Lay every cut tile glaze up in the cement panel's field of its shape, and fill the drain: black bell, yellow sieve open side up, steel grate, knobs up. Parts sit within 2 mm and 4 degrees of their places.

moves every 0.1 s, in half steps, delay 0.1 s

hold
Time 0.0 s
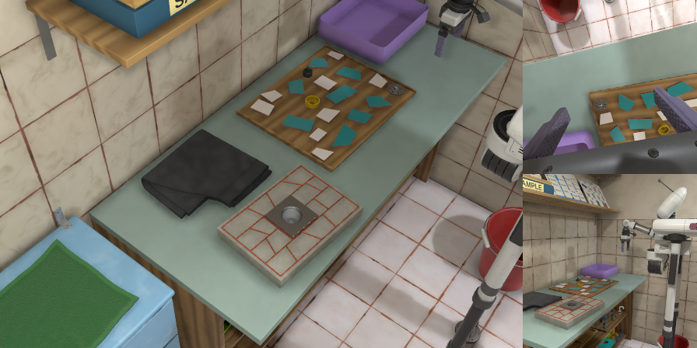C548 R645780629499600500437499422110e720756590

Re498510507
Re497524516
hold
hold
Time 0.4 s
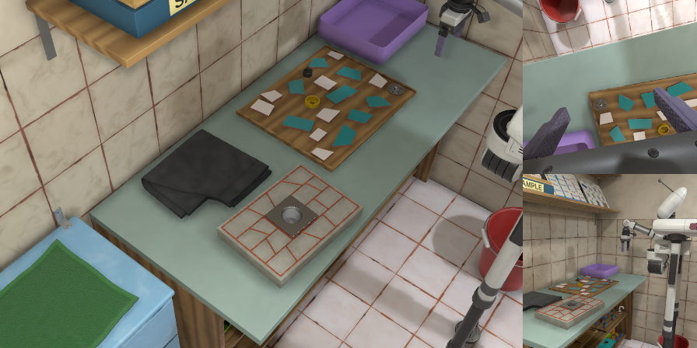C548 R645779629499600500437499422110e720758592

hold
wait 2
B503500499
B513501497
B527502493
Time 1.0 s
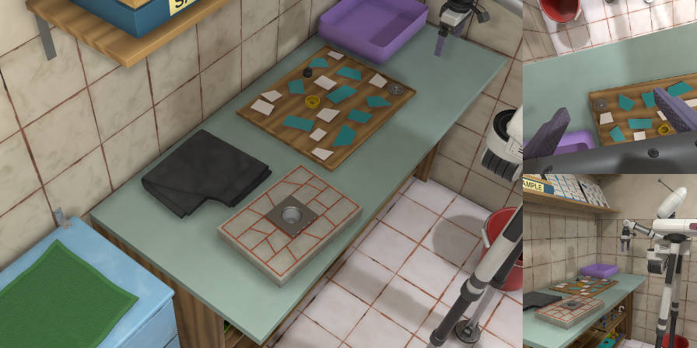C548 R645779629499600500437499422110e720759593

B542503490
B554503487
B561504485
B563504484
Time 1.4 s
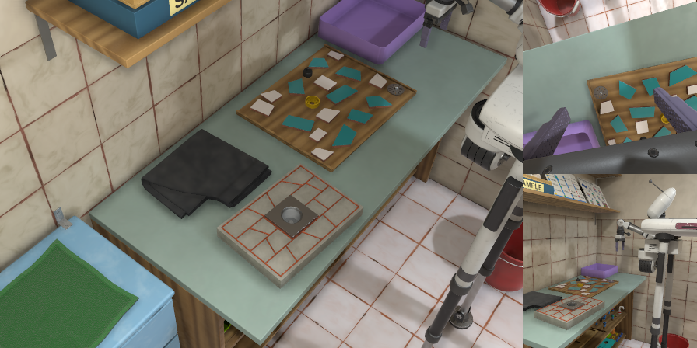C548 R635779641499600500435499424110e710759601

B560503485
B553503487
B541502489
B527502493
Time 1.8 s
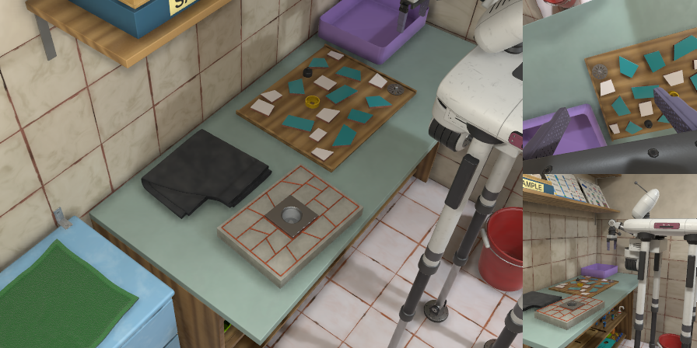C548 R622780659499600500432499427110e695759616

hold
hold
hold
hold
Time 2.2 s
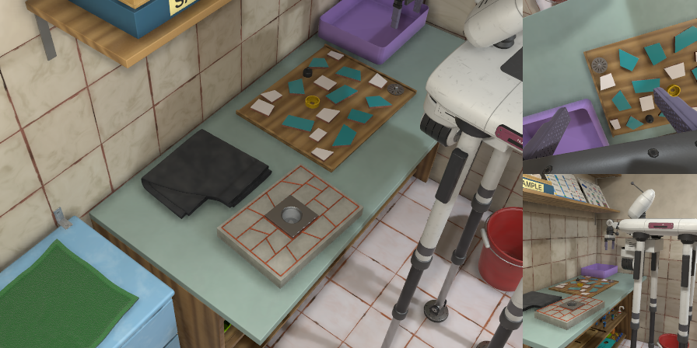C548 R620779662499600500431499427110e691759620

hold
hold
hold
R492508494500492500460e500490494
R480518490500482500460e499484492
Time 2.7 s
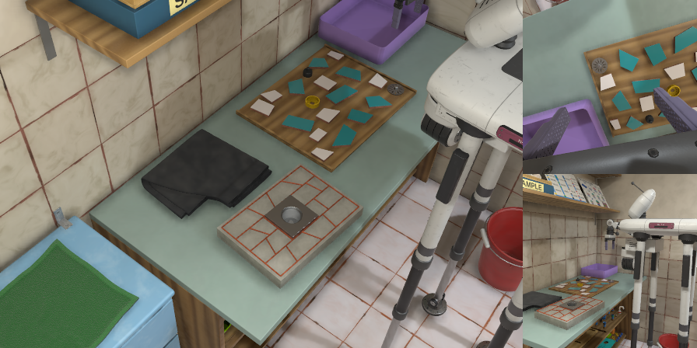C548 R620779662499600500431499427110e691759620

R461534480500466500460e491496505
R441546472500452500460e482518528
R421562462500436500470e469536545
R410572456500424500500e460524544
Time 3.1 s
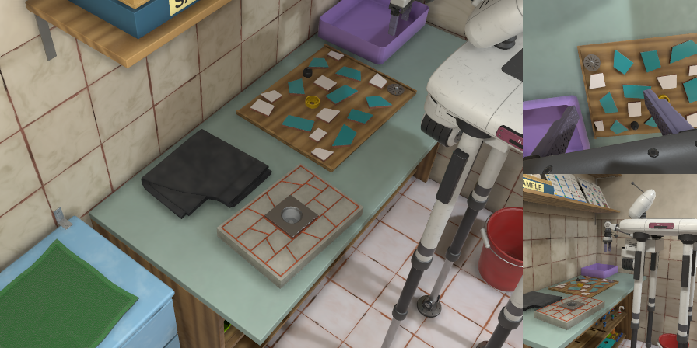C548 R612786658499600500449500414079e689758621

R403580450500418500500e452516543
R403584450500416500500e443522548
R402586452498416501500e434542558
R403586454498418501500e423552559
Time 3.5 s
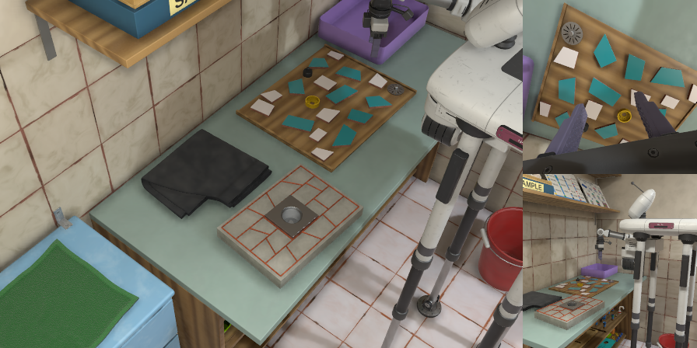C548 R593802648500600500502500400063e680763631

R403582454500420500500e420550554
R407578455500422500500e412544546
R420566461500432500500e424538536
R438556469501446502500e441536525
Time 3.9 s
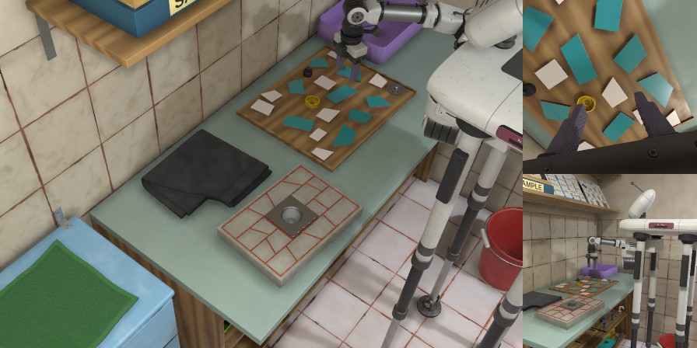C548 R573819639500600500557499418063e663773642

R459540481501464502500e459524515
R474526488501480502500
R488512496500492500500
hold
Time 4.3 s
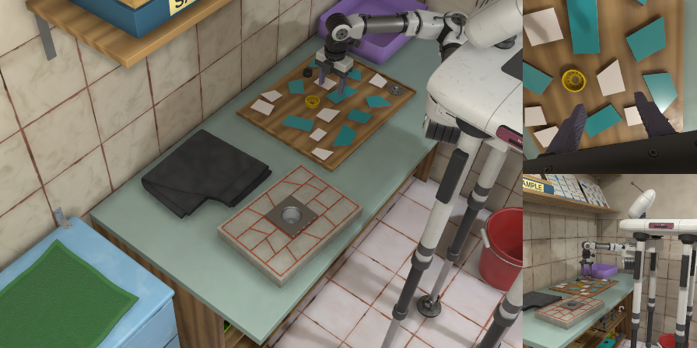C548 R564828634500600500578500437063e653778646

R500500500500500500500
hold
hold
hold
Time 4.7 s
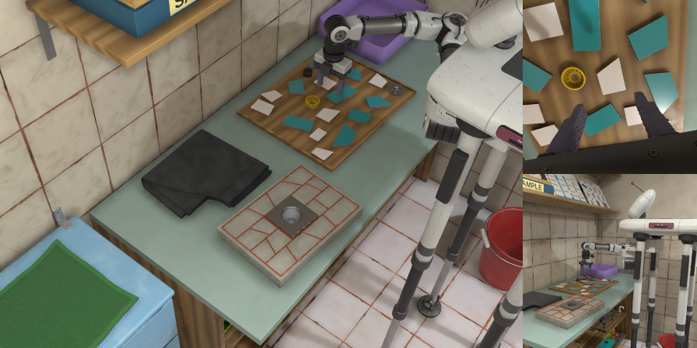C548 R563828634500600500579500438063e652779646

R502518499
R501542497500498500500
R500570494
R499582492e501536504
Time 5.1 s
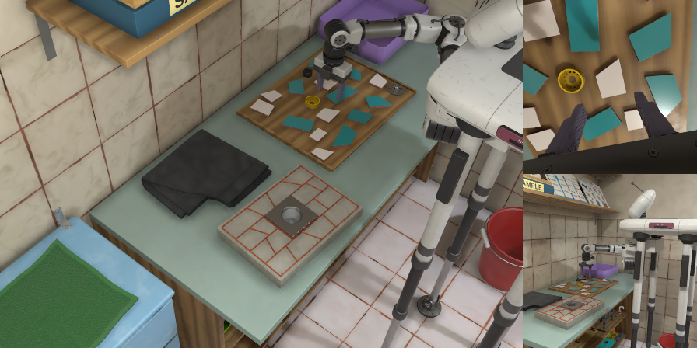C548 R563834634500600500579500439063e653781646

R501576491500498500500
R502556495
R501530497
hold
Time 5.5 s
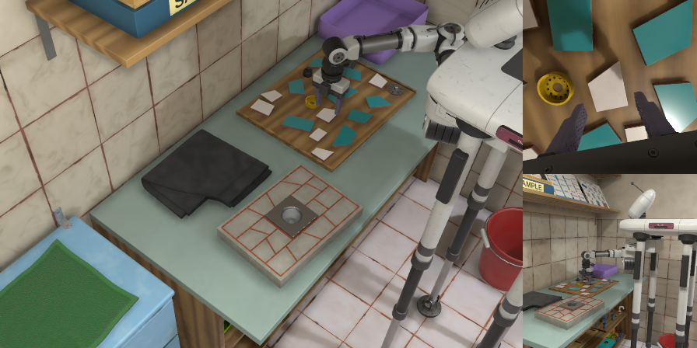C548 R563848632500600500579500439063e653788647

R500500500
hold
R500502500
R500516500
R500530500
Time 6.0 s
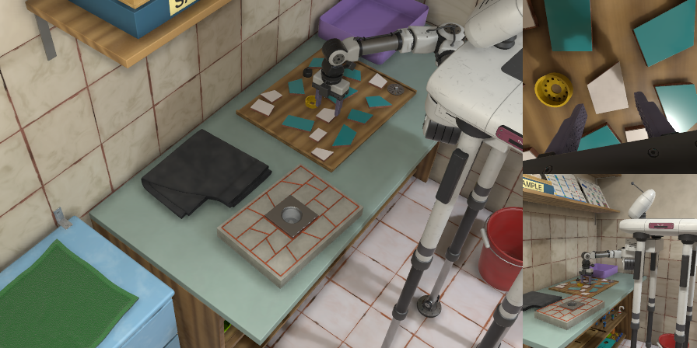C548 R563848633500600500579500439063e653789647

R500536500
R500534500
R499528498
R500518500
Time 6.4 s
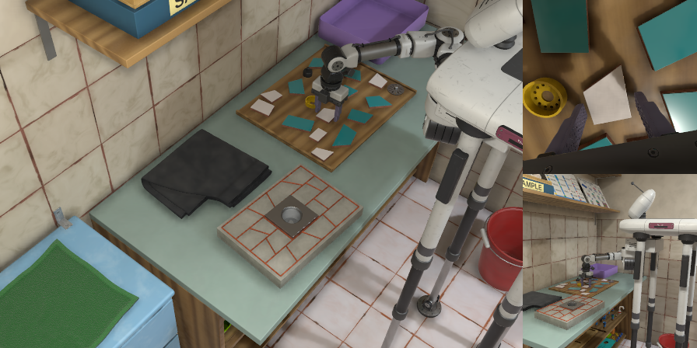C548 R563855633500600500579500439063e653792647

R500510500
hold
hold
R500504500500500500478
hold
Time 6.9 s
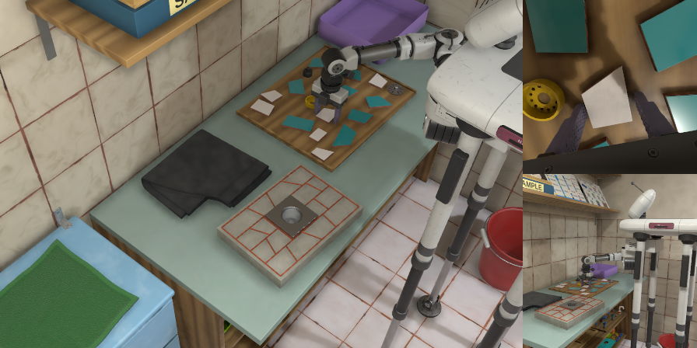C548 R563857632500600500579500439063e653794647

hold
hold
hold
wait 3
R500488500e501486502
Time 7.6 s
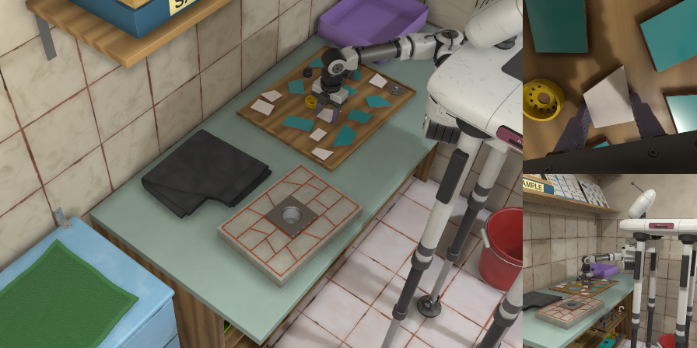C548 R563857632500600500579500439051e653794647

R500472500
R495448491500502500500
R489432474
R476428451e463458505
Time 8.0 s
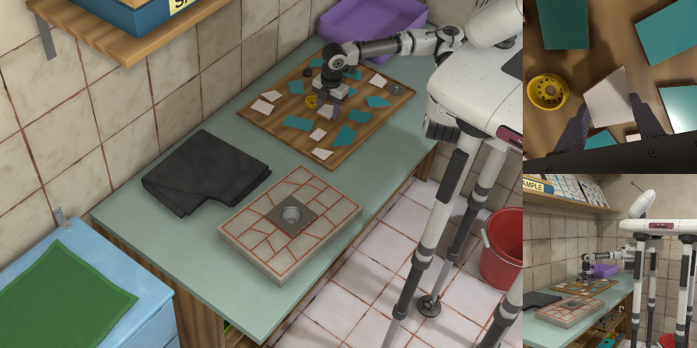C548 R563850631500600500579500439051e653791647

R464436428500502500500e445460507
R453458404e424470508
R445478388498504501500e402482505
R442492380e387488500
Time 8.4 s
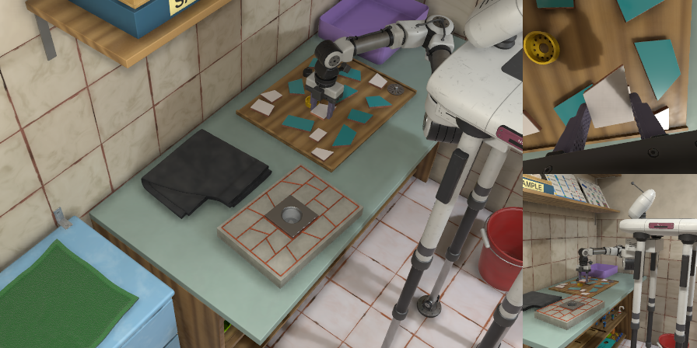C548 R555839615500600500578501438051e642783648

R442498379498504501500e380486492
R442502379
R442500379499504503500
R442500379e372492463
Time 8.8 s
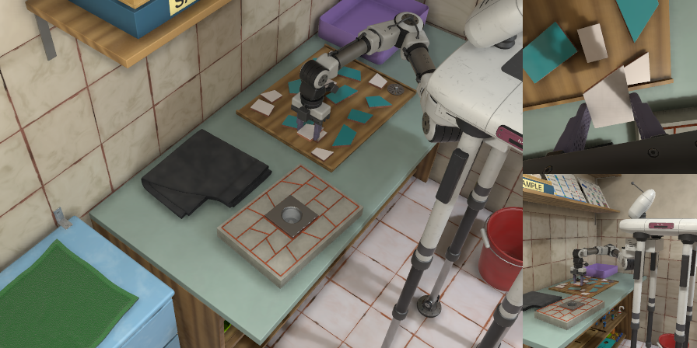C548 R543838590500600500577500436051e618780647

R440500379500504500500e373488454
R440500379e373490441
R442500380498504501500e383494434
R442500380e392496428
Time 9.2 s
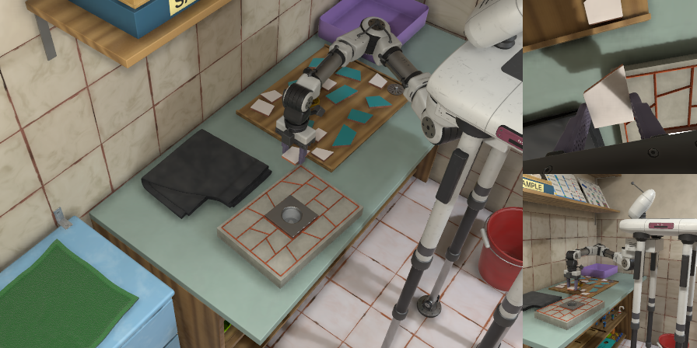C548 R531838565500600500575500434051e591779638

R442500380499504503500e397498420
R442500379e399502409
R442500379501502502500e407502401
R440502379499504503500e416504396
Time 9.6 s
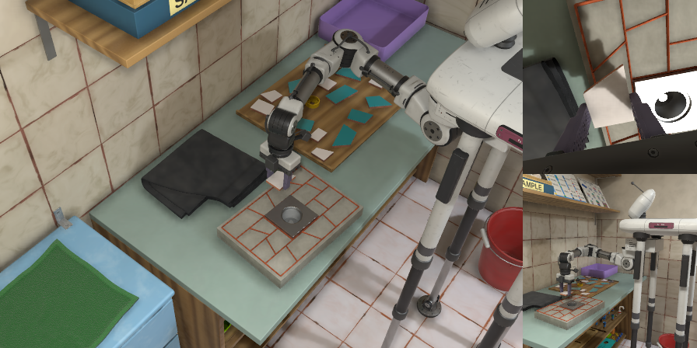C548 R519838540499600499573500432051e569778621

R441504381e429502396
R441506383499504503500e435508389
R443508387e446510390
R450510403e459510402
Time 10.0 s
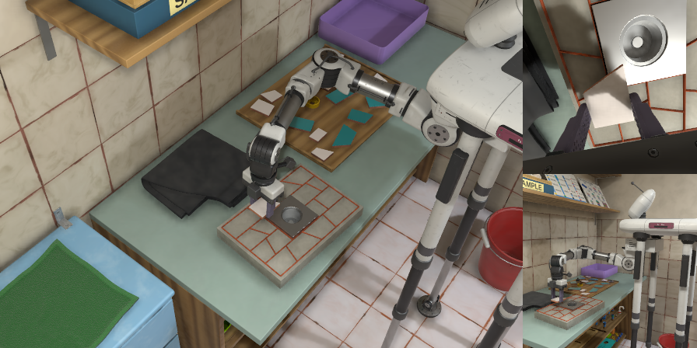C548 R508839516499600499572500430051e553779599

R462512424499502503500e473508425
R474508450
R483506470
R492502488
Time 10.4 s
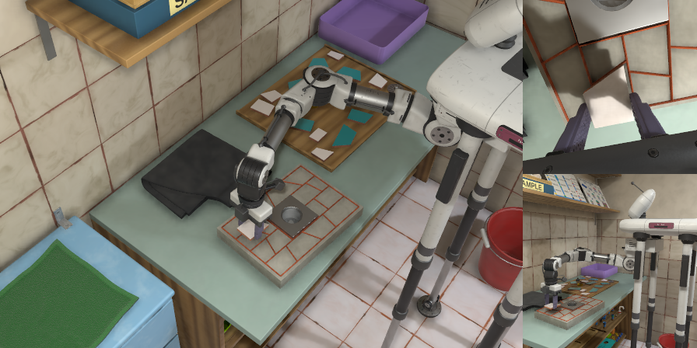C548 R501841501498600498571500429051e546781582

R497502497
hold
hold
R504506499501500497500
R508514497
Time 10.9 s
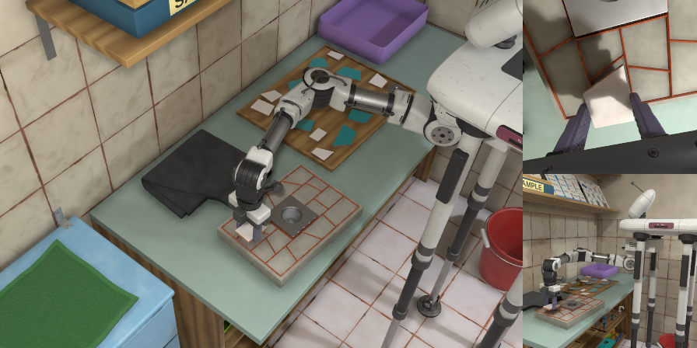C548 R500842500498600498571500429051e546781580

R508522497501500497500
R504524499
R500524500
R500522500
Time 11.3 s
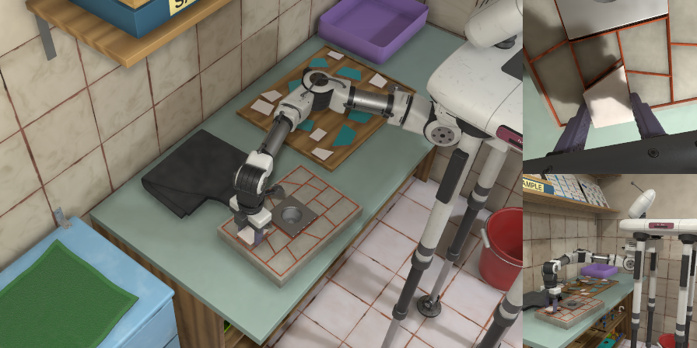C548 R501845500500600499571499429051e545783580

R500514500
R500508500500500500510
R500508500501500502507
hold
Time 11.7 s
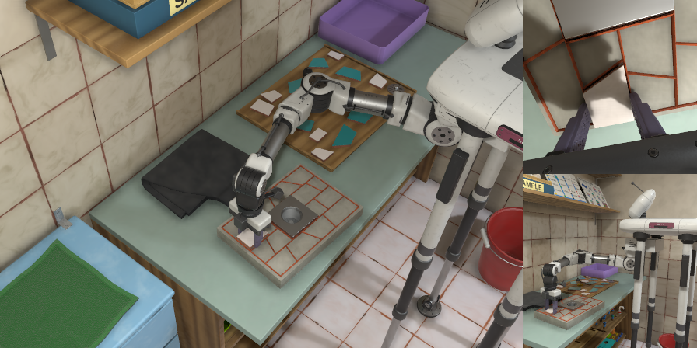C548 R501848500500600498571499429051e545785580

hold
R503510497502500499500
hold
hold
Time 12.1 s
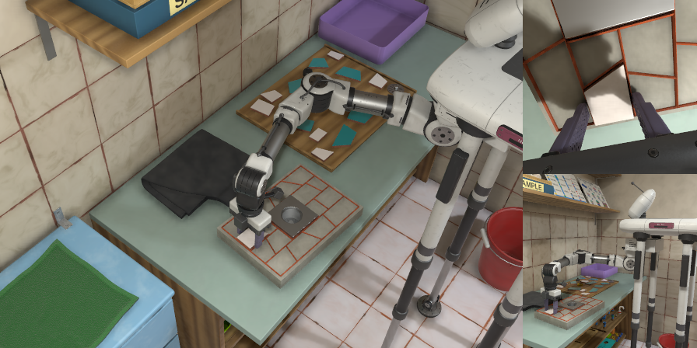C548 R501848500499600499571499429057e545785580

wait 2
R502502499
R501494502
R500480513500504500500e503484509
R500466530500508500505e509474526
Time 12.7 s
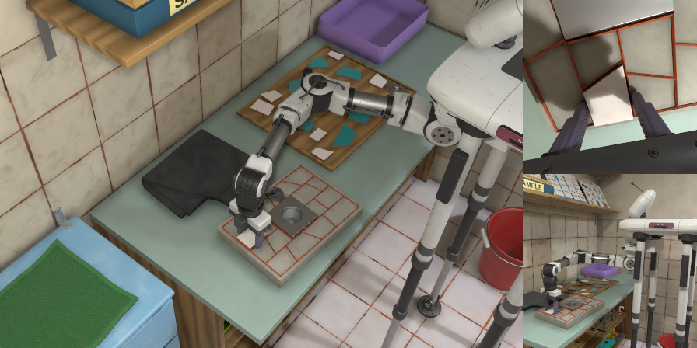C548 R501848500500600499571500429058e545785579

R502464559500516500500
R501468587500524500500
R503480616500532500500
R506488636500536500500e548486604
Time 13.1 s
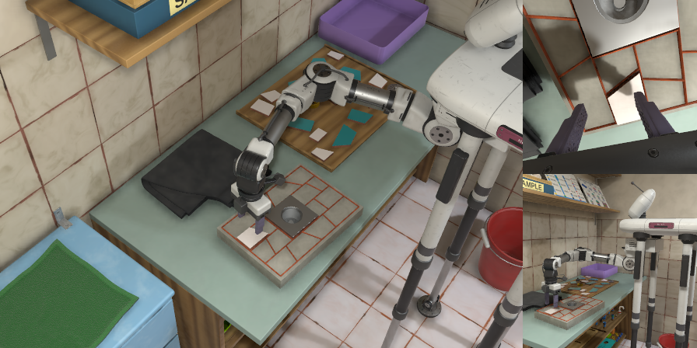C548 R501841511500600499563500422063e549780589

R505496645500540500500e557488605
R506498647500540500500e564490600
R505502645500540500500e567496593
R505500645502540499500e568494582
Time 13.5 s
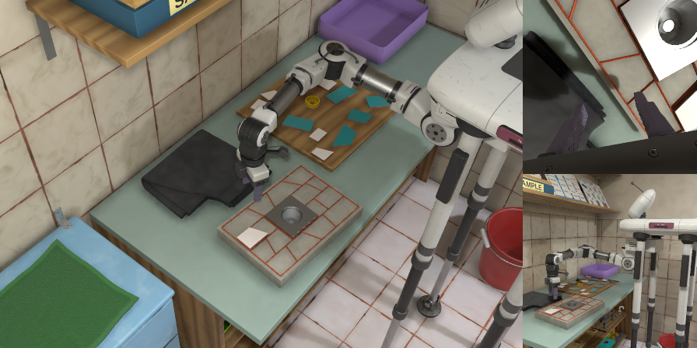C548 R502839539499600499540500408063e560778610

R505500645501540497500e569496573
R505500645499540498500e571498568
R505502645500540500500e568498559
R505500645502540499500e565498551
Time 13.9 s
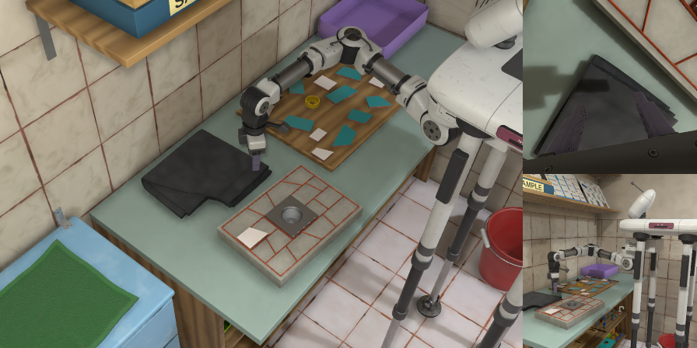C548 R503839569499600499512499401063e574778626

R505500645502540499500e562498544
R505502645500538500500e556504537
R505506645500538500500e552508532
R505512645502540499500e545510526
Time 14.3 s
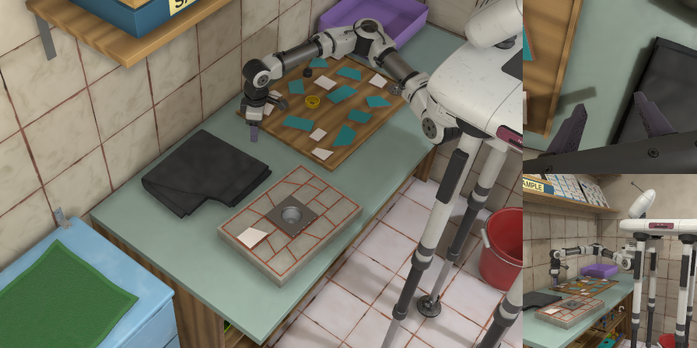C548 R504840599499600499484499401063e587778635

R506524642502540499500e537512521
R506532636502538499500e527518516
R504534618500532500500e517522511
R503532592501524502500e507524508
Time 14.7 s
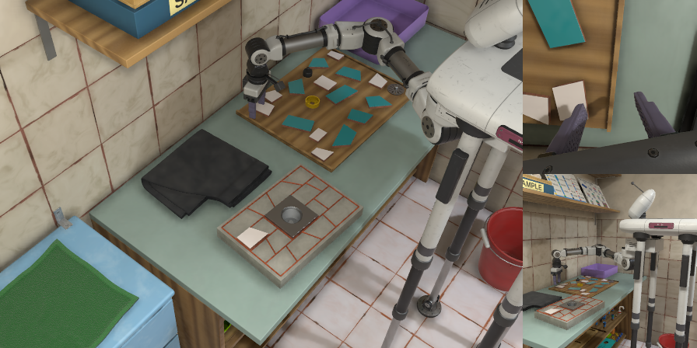C548 R505844628500600500458500409063e595781640

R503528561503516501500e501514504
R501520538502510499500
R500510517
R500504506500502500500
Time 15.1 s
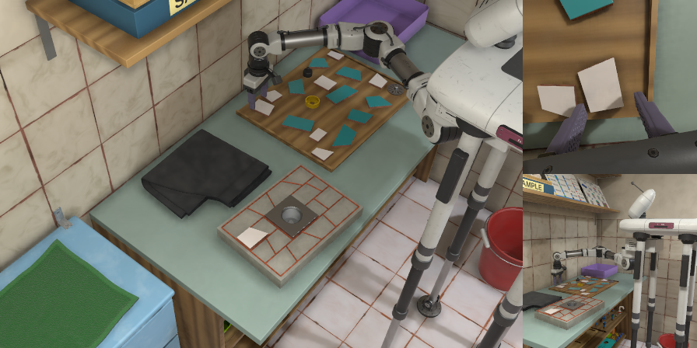C548 R506849642500600500446500416063e596784641

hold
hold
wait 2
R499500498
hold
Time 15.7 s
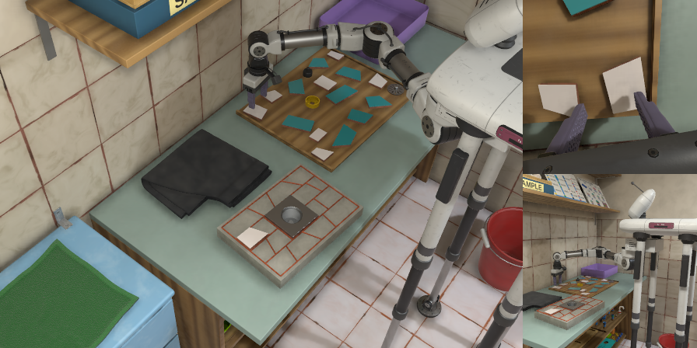C548 R506850643500600500445500416063e596784641

hold
hold
R494498496
R487496492
R474496488
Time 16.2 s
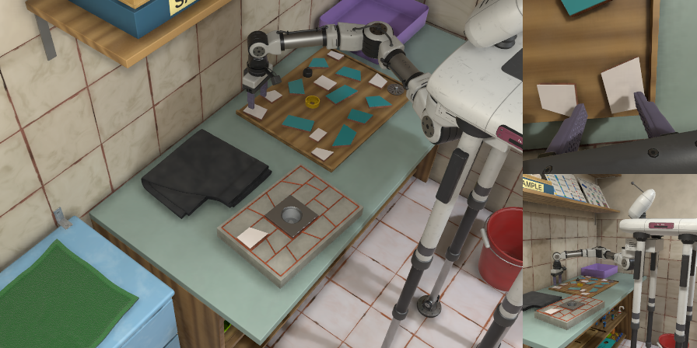C548 R505850642500600500445500416063e596784641

R466496487
R470496487
R480496492
R492498496
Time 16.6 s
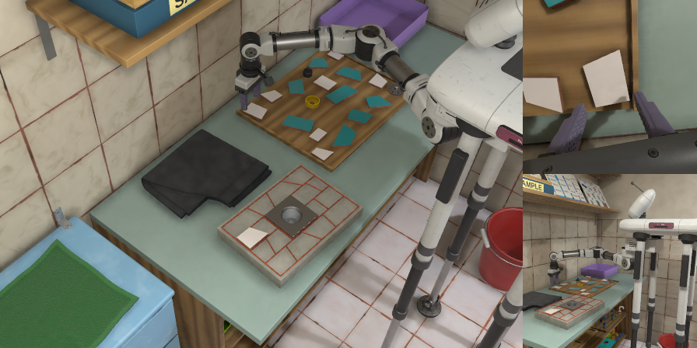C548 R499849640500600500445500416063e590785638

R497498499
hold
hold
R500514500502498499500
R498528501
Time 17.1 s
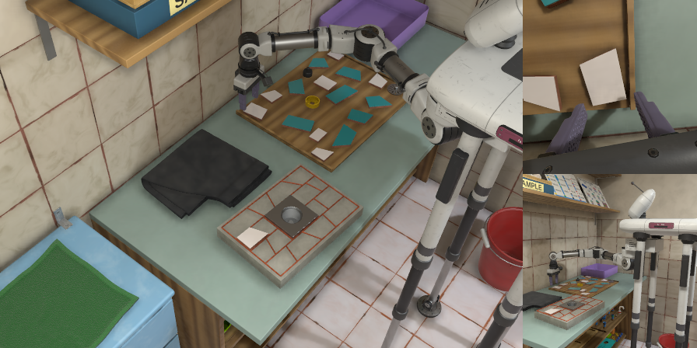C548 R498849639500600500445500416063e589785637

R498538501
R501534502
R500526500e500510500
R500518500e502500499
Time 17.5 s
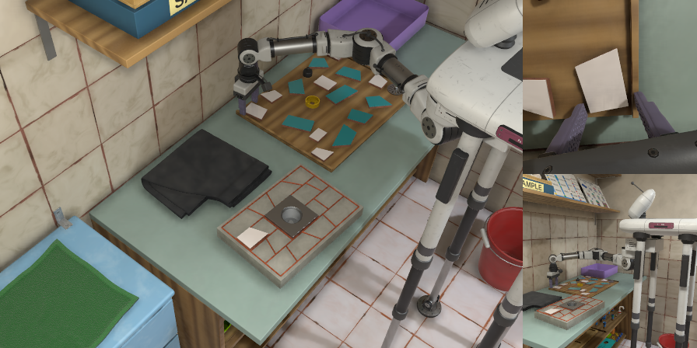C548 R498855640500600500446500416062e588788637

R500520500500500500479
hold
hold
hold
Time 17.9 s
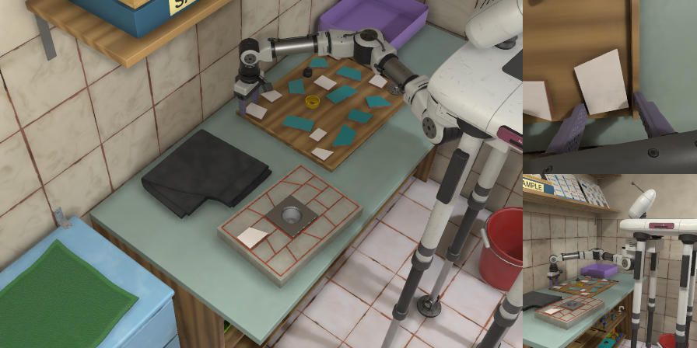C548 R498855640499600499446499416062e589788638

hold
hold
hold
hold
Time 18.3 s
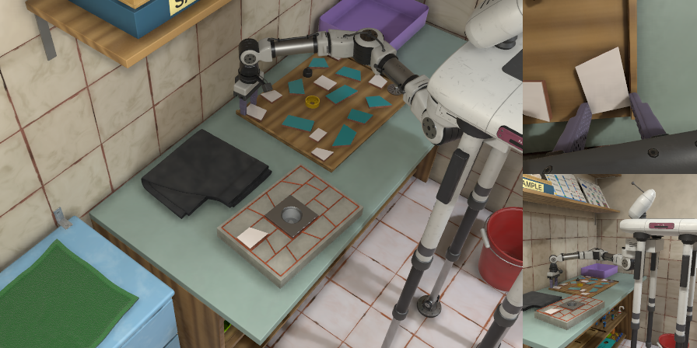C548 R498855639499600499446498416051e589788637

R503506503
R503490501
R506466492504494499500
R510442473502488499500
R519436446500480500500
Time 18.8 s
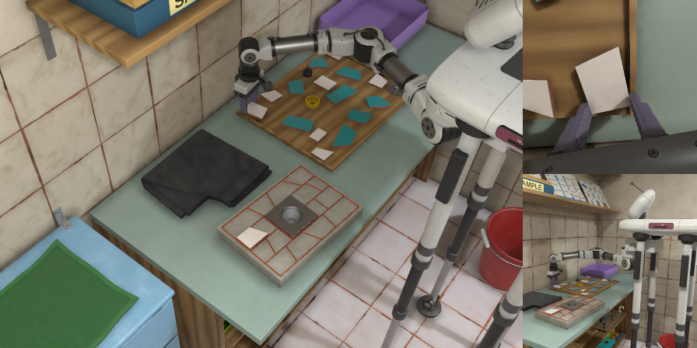C548 R499851638499600501448500415051e589787638

R529446420499472498500e522464507
R539466395499462498500e522468507
R545482378499454498500e519478506
R548496368497450499500e510490503
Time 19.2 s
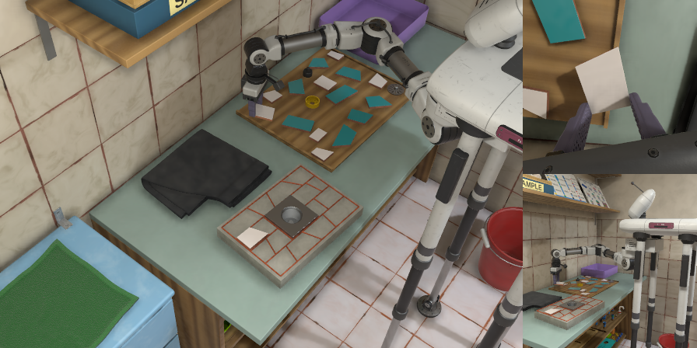C548 R505841620500600501468501405051e593780639

R550500365497450499500e502492499
R550502365497450499500e492498496
R550502365497450499500e482500492
R550502367497450499500e471500485
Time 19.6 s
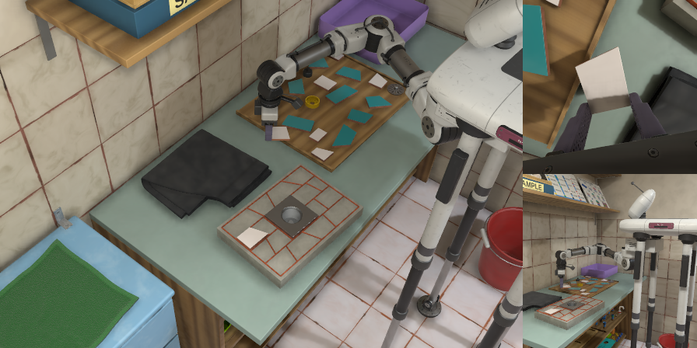C548 R515841593499600501503501400051e594778639

R550504365497450499500e460500478
R550506365497450499500e452502473
R550512365497450499500e443506465
R551518369497450499500e439510460
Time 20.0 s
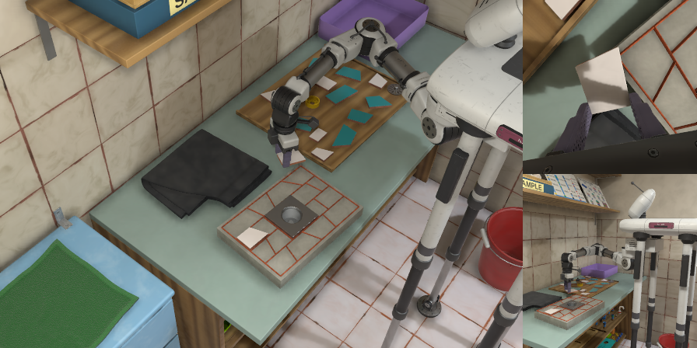C548 R526842566500600500538500407051e587778635

R549524374499452498500e432514452
R543526393499460498500e439514454
R534526416497468499500e452514460
R524524443497478499500
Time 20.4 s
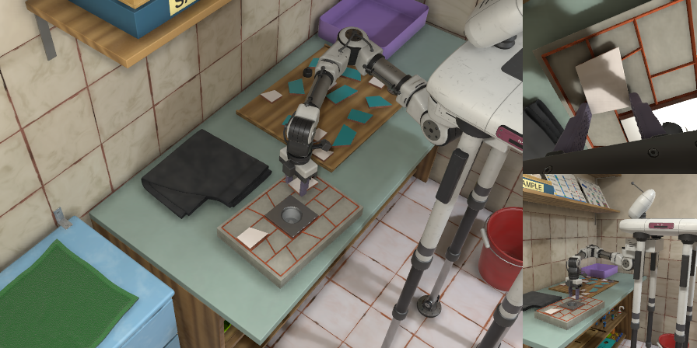C548 R535846543500600500564500423051e574779626

R516528462497486497500
R510524480
hold
hold
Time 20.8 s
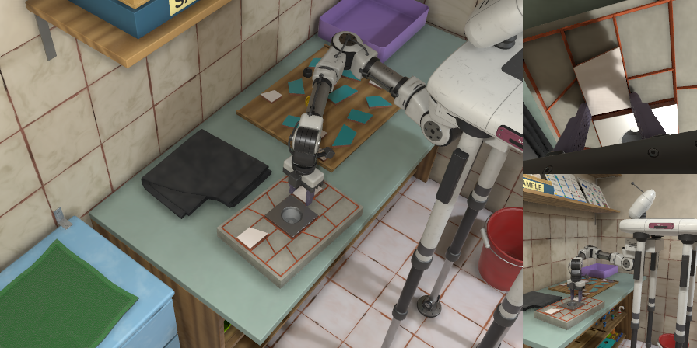C548 R537848537500600499571500429051e569780621

R502522493511500483500
R499526492522500473500
R499532492519500476500
R499538492
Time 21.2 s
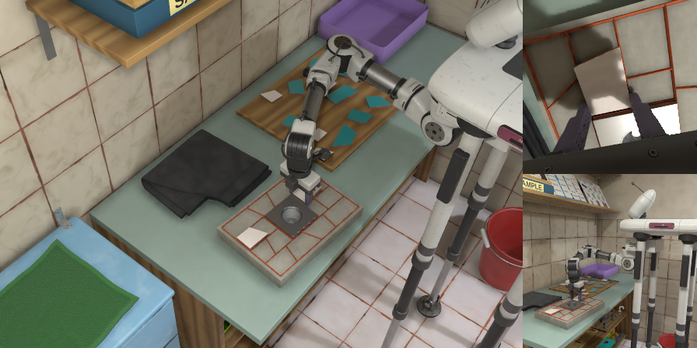C548 R537847537511599510571500429051e564779616

R501540491
R501542491497500497510
R501542491497500497507
R496504499500500500500
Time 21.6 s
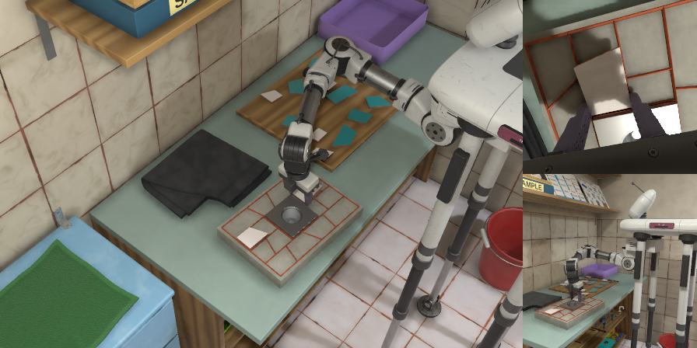C548 R537847537512598512571500430051e562779613

hold
hold
R501504502498502501490
hold
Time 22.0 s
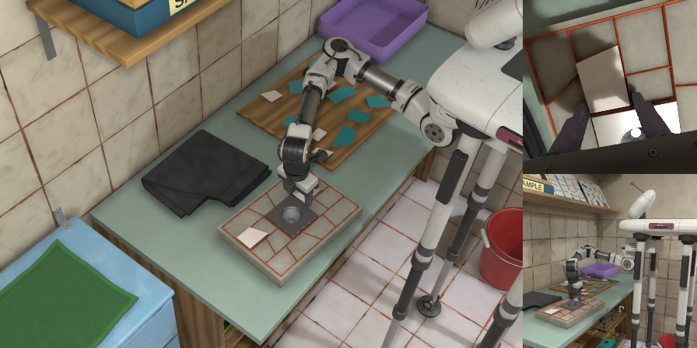C548 R537847536512599512572500430053e562779613

R501502504498502501511
R505500507496500501500
R509498514493500505500
R515498518488502508500
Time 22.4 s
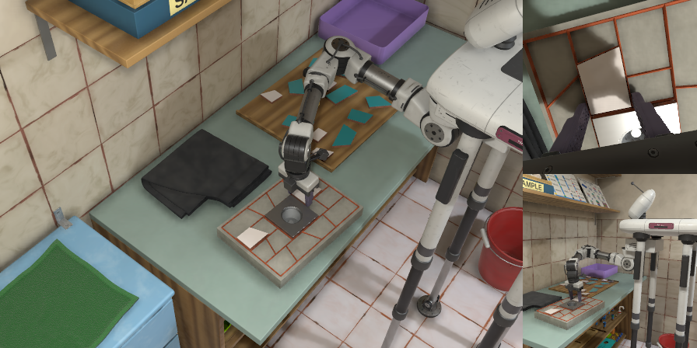C548 R537847537511599510572499430063e563779614

R516498520487502511500
R515500518491500510500
R511502513494500506500
hold
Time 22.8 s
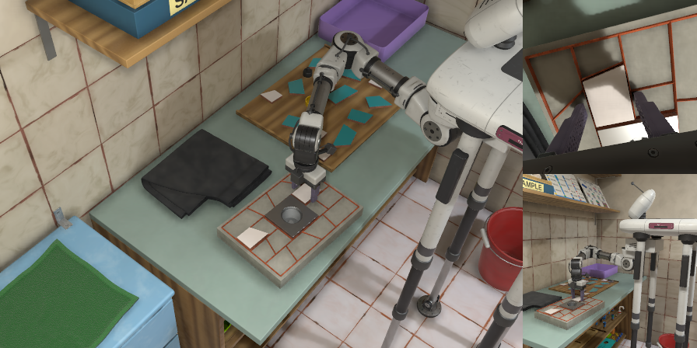C548 R540847541504600503571499430063e570780623

hold
hold
R500500500500500500479
hold
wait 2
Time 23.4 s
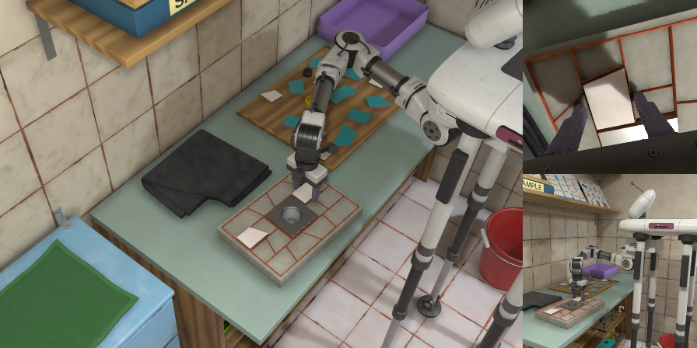C548 R541847541503600502571499430063e572781624

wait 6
R499502503
hold
hold
hold
hold
R500504500501500502500
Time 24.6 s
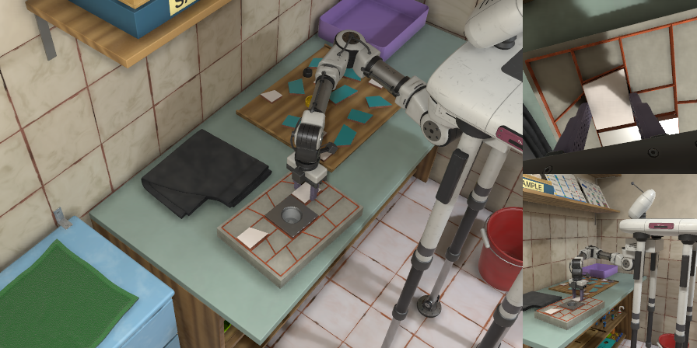C548 R541847541503600502571499430051e572781624

hold
R500504500500500500510
R498504501500500500507
hold
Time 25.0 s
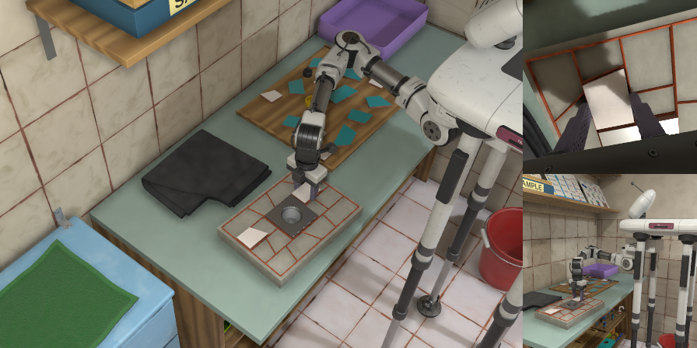C548 R541847541503600502571499430051e572781624

hold
hold
hold
hold
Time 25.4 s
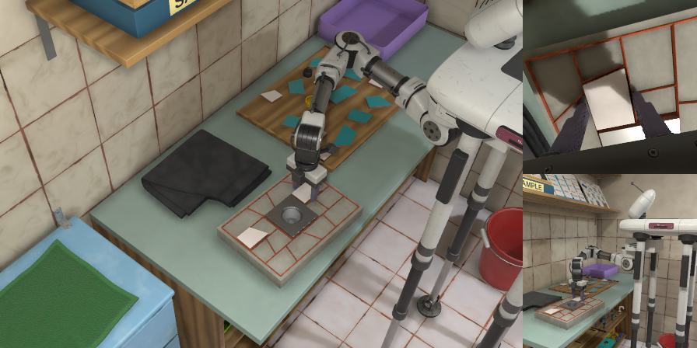C548 R540848541503600502571499430058e571781624

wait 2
R502490499
R503480501
R504468511e514478510
R507460525498500501505e528476520
R517458549e552478539
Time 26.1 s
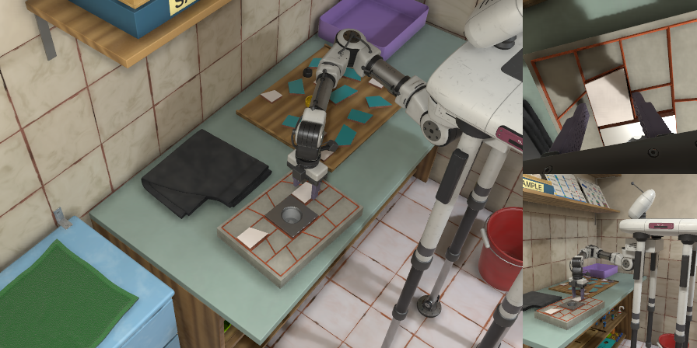C548 R541844542503600502571499430058e573779625

R526464573498500501500
R535480598499500503500
R540500613499498503500
R544520618e632520566
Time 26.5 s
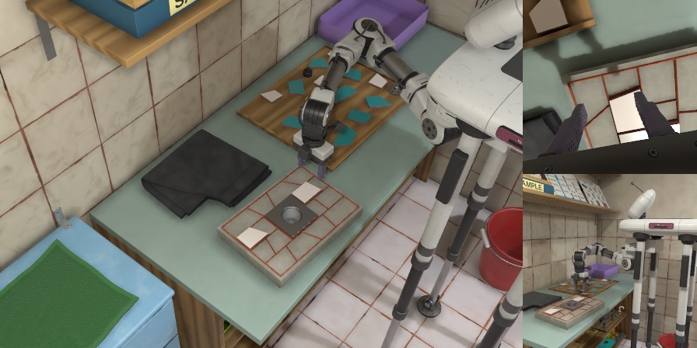C548 R546837556501600501571500430063e587777635

R543532614498498501500e633522552
R537536597e615528537
R528534577e589528523
R518528551e558518513
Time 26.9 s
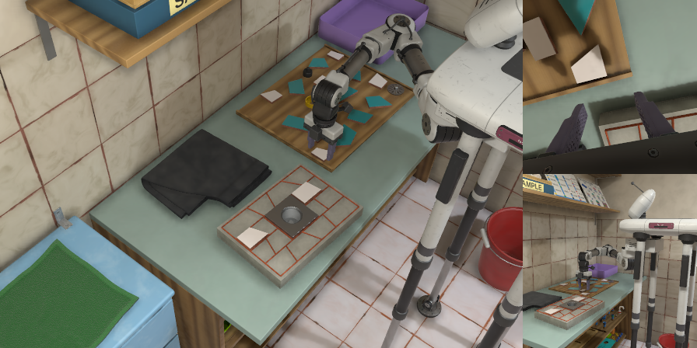C548 R554842579500600499572500431063e614782647

R511520532
R505510515
R502504506500500500500
hold
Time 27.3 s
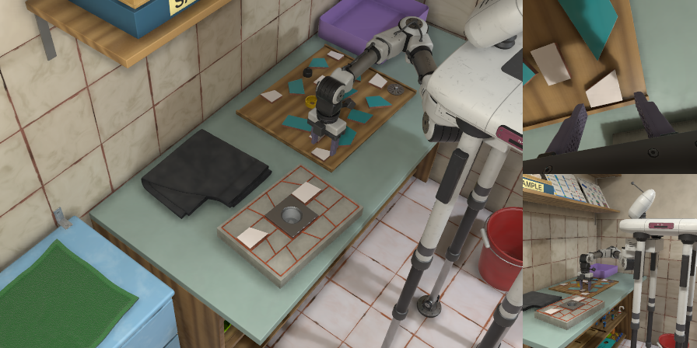C548 R557847586500600500572500431063e623785648

hold
hold
R497508503501498502500
R494516506
R494524508500496500500
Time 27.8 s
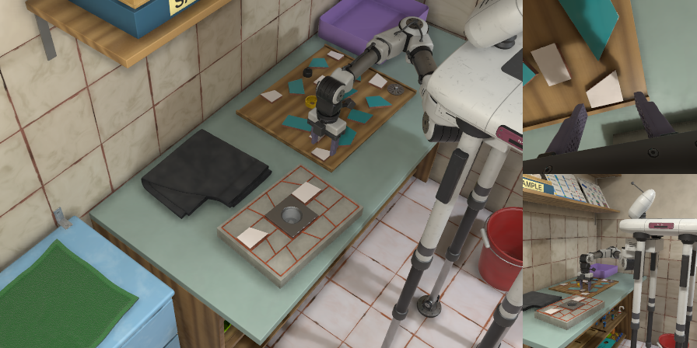C548 R557847587500600500573500431063e623785648

R494526508
R498526505
R499524503
R500518500
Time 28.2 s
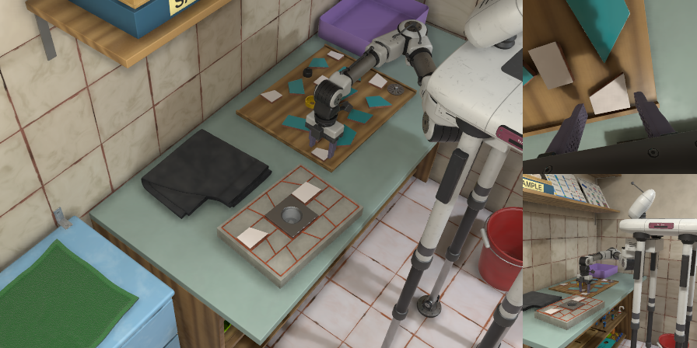C548 R555852588500600500574500432063e623788649

R500512500
R500506500
hold
hold
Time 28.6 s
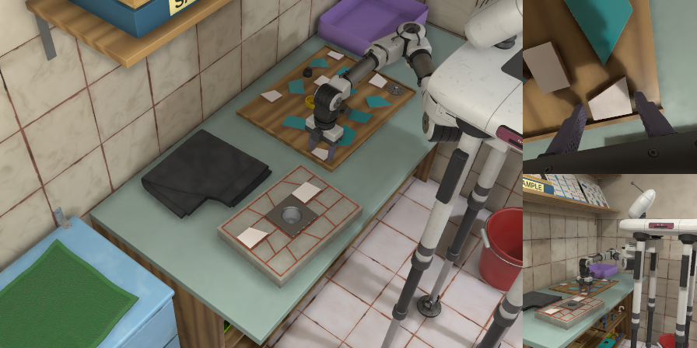C548 R555855588500600500574500432063e623790649

R500500500500500500479
hold
hold
hold
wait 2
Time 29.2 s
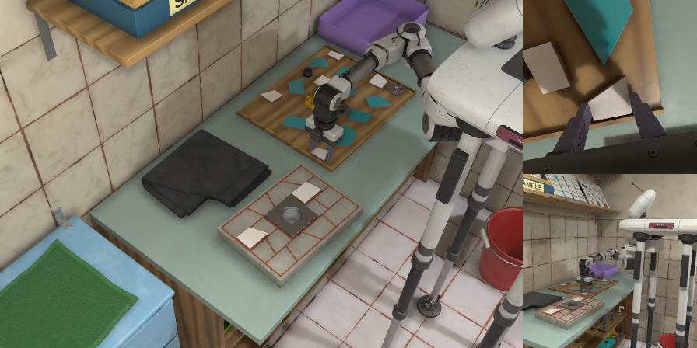C548 R555855588500600500574500432051e623790649

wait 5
R502500499
hold
hold
hold
R500484500
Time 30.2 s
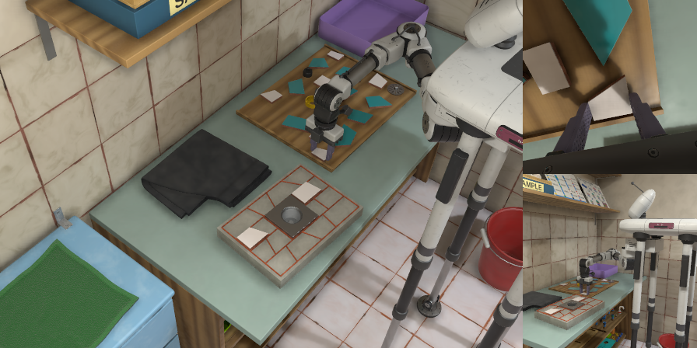C548 R556855588500600500574500432051e623790649

R499468498500498500500
R495446493502492499500e490464497
R491434486502484499500e482462496
R484430472500468500500e465466491
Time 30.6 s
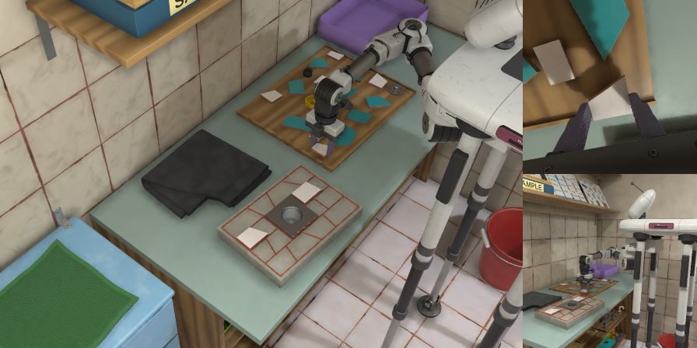C548 R555847587500600500576501435051e623786648

R474438458500452500500e447474489
R467458444500436500500e426486482
R462478435500424500500e415494477
R460494429499418498500e410502473
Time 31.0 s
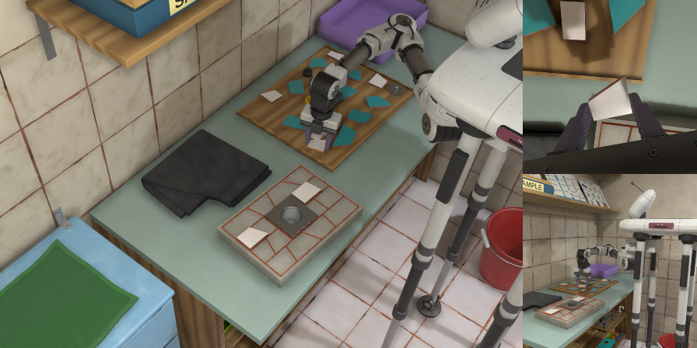C548 R550836578500600500594501467051e613781646

R458498430500418500500e409506467
R458502430500418500500e413510463
R461502431500418500500e418510459
R460500429500418500500e421508456
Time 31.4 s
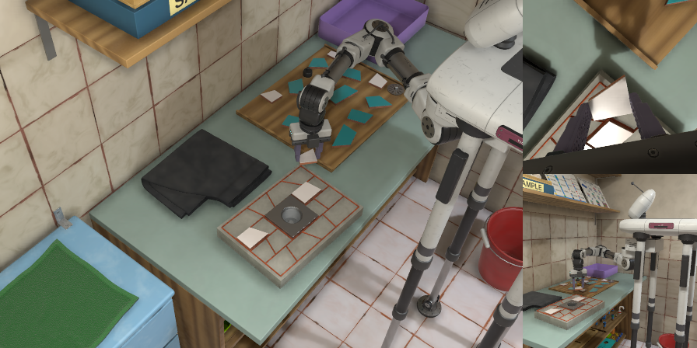C548 R541836564500600501597500525051e594782640

R460500429500418500500e424510453
R458500430500418500500e427512450
R458502430500418500500e433510450
R460500429500418500500e436508444
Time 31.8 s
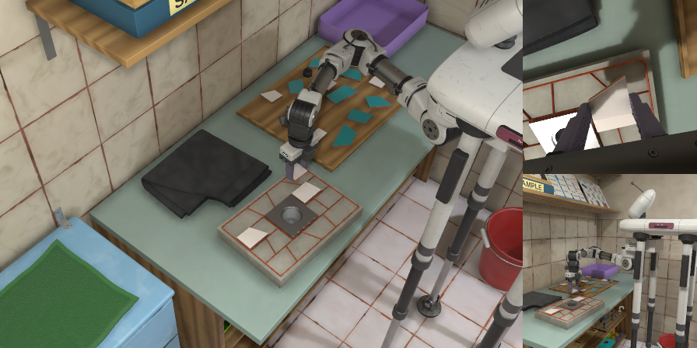C548 R533836549500600501567500574051e578784630

R460500429500418500500e439504441
R460500429498418501500e446506443
R460502429498418501500e449506440
R460504429500418500500e449512435
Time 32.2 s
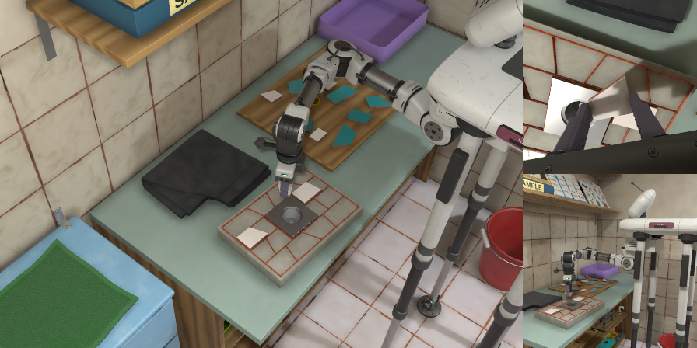C548 R525836535500600500515500599051e565785618

R460508429500418500500e453510434
R460514429500420500500e457512433
R461520433498424501500e462514435
R469522443498434501500e472512444
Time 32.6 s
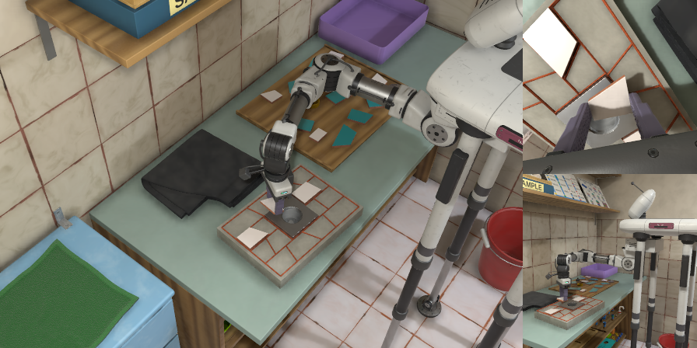C548 R517838520500600500459500591051e555787604

R476522456500446500500e478510457
R483518470500464500500
R489508481498478501500
R497510491
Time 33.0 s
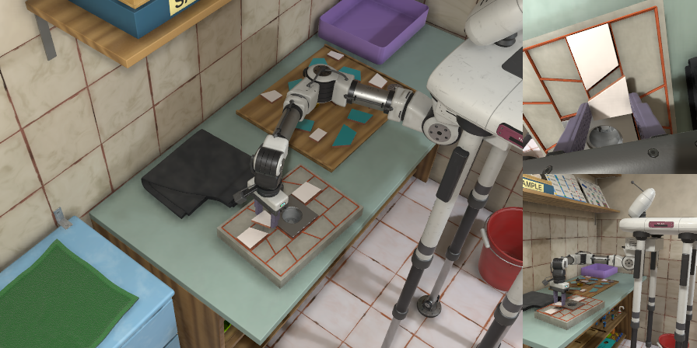C548 R512842512500600500431500573051e550789595

R499502498500496500500
hold
hold
R501506502498500501500
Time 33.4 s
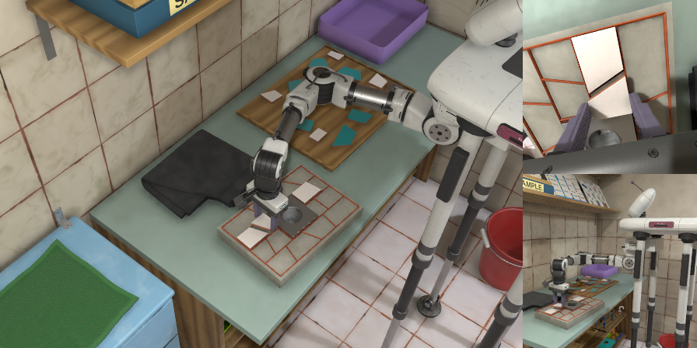C548 R512843511500600499429500570051e550790594

R501514502496500501500
R501520502
R500518500
R499510498
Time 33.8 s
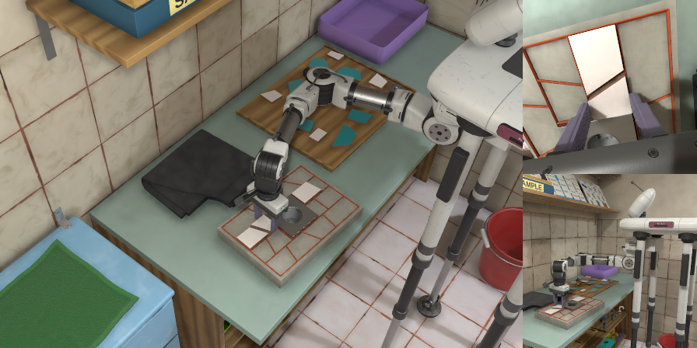C548 R512846511500600498429501570051e550792595

R500504500500500500510
R500502500500500500508
hold
hold
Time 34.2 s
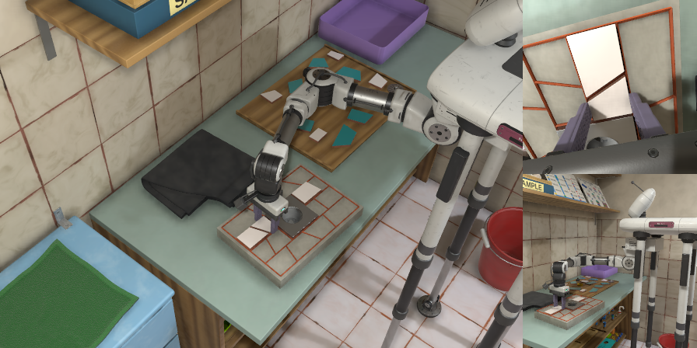C548 R512847511500600498429501570054e550793595

hold
hold
R500490500
R501482502
R500470513500504500500
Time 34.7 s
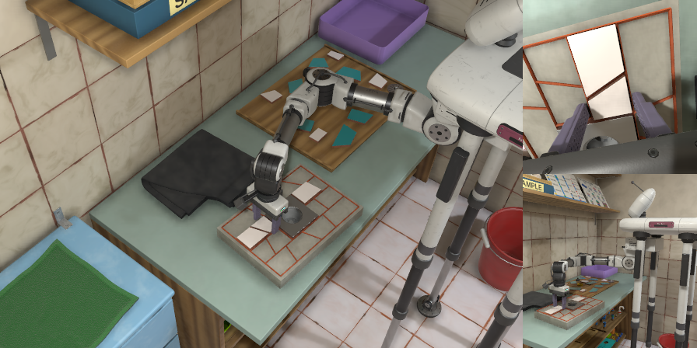C548 R512846511500600498429501570059e550793595

R501462527500510500505
R500460553500518500500
R503464580500524500500e533478563
R504476607500532500500e549482582
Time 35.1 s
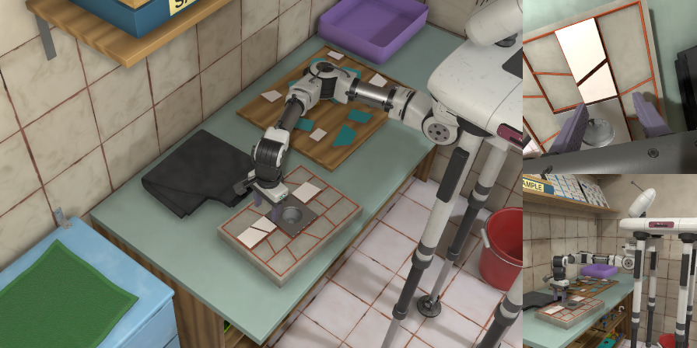C548 R512839519499600498435501576062e552790599

R504488624500540500500e560490591
R505496632500542500500
R505498634502542499500
R505502634501542497500
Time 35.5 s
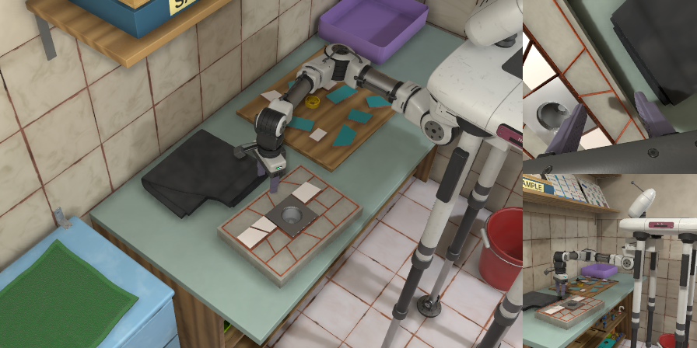C548 R513836544498600498458501591064e564788617

R505502634501542497500e576502570
R505500632502542499500e575500562
R505500632502542499500e572496553
R505502632500542500500e572498547
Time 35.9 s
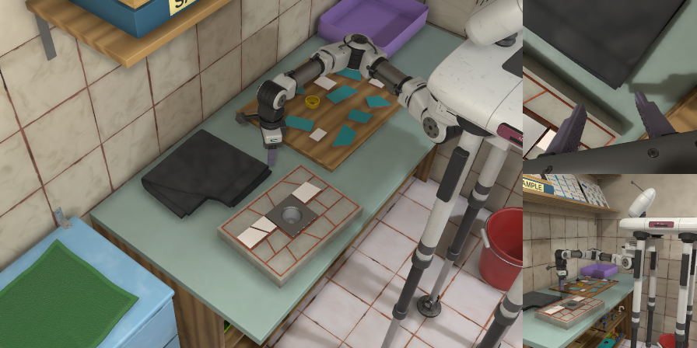C548 R514836571499600499487501599064e579789632

R505500634500542500500
R507500633502542499500
R507498631502542499500
R507502631502542499500e550498522
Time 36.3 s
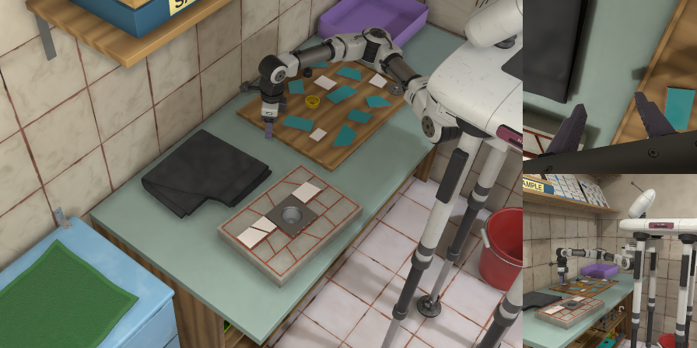C548 R515836599499600499517501599064e594789640

R505502632502542499500e545494518
R507506631502542499500e544498516
R507514631500540500500e536506513
R507524631500540500500e529506509
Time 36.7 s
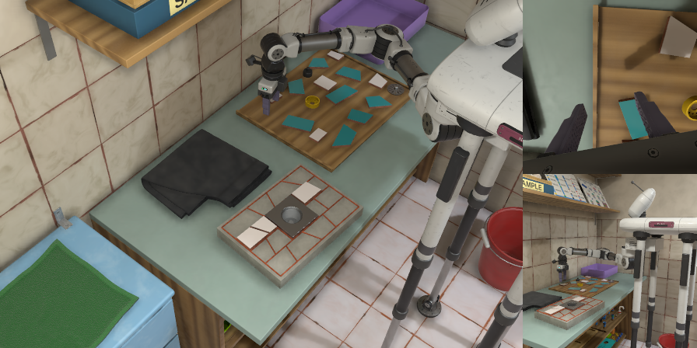C548 R516837626499600500546501589064e604789644

R506534625500540500500
R506534606502534499500
R504532583502526499500
R502528554502518499500
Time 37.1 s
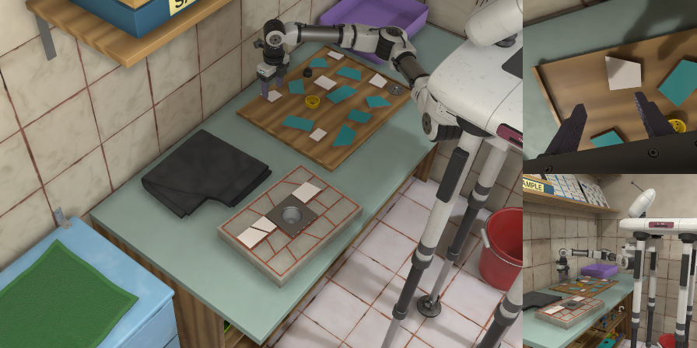C548 R518844650500600499567501574064e608792646

R499520534502512499500
R499510515
hold
hold
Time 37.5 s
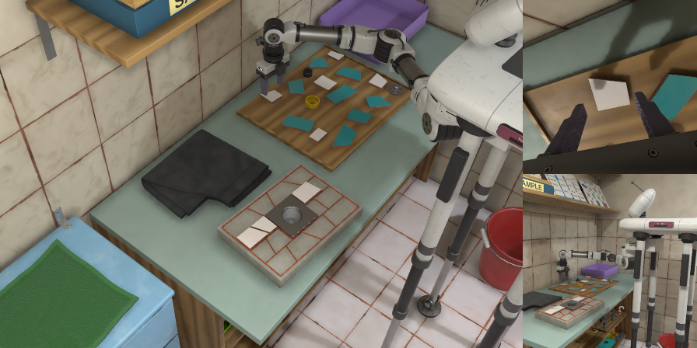C548 R518847656500600500572500569064e608794646

R500514500
R501526502
R503534501
R503532501
R500526500e502508499
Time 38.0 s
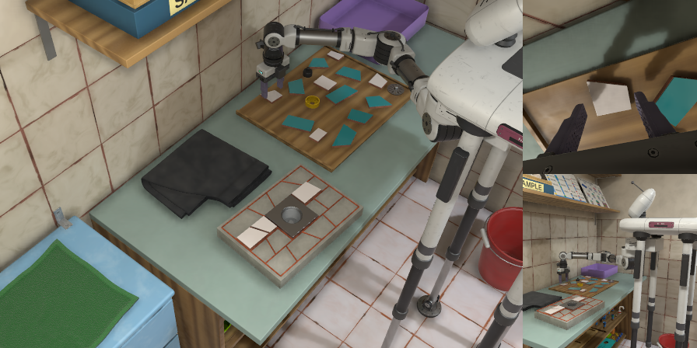C548 R518851656500600500572500569064e608796646

R498516501499500503500
R500506500
hold
hold
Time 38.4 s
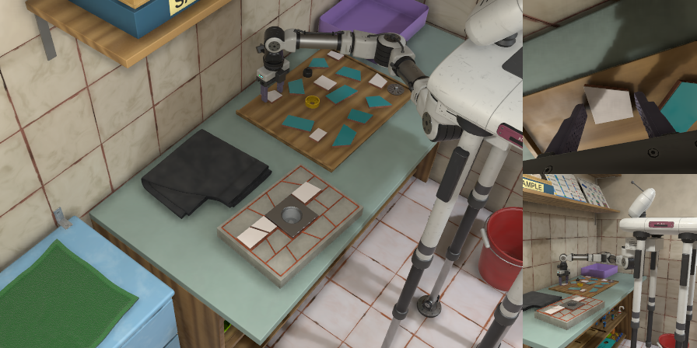C548 R518855656499600500572501569064e609798646

R498500501500500500478
hold
hold
hold
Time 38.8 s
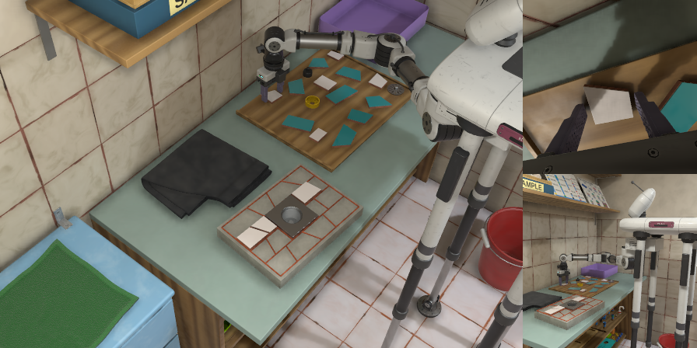C548 R518855656499600500572501569064e608798646

hold
hold
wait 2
R500486500
R501468497500502500500
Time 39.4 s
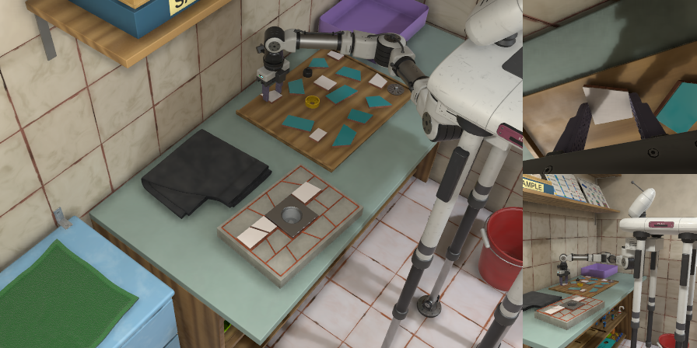C548 R518855656499600500572501569051e608798646

R500446487500504500500
R498432471500508500500
R496430442500514500500e496464501
R494438413500522500500e493464498
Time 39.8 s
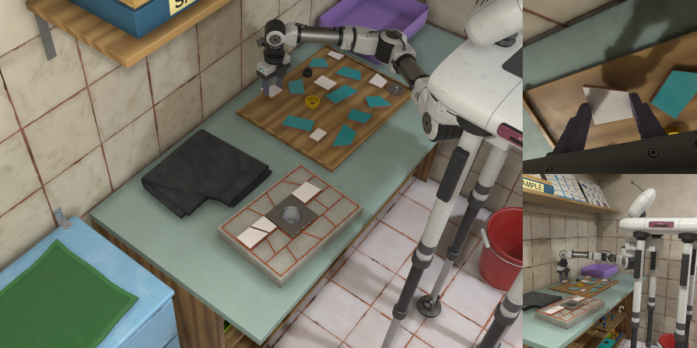C548 R518846654499600500574501567051e609794646

R495460385500530500500e490478497
R493478367498534501500e481494494
R492492358497536503500e471500491
R493500356499538503500e466502489
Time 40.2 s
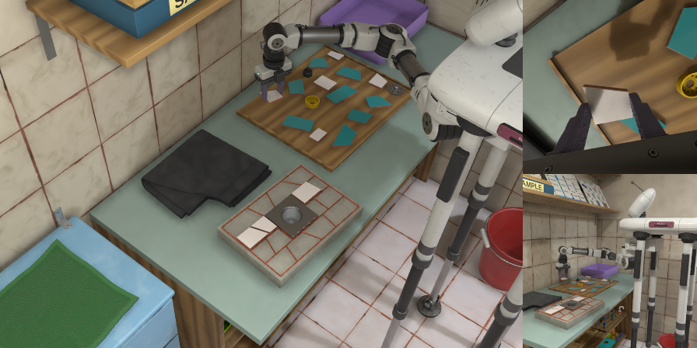C548 R517836632499600500586501552051e607789645

R493500356499538503500e456498484
R492500358498538501500e446500479
R493502360498536501500e437498472
R491500361499536503500e433492467
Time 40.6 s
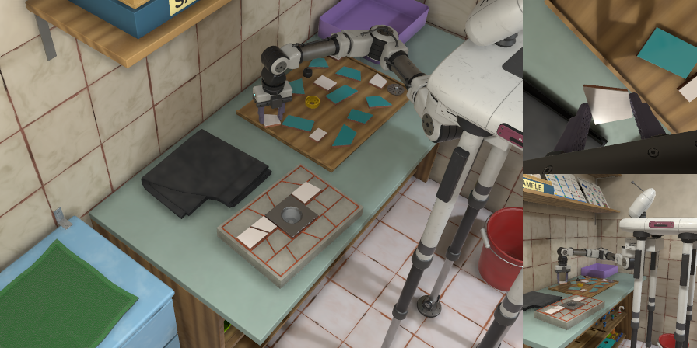C548 R515836603497600500596502528051e598789642

R493502360499538503500e426496459
R493496360499538503500e424490453
R493500360499538503500e421492445
R493500360499538503500e417492434
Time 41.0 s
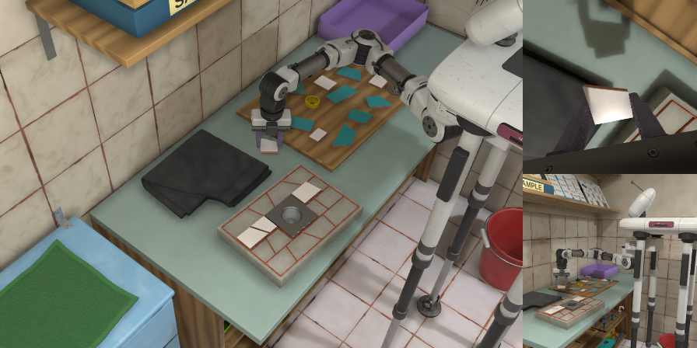C548 R514836574496600500600504502051e583787634

R493500362499538503500e419492429
R493500362499538503500e420492420
R492500365501538504500e424490412
R494500364501536504500e427490403
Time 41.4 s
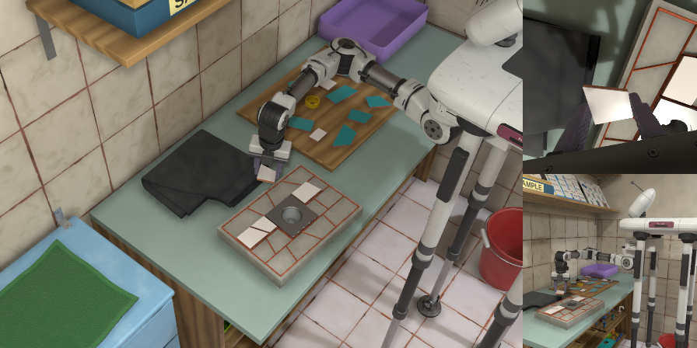C548 R513836546495600501597505475051e566785620

R494504364499536503500e433494396
R494506364499538503500
R495514366501538502500
R497516372501534504500
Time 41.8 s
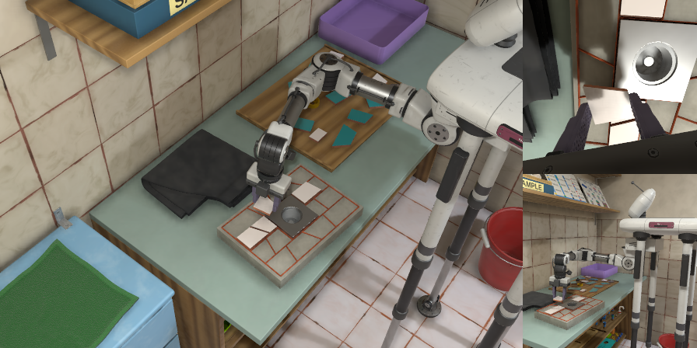C548 R511837518495600503587506451051e552784598

R497520391499530504500e468502399
R497518414499524503500
R499514443499516503500
R500512464500510500500
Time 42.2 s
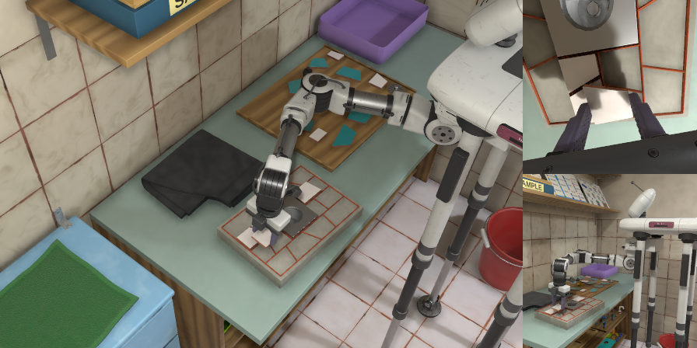C548 R511841495494600505574508434051e545785577

hold
R499502496
hold
hold
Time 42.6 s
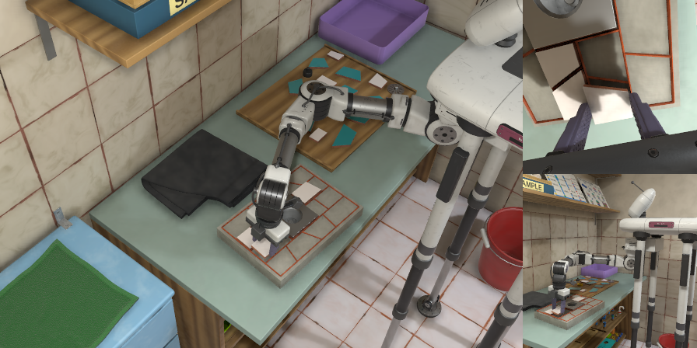C548 R511842490495600506571508430051e544786572

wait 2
R502506499
R503514497501500502500
R503520497
R502518499
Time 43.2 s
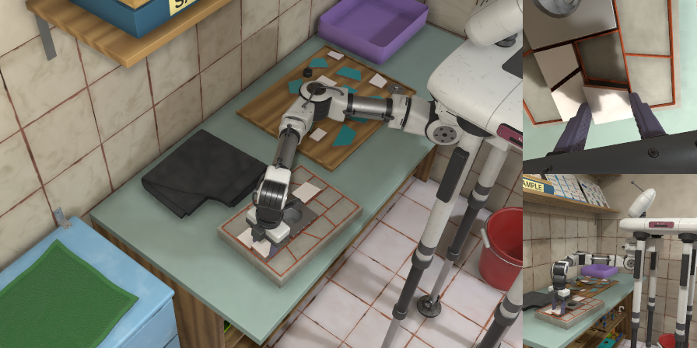C548 R511844490494600506571508430051e544787572

R500512500
R500506500500500500510
R500502500500500500508
hold
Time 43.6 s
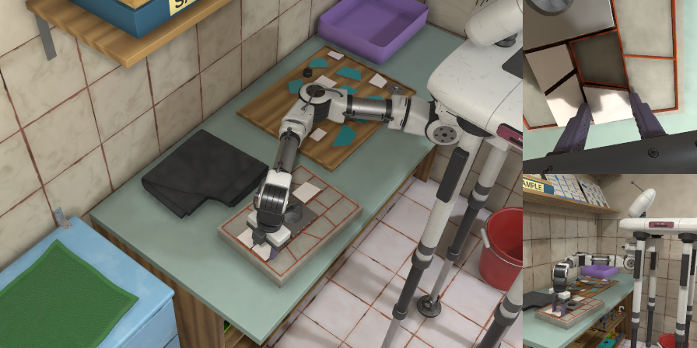C548 R511846490494600506571508430051e544788572

hold
hold
hold
R500492500
R501482502
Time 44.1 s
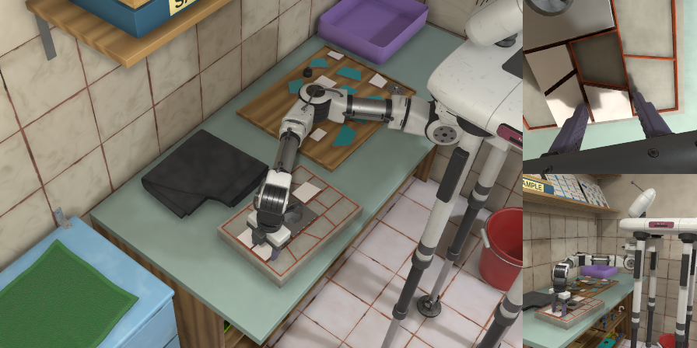C548 R511846490494600506571508430059e544788572

R503472509500496500500
R508464523500490500505
R516462545499480498500e510474547
R524466568499472498500
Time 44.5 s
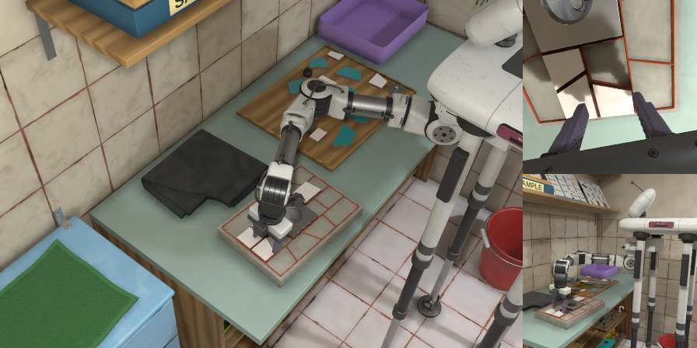C548 R512840493493600505574508434059e544786575

R532478590499462496500
R540488605499454496500
R543496614499452496500e551504620
R545500615499452496500e561502616
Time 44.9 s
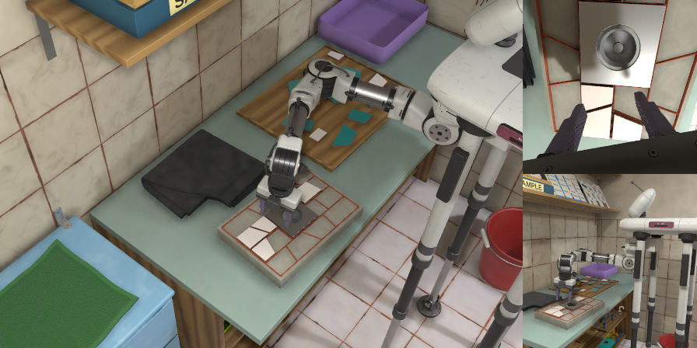C548 R519836512494600503590507457064e550784593

R545500615501450496500
R547500615501450496500
R546500617501450496500
R546502617501452496500e594514598
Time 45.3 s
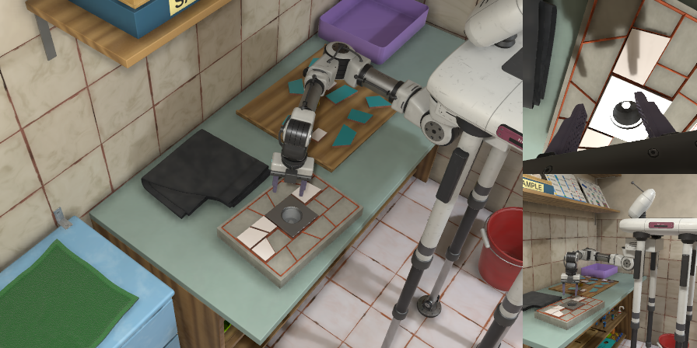C548 R529836535495600500599505491064e564785616

R547502619501452496500
R549500619501452496500
R549500619501450497500
R547500621501450497500e620512563
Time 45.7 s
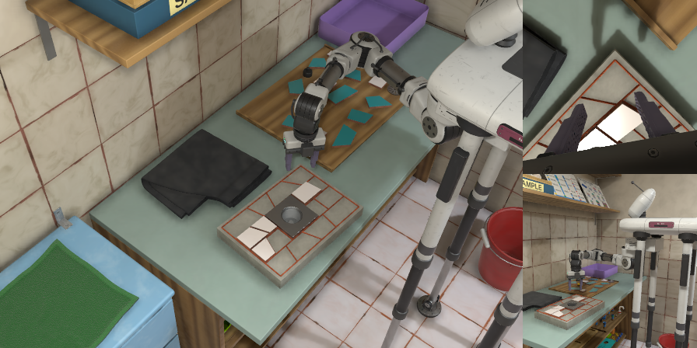C548 R538836560497600499597503525064e585789635

R546506622501450497500
R546512624503450497500
R546524622503452497500
R544532616503454497500
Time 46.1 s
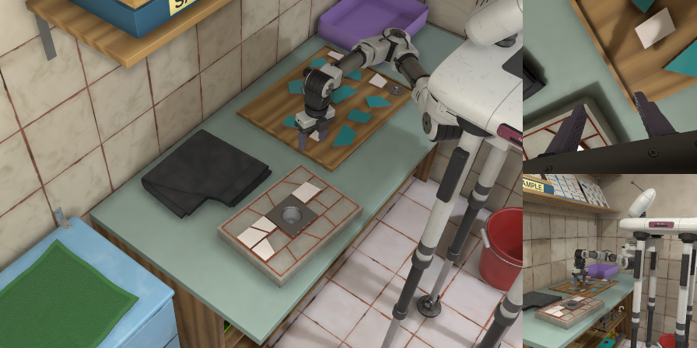C548 R548838585498600499582502557064e611794646

R538536599501460497500e601522510
R531534580501466497500
R520526555501476497500
R512518534502486499500
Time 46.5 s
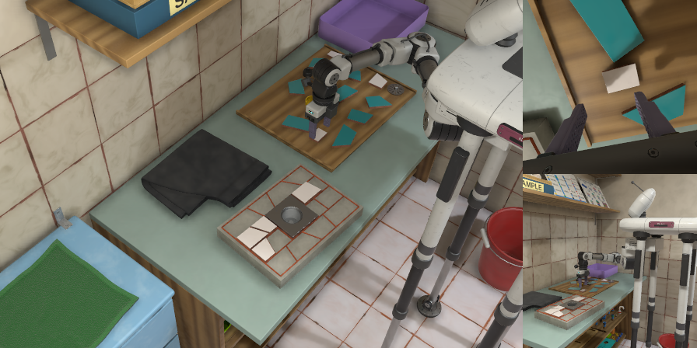C548 R555845604500600499565501576064e632799649

R505510515
hold
R500500500500500500500
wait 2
R497508503
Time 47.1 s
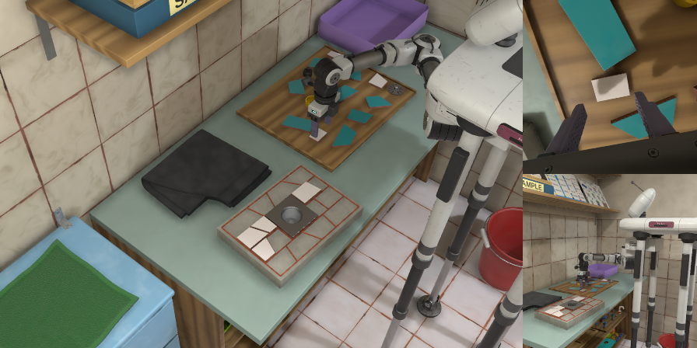C548 R556847607500600500562500579064e636800649

R494516508500502500500
R491524512
R494526513500502500500
R496526508
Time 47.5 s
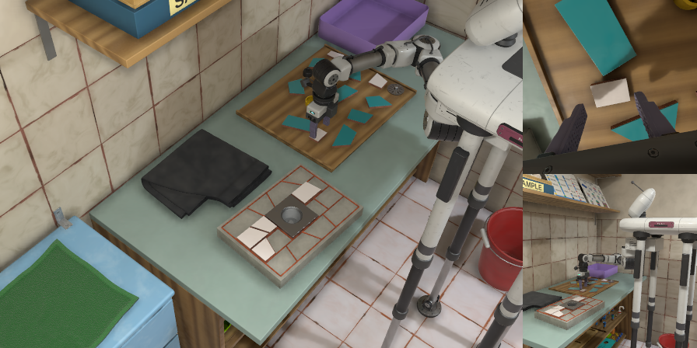C548 R555850609500600500562500578064e636801649

R499524503
R500518500
R500512500
hold
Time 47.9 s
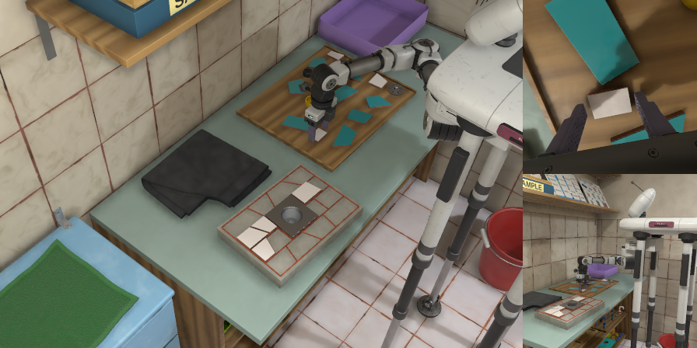C548 R555854610500600500563500578064e636804648

hold
hold
R500500500500500500478
hold
hold
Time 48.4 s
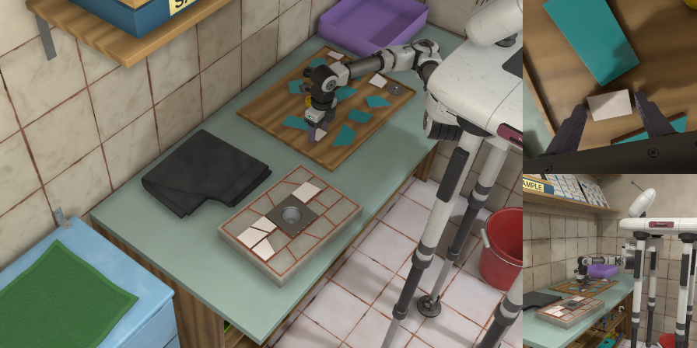C548 R555855610500600500563500578064e636804648

hold
hold
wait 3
R500486500
R499468498500502500500
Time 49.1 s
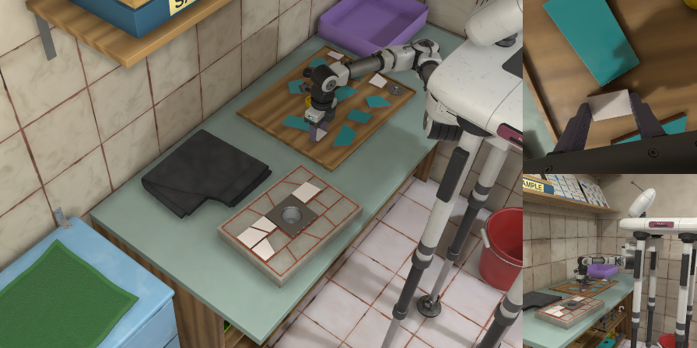C548 R555855610500600500563500578050e636804648

R498448488500506500500
R499434473500514500500e483460506
R497430450500528500500e470428506
R495438425498542501500e453426504
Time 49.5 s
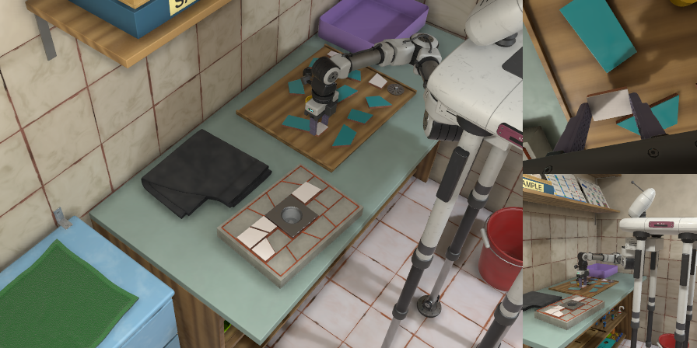C548 R554844606500600500568500573050e634800649

R490458400499556503500e434448498
R490480383499566503500e414472492
R488492377499570503500e398474483
R488498377497572503500e393474474
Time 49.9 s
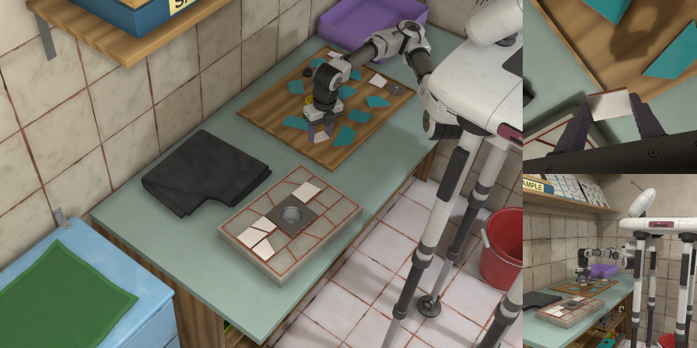C548 R553836585498600500591502540050e621788648

R489500379498572505500e390470465
R489500381499572504500
R490504383499572504500
R491508384499572504500
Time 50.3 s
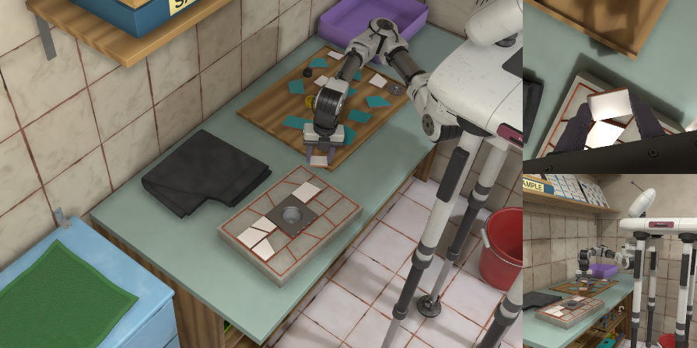C548 R550836560496600501600504492050e598782642

R492514388499570504500e387476421
R493518392501568502500e393480415
R495520408501558502500e412490421
R496520429499546503500e438494433
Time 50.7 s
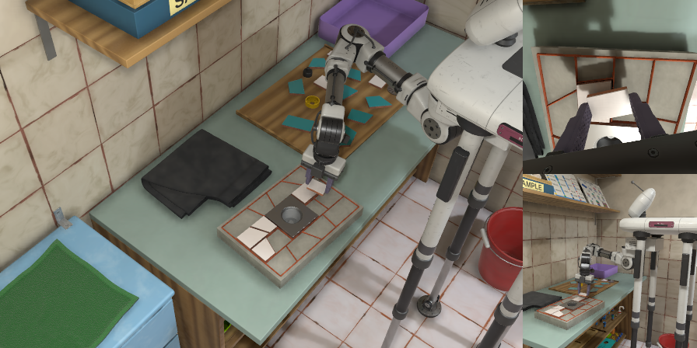C548 R549839537495600504584506446050e574777626

R498516454499532503500e462500458
R501512472501520502500e475502473
R499506485500510500500e488500483
Re496500495
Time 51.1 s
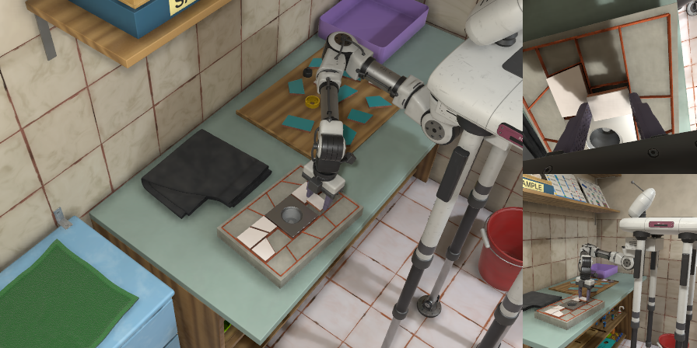C548 R549843529495600505572507431050e564776616

hold
hold
R503508501499498503500
R503514503
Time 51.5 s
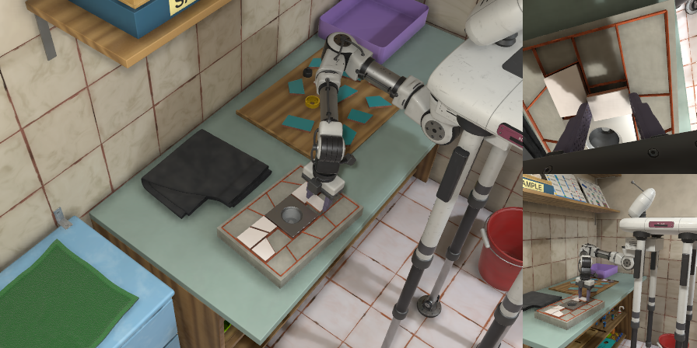C548 R548843528495600505571507430050e564776615

R501518504
R501516502
R500512500
R500506500501500502510
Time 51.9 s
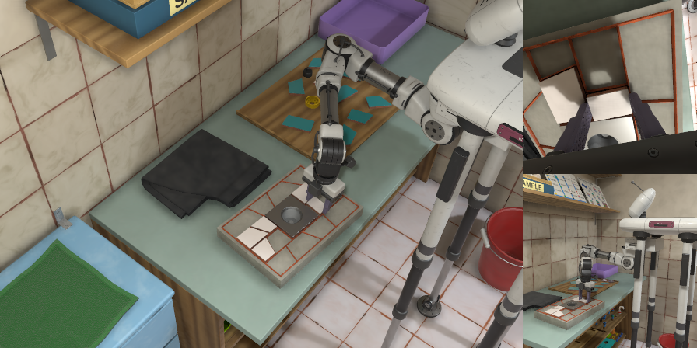C548 R549846529494600504571507430050e564778616

R500502500500500500508
R500500500500500500500
hold
hold
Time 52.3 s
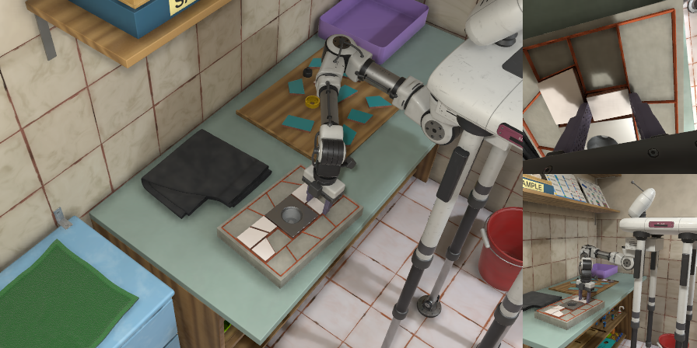C548 R549847529494600504571508430057e564779616

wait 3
R500492500
R501484502
R500472513500496500500
R501464525500490500505
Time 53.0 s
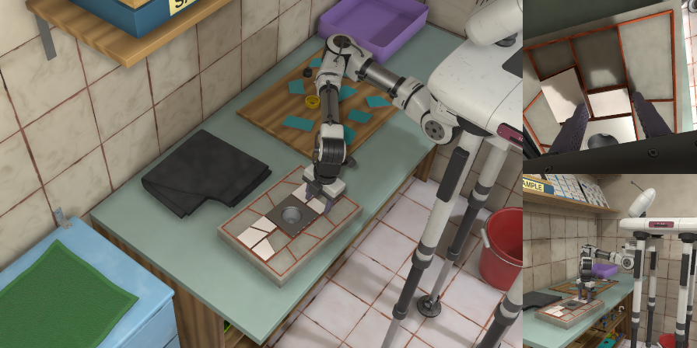C548 R549845529494600504571508430058e564778616

R501462551499482498500
R502466576499474498500
R505478602499466498500
R506490619499460498500e617516590
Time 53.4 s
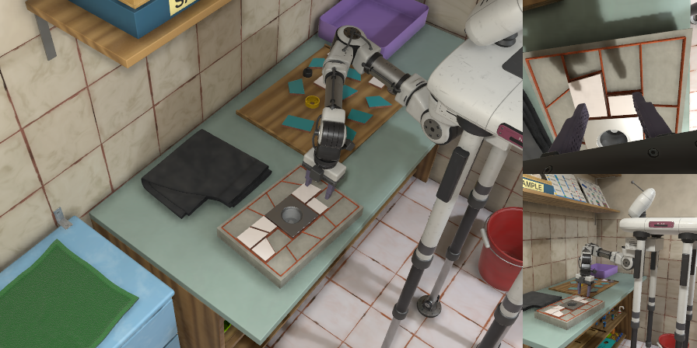C548 R549838539493600503579507439058e573776625

R509496626499458496500e630522583
R510498628499456498500e636524570
R510500628499456498500e635530558
R510502630501456497500e630524543
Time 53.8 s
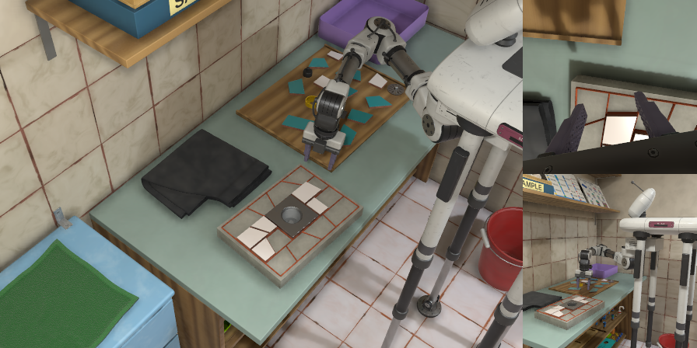C548 R551836564494600500593506464063e599781642

R512502629501456497500
R515500631501456497500
R515500633501456497500
R515500633501456497500
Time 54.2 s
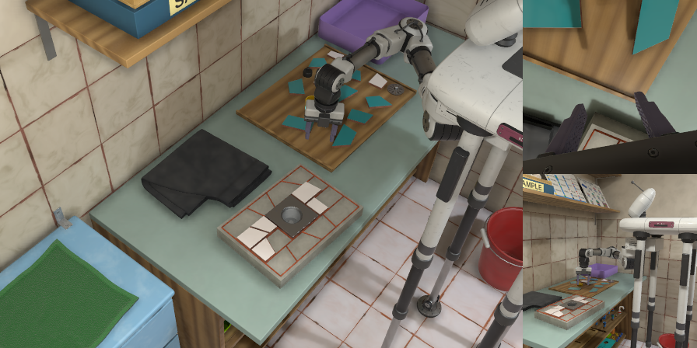C548 R553836590495600499600504494063e625786649

R517502632501454497500e582514498
R519500631502454499500e575504495
R520500633504456499500
R521502635503456497500
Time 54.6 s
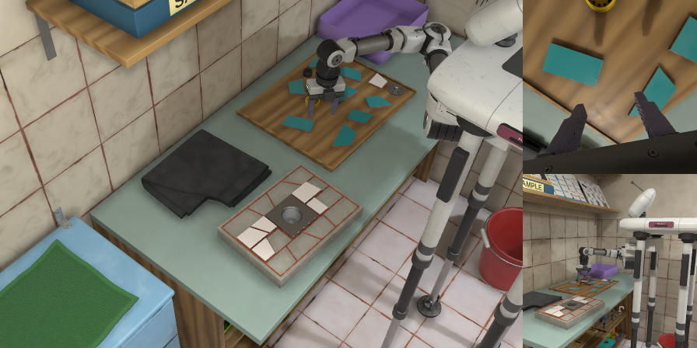C548 R557836617497600498597503526063e643790649

R521508635501456497500
R522514634502456499500e528504494
R522524632504456499500
R522530628504458499500
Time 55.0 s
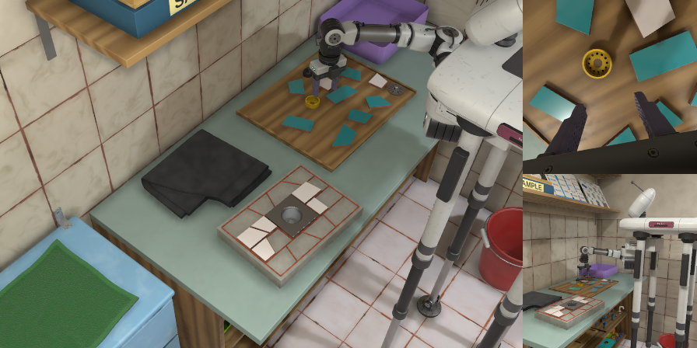C548 R561838645499600498584502553063e652792647

R520536610502464499500
R515536588502470499500e502508499
R508528559502480499500e496504499
R503518537502488499500
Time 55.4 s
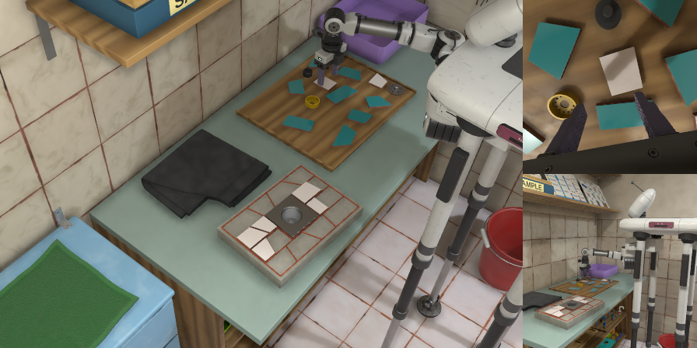C548 R565845668500600499568501573063e653794647

R502510516502494499500
hold
hold
hold
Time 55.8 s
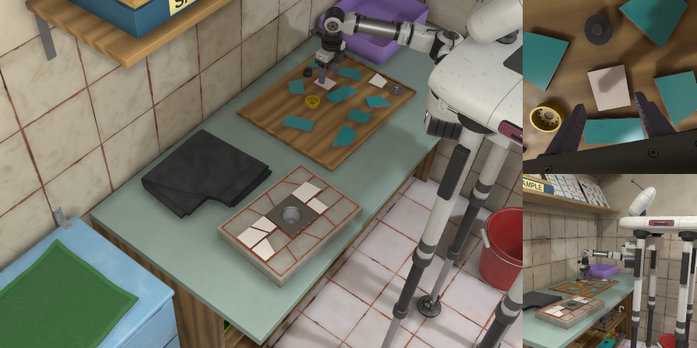C548 R566847673500600499564500577063e652795647

hold
R497508503
R494516506501502502500
R493522509
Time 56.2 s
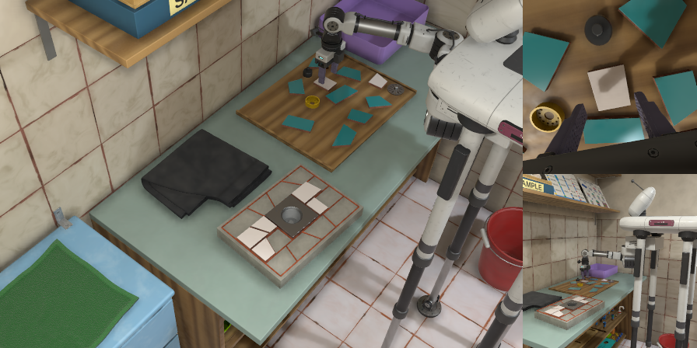C548 R566847673500600500564500577063e652795647

R493522511
R496524506500502500500
R498522501
R500518500
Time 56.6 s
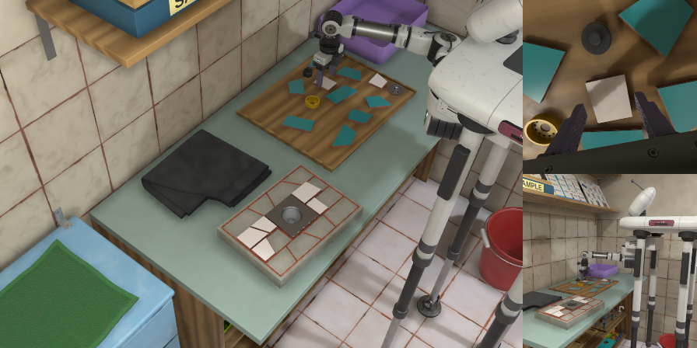C548 R565852675500600500565500576063e651798647

R500510500
R500506500
hold
hold
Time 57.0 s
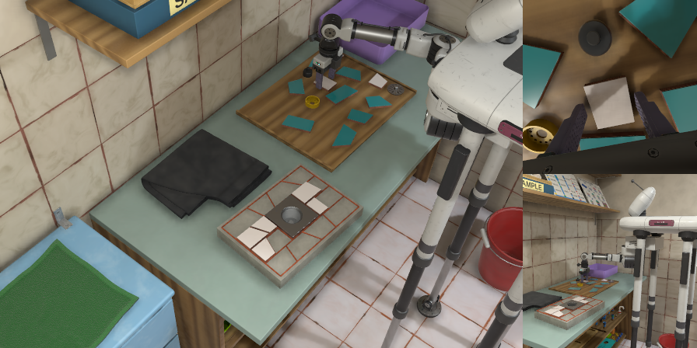C548 R565855675500600500565500576063e651799647

R500500500500500500478
hold
hold
hold
hold
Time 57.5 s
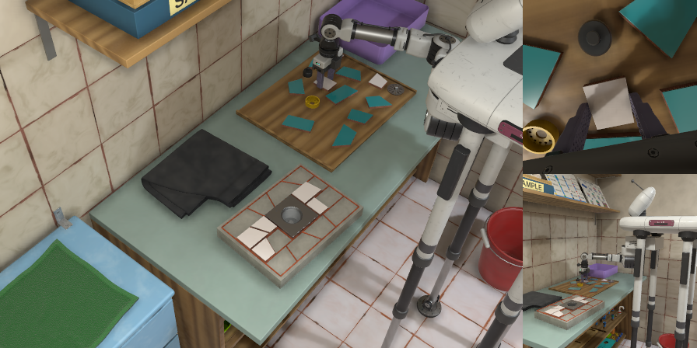C548 R565855675500600500565500576051e651799647

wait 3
R500486500
R499468498
R496446489500504500500
R492432473500510500500
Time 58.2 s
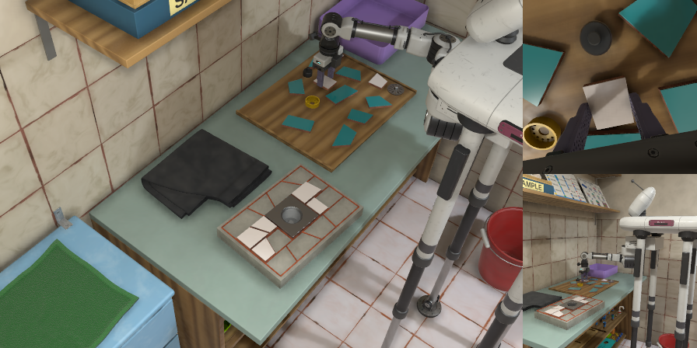C548 R565852675499600500565500576051e651798647

R484430444500518500500e499466503
R477438417500528500500e491472503
R472458387498538501500e486484503
R470478368498544501500e484494503
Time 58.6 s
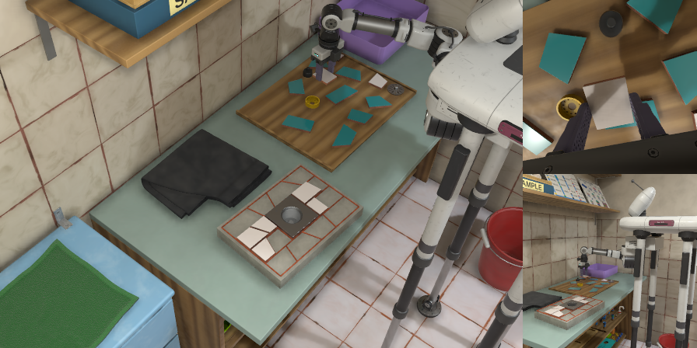C548 R562839664499600500574500567051e650792648

R471494360499548503500e478502504
R475500358499548503500e470506504
R479498357497548503500e459500504
R483500357496548501500e453500506
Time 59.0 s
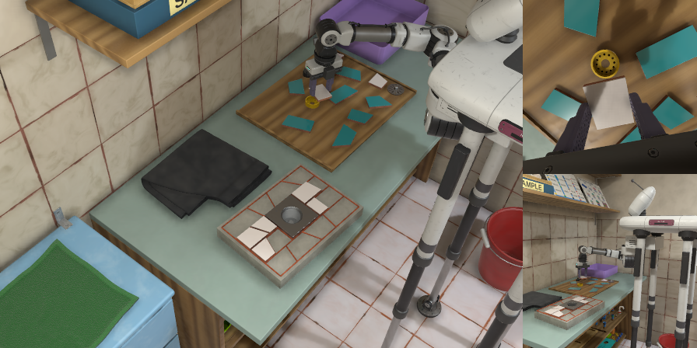C548 R556836637498600500592502540051e646792648

R484500359497548503500e444496505
R487500358499548503500e431492503
R492498358499548503500e419486499
R496502359499548503500e409486496
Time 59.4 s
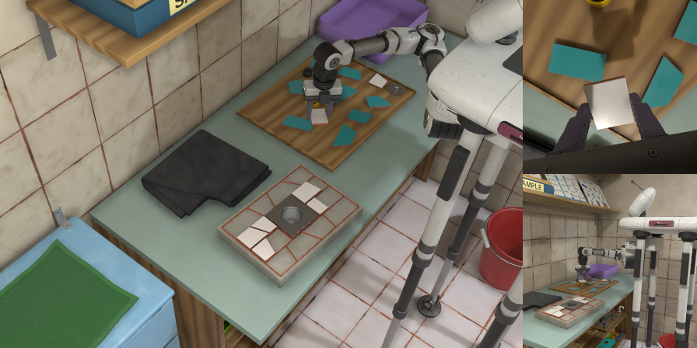C548 R553836608496600500600504507051e635790649

R500502362499548503500e401488491
R502500363499548503500e387486481
R507502364499550503500e379482471
R511508364499550503500e373476458
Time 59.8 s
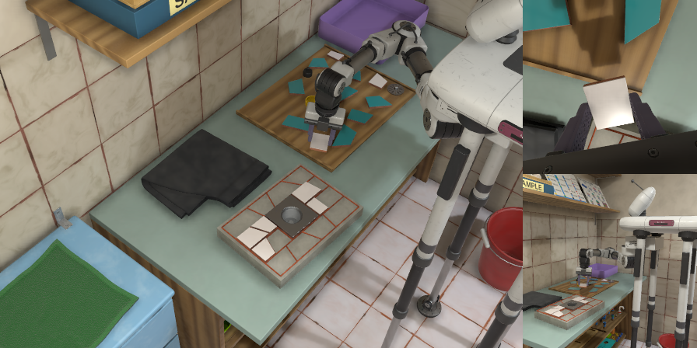C548 R553836580495600501596505474051e614787647

R516514367499548503500
R516516373499546503500
R517520392501540502500
R514520414501532502500
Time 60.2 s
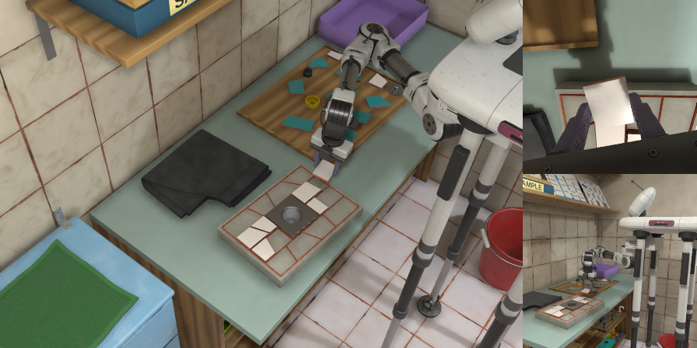C548 R556839553494600503582507444051e587783637

R511516443498522501500
R507512466498514501500
R503506484
hold
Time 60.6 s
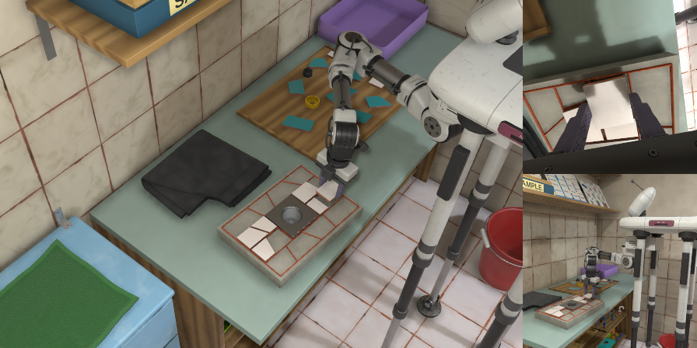C548 R558842539494600504571507430051e573784627

hold
hold
hold
R498508501
R498516501500502500500
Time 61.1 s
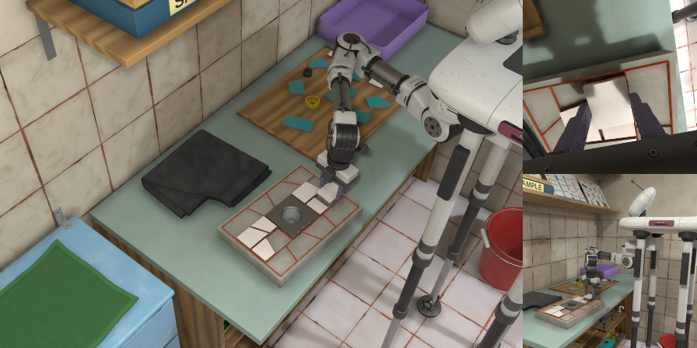C548 R558842539494600504571507430051e573784626

R498520501
R498518501
R500512500
R500506500502500499510
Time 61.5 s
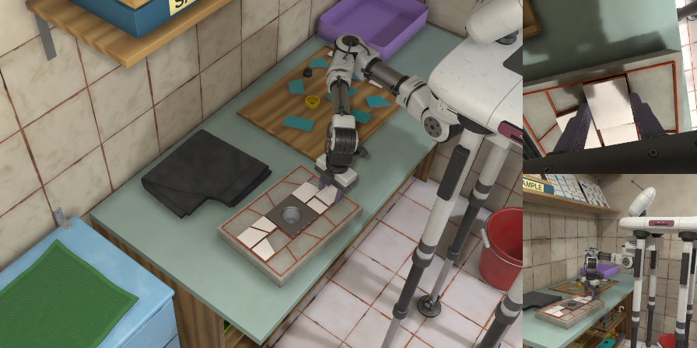C548 R558846539494600504570507429051e573786626

R500502500502500499507
hold
hold
hold
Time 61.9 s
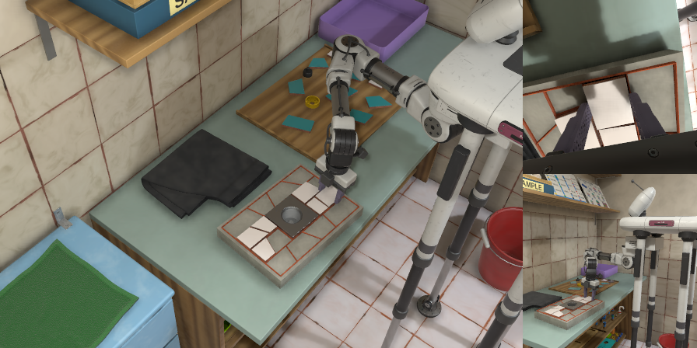C548 R558847539495600505570507429057e572786626

hold
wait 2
R500492500
R501482502
R498472511
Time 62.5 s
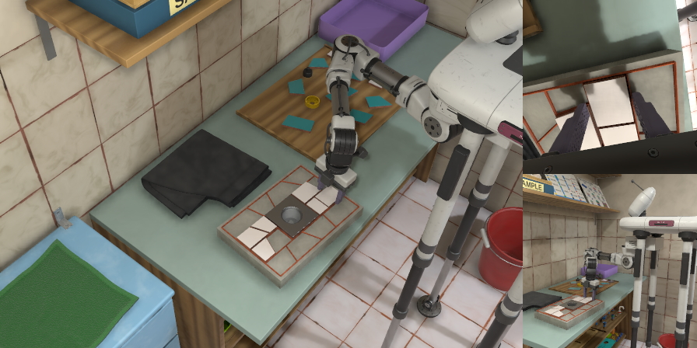C548 R558846539495600505570507429058e572786626

R495464527498500501505
R490462557
R490466584499498498500
R492478613499496498500
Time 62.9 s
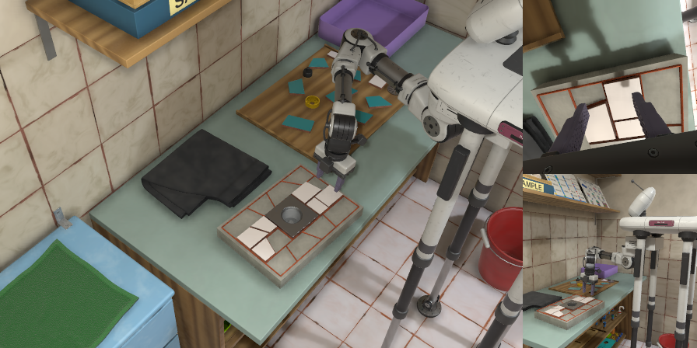C548 R557839547494600504570507429058e578783631

R494488632499496498500
R501496640499496498500
R508500642499496498500e653514547
R516502641499496498500
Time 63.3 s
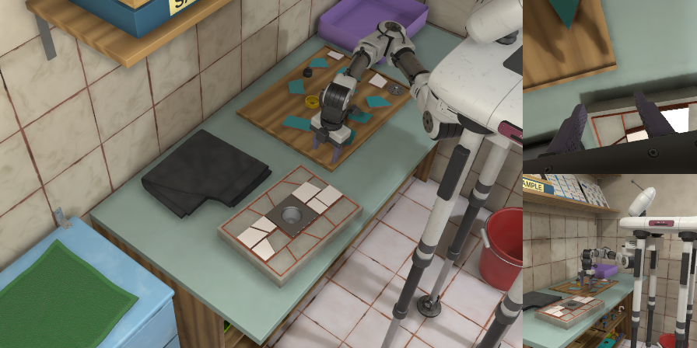C548 R556836573496600503573505431063e605786645

R524500640499496498500
R533500639499496498500
R538502637499496498500e632514495
R547502636501496497500e625510487
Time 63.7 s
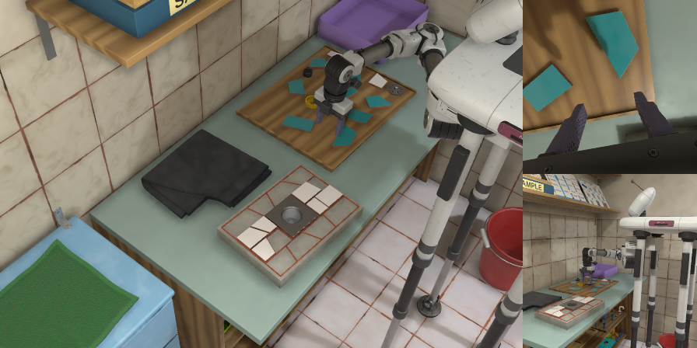C548 R561836602497600502574504433063e636790649

R553500632501496497500e614510480
R561500629499496498500e605510473
R567500627499494498500e597508469
R574500624e590504466
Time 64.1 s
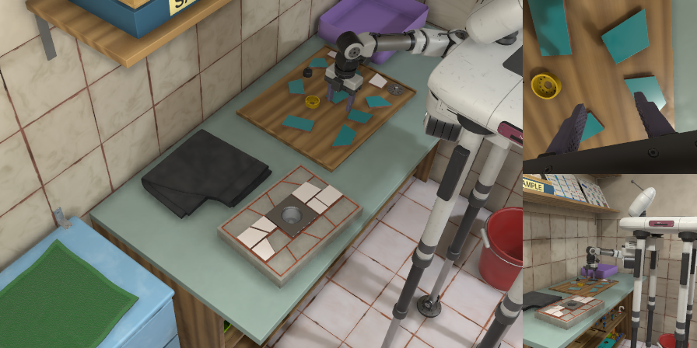C548 R573836629497600501576502435063e660793645

R580504618499496498500e581506465
R586508616499496498500e572508464
R593516611501496497500e568508463
R598524603501496497500e561510461
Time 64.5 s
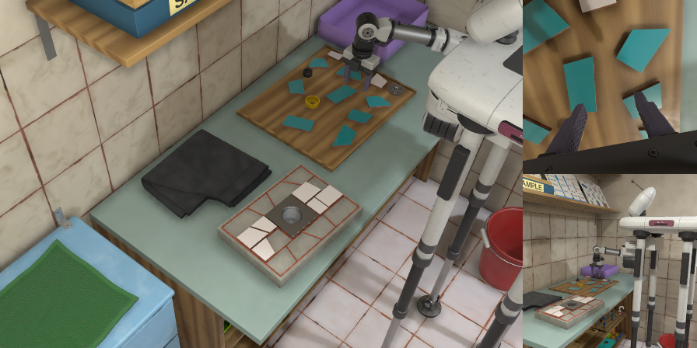C548 R590837653498600500578501438063e677794638

R599530594499496498500e551510465
R587534577499496498500
R572538559
R548526538502498499500
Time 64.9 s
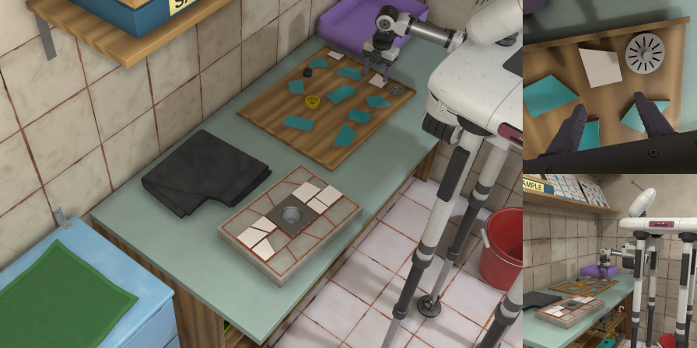C548 R609844671499600499580500440063e688797631

R530518523
R514510510
hold
hold
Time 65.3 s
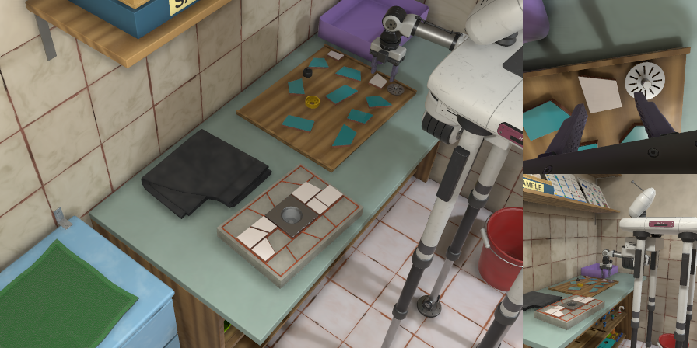C548 R614847676499600500580500440063e691799628

hold
R495498498
R488498496
R480498492499500498500
R476498492
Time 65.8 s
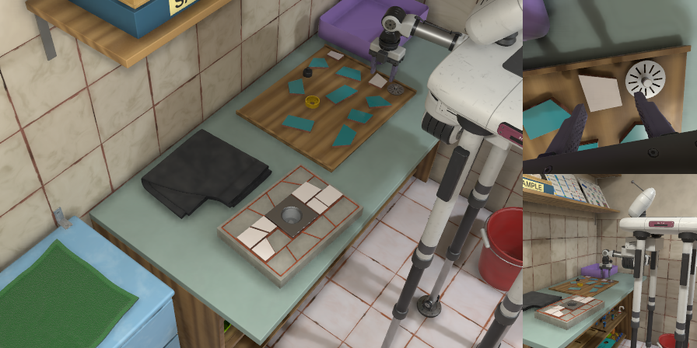C548 R613847675499600500580500440063e690799628

R478498493
R485498495
R492498496
hold
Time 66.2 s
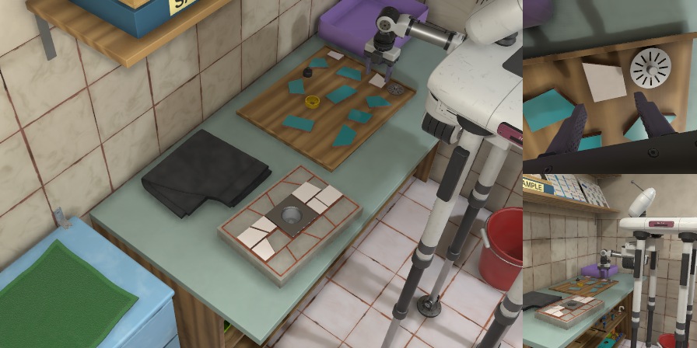C548 R609847674500600500580500440063e688799630

hold
hold
R500500500500500500495
hold
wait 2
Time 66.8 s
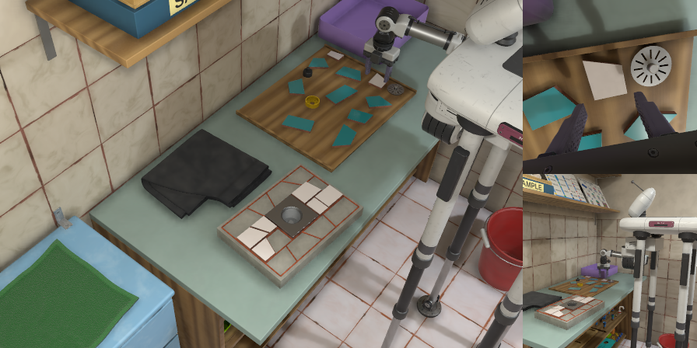C548 R609846674500600500580500440059e688799631

R502508499
R502522499
R502532499
R500534500
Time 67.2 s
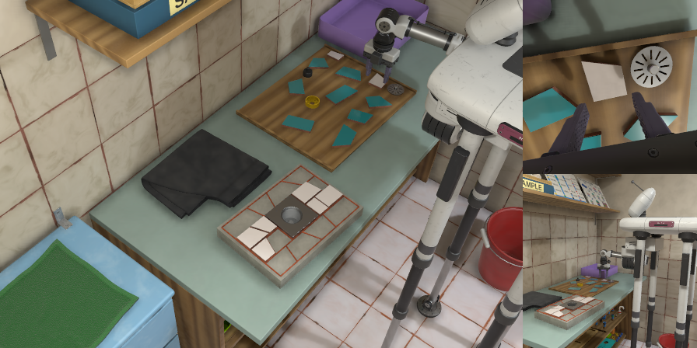C548 R609848674500600500580500440058e688800630

R500530500
R500522500
R500512500
hold
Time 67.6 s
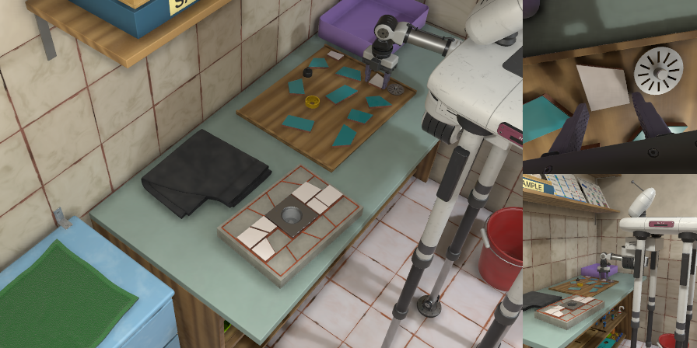C548 R609854674500600500580499440058e688803630

R500502500
R500500500501500502484
hold
hold
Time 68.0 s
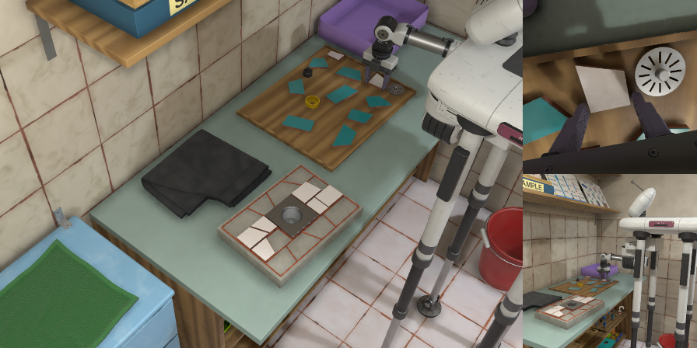C548 R609855674500600500580500440058e688804629

hold
hold
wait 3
R500486500
R497468499
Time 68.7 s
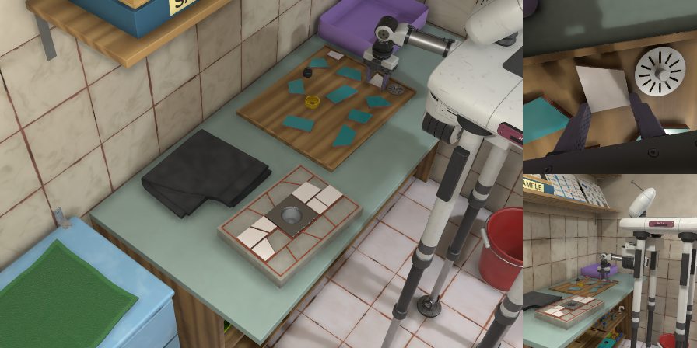C548 R609855674500600500580500440051e688804629

R492446490500494500500e496468508
R484434478499486498500e493460511
R469430456499476498500e493458511
R455438433499464498500e488436515
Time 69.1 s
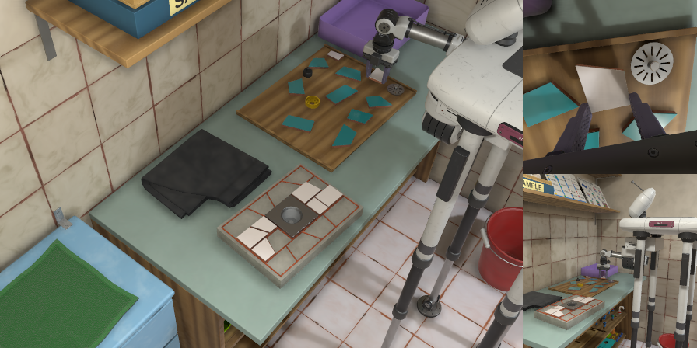C548 R608846672500600500583500444051e688799631

R441458411499452498500e481444517
R433478395497442499500
R427494386497438499500e457490528
R427500386499438498500e442492534
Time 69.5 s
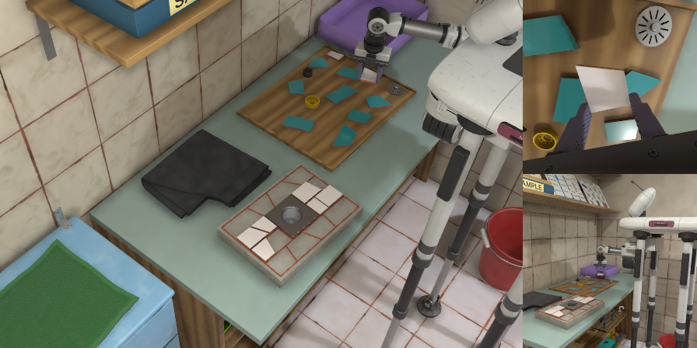C548 R596836655501600500596499473051e683789634

R429500385499438498500e432494537
R431500384497438499500e424498538
R434498386497438499500e412496538
R434502386499440498500e396498537
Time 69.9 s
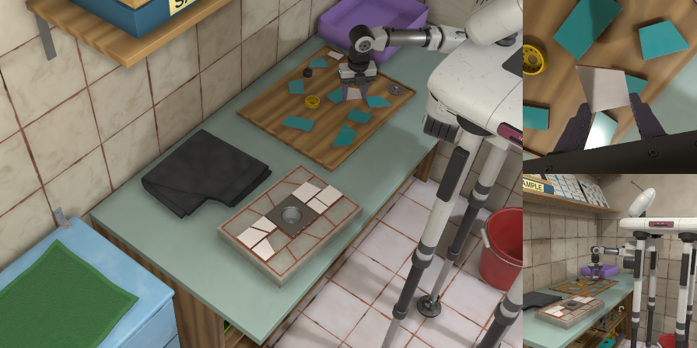C548 R582836631503600501599497517051e670788641

R434500386500440500500e386494532
R435502383500438500500e375492525
R437498384500438500500e366488516
R439500382500438500500
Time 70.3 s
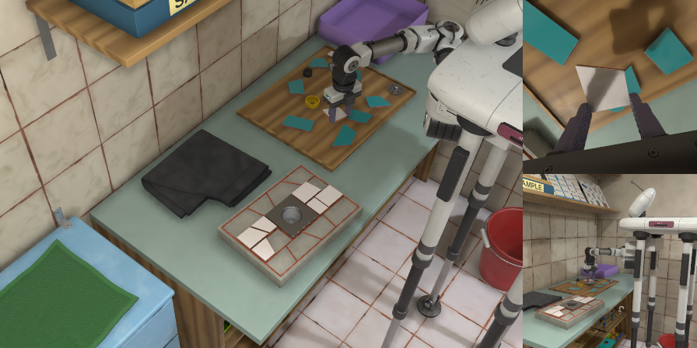C548 R569837607503600503582496557051e647786648

R439500382500440500500
R441502381502440499500e345496481
R441500381502440499500e346486466
R442500379500438500500e348486448
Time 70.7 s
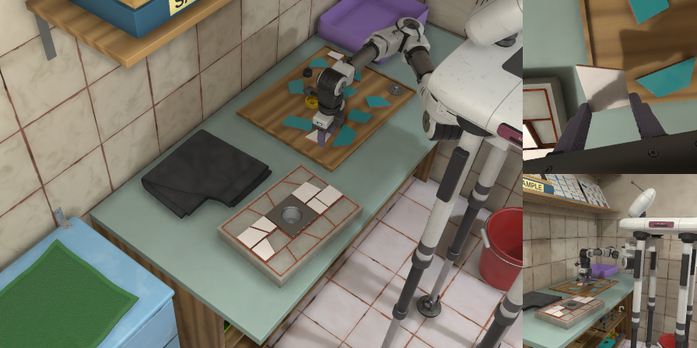C548 R556837583502600505550495586051e615785647

R441500377500438500500
R443500376500438500500
R445500375500438500500
R446500373501438502500e380498403
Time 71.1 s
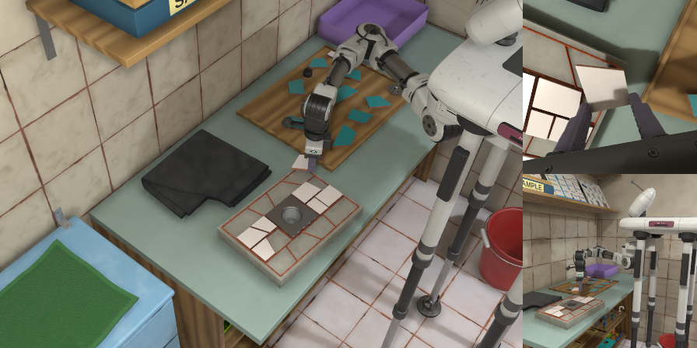C548 R544837558501600506509494599051e585783635

R447504370501440502500e393492398
R447508370501440502500e403498388
R450514371501440502500e415508388
R453518374501442502500e429510390
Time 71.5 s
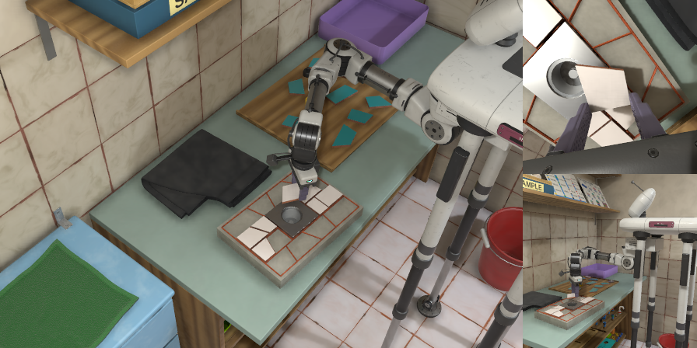C548 R534838531498600507466493594051e562783614

R461522391499450503500e448508402
R469520413498460501500
R479514442498472501500
R487510464501484502500
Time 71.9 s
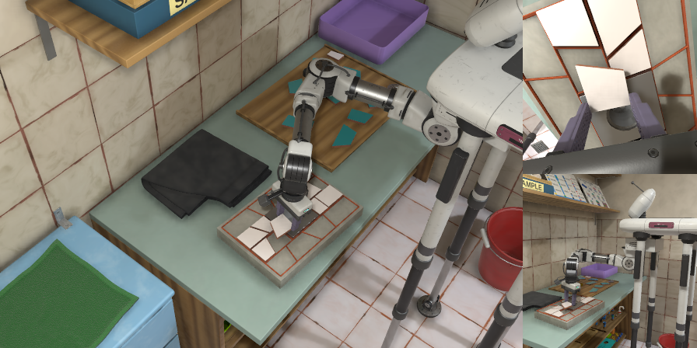C548 R526842509495600506435492576051e550785594

R494508483501494502500
hold
hold
hold
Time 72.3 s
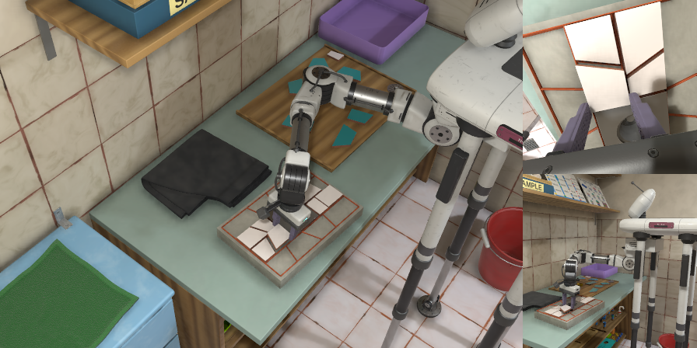C548 R524843504494600506429492570051e548786589

hold
R500506500498498501500
R500512500
R500516500
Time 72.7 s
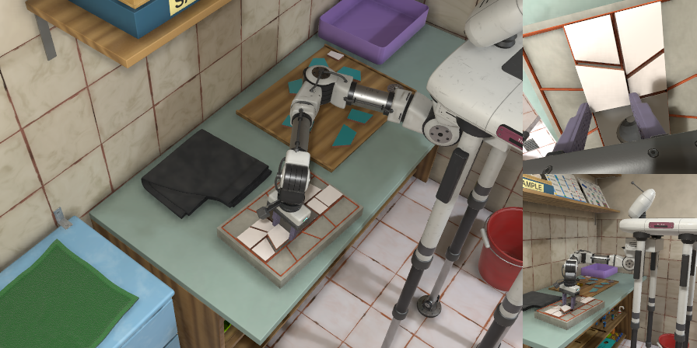C548 R524844504494600505429492570051e548786589

R499514498
R501510497
R502506499498500501510
R500506500498500501507
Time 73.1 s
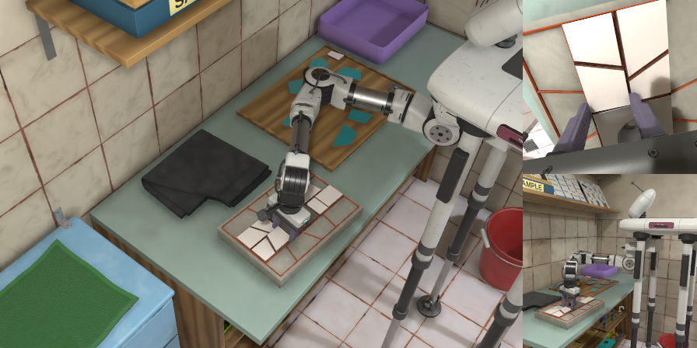C548 R524846504493600505429492570051e548788589

hold
hold
hold
hold
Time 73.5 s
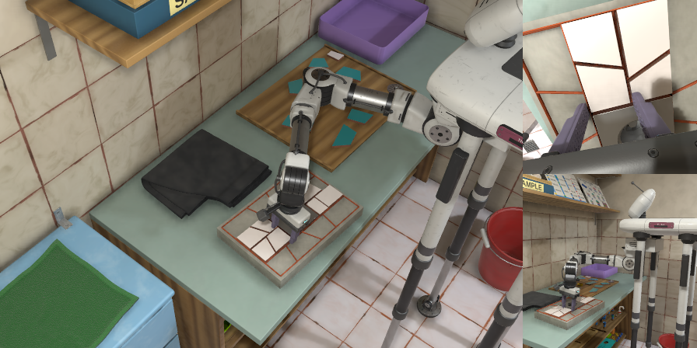C548 R524847504494600504429493570058e548788590

hold
hold
R500492500
R501482502
R502470512500506500500
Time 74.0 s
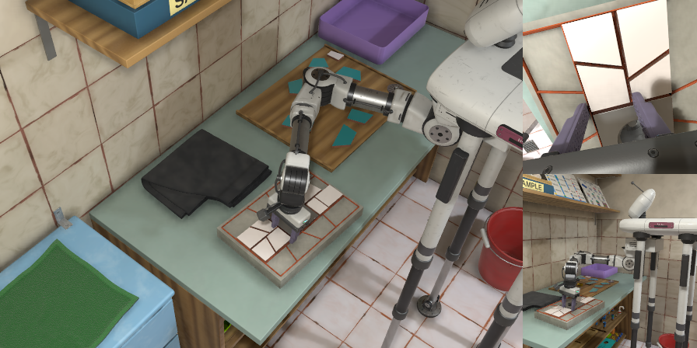C548 R524845504493600504429493570058e548788590

R504464528500512500506
R508462557500522500500e522478550
R511466585500534500500e535480575
R515476614499544498500e551486596
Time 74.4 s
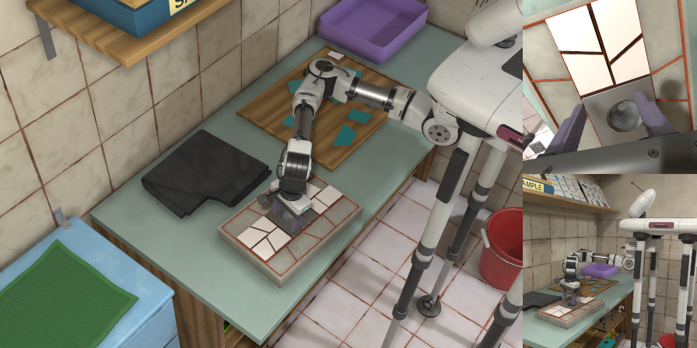C548 R525838512494600504437493578064e550785595

R517488632499552498500e566496606
R518494640499554498500e580498610
R518498640499556498500e588500604
R517498638499556498500e593502594
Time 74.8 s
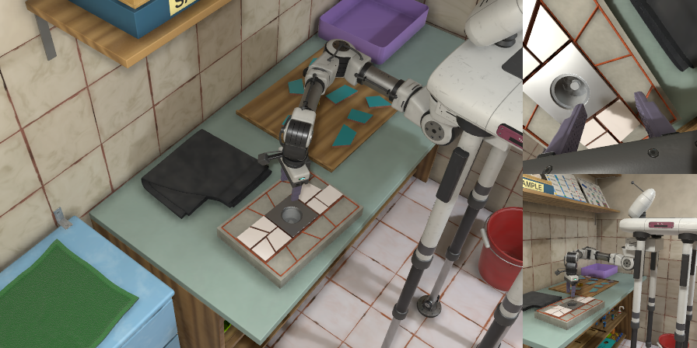C548 R529836538496600505469494595064e564783616

R517498636499556498500e599504588
R518500634498554501500e604504577
R518500634498554501500e607502568
R516500634500554500500
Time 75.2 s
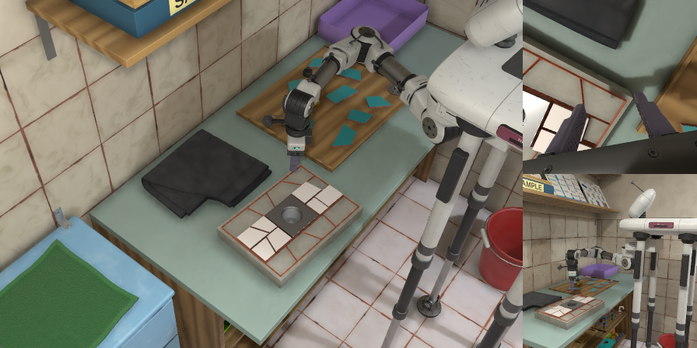C548 R532836566498600505508495600064e584784634

R514500635499556498500
R514500633500556500500
R514500633498554501500e594504530
R514500633498554501500e587496522
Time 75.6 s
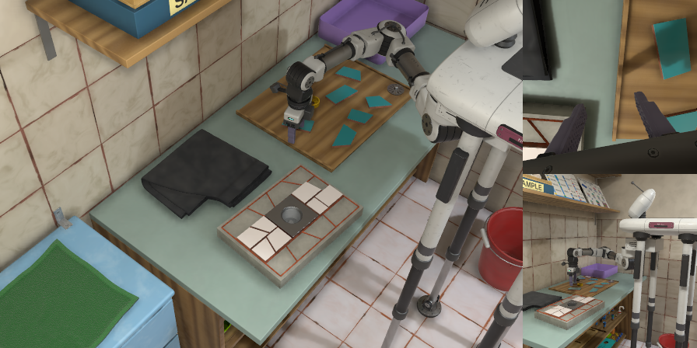C548 R535836594500600504546497589064e605786645

R514500633500554500500
R512500634500554500500
R509500633501556502500
R510504635501556502500e546502505
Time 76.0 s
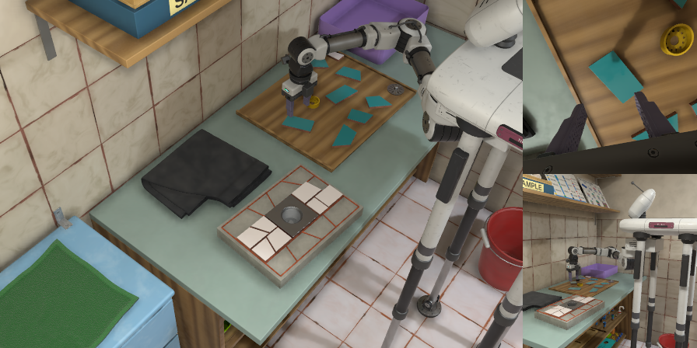C548 R538835621501600502576498565064e621786648

R509512633501554502500e539502503
R508522631501554502500e524508502
R507530627501552502500e513514502
R506534611501544502500
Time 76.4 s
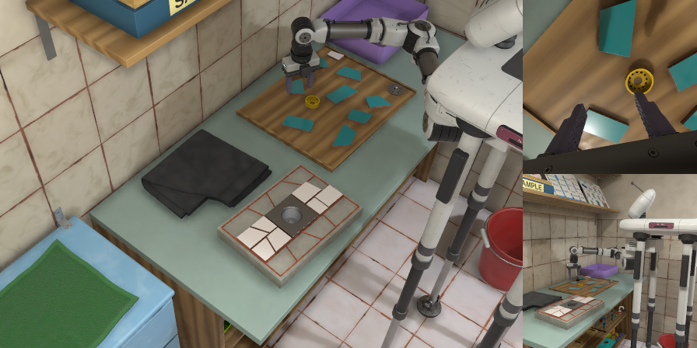C548 R540838648501600501595499531064e629787649

R506536587501534502500
R502528559501524502500
R499520534501514502500
R499510515502506499500
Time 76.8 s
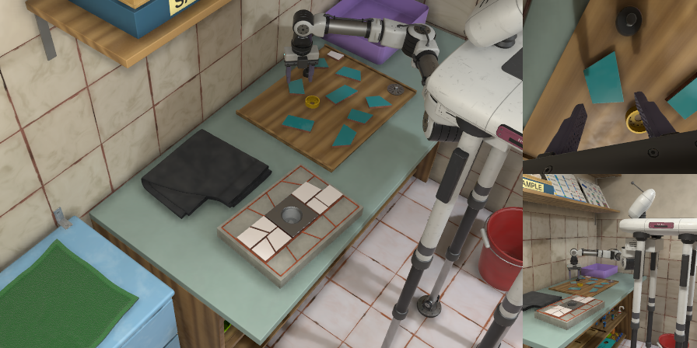C548 R541845665500600500600500509064e630791649

R499504504502502499500
hold
hold
R497508503
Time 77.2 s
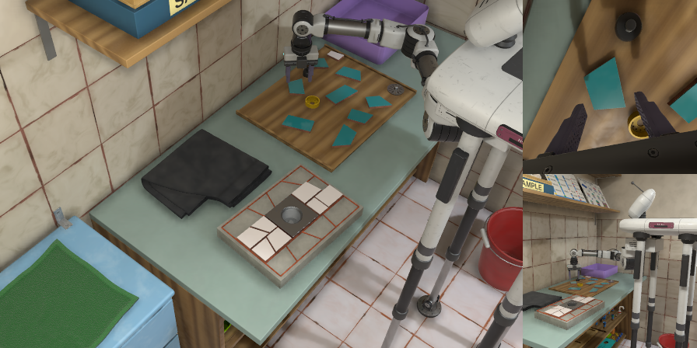C548 R541846666500600501600500507064e630792649

R493518509
R491526512
R491528512498500501500
R496528506
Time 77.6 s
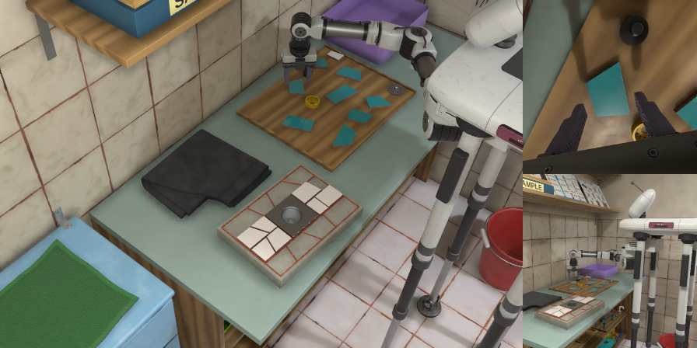C548 R539849668500600500600500507064e628794649

R498528501e496510499
R500520500e500502500
R500512500
R500508500
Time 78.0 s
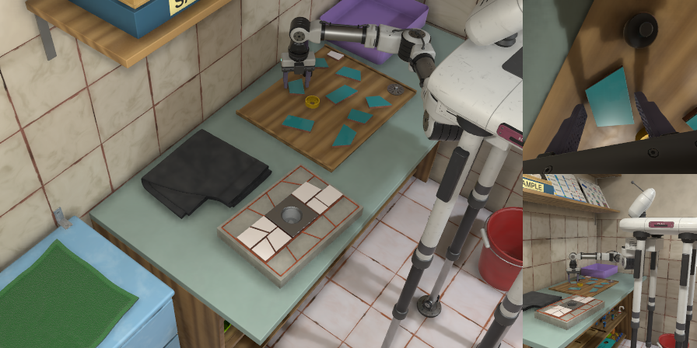C548 R539854668500600500600500507064e628796649

hold
R500500500500500500478
hold
hold
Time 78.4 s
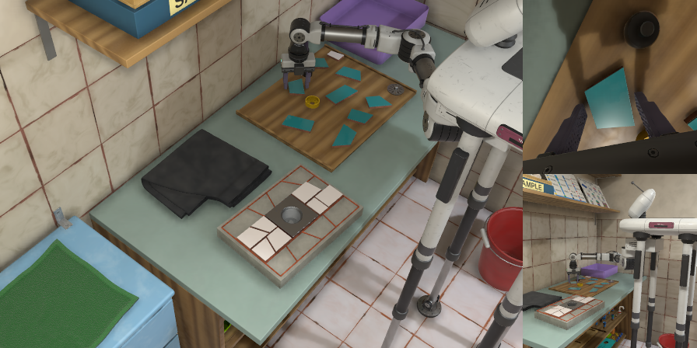C548 R539855668500600500600500507063e628796649

hold
hold
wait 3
R500486500
R499468498500498500500
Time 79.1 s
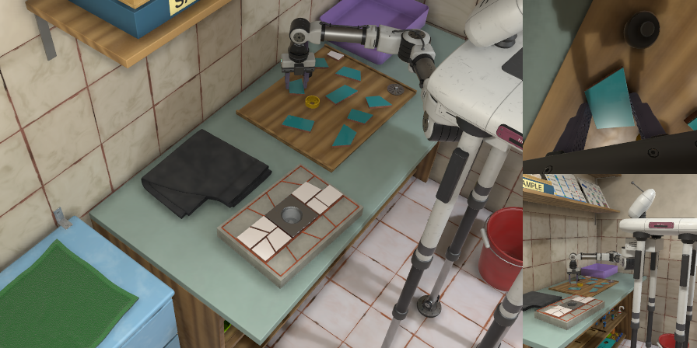C548 R539855668500600500600500507051e628796649

R500446487500494500500
R503434473500488500500
R506430447499478498500e513462500
R510436420499468498500e513462500
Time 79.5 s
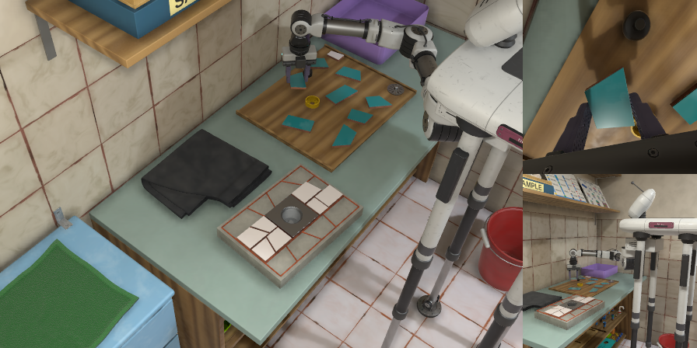C548 R539844665499600500599501513051e628792649

R513458393499456498500e513476500
R516478378499450498500e511492500
R517494369499446498500e504500501
R516498367499444498500e491500499
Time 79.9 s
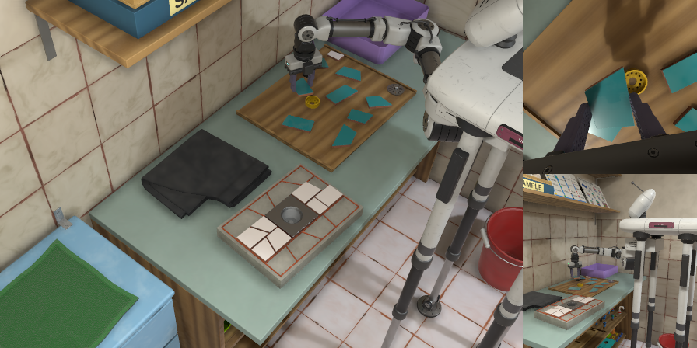C548 R542836643501600501590499543051e631787649

R514500367499444498500e480500499
R514500367499444498500e474500499
R512500368499444498500e461496497
R512502368499444498500
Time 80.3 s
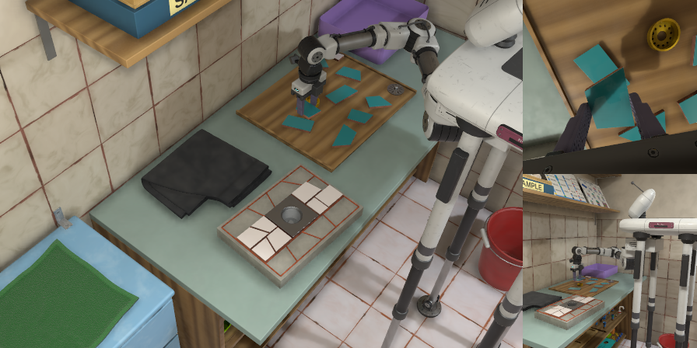C548 R545836616501600502567498574051e629786649

R510500367499444498500
R510500367499444498500
R510500369502444499500e416494483
R510500369502444499500e406486476
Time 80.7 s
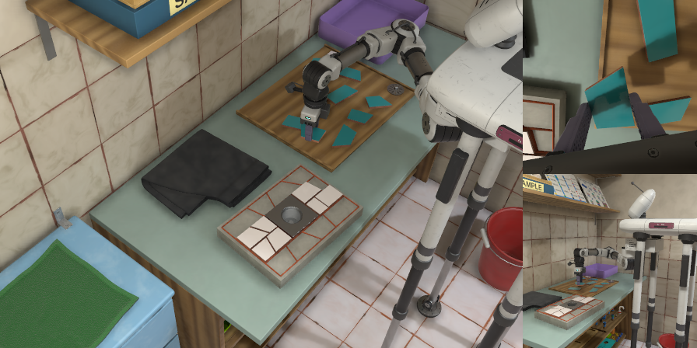C548 R547836589501600504533496594051e616787647

R509500370500446500500
R507500370500446500500
R506500368500444500500
R508500368500444500500e380492426
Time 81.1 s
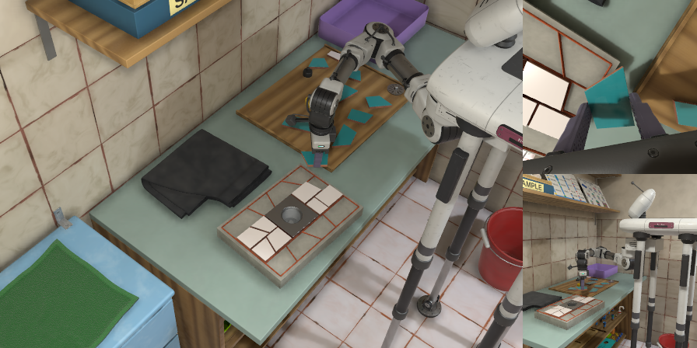C548 R549836562499600505494495600051e595785641

R505504366500446500500e382490413
R505508366500446500500e388488402
R504514369501446502500e395498391
R506516373501448502500e406504387
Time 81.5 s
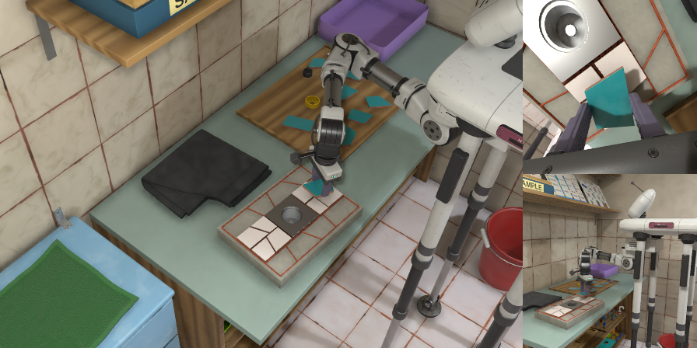C548 R551837535497600506456494590051e570783623

R503520390501456502500e426510401
R503522412500464500500e448510419
R503516442498476501500
R502510463498486501500
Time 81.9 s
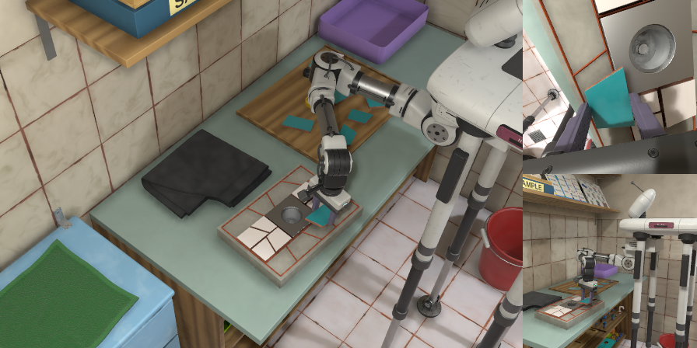C548 R551841514495600505432493573051e554784603

R500506483
R498502494500498500500
hold
hold
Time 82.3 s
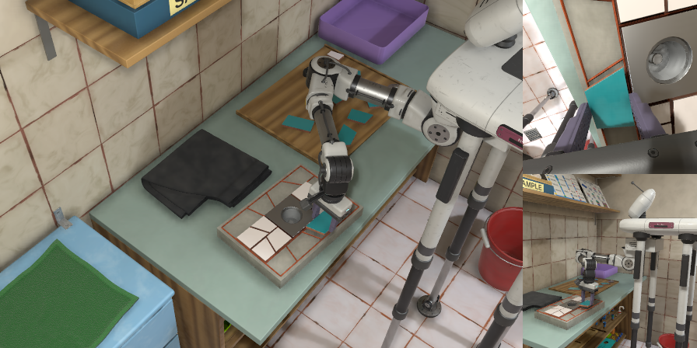C548 R551842510495600504429493570051e552785598

R496504501
R492508501501502497500
R494512500
R497512499501500497500
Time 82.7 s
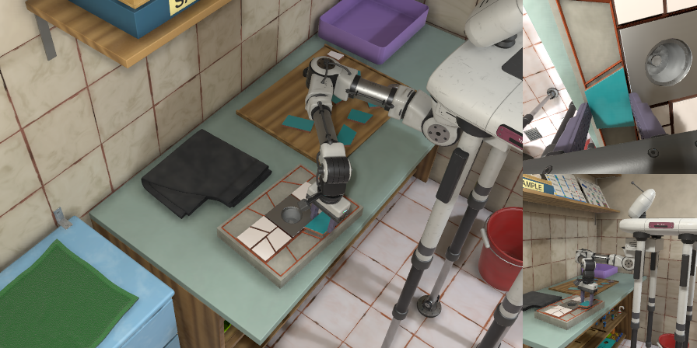C548 R550843510496600505429493570051e552785598

R500512500
R500512500
R500508500
R500504500500500500510
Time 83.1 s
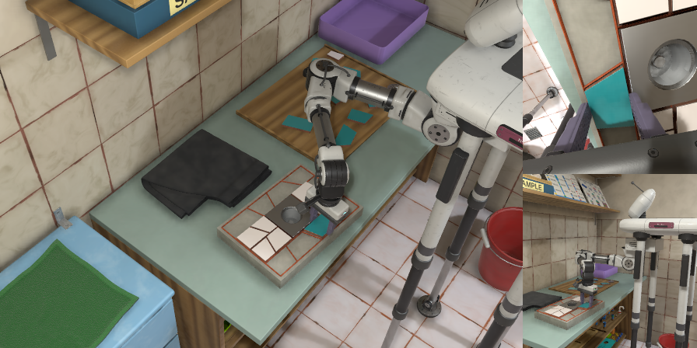C548 R550846510496600505429494570051e552787598

R500500500500500500507
hold
hold
R498500501
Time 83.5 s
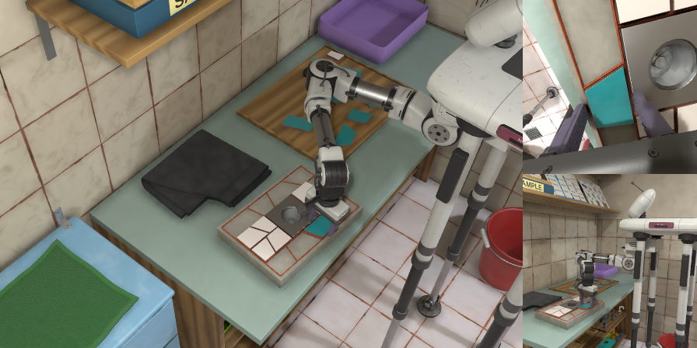C548 R550846510496600505429494570061e552787598

hold
hold
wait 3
R500492500
R501484502
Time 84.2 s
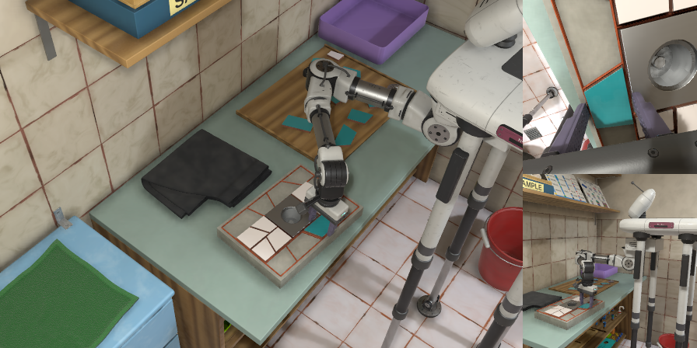C548 R550846510496600505429494570058e552787598

R500472513500504500500
R500464530500508500505
R497462558498516501500e534480560
R494468585497524499500e553482583
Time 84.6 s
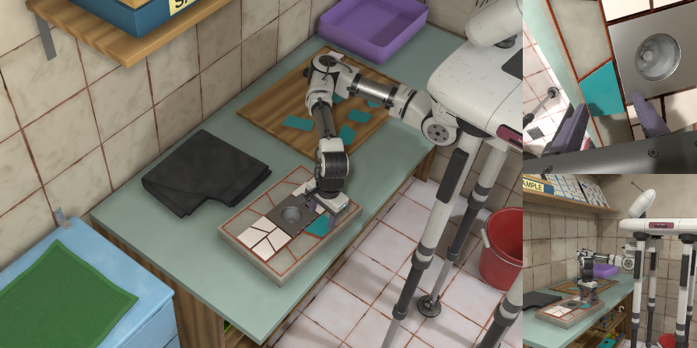C548 R550840514496600505432494573058e553785601

R492478613497534499500
R492488632499538498500
R491496641499542498500
R489500642499542498500e617510603
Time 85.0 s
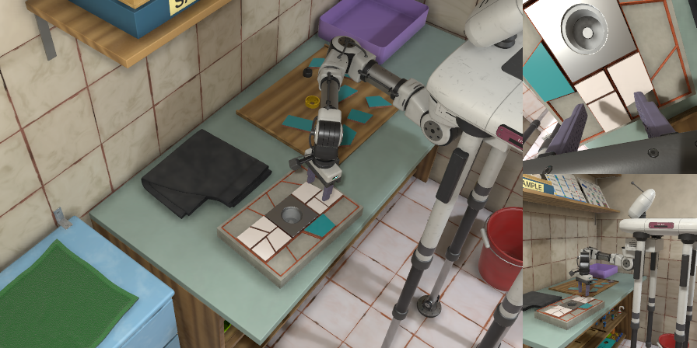C548 R548836538498600504451495587063e568784621

R488500640497540499500e623506588
R488500638497540499500
R488500638498540501500
R488502640500542500500
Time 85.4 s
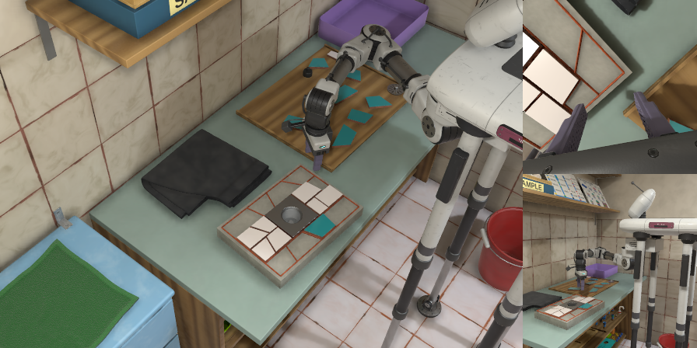C548 R546836567500600502478498598063e593786640

R487506641500542500500e601510534
R486514639500540500500e589508523
R485524637498540501500e578516517
R484532633498538501500e566522513
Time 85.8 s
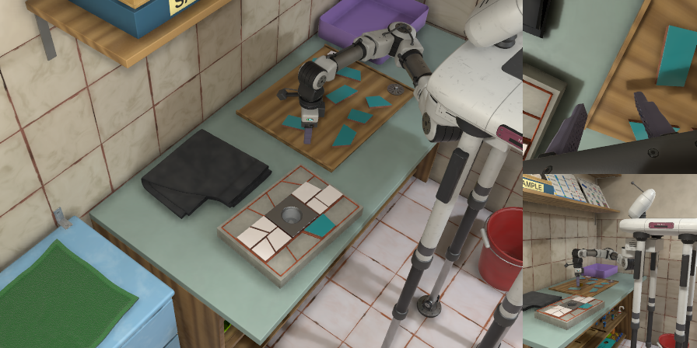C548 R543838596500600501507499600063e614789647

R485536614500534500500
R489536589500526500500
R491528558501518502500
R494520538501510502500
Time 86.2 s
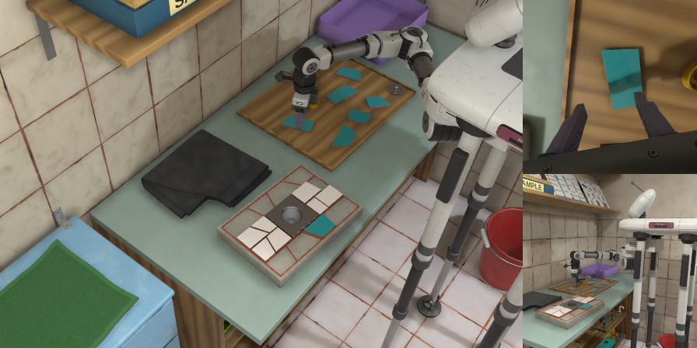C548 R541845617500600499529501596063e625793649

R497510516
R499504504502502499500
R500500500
hold
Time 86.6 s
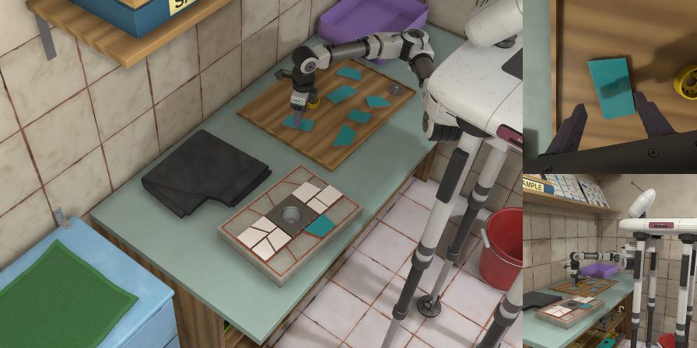C548 R540847621500600500532500595063e626795649

R500500500
R497508503
R496516508
R495522510
R497524510
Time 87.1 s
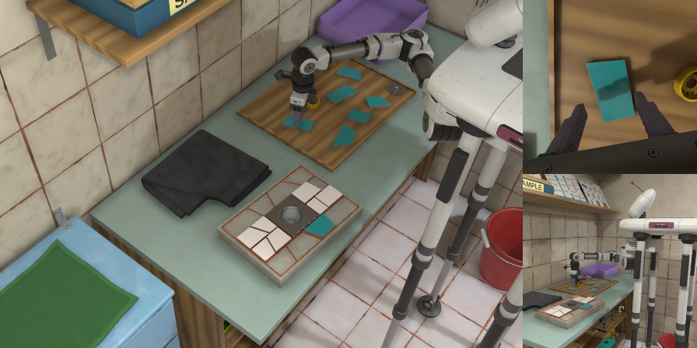C548 R540848621500600500532500595063e626796649

R498524505
R501524502e504506501
R500518500
R500510500
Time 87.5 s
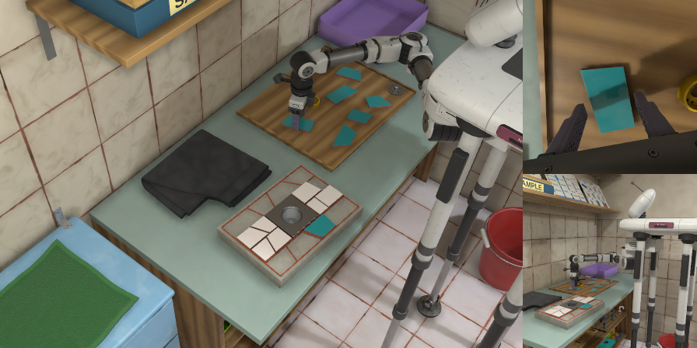C548 R539853623500600500532500595063e626798649

hold
R500502500
R500502500500500500479
hold
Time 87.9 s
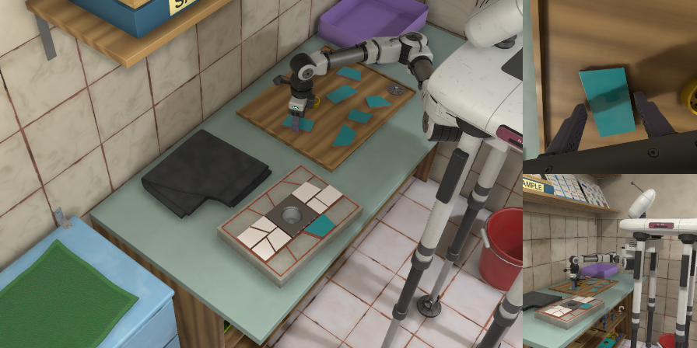C548 R539855623500600500532500595063e626798649

R500500500
hold
hold
hold
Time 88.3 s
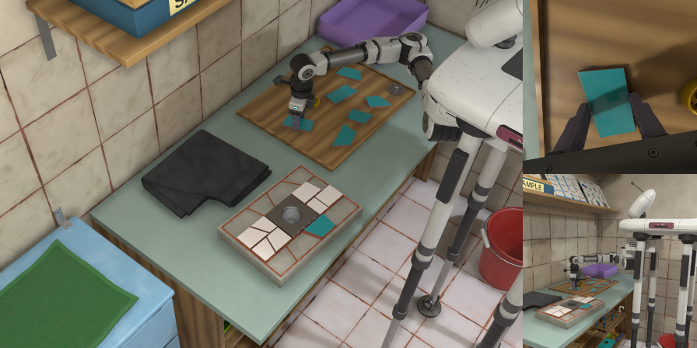C548 R539855623500600500532500595051e626798649

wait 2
R500486500
R499468498
R502446489500496500500
R506432475500490500500
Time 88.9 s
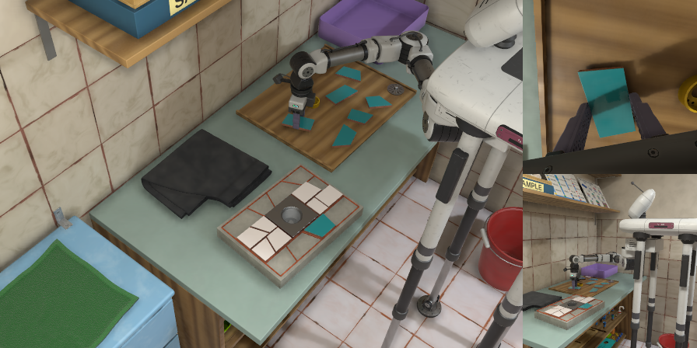C548 R539852623500600500532500595051e626797649

R510430450500482500500e490462501
R514438425502476499500
R517458400502468499500
R524478383502462499500e459482493
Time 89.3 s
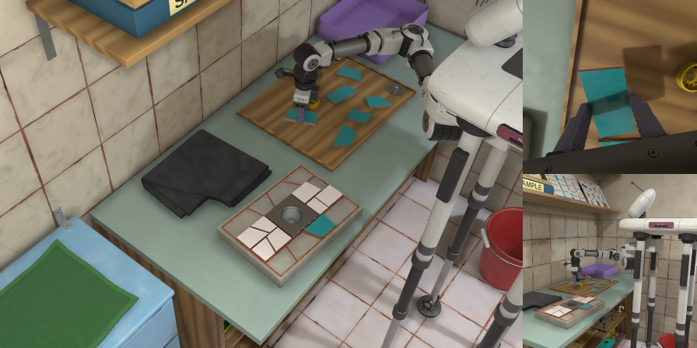C548 R541839613500600501522499598051e624790649

R528492377502460499500e450488490
R530496377502458499500e440492487
R530498377500458500500e433492484
R532500376500458500500e422492477
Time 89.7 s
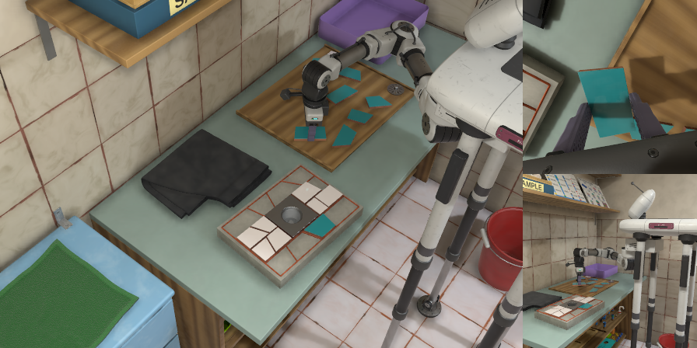C548 R547836589500600503494497600051e614788647

R535500377502460499500e411492470
R535500377502460499500e401492461
R535502377501460502500e398488452
R537508376501458502500e390488437
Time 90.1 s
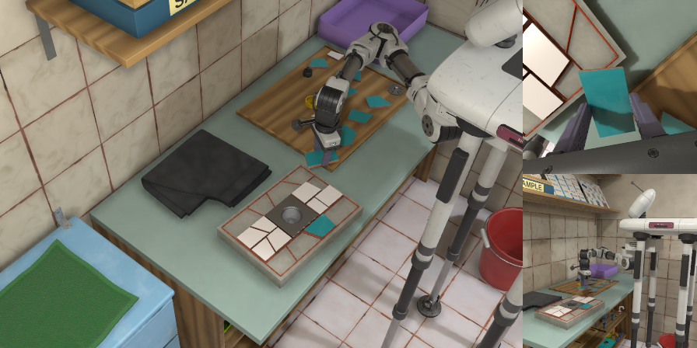C548 R554836564498600505465495594051e596786641

R540514380501458502500e387494421
R539518384502462499500e389498414
R535520401500468500500e408498416
R527520420500474500500
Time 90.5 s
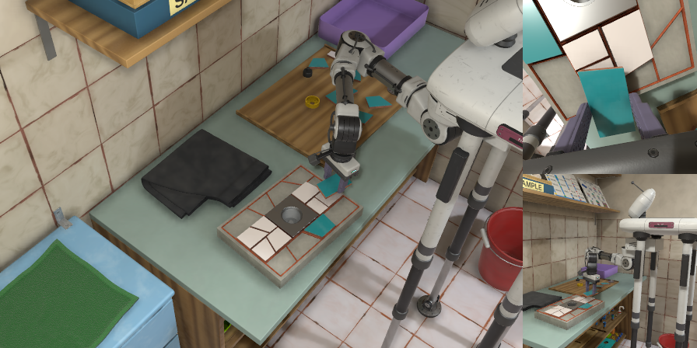C548 R561838539496600505440494580051e573784626

R517516447500482500500
R510510469500488500500
R505506485
hold
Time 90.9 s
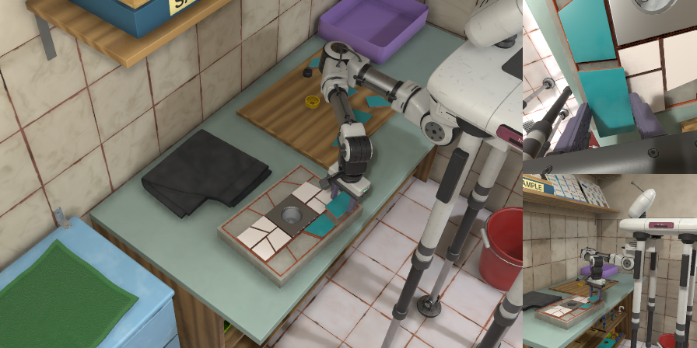C548 R566842527495600505429493570051e562784614

hold
hold
hold
R496506501
R494514500
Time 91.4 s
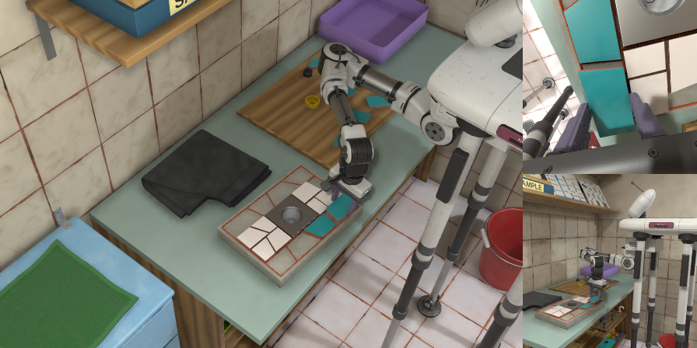C548 R566842526495600505429493570051e561784614

R496520499501502502500
R499518498
R502512499
R500506500500500500510
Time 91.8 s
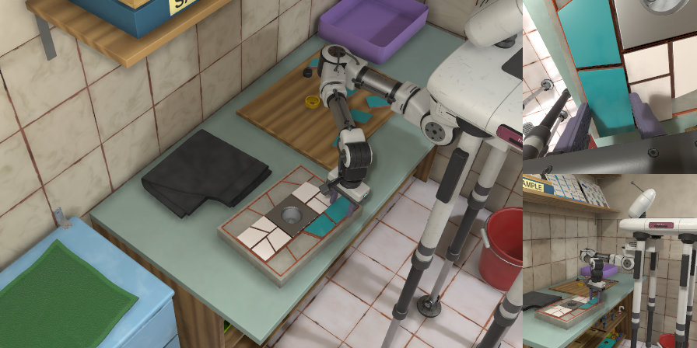C548 R565846526494600505429492570051e561786613

R500502500500500500507
hold
hold
hold
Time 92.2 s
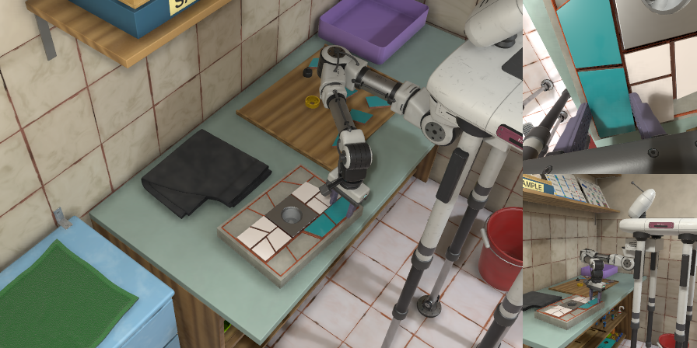C548 R565847526494600505429492570055e561786613

hold
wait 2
R500492500
R499482503
R495472510500508500500
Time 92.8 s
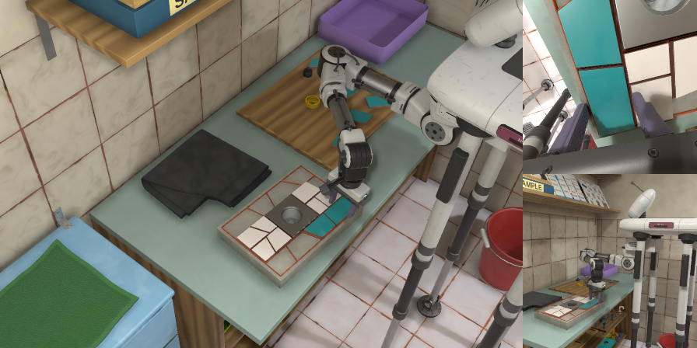C548 R565845526494600505429492570058e561786613

R490464525499518498505
R481462549499536498500e543480550
R475466573500554500500e563476564
R470478596500572500500e587484584
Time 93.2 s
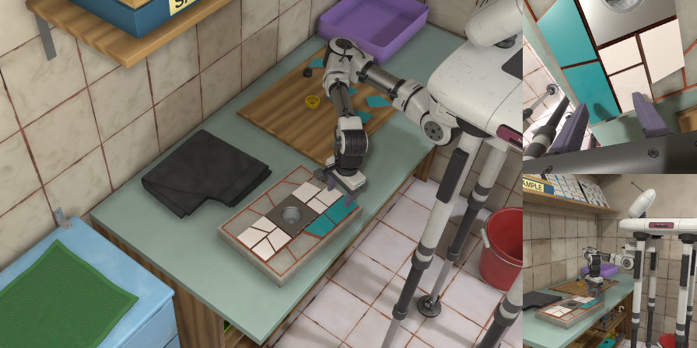C548 R563838533496600506443493582058e566783618

R469490611500582500500e601498587
R470496619500588500500e610502582
R475500619500590500500e612500570
R481502619500590500500e613504560
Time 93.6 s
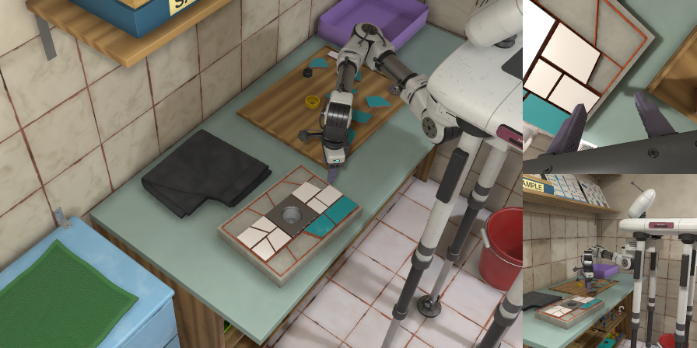C548 R556836556500600506498494600063e585782635

R485500620500590500500e610502548
R489500619500588500500e607500538
R494500619500588500500e604496529
R497500618501590502500e598496520
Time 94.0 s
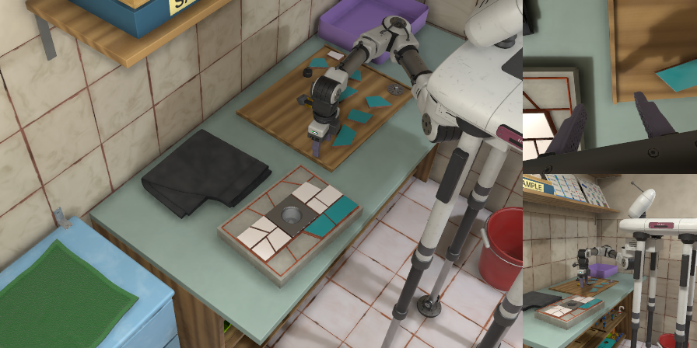C548 R554836580503600504558495582063e608782645

R502500618501590502500e594496513
R504502618501588502500e588498509
R508502618501588502500e580498503
R513500619503588501500e575500501
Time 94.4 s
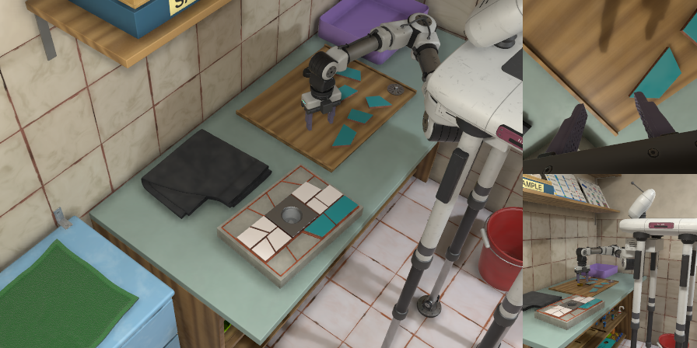C548 R554836604504600501595496531063e628782649

R516500617503590501500e571496498
R521500618503590501500e562498495
R525500618503590501500e561496493
R532500618503588501500e554496491
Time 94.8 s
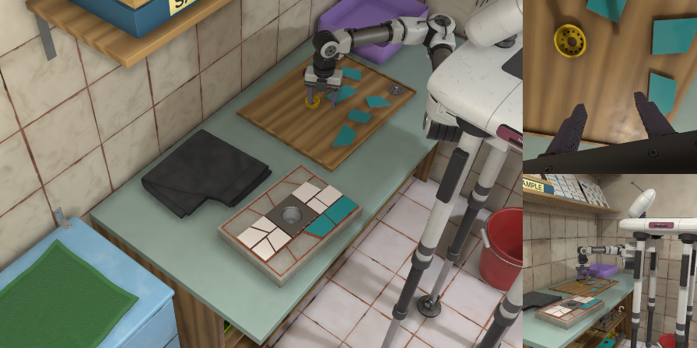C548 R558836629503600499595497468063e643782648

R535500617503588501500e552494490
R540500617503588501500e547494490
R546502617503590501500e541494490
R552508615503590501500e541500490
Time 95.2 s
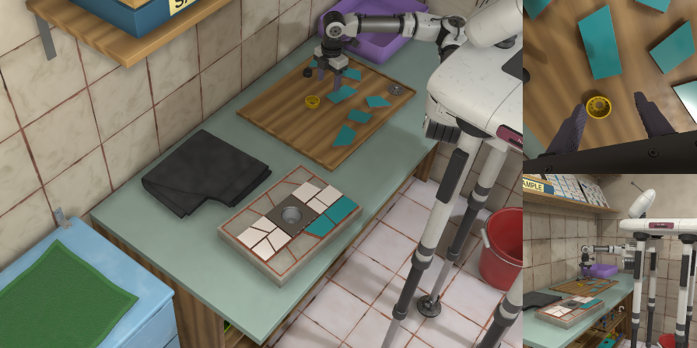C548 R565836653501600498557497418063e654781646

R557514611504590501500e533500490
R562524607504588499500e533506490
R564530602504584499500e527510492
R561534587502572499500e525514493
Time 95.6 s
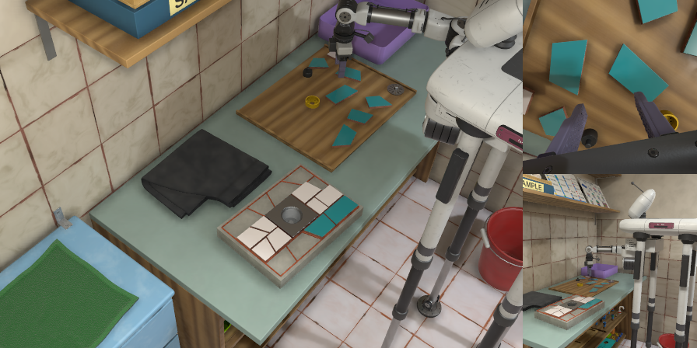C548 R577840676500600499497499400063e661781644

R551534567502556499500
R534528543502538499500
R520520525502524499500
R508510512
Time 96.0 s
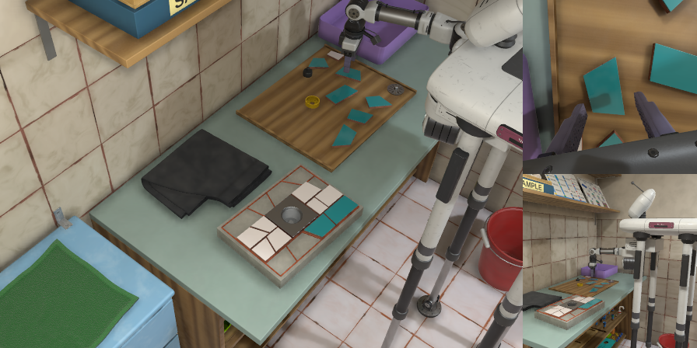C548 R586846688500600499461499408063e665784643

hold
hold
hold
R502512499503500501500
R506526498503502501500
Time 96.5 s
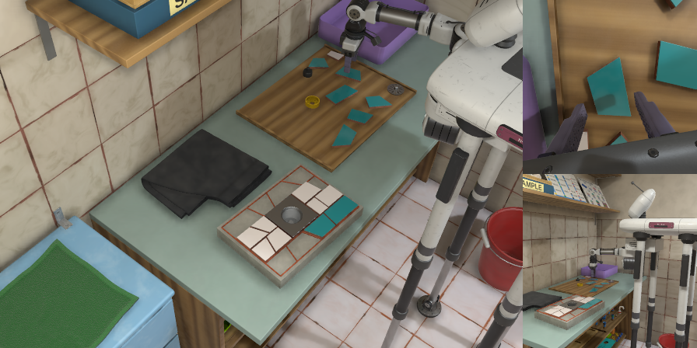C548 R587847689500600499459500409063e665785643

R506534498
R502532499
R499524498
R499516498
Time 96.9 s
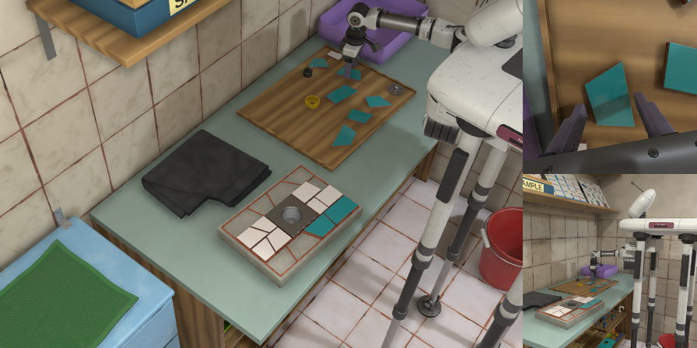C548 R588853689500600500458500409063e666788643

hold
hold
hold
R500500500500500500479
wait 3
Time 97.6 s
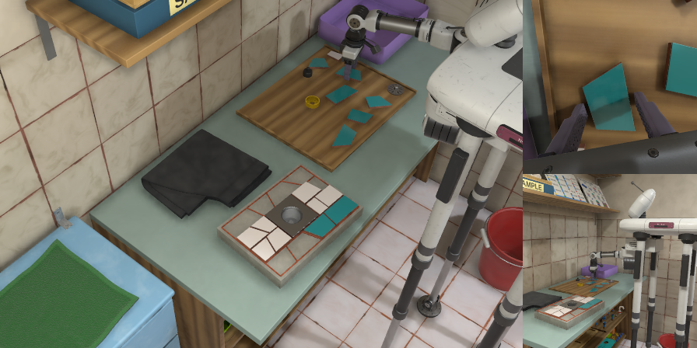C548 R588855689500600500458500409063e666790643

hold
hold
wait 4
R500486500e498488501
R499468498e503476497
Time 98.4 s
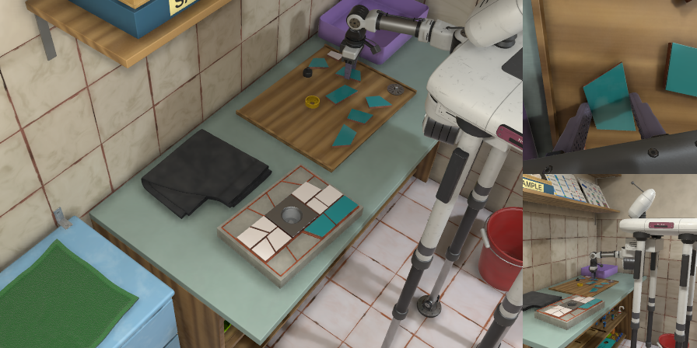C548 R588855689500600500458500409051e666790643

R496446489500498500500e503468497
R491434474500494500500e503466497
R481428447500490500500e508458493
R474438420502484499500
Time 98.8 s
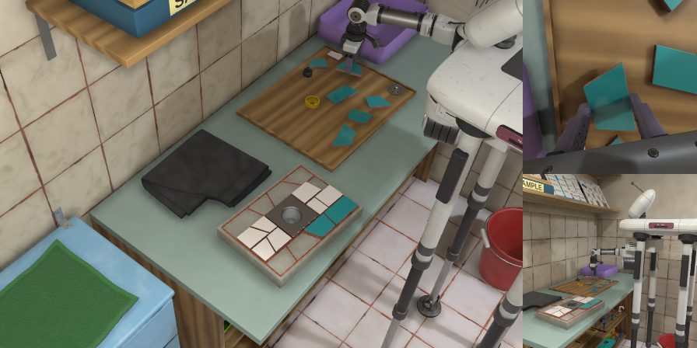C548 R587845686500600501460500409051e667784642

R464458394502480499500
R457478375500476500500e497484499
R455494367500476500500e486484503
R456498365500476500500e477488506
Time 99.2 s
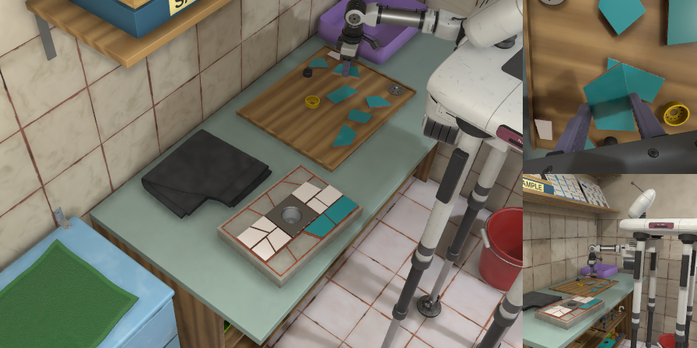C548 R580836666500600502472502404051e668778641

R455500363500474500500e470494511
R455500363500474500500e456490514
R458500364500474500500e444490516
R460500364500474500500e431488516
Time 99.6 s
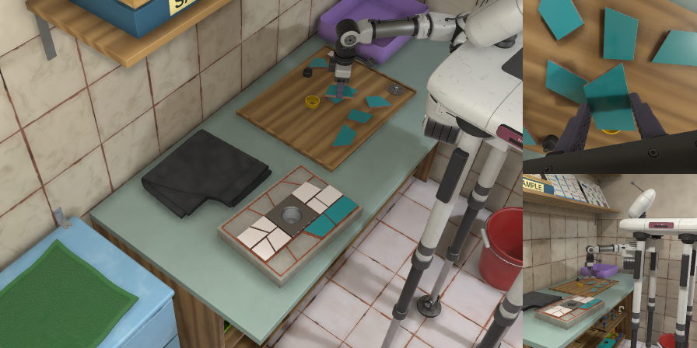C548 R571836639500600504490504401051e662776643

R460500364500474500500e417490517
R459500362500476500500e404492517
R461500361500476500500e391486511
R462500363500474500500e378484503
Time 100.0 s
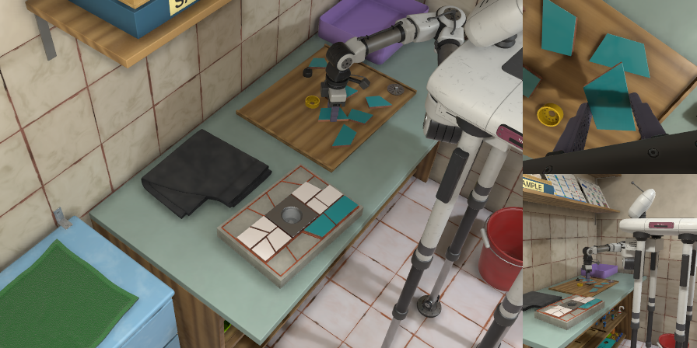C548 R563836611500600505507505400051e645773647

R462500363500474500500e366482493
R464500362501474502500e357488481
R465500362501476502500e353488468
R465500362500476500500e350488454
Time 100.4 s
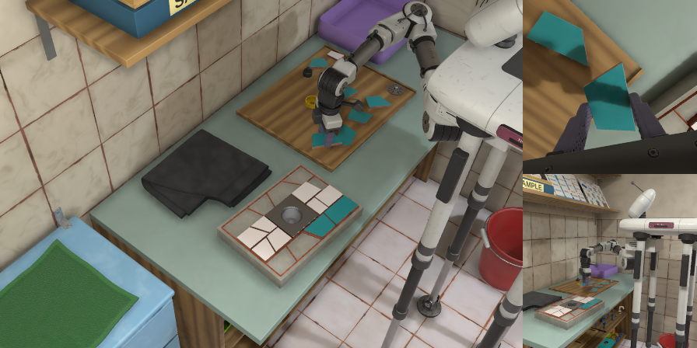C548 R556836582499600505525505403051e618770645

R465500362500474500500e350488437
R467500361501474502500e355490422
R469500360501474502500e363492409
R469500358501476502500e372498397
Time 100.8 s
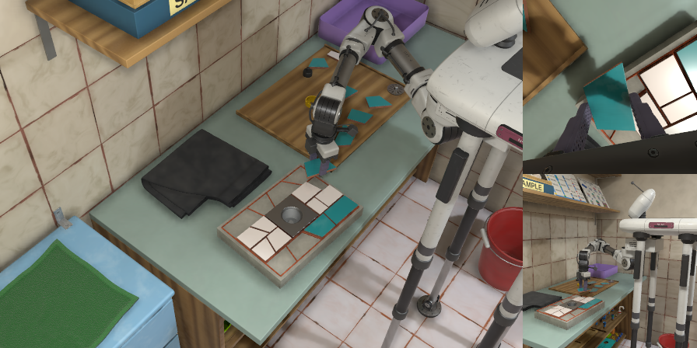C548 R549836554497600506542506410051e587767633

R469504358500476500500e385498386
R469508358501474502500
R470512362501474502500
R473516365501476502500e425516378
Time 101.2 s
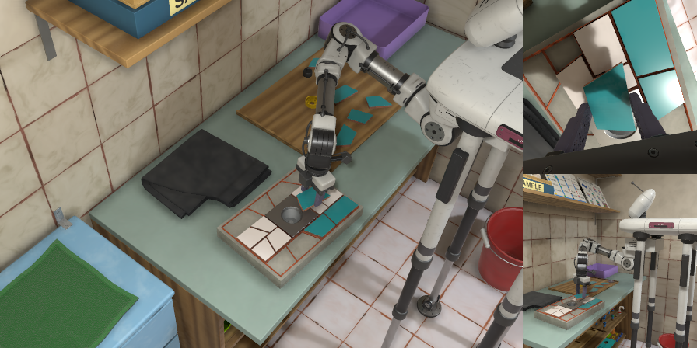C548 R543837525496600506557507418051e562767610

R476520385499480503500e445516392
R482520409499484503500e463514413
R487516439498488501500
R491510463500492500500
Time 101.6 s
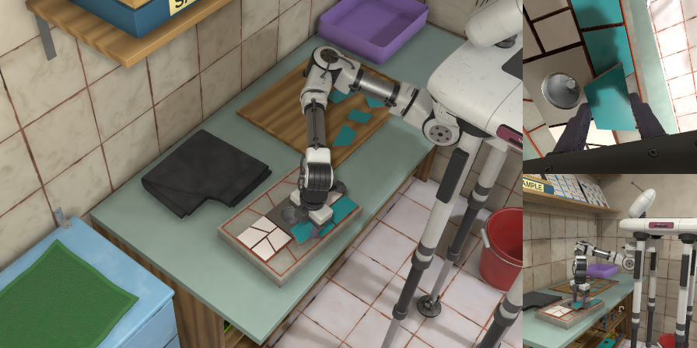C548 R538841501494600506568508427051e550770587

R495504485
R501502496
hold
hold
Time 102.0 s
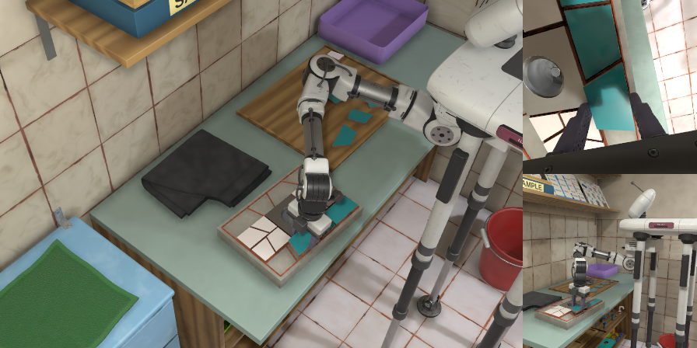C548 R537842496494600506571508430051e548772582

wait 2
R496502499
R493506498
R495512498
R497514499
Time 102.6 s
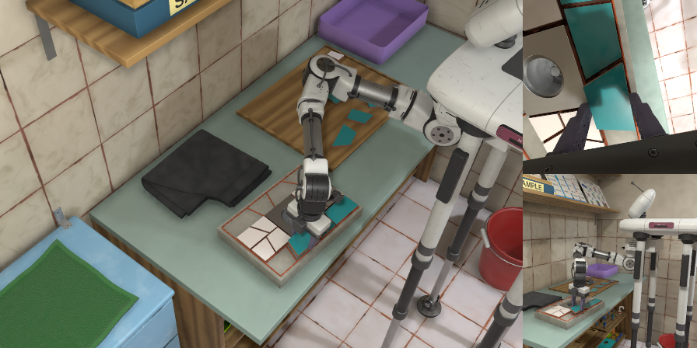C548 R537843496494600506571508430051e548772582

R500514500
R500512500
hold
R500504500500500500510
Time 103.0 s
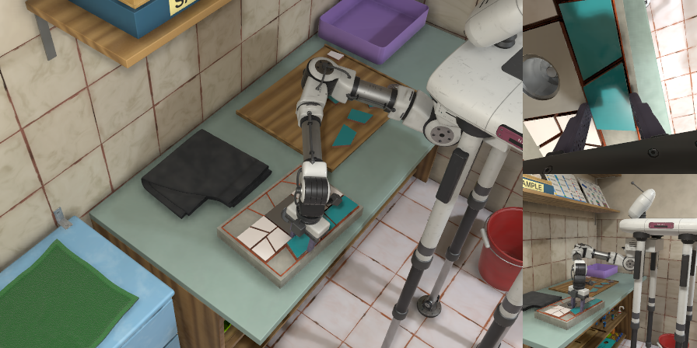C548 R536846496494600506571508430051e548774582

R500504500500500500507
hold
hold
hold
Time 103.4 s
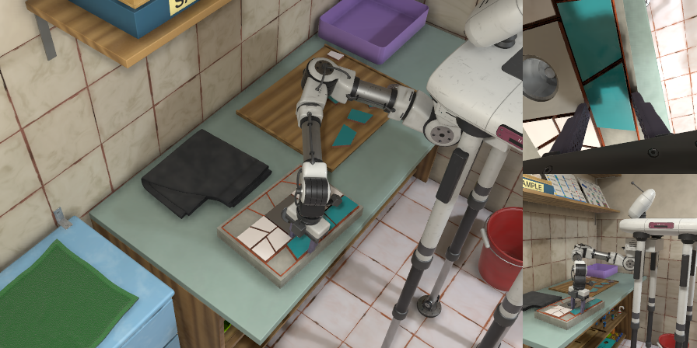C548 R537846496494600506571508430058e547774582

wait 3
R500492500
R499482503
R498470511500502500500e508478510
R497464529500506500505
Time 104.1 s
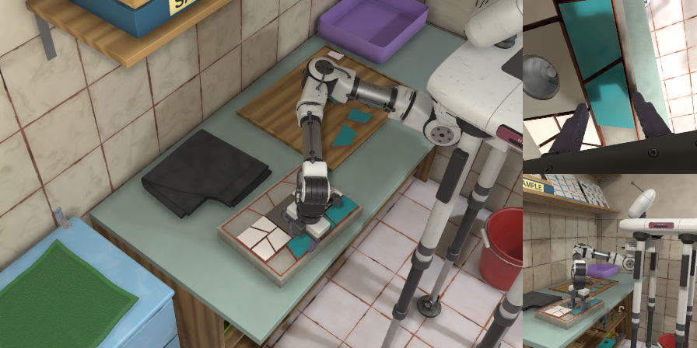C548 R536845496494600506571508430058e548773582

R495460557500514500500
R494464585499520498500
R495476612499526498500e549484601
R501488629499528498500e564484613
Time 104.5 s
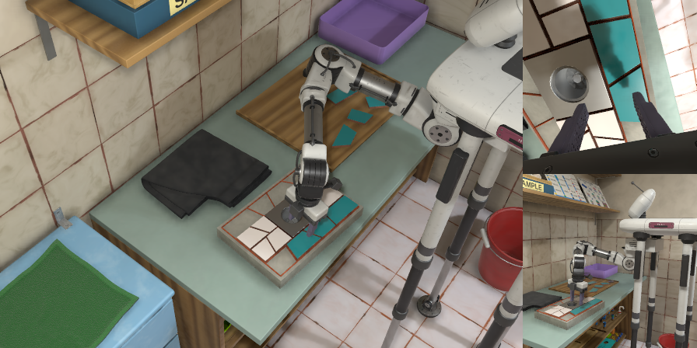C548 R535837507495600506565508424063e552769592

R509496637499530498500e577490619
R516500639497532499500e588498615
R522500639497532499500e598502609
R528500637499532498500e608500601
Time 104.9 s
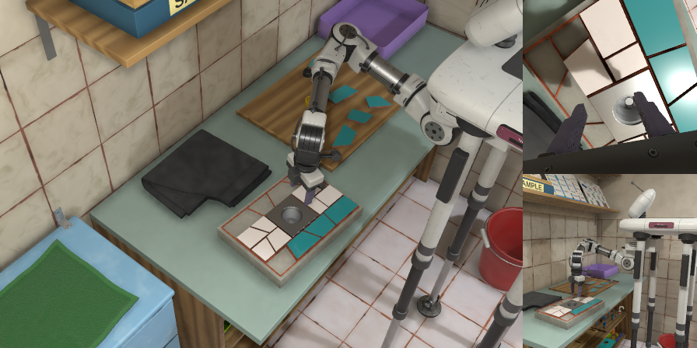C548 R537836534497600505547506412063e568767616

R535498634499532498500e617500590
R541500632499532498500e627502582
R546500630499530498500e634506573
R552500628499530498500e640508560
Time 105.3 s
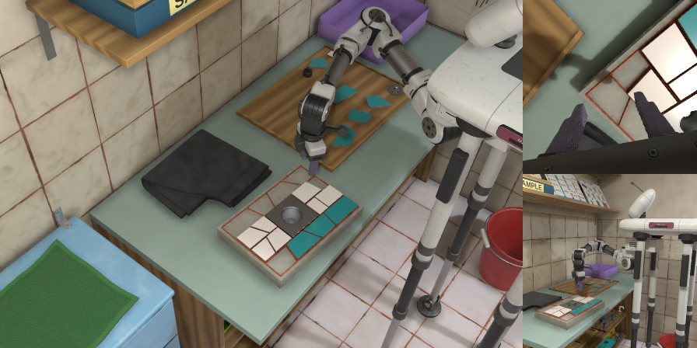C548 R543836561498600504526505404063e592767635

R558498626498532501500e650506546
R563498622498532501500e656506533
R570500619497532499500e657506518
R575502615499532498500
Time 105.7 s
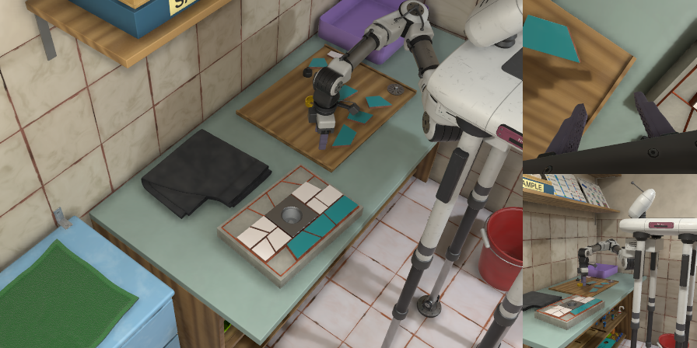C548 R555835587499600503505503400063e623769646

R582506611499532498500
R587512607500530500500
R591522601498530501500e647524466
R591530593498530501500e631522457
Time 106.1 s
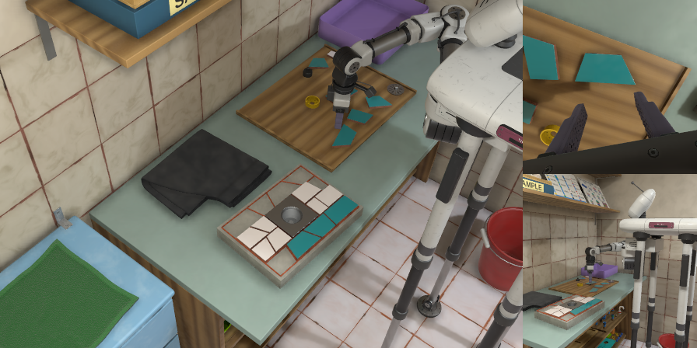C548 R571837610500600502482502402063e655773645

R580536575499526498500e607520460
R565534557500520500500e580520463
R544528540500514500500
R528518524500508500500
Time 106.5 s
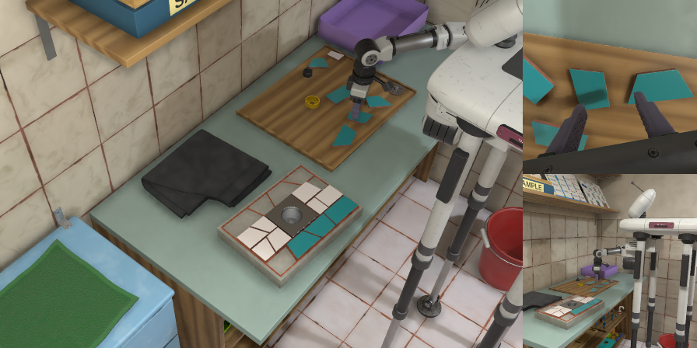C548 R588843627500600500465500406063e678777636

R512510510
R505504502
hold
hold
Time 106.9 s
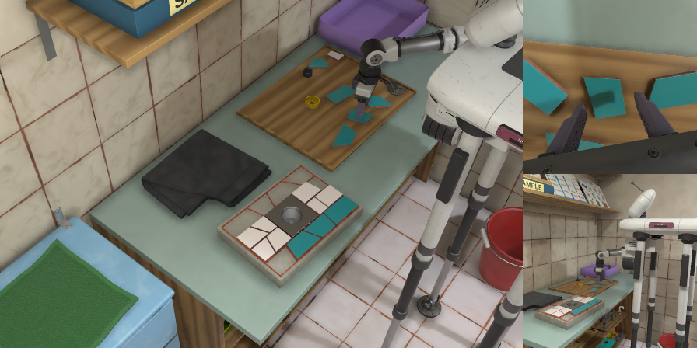C548 R591846630500600500461500408063e682779634

R498508505499502498500
R496518508
R495526510500504500500
R495528510
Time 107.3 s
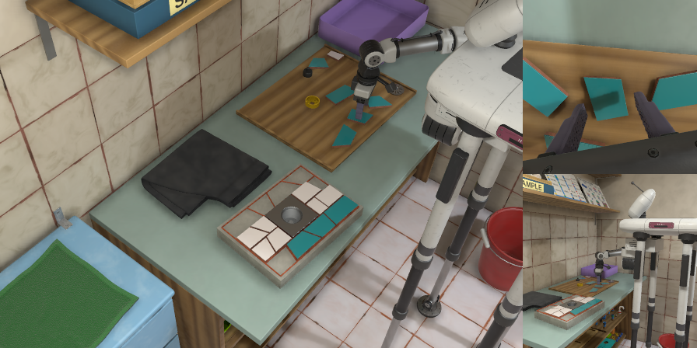C548 R591848631500600500461500408063e681780635

R496528508500502500500
R499526503
R500520500
R500512500
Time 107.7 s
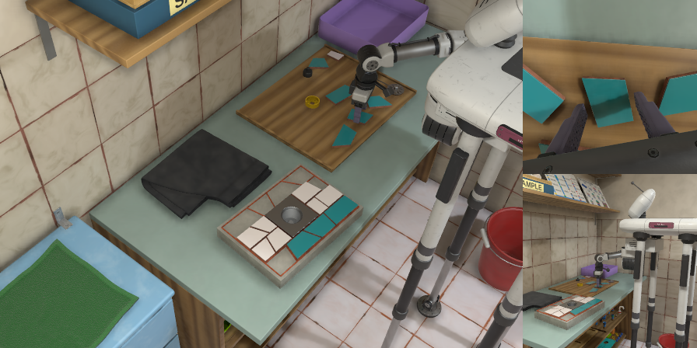C548 R590854632500600500459500409063e680783636

R500506500
hold
hold
R500500500500500500479
hold
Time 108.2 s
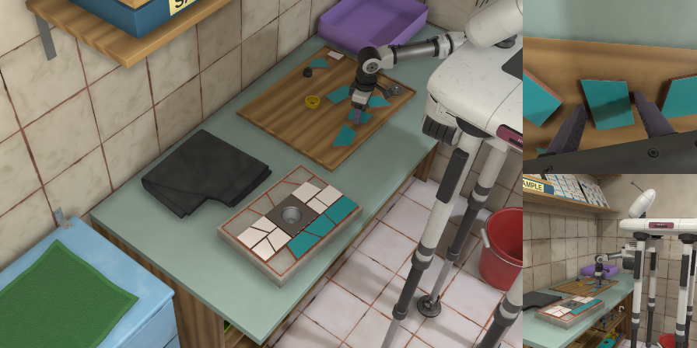C548 R590855632500600500459500409063e680784636

hold
hold
hold
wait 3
R500486500
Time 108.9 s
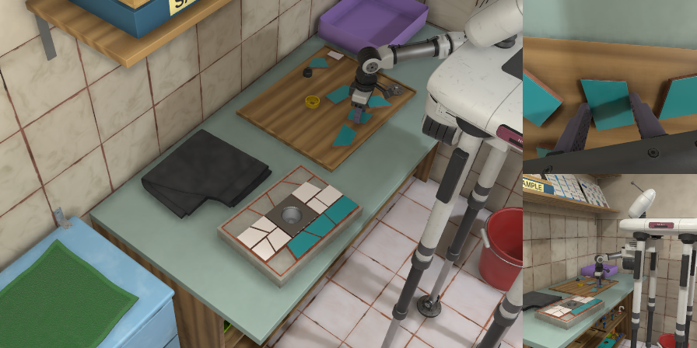C548 R590855632500600500459500409051e680784636

R497468499e499478498
R490448491500498500500e492466501
R480434480500494500500
R462430458502488499500
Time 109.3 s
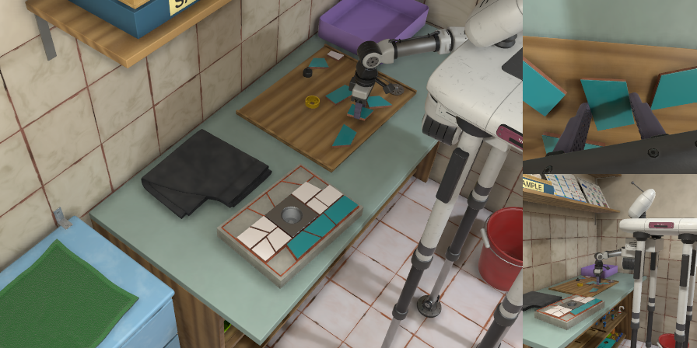C548 R589847631500600500460500408051e680780636

R444438439502482499500
R426458418502476499500e401468538
R416478402500472500500e378472539
R414492390500472500500e360478535
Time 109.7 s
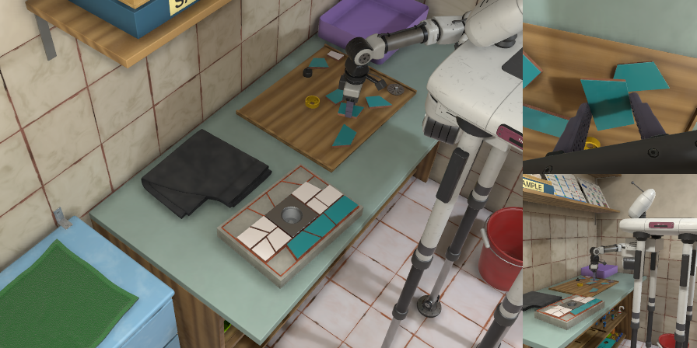C548 R577837617501600502473502404051e667774641

R415498388500472500500e350486526
R419502387500470500500e343488513
R422502383501470502500e340490498
R425500380503472501500e337490484
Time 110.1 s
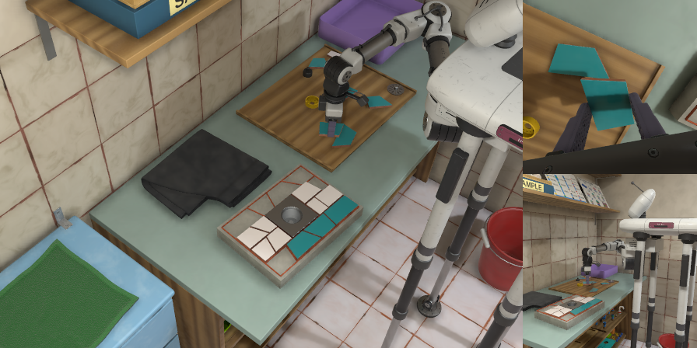C548 R560836594501600502494502400051e636770647

R429500379503472501500e340492468
R433500377500470500500e348490455
R436500374500470500500
R440500373501470502500
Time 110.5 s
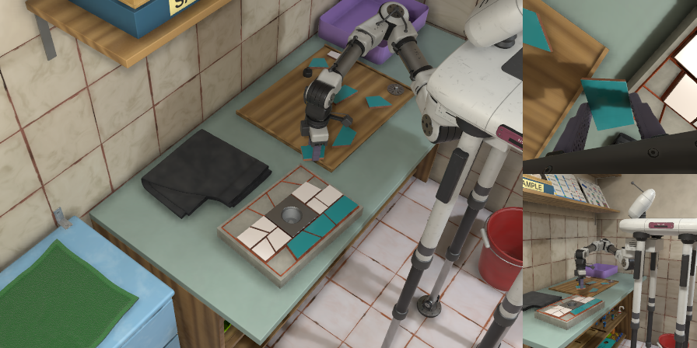C548 R546836569500600504514504401051e603767641

R445500371501470502500e369502417
R449500370501472502500e380500407
R452500366501472502500e389500397
R456500365501470502500e400506391
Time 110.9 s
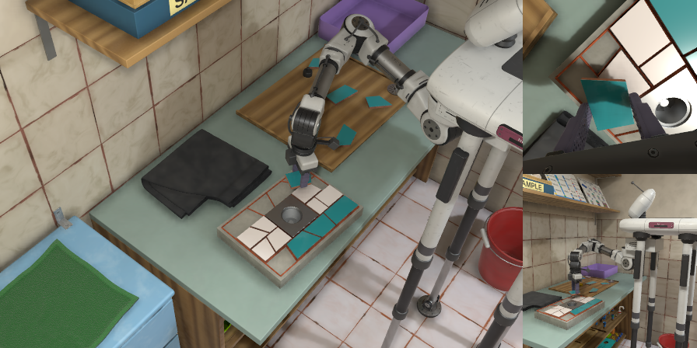C548 R535836542499600505534505406051e575767624

R460500364501470502500e410508386
R465504362501470502500e421510380
R470508362501470502500e432512376
R474514363501472502500e443520376
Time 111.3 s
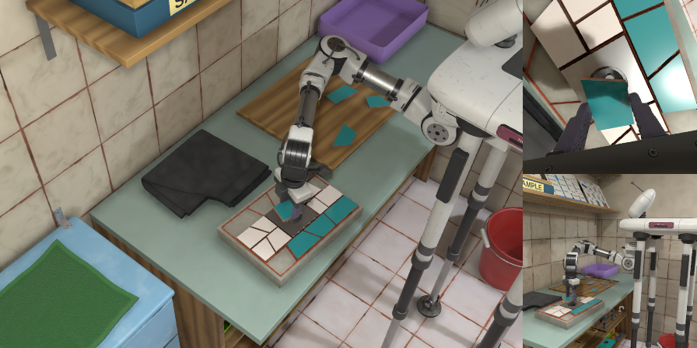C548 R527837514498600506553506415051e556769601

R478516368501472502500e454524378
R485520386501476502500e468520393
R491520410501482502500e480516416
R495516438498488501500e489516445
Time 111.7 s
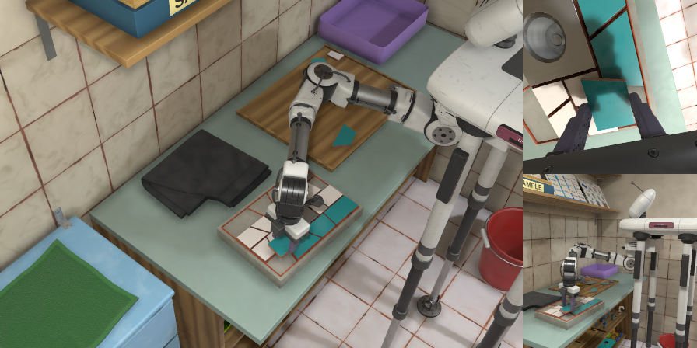C548 R524840489496600506567507426051e546773575

R497512463498492501500e494510466
R497506484
hold
hold
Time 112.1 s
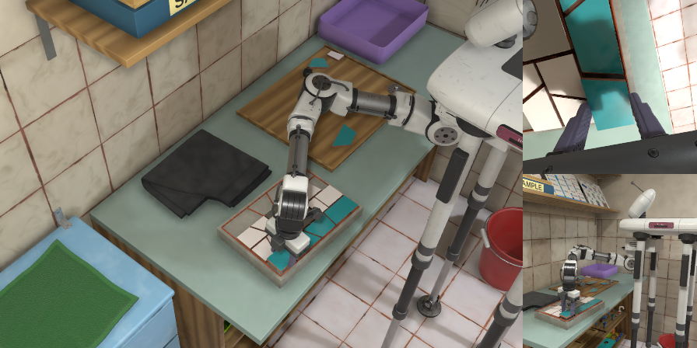C548 R523843482495600505571507430051e545775567

hold
hold
R500506500
R501512502501498502500
R501516502
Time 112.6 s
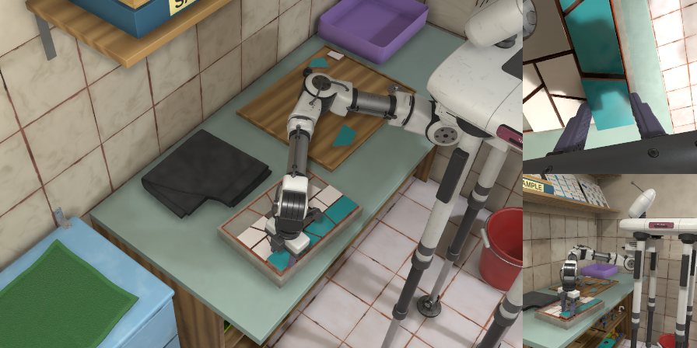C548 R523843482495600505571507430051e545775567

R500516500
R500512500
R500506500500500500510
R500502500500500500507
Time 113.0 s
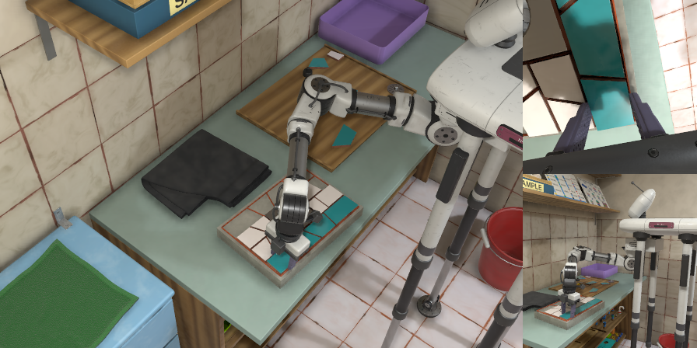C548 R523846482494600505571508430051e544777567

hold
hold
hold
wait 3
R500492500
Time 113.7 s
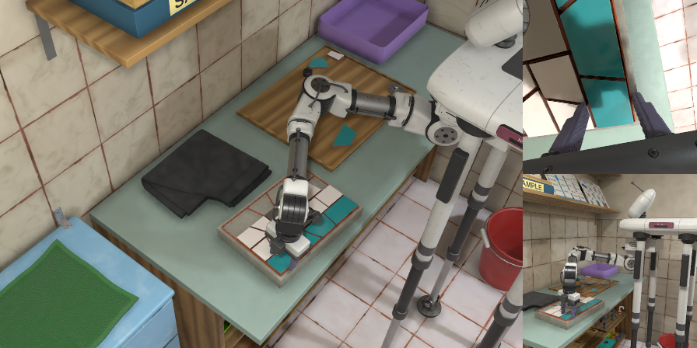C548 R523846482495600505571508430058e544777567

R501484502
R505472513
R510464528500502500505
R517462553e513472555
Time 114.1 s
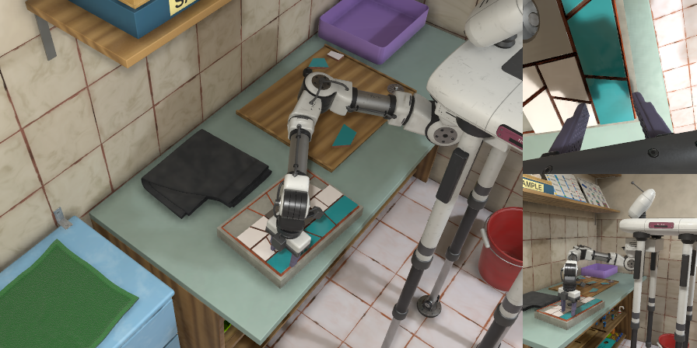C548 R524842483494600505571508430058e545775568

R524466580499502498500e522468579
R535476609e533476609
R541488628499502498500e544484624
R545496637499502498500e556494633
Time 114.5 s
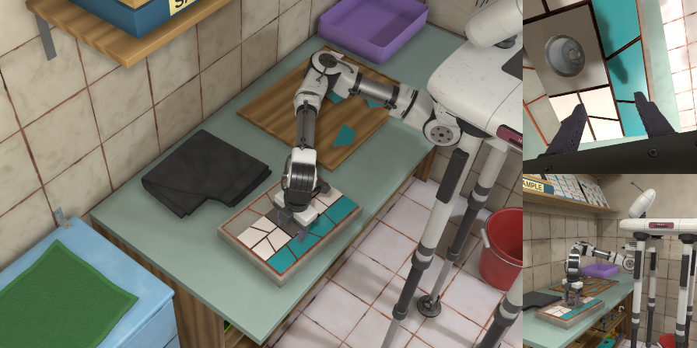C548 R530836501495600505570507429063e549770584

R545500637499502496500e568496631
R545500637499504496500e581498626
R545500637e595498623
R545500637499502498500e607502615
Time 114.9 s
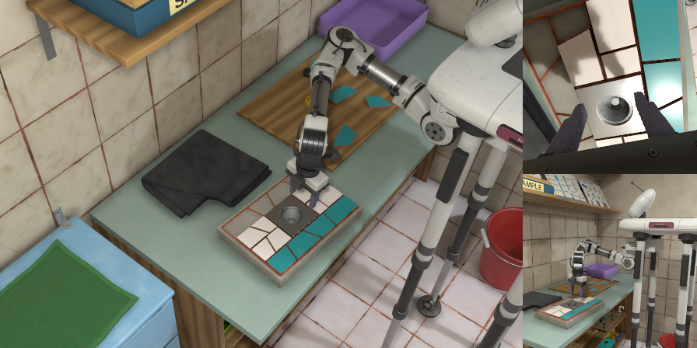C548 R538836529496600504569506428063e563768611

R545500637499502498500
R544500635499502496500
R542500636
R542500636499502498500e650514574
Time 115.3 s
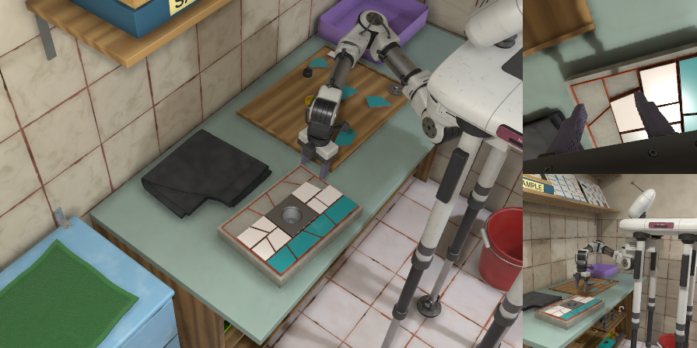C548 R547836557497600503568504427063e587770634

R545500637501504497500e655510559
R545498637501504497500e656516544
R544498635499504498500e650524527
R542500636e647520513
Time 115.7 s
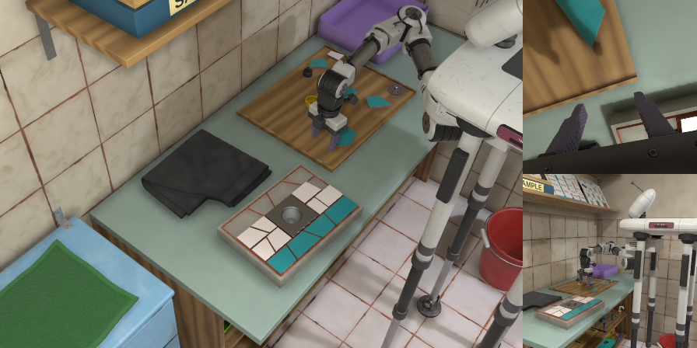C548 R556836585498600502567503425063e618774646

R542500636499502498500
R542500636499502498500
R542502636499502498500e605518486
R544508635501502497500e591512482
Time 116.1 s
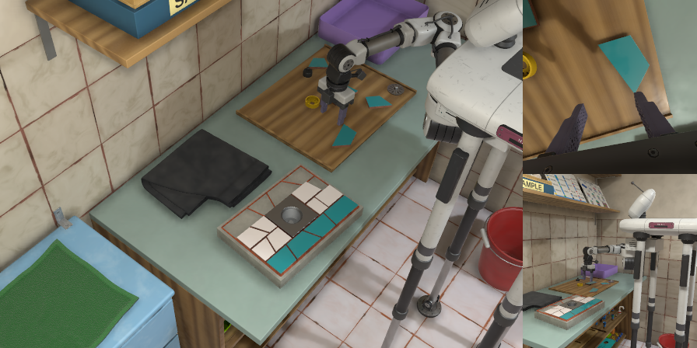C548 R565836613498600501565502424063e647779647

R544514635501504497500e574516482
R541522634e564524483
R539530628499502498500e550524486
R535536609e535524490
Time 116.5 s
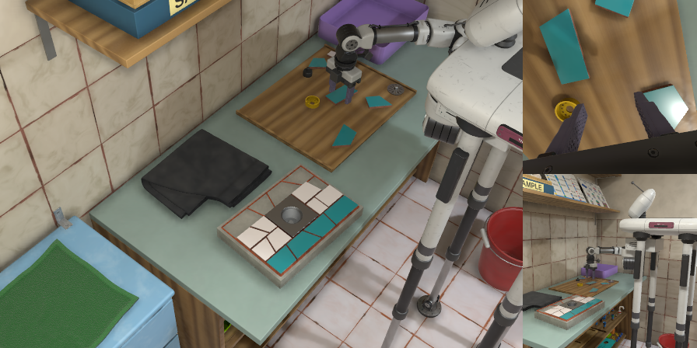C548 R574839640499600501564501423063e663783644

R527534588e517516494
R517530560502502499500
R511520536
R503510516
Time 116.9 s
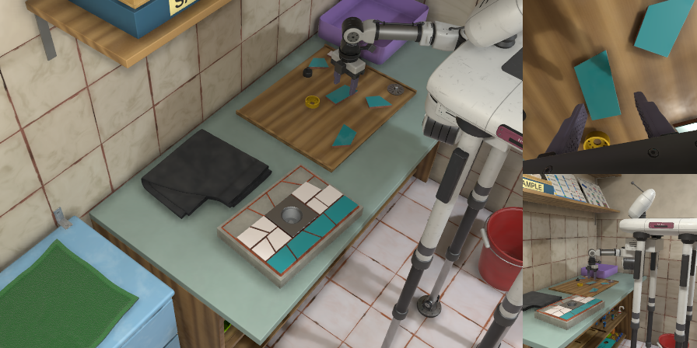C548 R579845657500600500563500422063e668787642

R500502506500500500500
hold
R499500498
hold
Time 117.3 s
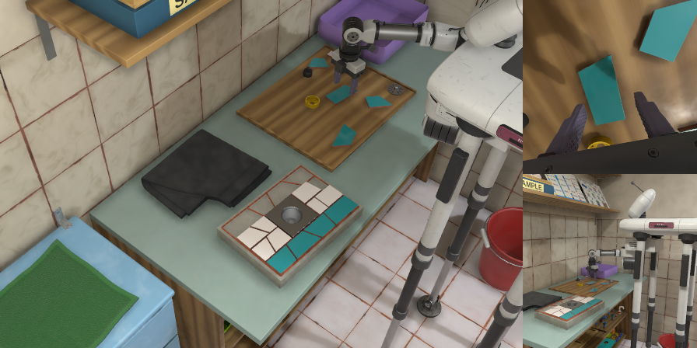C548 R579846658500600500563500422063e669788642

hold
R498508505
R494518508
R491524510
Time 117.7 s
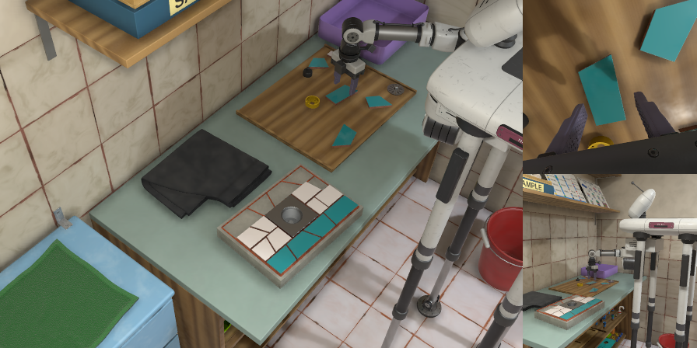C548 R579847659500600500563500422063e668788642

R491528510500498500500
R494528506
R499526503
R500518500
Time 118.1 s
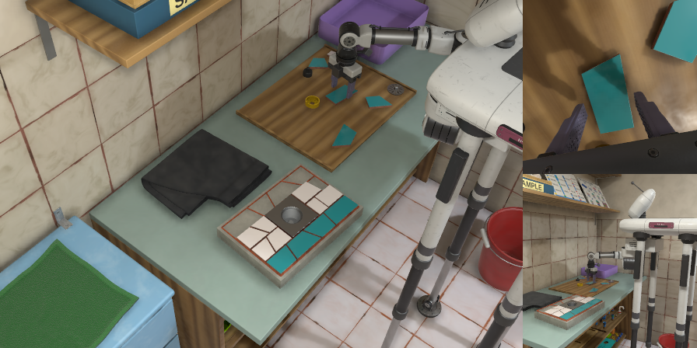C548 R577853660500600500564500423063e666791643

R500512500
R500506500
hold
hold
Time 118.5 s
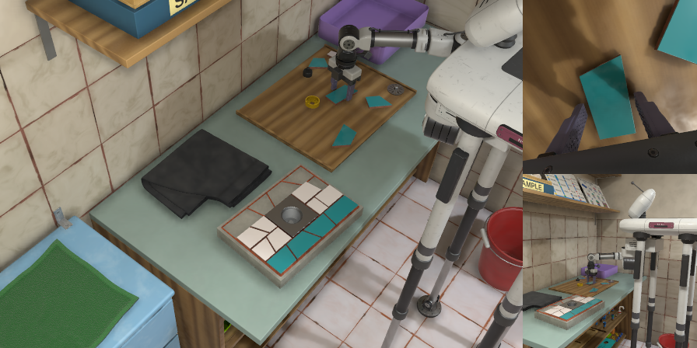C548 R578855660500600500564500423063e666793643

R500500500500500500479
hold
hold
hold
hold
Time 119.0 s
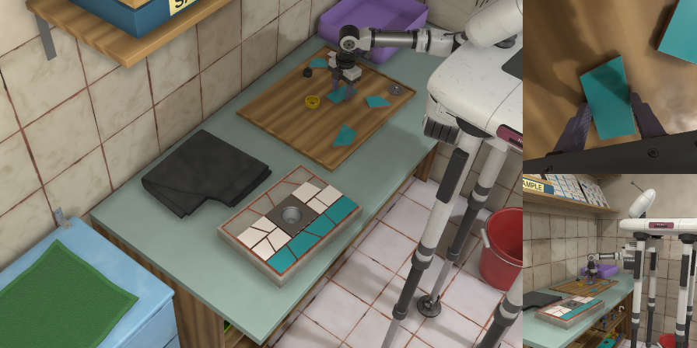C548 R578855660500600500564500423051e667793643

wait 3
R500486500
R499468498
R494446489e498468501
R485434476e486458503
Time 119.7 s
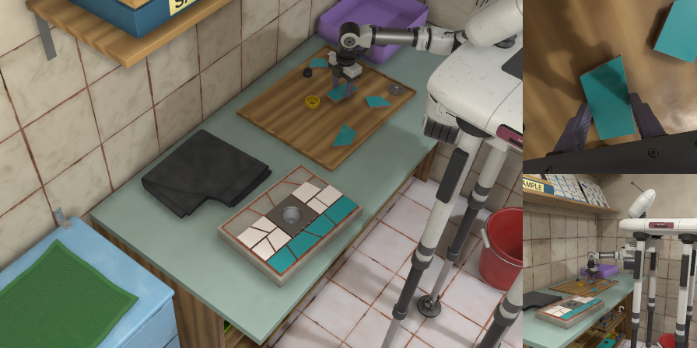C548 R577851660500600500564500423051e667792643

R470430451e475458507
R459438426497498499500e465470510
R444454403e446472515
R436480387497498499500e432484518
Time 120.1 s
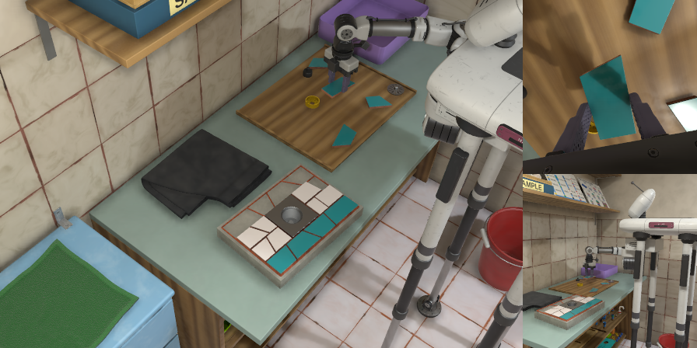C548 R571837648500600500564499423051e662784644

R431494378497498499500e415486518
R431498378497498499500e408488516
R431498378497498499500e396490512
R431500378497496499500e388492506
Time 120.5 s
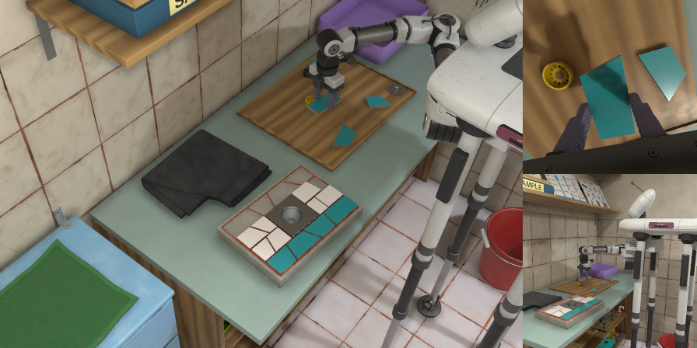C548 R557836624502600499565498424051e646780648

R431500378e380492498
R431500378497498499500e375492489
R431498378497498499500e372492480
R431500378e370490468
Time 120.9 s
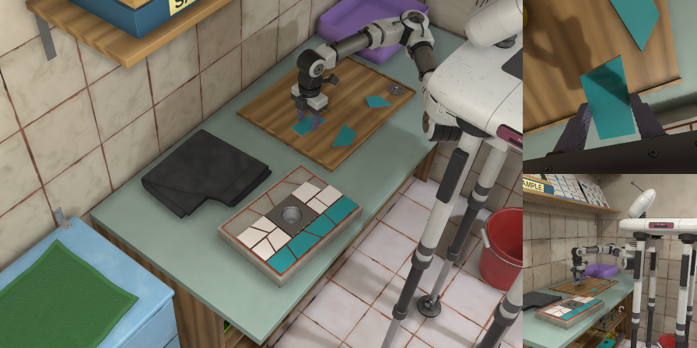C548 R543836599503600497567496426051e622778648

R432500380498496501500e373494458
R432500380497496499500e376498451
R432500380e376498438
R431500378497498499500e381500430
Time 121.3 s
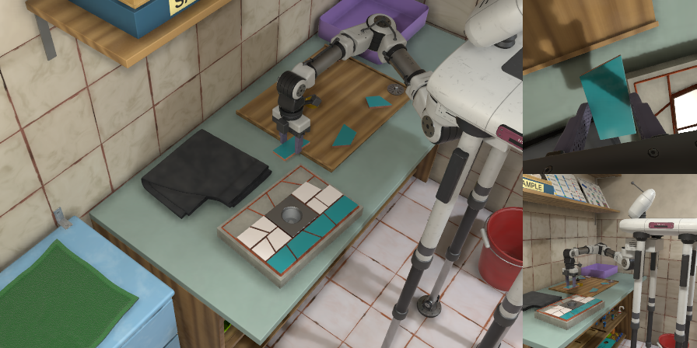C548 R529836574505600496568494427051e595777640

R431498378e390504423
R431500378498498501500e394502411
R431504378498496501500e402504405
R432508380e411508400
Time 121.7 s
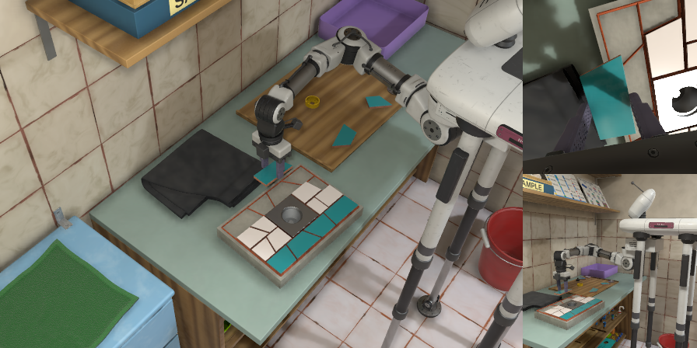C548 R515836548506600495569493428051e572777624

R432514382498498501500e420512395
R434520388497498499500e430516393
R444522403
R455522423498498501500
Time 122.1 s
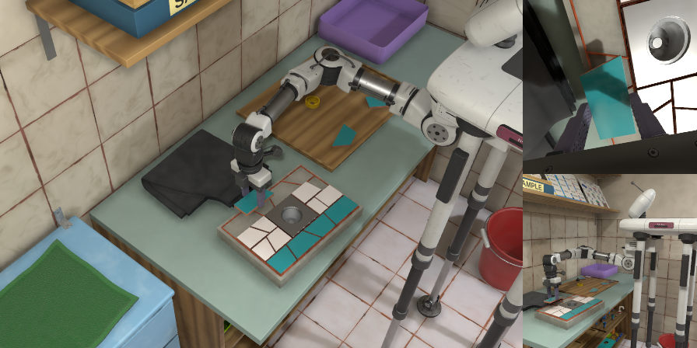C548 R502839524508600494570490430051e555779602

R469518449
R479512471
R490504489
hold
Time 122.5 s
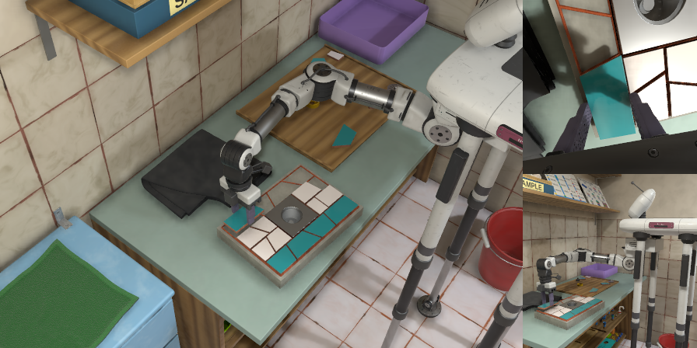C548 R496843515507600494571490430051e549783590

hold
hold
hold
R498508501
R497514499500498500500
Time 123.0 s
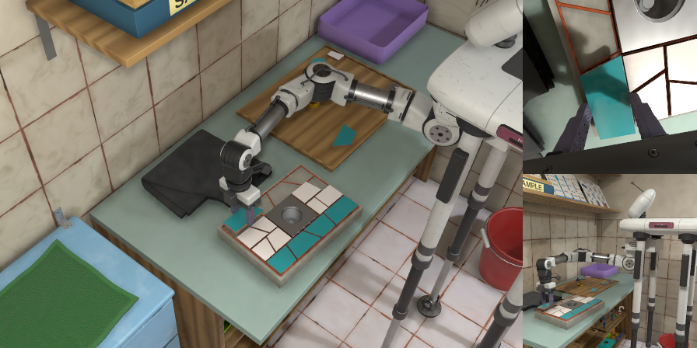C548 R496843514507600493571490430051e548783589

R497518499
R498514501
R498508501
R500504500501500502510
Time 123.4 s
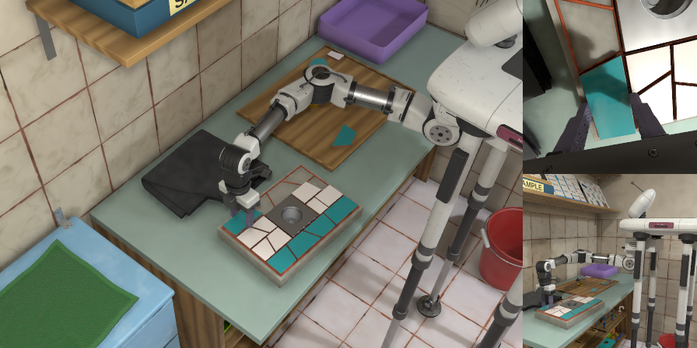C548 R495846514507600493571490431051e548785589

R500502500500500500507
R500500500500500500500
hold
hold
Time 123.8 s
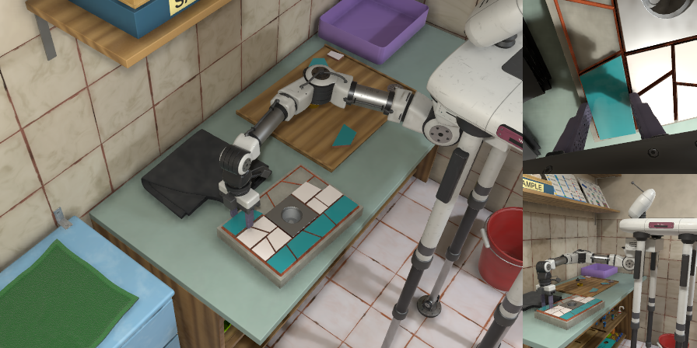C548 R495846514507600494572491431051e548785589

hold
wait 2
R500492500e499490498
R501484502500502500500e503482503
R507470508500508500500
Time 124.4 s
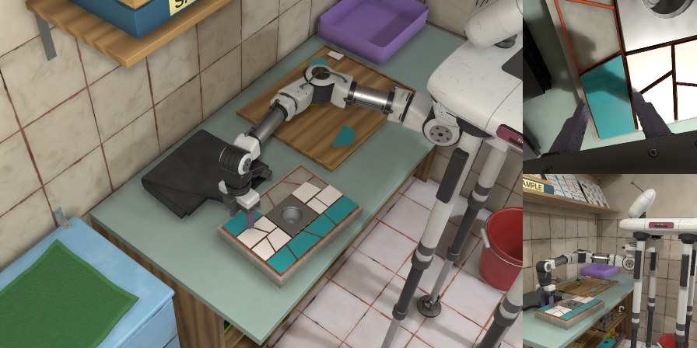C548 R495846514507600494571491431058e548785589

R517464517500516500505
R529460532501532502500
R543466550501548502500
R558478568503564501500e547468583
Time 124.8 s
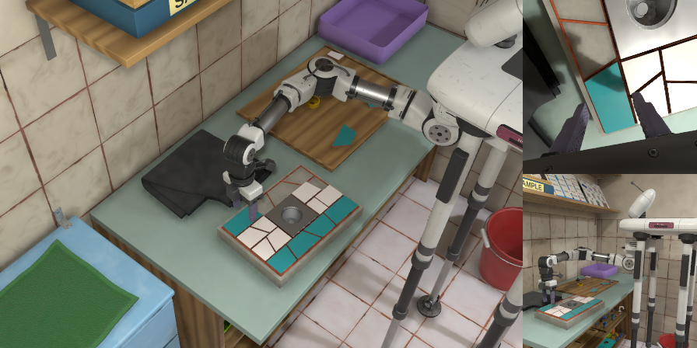C548 R498839518505600493563491423058e550780594

R568488582502576499500e561466595
R574496588502582499500e570468594
R577498591502582499500e580470594
R578500593502582499500e586470586
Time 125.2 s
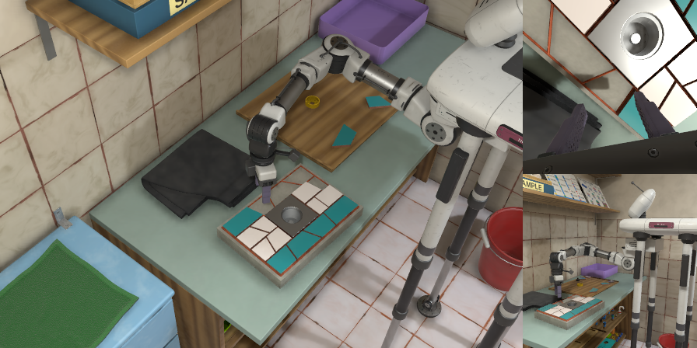C548 R511836533501600493517493402063e562774612

R579500595502582499500e595470583
R579500597502582499500e600470573
R582500598503582497500e610470569
R586500597503582497500e614470559
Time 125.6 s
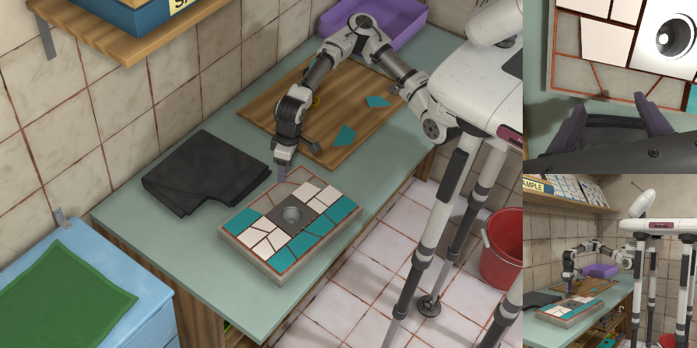C548 R527836553497600495461494408063e582768629

R587500596503582497500e621480554
R587500594501582497500e628508554
R589500594501582497500e636514547
R591506595501582497500e640502529
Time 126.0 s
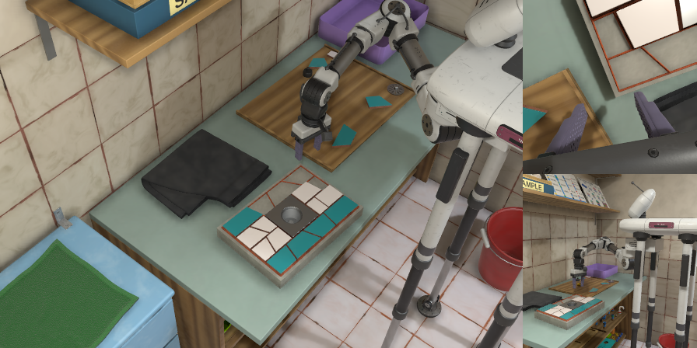C548 R545836573497600498417496445063e607764641

R591512595501582496500e645490514
R592524590501580496500e643494502
R588532585501576496500e636500494
R576536570501566497500e614504487
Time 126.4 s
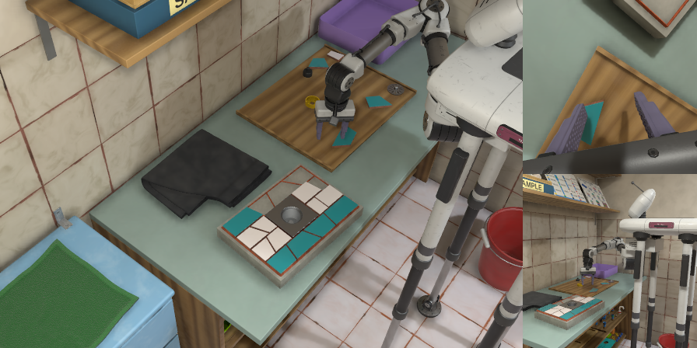C548 R564839592498600500400498500063e637764645

R560534555501552497500e589506487
R541528536499536498500e557504488
R523520524499522498500e531504493
R510510511
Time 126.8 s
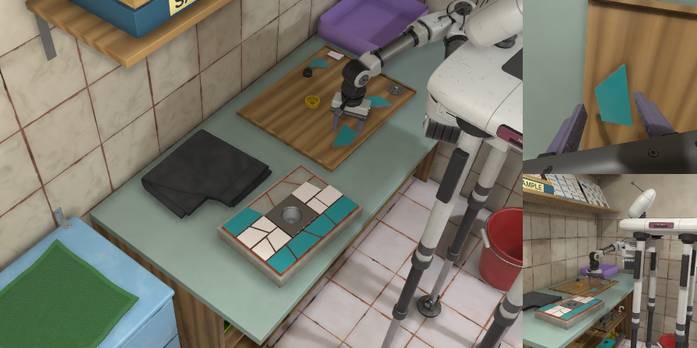C548 R576845604499600500407500538063e656766642

R503502503502502499500
hold
R500500500500500500500
hold
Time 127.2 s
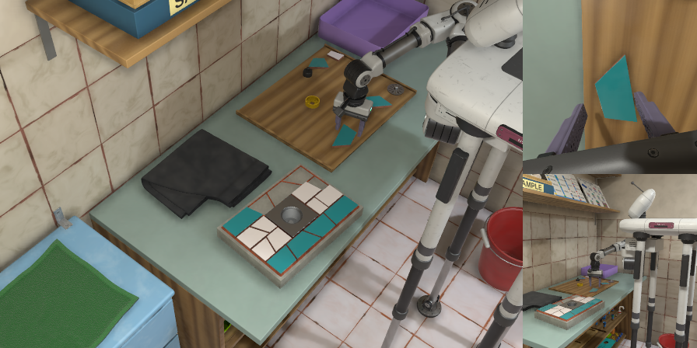C548 R578847605500600500409500542063e658766642

R498508505
R496516508
R495524510
R495526510
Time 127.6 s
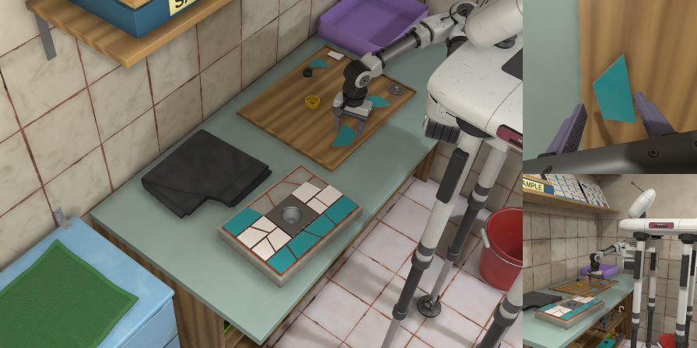C548 R577848606500600500409500542063e657767642

R496526508
R499524503
R500520500
R500512500
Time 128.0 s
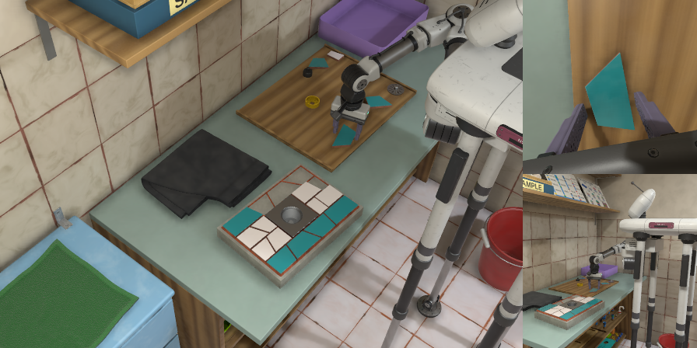C548 R577854608500600500409500542063e656770644

R500506500
hold
hold
R500500500500500500479
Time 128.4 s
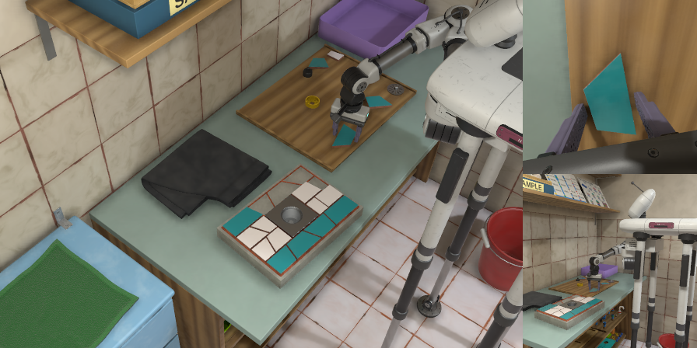C548 R577855608500600500409500542063e656771644

hold
hold
hold
hold
hold
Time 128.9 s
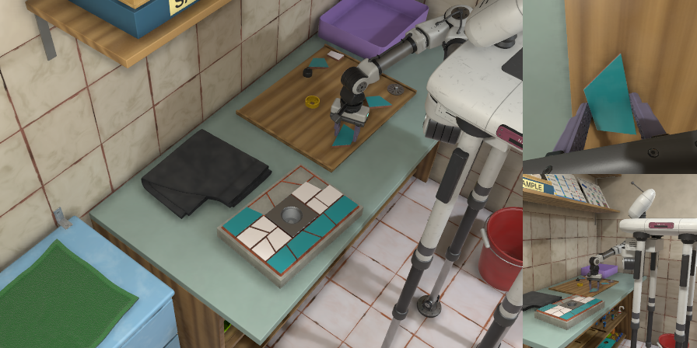C548 R577855608500600500409500542051e656771644

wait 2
R500484500
R499468498
R494446494500494500500e501468491
R487432488500484500500e495462491
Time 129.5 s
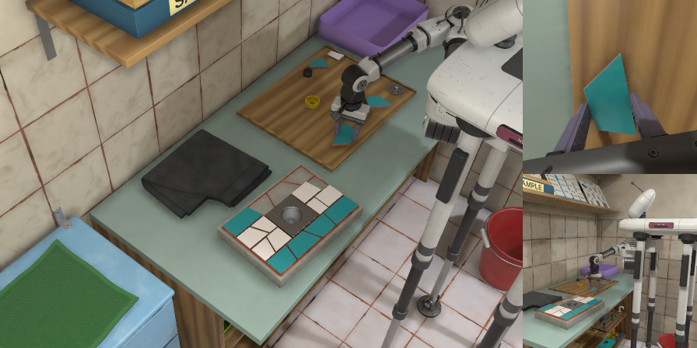C548 R577852608500600500409500542051e657770643

R475428477500468500500
R462436465501452502500
R448458450501434502500
R439478441501424502500
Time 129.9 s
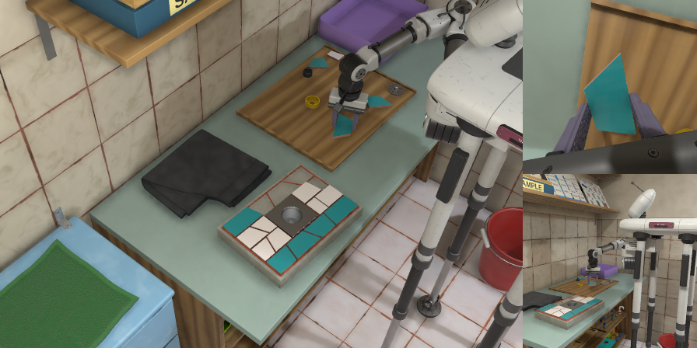C548 R572839603499600500402499522051e652764643

R437494436499420503500e398510513
R439498435499420503500
R440500434499418503500
R440500432499418503500
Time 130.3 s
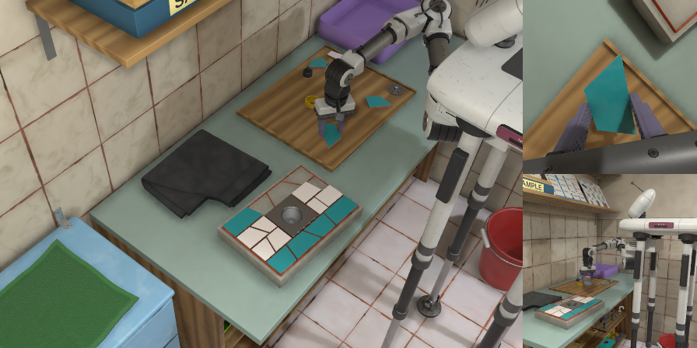C548 R560836590498600500405498467051e632765645

R439502430497418503500e399520490
R441500430496420501500
R445500430496420501500
R447500430498418501500
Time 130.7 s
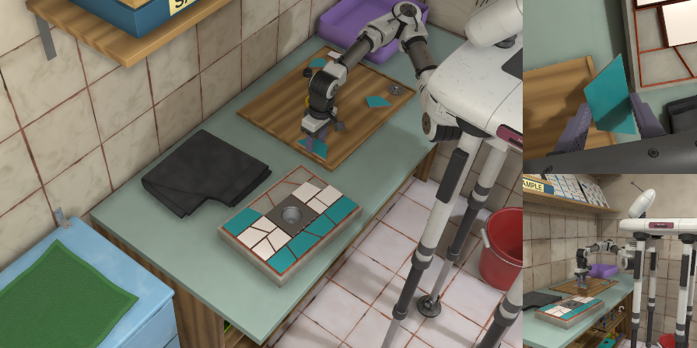C548 R547836576498600497439496421051e611770644

R448500432499418503500e410520468
R450500431496418501500e414516463
R452504432496418501500e421520462
R453508434496418499500e421526458
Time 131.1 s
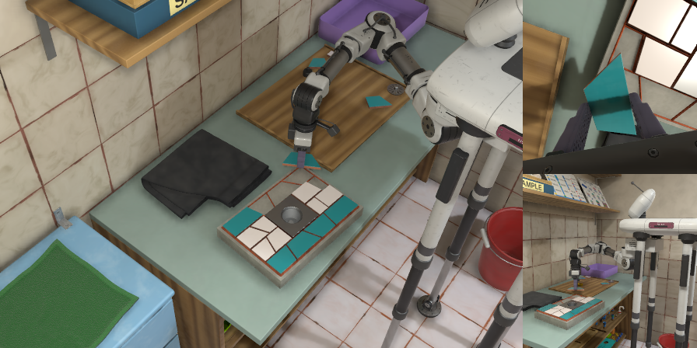C548 R537836562500600494493494400051e592774637

R454514438497420499500e424528453
R458520441497424499500e429528451
R465522451498434501500e445524458
R471520461498448501500e458520466
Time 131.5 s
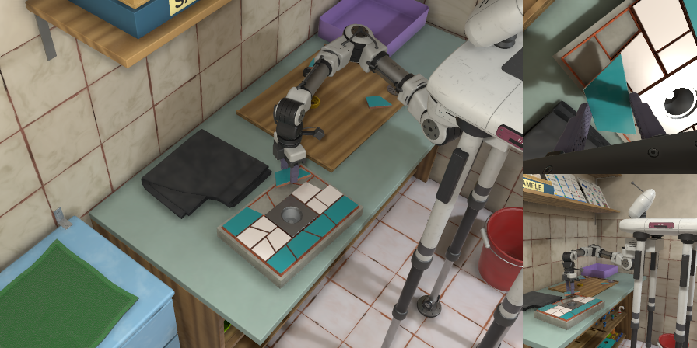C548 R528839549504600493547492412051e576780628

R482516474498464501500e472512474
R488510485500478500500e485506486
R495504493500490500500
hold
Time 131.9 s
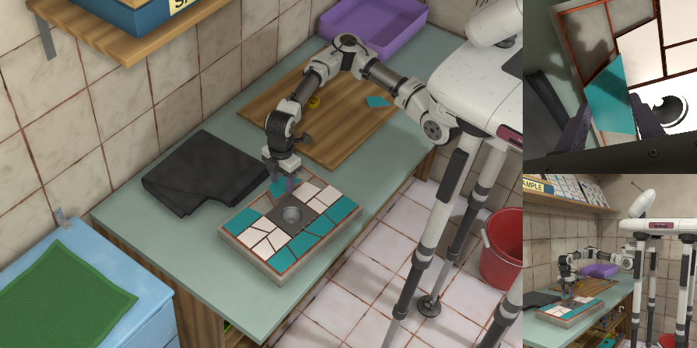C548 R523842543506600494570491429051e570783623

R500500500
hold
hold
R501502504
R500506506
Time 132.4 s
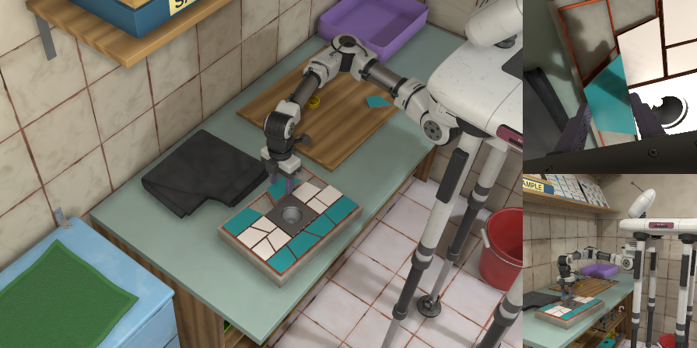C548 R523843542506600494571491430051e569783622

R500512506501498502500
R501514502
R502514499
R500512500
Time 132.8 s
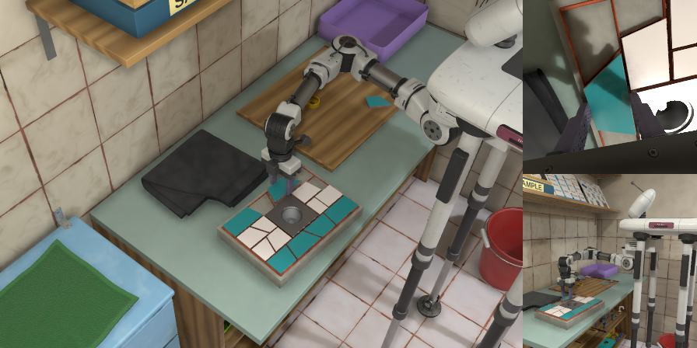C548 R523845543505600494571492430051e570784623

R500508500
R500504500500500500510
R500500500500500500507
hold
hold
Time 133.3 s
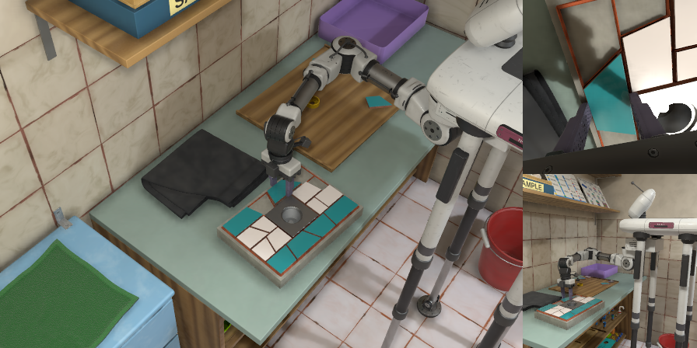C548 R523846543505600494571492430051e570785623

hold
hold
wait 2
R500492500
R501482502
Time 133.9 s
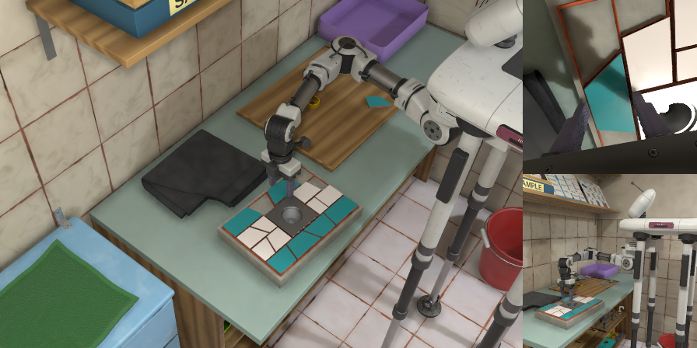C548 R523846543506600494571492430058e570785623

R504472511
R509464526500500500505
R517462553e543478536
R526466578500502500500e562478548
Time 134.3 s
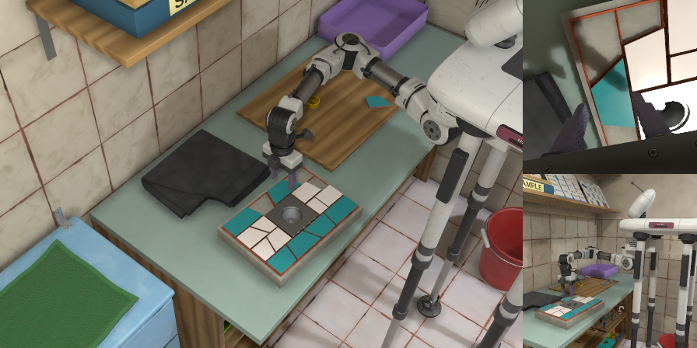C548 R525840547505600494572492431058e572783625

R534476602e587492565
R541488619e603500567
R542498629502500499500e610504563
R543500631503502501500e615504554
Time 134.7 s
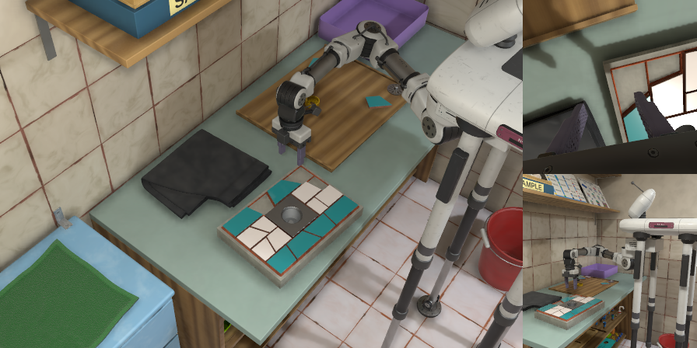C548 R532836569505600494571492430063e588781637

R544500629e616508546
R545500631e615506536
R545500631502500499500
R542500629
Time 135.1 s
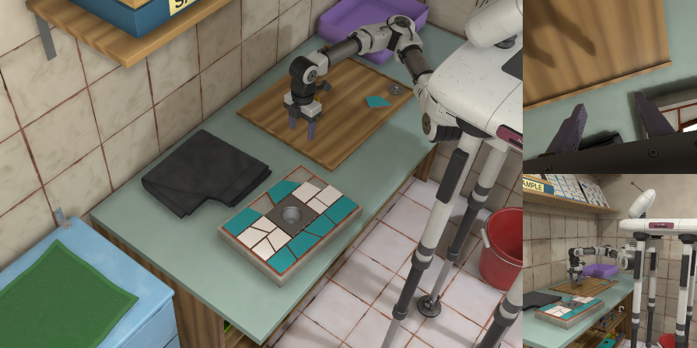C548 R541836596504600495570494429063e612782646

R542502629503502501500
R542502629e591504506
R543500631e581502501
R544500629503500501500e569502497
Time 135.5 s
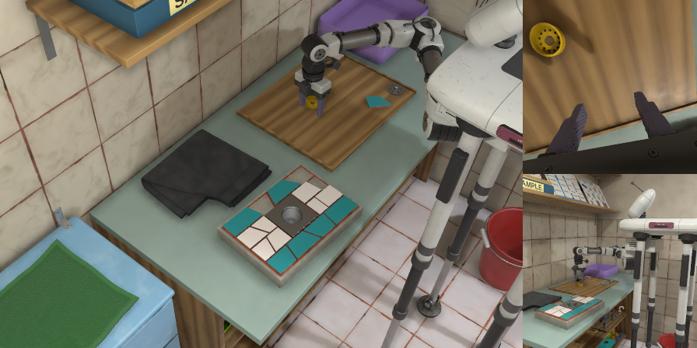C548 R549836622503600496570495429063e633785649

R544502629e562504495
R545502631e553502494
R543500631503502501500e540500494
R542500629
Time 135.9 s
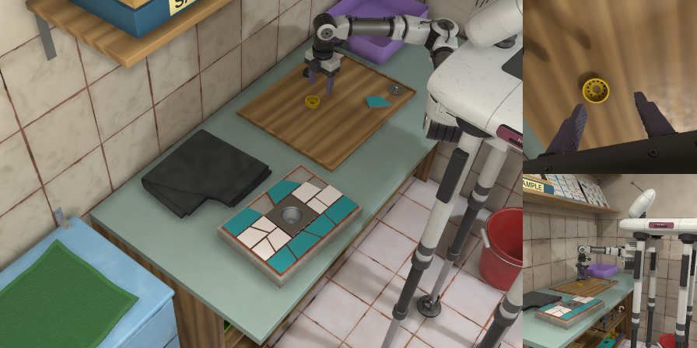C548 R558836649502600496570496429063e646785648

R542500629
R544502629503500501500e512500498
R542508629504502501500e504498499
R542514629e494506502
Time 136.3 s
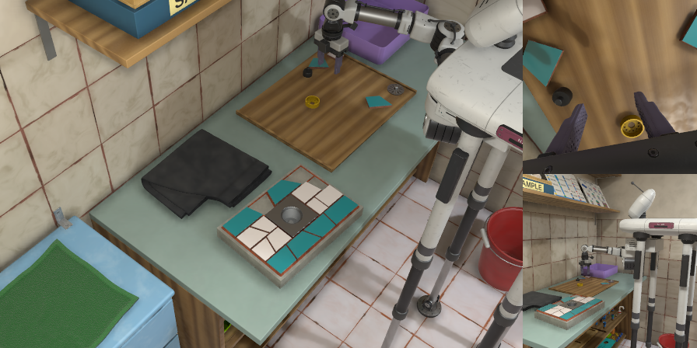C548 R567837675501600497569497428063e651786647

R541522628e486510503
R540532624503500501500e478510504
R533538605
R524534585
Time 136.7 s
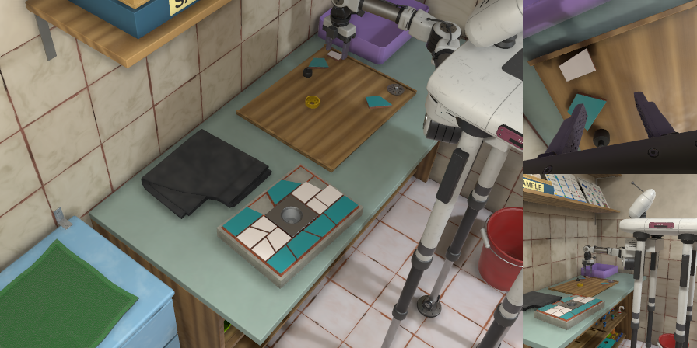C548 R576842701501600498569498427063e649788648

R514526557
R508520535
R501510515
R499504504
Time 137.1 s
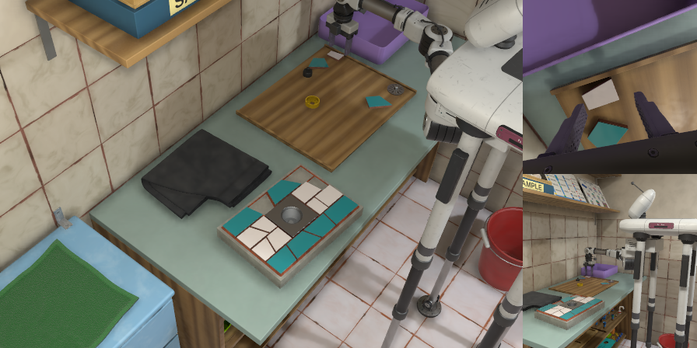C548 R579847712500600499569499427063e643791649

hold
hold
R495508504503494501500
R490516508503486501500
R487522511502482499500
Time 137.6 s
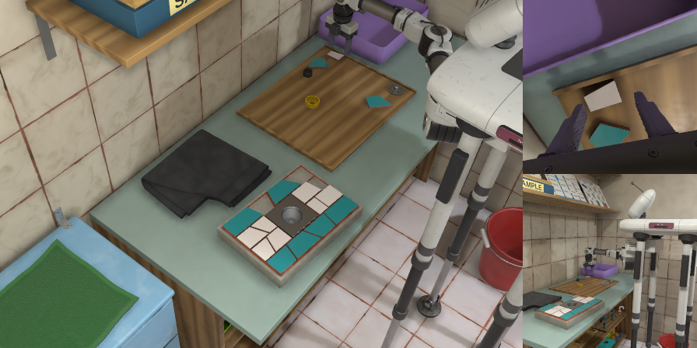C548 R579848713500600500571500429063e643792649

R486524509502482499500
R491524505
R497522503
R499516503
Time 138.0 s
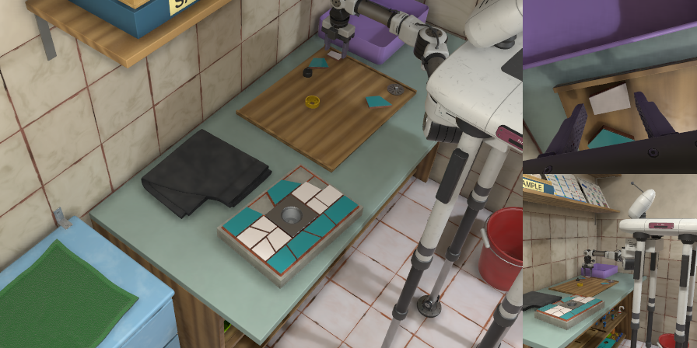C548 R577853714500600501577501436063e640794649

R500512500
hold
hold
hold
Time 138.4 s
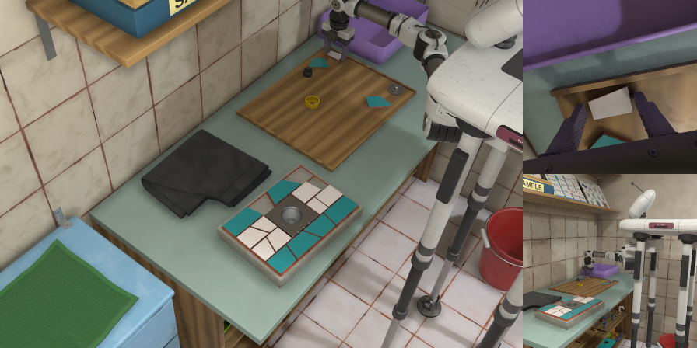C548 R577855714500600501577501436063e640796649

R500500500500498500479
hold
hold
hold
hold
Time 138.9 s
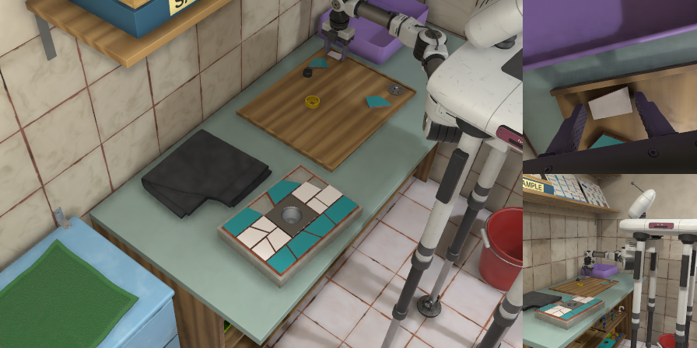C548 R577855714500600501578501437056e640796649

hold
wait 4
R500486500
R499468498e499478503
R496446489500494500500e508468499
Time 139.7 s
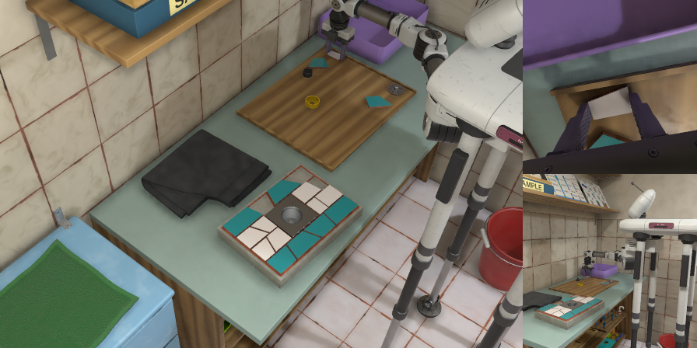C548 R577854714500600501578501437051e640795649

R493432475500486500500
R488430449499472503500
R483438421499456503500e546468492
R475456394499442503500
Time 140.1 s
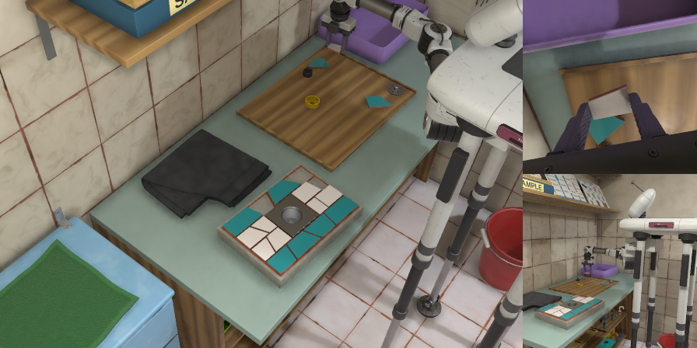C548 R575842709499600501584501445051e644789649

R470478375498432501500
R469492365498428501500
R468500363499426503500e528502494
R469502360497426503500e518500496
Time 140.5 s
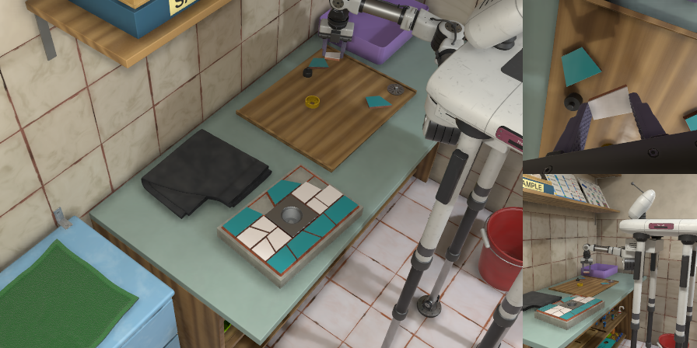C548 R570836685498600502599502487051e653787647

R469500360496424501500
R470500358496424501500
R470500358497426503500e489512504
R472500357497426503500e479506506
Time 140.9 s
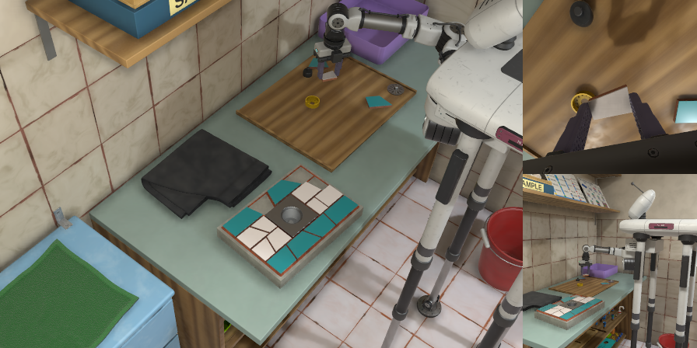C548 R564836657496600499592504539051e655788646

R472500357497426503500e462504507
R473502354496426501500e455508510
R476500356496426501500e439504509
R479498357496426501500
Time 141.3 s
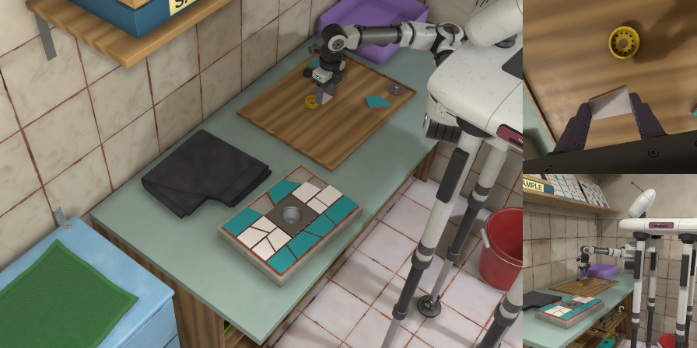C548 R558836628496600496561505579051e649789648

R480498356496426501500
R481498358496426501500e403504503
R484500359497426499500e391498499
R484504361497426499500e379498488
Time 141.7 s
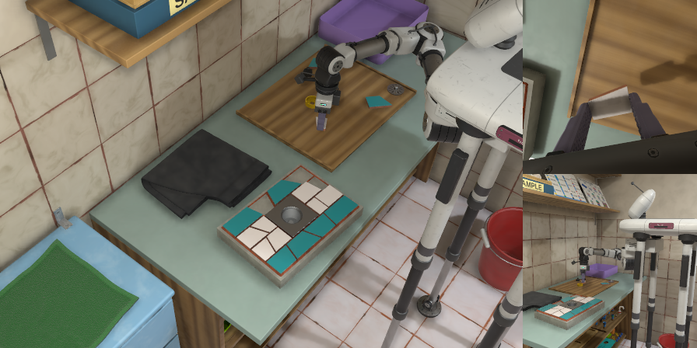C548 R555835599498600493513507599051e633790649

R485510363496426499500e376506480
R487514369496428499500e375510470
R487514375496432501500e374504458
R491520393498442501500
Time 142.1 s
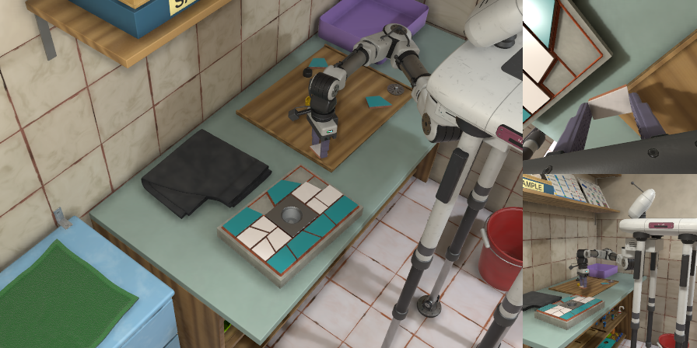C548 R552837571502600492461508592051e607790645

R494522417498454501500
R496516446497468499500
R497510467499480498500
R498506484500490500500
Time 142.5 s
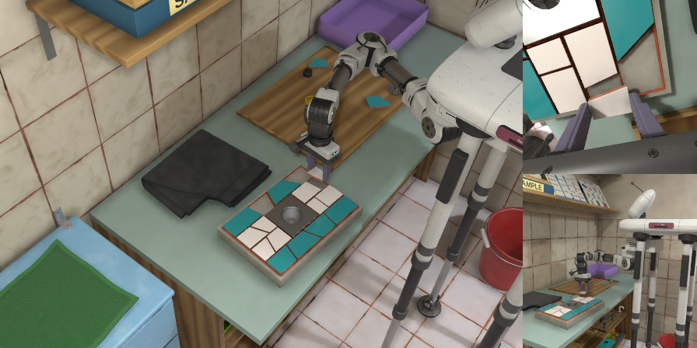C548 R550841553505600492432509573051e589792638

hold
R500500500
hold
hold
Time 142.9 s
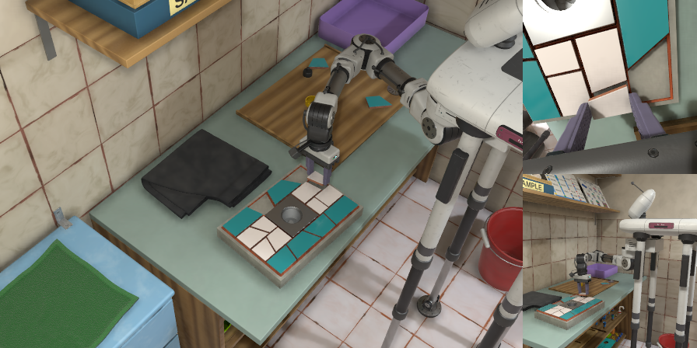C548 R550842551506600492429509570051e586792636

hold
R501504504496502499500
R503510503494502500500
R503516503494500500500
R503518501
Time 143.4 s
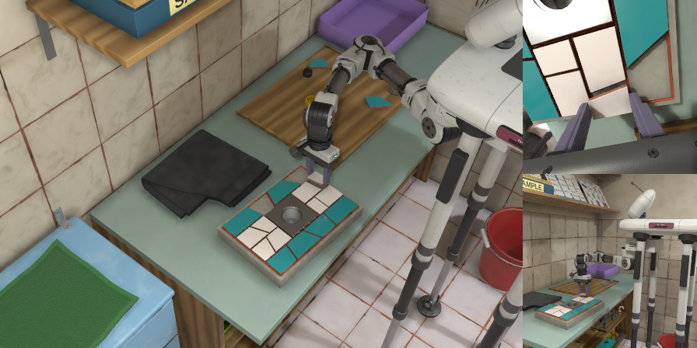C548 R550843551505599490430511570051e588794637

R501518502
R500516500
R500510500
R500506500500500500510
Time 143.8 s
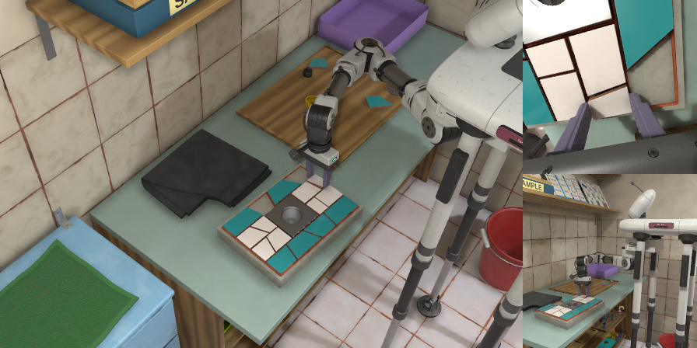C548 R550846552505599489429512570051e590797638

R500504500500500500508
hold
hold
hold
hold
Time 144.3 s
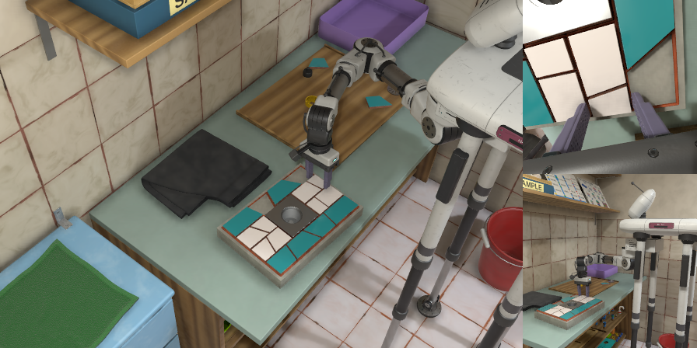C548 R550847552505599489429511570061e589797638

hold
hold
R500490500
R501480502500502500500
R501470508500508500500e508478506
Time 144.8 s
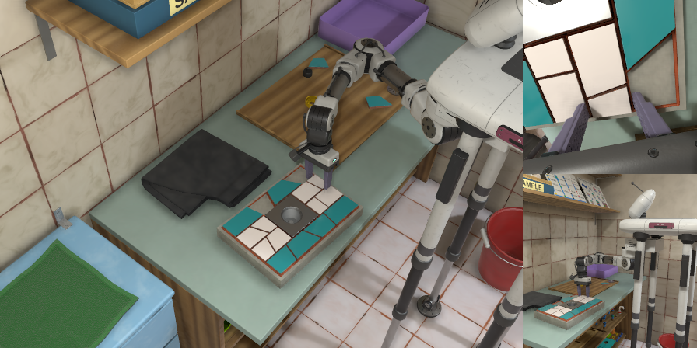C548 R550846552505599489429512570059e589797638

R500464517500518500505
R499460534502534499500
R501464551502550499500
R505476566503566501500e573478531
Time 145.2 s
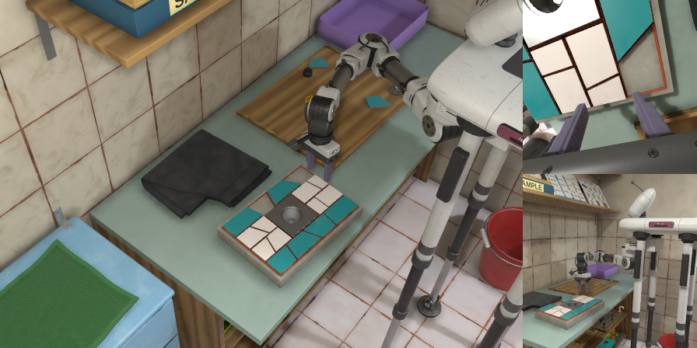C548 R551839555504599489439511578059e593793640

R507488580503578501500e588484532
R510496588504582499500e594488530
R513498591504584499500e599488526
R520500591504584499500e601490521
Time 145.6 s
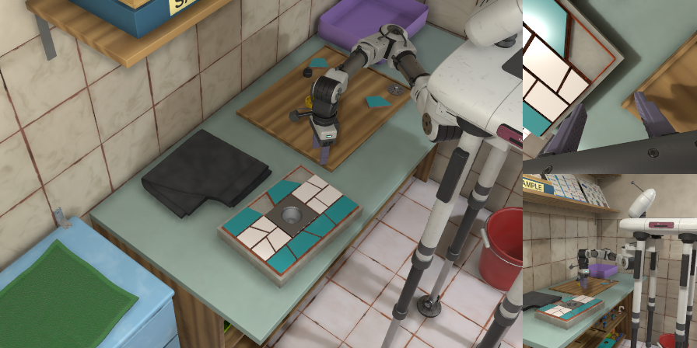C548 R552836571498599490486510598064e610789646

R525500593504584499500e600488513
R530500591504584499500e601490509
R535502592503584497500e598486501
R538500588503584497500
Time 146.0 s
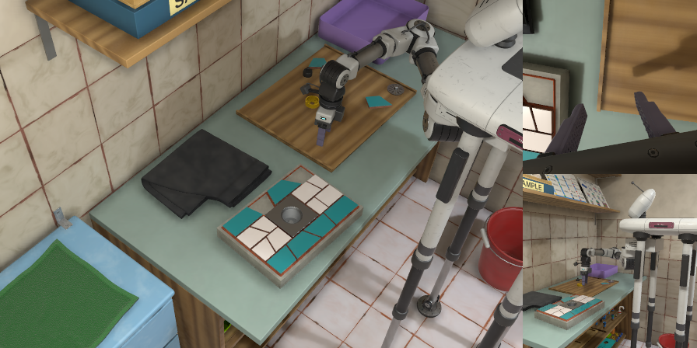C548 R557836590494600494544508589064e631787649

R542500589503584497500
R545498586501584497500
R551500584501584497500e589490481
R554500580501584497500e585482476
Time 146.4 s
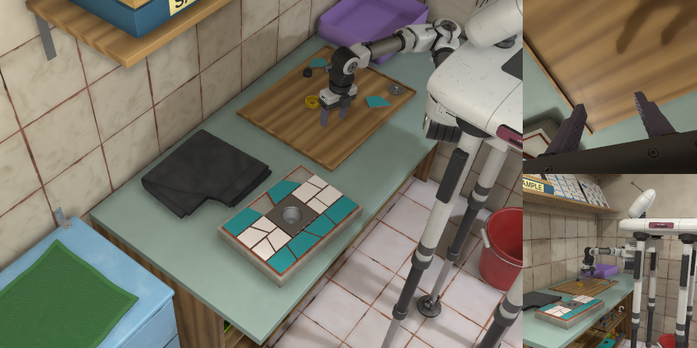C548 R565836608494600498587506549064e650786647

R558500579501584496500
R560500574501584496500
R562500571501584496500
R563500569501582497500e571488466
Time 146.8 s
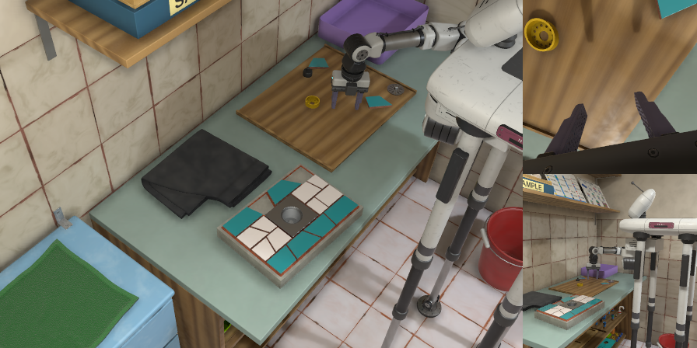C548 R577836624496600501600504491064e667784642

R566502566499584498500e569486462
R566506561499584498500e563490463
R567514557497584499500e557500463
R566524555499582498500e553506464
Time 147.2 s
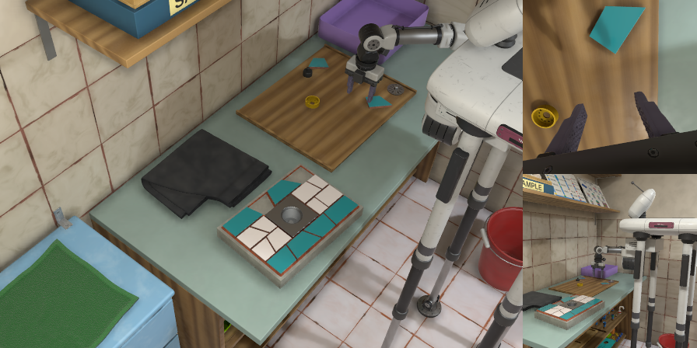C548 R590836637499600502577502436064e681782635

R564532549499578498500e547512466
R555534542499568498500e539514471
R543534531498554501500e526514478
R529528522500536500500e516510486
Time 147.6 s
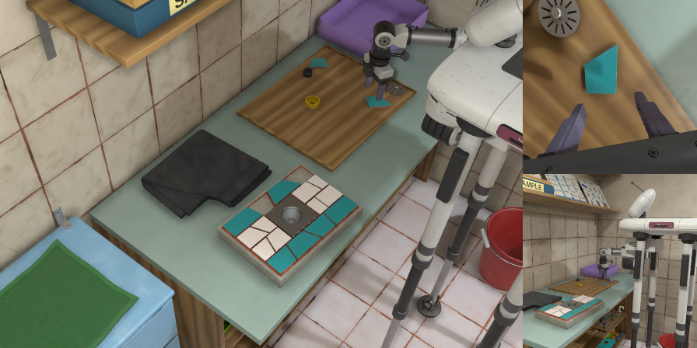C548 R603842648500600501532500405064e691784628

R517520513500522500500e513502489
R508510506500510500500e504500494
Re502502499
R500498500
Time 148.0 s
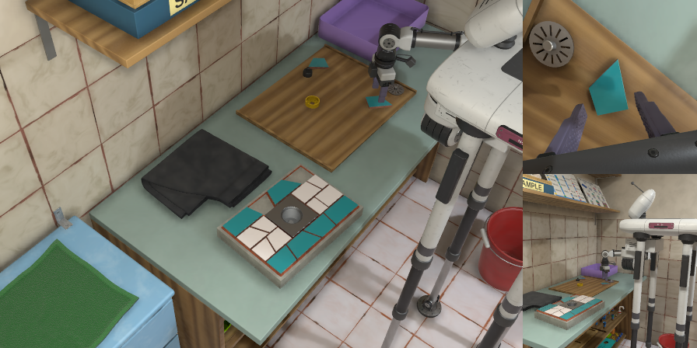C548 R607847651500600500514500401064e694785625

hold
R500506500
R499514503
R499528503
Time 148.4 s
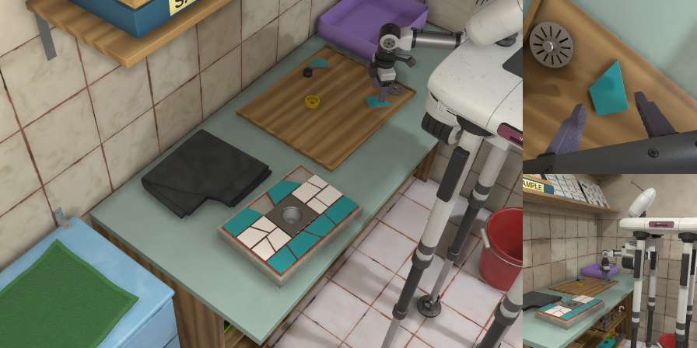C548 R607847651500600500514500401064e694786625

R499536503500498500500
R501534502
R500526500
R500518500
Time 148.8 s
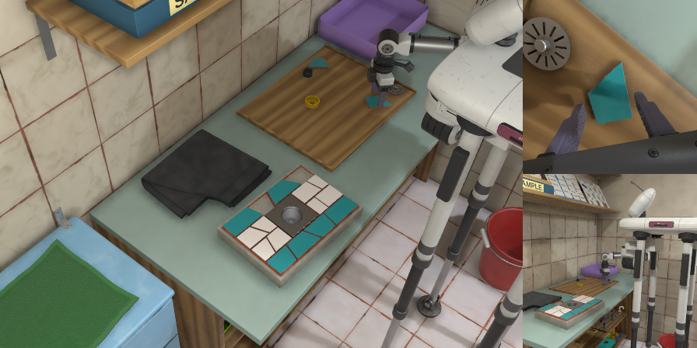C548 R607853651500600500515500401064e694789626

hold
hold
R500500500
R500500500500500500478
hold
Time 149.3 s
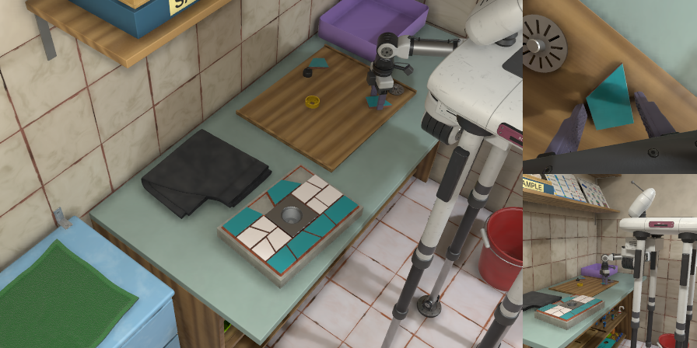C548 R607855651500600500515500401064e694791626

hold
hold
hold
hold
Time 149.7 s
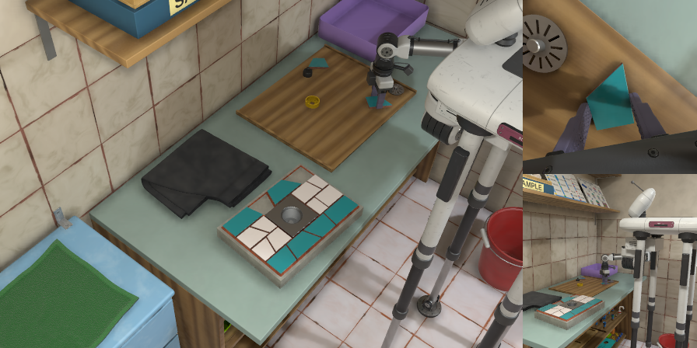C548 R607855651500600500515500401051e694791626

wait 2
R500486500
R499468498
R495446493500492500500
R489432487500484500500
R477428476502466499500
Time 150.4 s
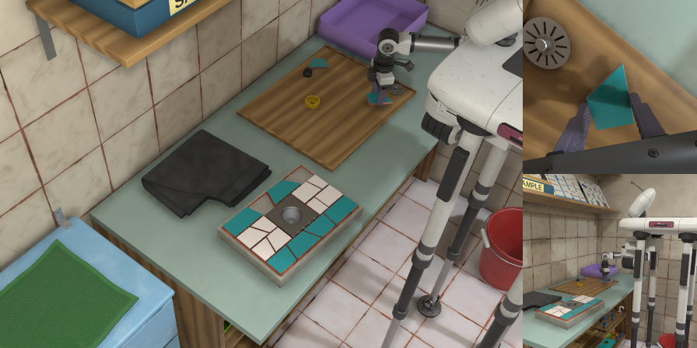C548 R607850651500600500516500401051e694788626

R466436463502450499500e480468516
R452458449500434500500e470474523
R445478441500422500500
R439492437501416502500
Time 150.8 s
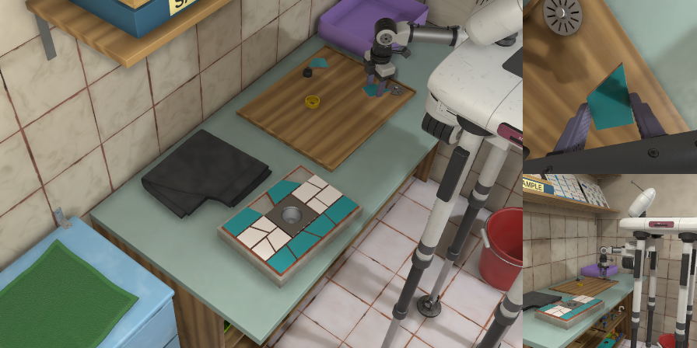C548 R600837644500600501547501412051e690782629

R439498435501416502500e447506536
R438500433501416502500e443504537
R438500433501416502500e435506538
R437500431501416504500e430506536
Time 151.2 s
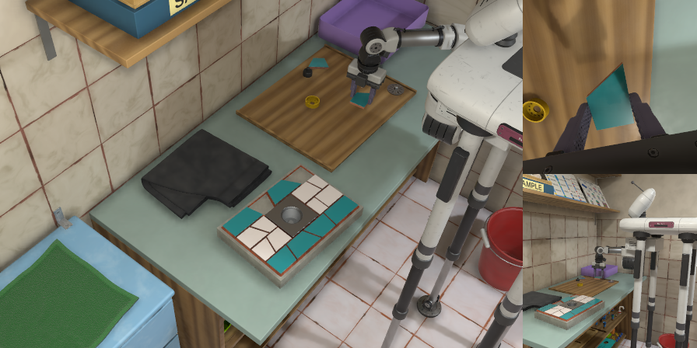C548 R588836631499600502589502454051e679782636

R436500429501416504500
R438500427499416503500
R438500427499416503500
R439500424499416503500e408504527
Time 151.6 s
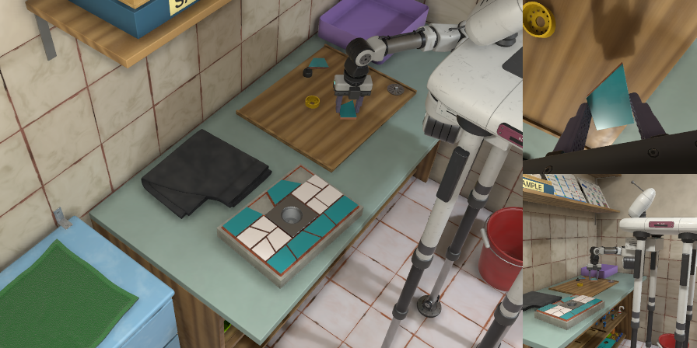C548 R575836616496600501599504512051e663784644

R441500423499416503500
R445500422499418503500
R446500421499418503500
R448500421498416501500e396508505
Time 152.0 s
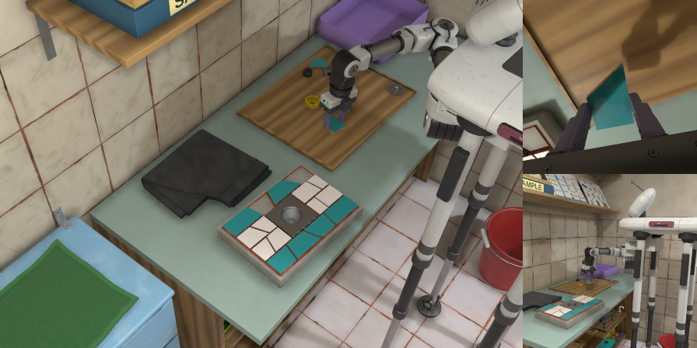C548 R563836600495600498575505566051e643786649

R448500421498416501500e393504498
R451500422496416501500e394504489
R453500421496416501500
R456504424496416501500
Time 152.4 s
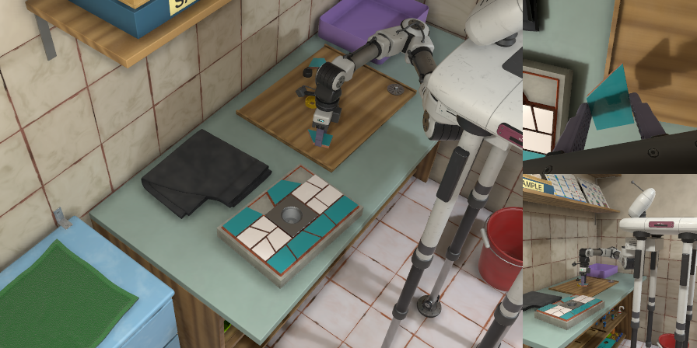C548 R552836584497600494525507597051e621787648

R459508426498416501500
R462514429497418499500e406514470
R463520432497420499500e411508466
R468522446497432499500
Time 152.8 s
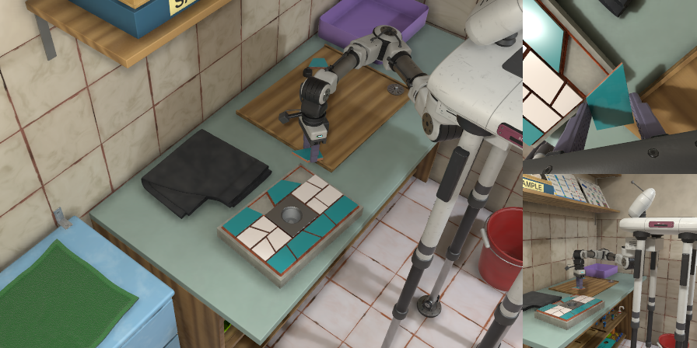C548 R544838569501600491466509594051e600790643

R476520457498446501500
R484516474498464501500
R490512484498478501500
R495506493500490500500
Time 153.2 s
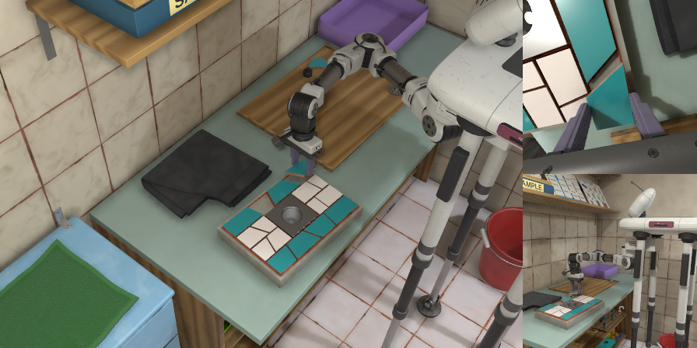C548 R539842559505599491432510573051e588793637

R499500498500496500500
R500498500
hold
hold
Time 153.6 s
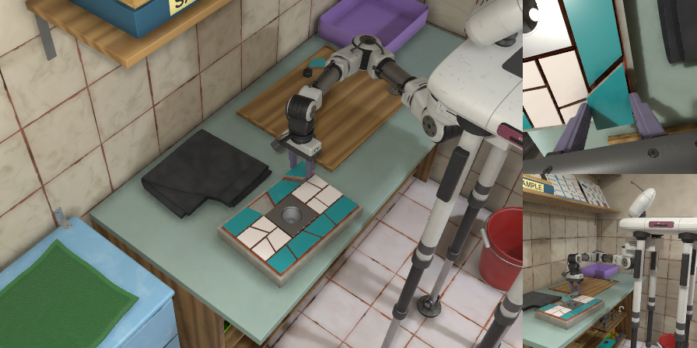C548 R538843558506599491429510570051e587793637

R497504499502500499500
R495508498504500499500
R497512497
R499512498
R500512500
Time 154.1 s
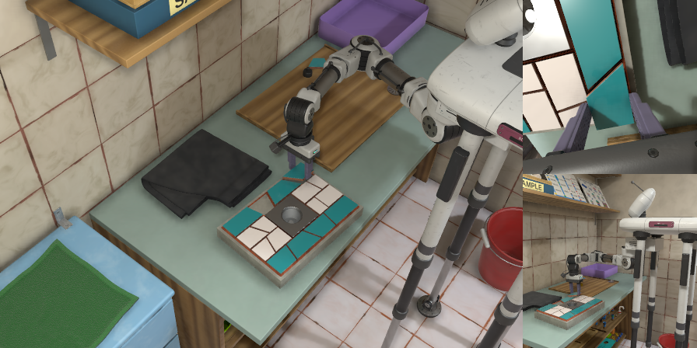C548 R537844558506600493429509570051e586793636

R500512500
hold
R500504500500500500510
R500502500500500500507
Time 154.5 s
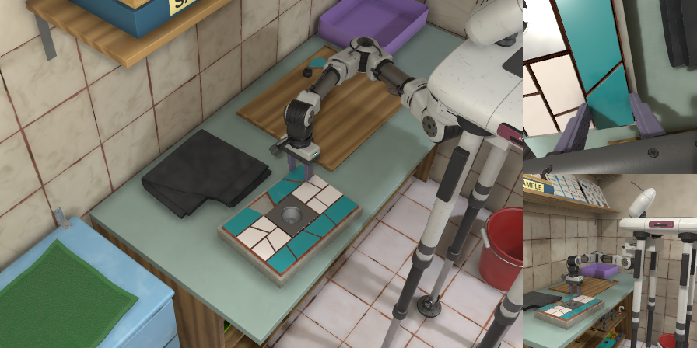C548 R537846558506600493429509570051e586795636

hold
hold
hold
hold
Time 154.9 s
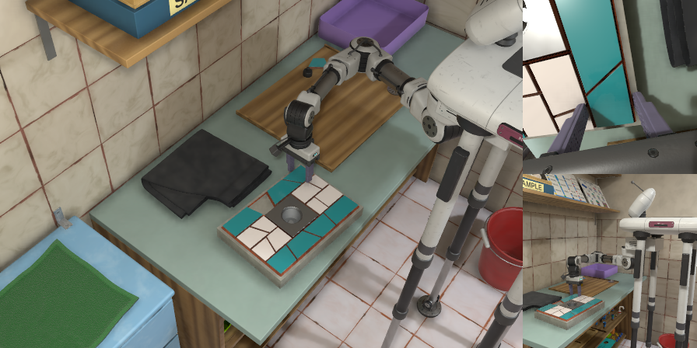C548 R537847558506600493429509570058e586795636

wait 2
R500492500
R501482502
R501470508500506500500
R501464521500518500505
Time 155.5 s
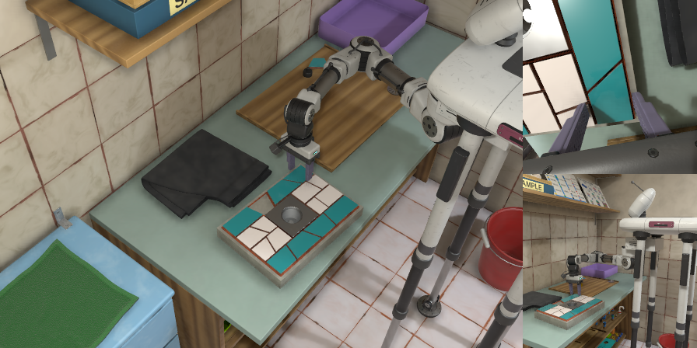C548 R537844558506600493429509570058e586794636

R502462542500536500500
R503466563503552501500
R504476583503570501500e572480534
R505488598503580501500e588482539
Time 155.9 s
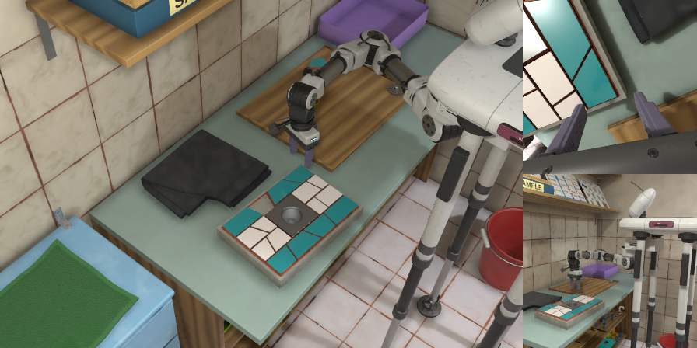C548 R538837568503600492452508587063e593791640

R507496608502586499500e593486535
R508500612502588499500
R511500613504588499500
R511498615504588501500e582490515
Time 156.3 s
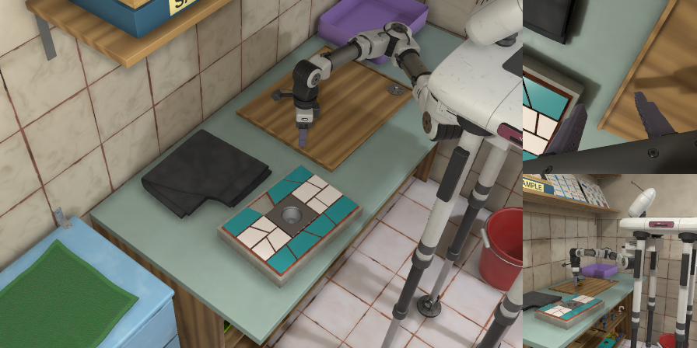C548 R539836590499600493511507599063e611788646

R514500616504588499500e579490512
R516500615502586499500e573492508
R516500615502586499500e561492504
R518502617504588499500e556490501
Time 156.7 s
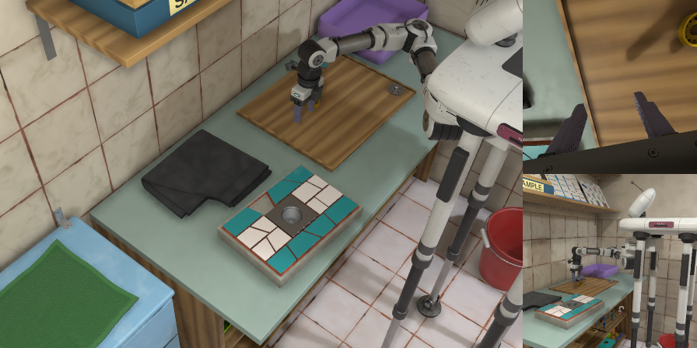C548 R542836614496600496567506574063e627787649

R521500618503588497500e549490500
R523500617502586499500e546492498
R524500615502586499500e535494498
R525500612501588497500e531490497
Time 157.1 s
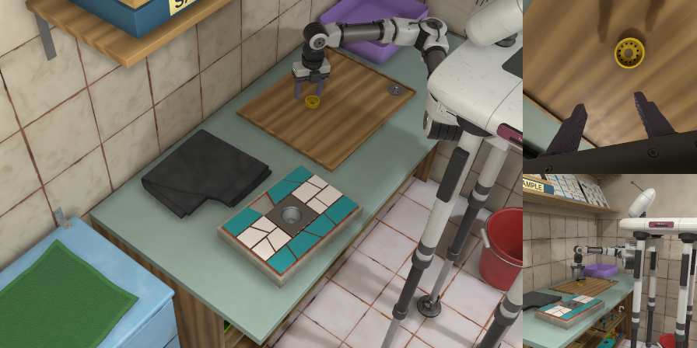C548 R546836638496600499598504521063e638785649

R527500611501588497500
R527500611501586497500
R526500610501586497500
R526500608501588497500e502492499
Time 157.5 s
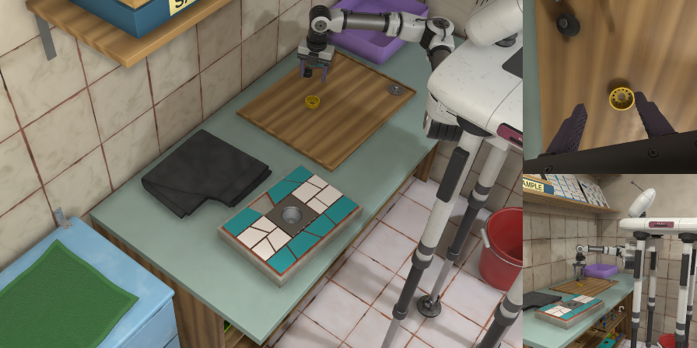C548 R552836661498600501592502460063e643784649

R528506607502588499500e500494500
R527512605502586499500e492498501
R526526601500586500500e484508502
R522530598500582500500e476514504
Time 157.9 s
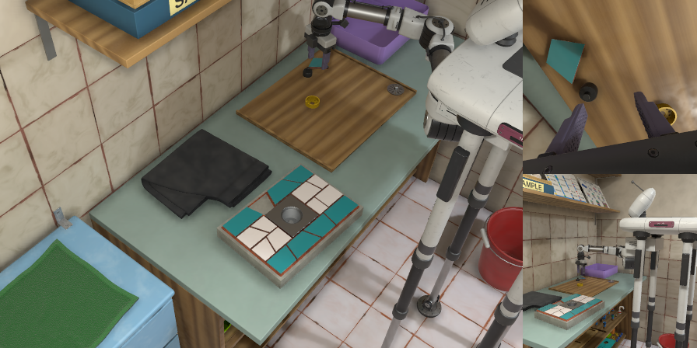C548 R557838682500600501551501414063e642784649

R520534584500570500500e475518502
R515532565502556499500e476514504
R509530543502538499500
R504518528502522499500
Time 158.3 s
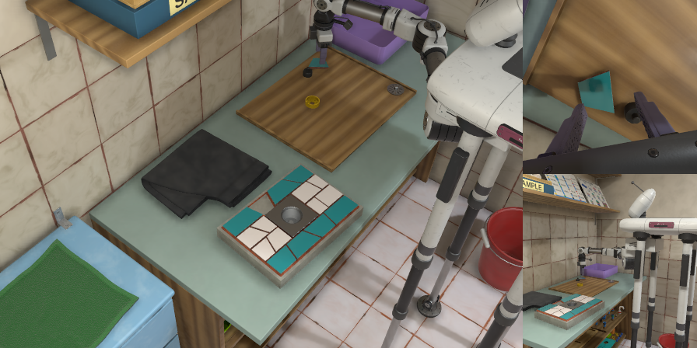C548 R561844698500600500507500400063e638788649

R502514512500510500500
hold
hold
hold
R499508503
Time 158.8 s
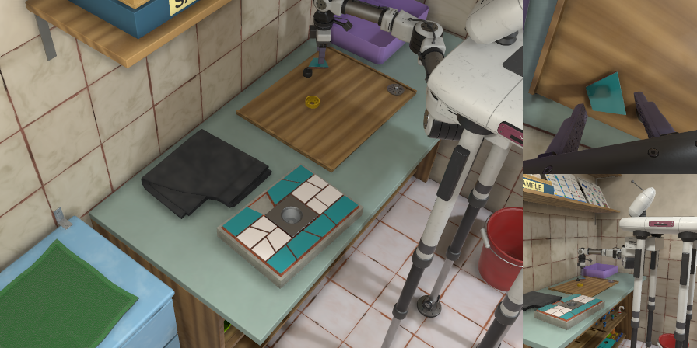C548 R561846701500600500500500400063e636789649

R498518507
R497526510500502500500
R496526508
R498526505
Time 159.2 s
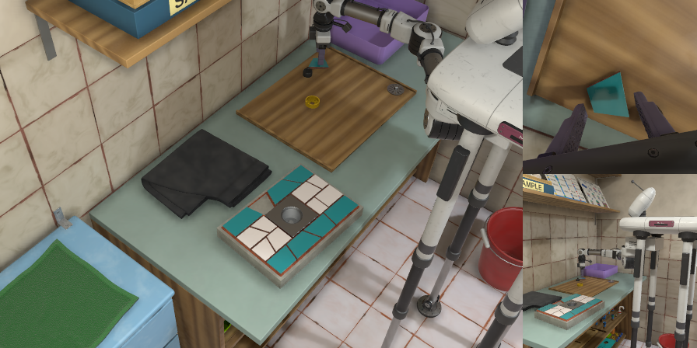C548 R561849702500600500499500400063e635790649

R499524503
R498518501
R497512499
R500506500
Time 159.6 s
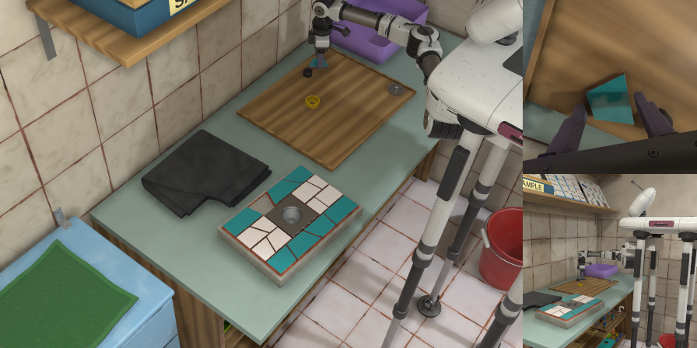C548 R561854703500600500499500400063e634793649

hold
hold
R500500500501500502479
hold
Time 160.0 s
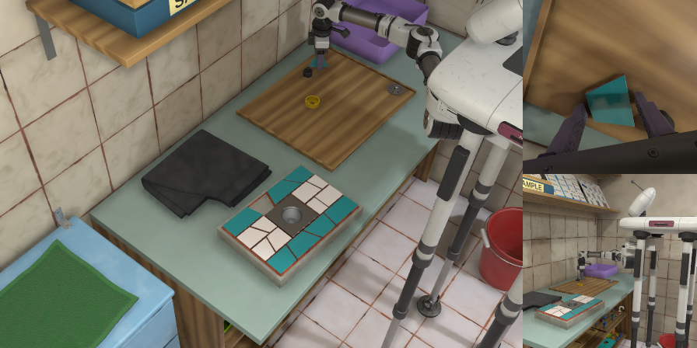C548 R561855703500600500499500400063e634793649

hold
hold
hold
hold
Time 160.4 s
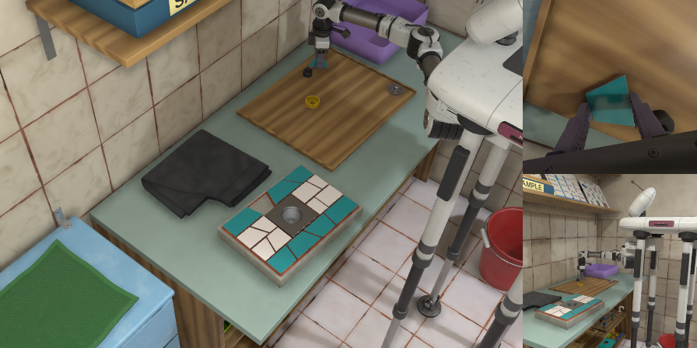C548 R561855703499600500499500400051e634794649

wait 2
R500484500
R499468498500498500500
R496446489502492499500
R491434474499482498500
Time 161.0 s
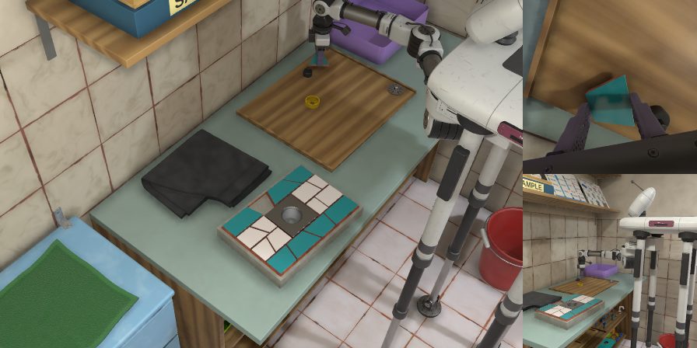C548 R561851702499600500500500400051e634792649

R482430449499466498500e514462497
R475438424500448500500e519464500
R467458397500430500500e523480498
R459476381500418500500e515490499
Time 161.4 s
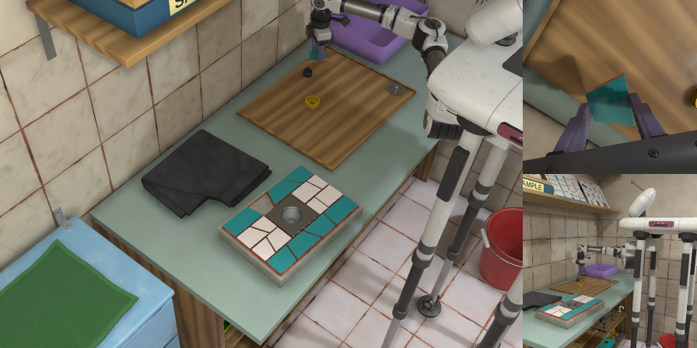C548 R557837691500600502528502404051e637786649

R456498371499414498500e502502499
R454500372500412500500e494502500
R454502370498412501500e479504501
R453500368498412501500e473504501
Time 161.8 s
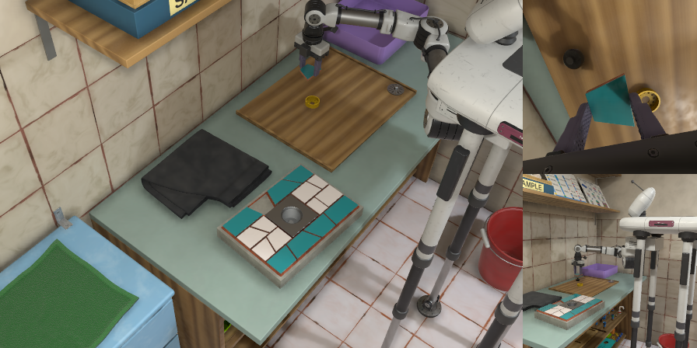C548 R548836665499600502578503438051e638785649

R452500366498412501500e462504501
R452500366498412501500e453502500
R454500366498412501500e442502497
R453500364499412503500e432504494
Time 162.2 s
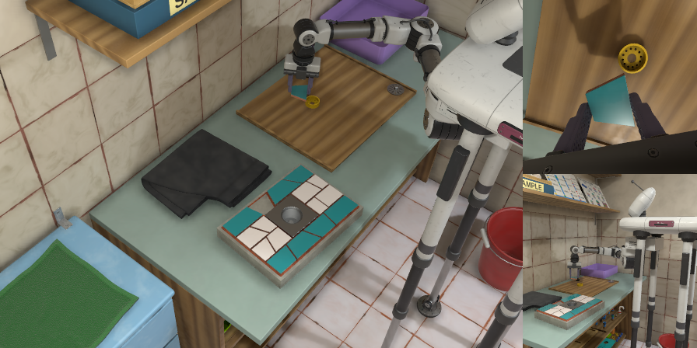C548 R538836637497600501600503495051e631785649

R455500363499414503500e427508492
R457500362499414503500e421506488
R459502362498412501500e413504482
R459502362498412501500e406506476
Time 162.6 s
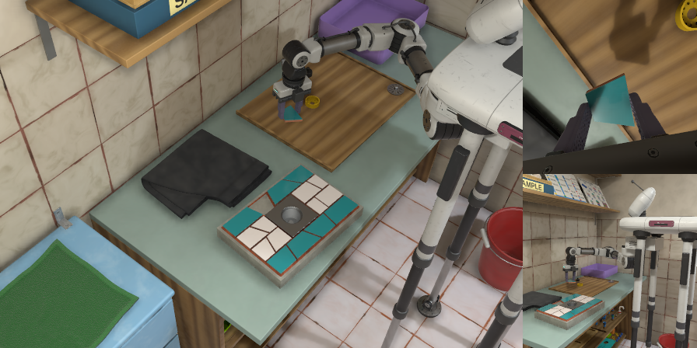C548 R529836609496600499584504554051e616786648

R461500361496412501500e401502467
R463500360496414501500
R465500362498414501500
R465500362498412501500e397504443
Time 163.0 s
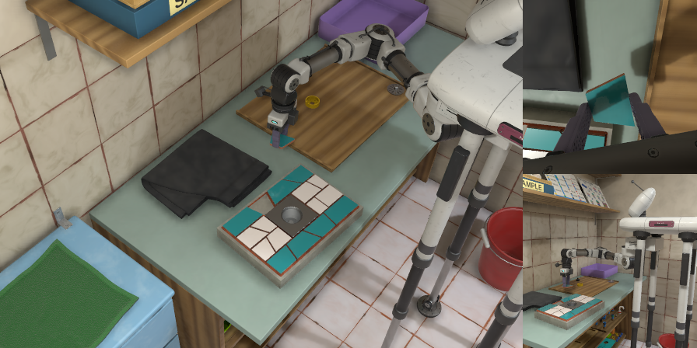C548 R522837581498600495536505593051e596787641

R468504363496412501500e397504433
R471508366496414499500e404506428
R473514370496414499500e408514420
R475518375497416499500e415514418
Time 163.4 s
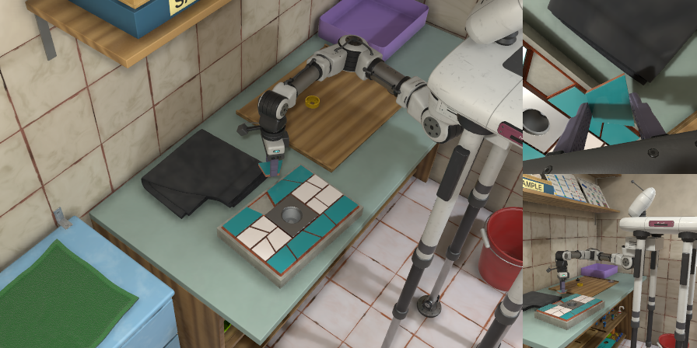C548 R515838553501600493475507597051e575788628

R479520395498428501500e433510424
R484520419498444501500
R487516447498462501500
R492510467498478501500
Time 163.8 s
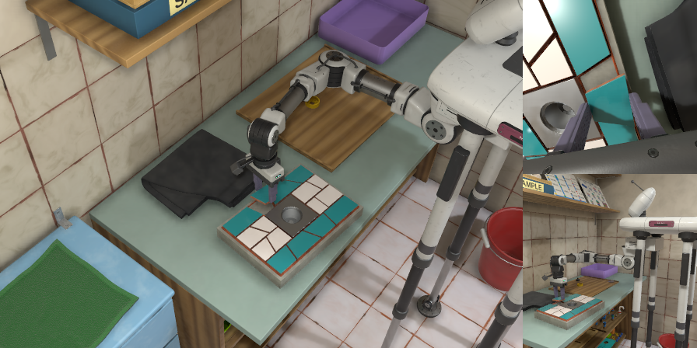C548 R511842533505600493434508574051e560790613

R497504486500490500500
R501500496
hold
R500500500
hold
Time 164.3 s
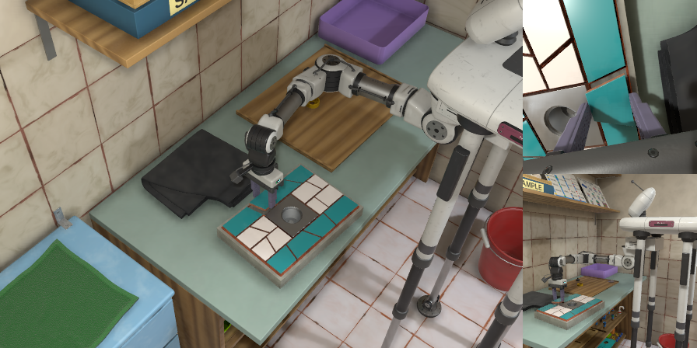C548 R511843530505600493429508570051e558791609

R496504499
R496508499
R496510499
R497512499
R497512499
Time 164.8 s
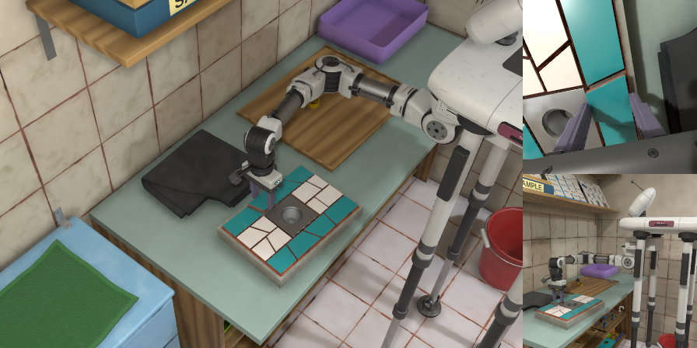C548 R510844530506600493429509570051e557792608

R500512500
hold
R500504500500500500510
R500502500500500500507
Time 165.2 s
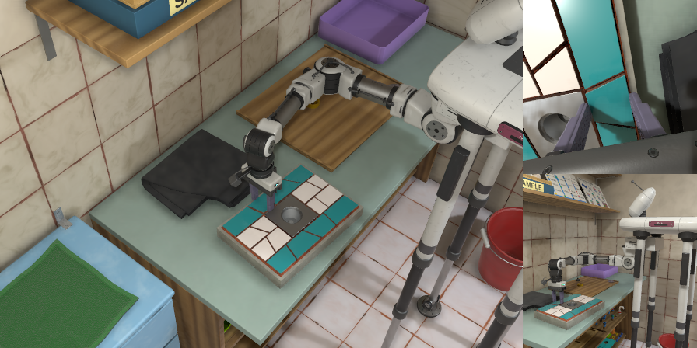C548 R510846529505600493429508570051e557793608

hold
R500500500
hold
hold
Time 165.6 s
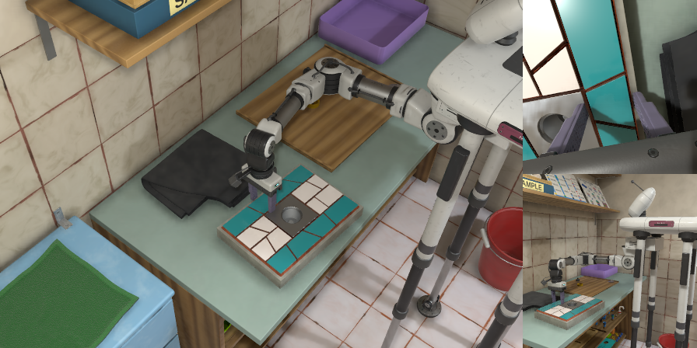C548 R510846529505600493429508570058e557793608

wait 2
R500490500
R501478502500502500500
R501466510500504500500e503476509
R505458526500510500468
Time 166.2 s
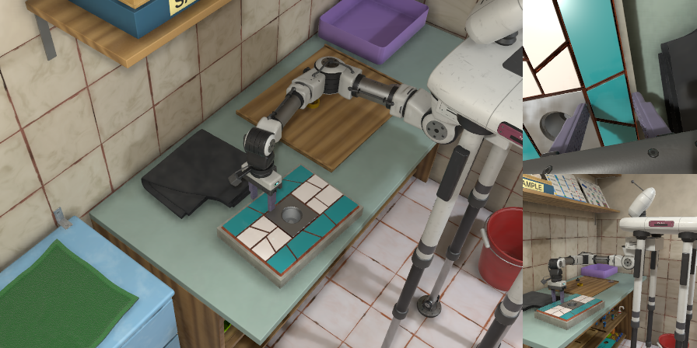C548 R510844530505600493429508570058e557792608

R512454551502518499500
R519458576503528501500
R524472602503536501500e563486575
R527486618501542502500e579490584
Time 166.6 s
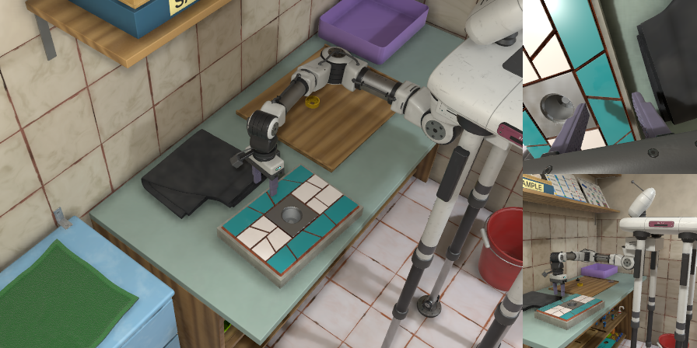C548 R512836539504600494438508578055e563788616

R531496627502546499500e587496582
R531500629502546499500e590504574
R531500629502546499500e594500566
R532498631502544499500e598500561
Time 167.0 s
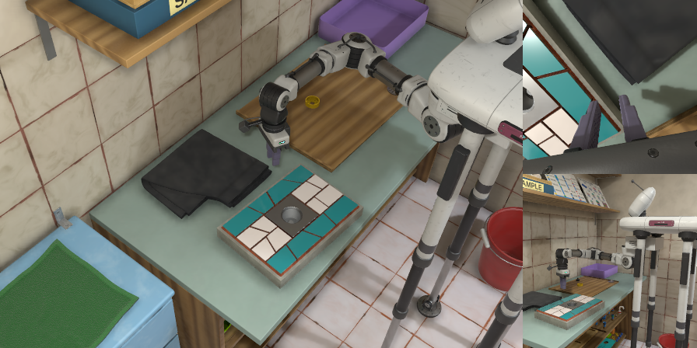C548 R518834564502600494465506593026e580787632

R532500631504546499500e597502552
R532498631504546501500e594502543
R534500630504546499500e594498537
R534500632502544499500e591494529
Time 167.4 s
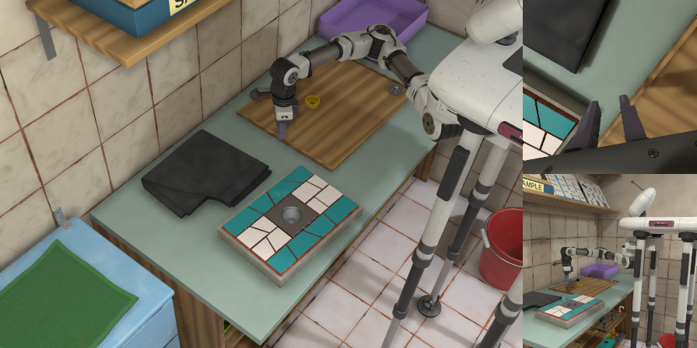C548 R524834591499600495497505600026e600787643

R534500632502544499500
R536498631502546499500
R536498631504546499500e572496512
R537500633504546499500e565492509
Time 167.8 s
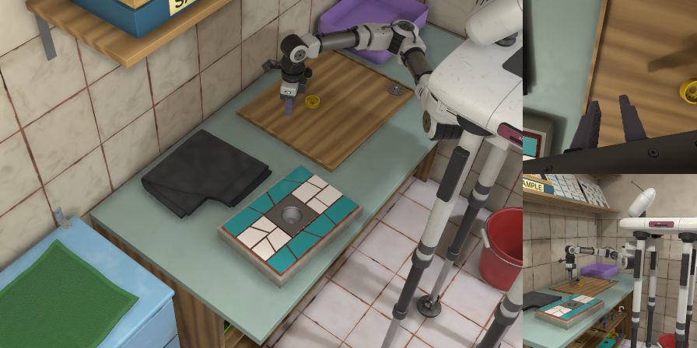C548 R532834618499600496529504596026e618787648

R537500633504546499500e557494505
R539502633502546499500e550502503
R540506630504546499500e543502502
R540510630504544499500e534500501
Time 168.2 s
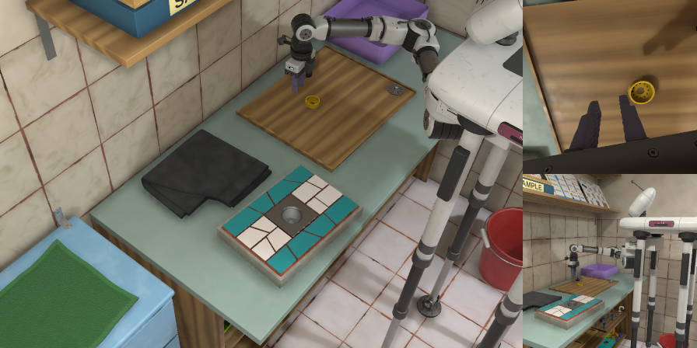C548 R539834645499600498558502581026e630787649

R539520628503544497500e519504500
R538526624501542497500e515506499
R533528605502536499500
R527526582502530499500
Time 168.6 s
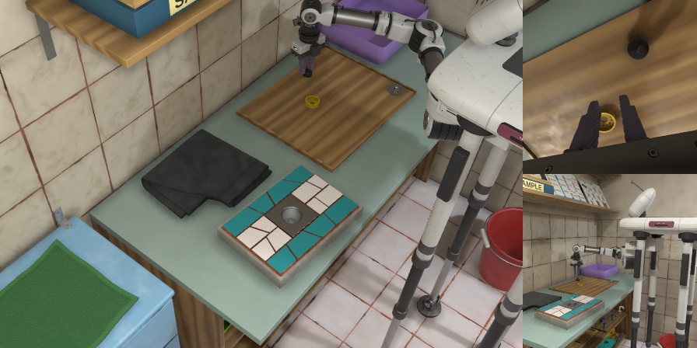C548 R547837672500600499581501559026e635788649

R518524555502520499500
R510516535502512499500
R503508516
R501502504
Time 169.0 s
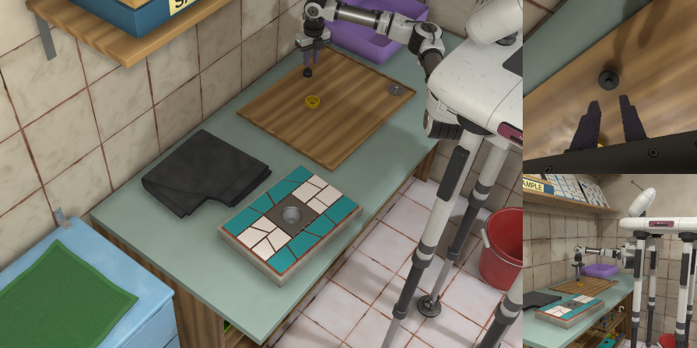C548 R552842685500600500589500546026e635790649

hold
hold
R496508506
R491518512
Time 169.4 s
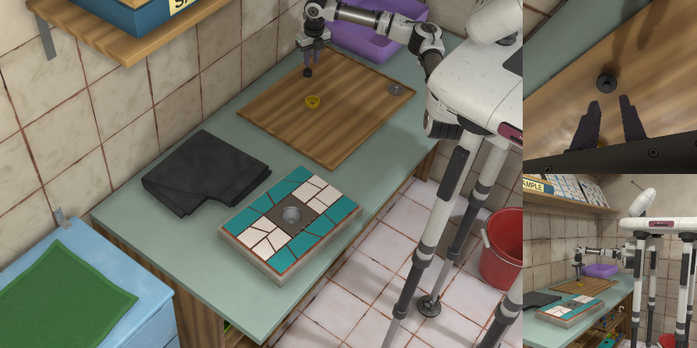C548 R552842685500600500589500545026e635790649

R488526515
R490526514
R494526508
R499526503
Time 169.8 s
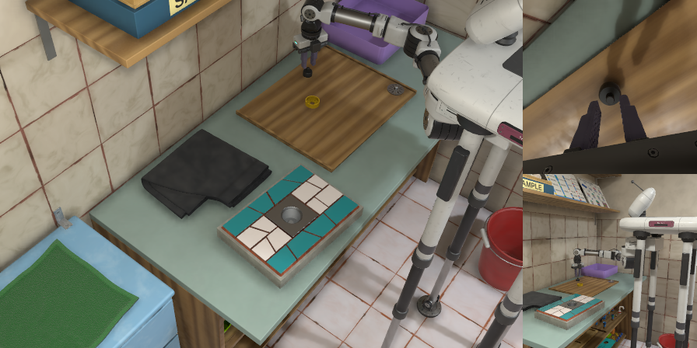C548 R550847688500600500589500545026e632792649

R500520500
R500512500
hold
R500502500
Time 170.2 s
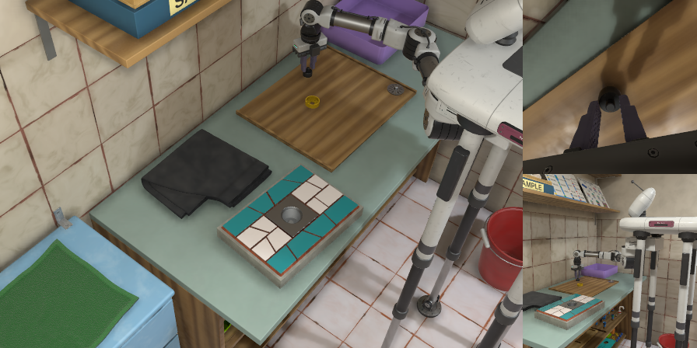C548 R550851688500600500589500545026e631795649

R500500500500500500481
hold
hold
hold
hold
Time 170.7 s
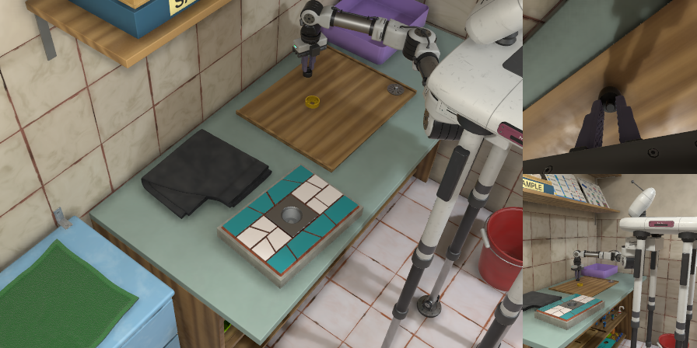C548 R550851688500600500589500545012e632795649

hold
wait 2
R500484500
R499466498
R498440488
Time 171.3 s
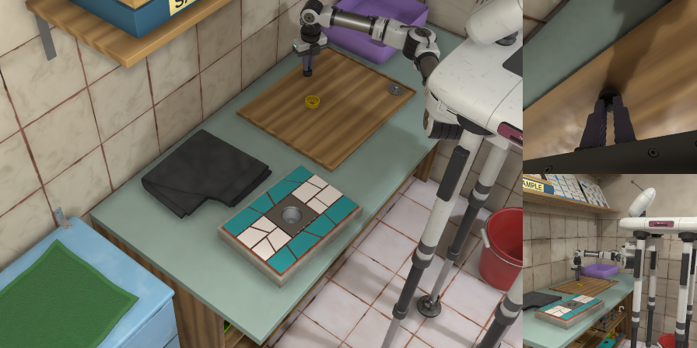C548 R550849688500600500589500545011e632794649

R496426472
R492422443e515460499
R489430417500502500500e515464499
R487452388e515478499
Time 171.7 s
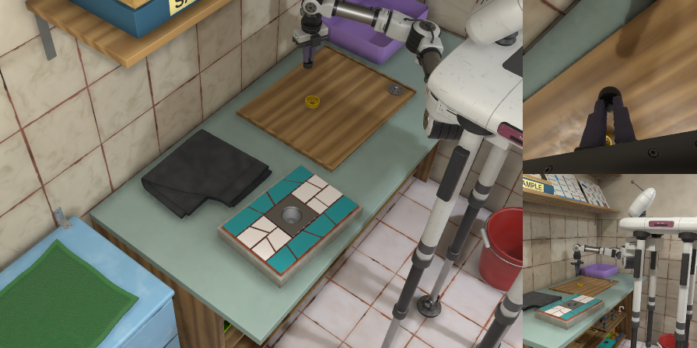C548 R549835680500600501589500545011e633788649

R485476367498500501500e513492500
R484492359e504500501
R483500357e492504501
R483504357e481504500
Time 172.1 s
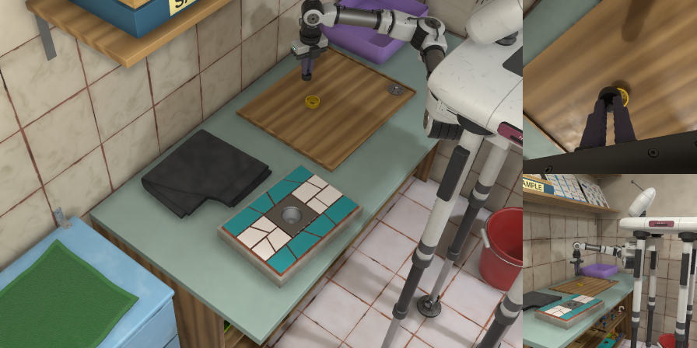C548 R546829654500600501589500545011e636785649

R482502356e470500500
R482502356e457498498
R481500358498500501500e448494497
R481500358e437496495
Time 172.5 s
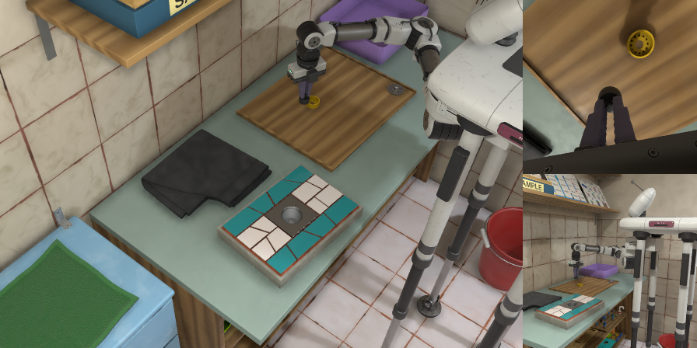C548 R542830625500600501589500545011e630785649

R483500357e426490490
R483502357e419492487
R483502357e410492481
R483500357498500501500e401490472
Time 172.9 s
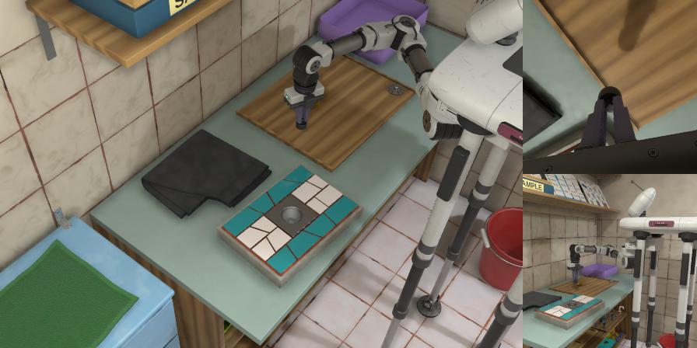C548 R539830596500600500589500545011e616783647

R482500360e395488463
R482500360e392484454
R484500359e387484440
R484500359e388486430
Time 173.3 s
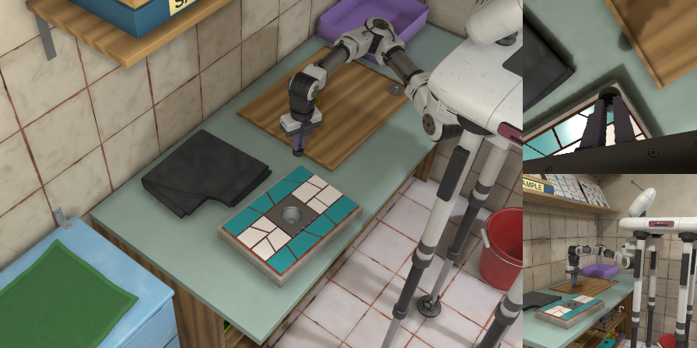C548 R535830567500600500589500545011e594780640

R482502360e394486423
R483506362
R485510367499500503500
R485518386
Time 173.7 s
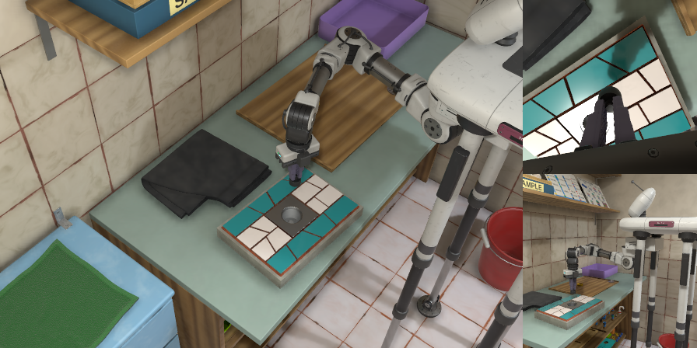C548 R532831538500600500589500545011e571777624

R489524410e446502432
R494526441e464508451
R495524463e479508471
R497520484
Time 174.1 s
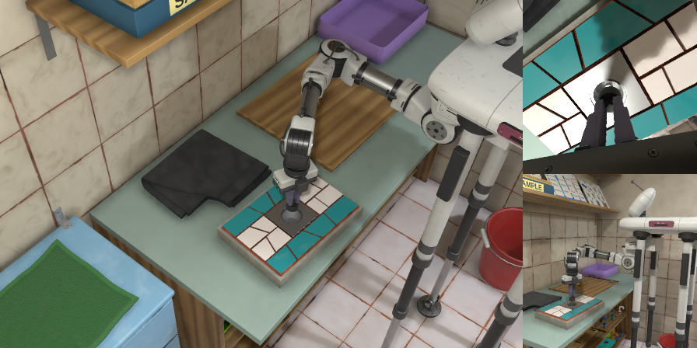C548 R530835522499600500589501545011e559778609

R499516496
hold
R500502500
hold
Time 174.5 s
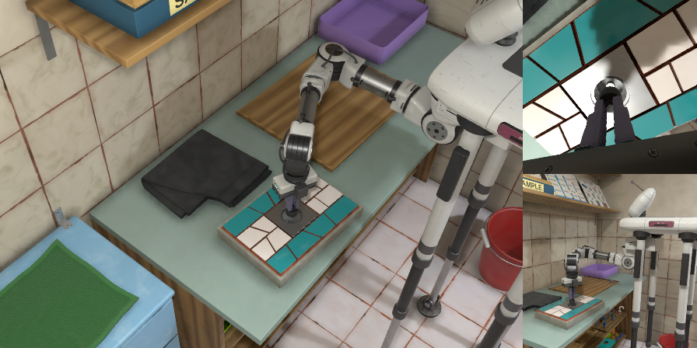C548 R530838520499600499589501545011e557780607

hold
R500508500
R501518497501500497500
R501528497
R500534500
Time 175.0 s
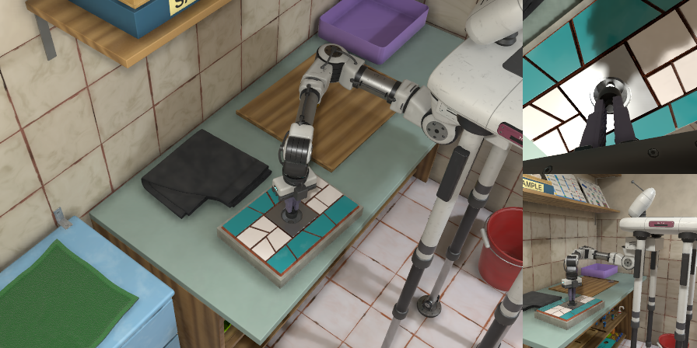C548 R530840520500600500589500545011e557781607

R500538500
R500538500
R502532499
R500524500
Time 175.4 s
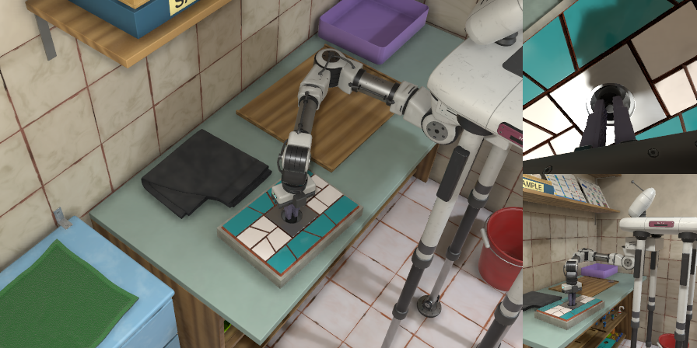C548 R530848520500600500590500545011e557785607

R500518500
R500514500
R500510500
hold
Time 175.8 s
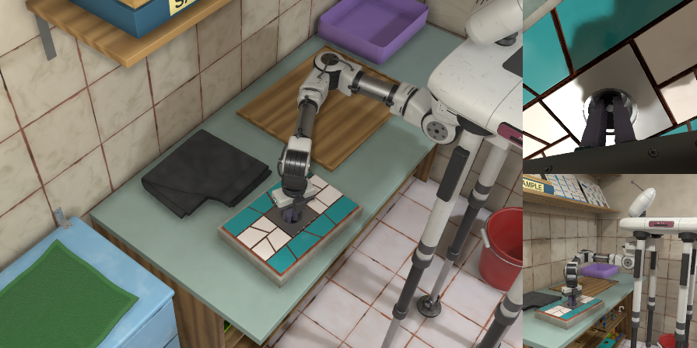C548 R530852520500600500590500545011e556787607

hold
hold
R500500500500500500510
R500500500500500500507
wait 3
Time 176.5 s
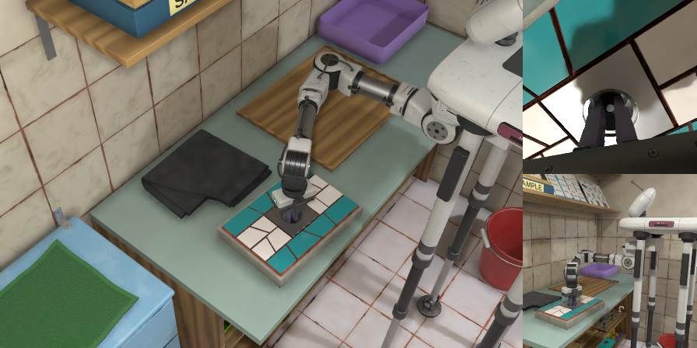C548 R530852520500600500590500545020e556788607

hold
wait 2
R500486500
R500470500
R500450500
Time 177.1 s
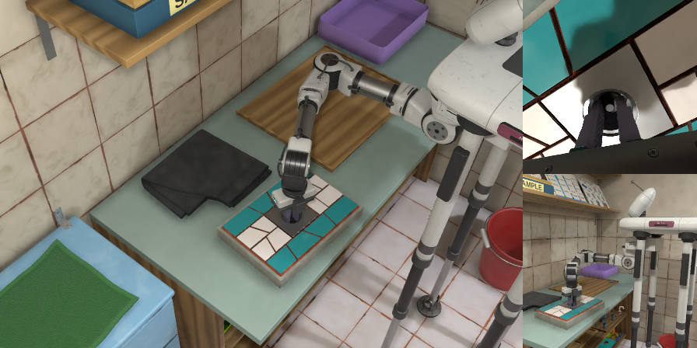C548 R530851520500600500590500545018e556787607

R499440503
R502436512e510462511
R505442526500500500494
R510460552
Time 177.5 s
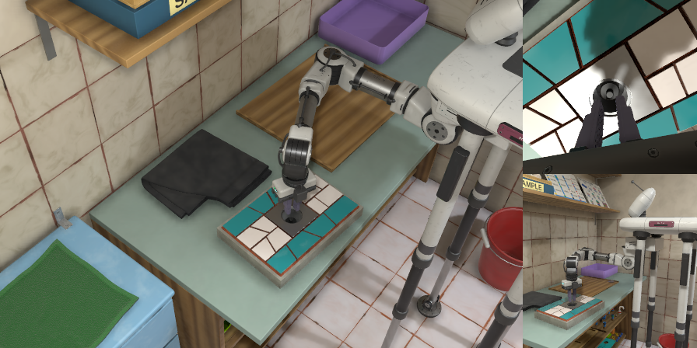C548 R530840521500600500589500545018e557782608

R513480578
R519494606
R520498622e585506591
R523500630e597506588
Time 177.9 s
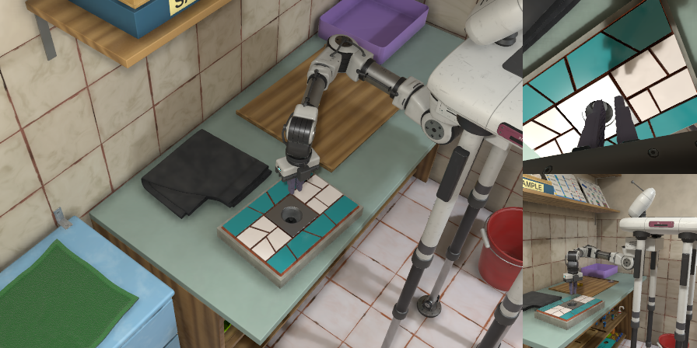C548 R533834536500600499589501545012e567780620

R523500630e606506583
R523500630e612510575
R524500632e614510563
R524500632e612510551
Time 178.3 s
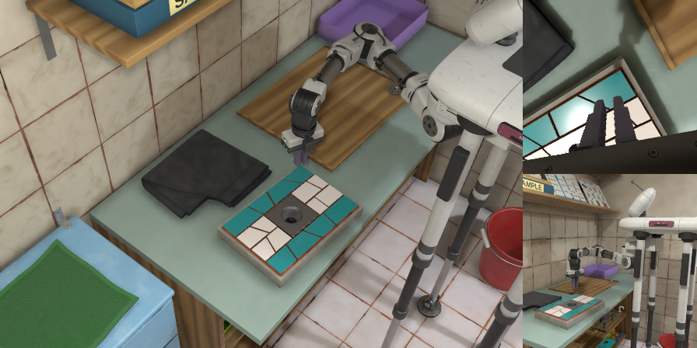C548 R537834562499600499589501545012e589782637

R523500630e611512543
R521500630e608512534
R521500630e602514525
R522500632e595510517
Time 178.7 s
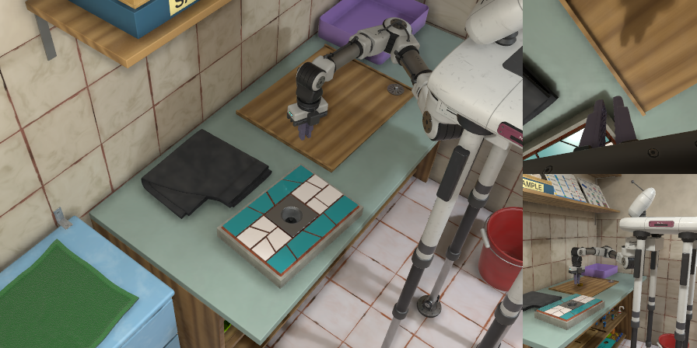C548 R542834589499600499589501545012e612785647

R523502630e589508511
R523508630e576508505
R523518630501500497500e569514503
R523528630e558520501
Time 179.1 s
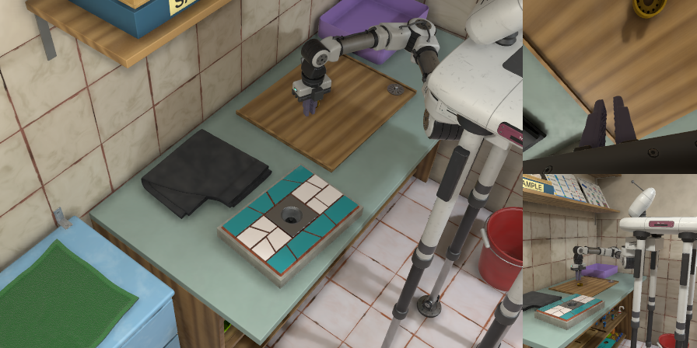C548 R546835616499600500589501545012e631787649

R521538624e549520500
R519542606
R515542584
R509534556
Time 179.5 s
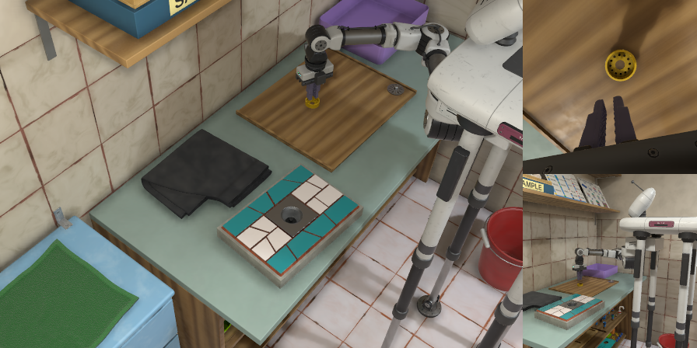C548 R551842641500600499589500545012e641791649

R506524534
R501512515
hold
hold
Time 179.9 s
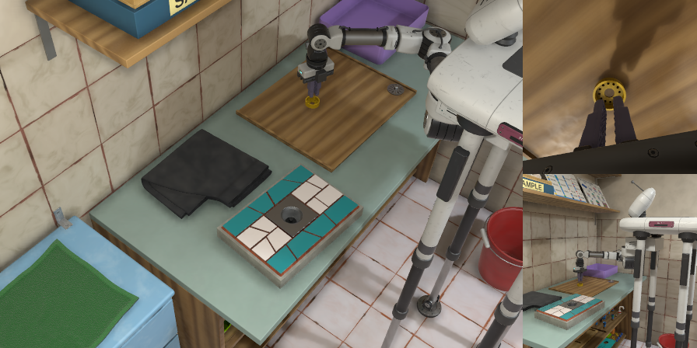C548 R552847650500600500590500545012e643794649

hold
R500508500
R500516500
R499522498
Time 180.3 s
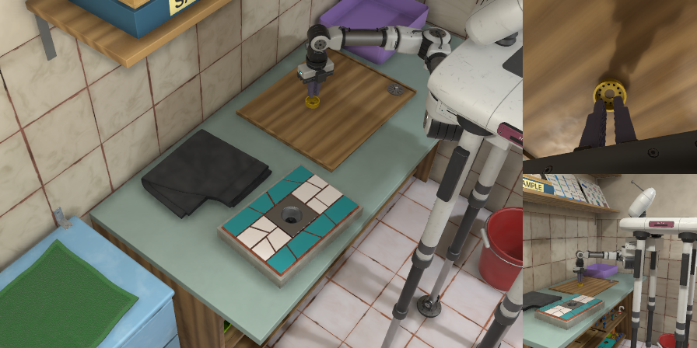C548 R552848649500600500589500545012e643794649

R499522498
R499524498
R500524500
R500518500
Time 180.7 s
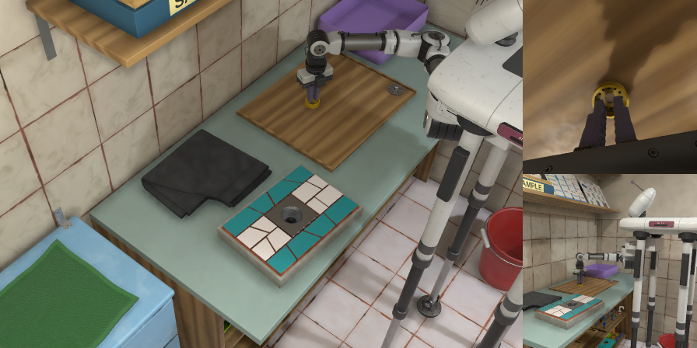C548 R552853649500600500590500545012e643797649

R500510500501500502510
R500504500
hold
hold
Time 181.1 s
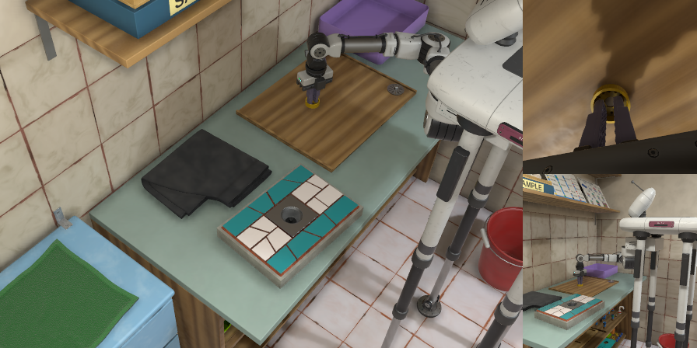C548 R552855649499600500589500545012e643798648

hold
hold
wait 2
R500484500
R499466498
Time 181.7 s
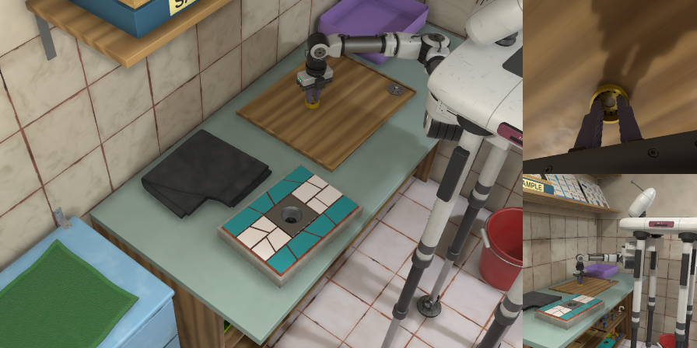C548 R552855649499600500590500545019e643798648

R498442488
R495426474
R490420448e484456503
R485430423
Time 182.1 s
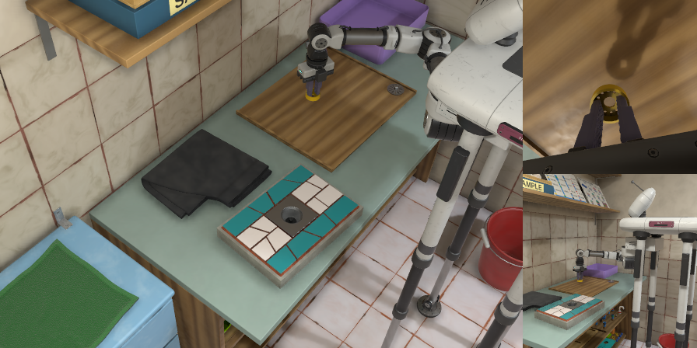C548 R551842646499600500590501545019e642794649

R482454396
R480476378e454482502
R477492370e441486500
R476496368497500499500e429490498
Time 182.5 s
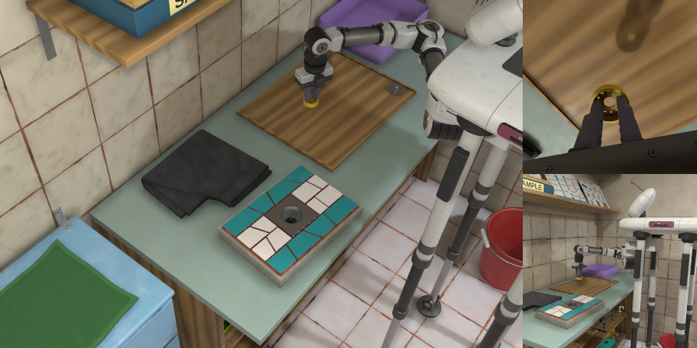C548 R548834624499600501589500545019e636788649

R479500370e421496494
R479500370e416490490
R479500370
R476500368
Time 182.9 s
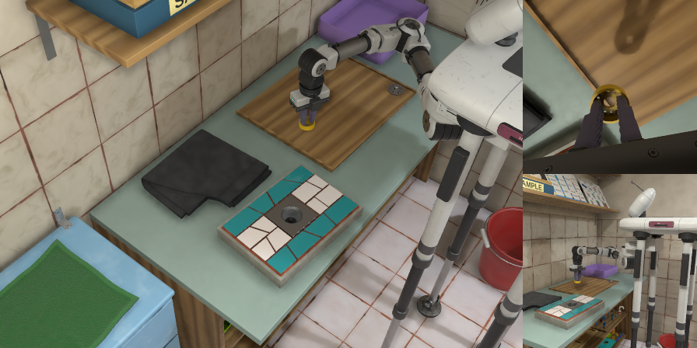C548 R543833597500600500589500545019e620786648

R476500368
R479500370e389482457
R479500370
R477498370
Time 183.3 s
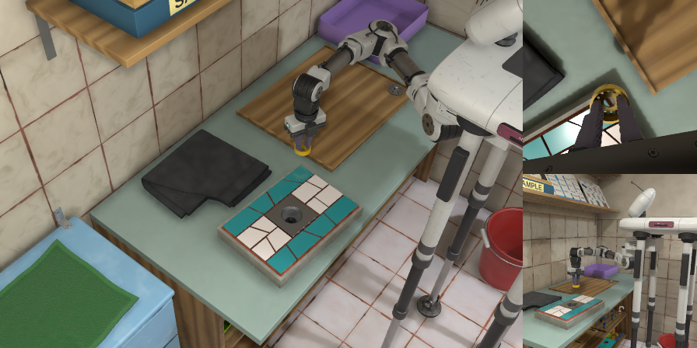C548 R539833570500600500589500545019e598783642

R477498370
R477500370e395486419
R478504372e403484413
R479510376
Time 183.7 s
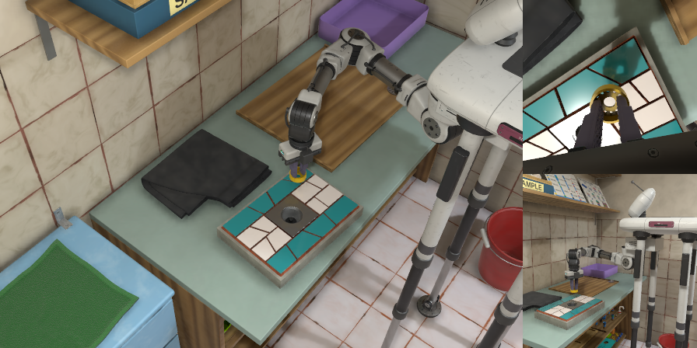C548 R534833543501600500589500545019e575781628

R483518393
R487524416
R491526444
R494526466
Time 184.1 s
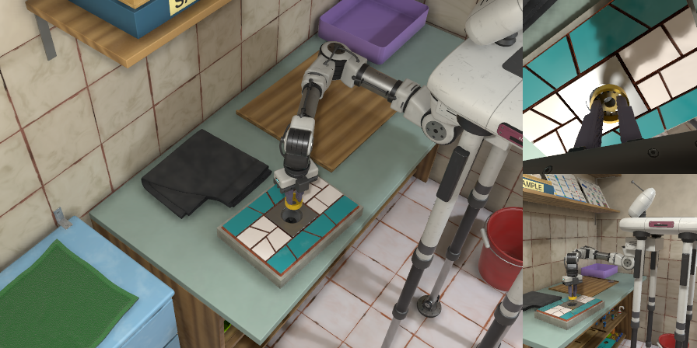C548 R531837523501600500589499545019e559781611

R497522486
R499514496
R500506500
hold
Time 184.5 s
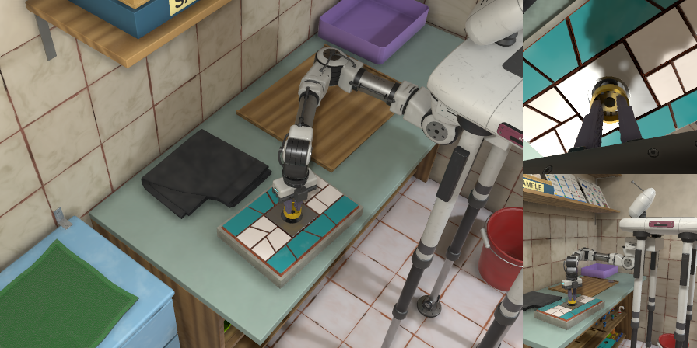C548 R530841520501600499589500545019e557784607

hold
hold
R498506501501500502500
R497512499
R497518499501500502500
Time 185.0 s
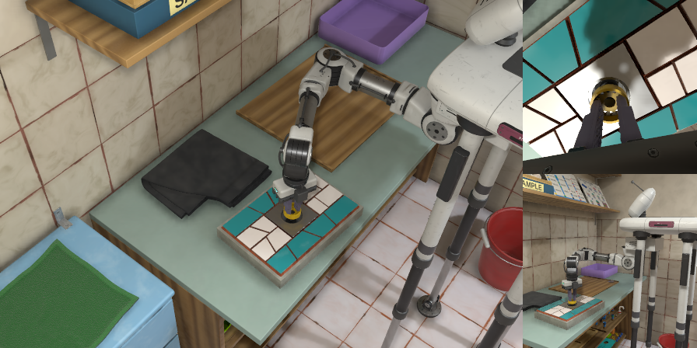C548 R530842520500600500589500545019e557784607

R498522501
R501526502
R500528500
R500528500
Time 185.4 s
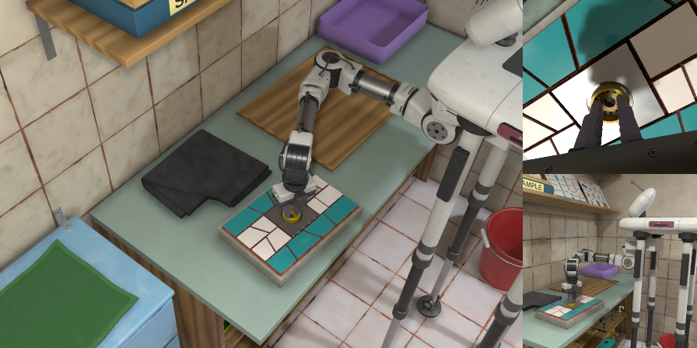C548 R530846520499600500589501545019e557786607

R500526500
R500518500
hold
R500502500
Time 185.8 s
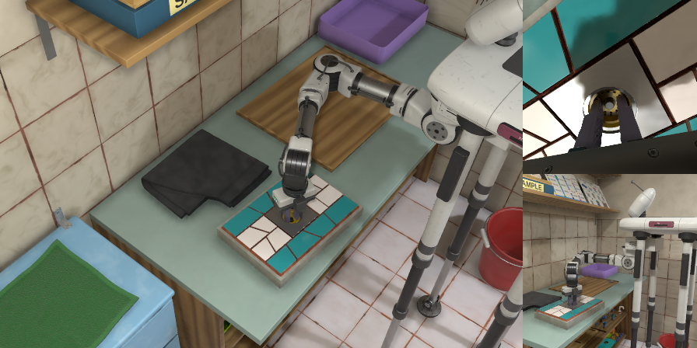C548 R530851520499600500590501545019e556789607

R500500500500500500496
hold
hold
hold
hold
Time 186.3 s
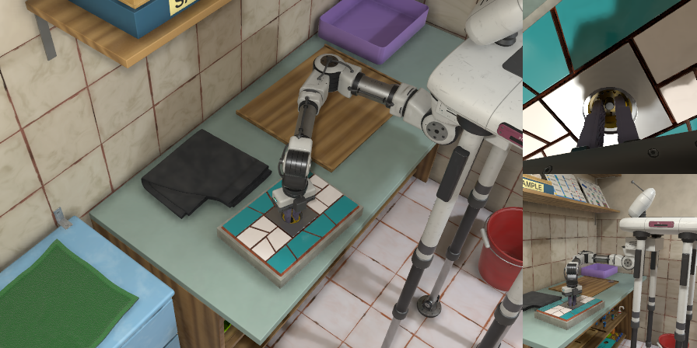C548 R530851520499600500590501545015e556789607

hold
R500488500
R500472500
R500452500
R501442502
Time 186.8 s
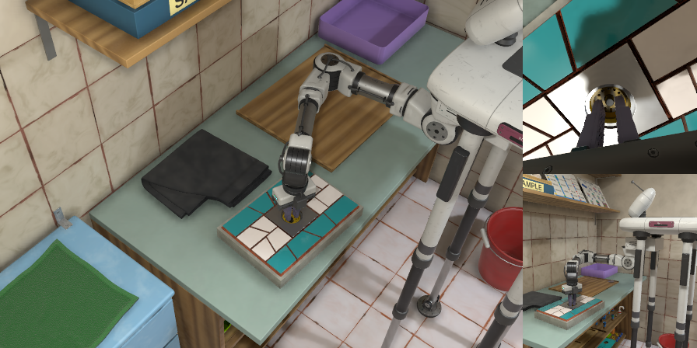C548 R530847520499600500590501545015e556788607

R500440513
R504444528500500500511e516470520
R511462555500502500500e533478544
R518480581e554486568
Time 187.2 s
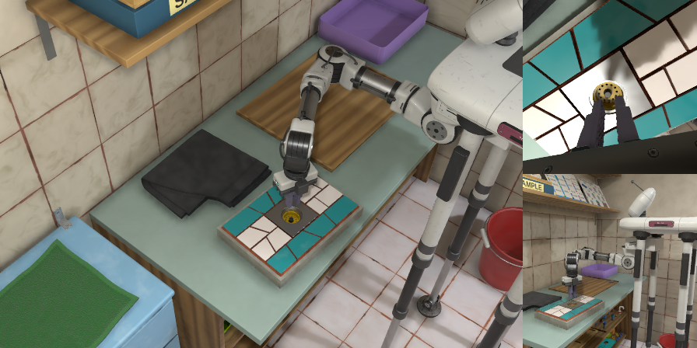C548 R531835524499600500590501545015e558783609

R526494610499504498500
R532498626
R540498635502504499500
R545500633502506499500e619510589
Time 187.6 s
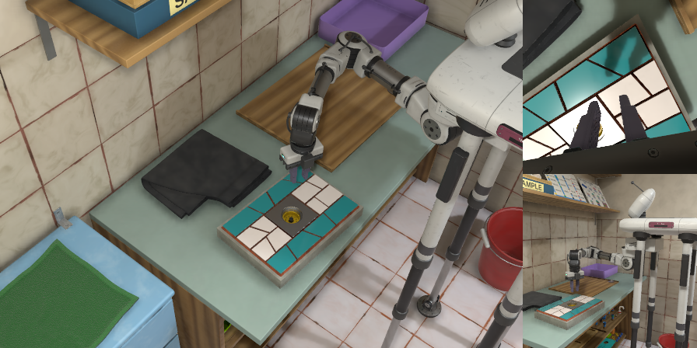C548 R536834547499600499590501543026e573783626

R549500631e631506581
R553500630499504498500e640512571
R557502628499504498500e643514555
R560500627502506499500
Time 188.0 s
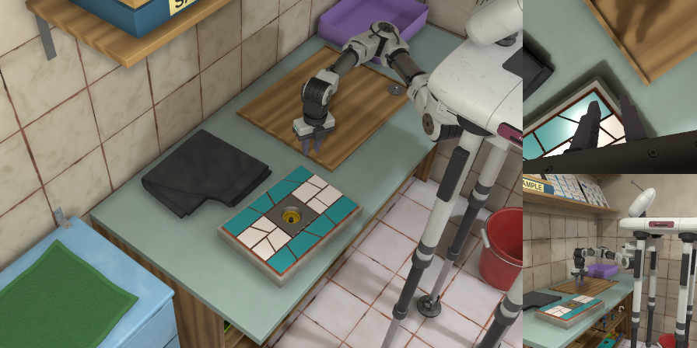C548 R546834573499600499592501539026e600785643

R563500624
R567498623502504499500
R571500621499504498500e647518503
R575500620499506498500e654488490
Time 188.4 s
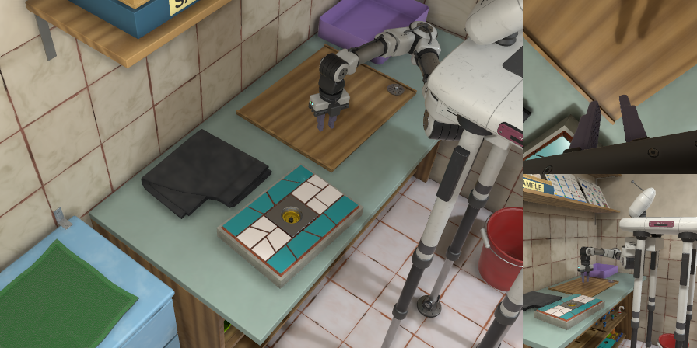C548 R560834599499600500593501536026e630789649

R580500616e649470477
R583498613502504499500e635484467
R587500611502504499500e626504459
R588502609502506499500e615514455
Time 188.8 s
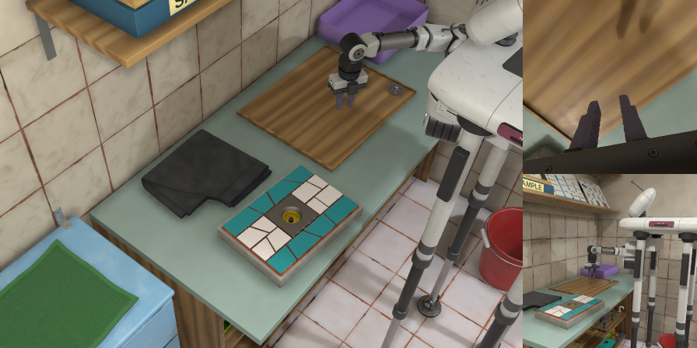C548 R576834623499600500594501534026e661787645

R593500605e601514451
R596500602500504500500e590514449
R600508600499504498500e583512447
R602516595499506498500e572516447
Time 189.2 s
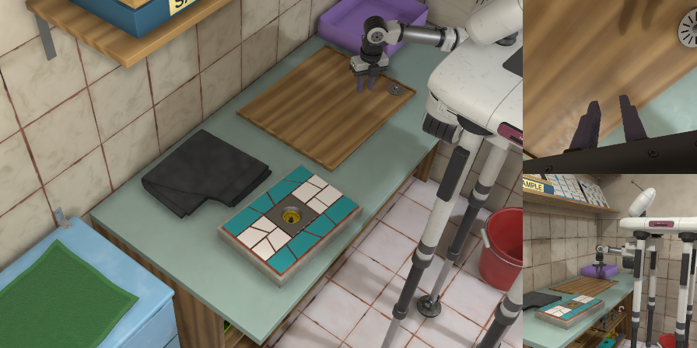C548 R595834644499600500595501530026e682790635

R603526591e566518447
R601536585502504499500e555522451
R589544570502504499500e541520460
R573542555
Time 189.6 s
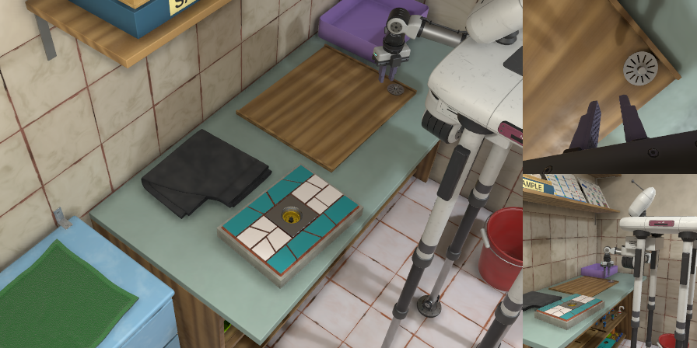C548 R616840662500600500596501527026e696794624

R549530536
R529520522
R512512510
hold
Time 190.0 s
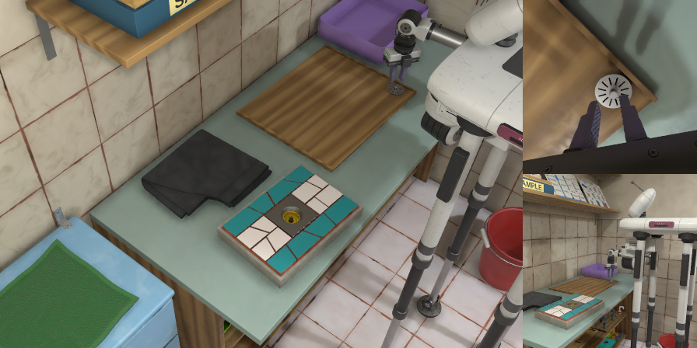C548 R625846669499600500596500527026e700798619

hold
hold
R503512497
R505526496499502498500
R505534496
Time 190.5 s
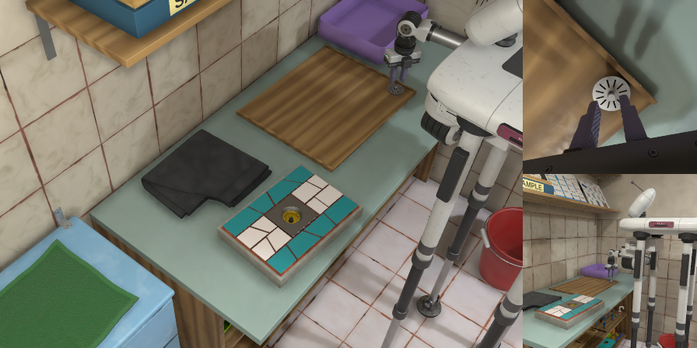C548 R626848669500600500596500527026e701798619

R501534497500500500500
R500526500
R500518500
hold
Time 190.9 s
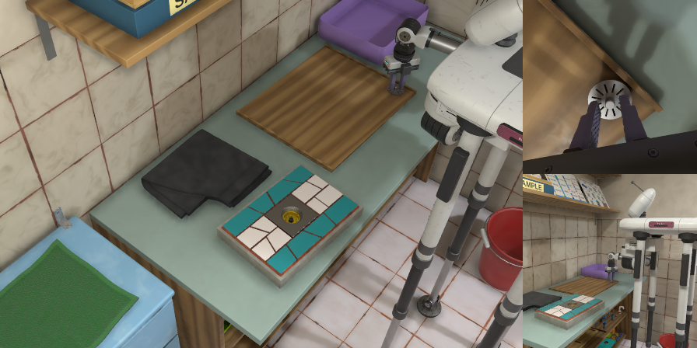C548 R626854669500600500597500526026e701802618

R500504500
hold
R500500500500500500480
hold
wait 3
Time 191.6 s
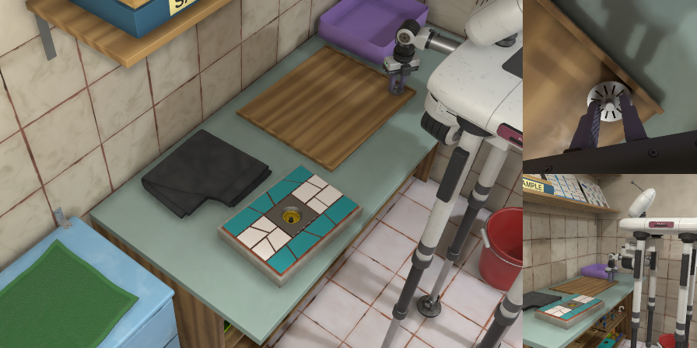C548 R626855669500600500597500526026e701802618

hold
hold
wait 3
R500484500
R497464499
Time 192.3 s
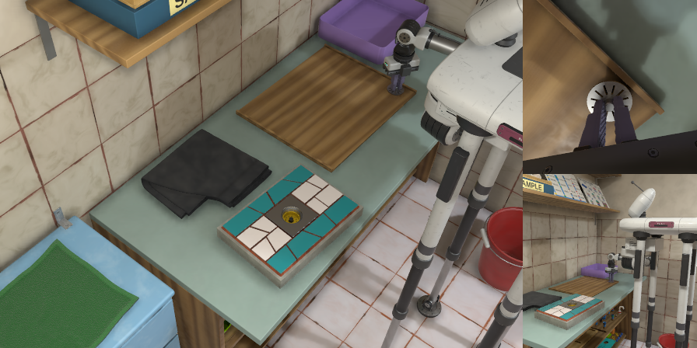C548 R626855669500600500597500526012e701802618

R489440493
R476424485
R454422467e483448523
R433430450
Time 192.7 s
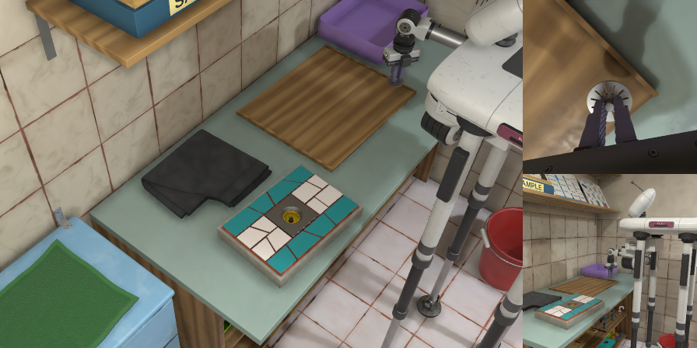C548 R623842667500600500597500526012e700798619

R412452432
R399476419e453446542
R394492411e443450548
R396496405e432470552
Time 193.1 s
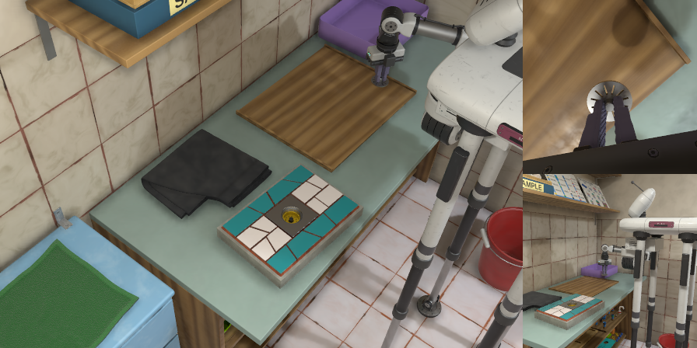C548 R605834652501600500596499526012e693788627

R399500400e421486554
R402502397e413484552
R405500396e399484551
R409498393e390482548
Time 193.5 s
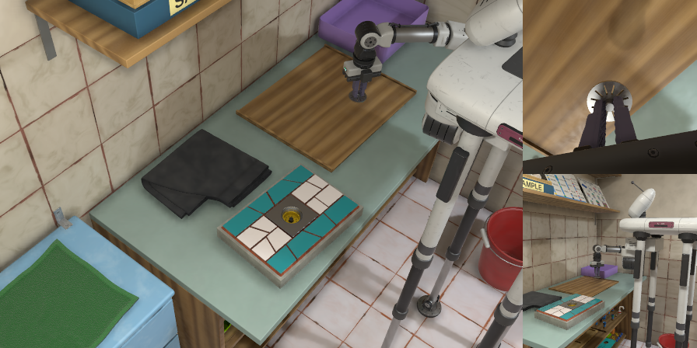C548 R584833632501600500596499526012e677783638

R412500391e383480542
R415500388e374480534
R418500385e362480524
R422500383501500502500e356482513
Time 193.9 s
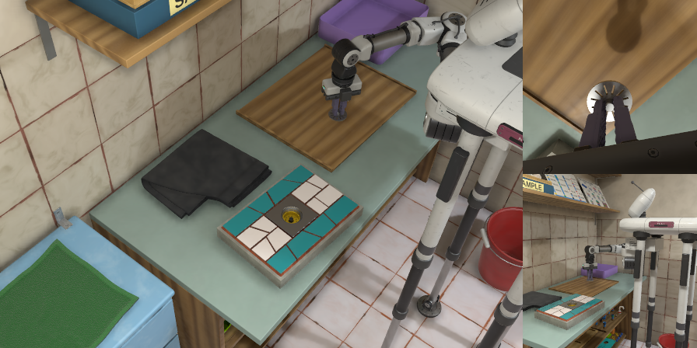C548 R567833609501600500596499526012e652779646

R428500381e353478499
R431498378e351482487
R434498375e348502478
R436500374e349504465
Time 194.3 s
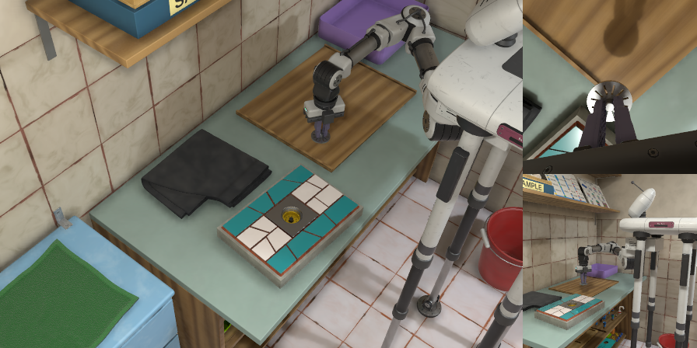C548 R552833584500600500596500526012e621774647

R442500372e354494448
R445500371e363488437
R451498369e368490422
R455500367e378492414
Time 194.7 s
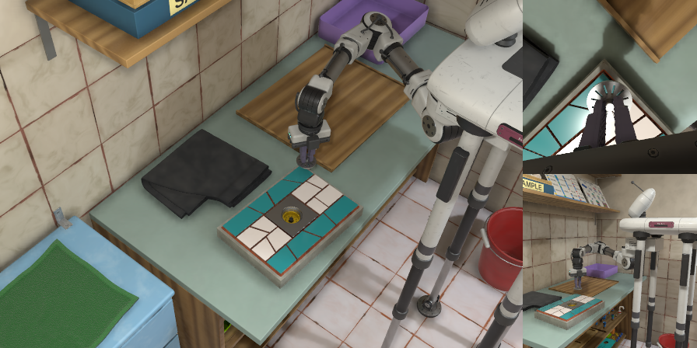C548 R540833558501600500596499526012e591773637

R459504368e387496404
R465510372e402500403
R474518390e422504413
R480524414499500503500
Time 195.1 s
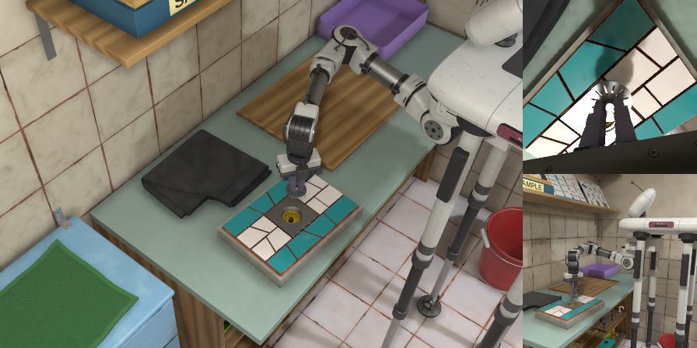C548 R533835531501600500596499526012e567772618

R487526441
R492524465
R497520484
R499514496
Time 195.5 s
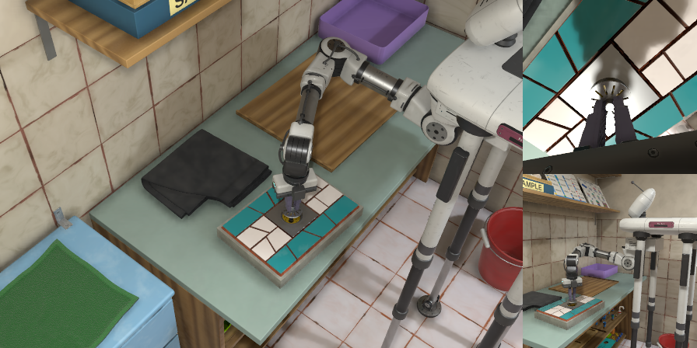C548 R530840520500600500596500526012e558775607

R500506500
hold
R500500500
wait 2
R500504500
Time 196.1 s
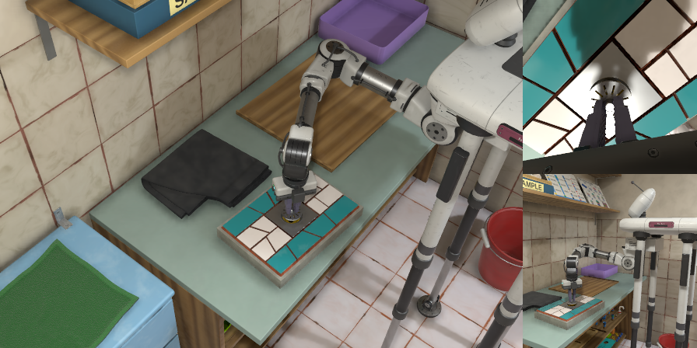C548 R530841520500600500596500526012e558776606

R500510500
R502514499
R502514499
R500512500
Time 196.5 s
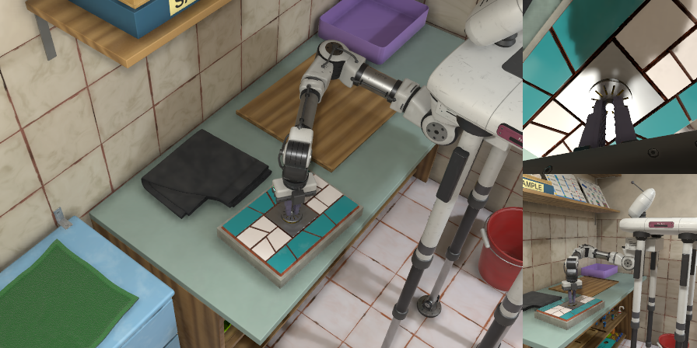C548 R530843520500600500596500526012e557777606

R500510500
R500506500
R500504500500500500510
R500500500500500500508
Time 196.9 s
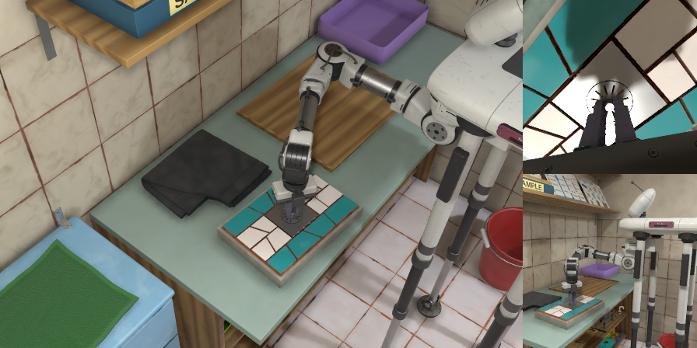C548 R530845520500600500596500526012e557778606

Re499494498
hold
hold
R500502500
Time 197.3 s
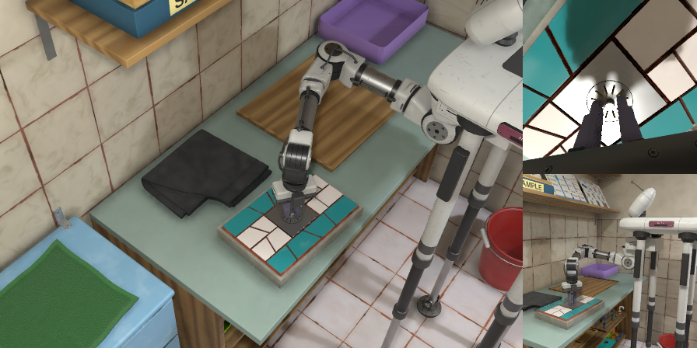C548 R530845520500600500596500526020e557778606

hold
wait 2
R500486500
R499466503500500500540
R496440508500500500540
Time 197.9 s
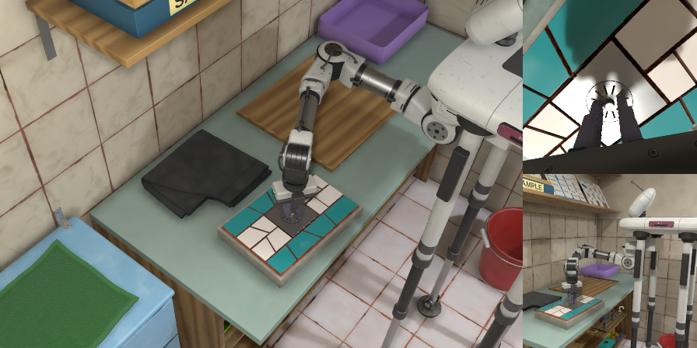C548 R530845520500600500596500526020e557777606

R495420515502500499540e515456507
R491400529502500499540e524446515
R488386543500500500540e532450525
R484380561500502500540e543450536
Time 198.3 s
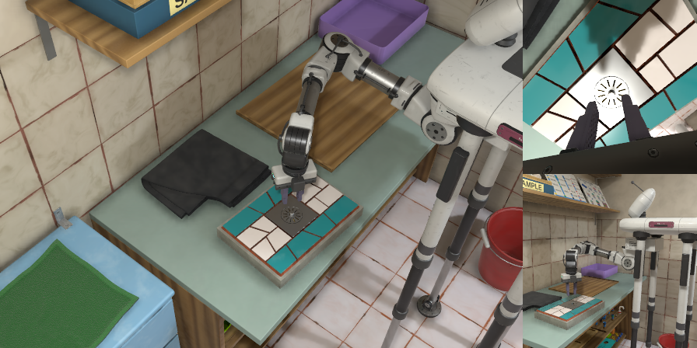C548 R529829523500600500596500526038e560770608

R479384573500500500540e545456537
R478392580500500500540e545466537
R478406580500500500529e541472532
R482430568e531480523
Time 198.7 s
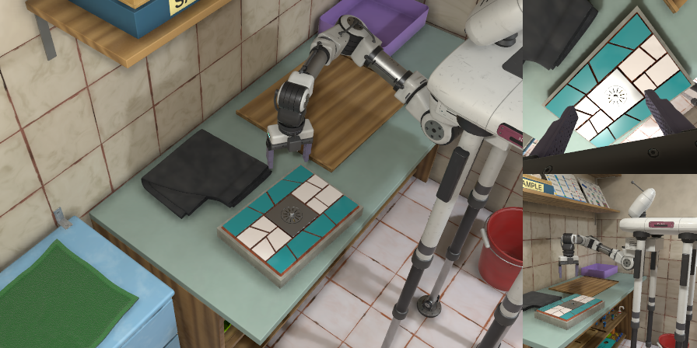C548 R526805537500600500596501526096e569761615

R485454548e522484513
R492478524
hold
hold
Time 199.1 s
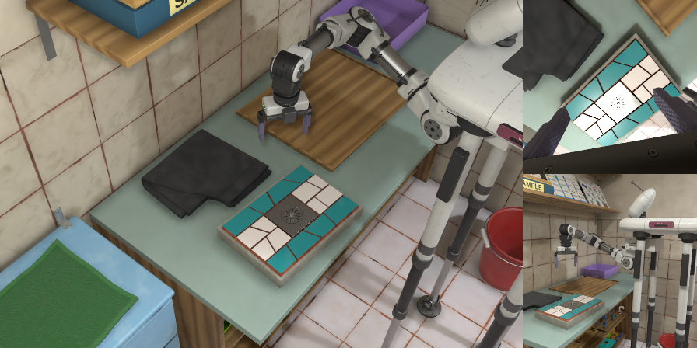C548 R523795547500600500596501526110e574758619

hold
hold
hold
hold
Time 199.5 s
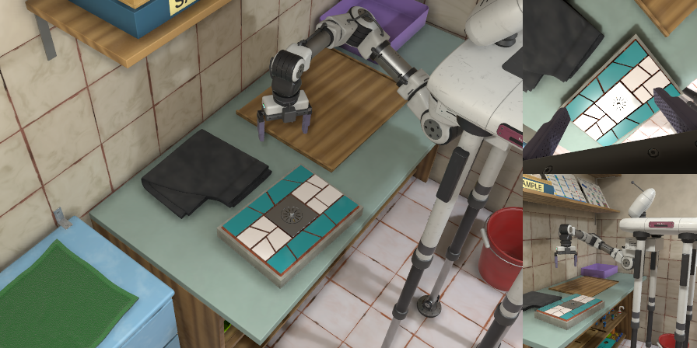C548 R523795547500600500596501526110e574758619

hold
hold
hold
hold
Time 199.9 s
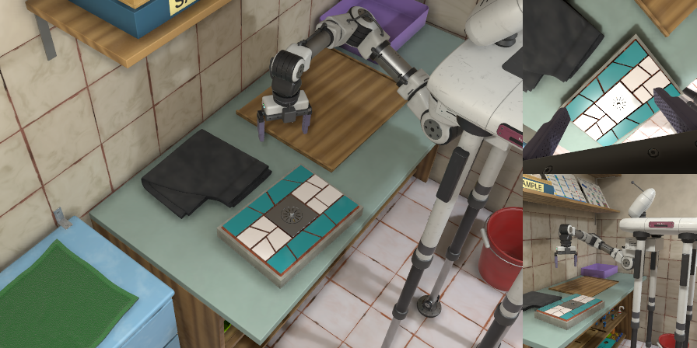C548 R523795547500600500596501526110e574758619

done
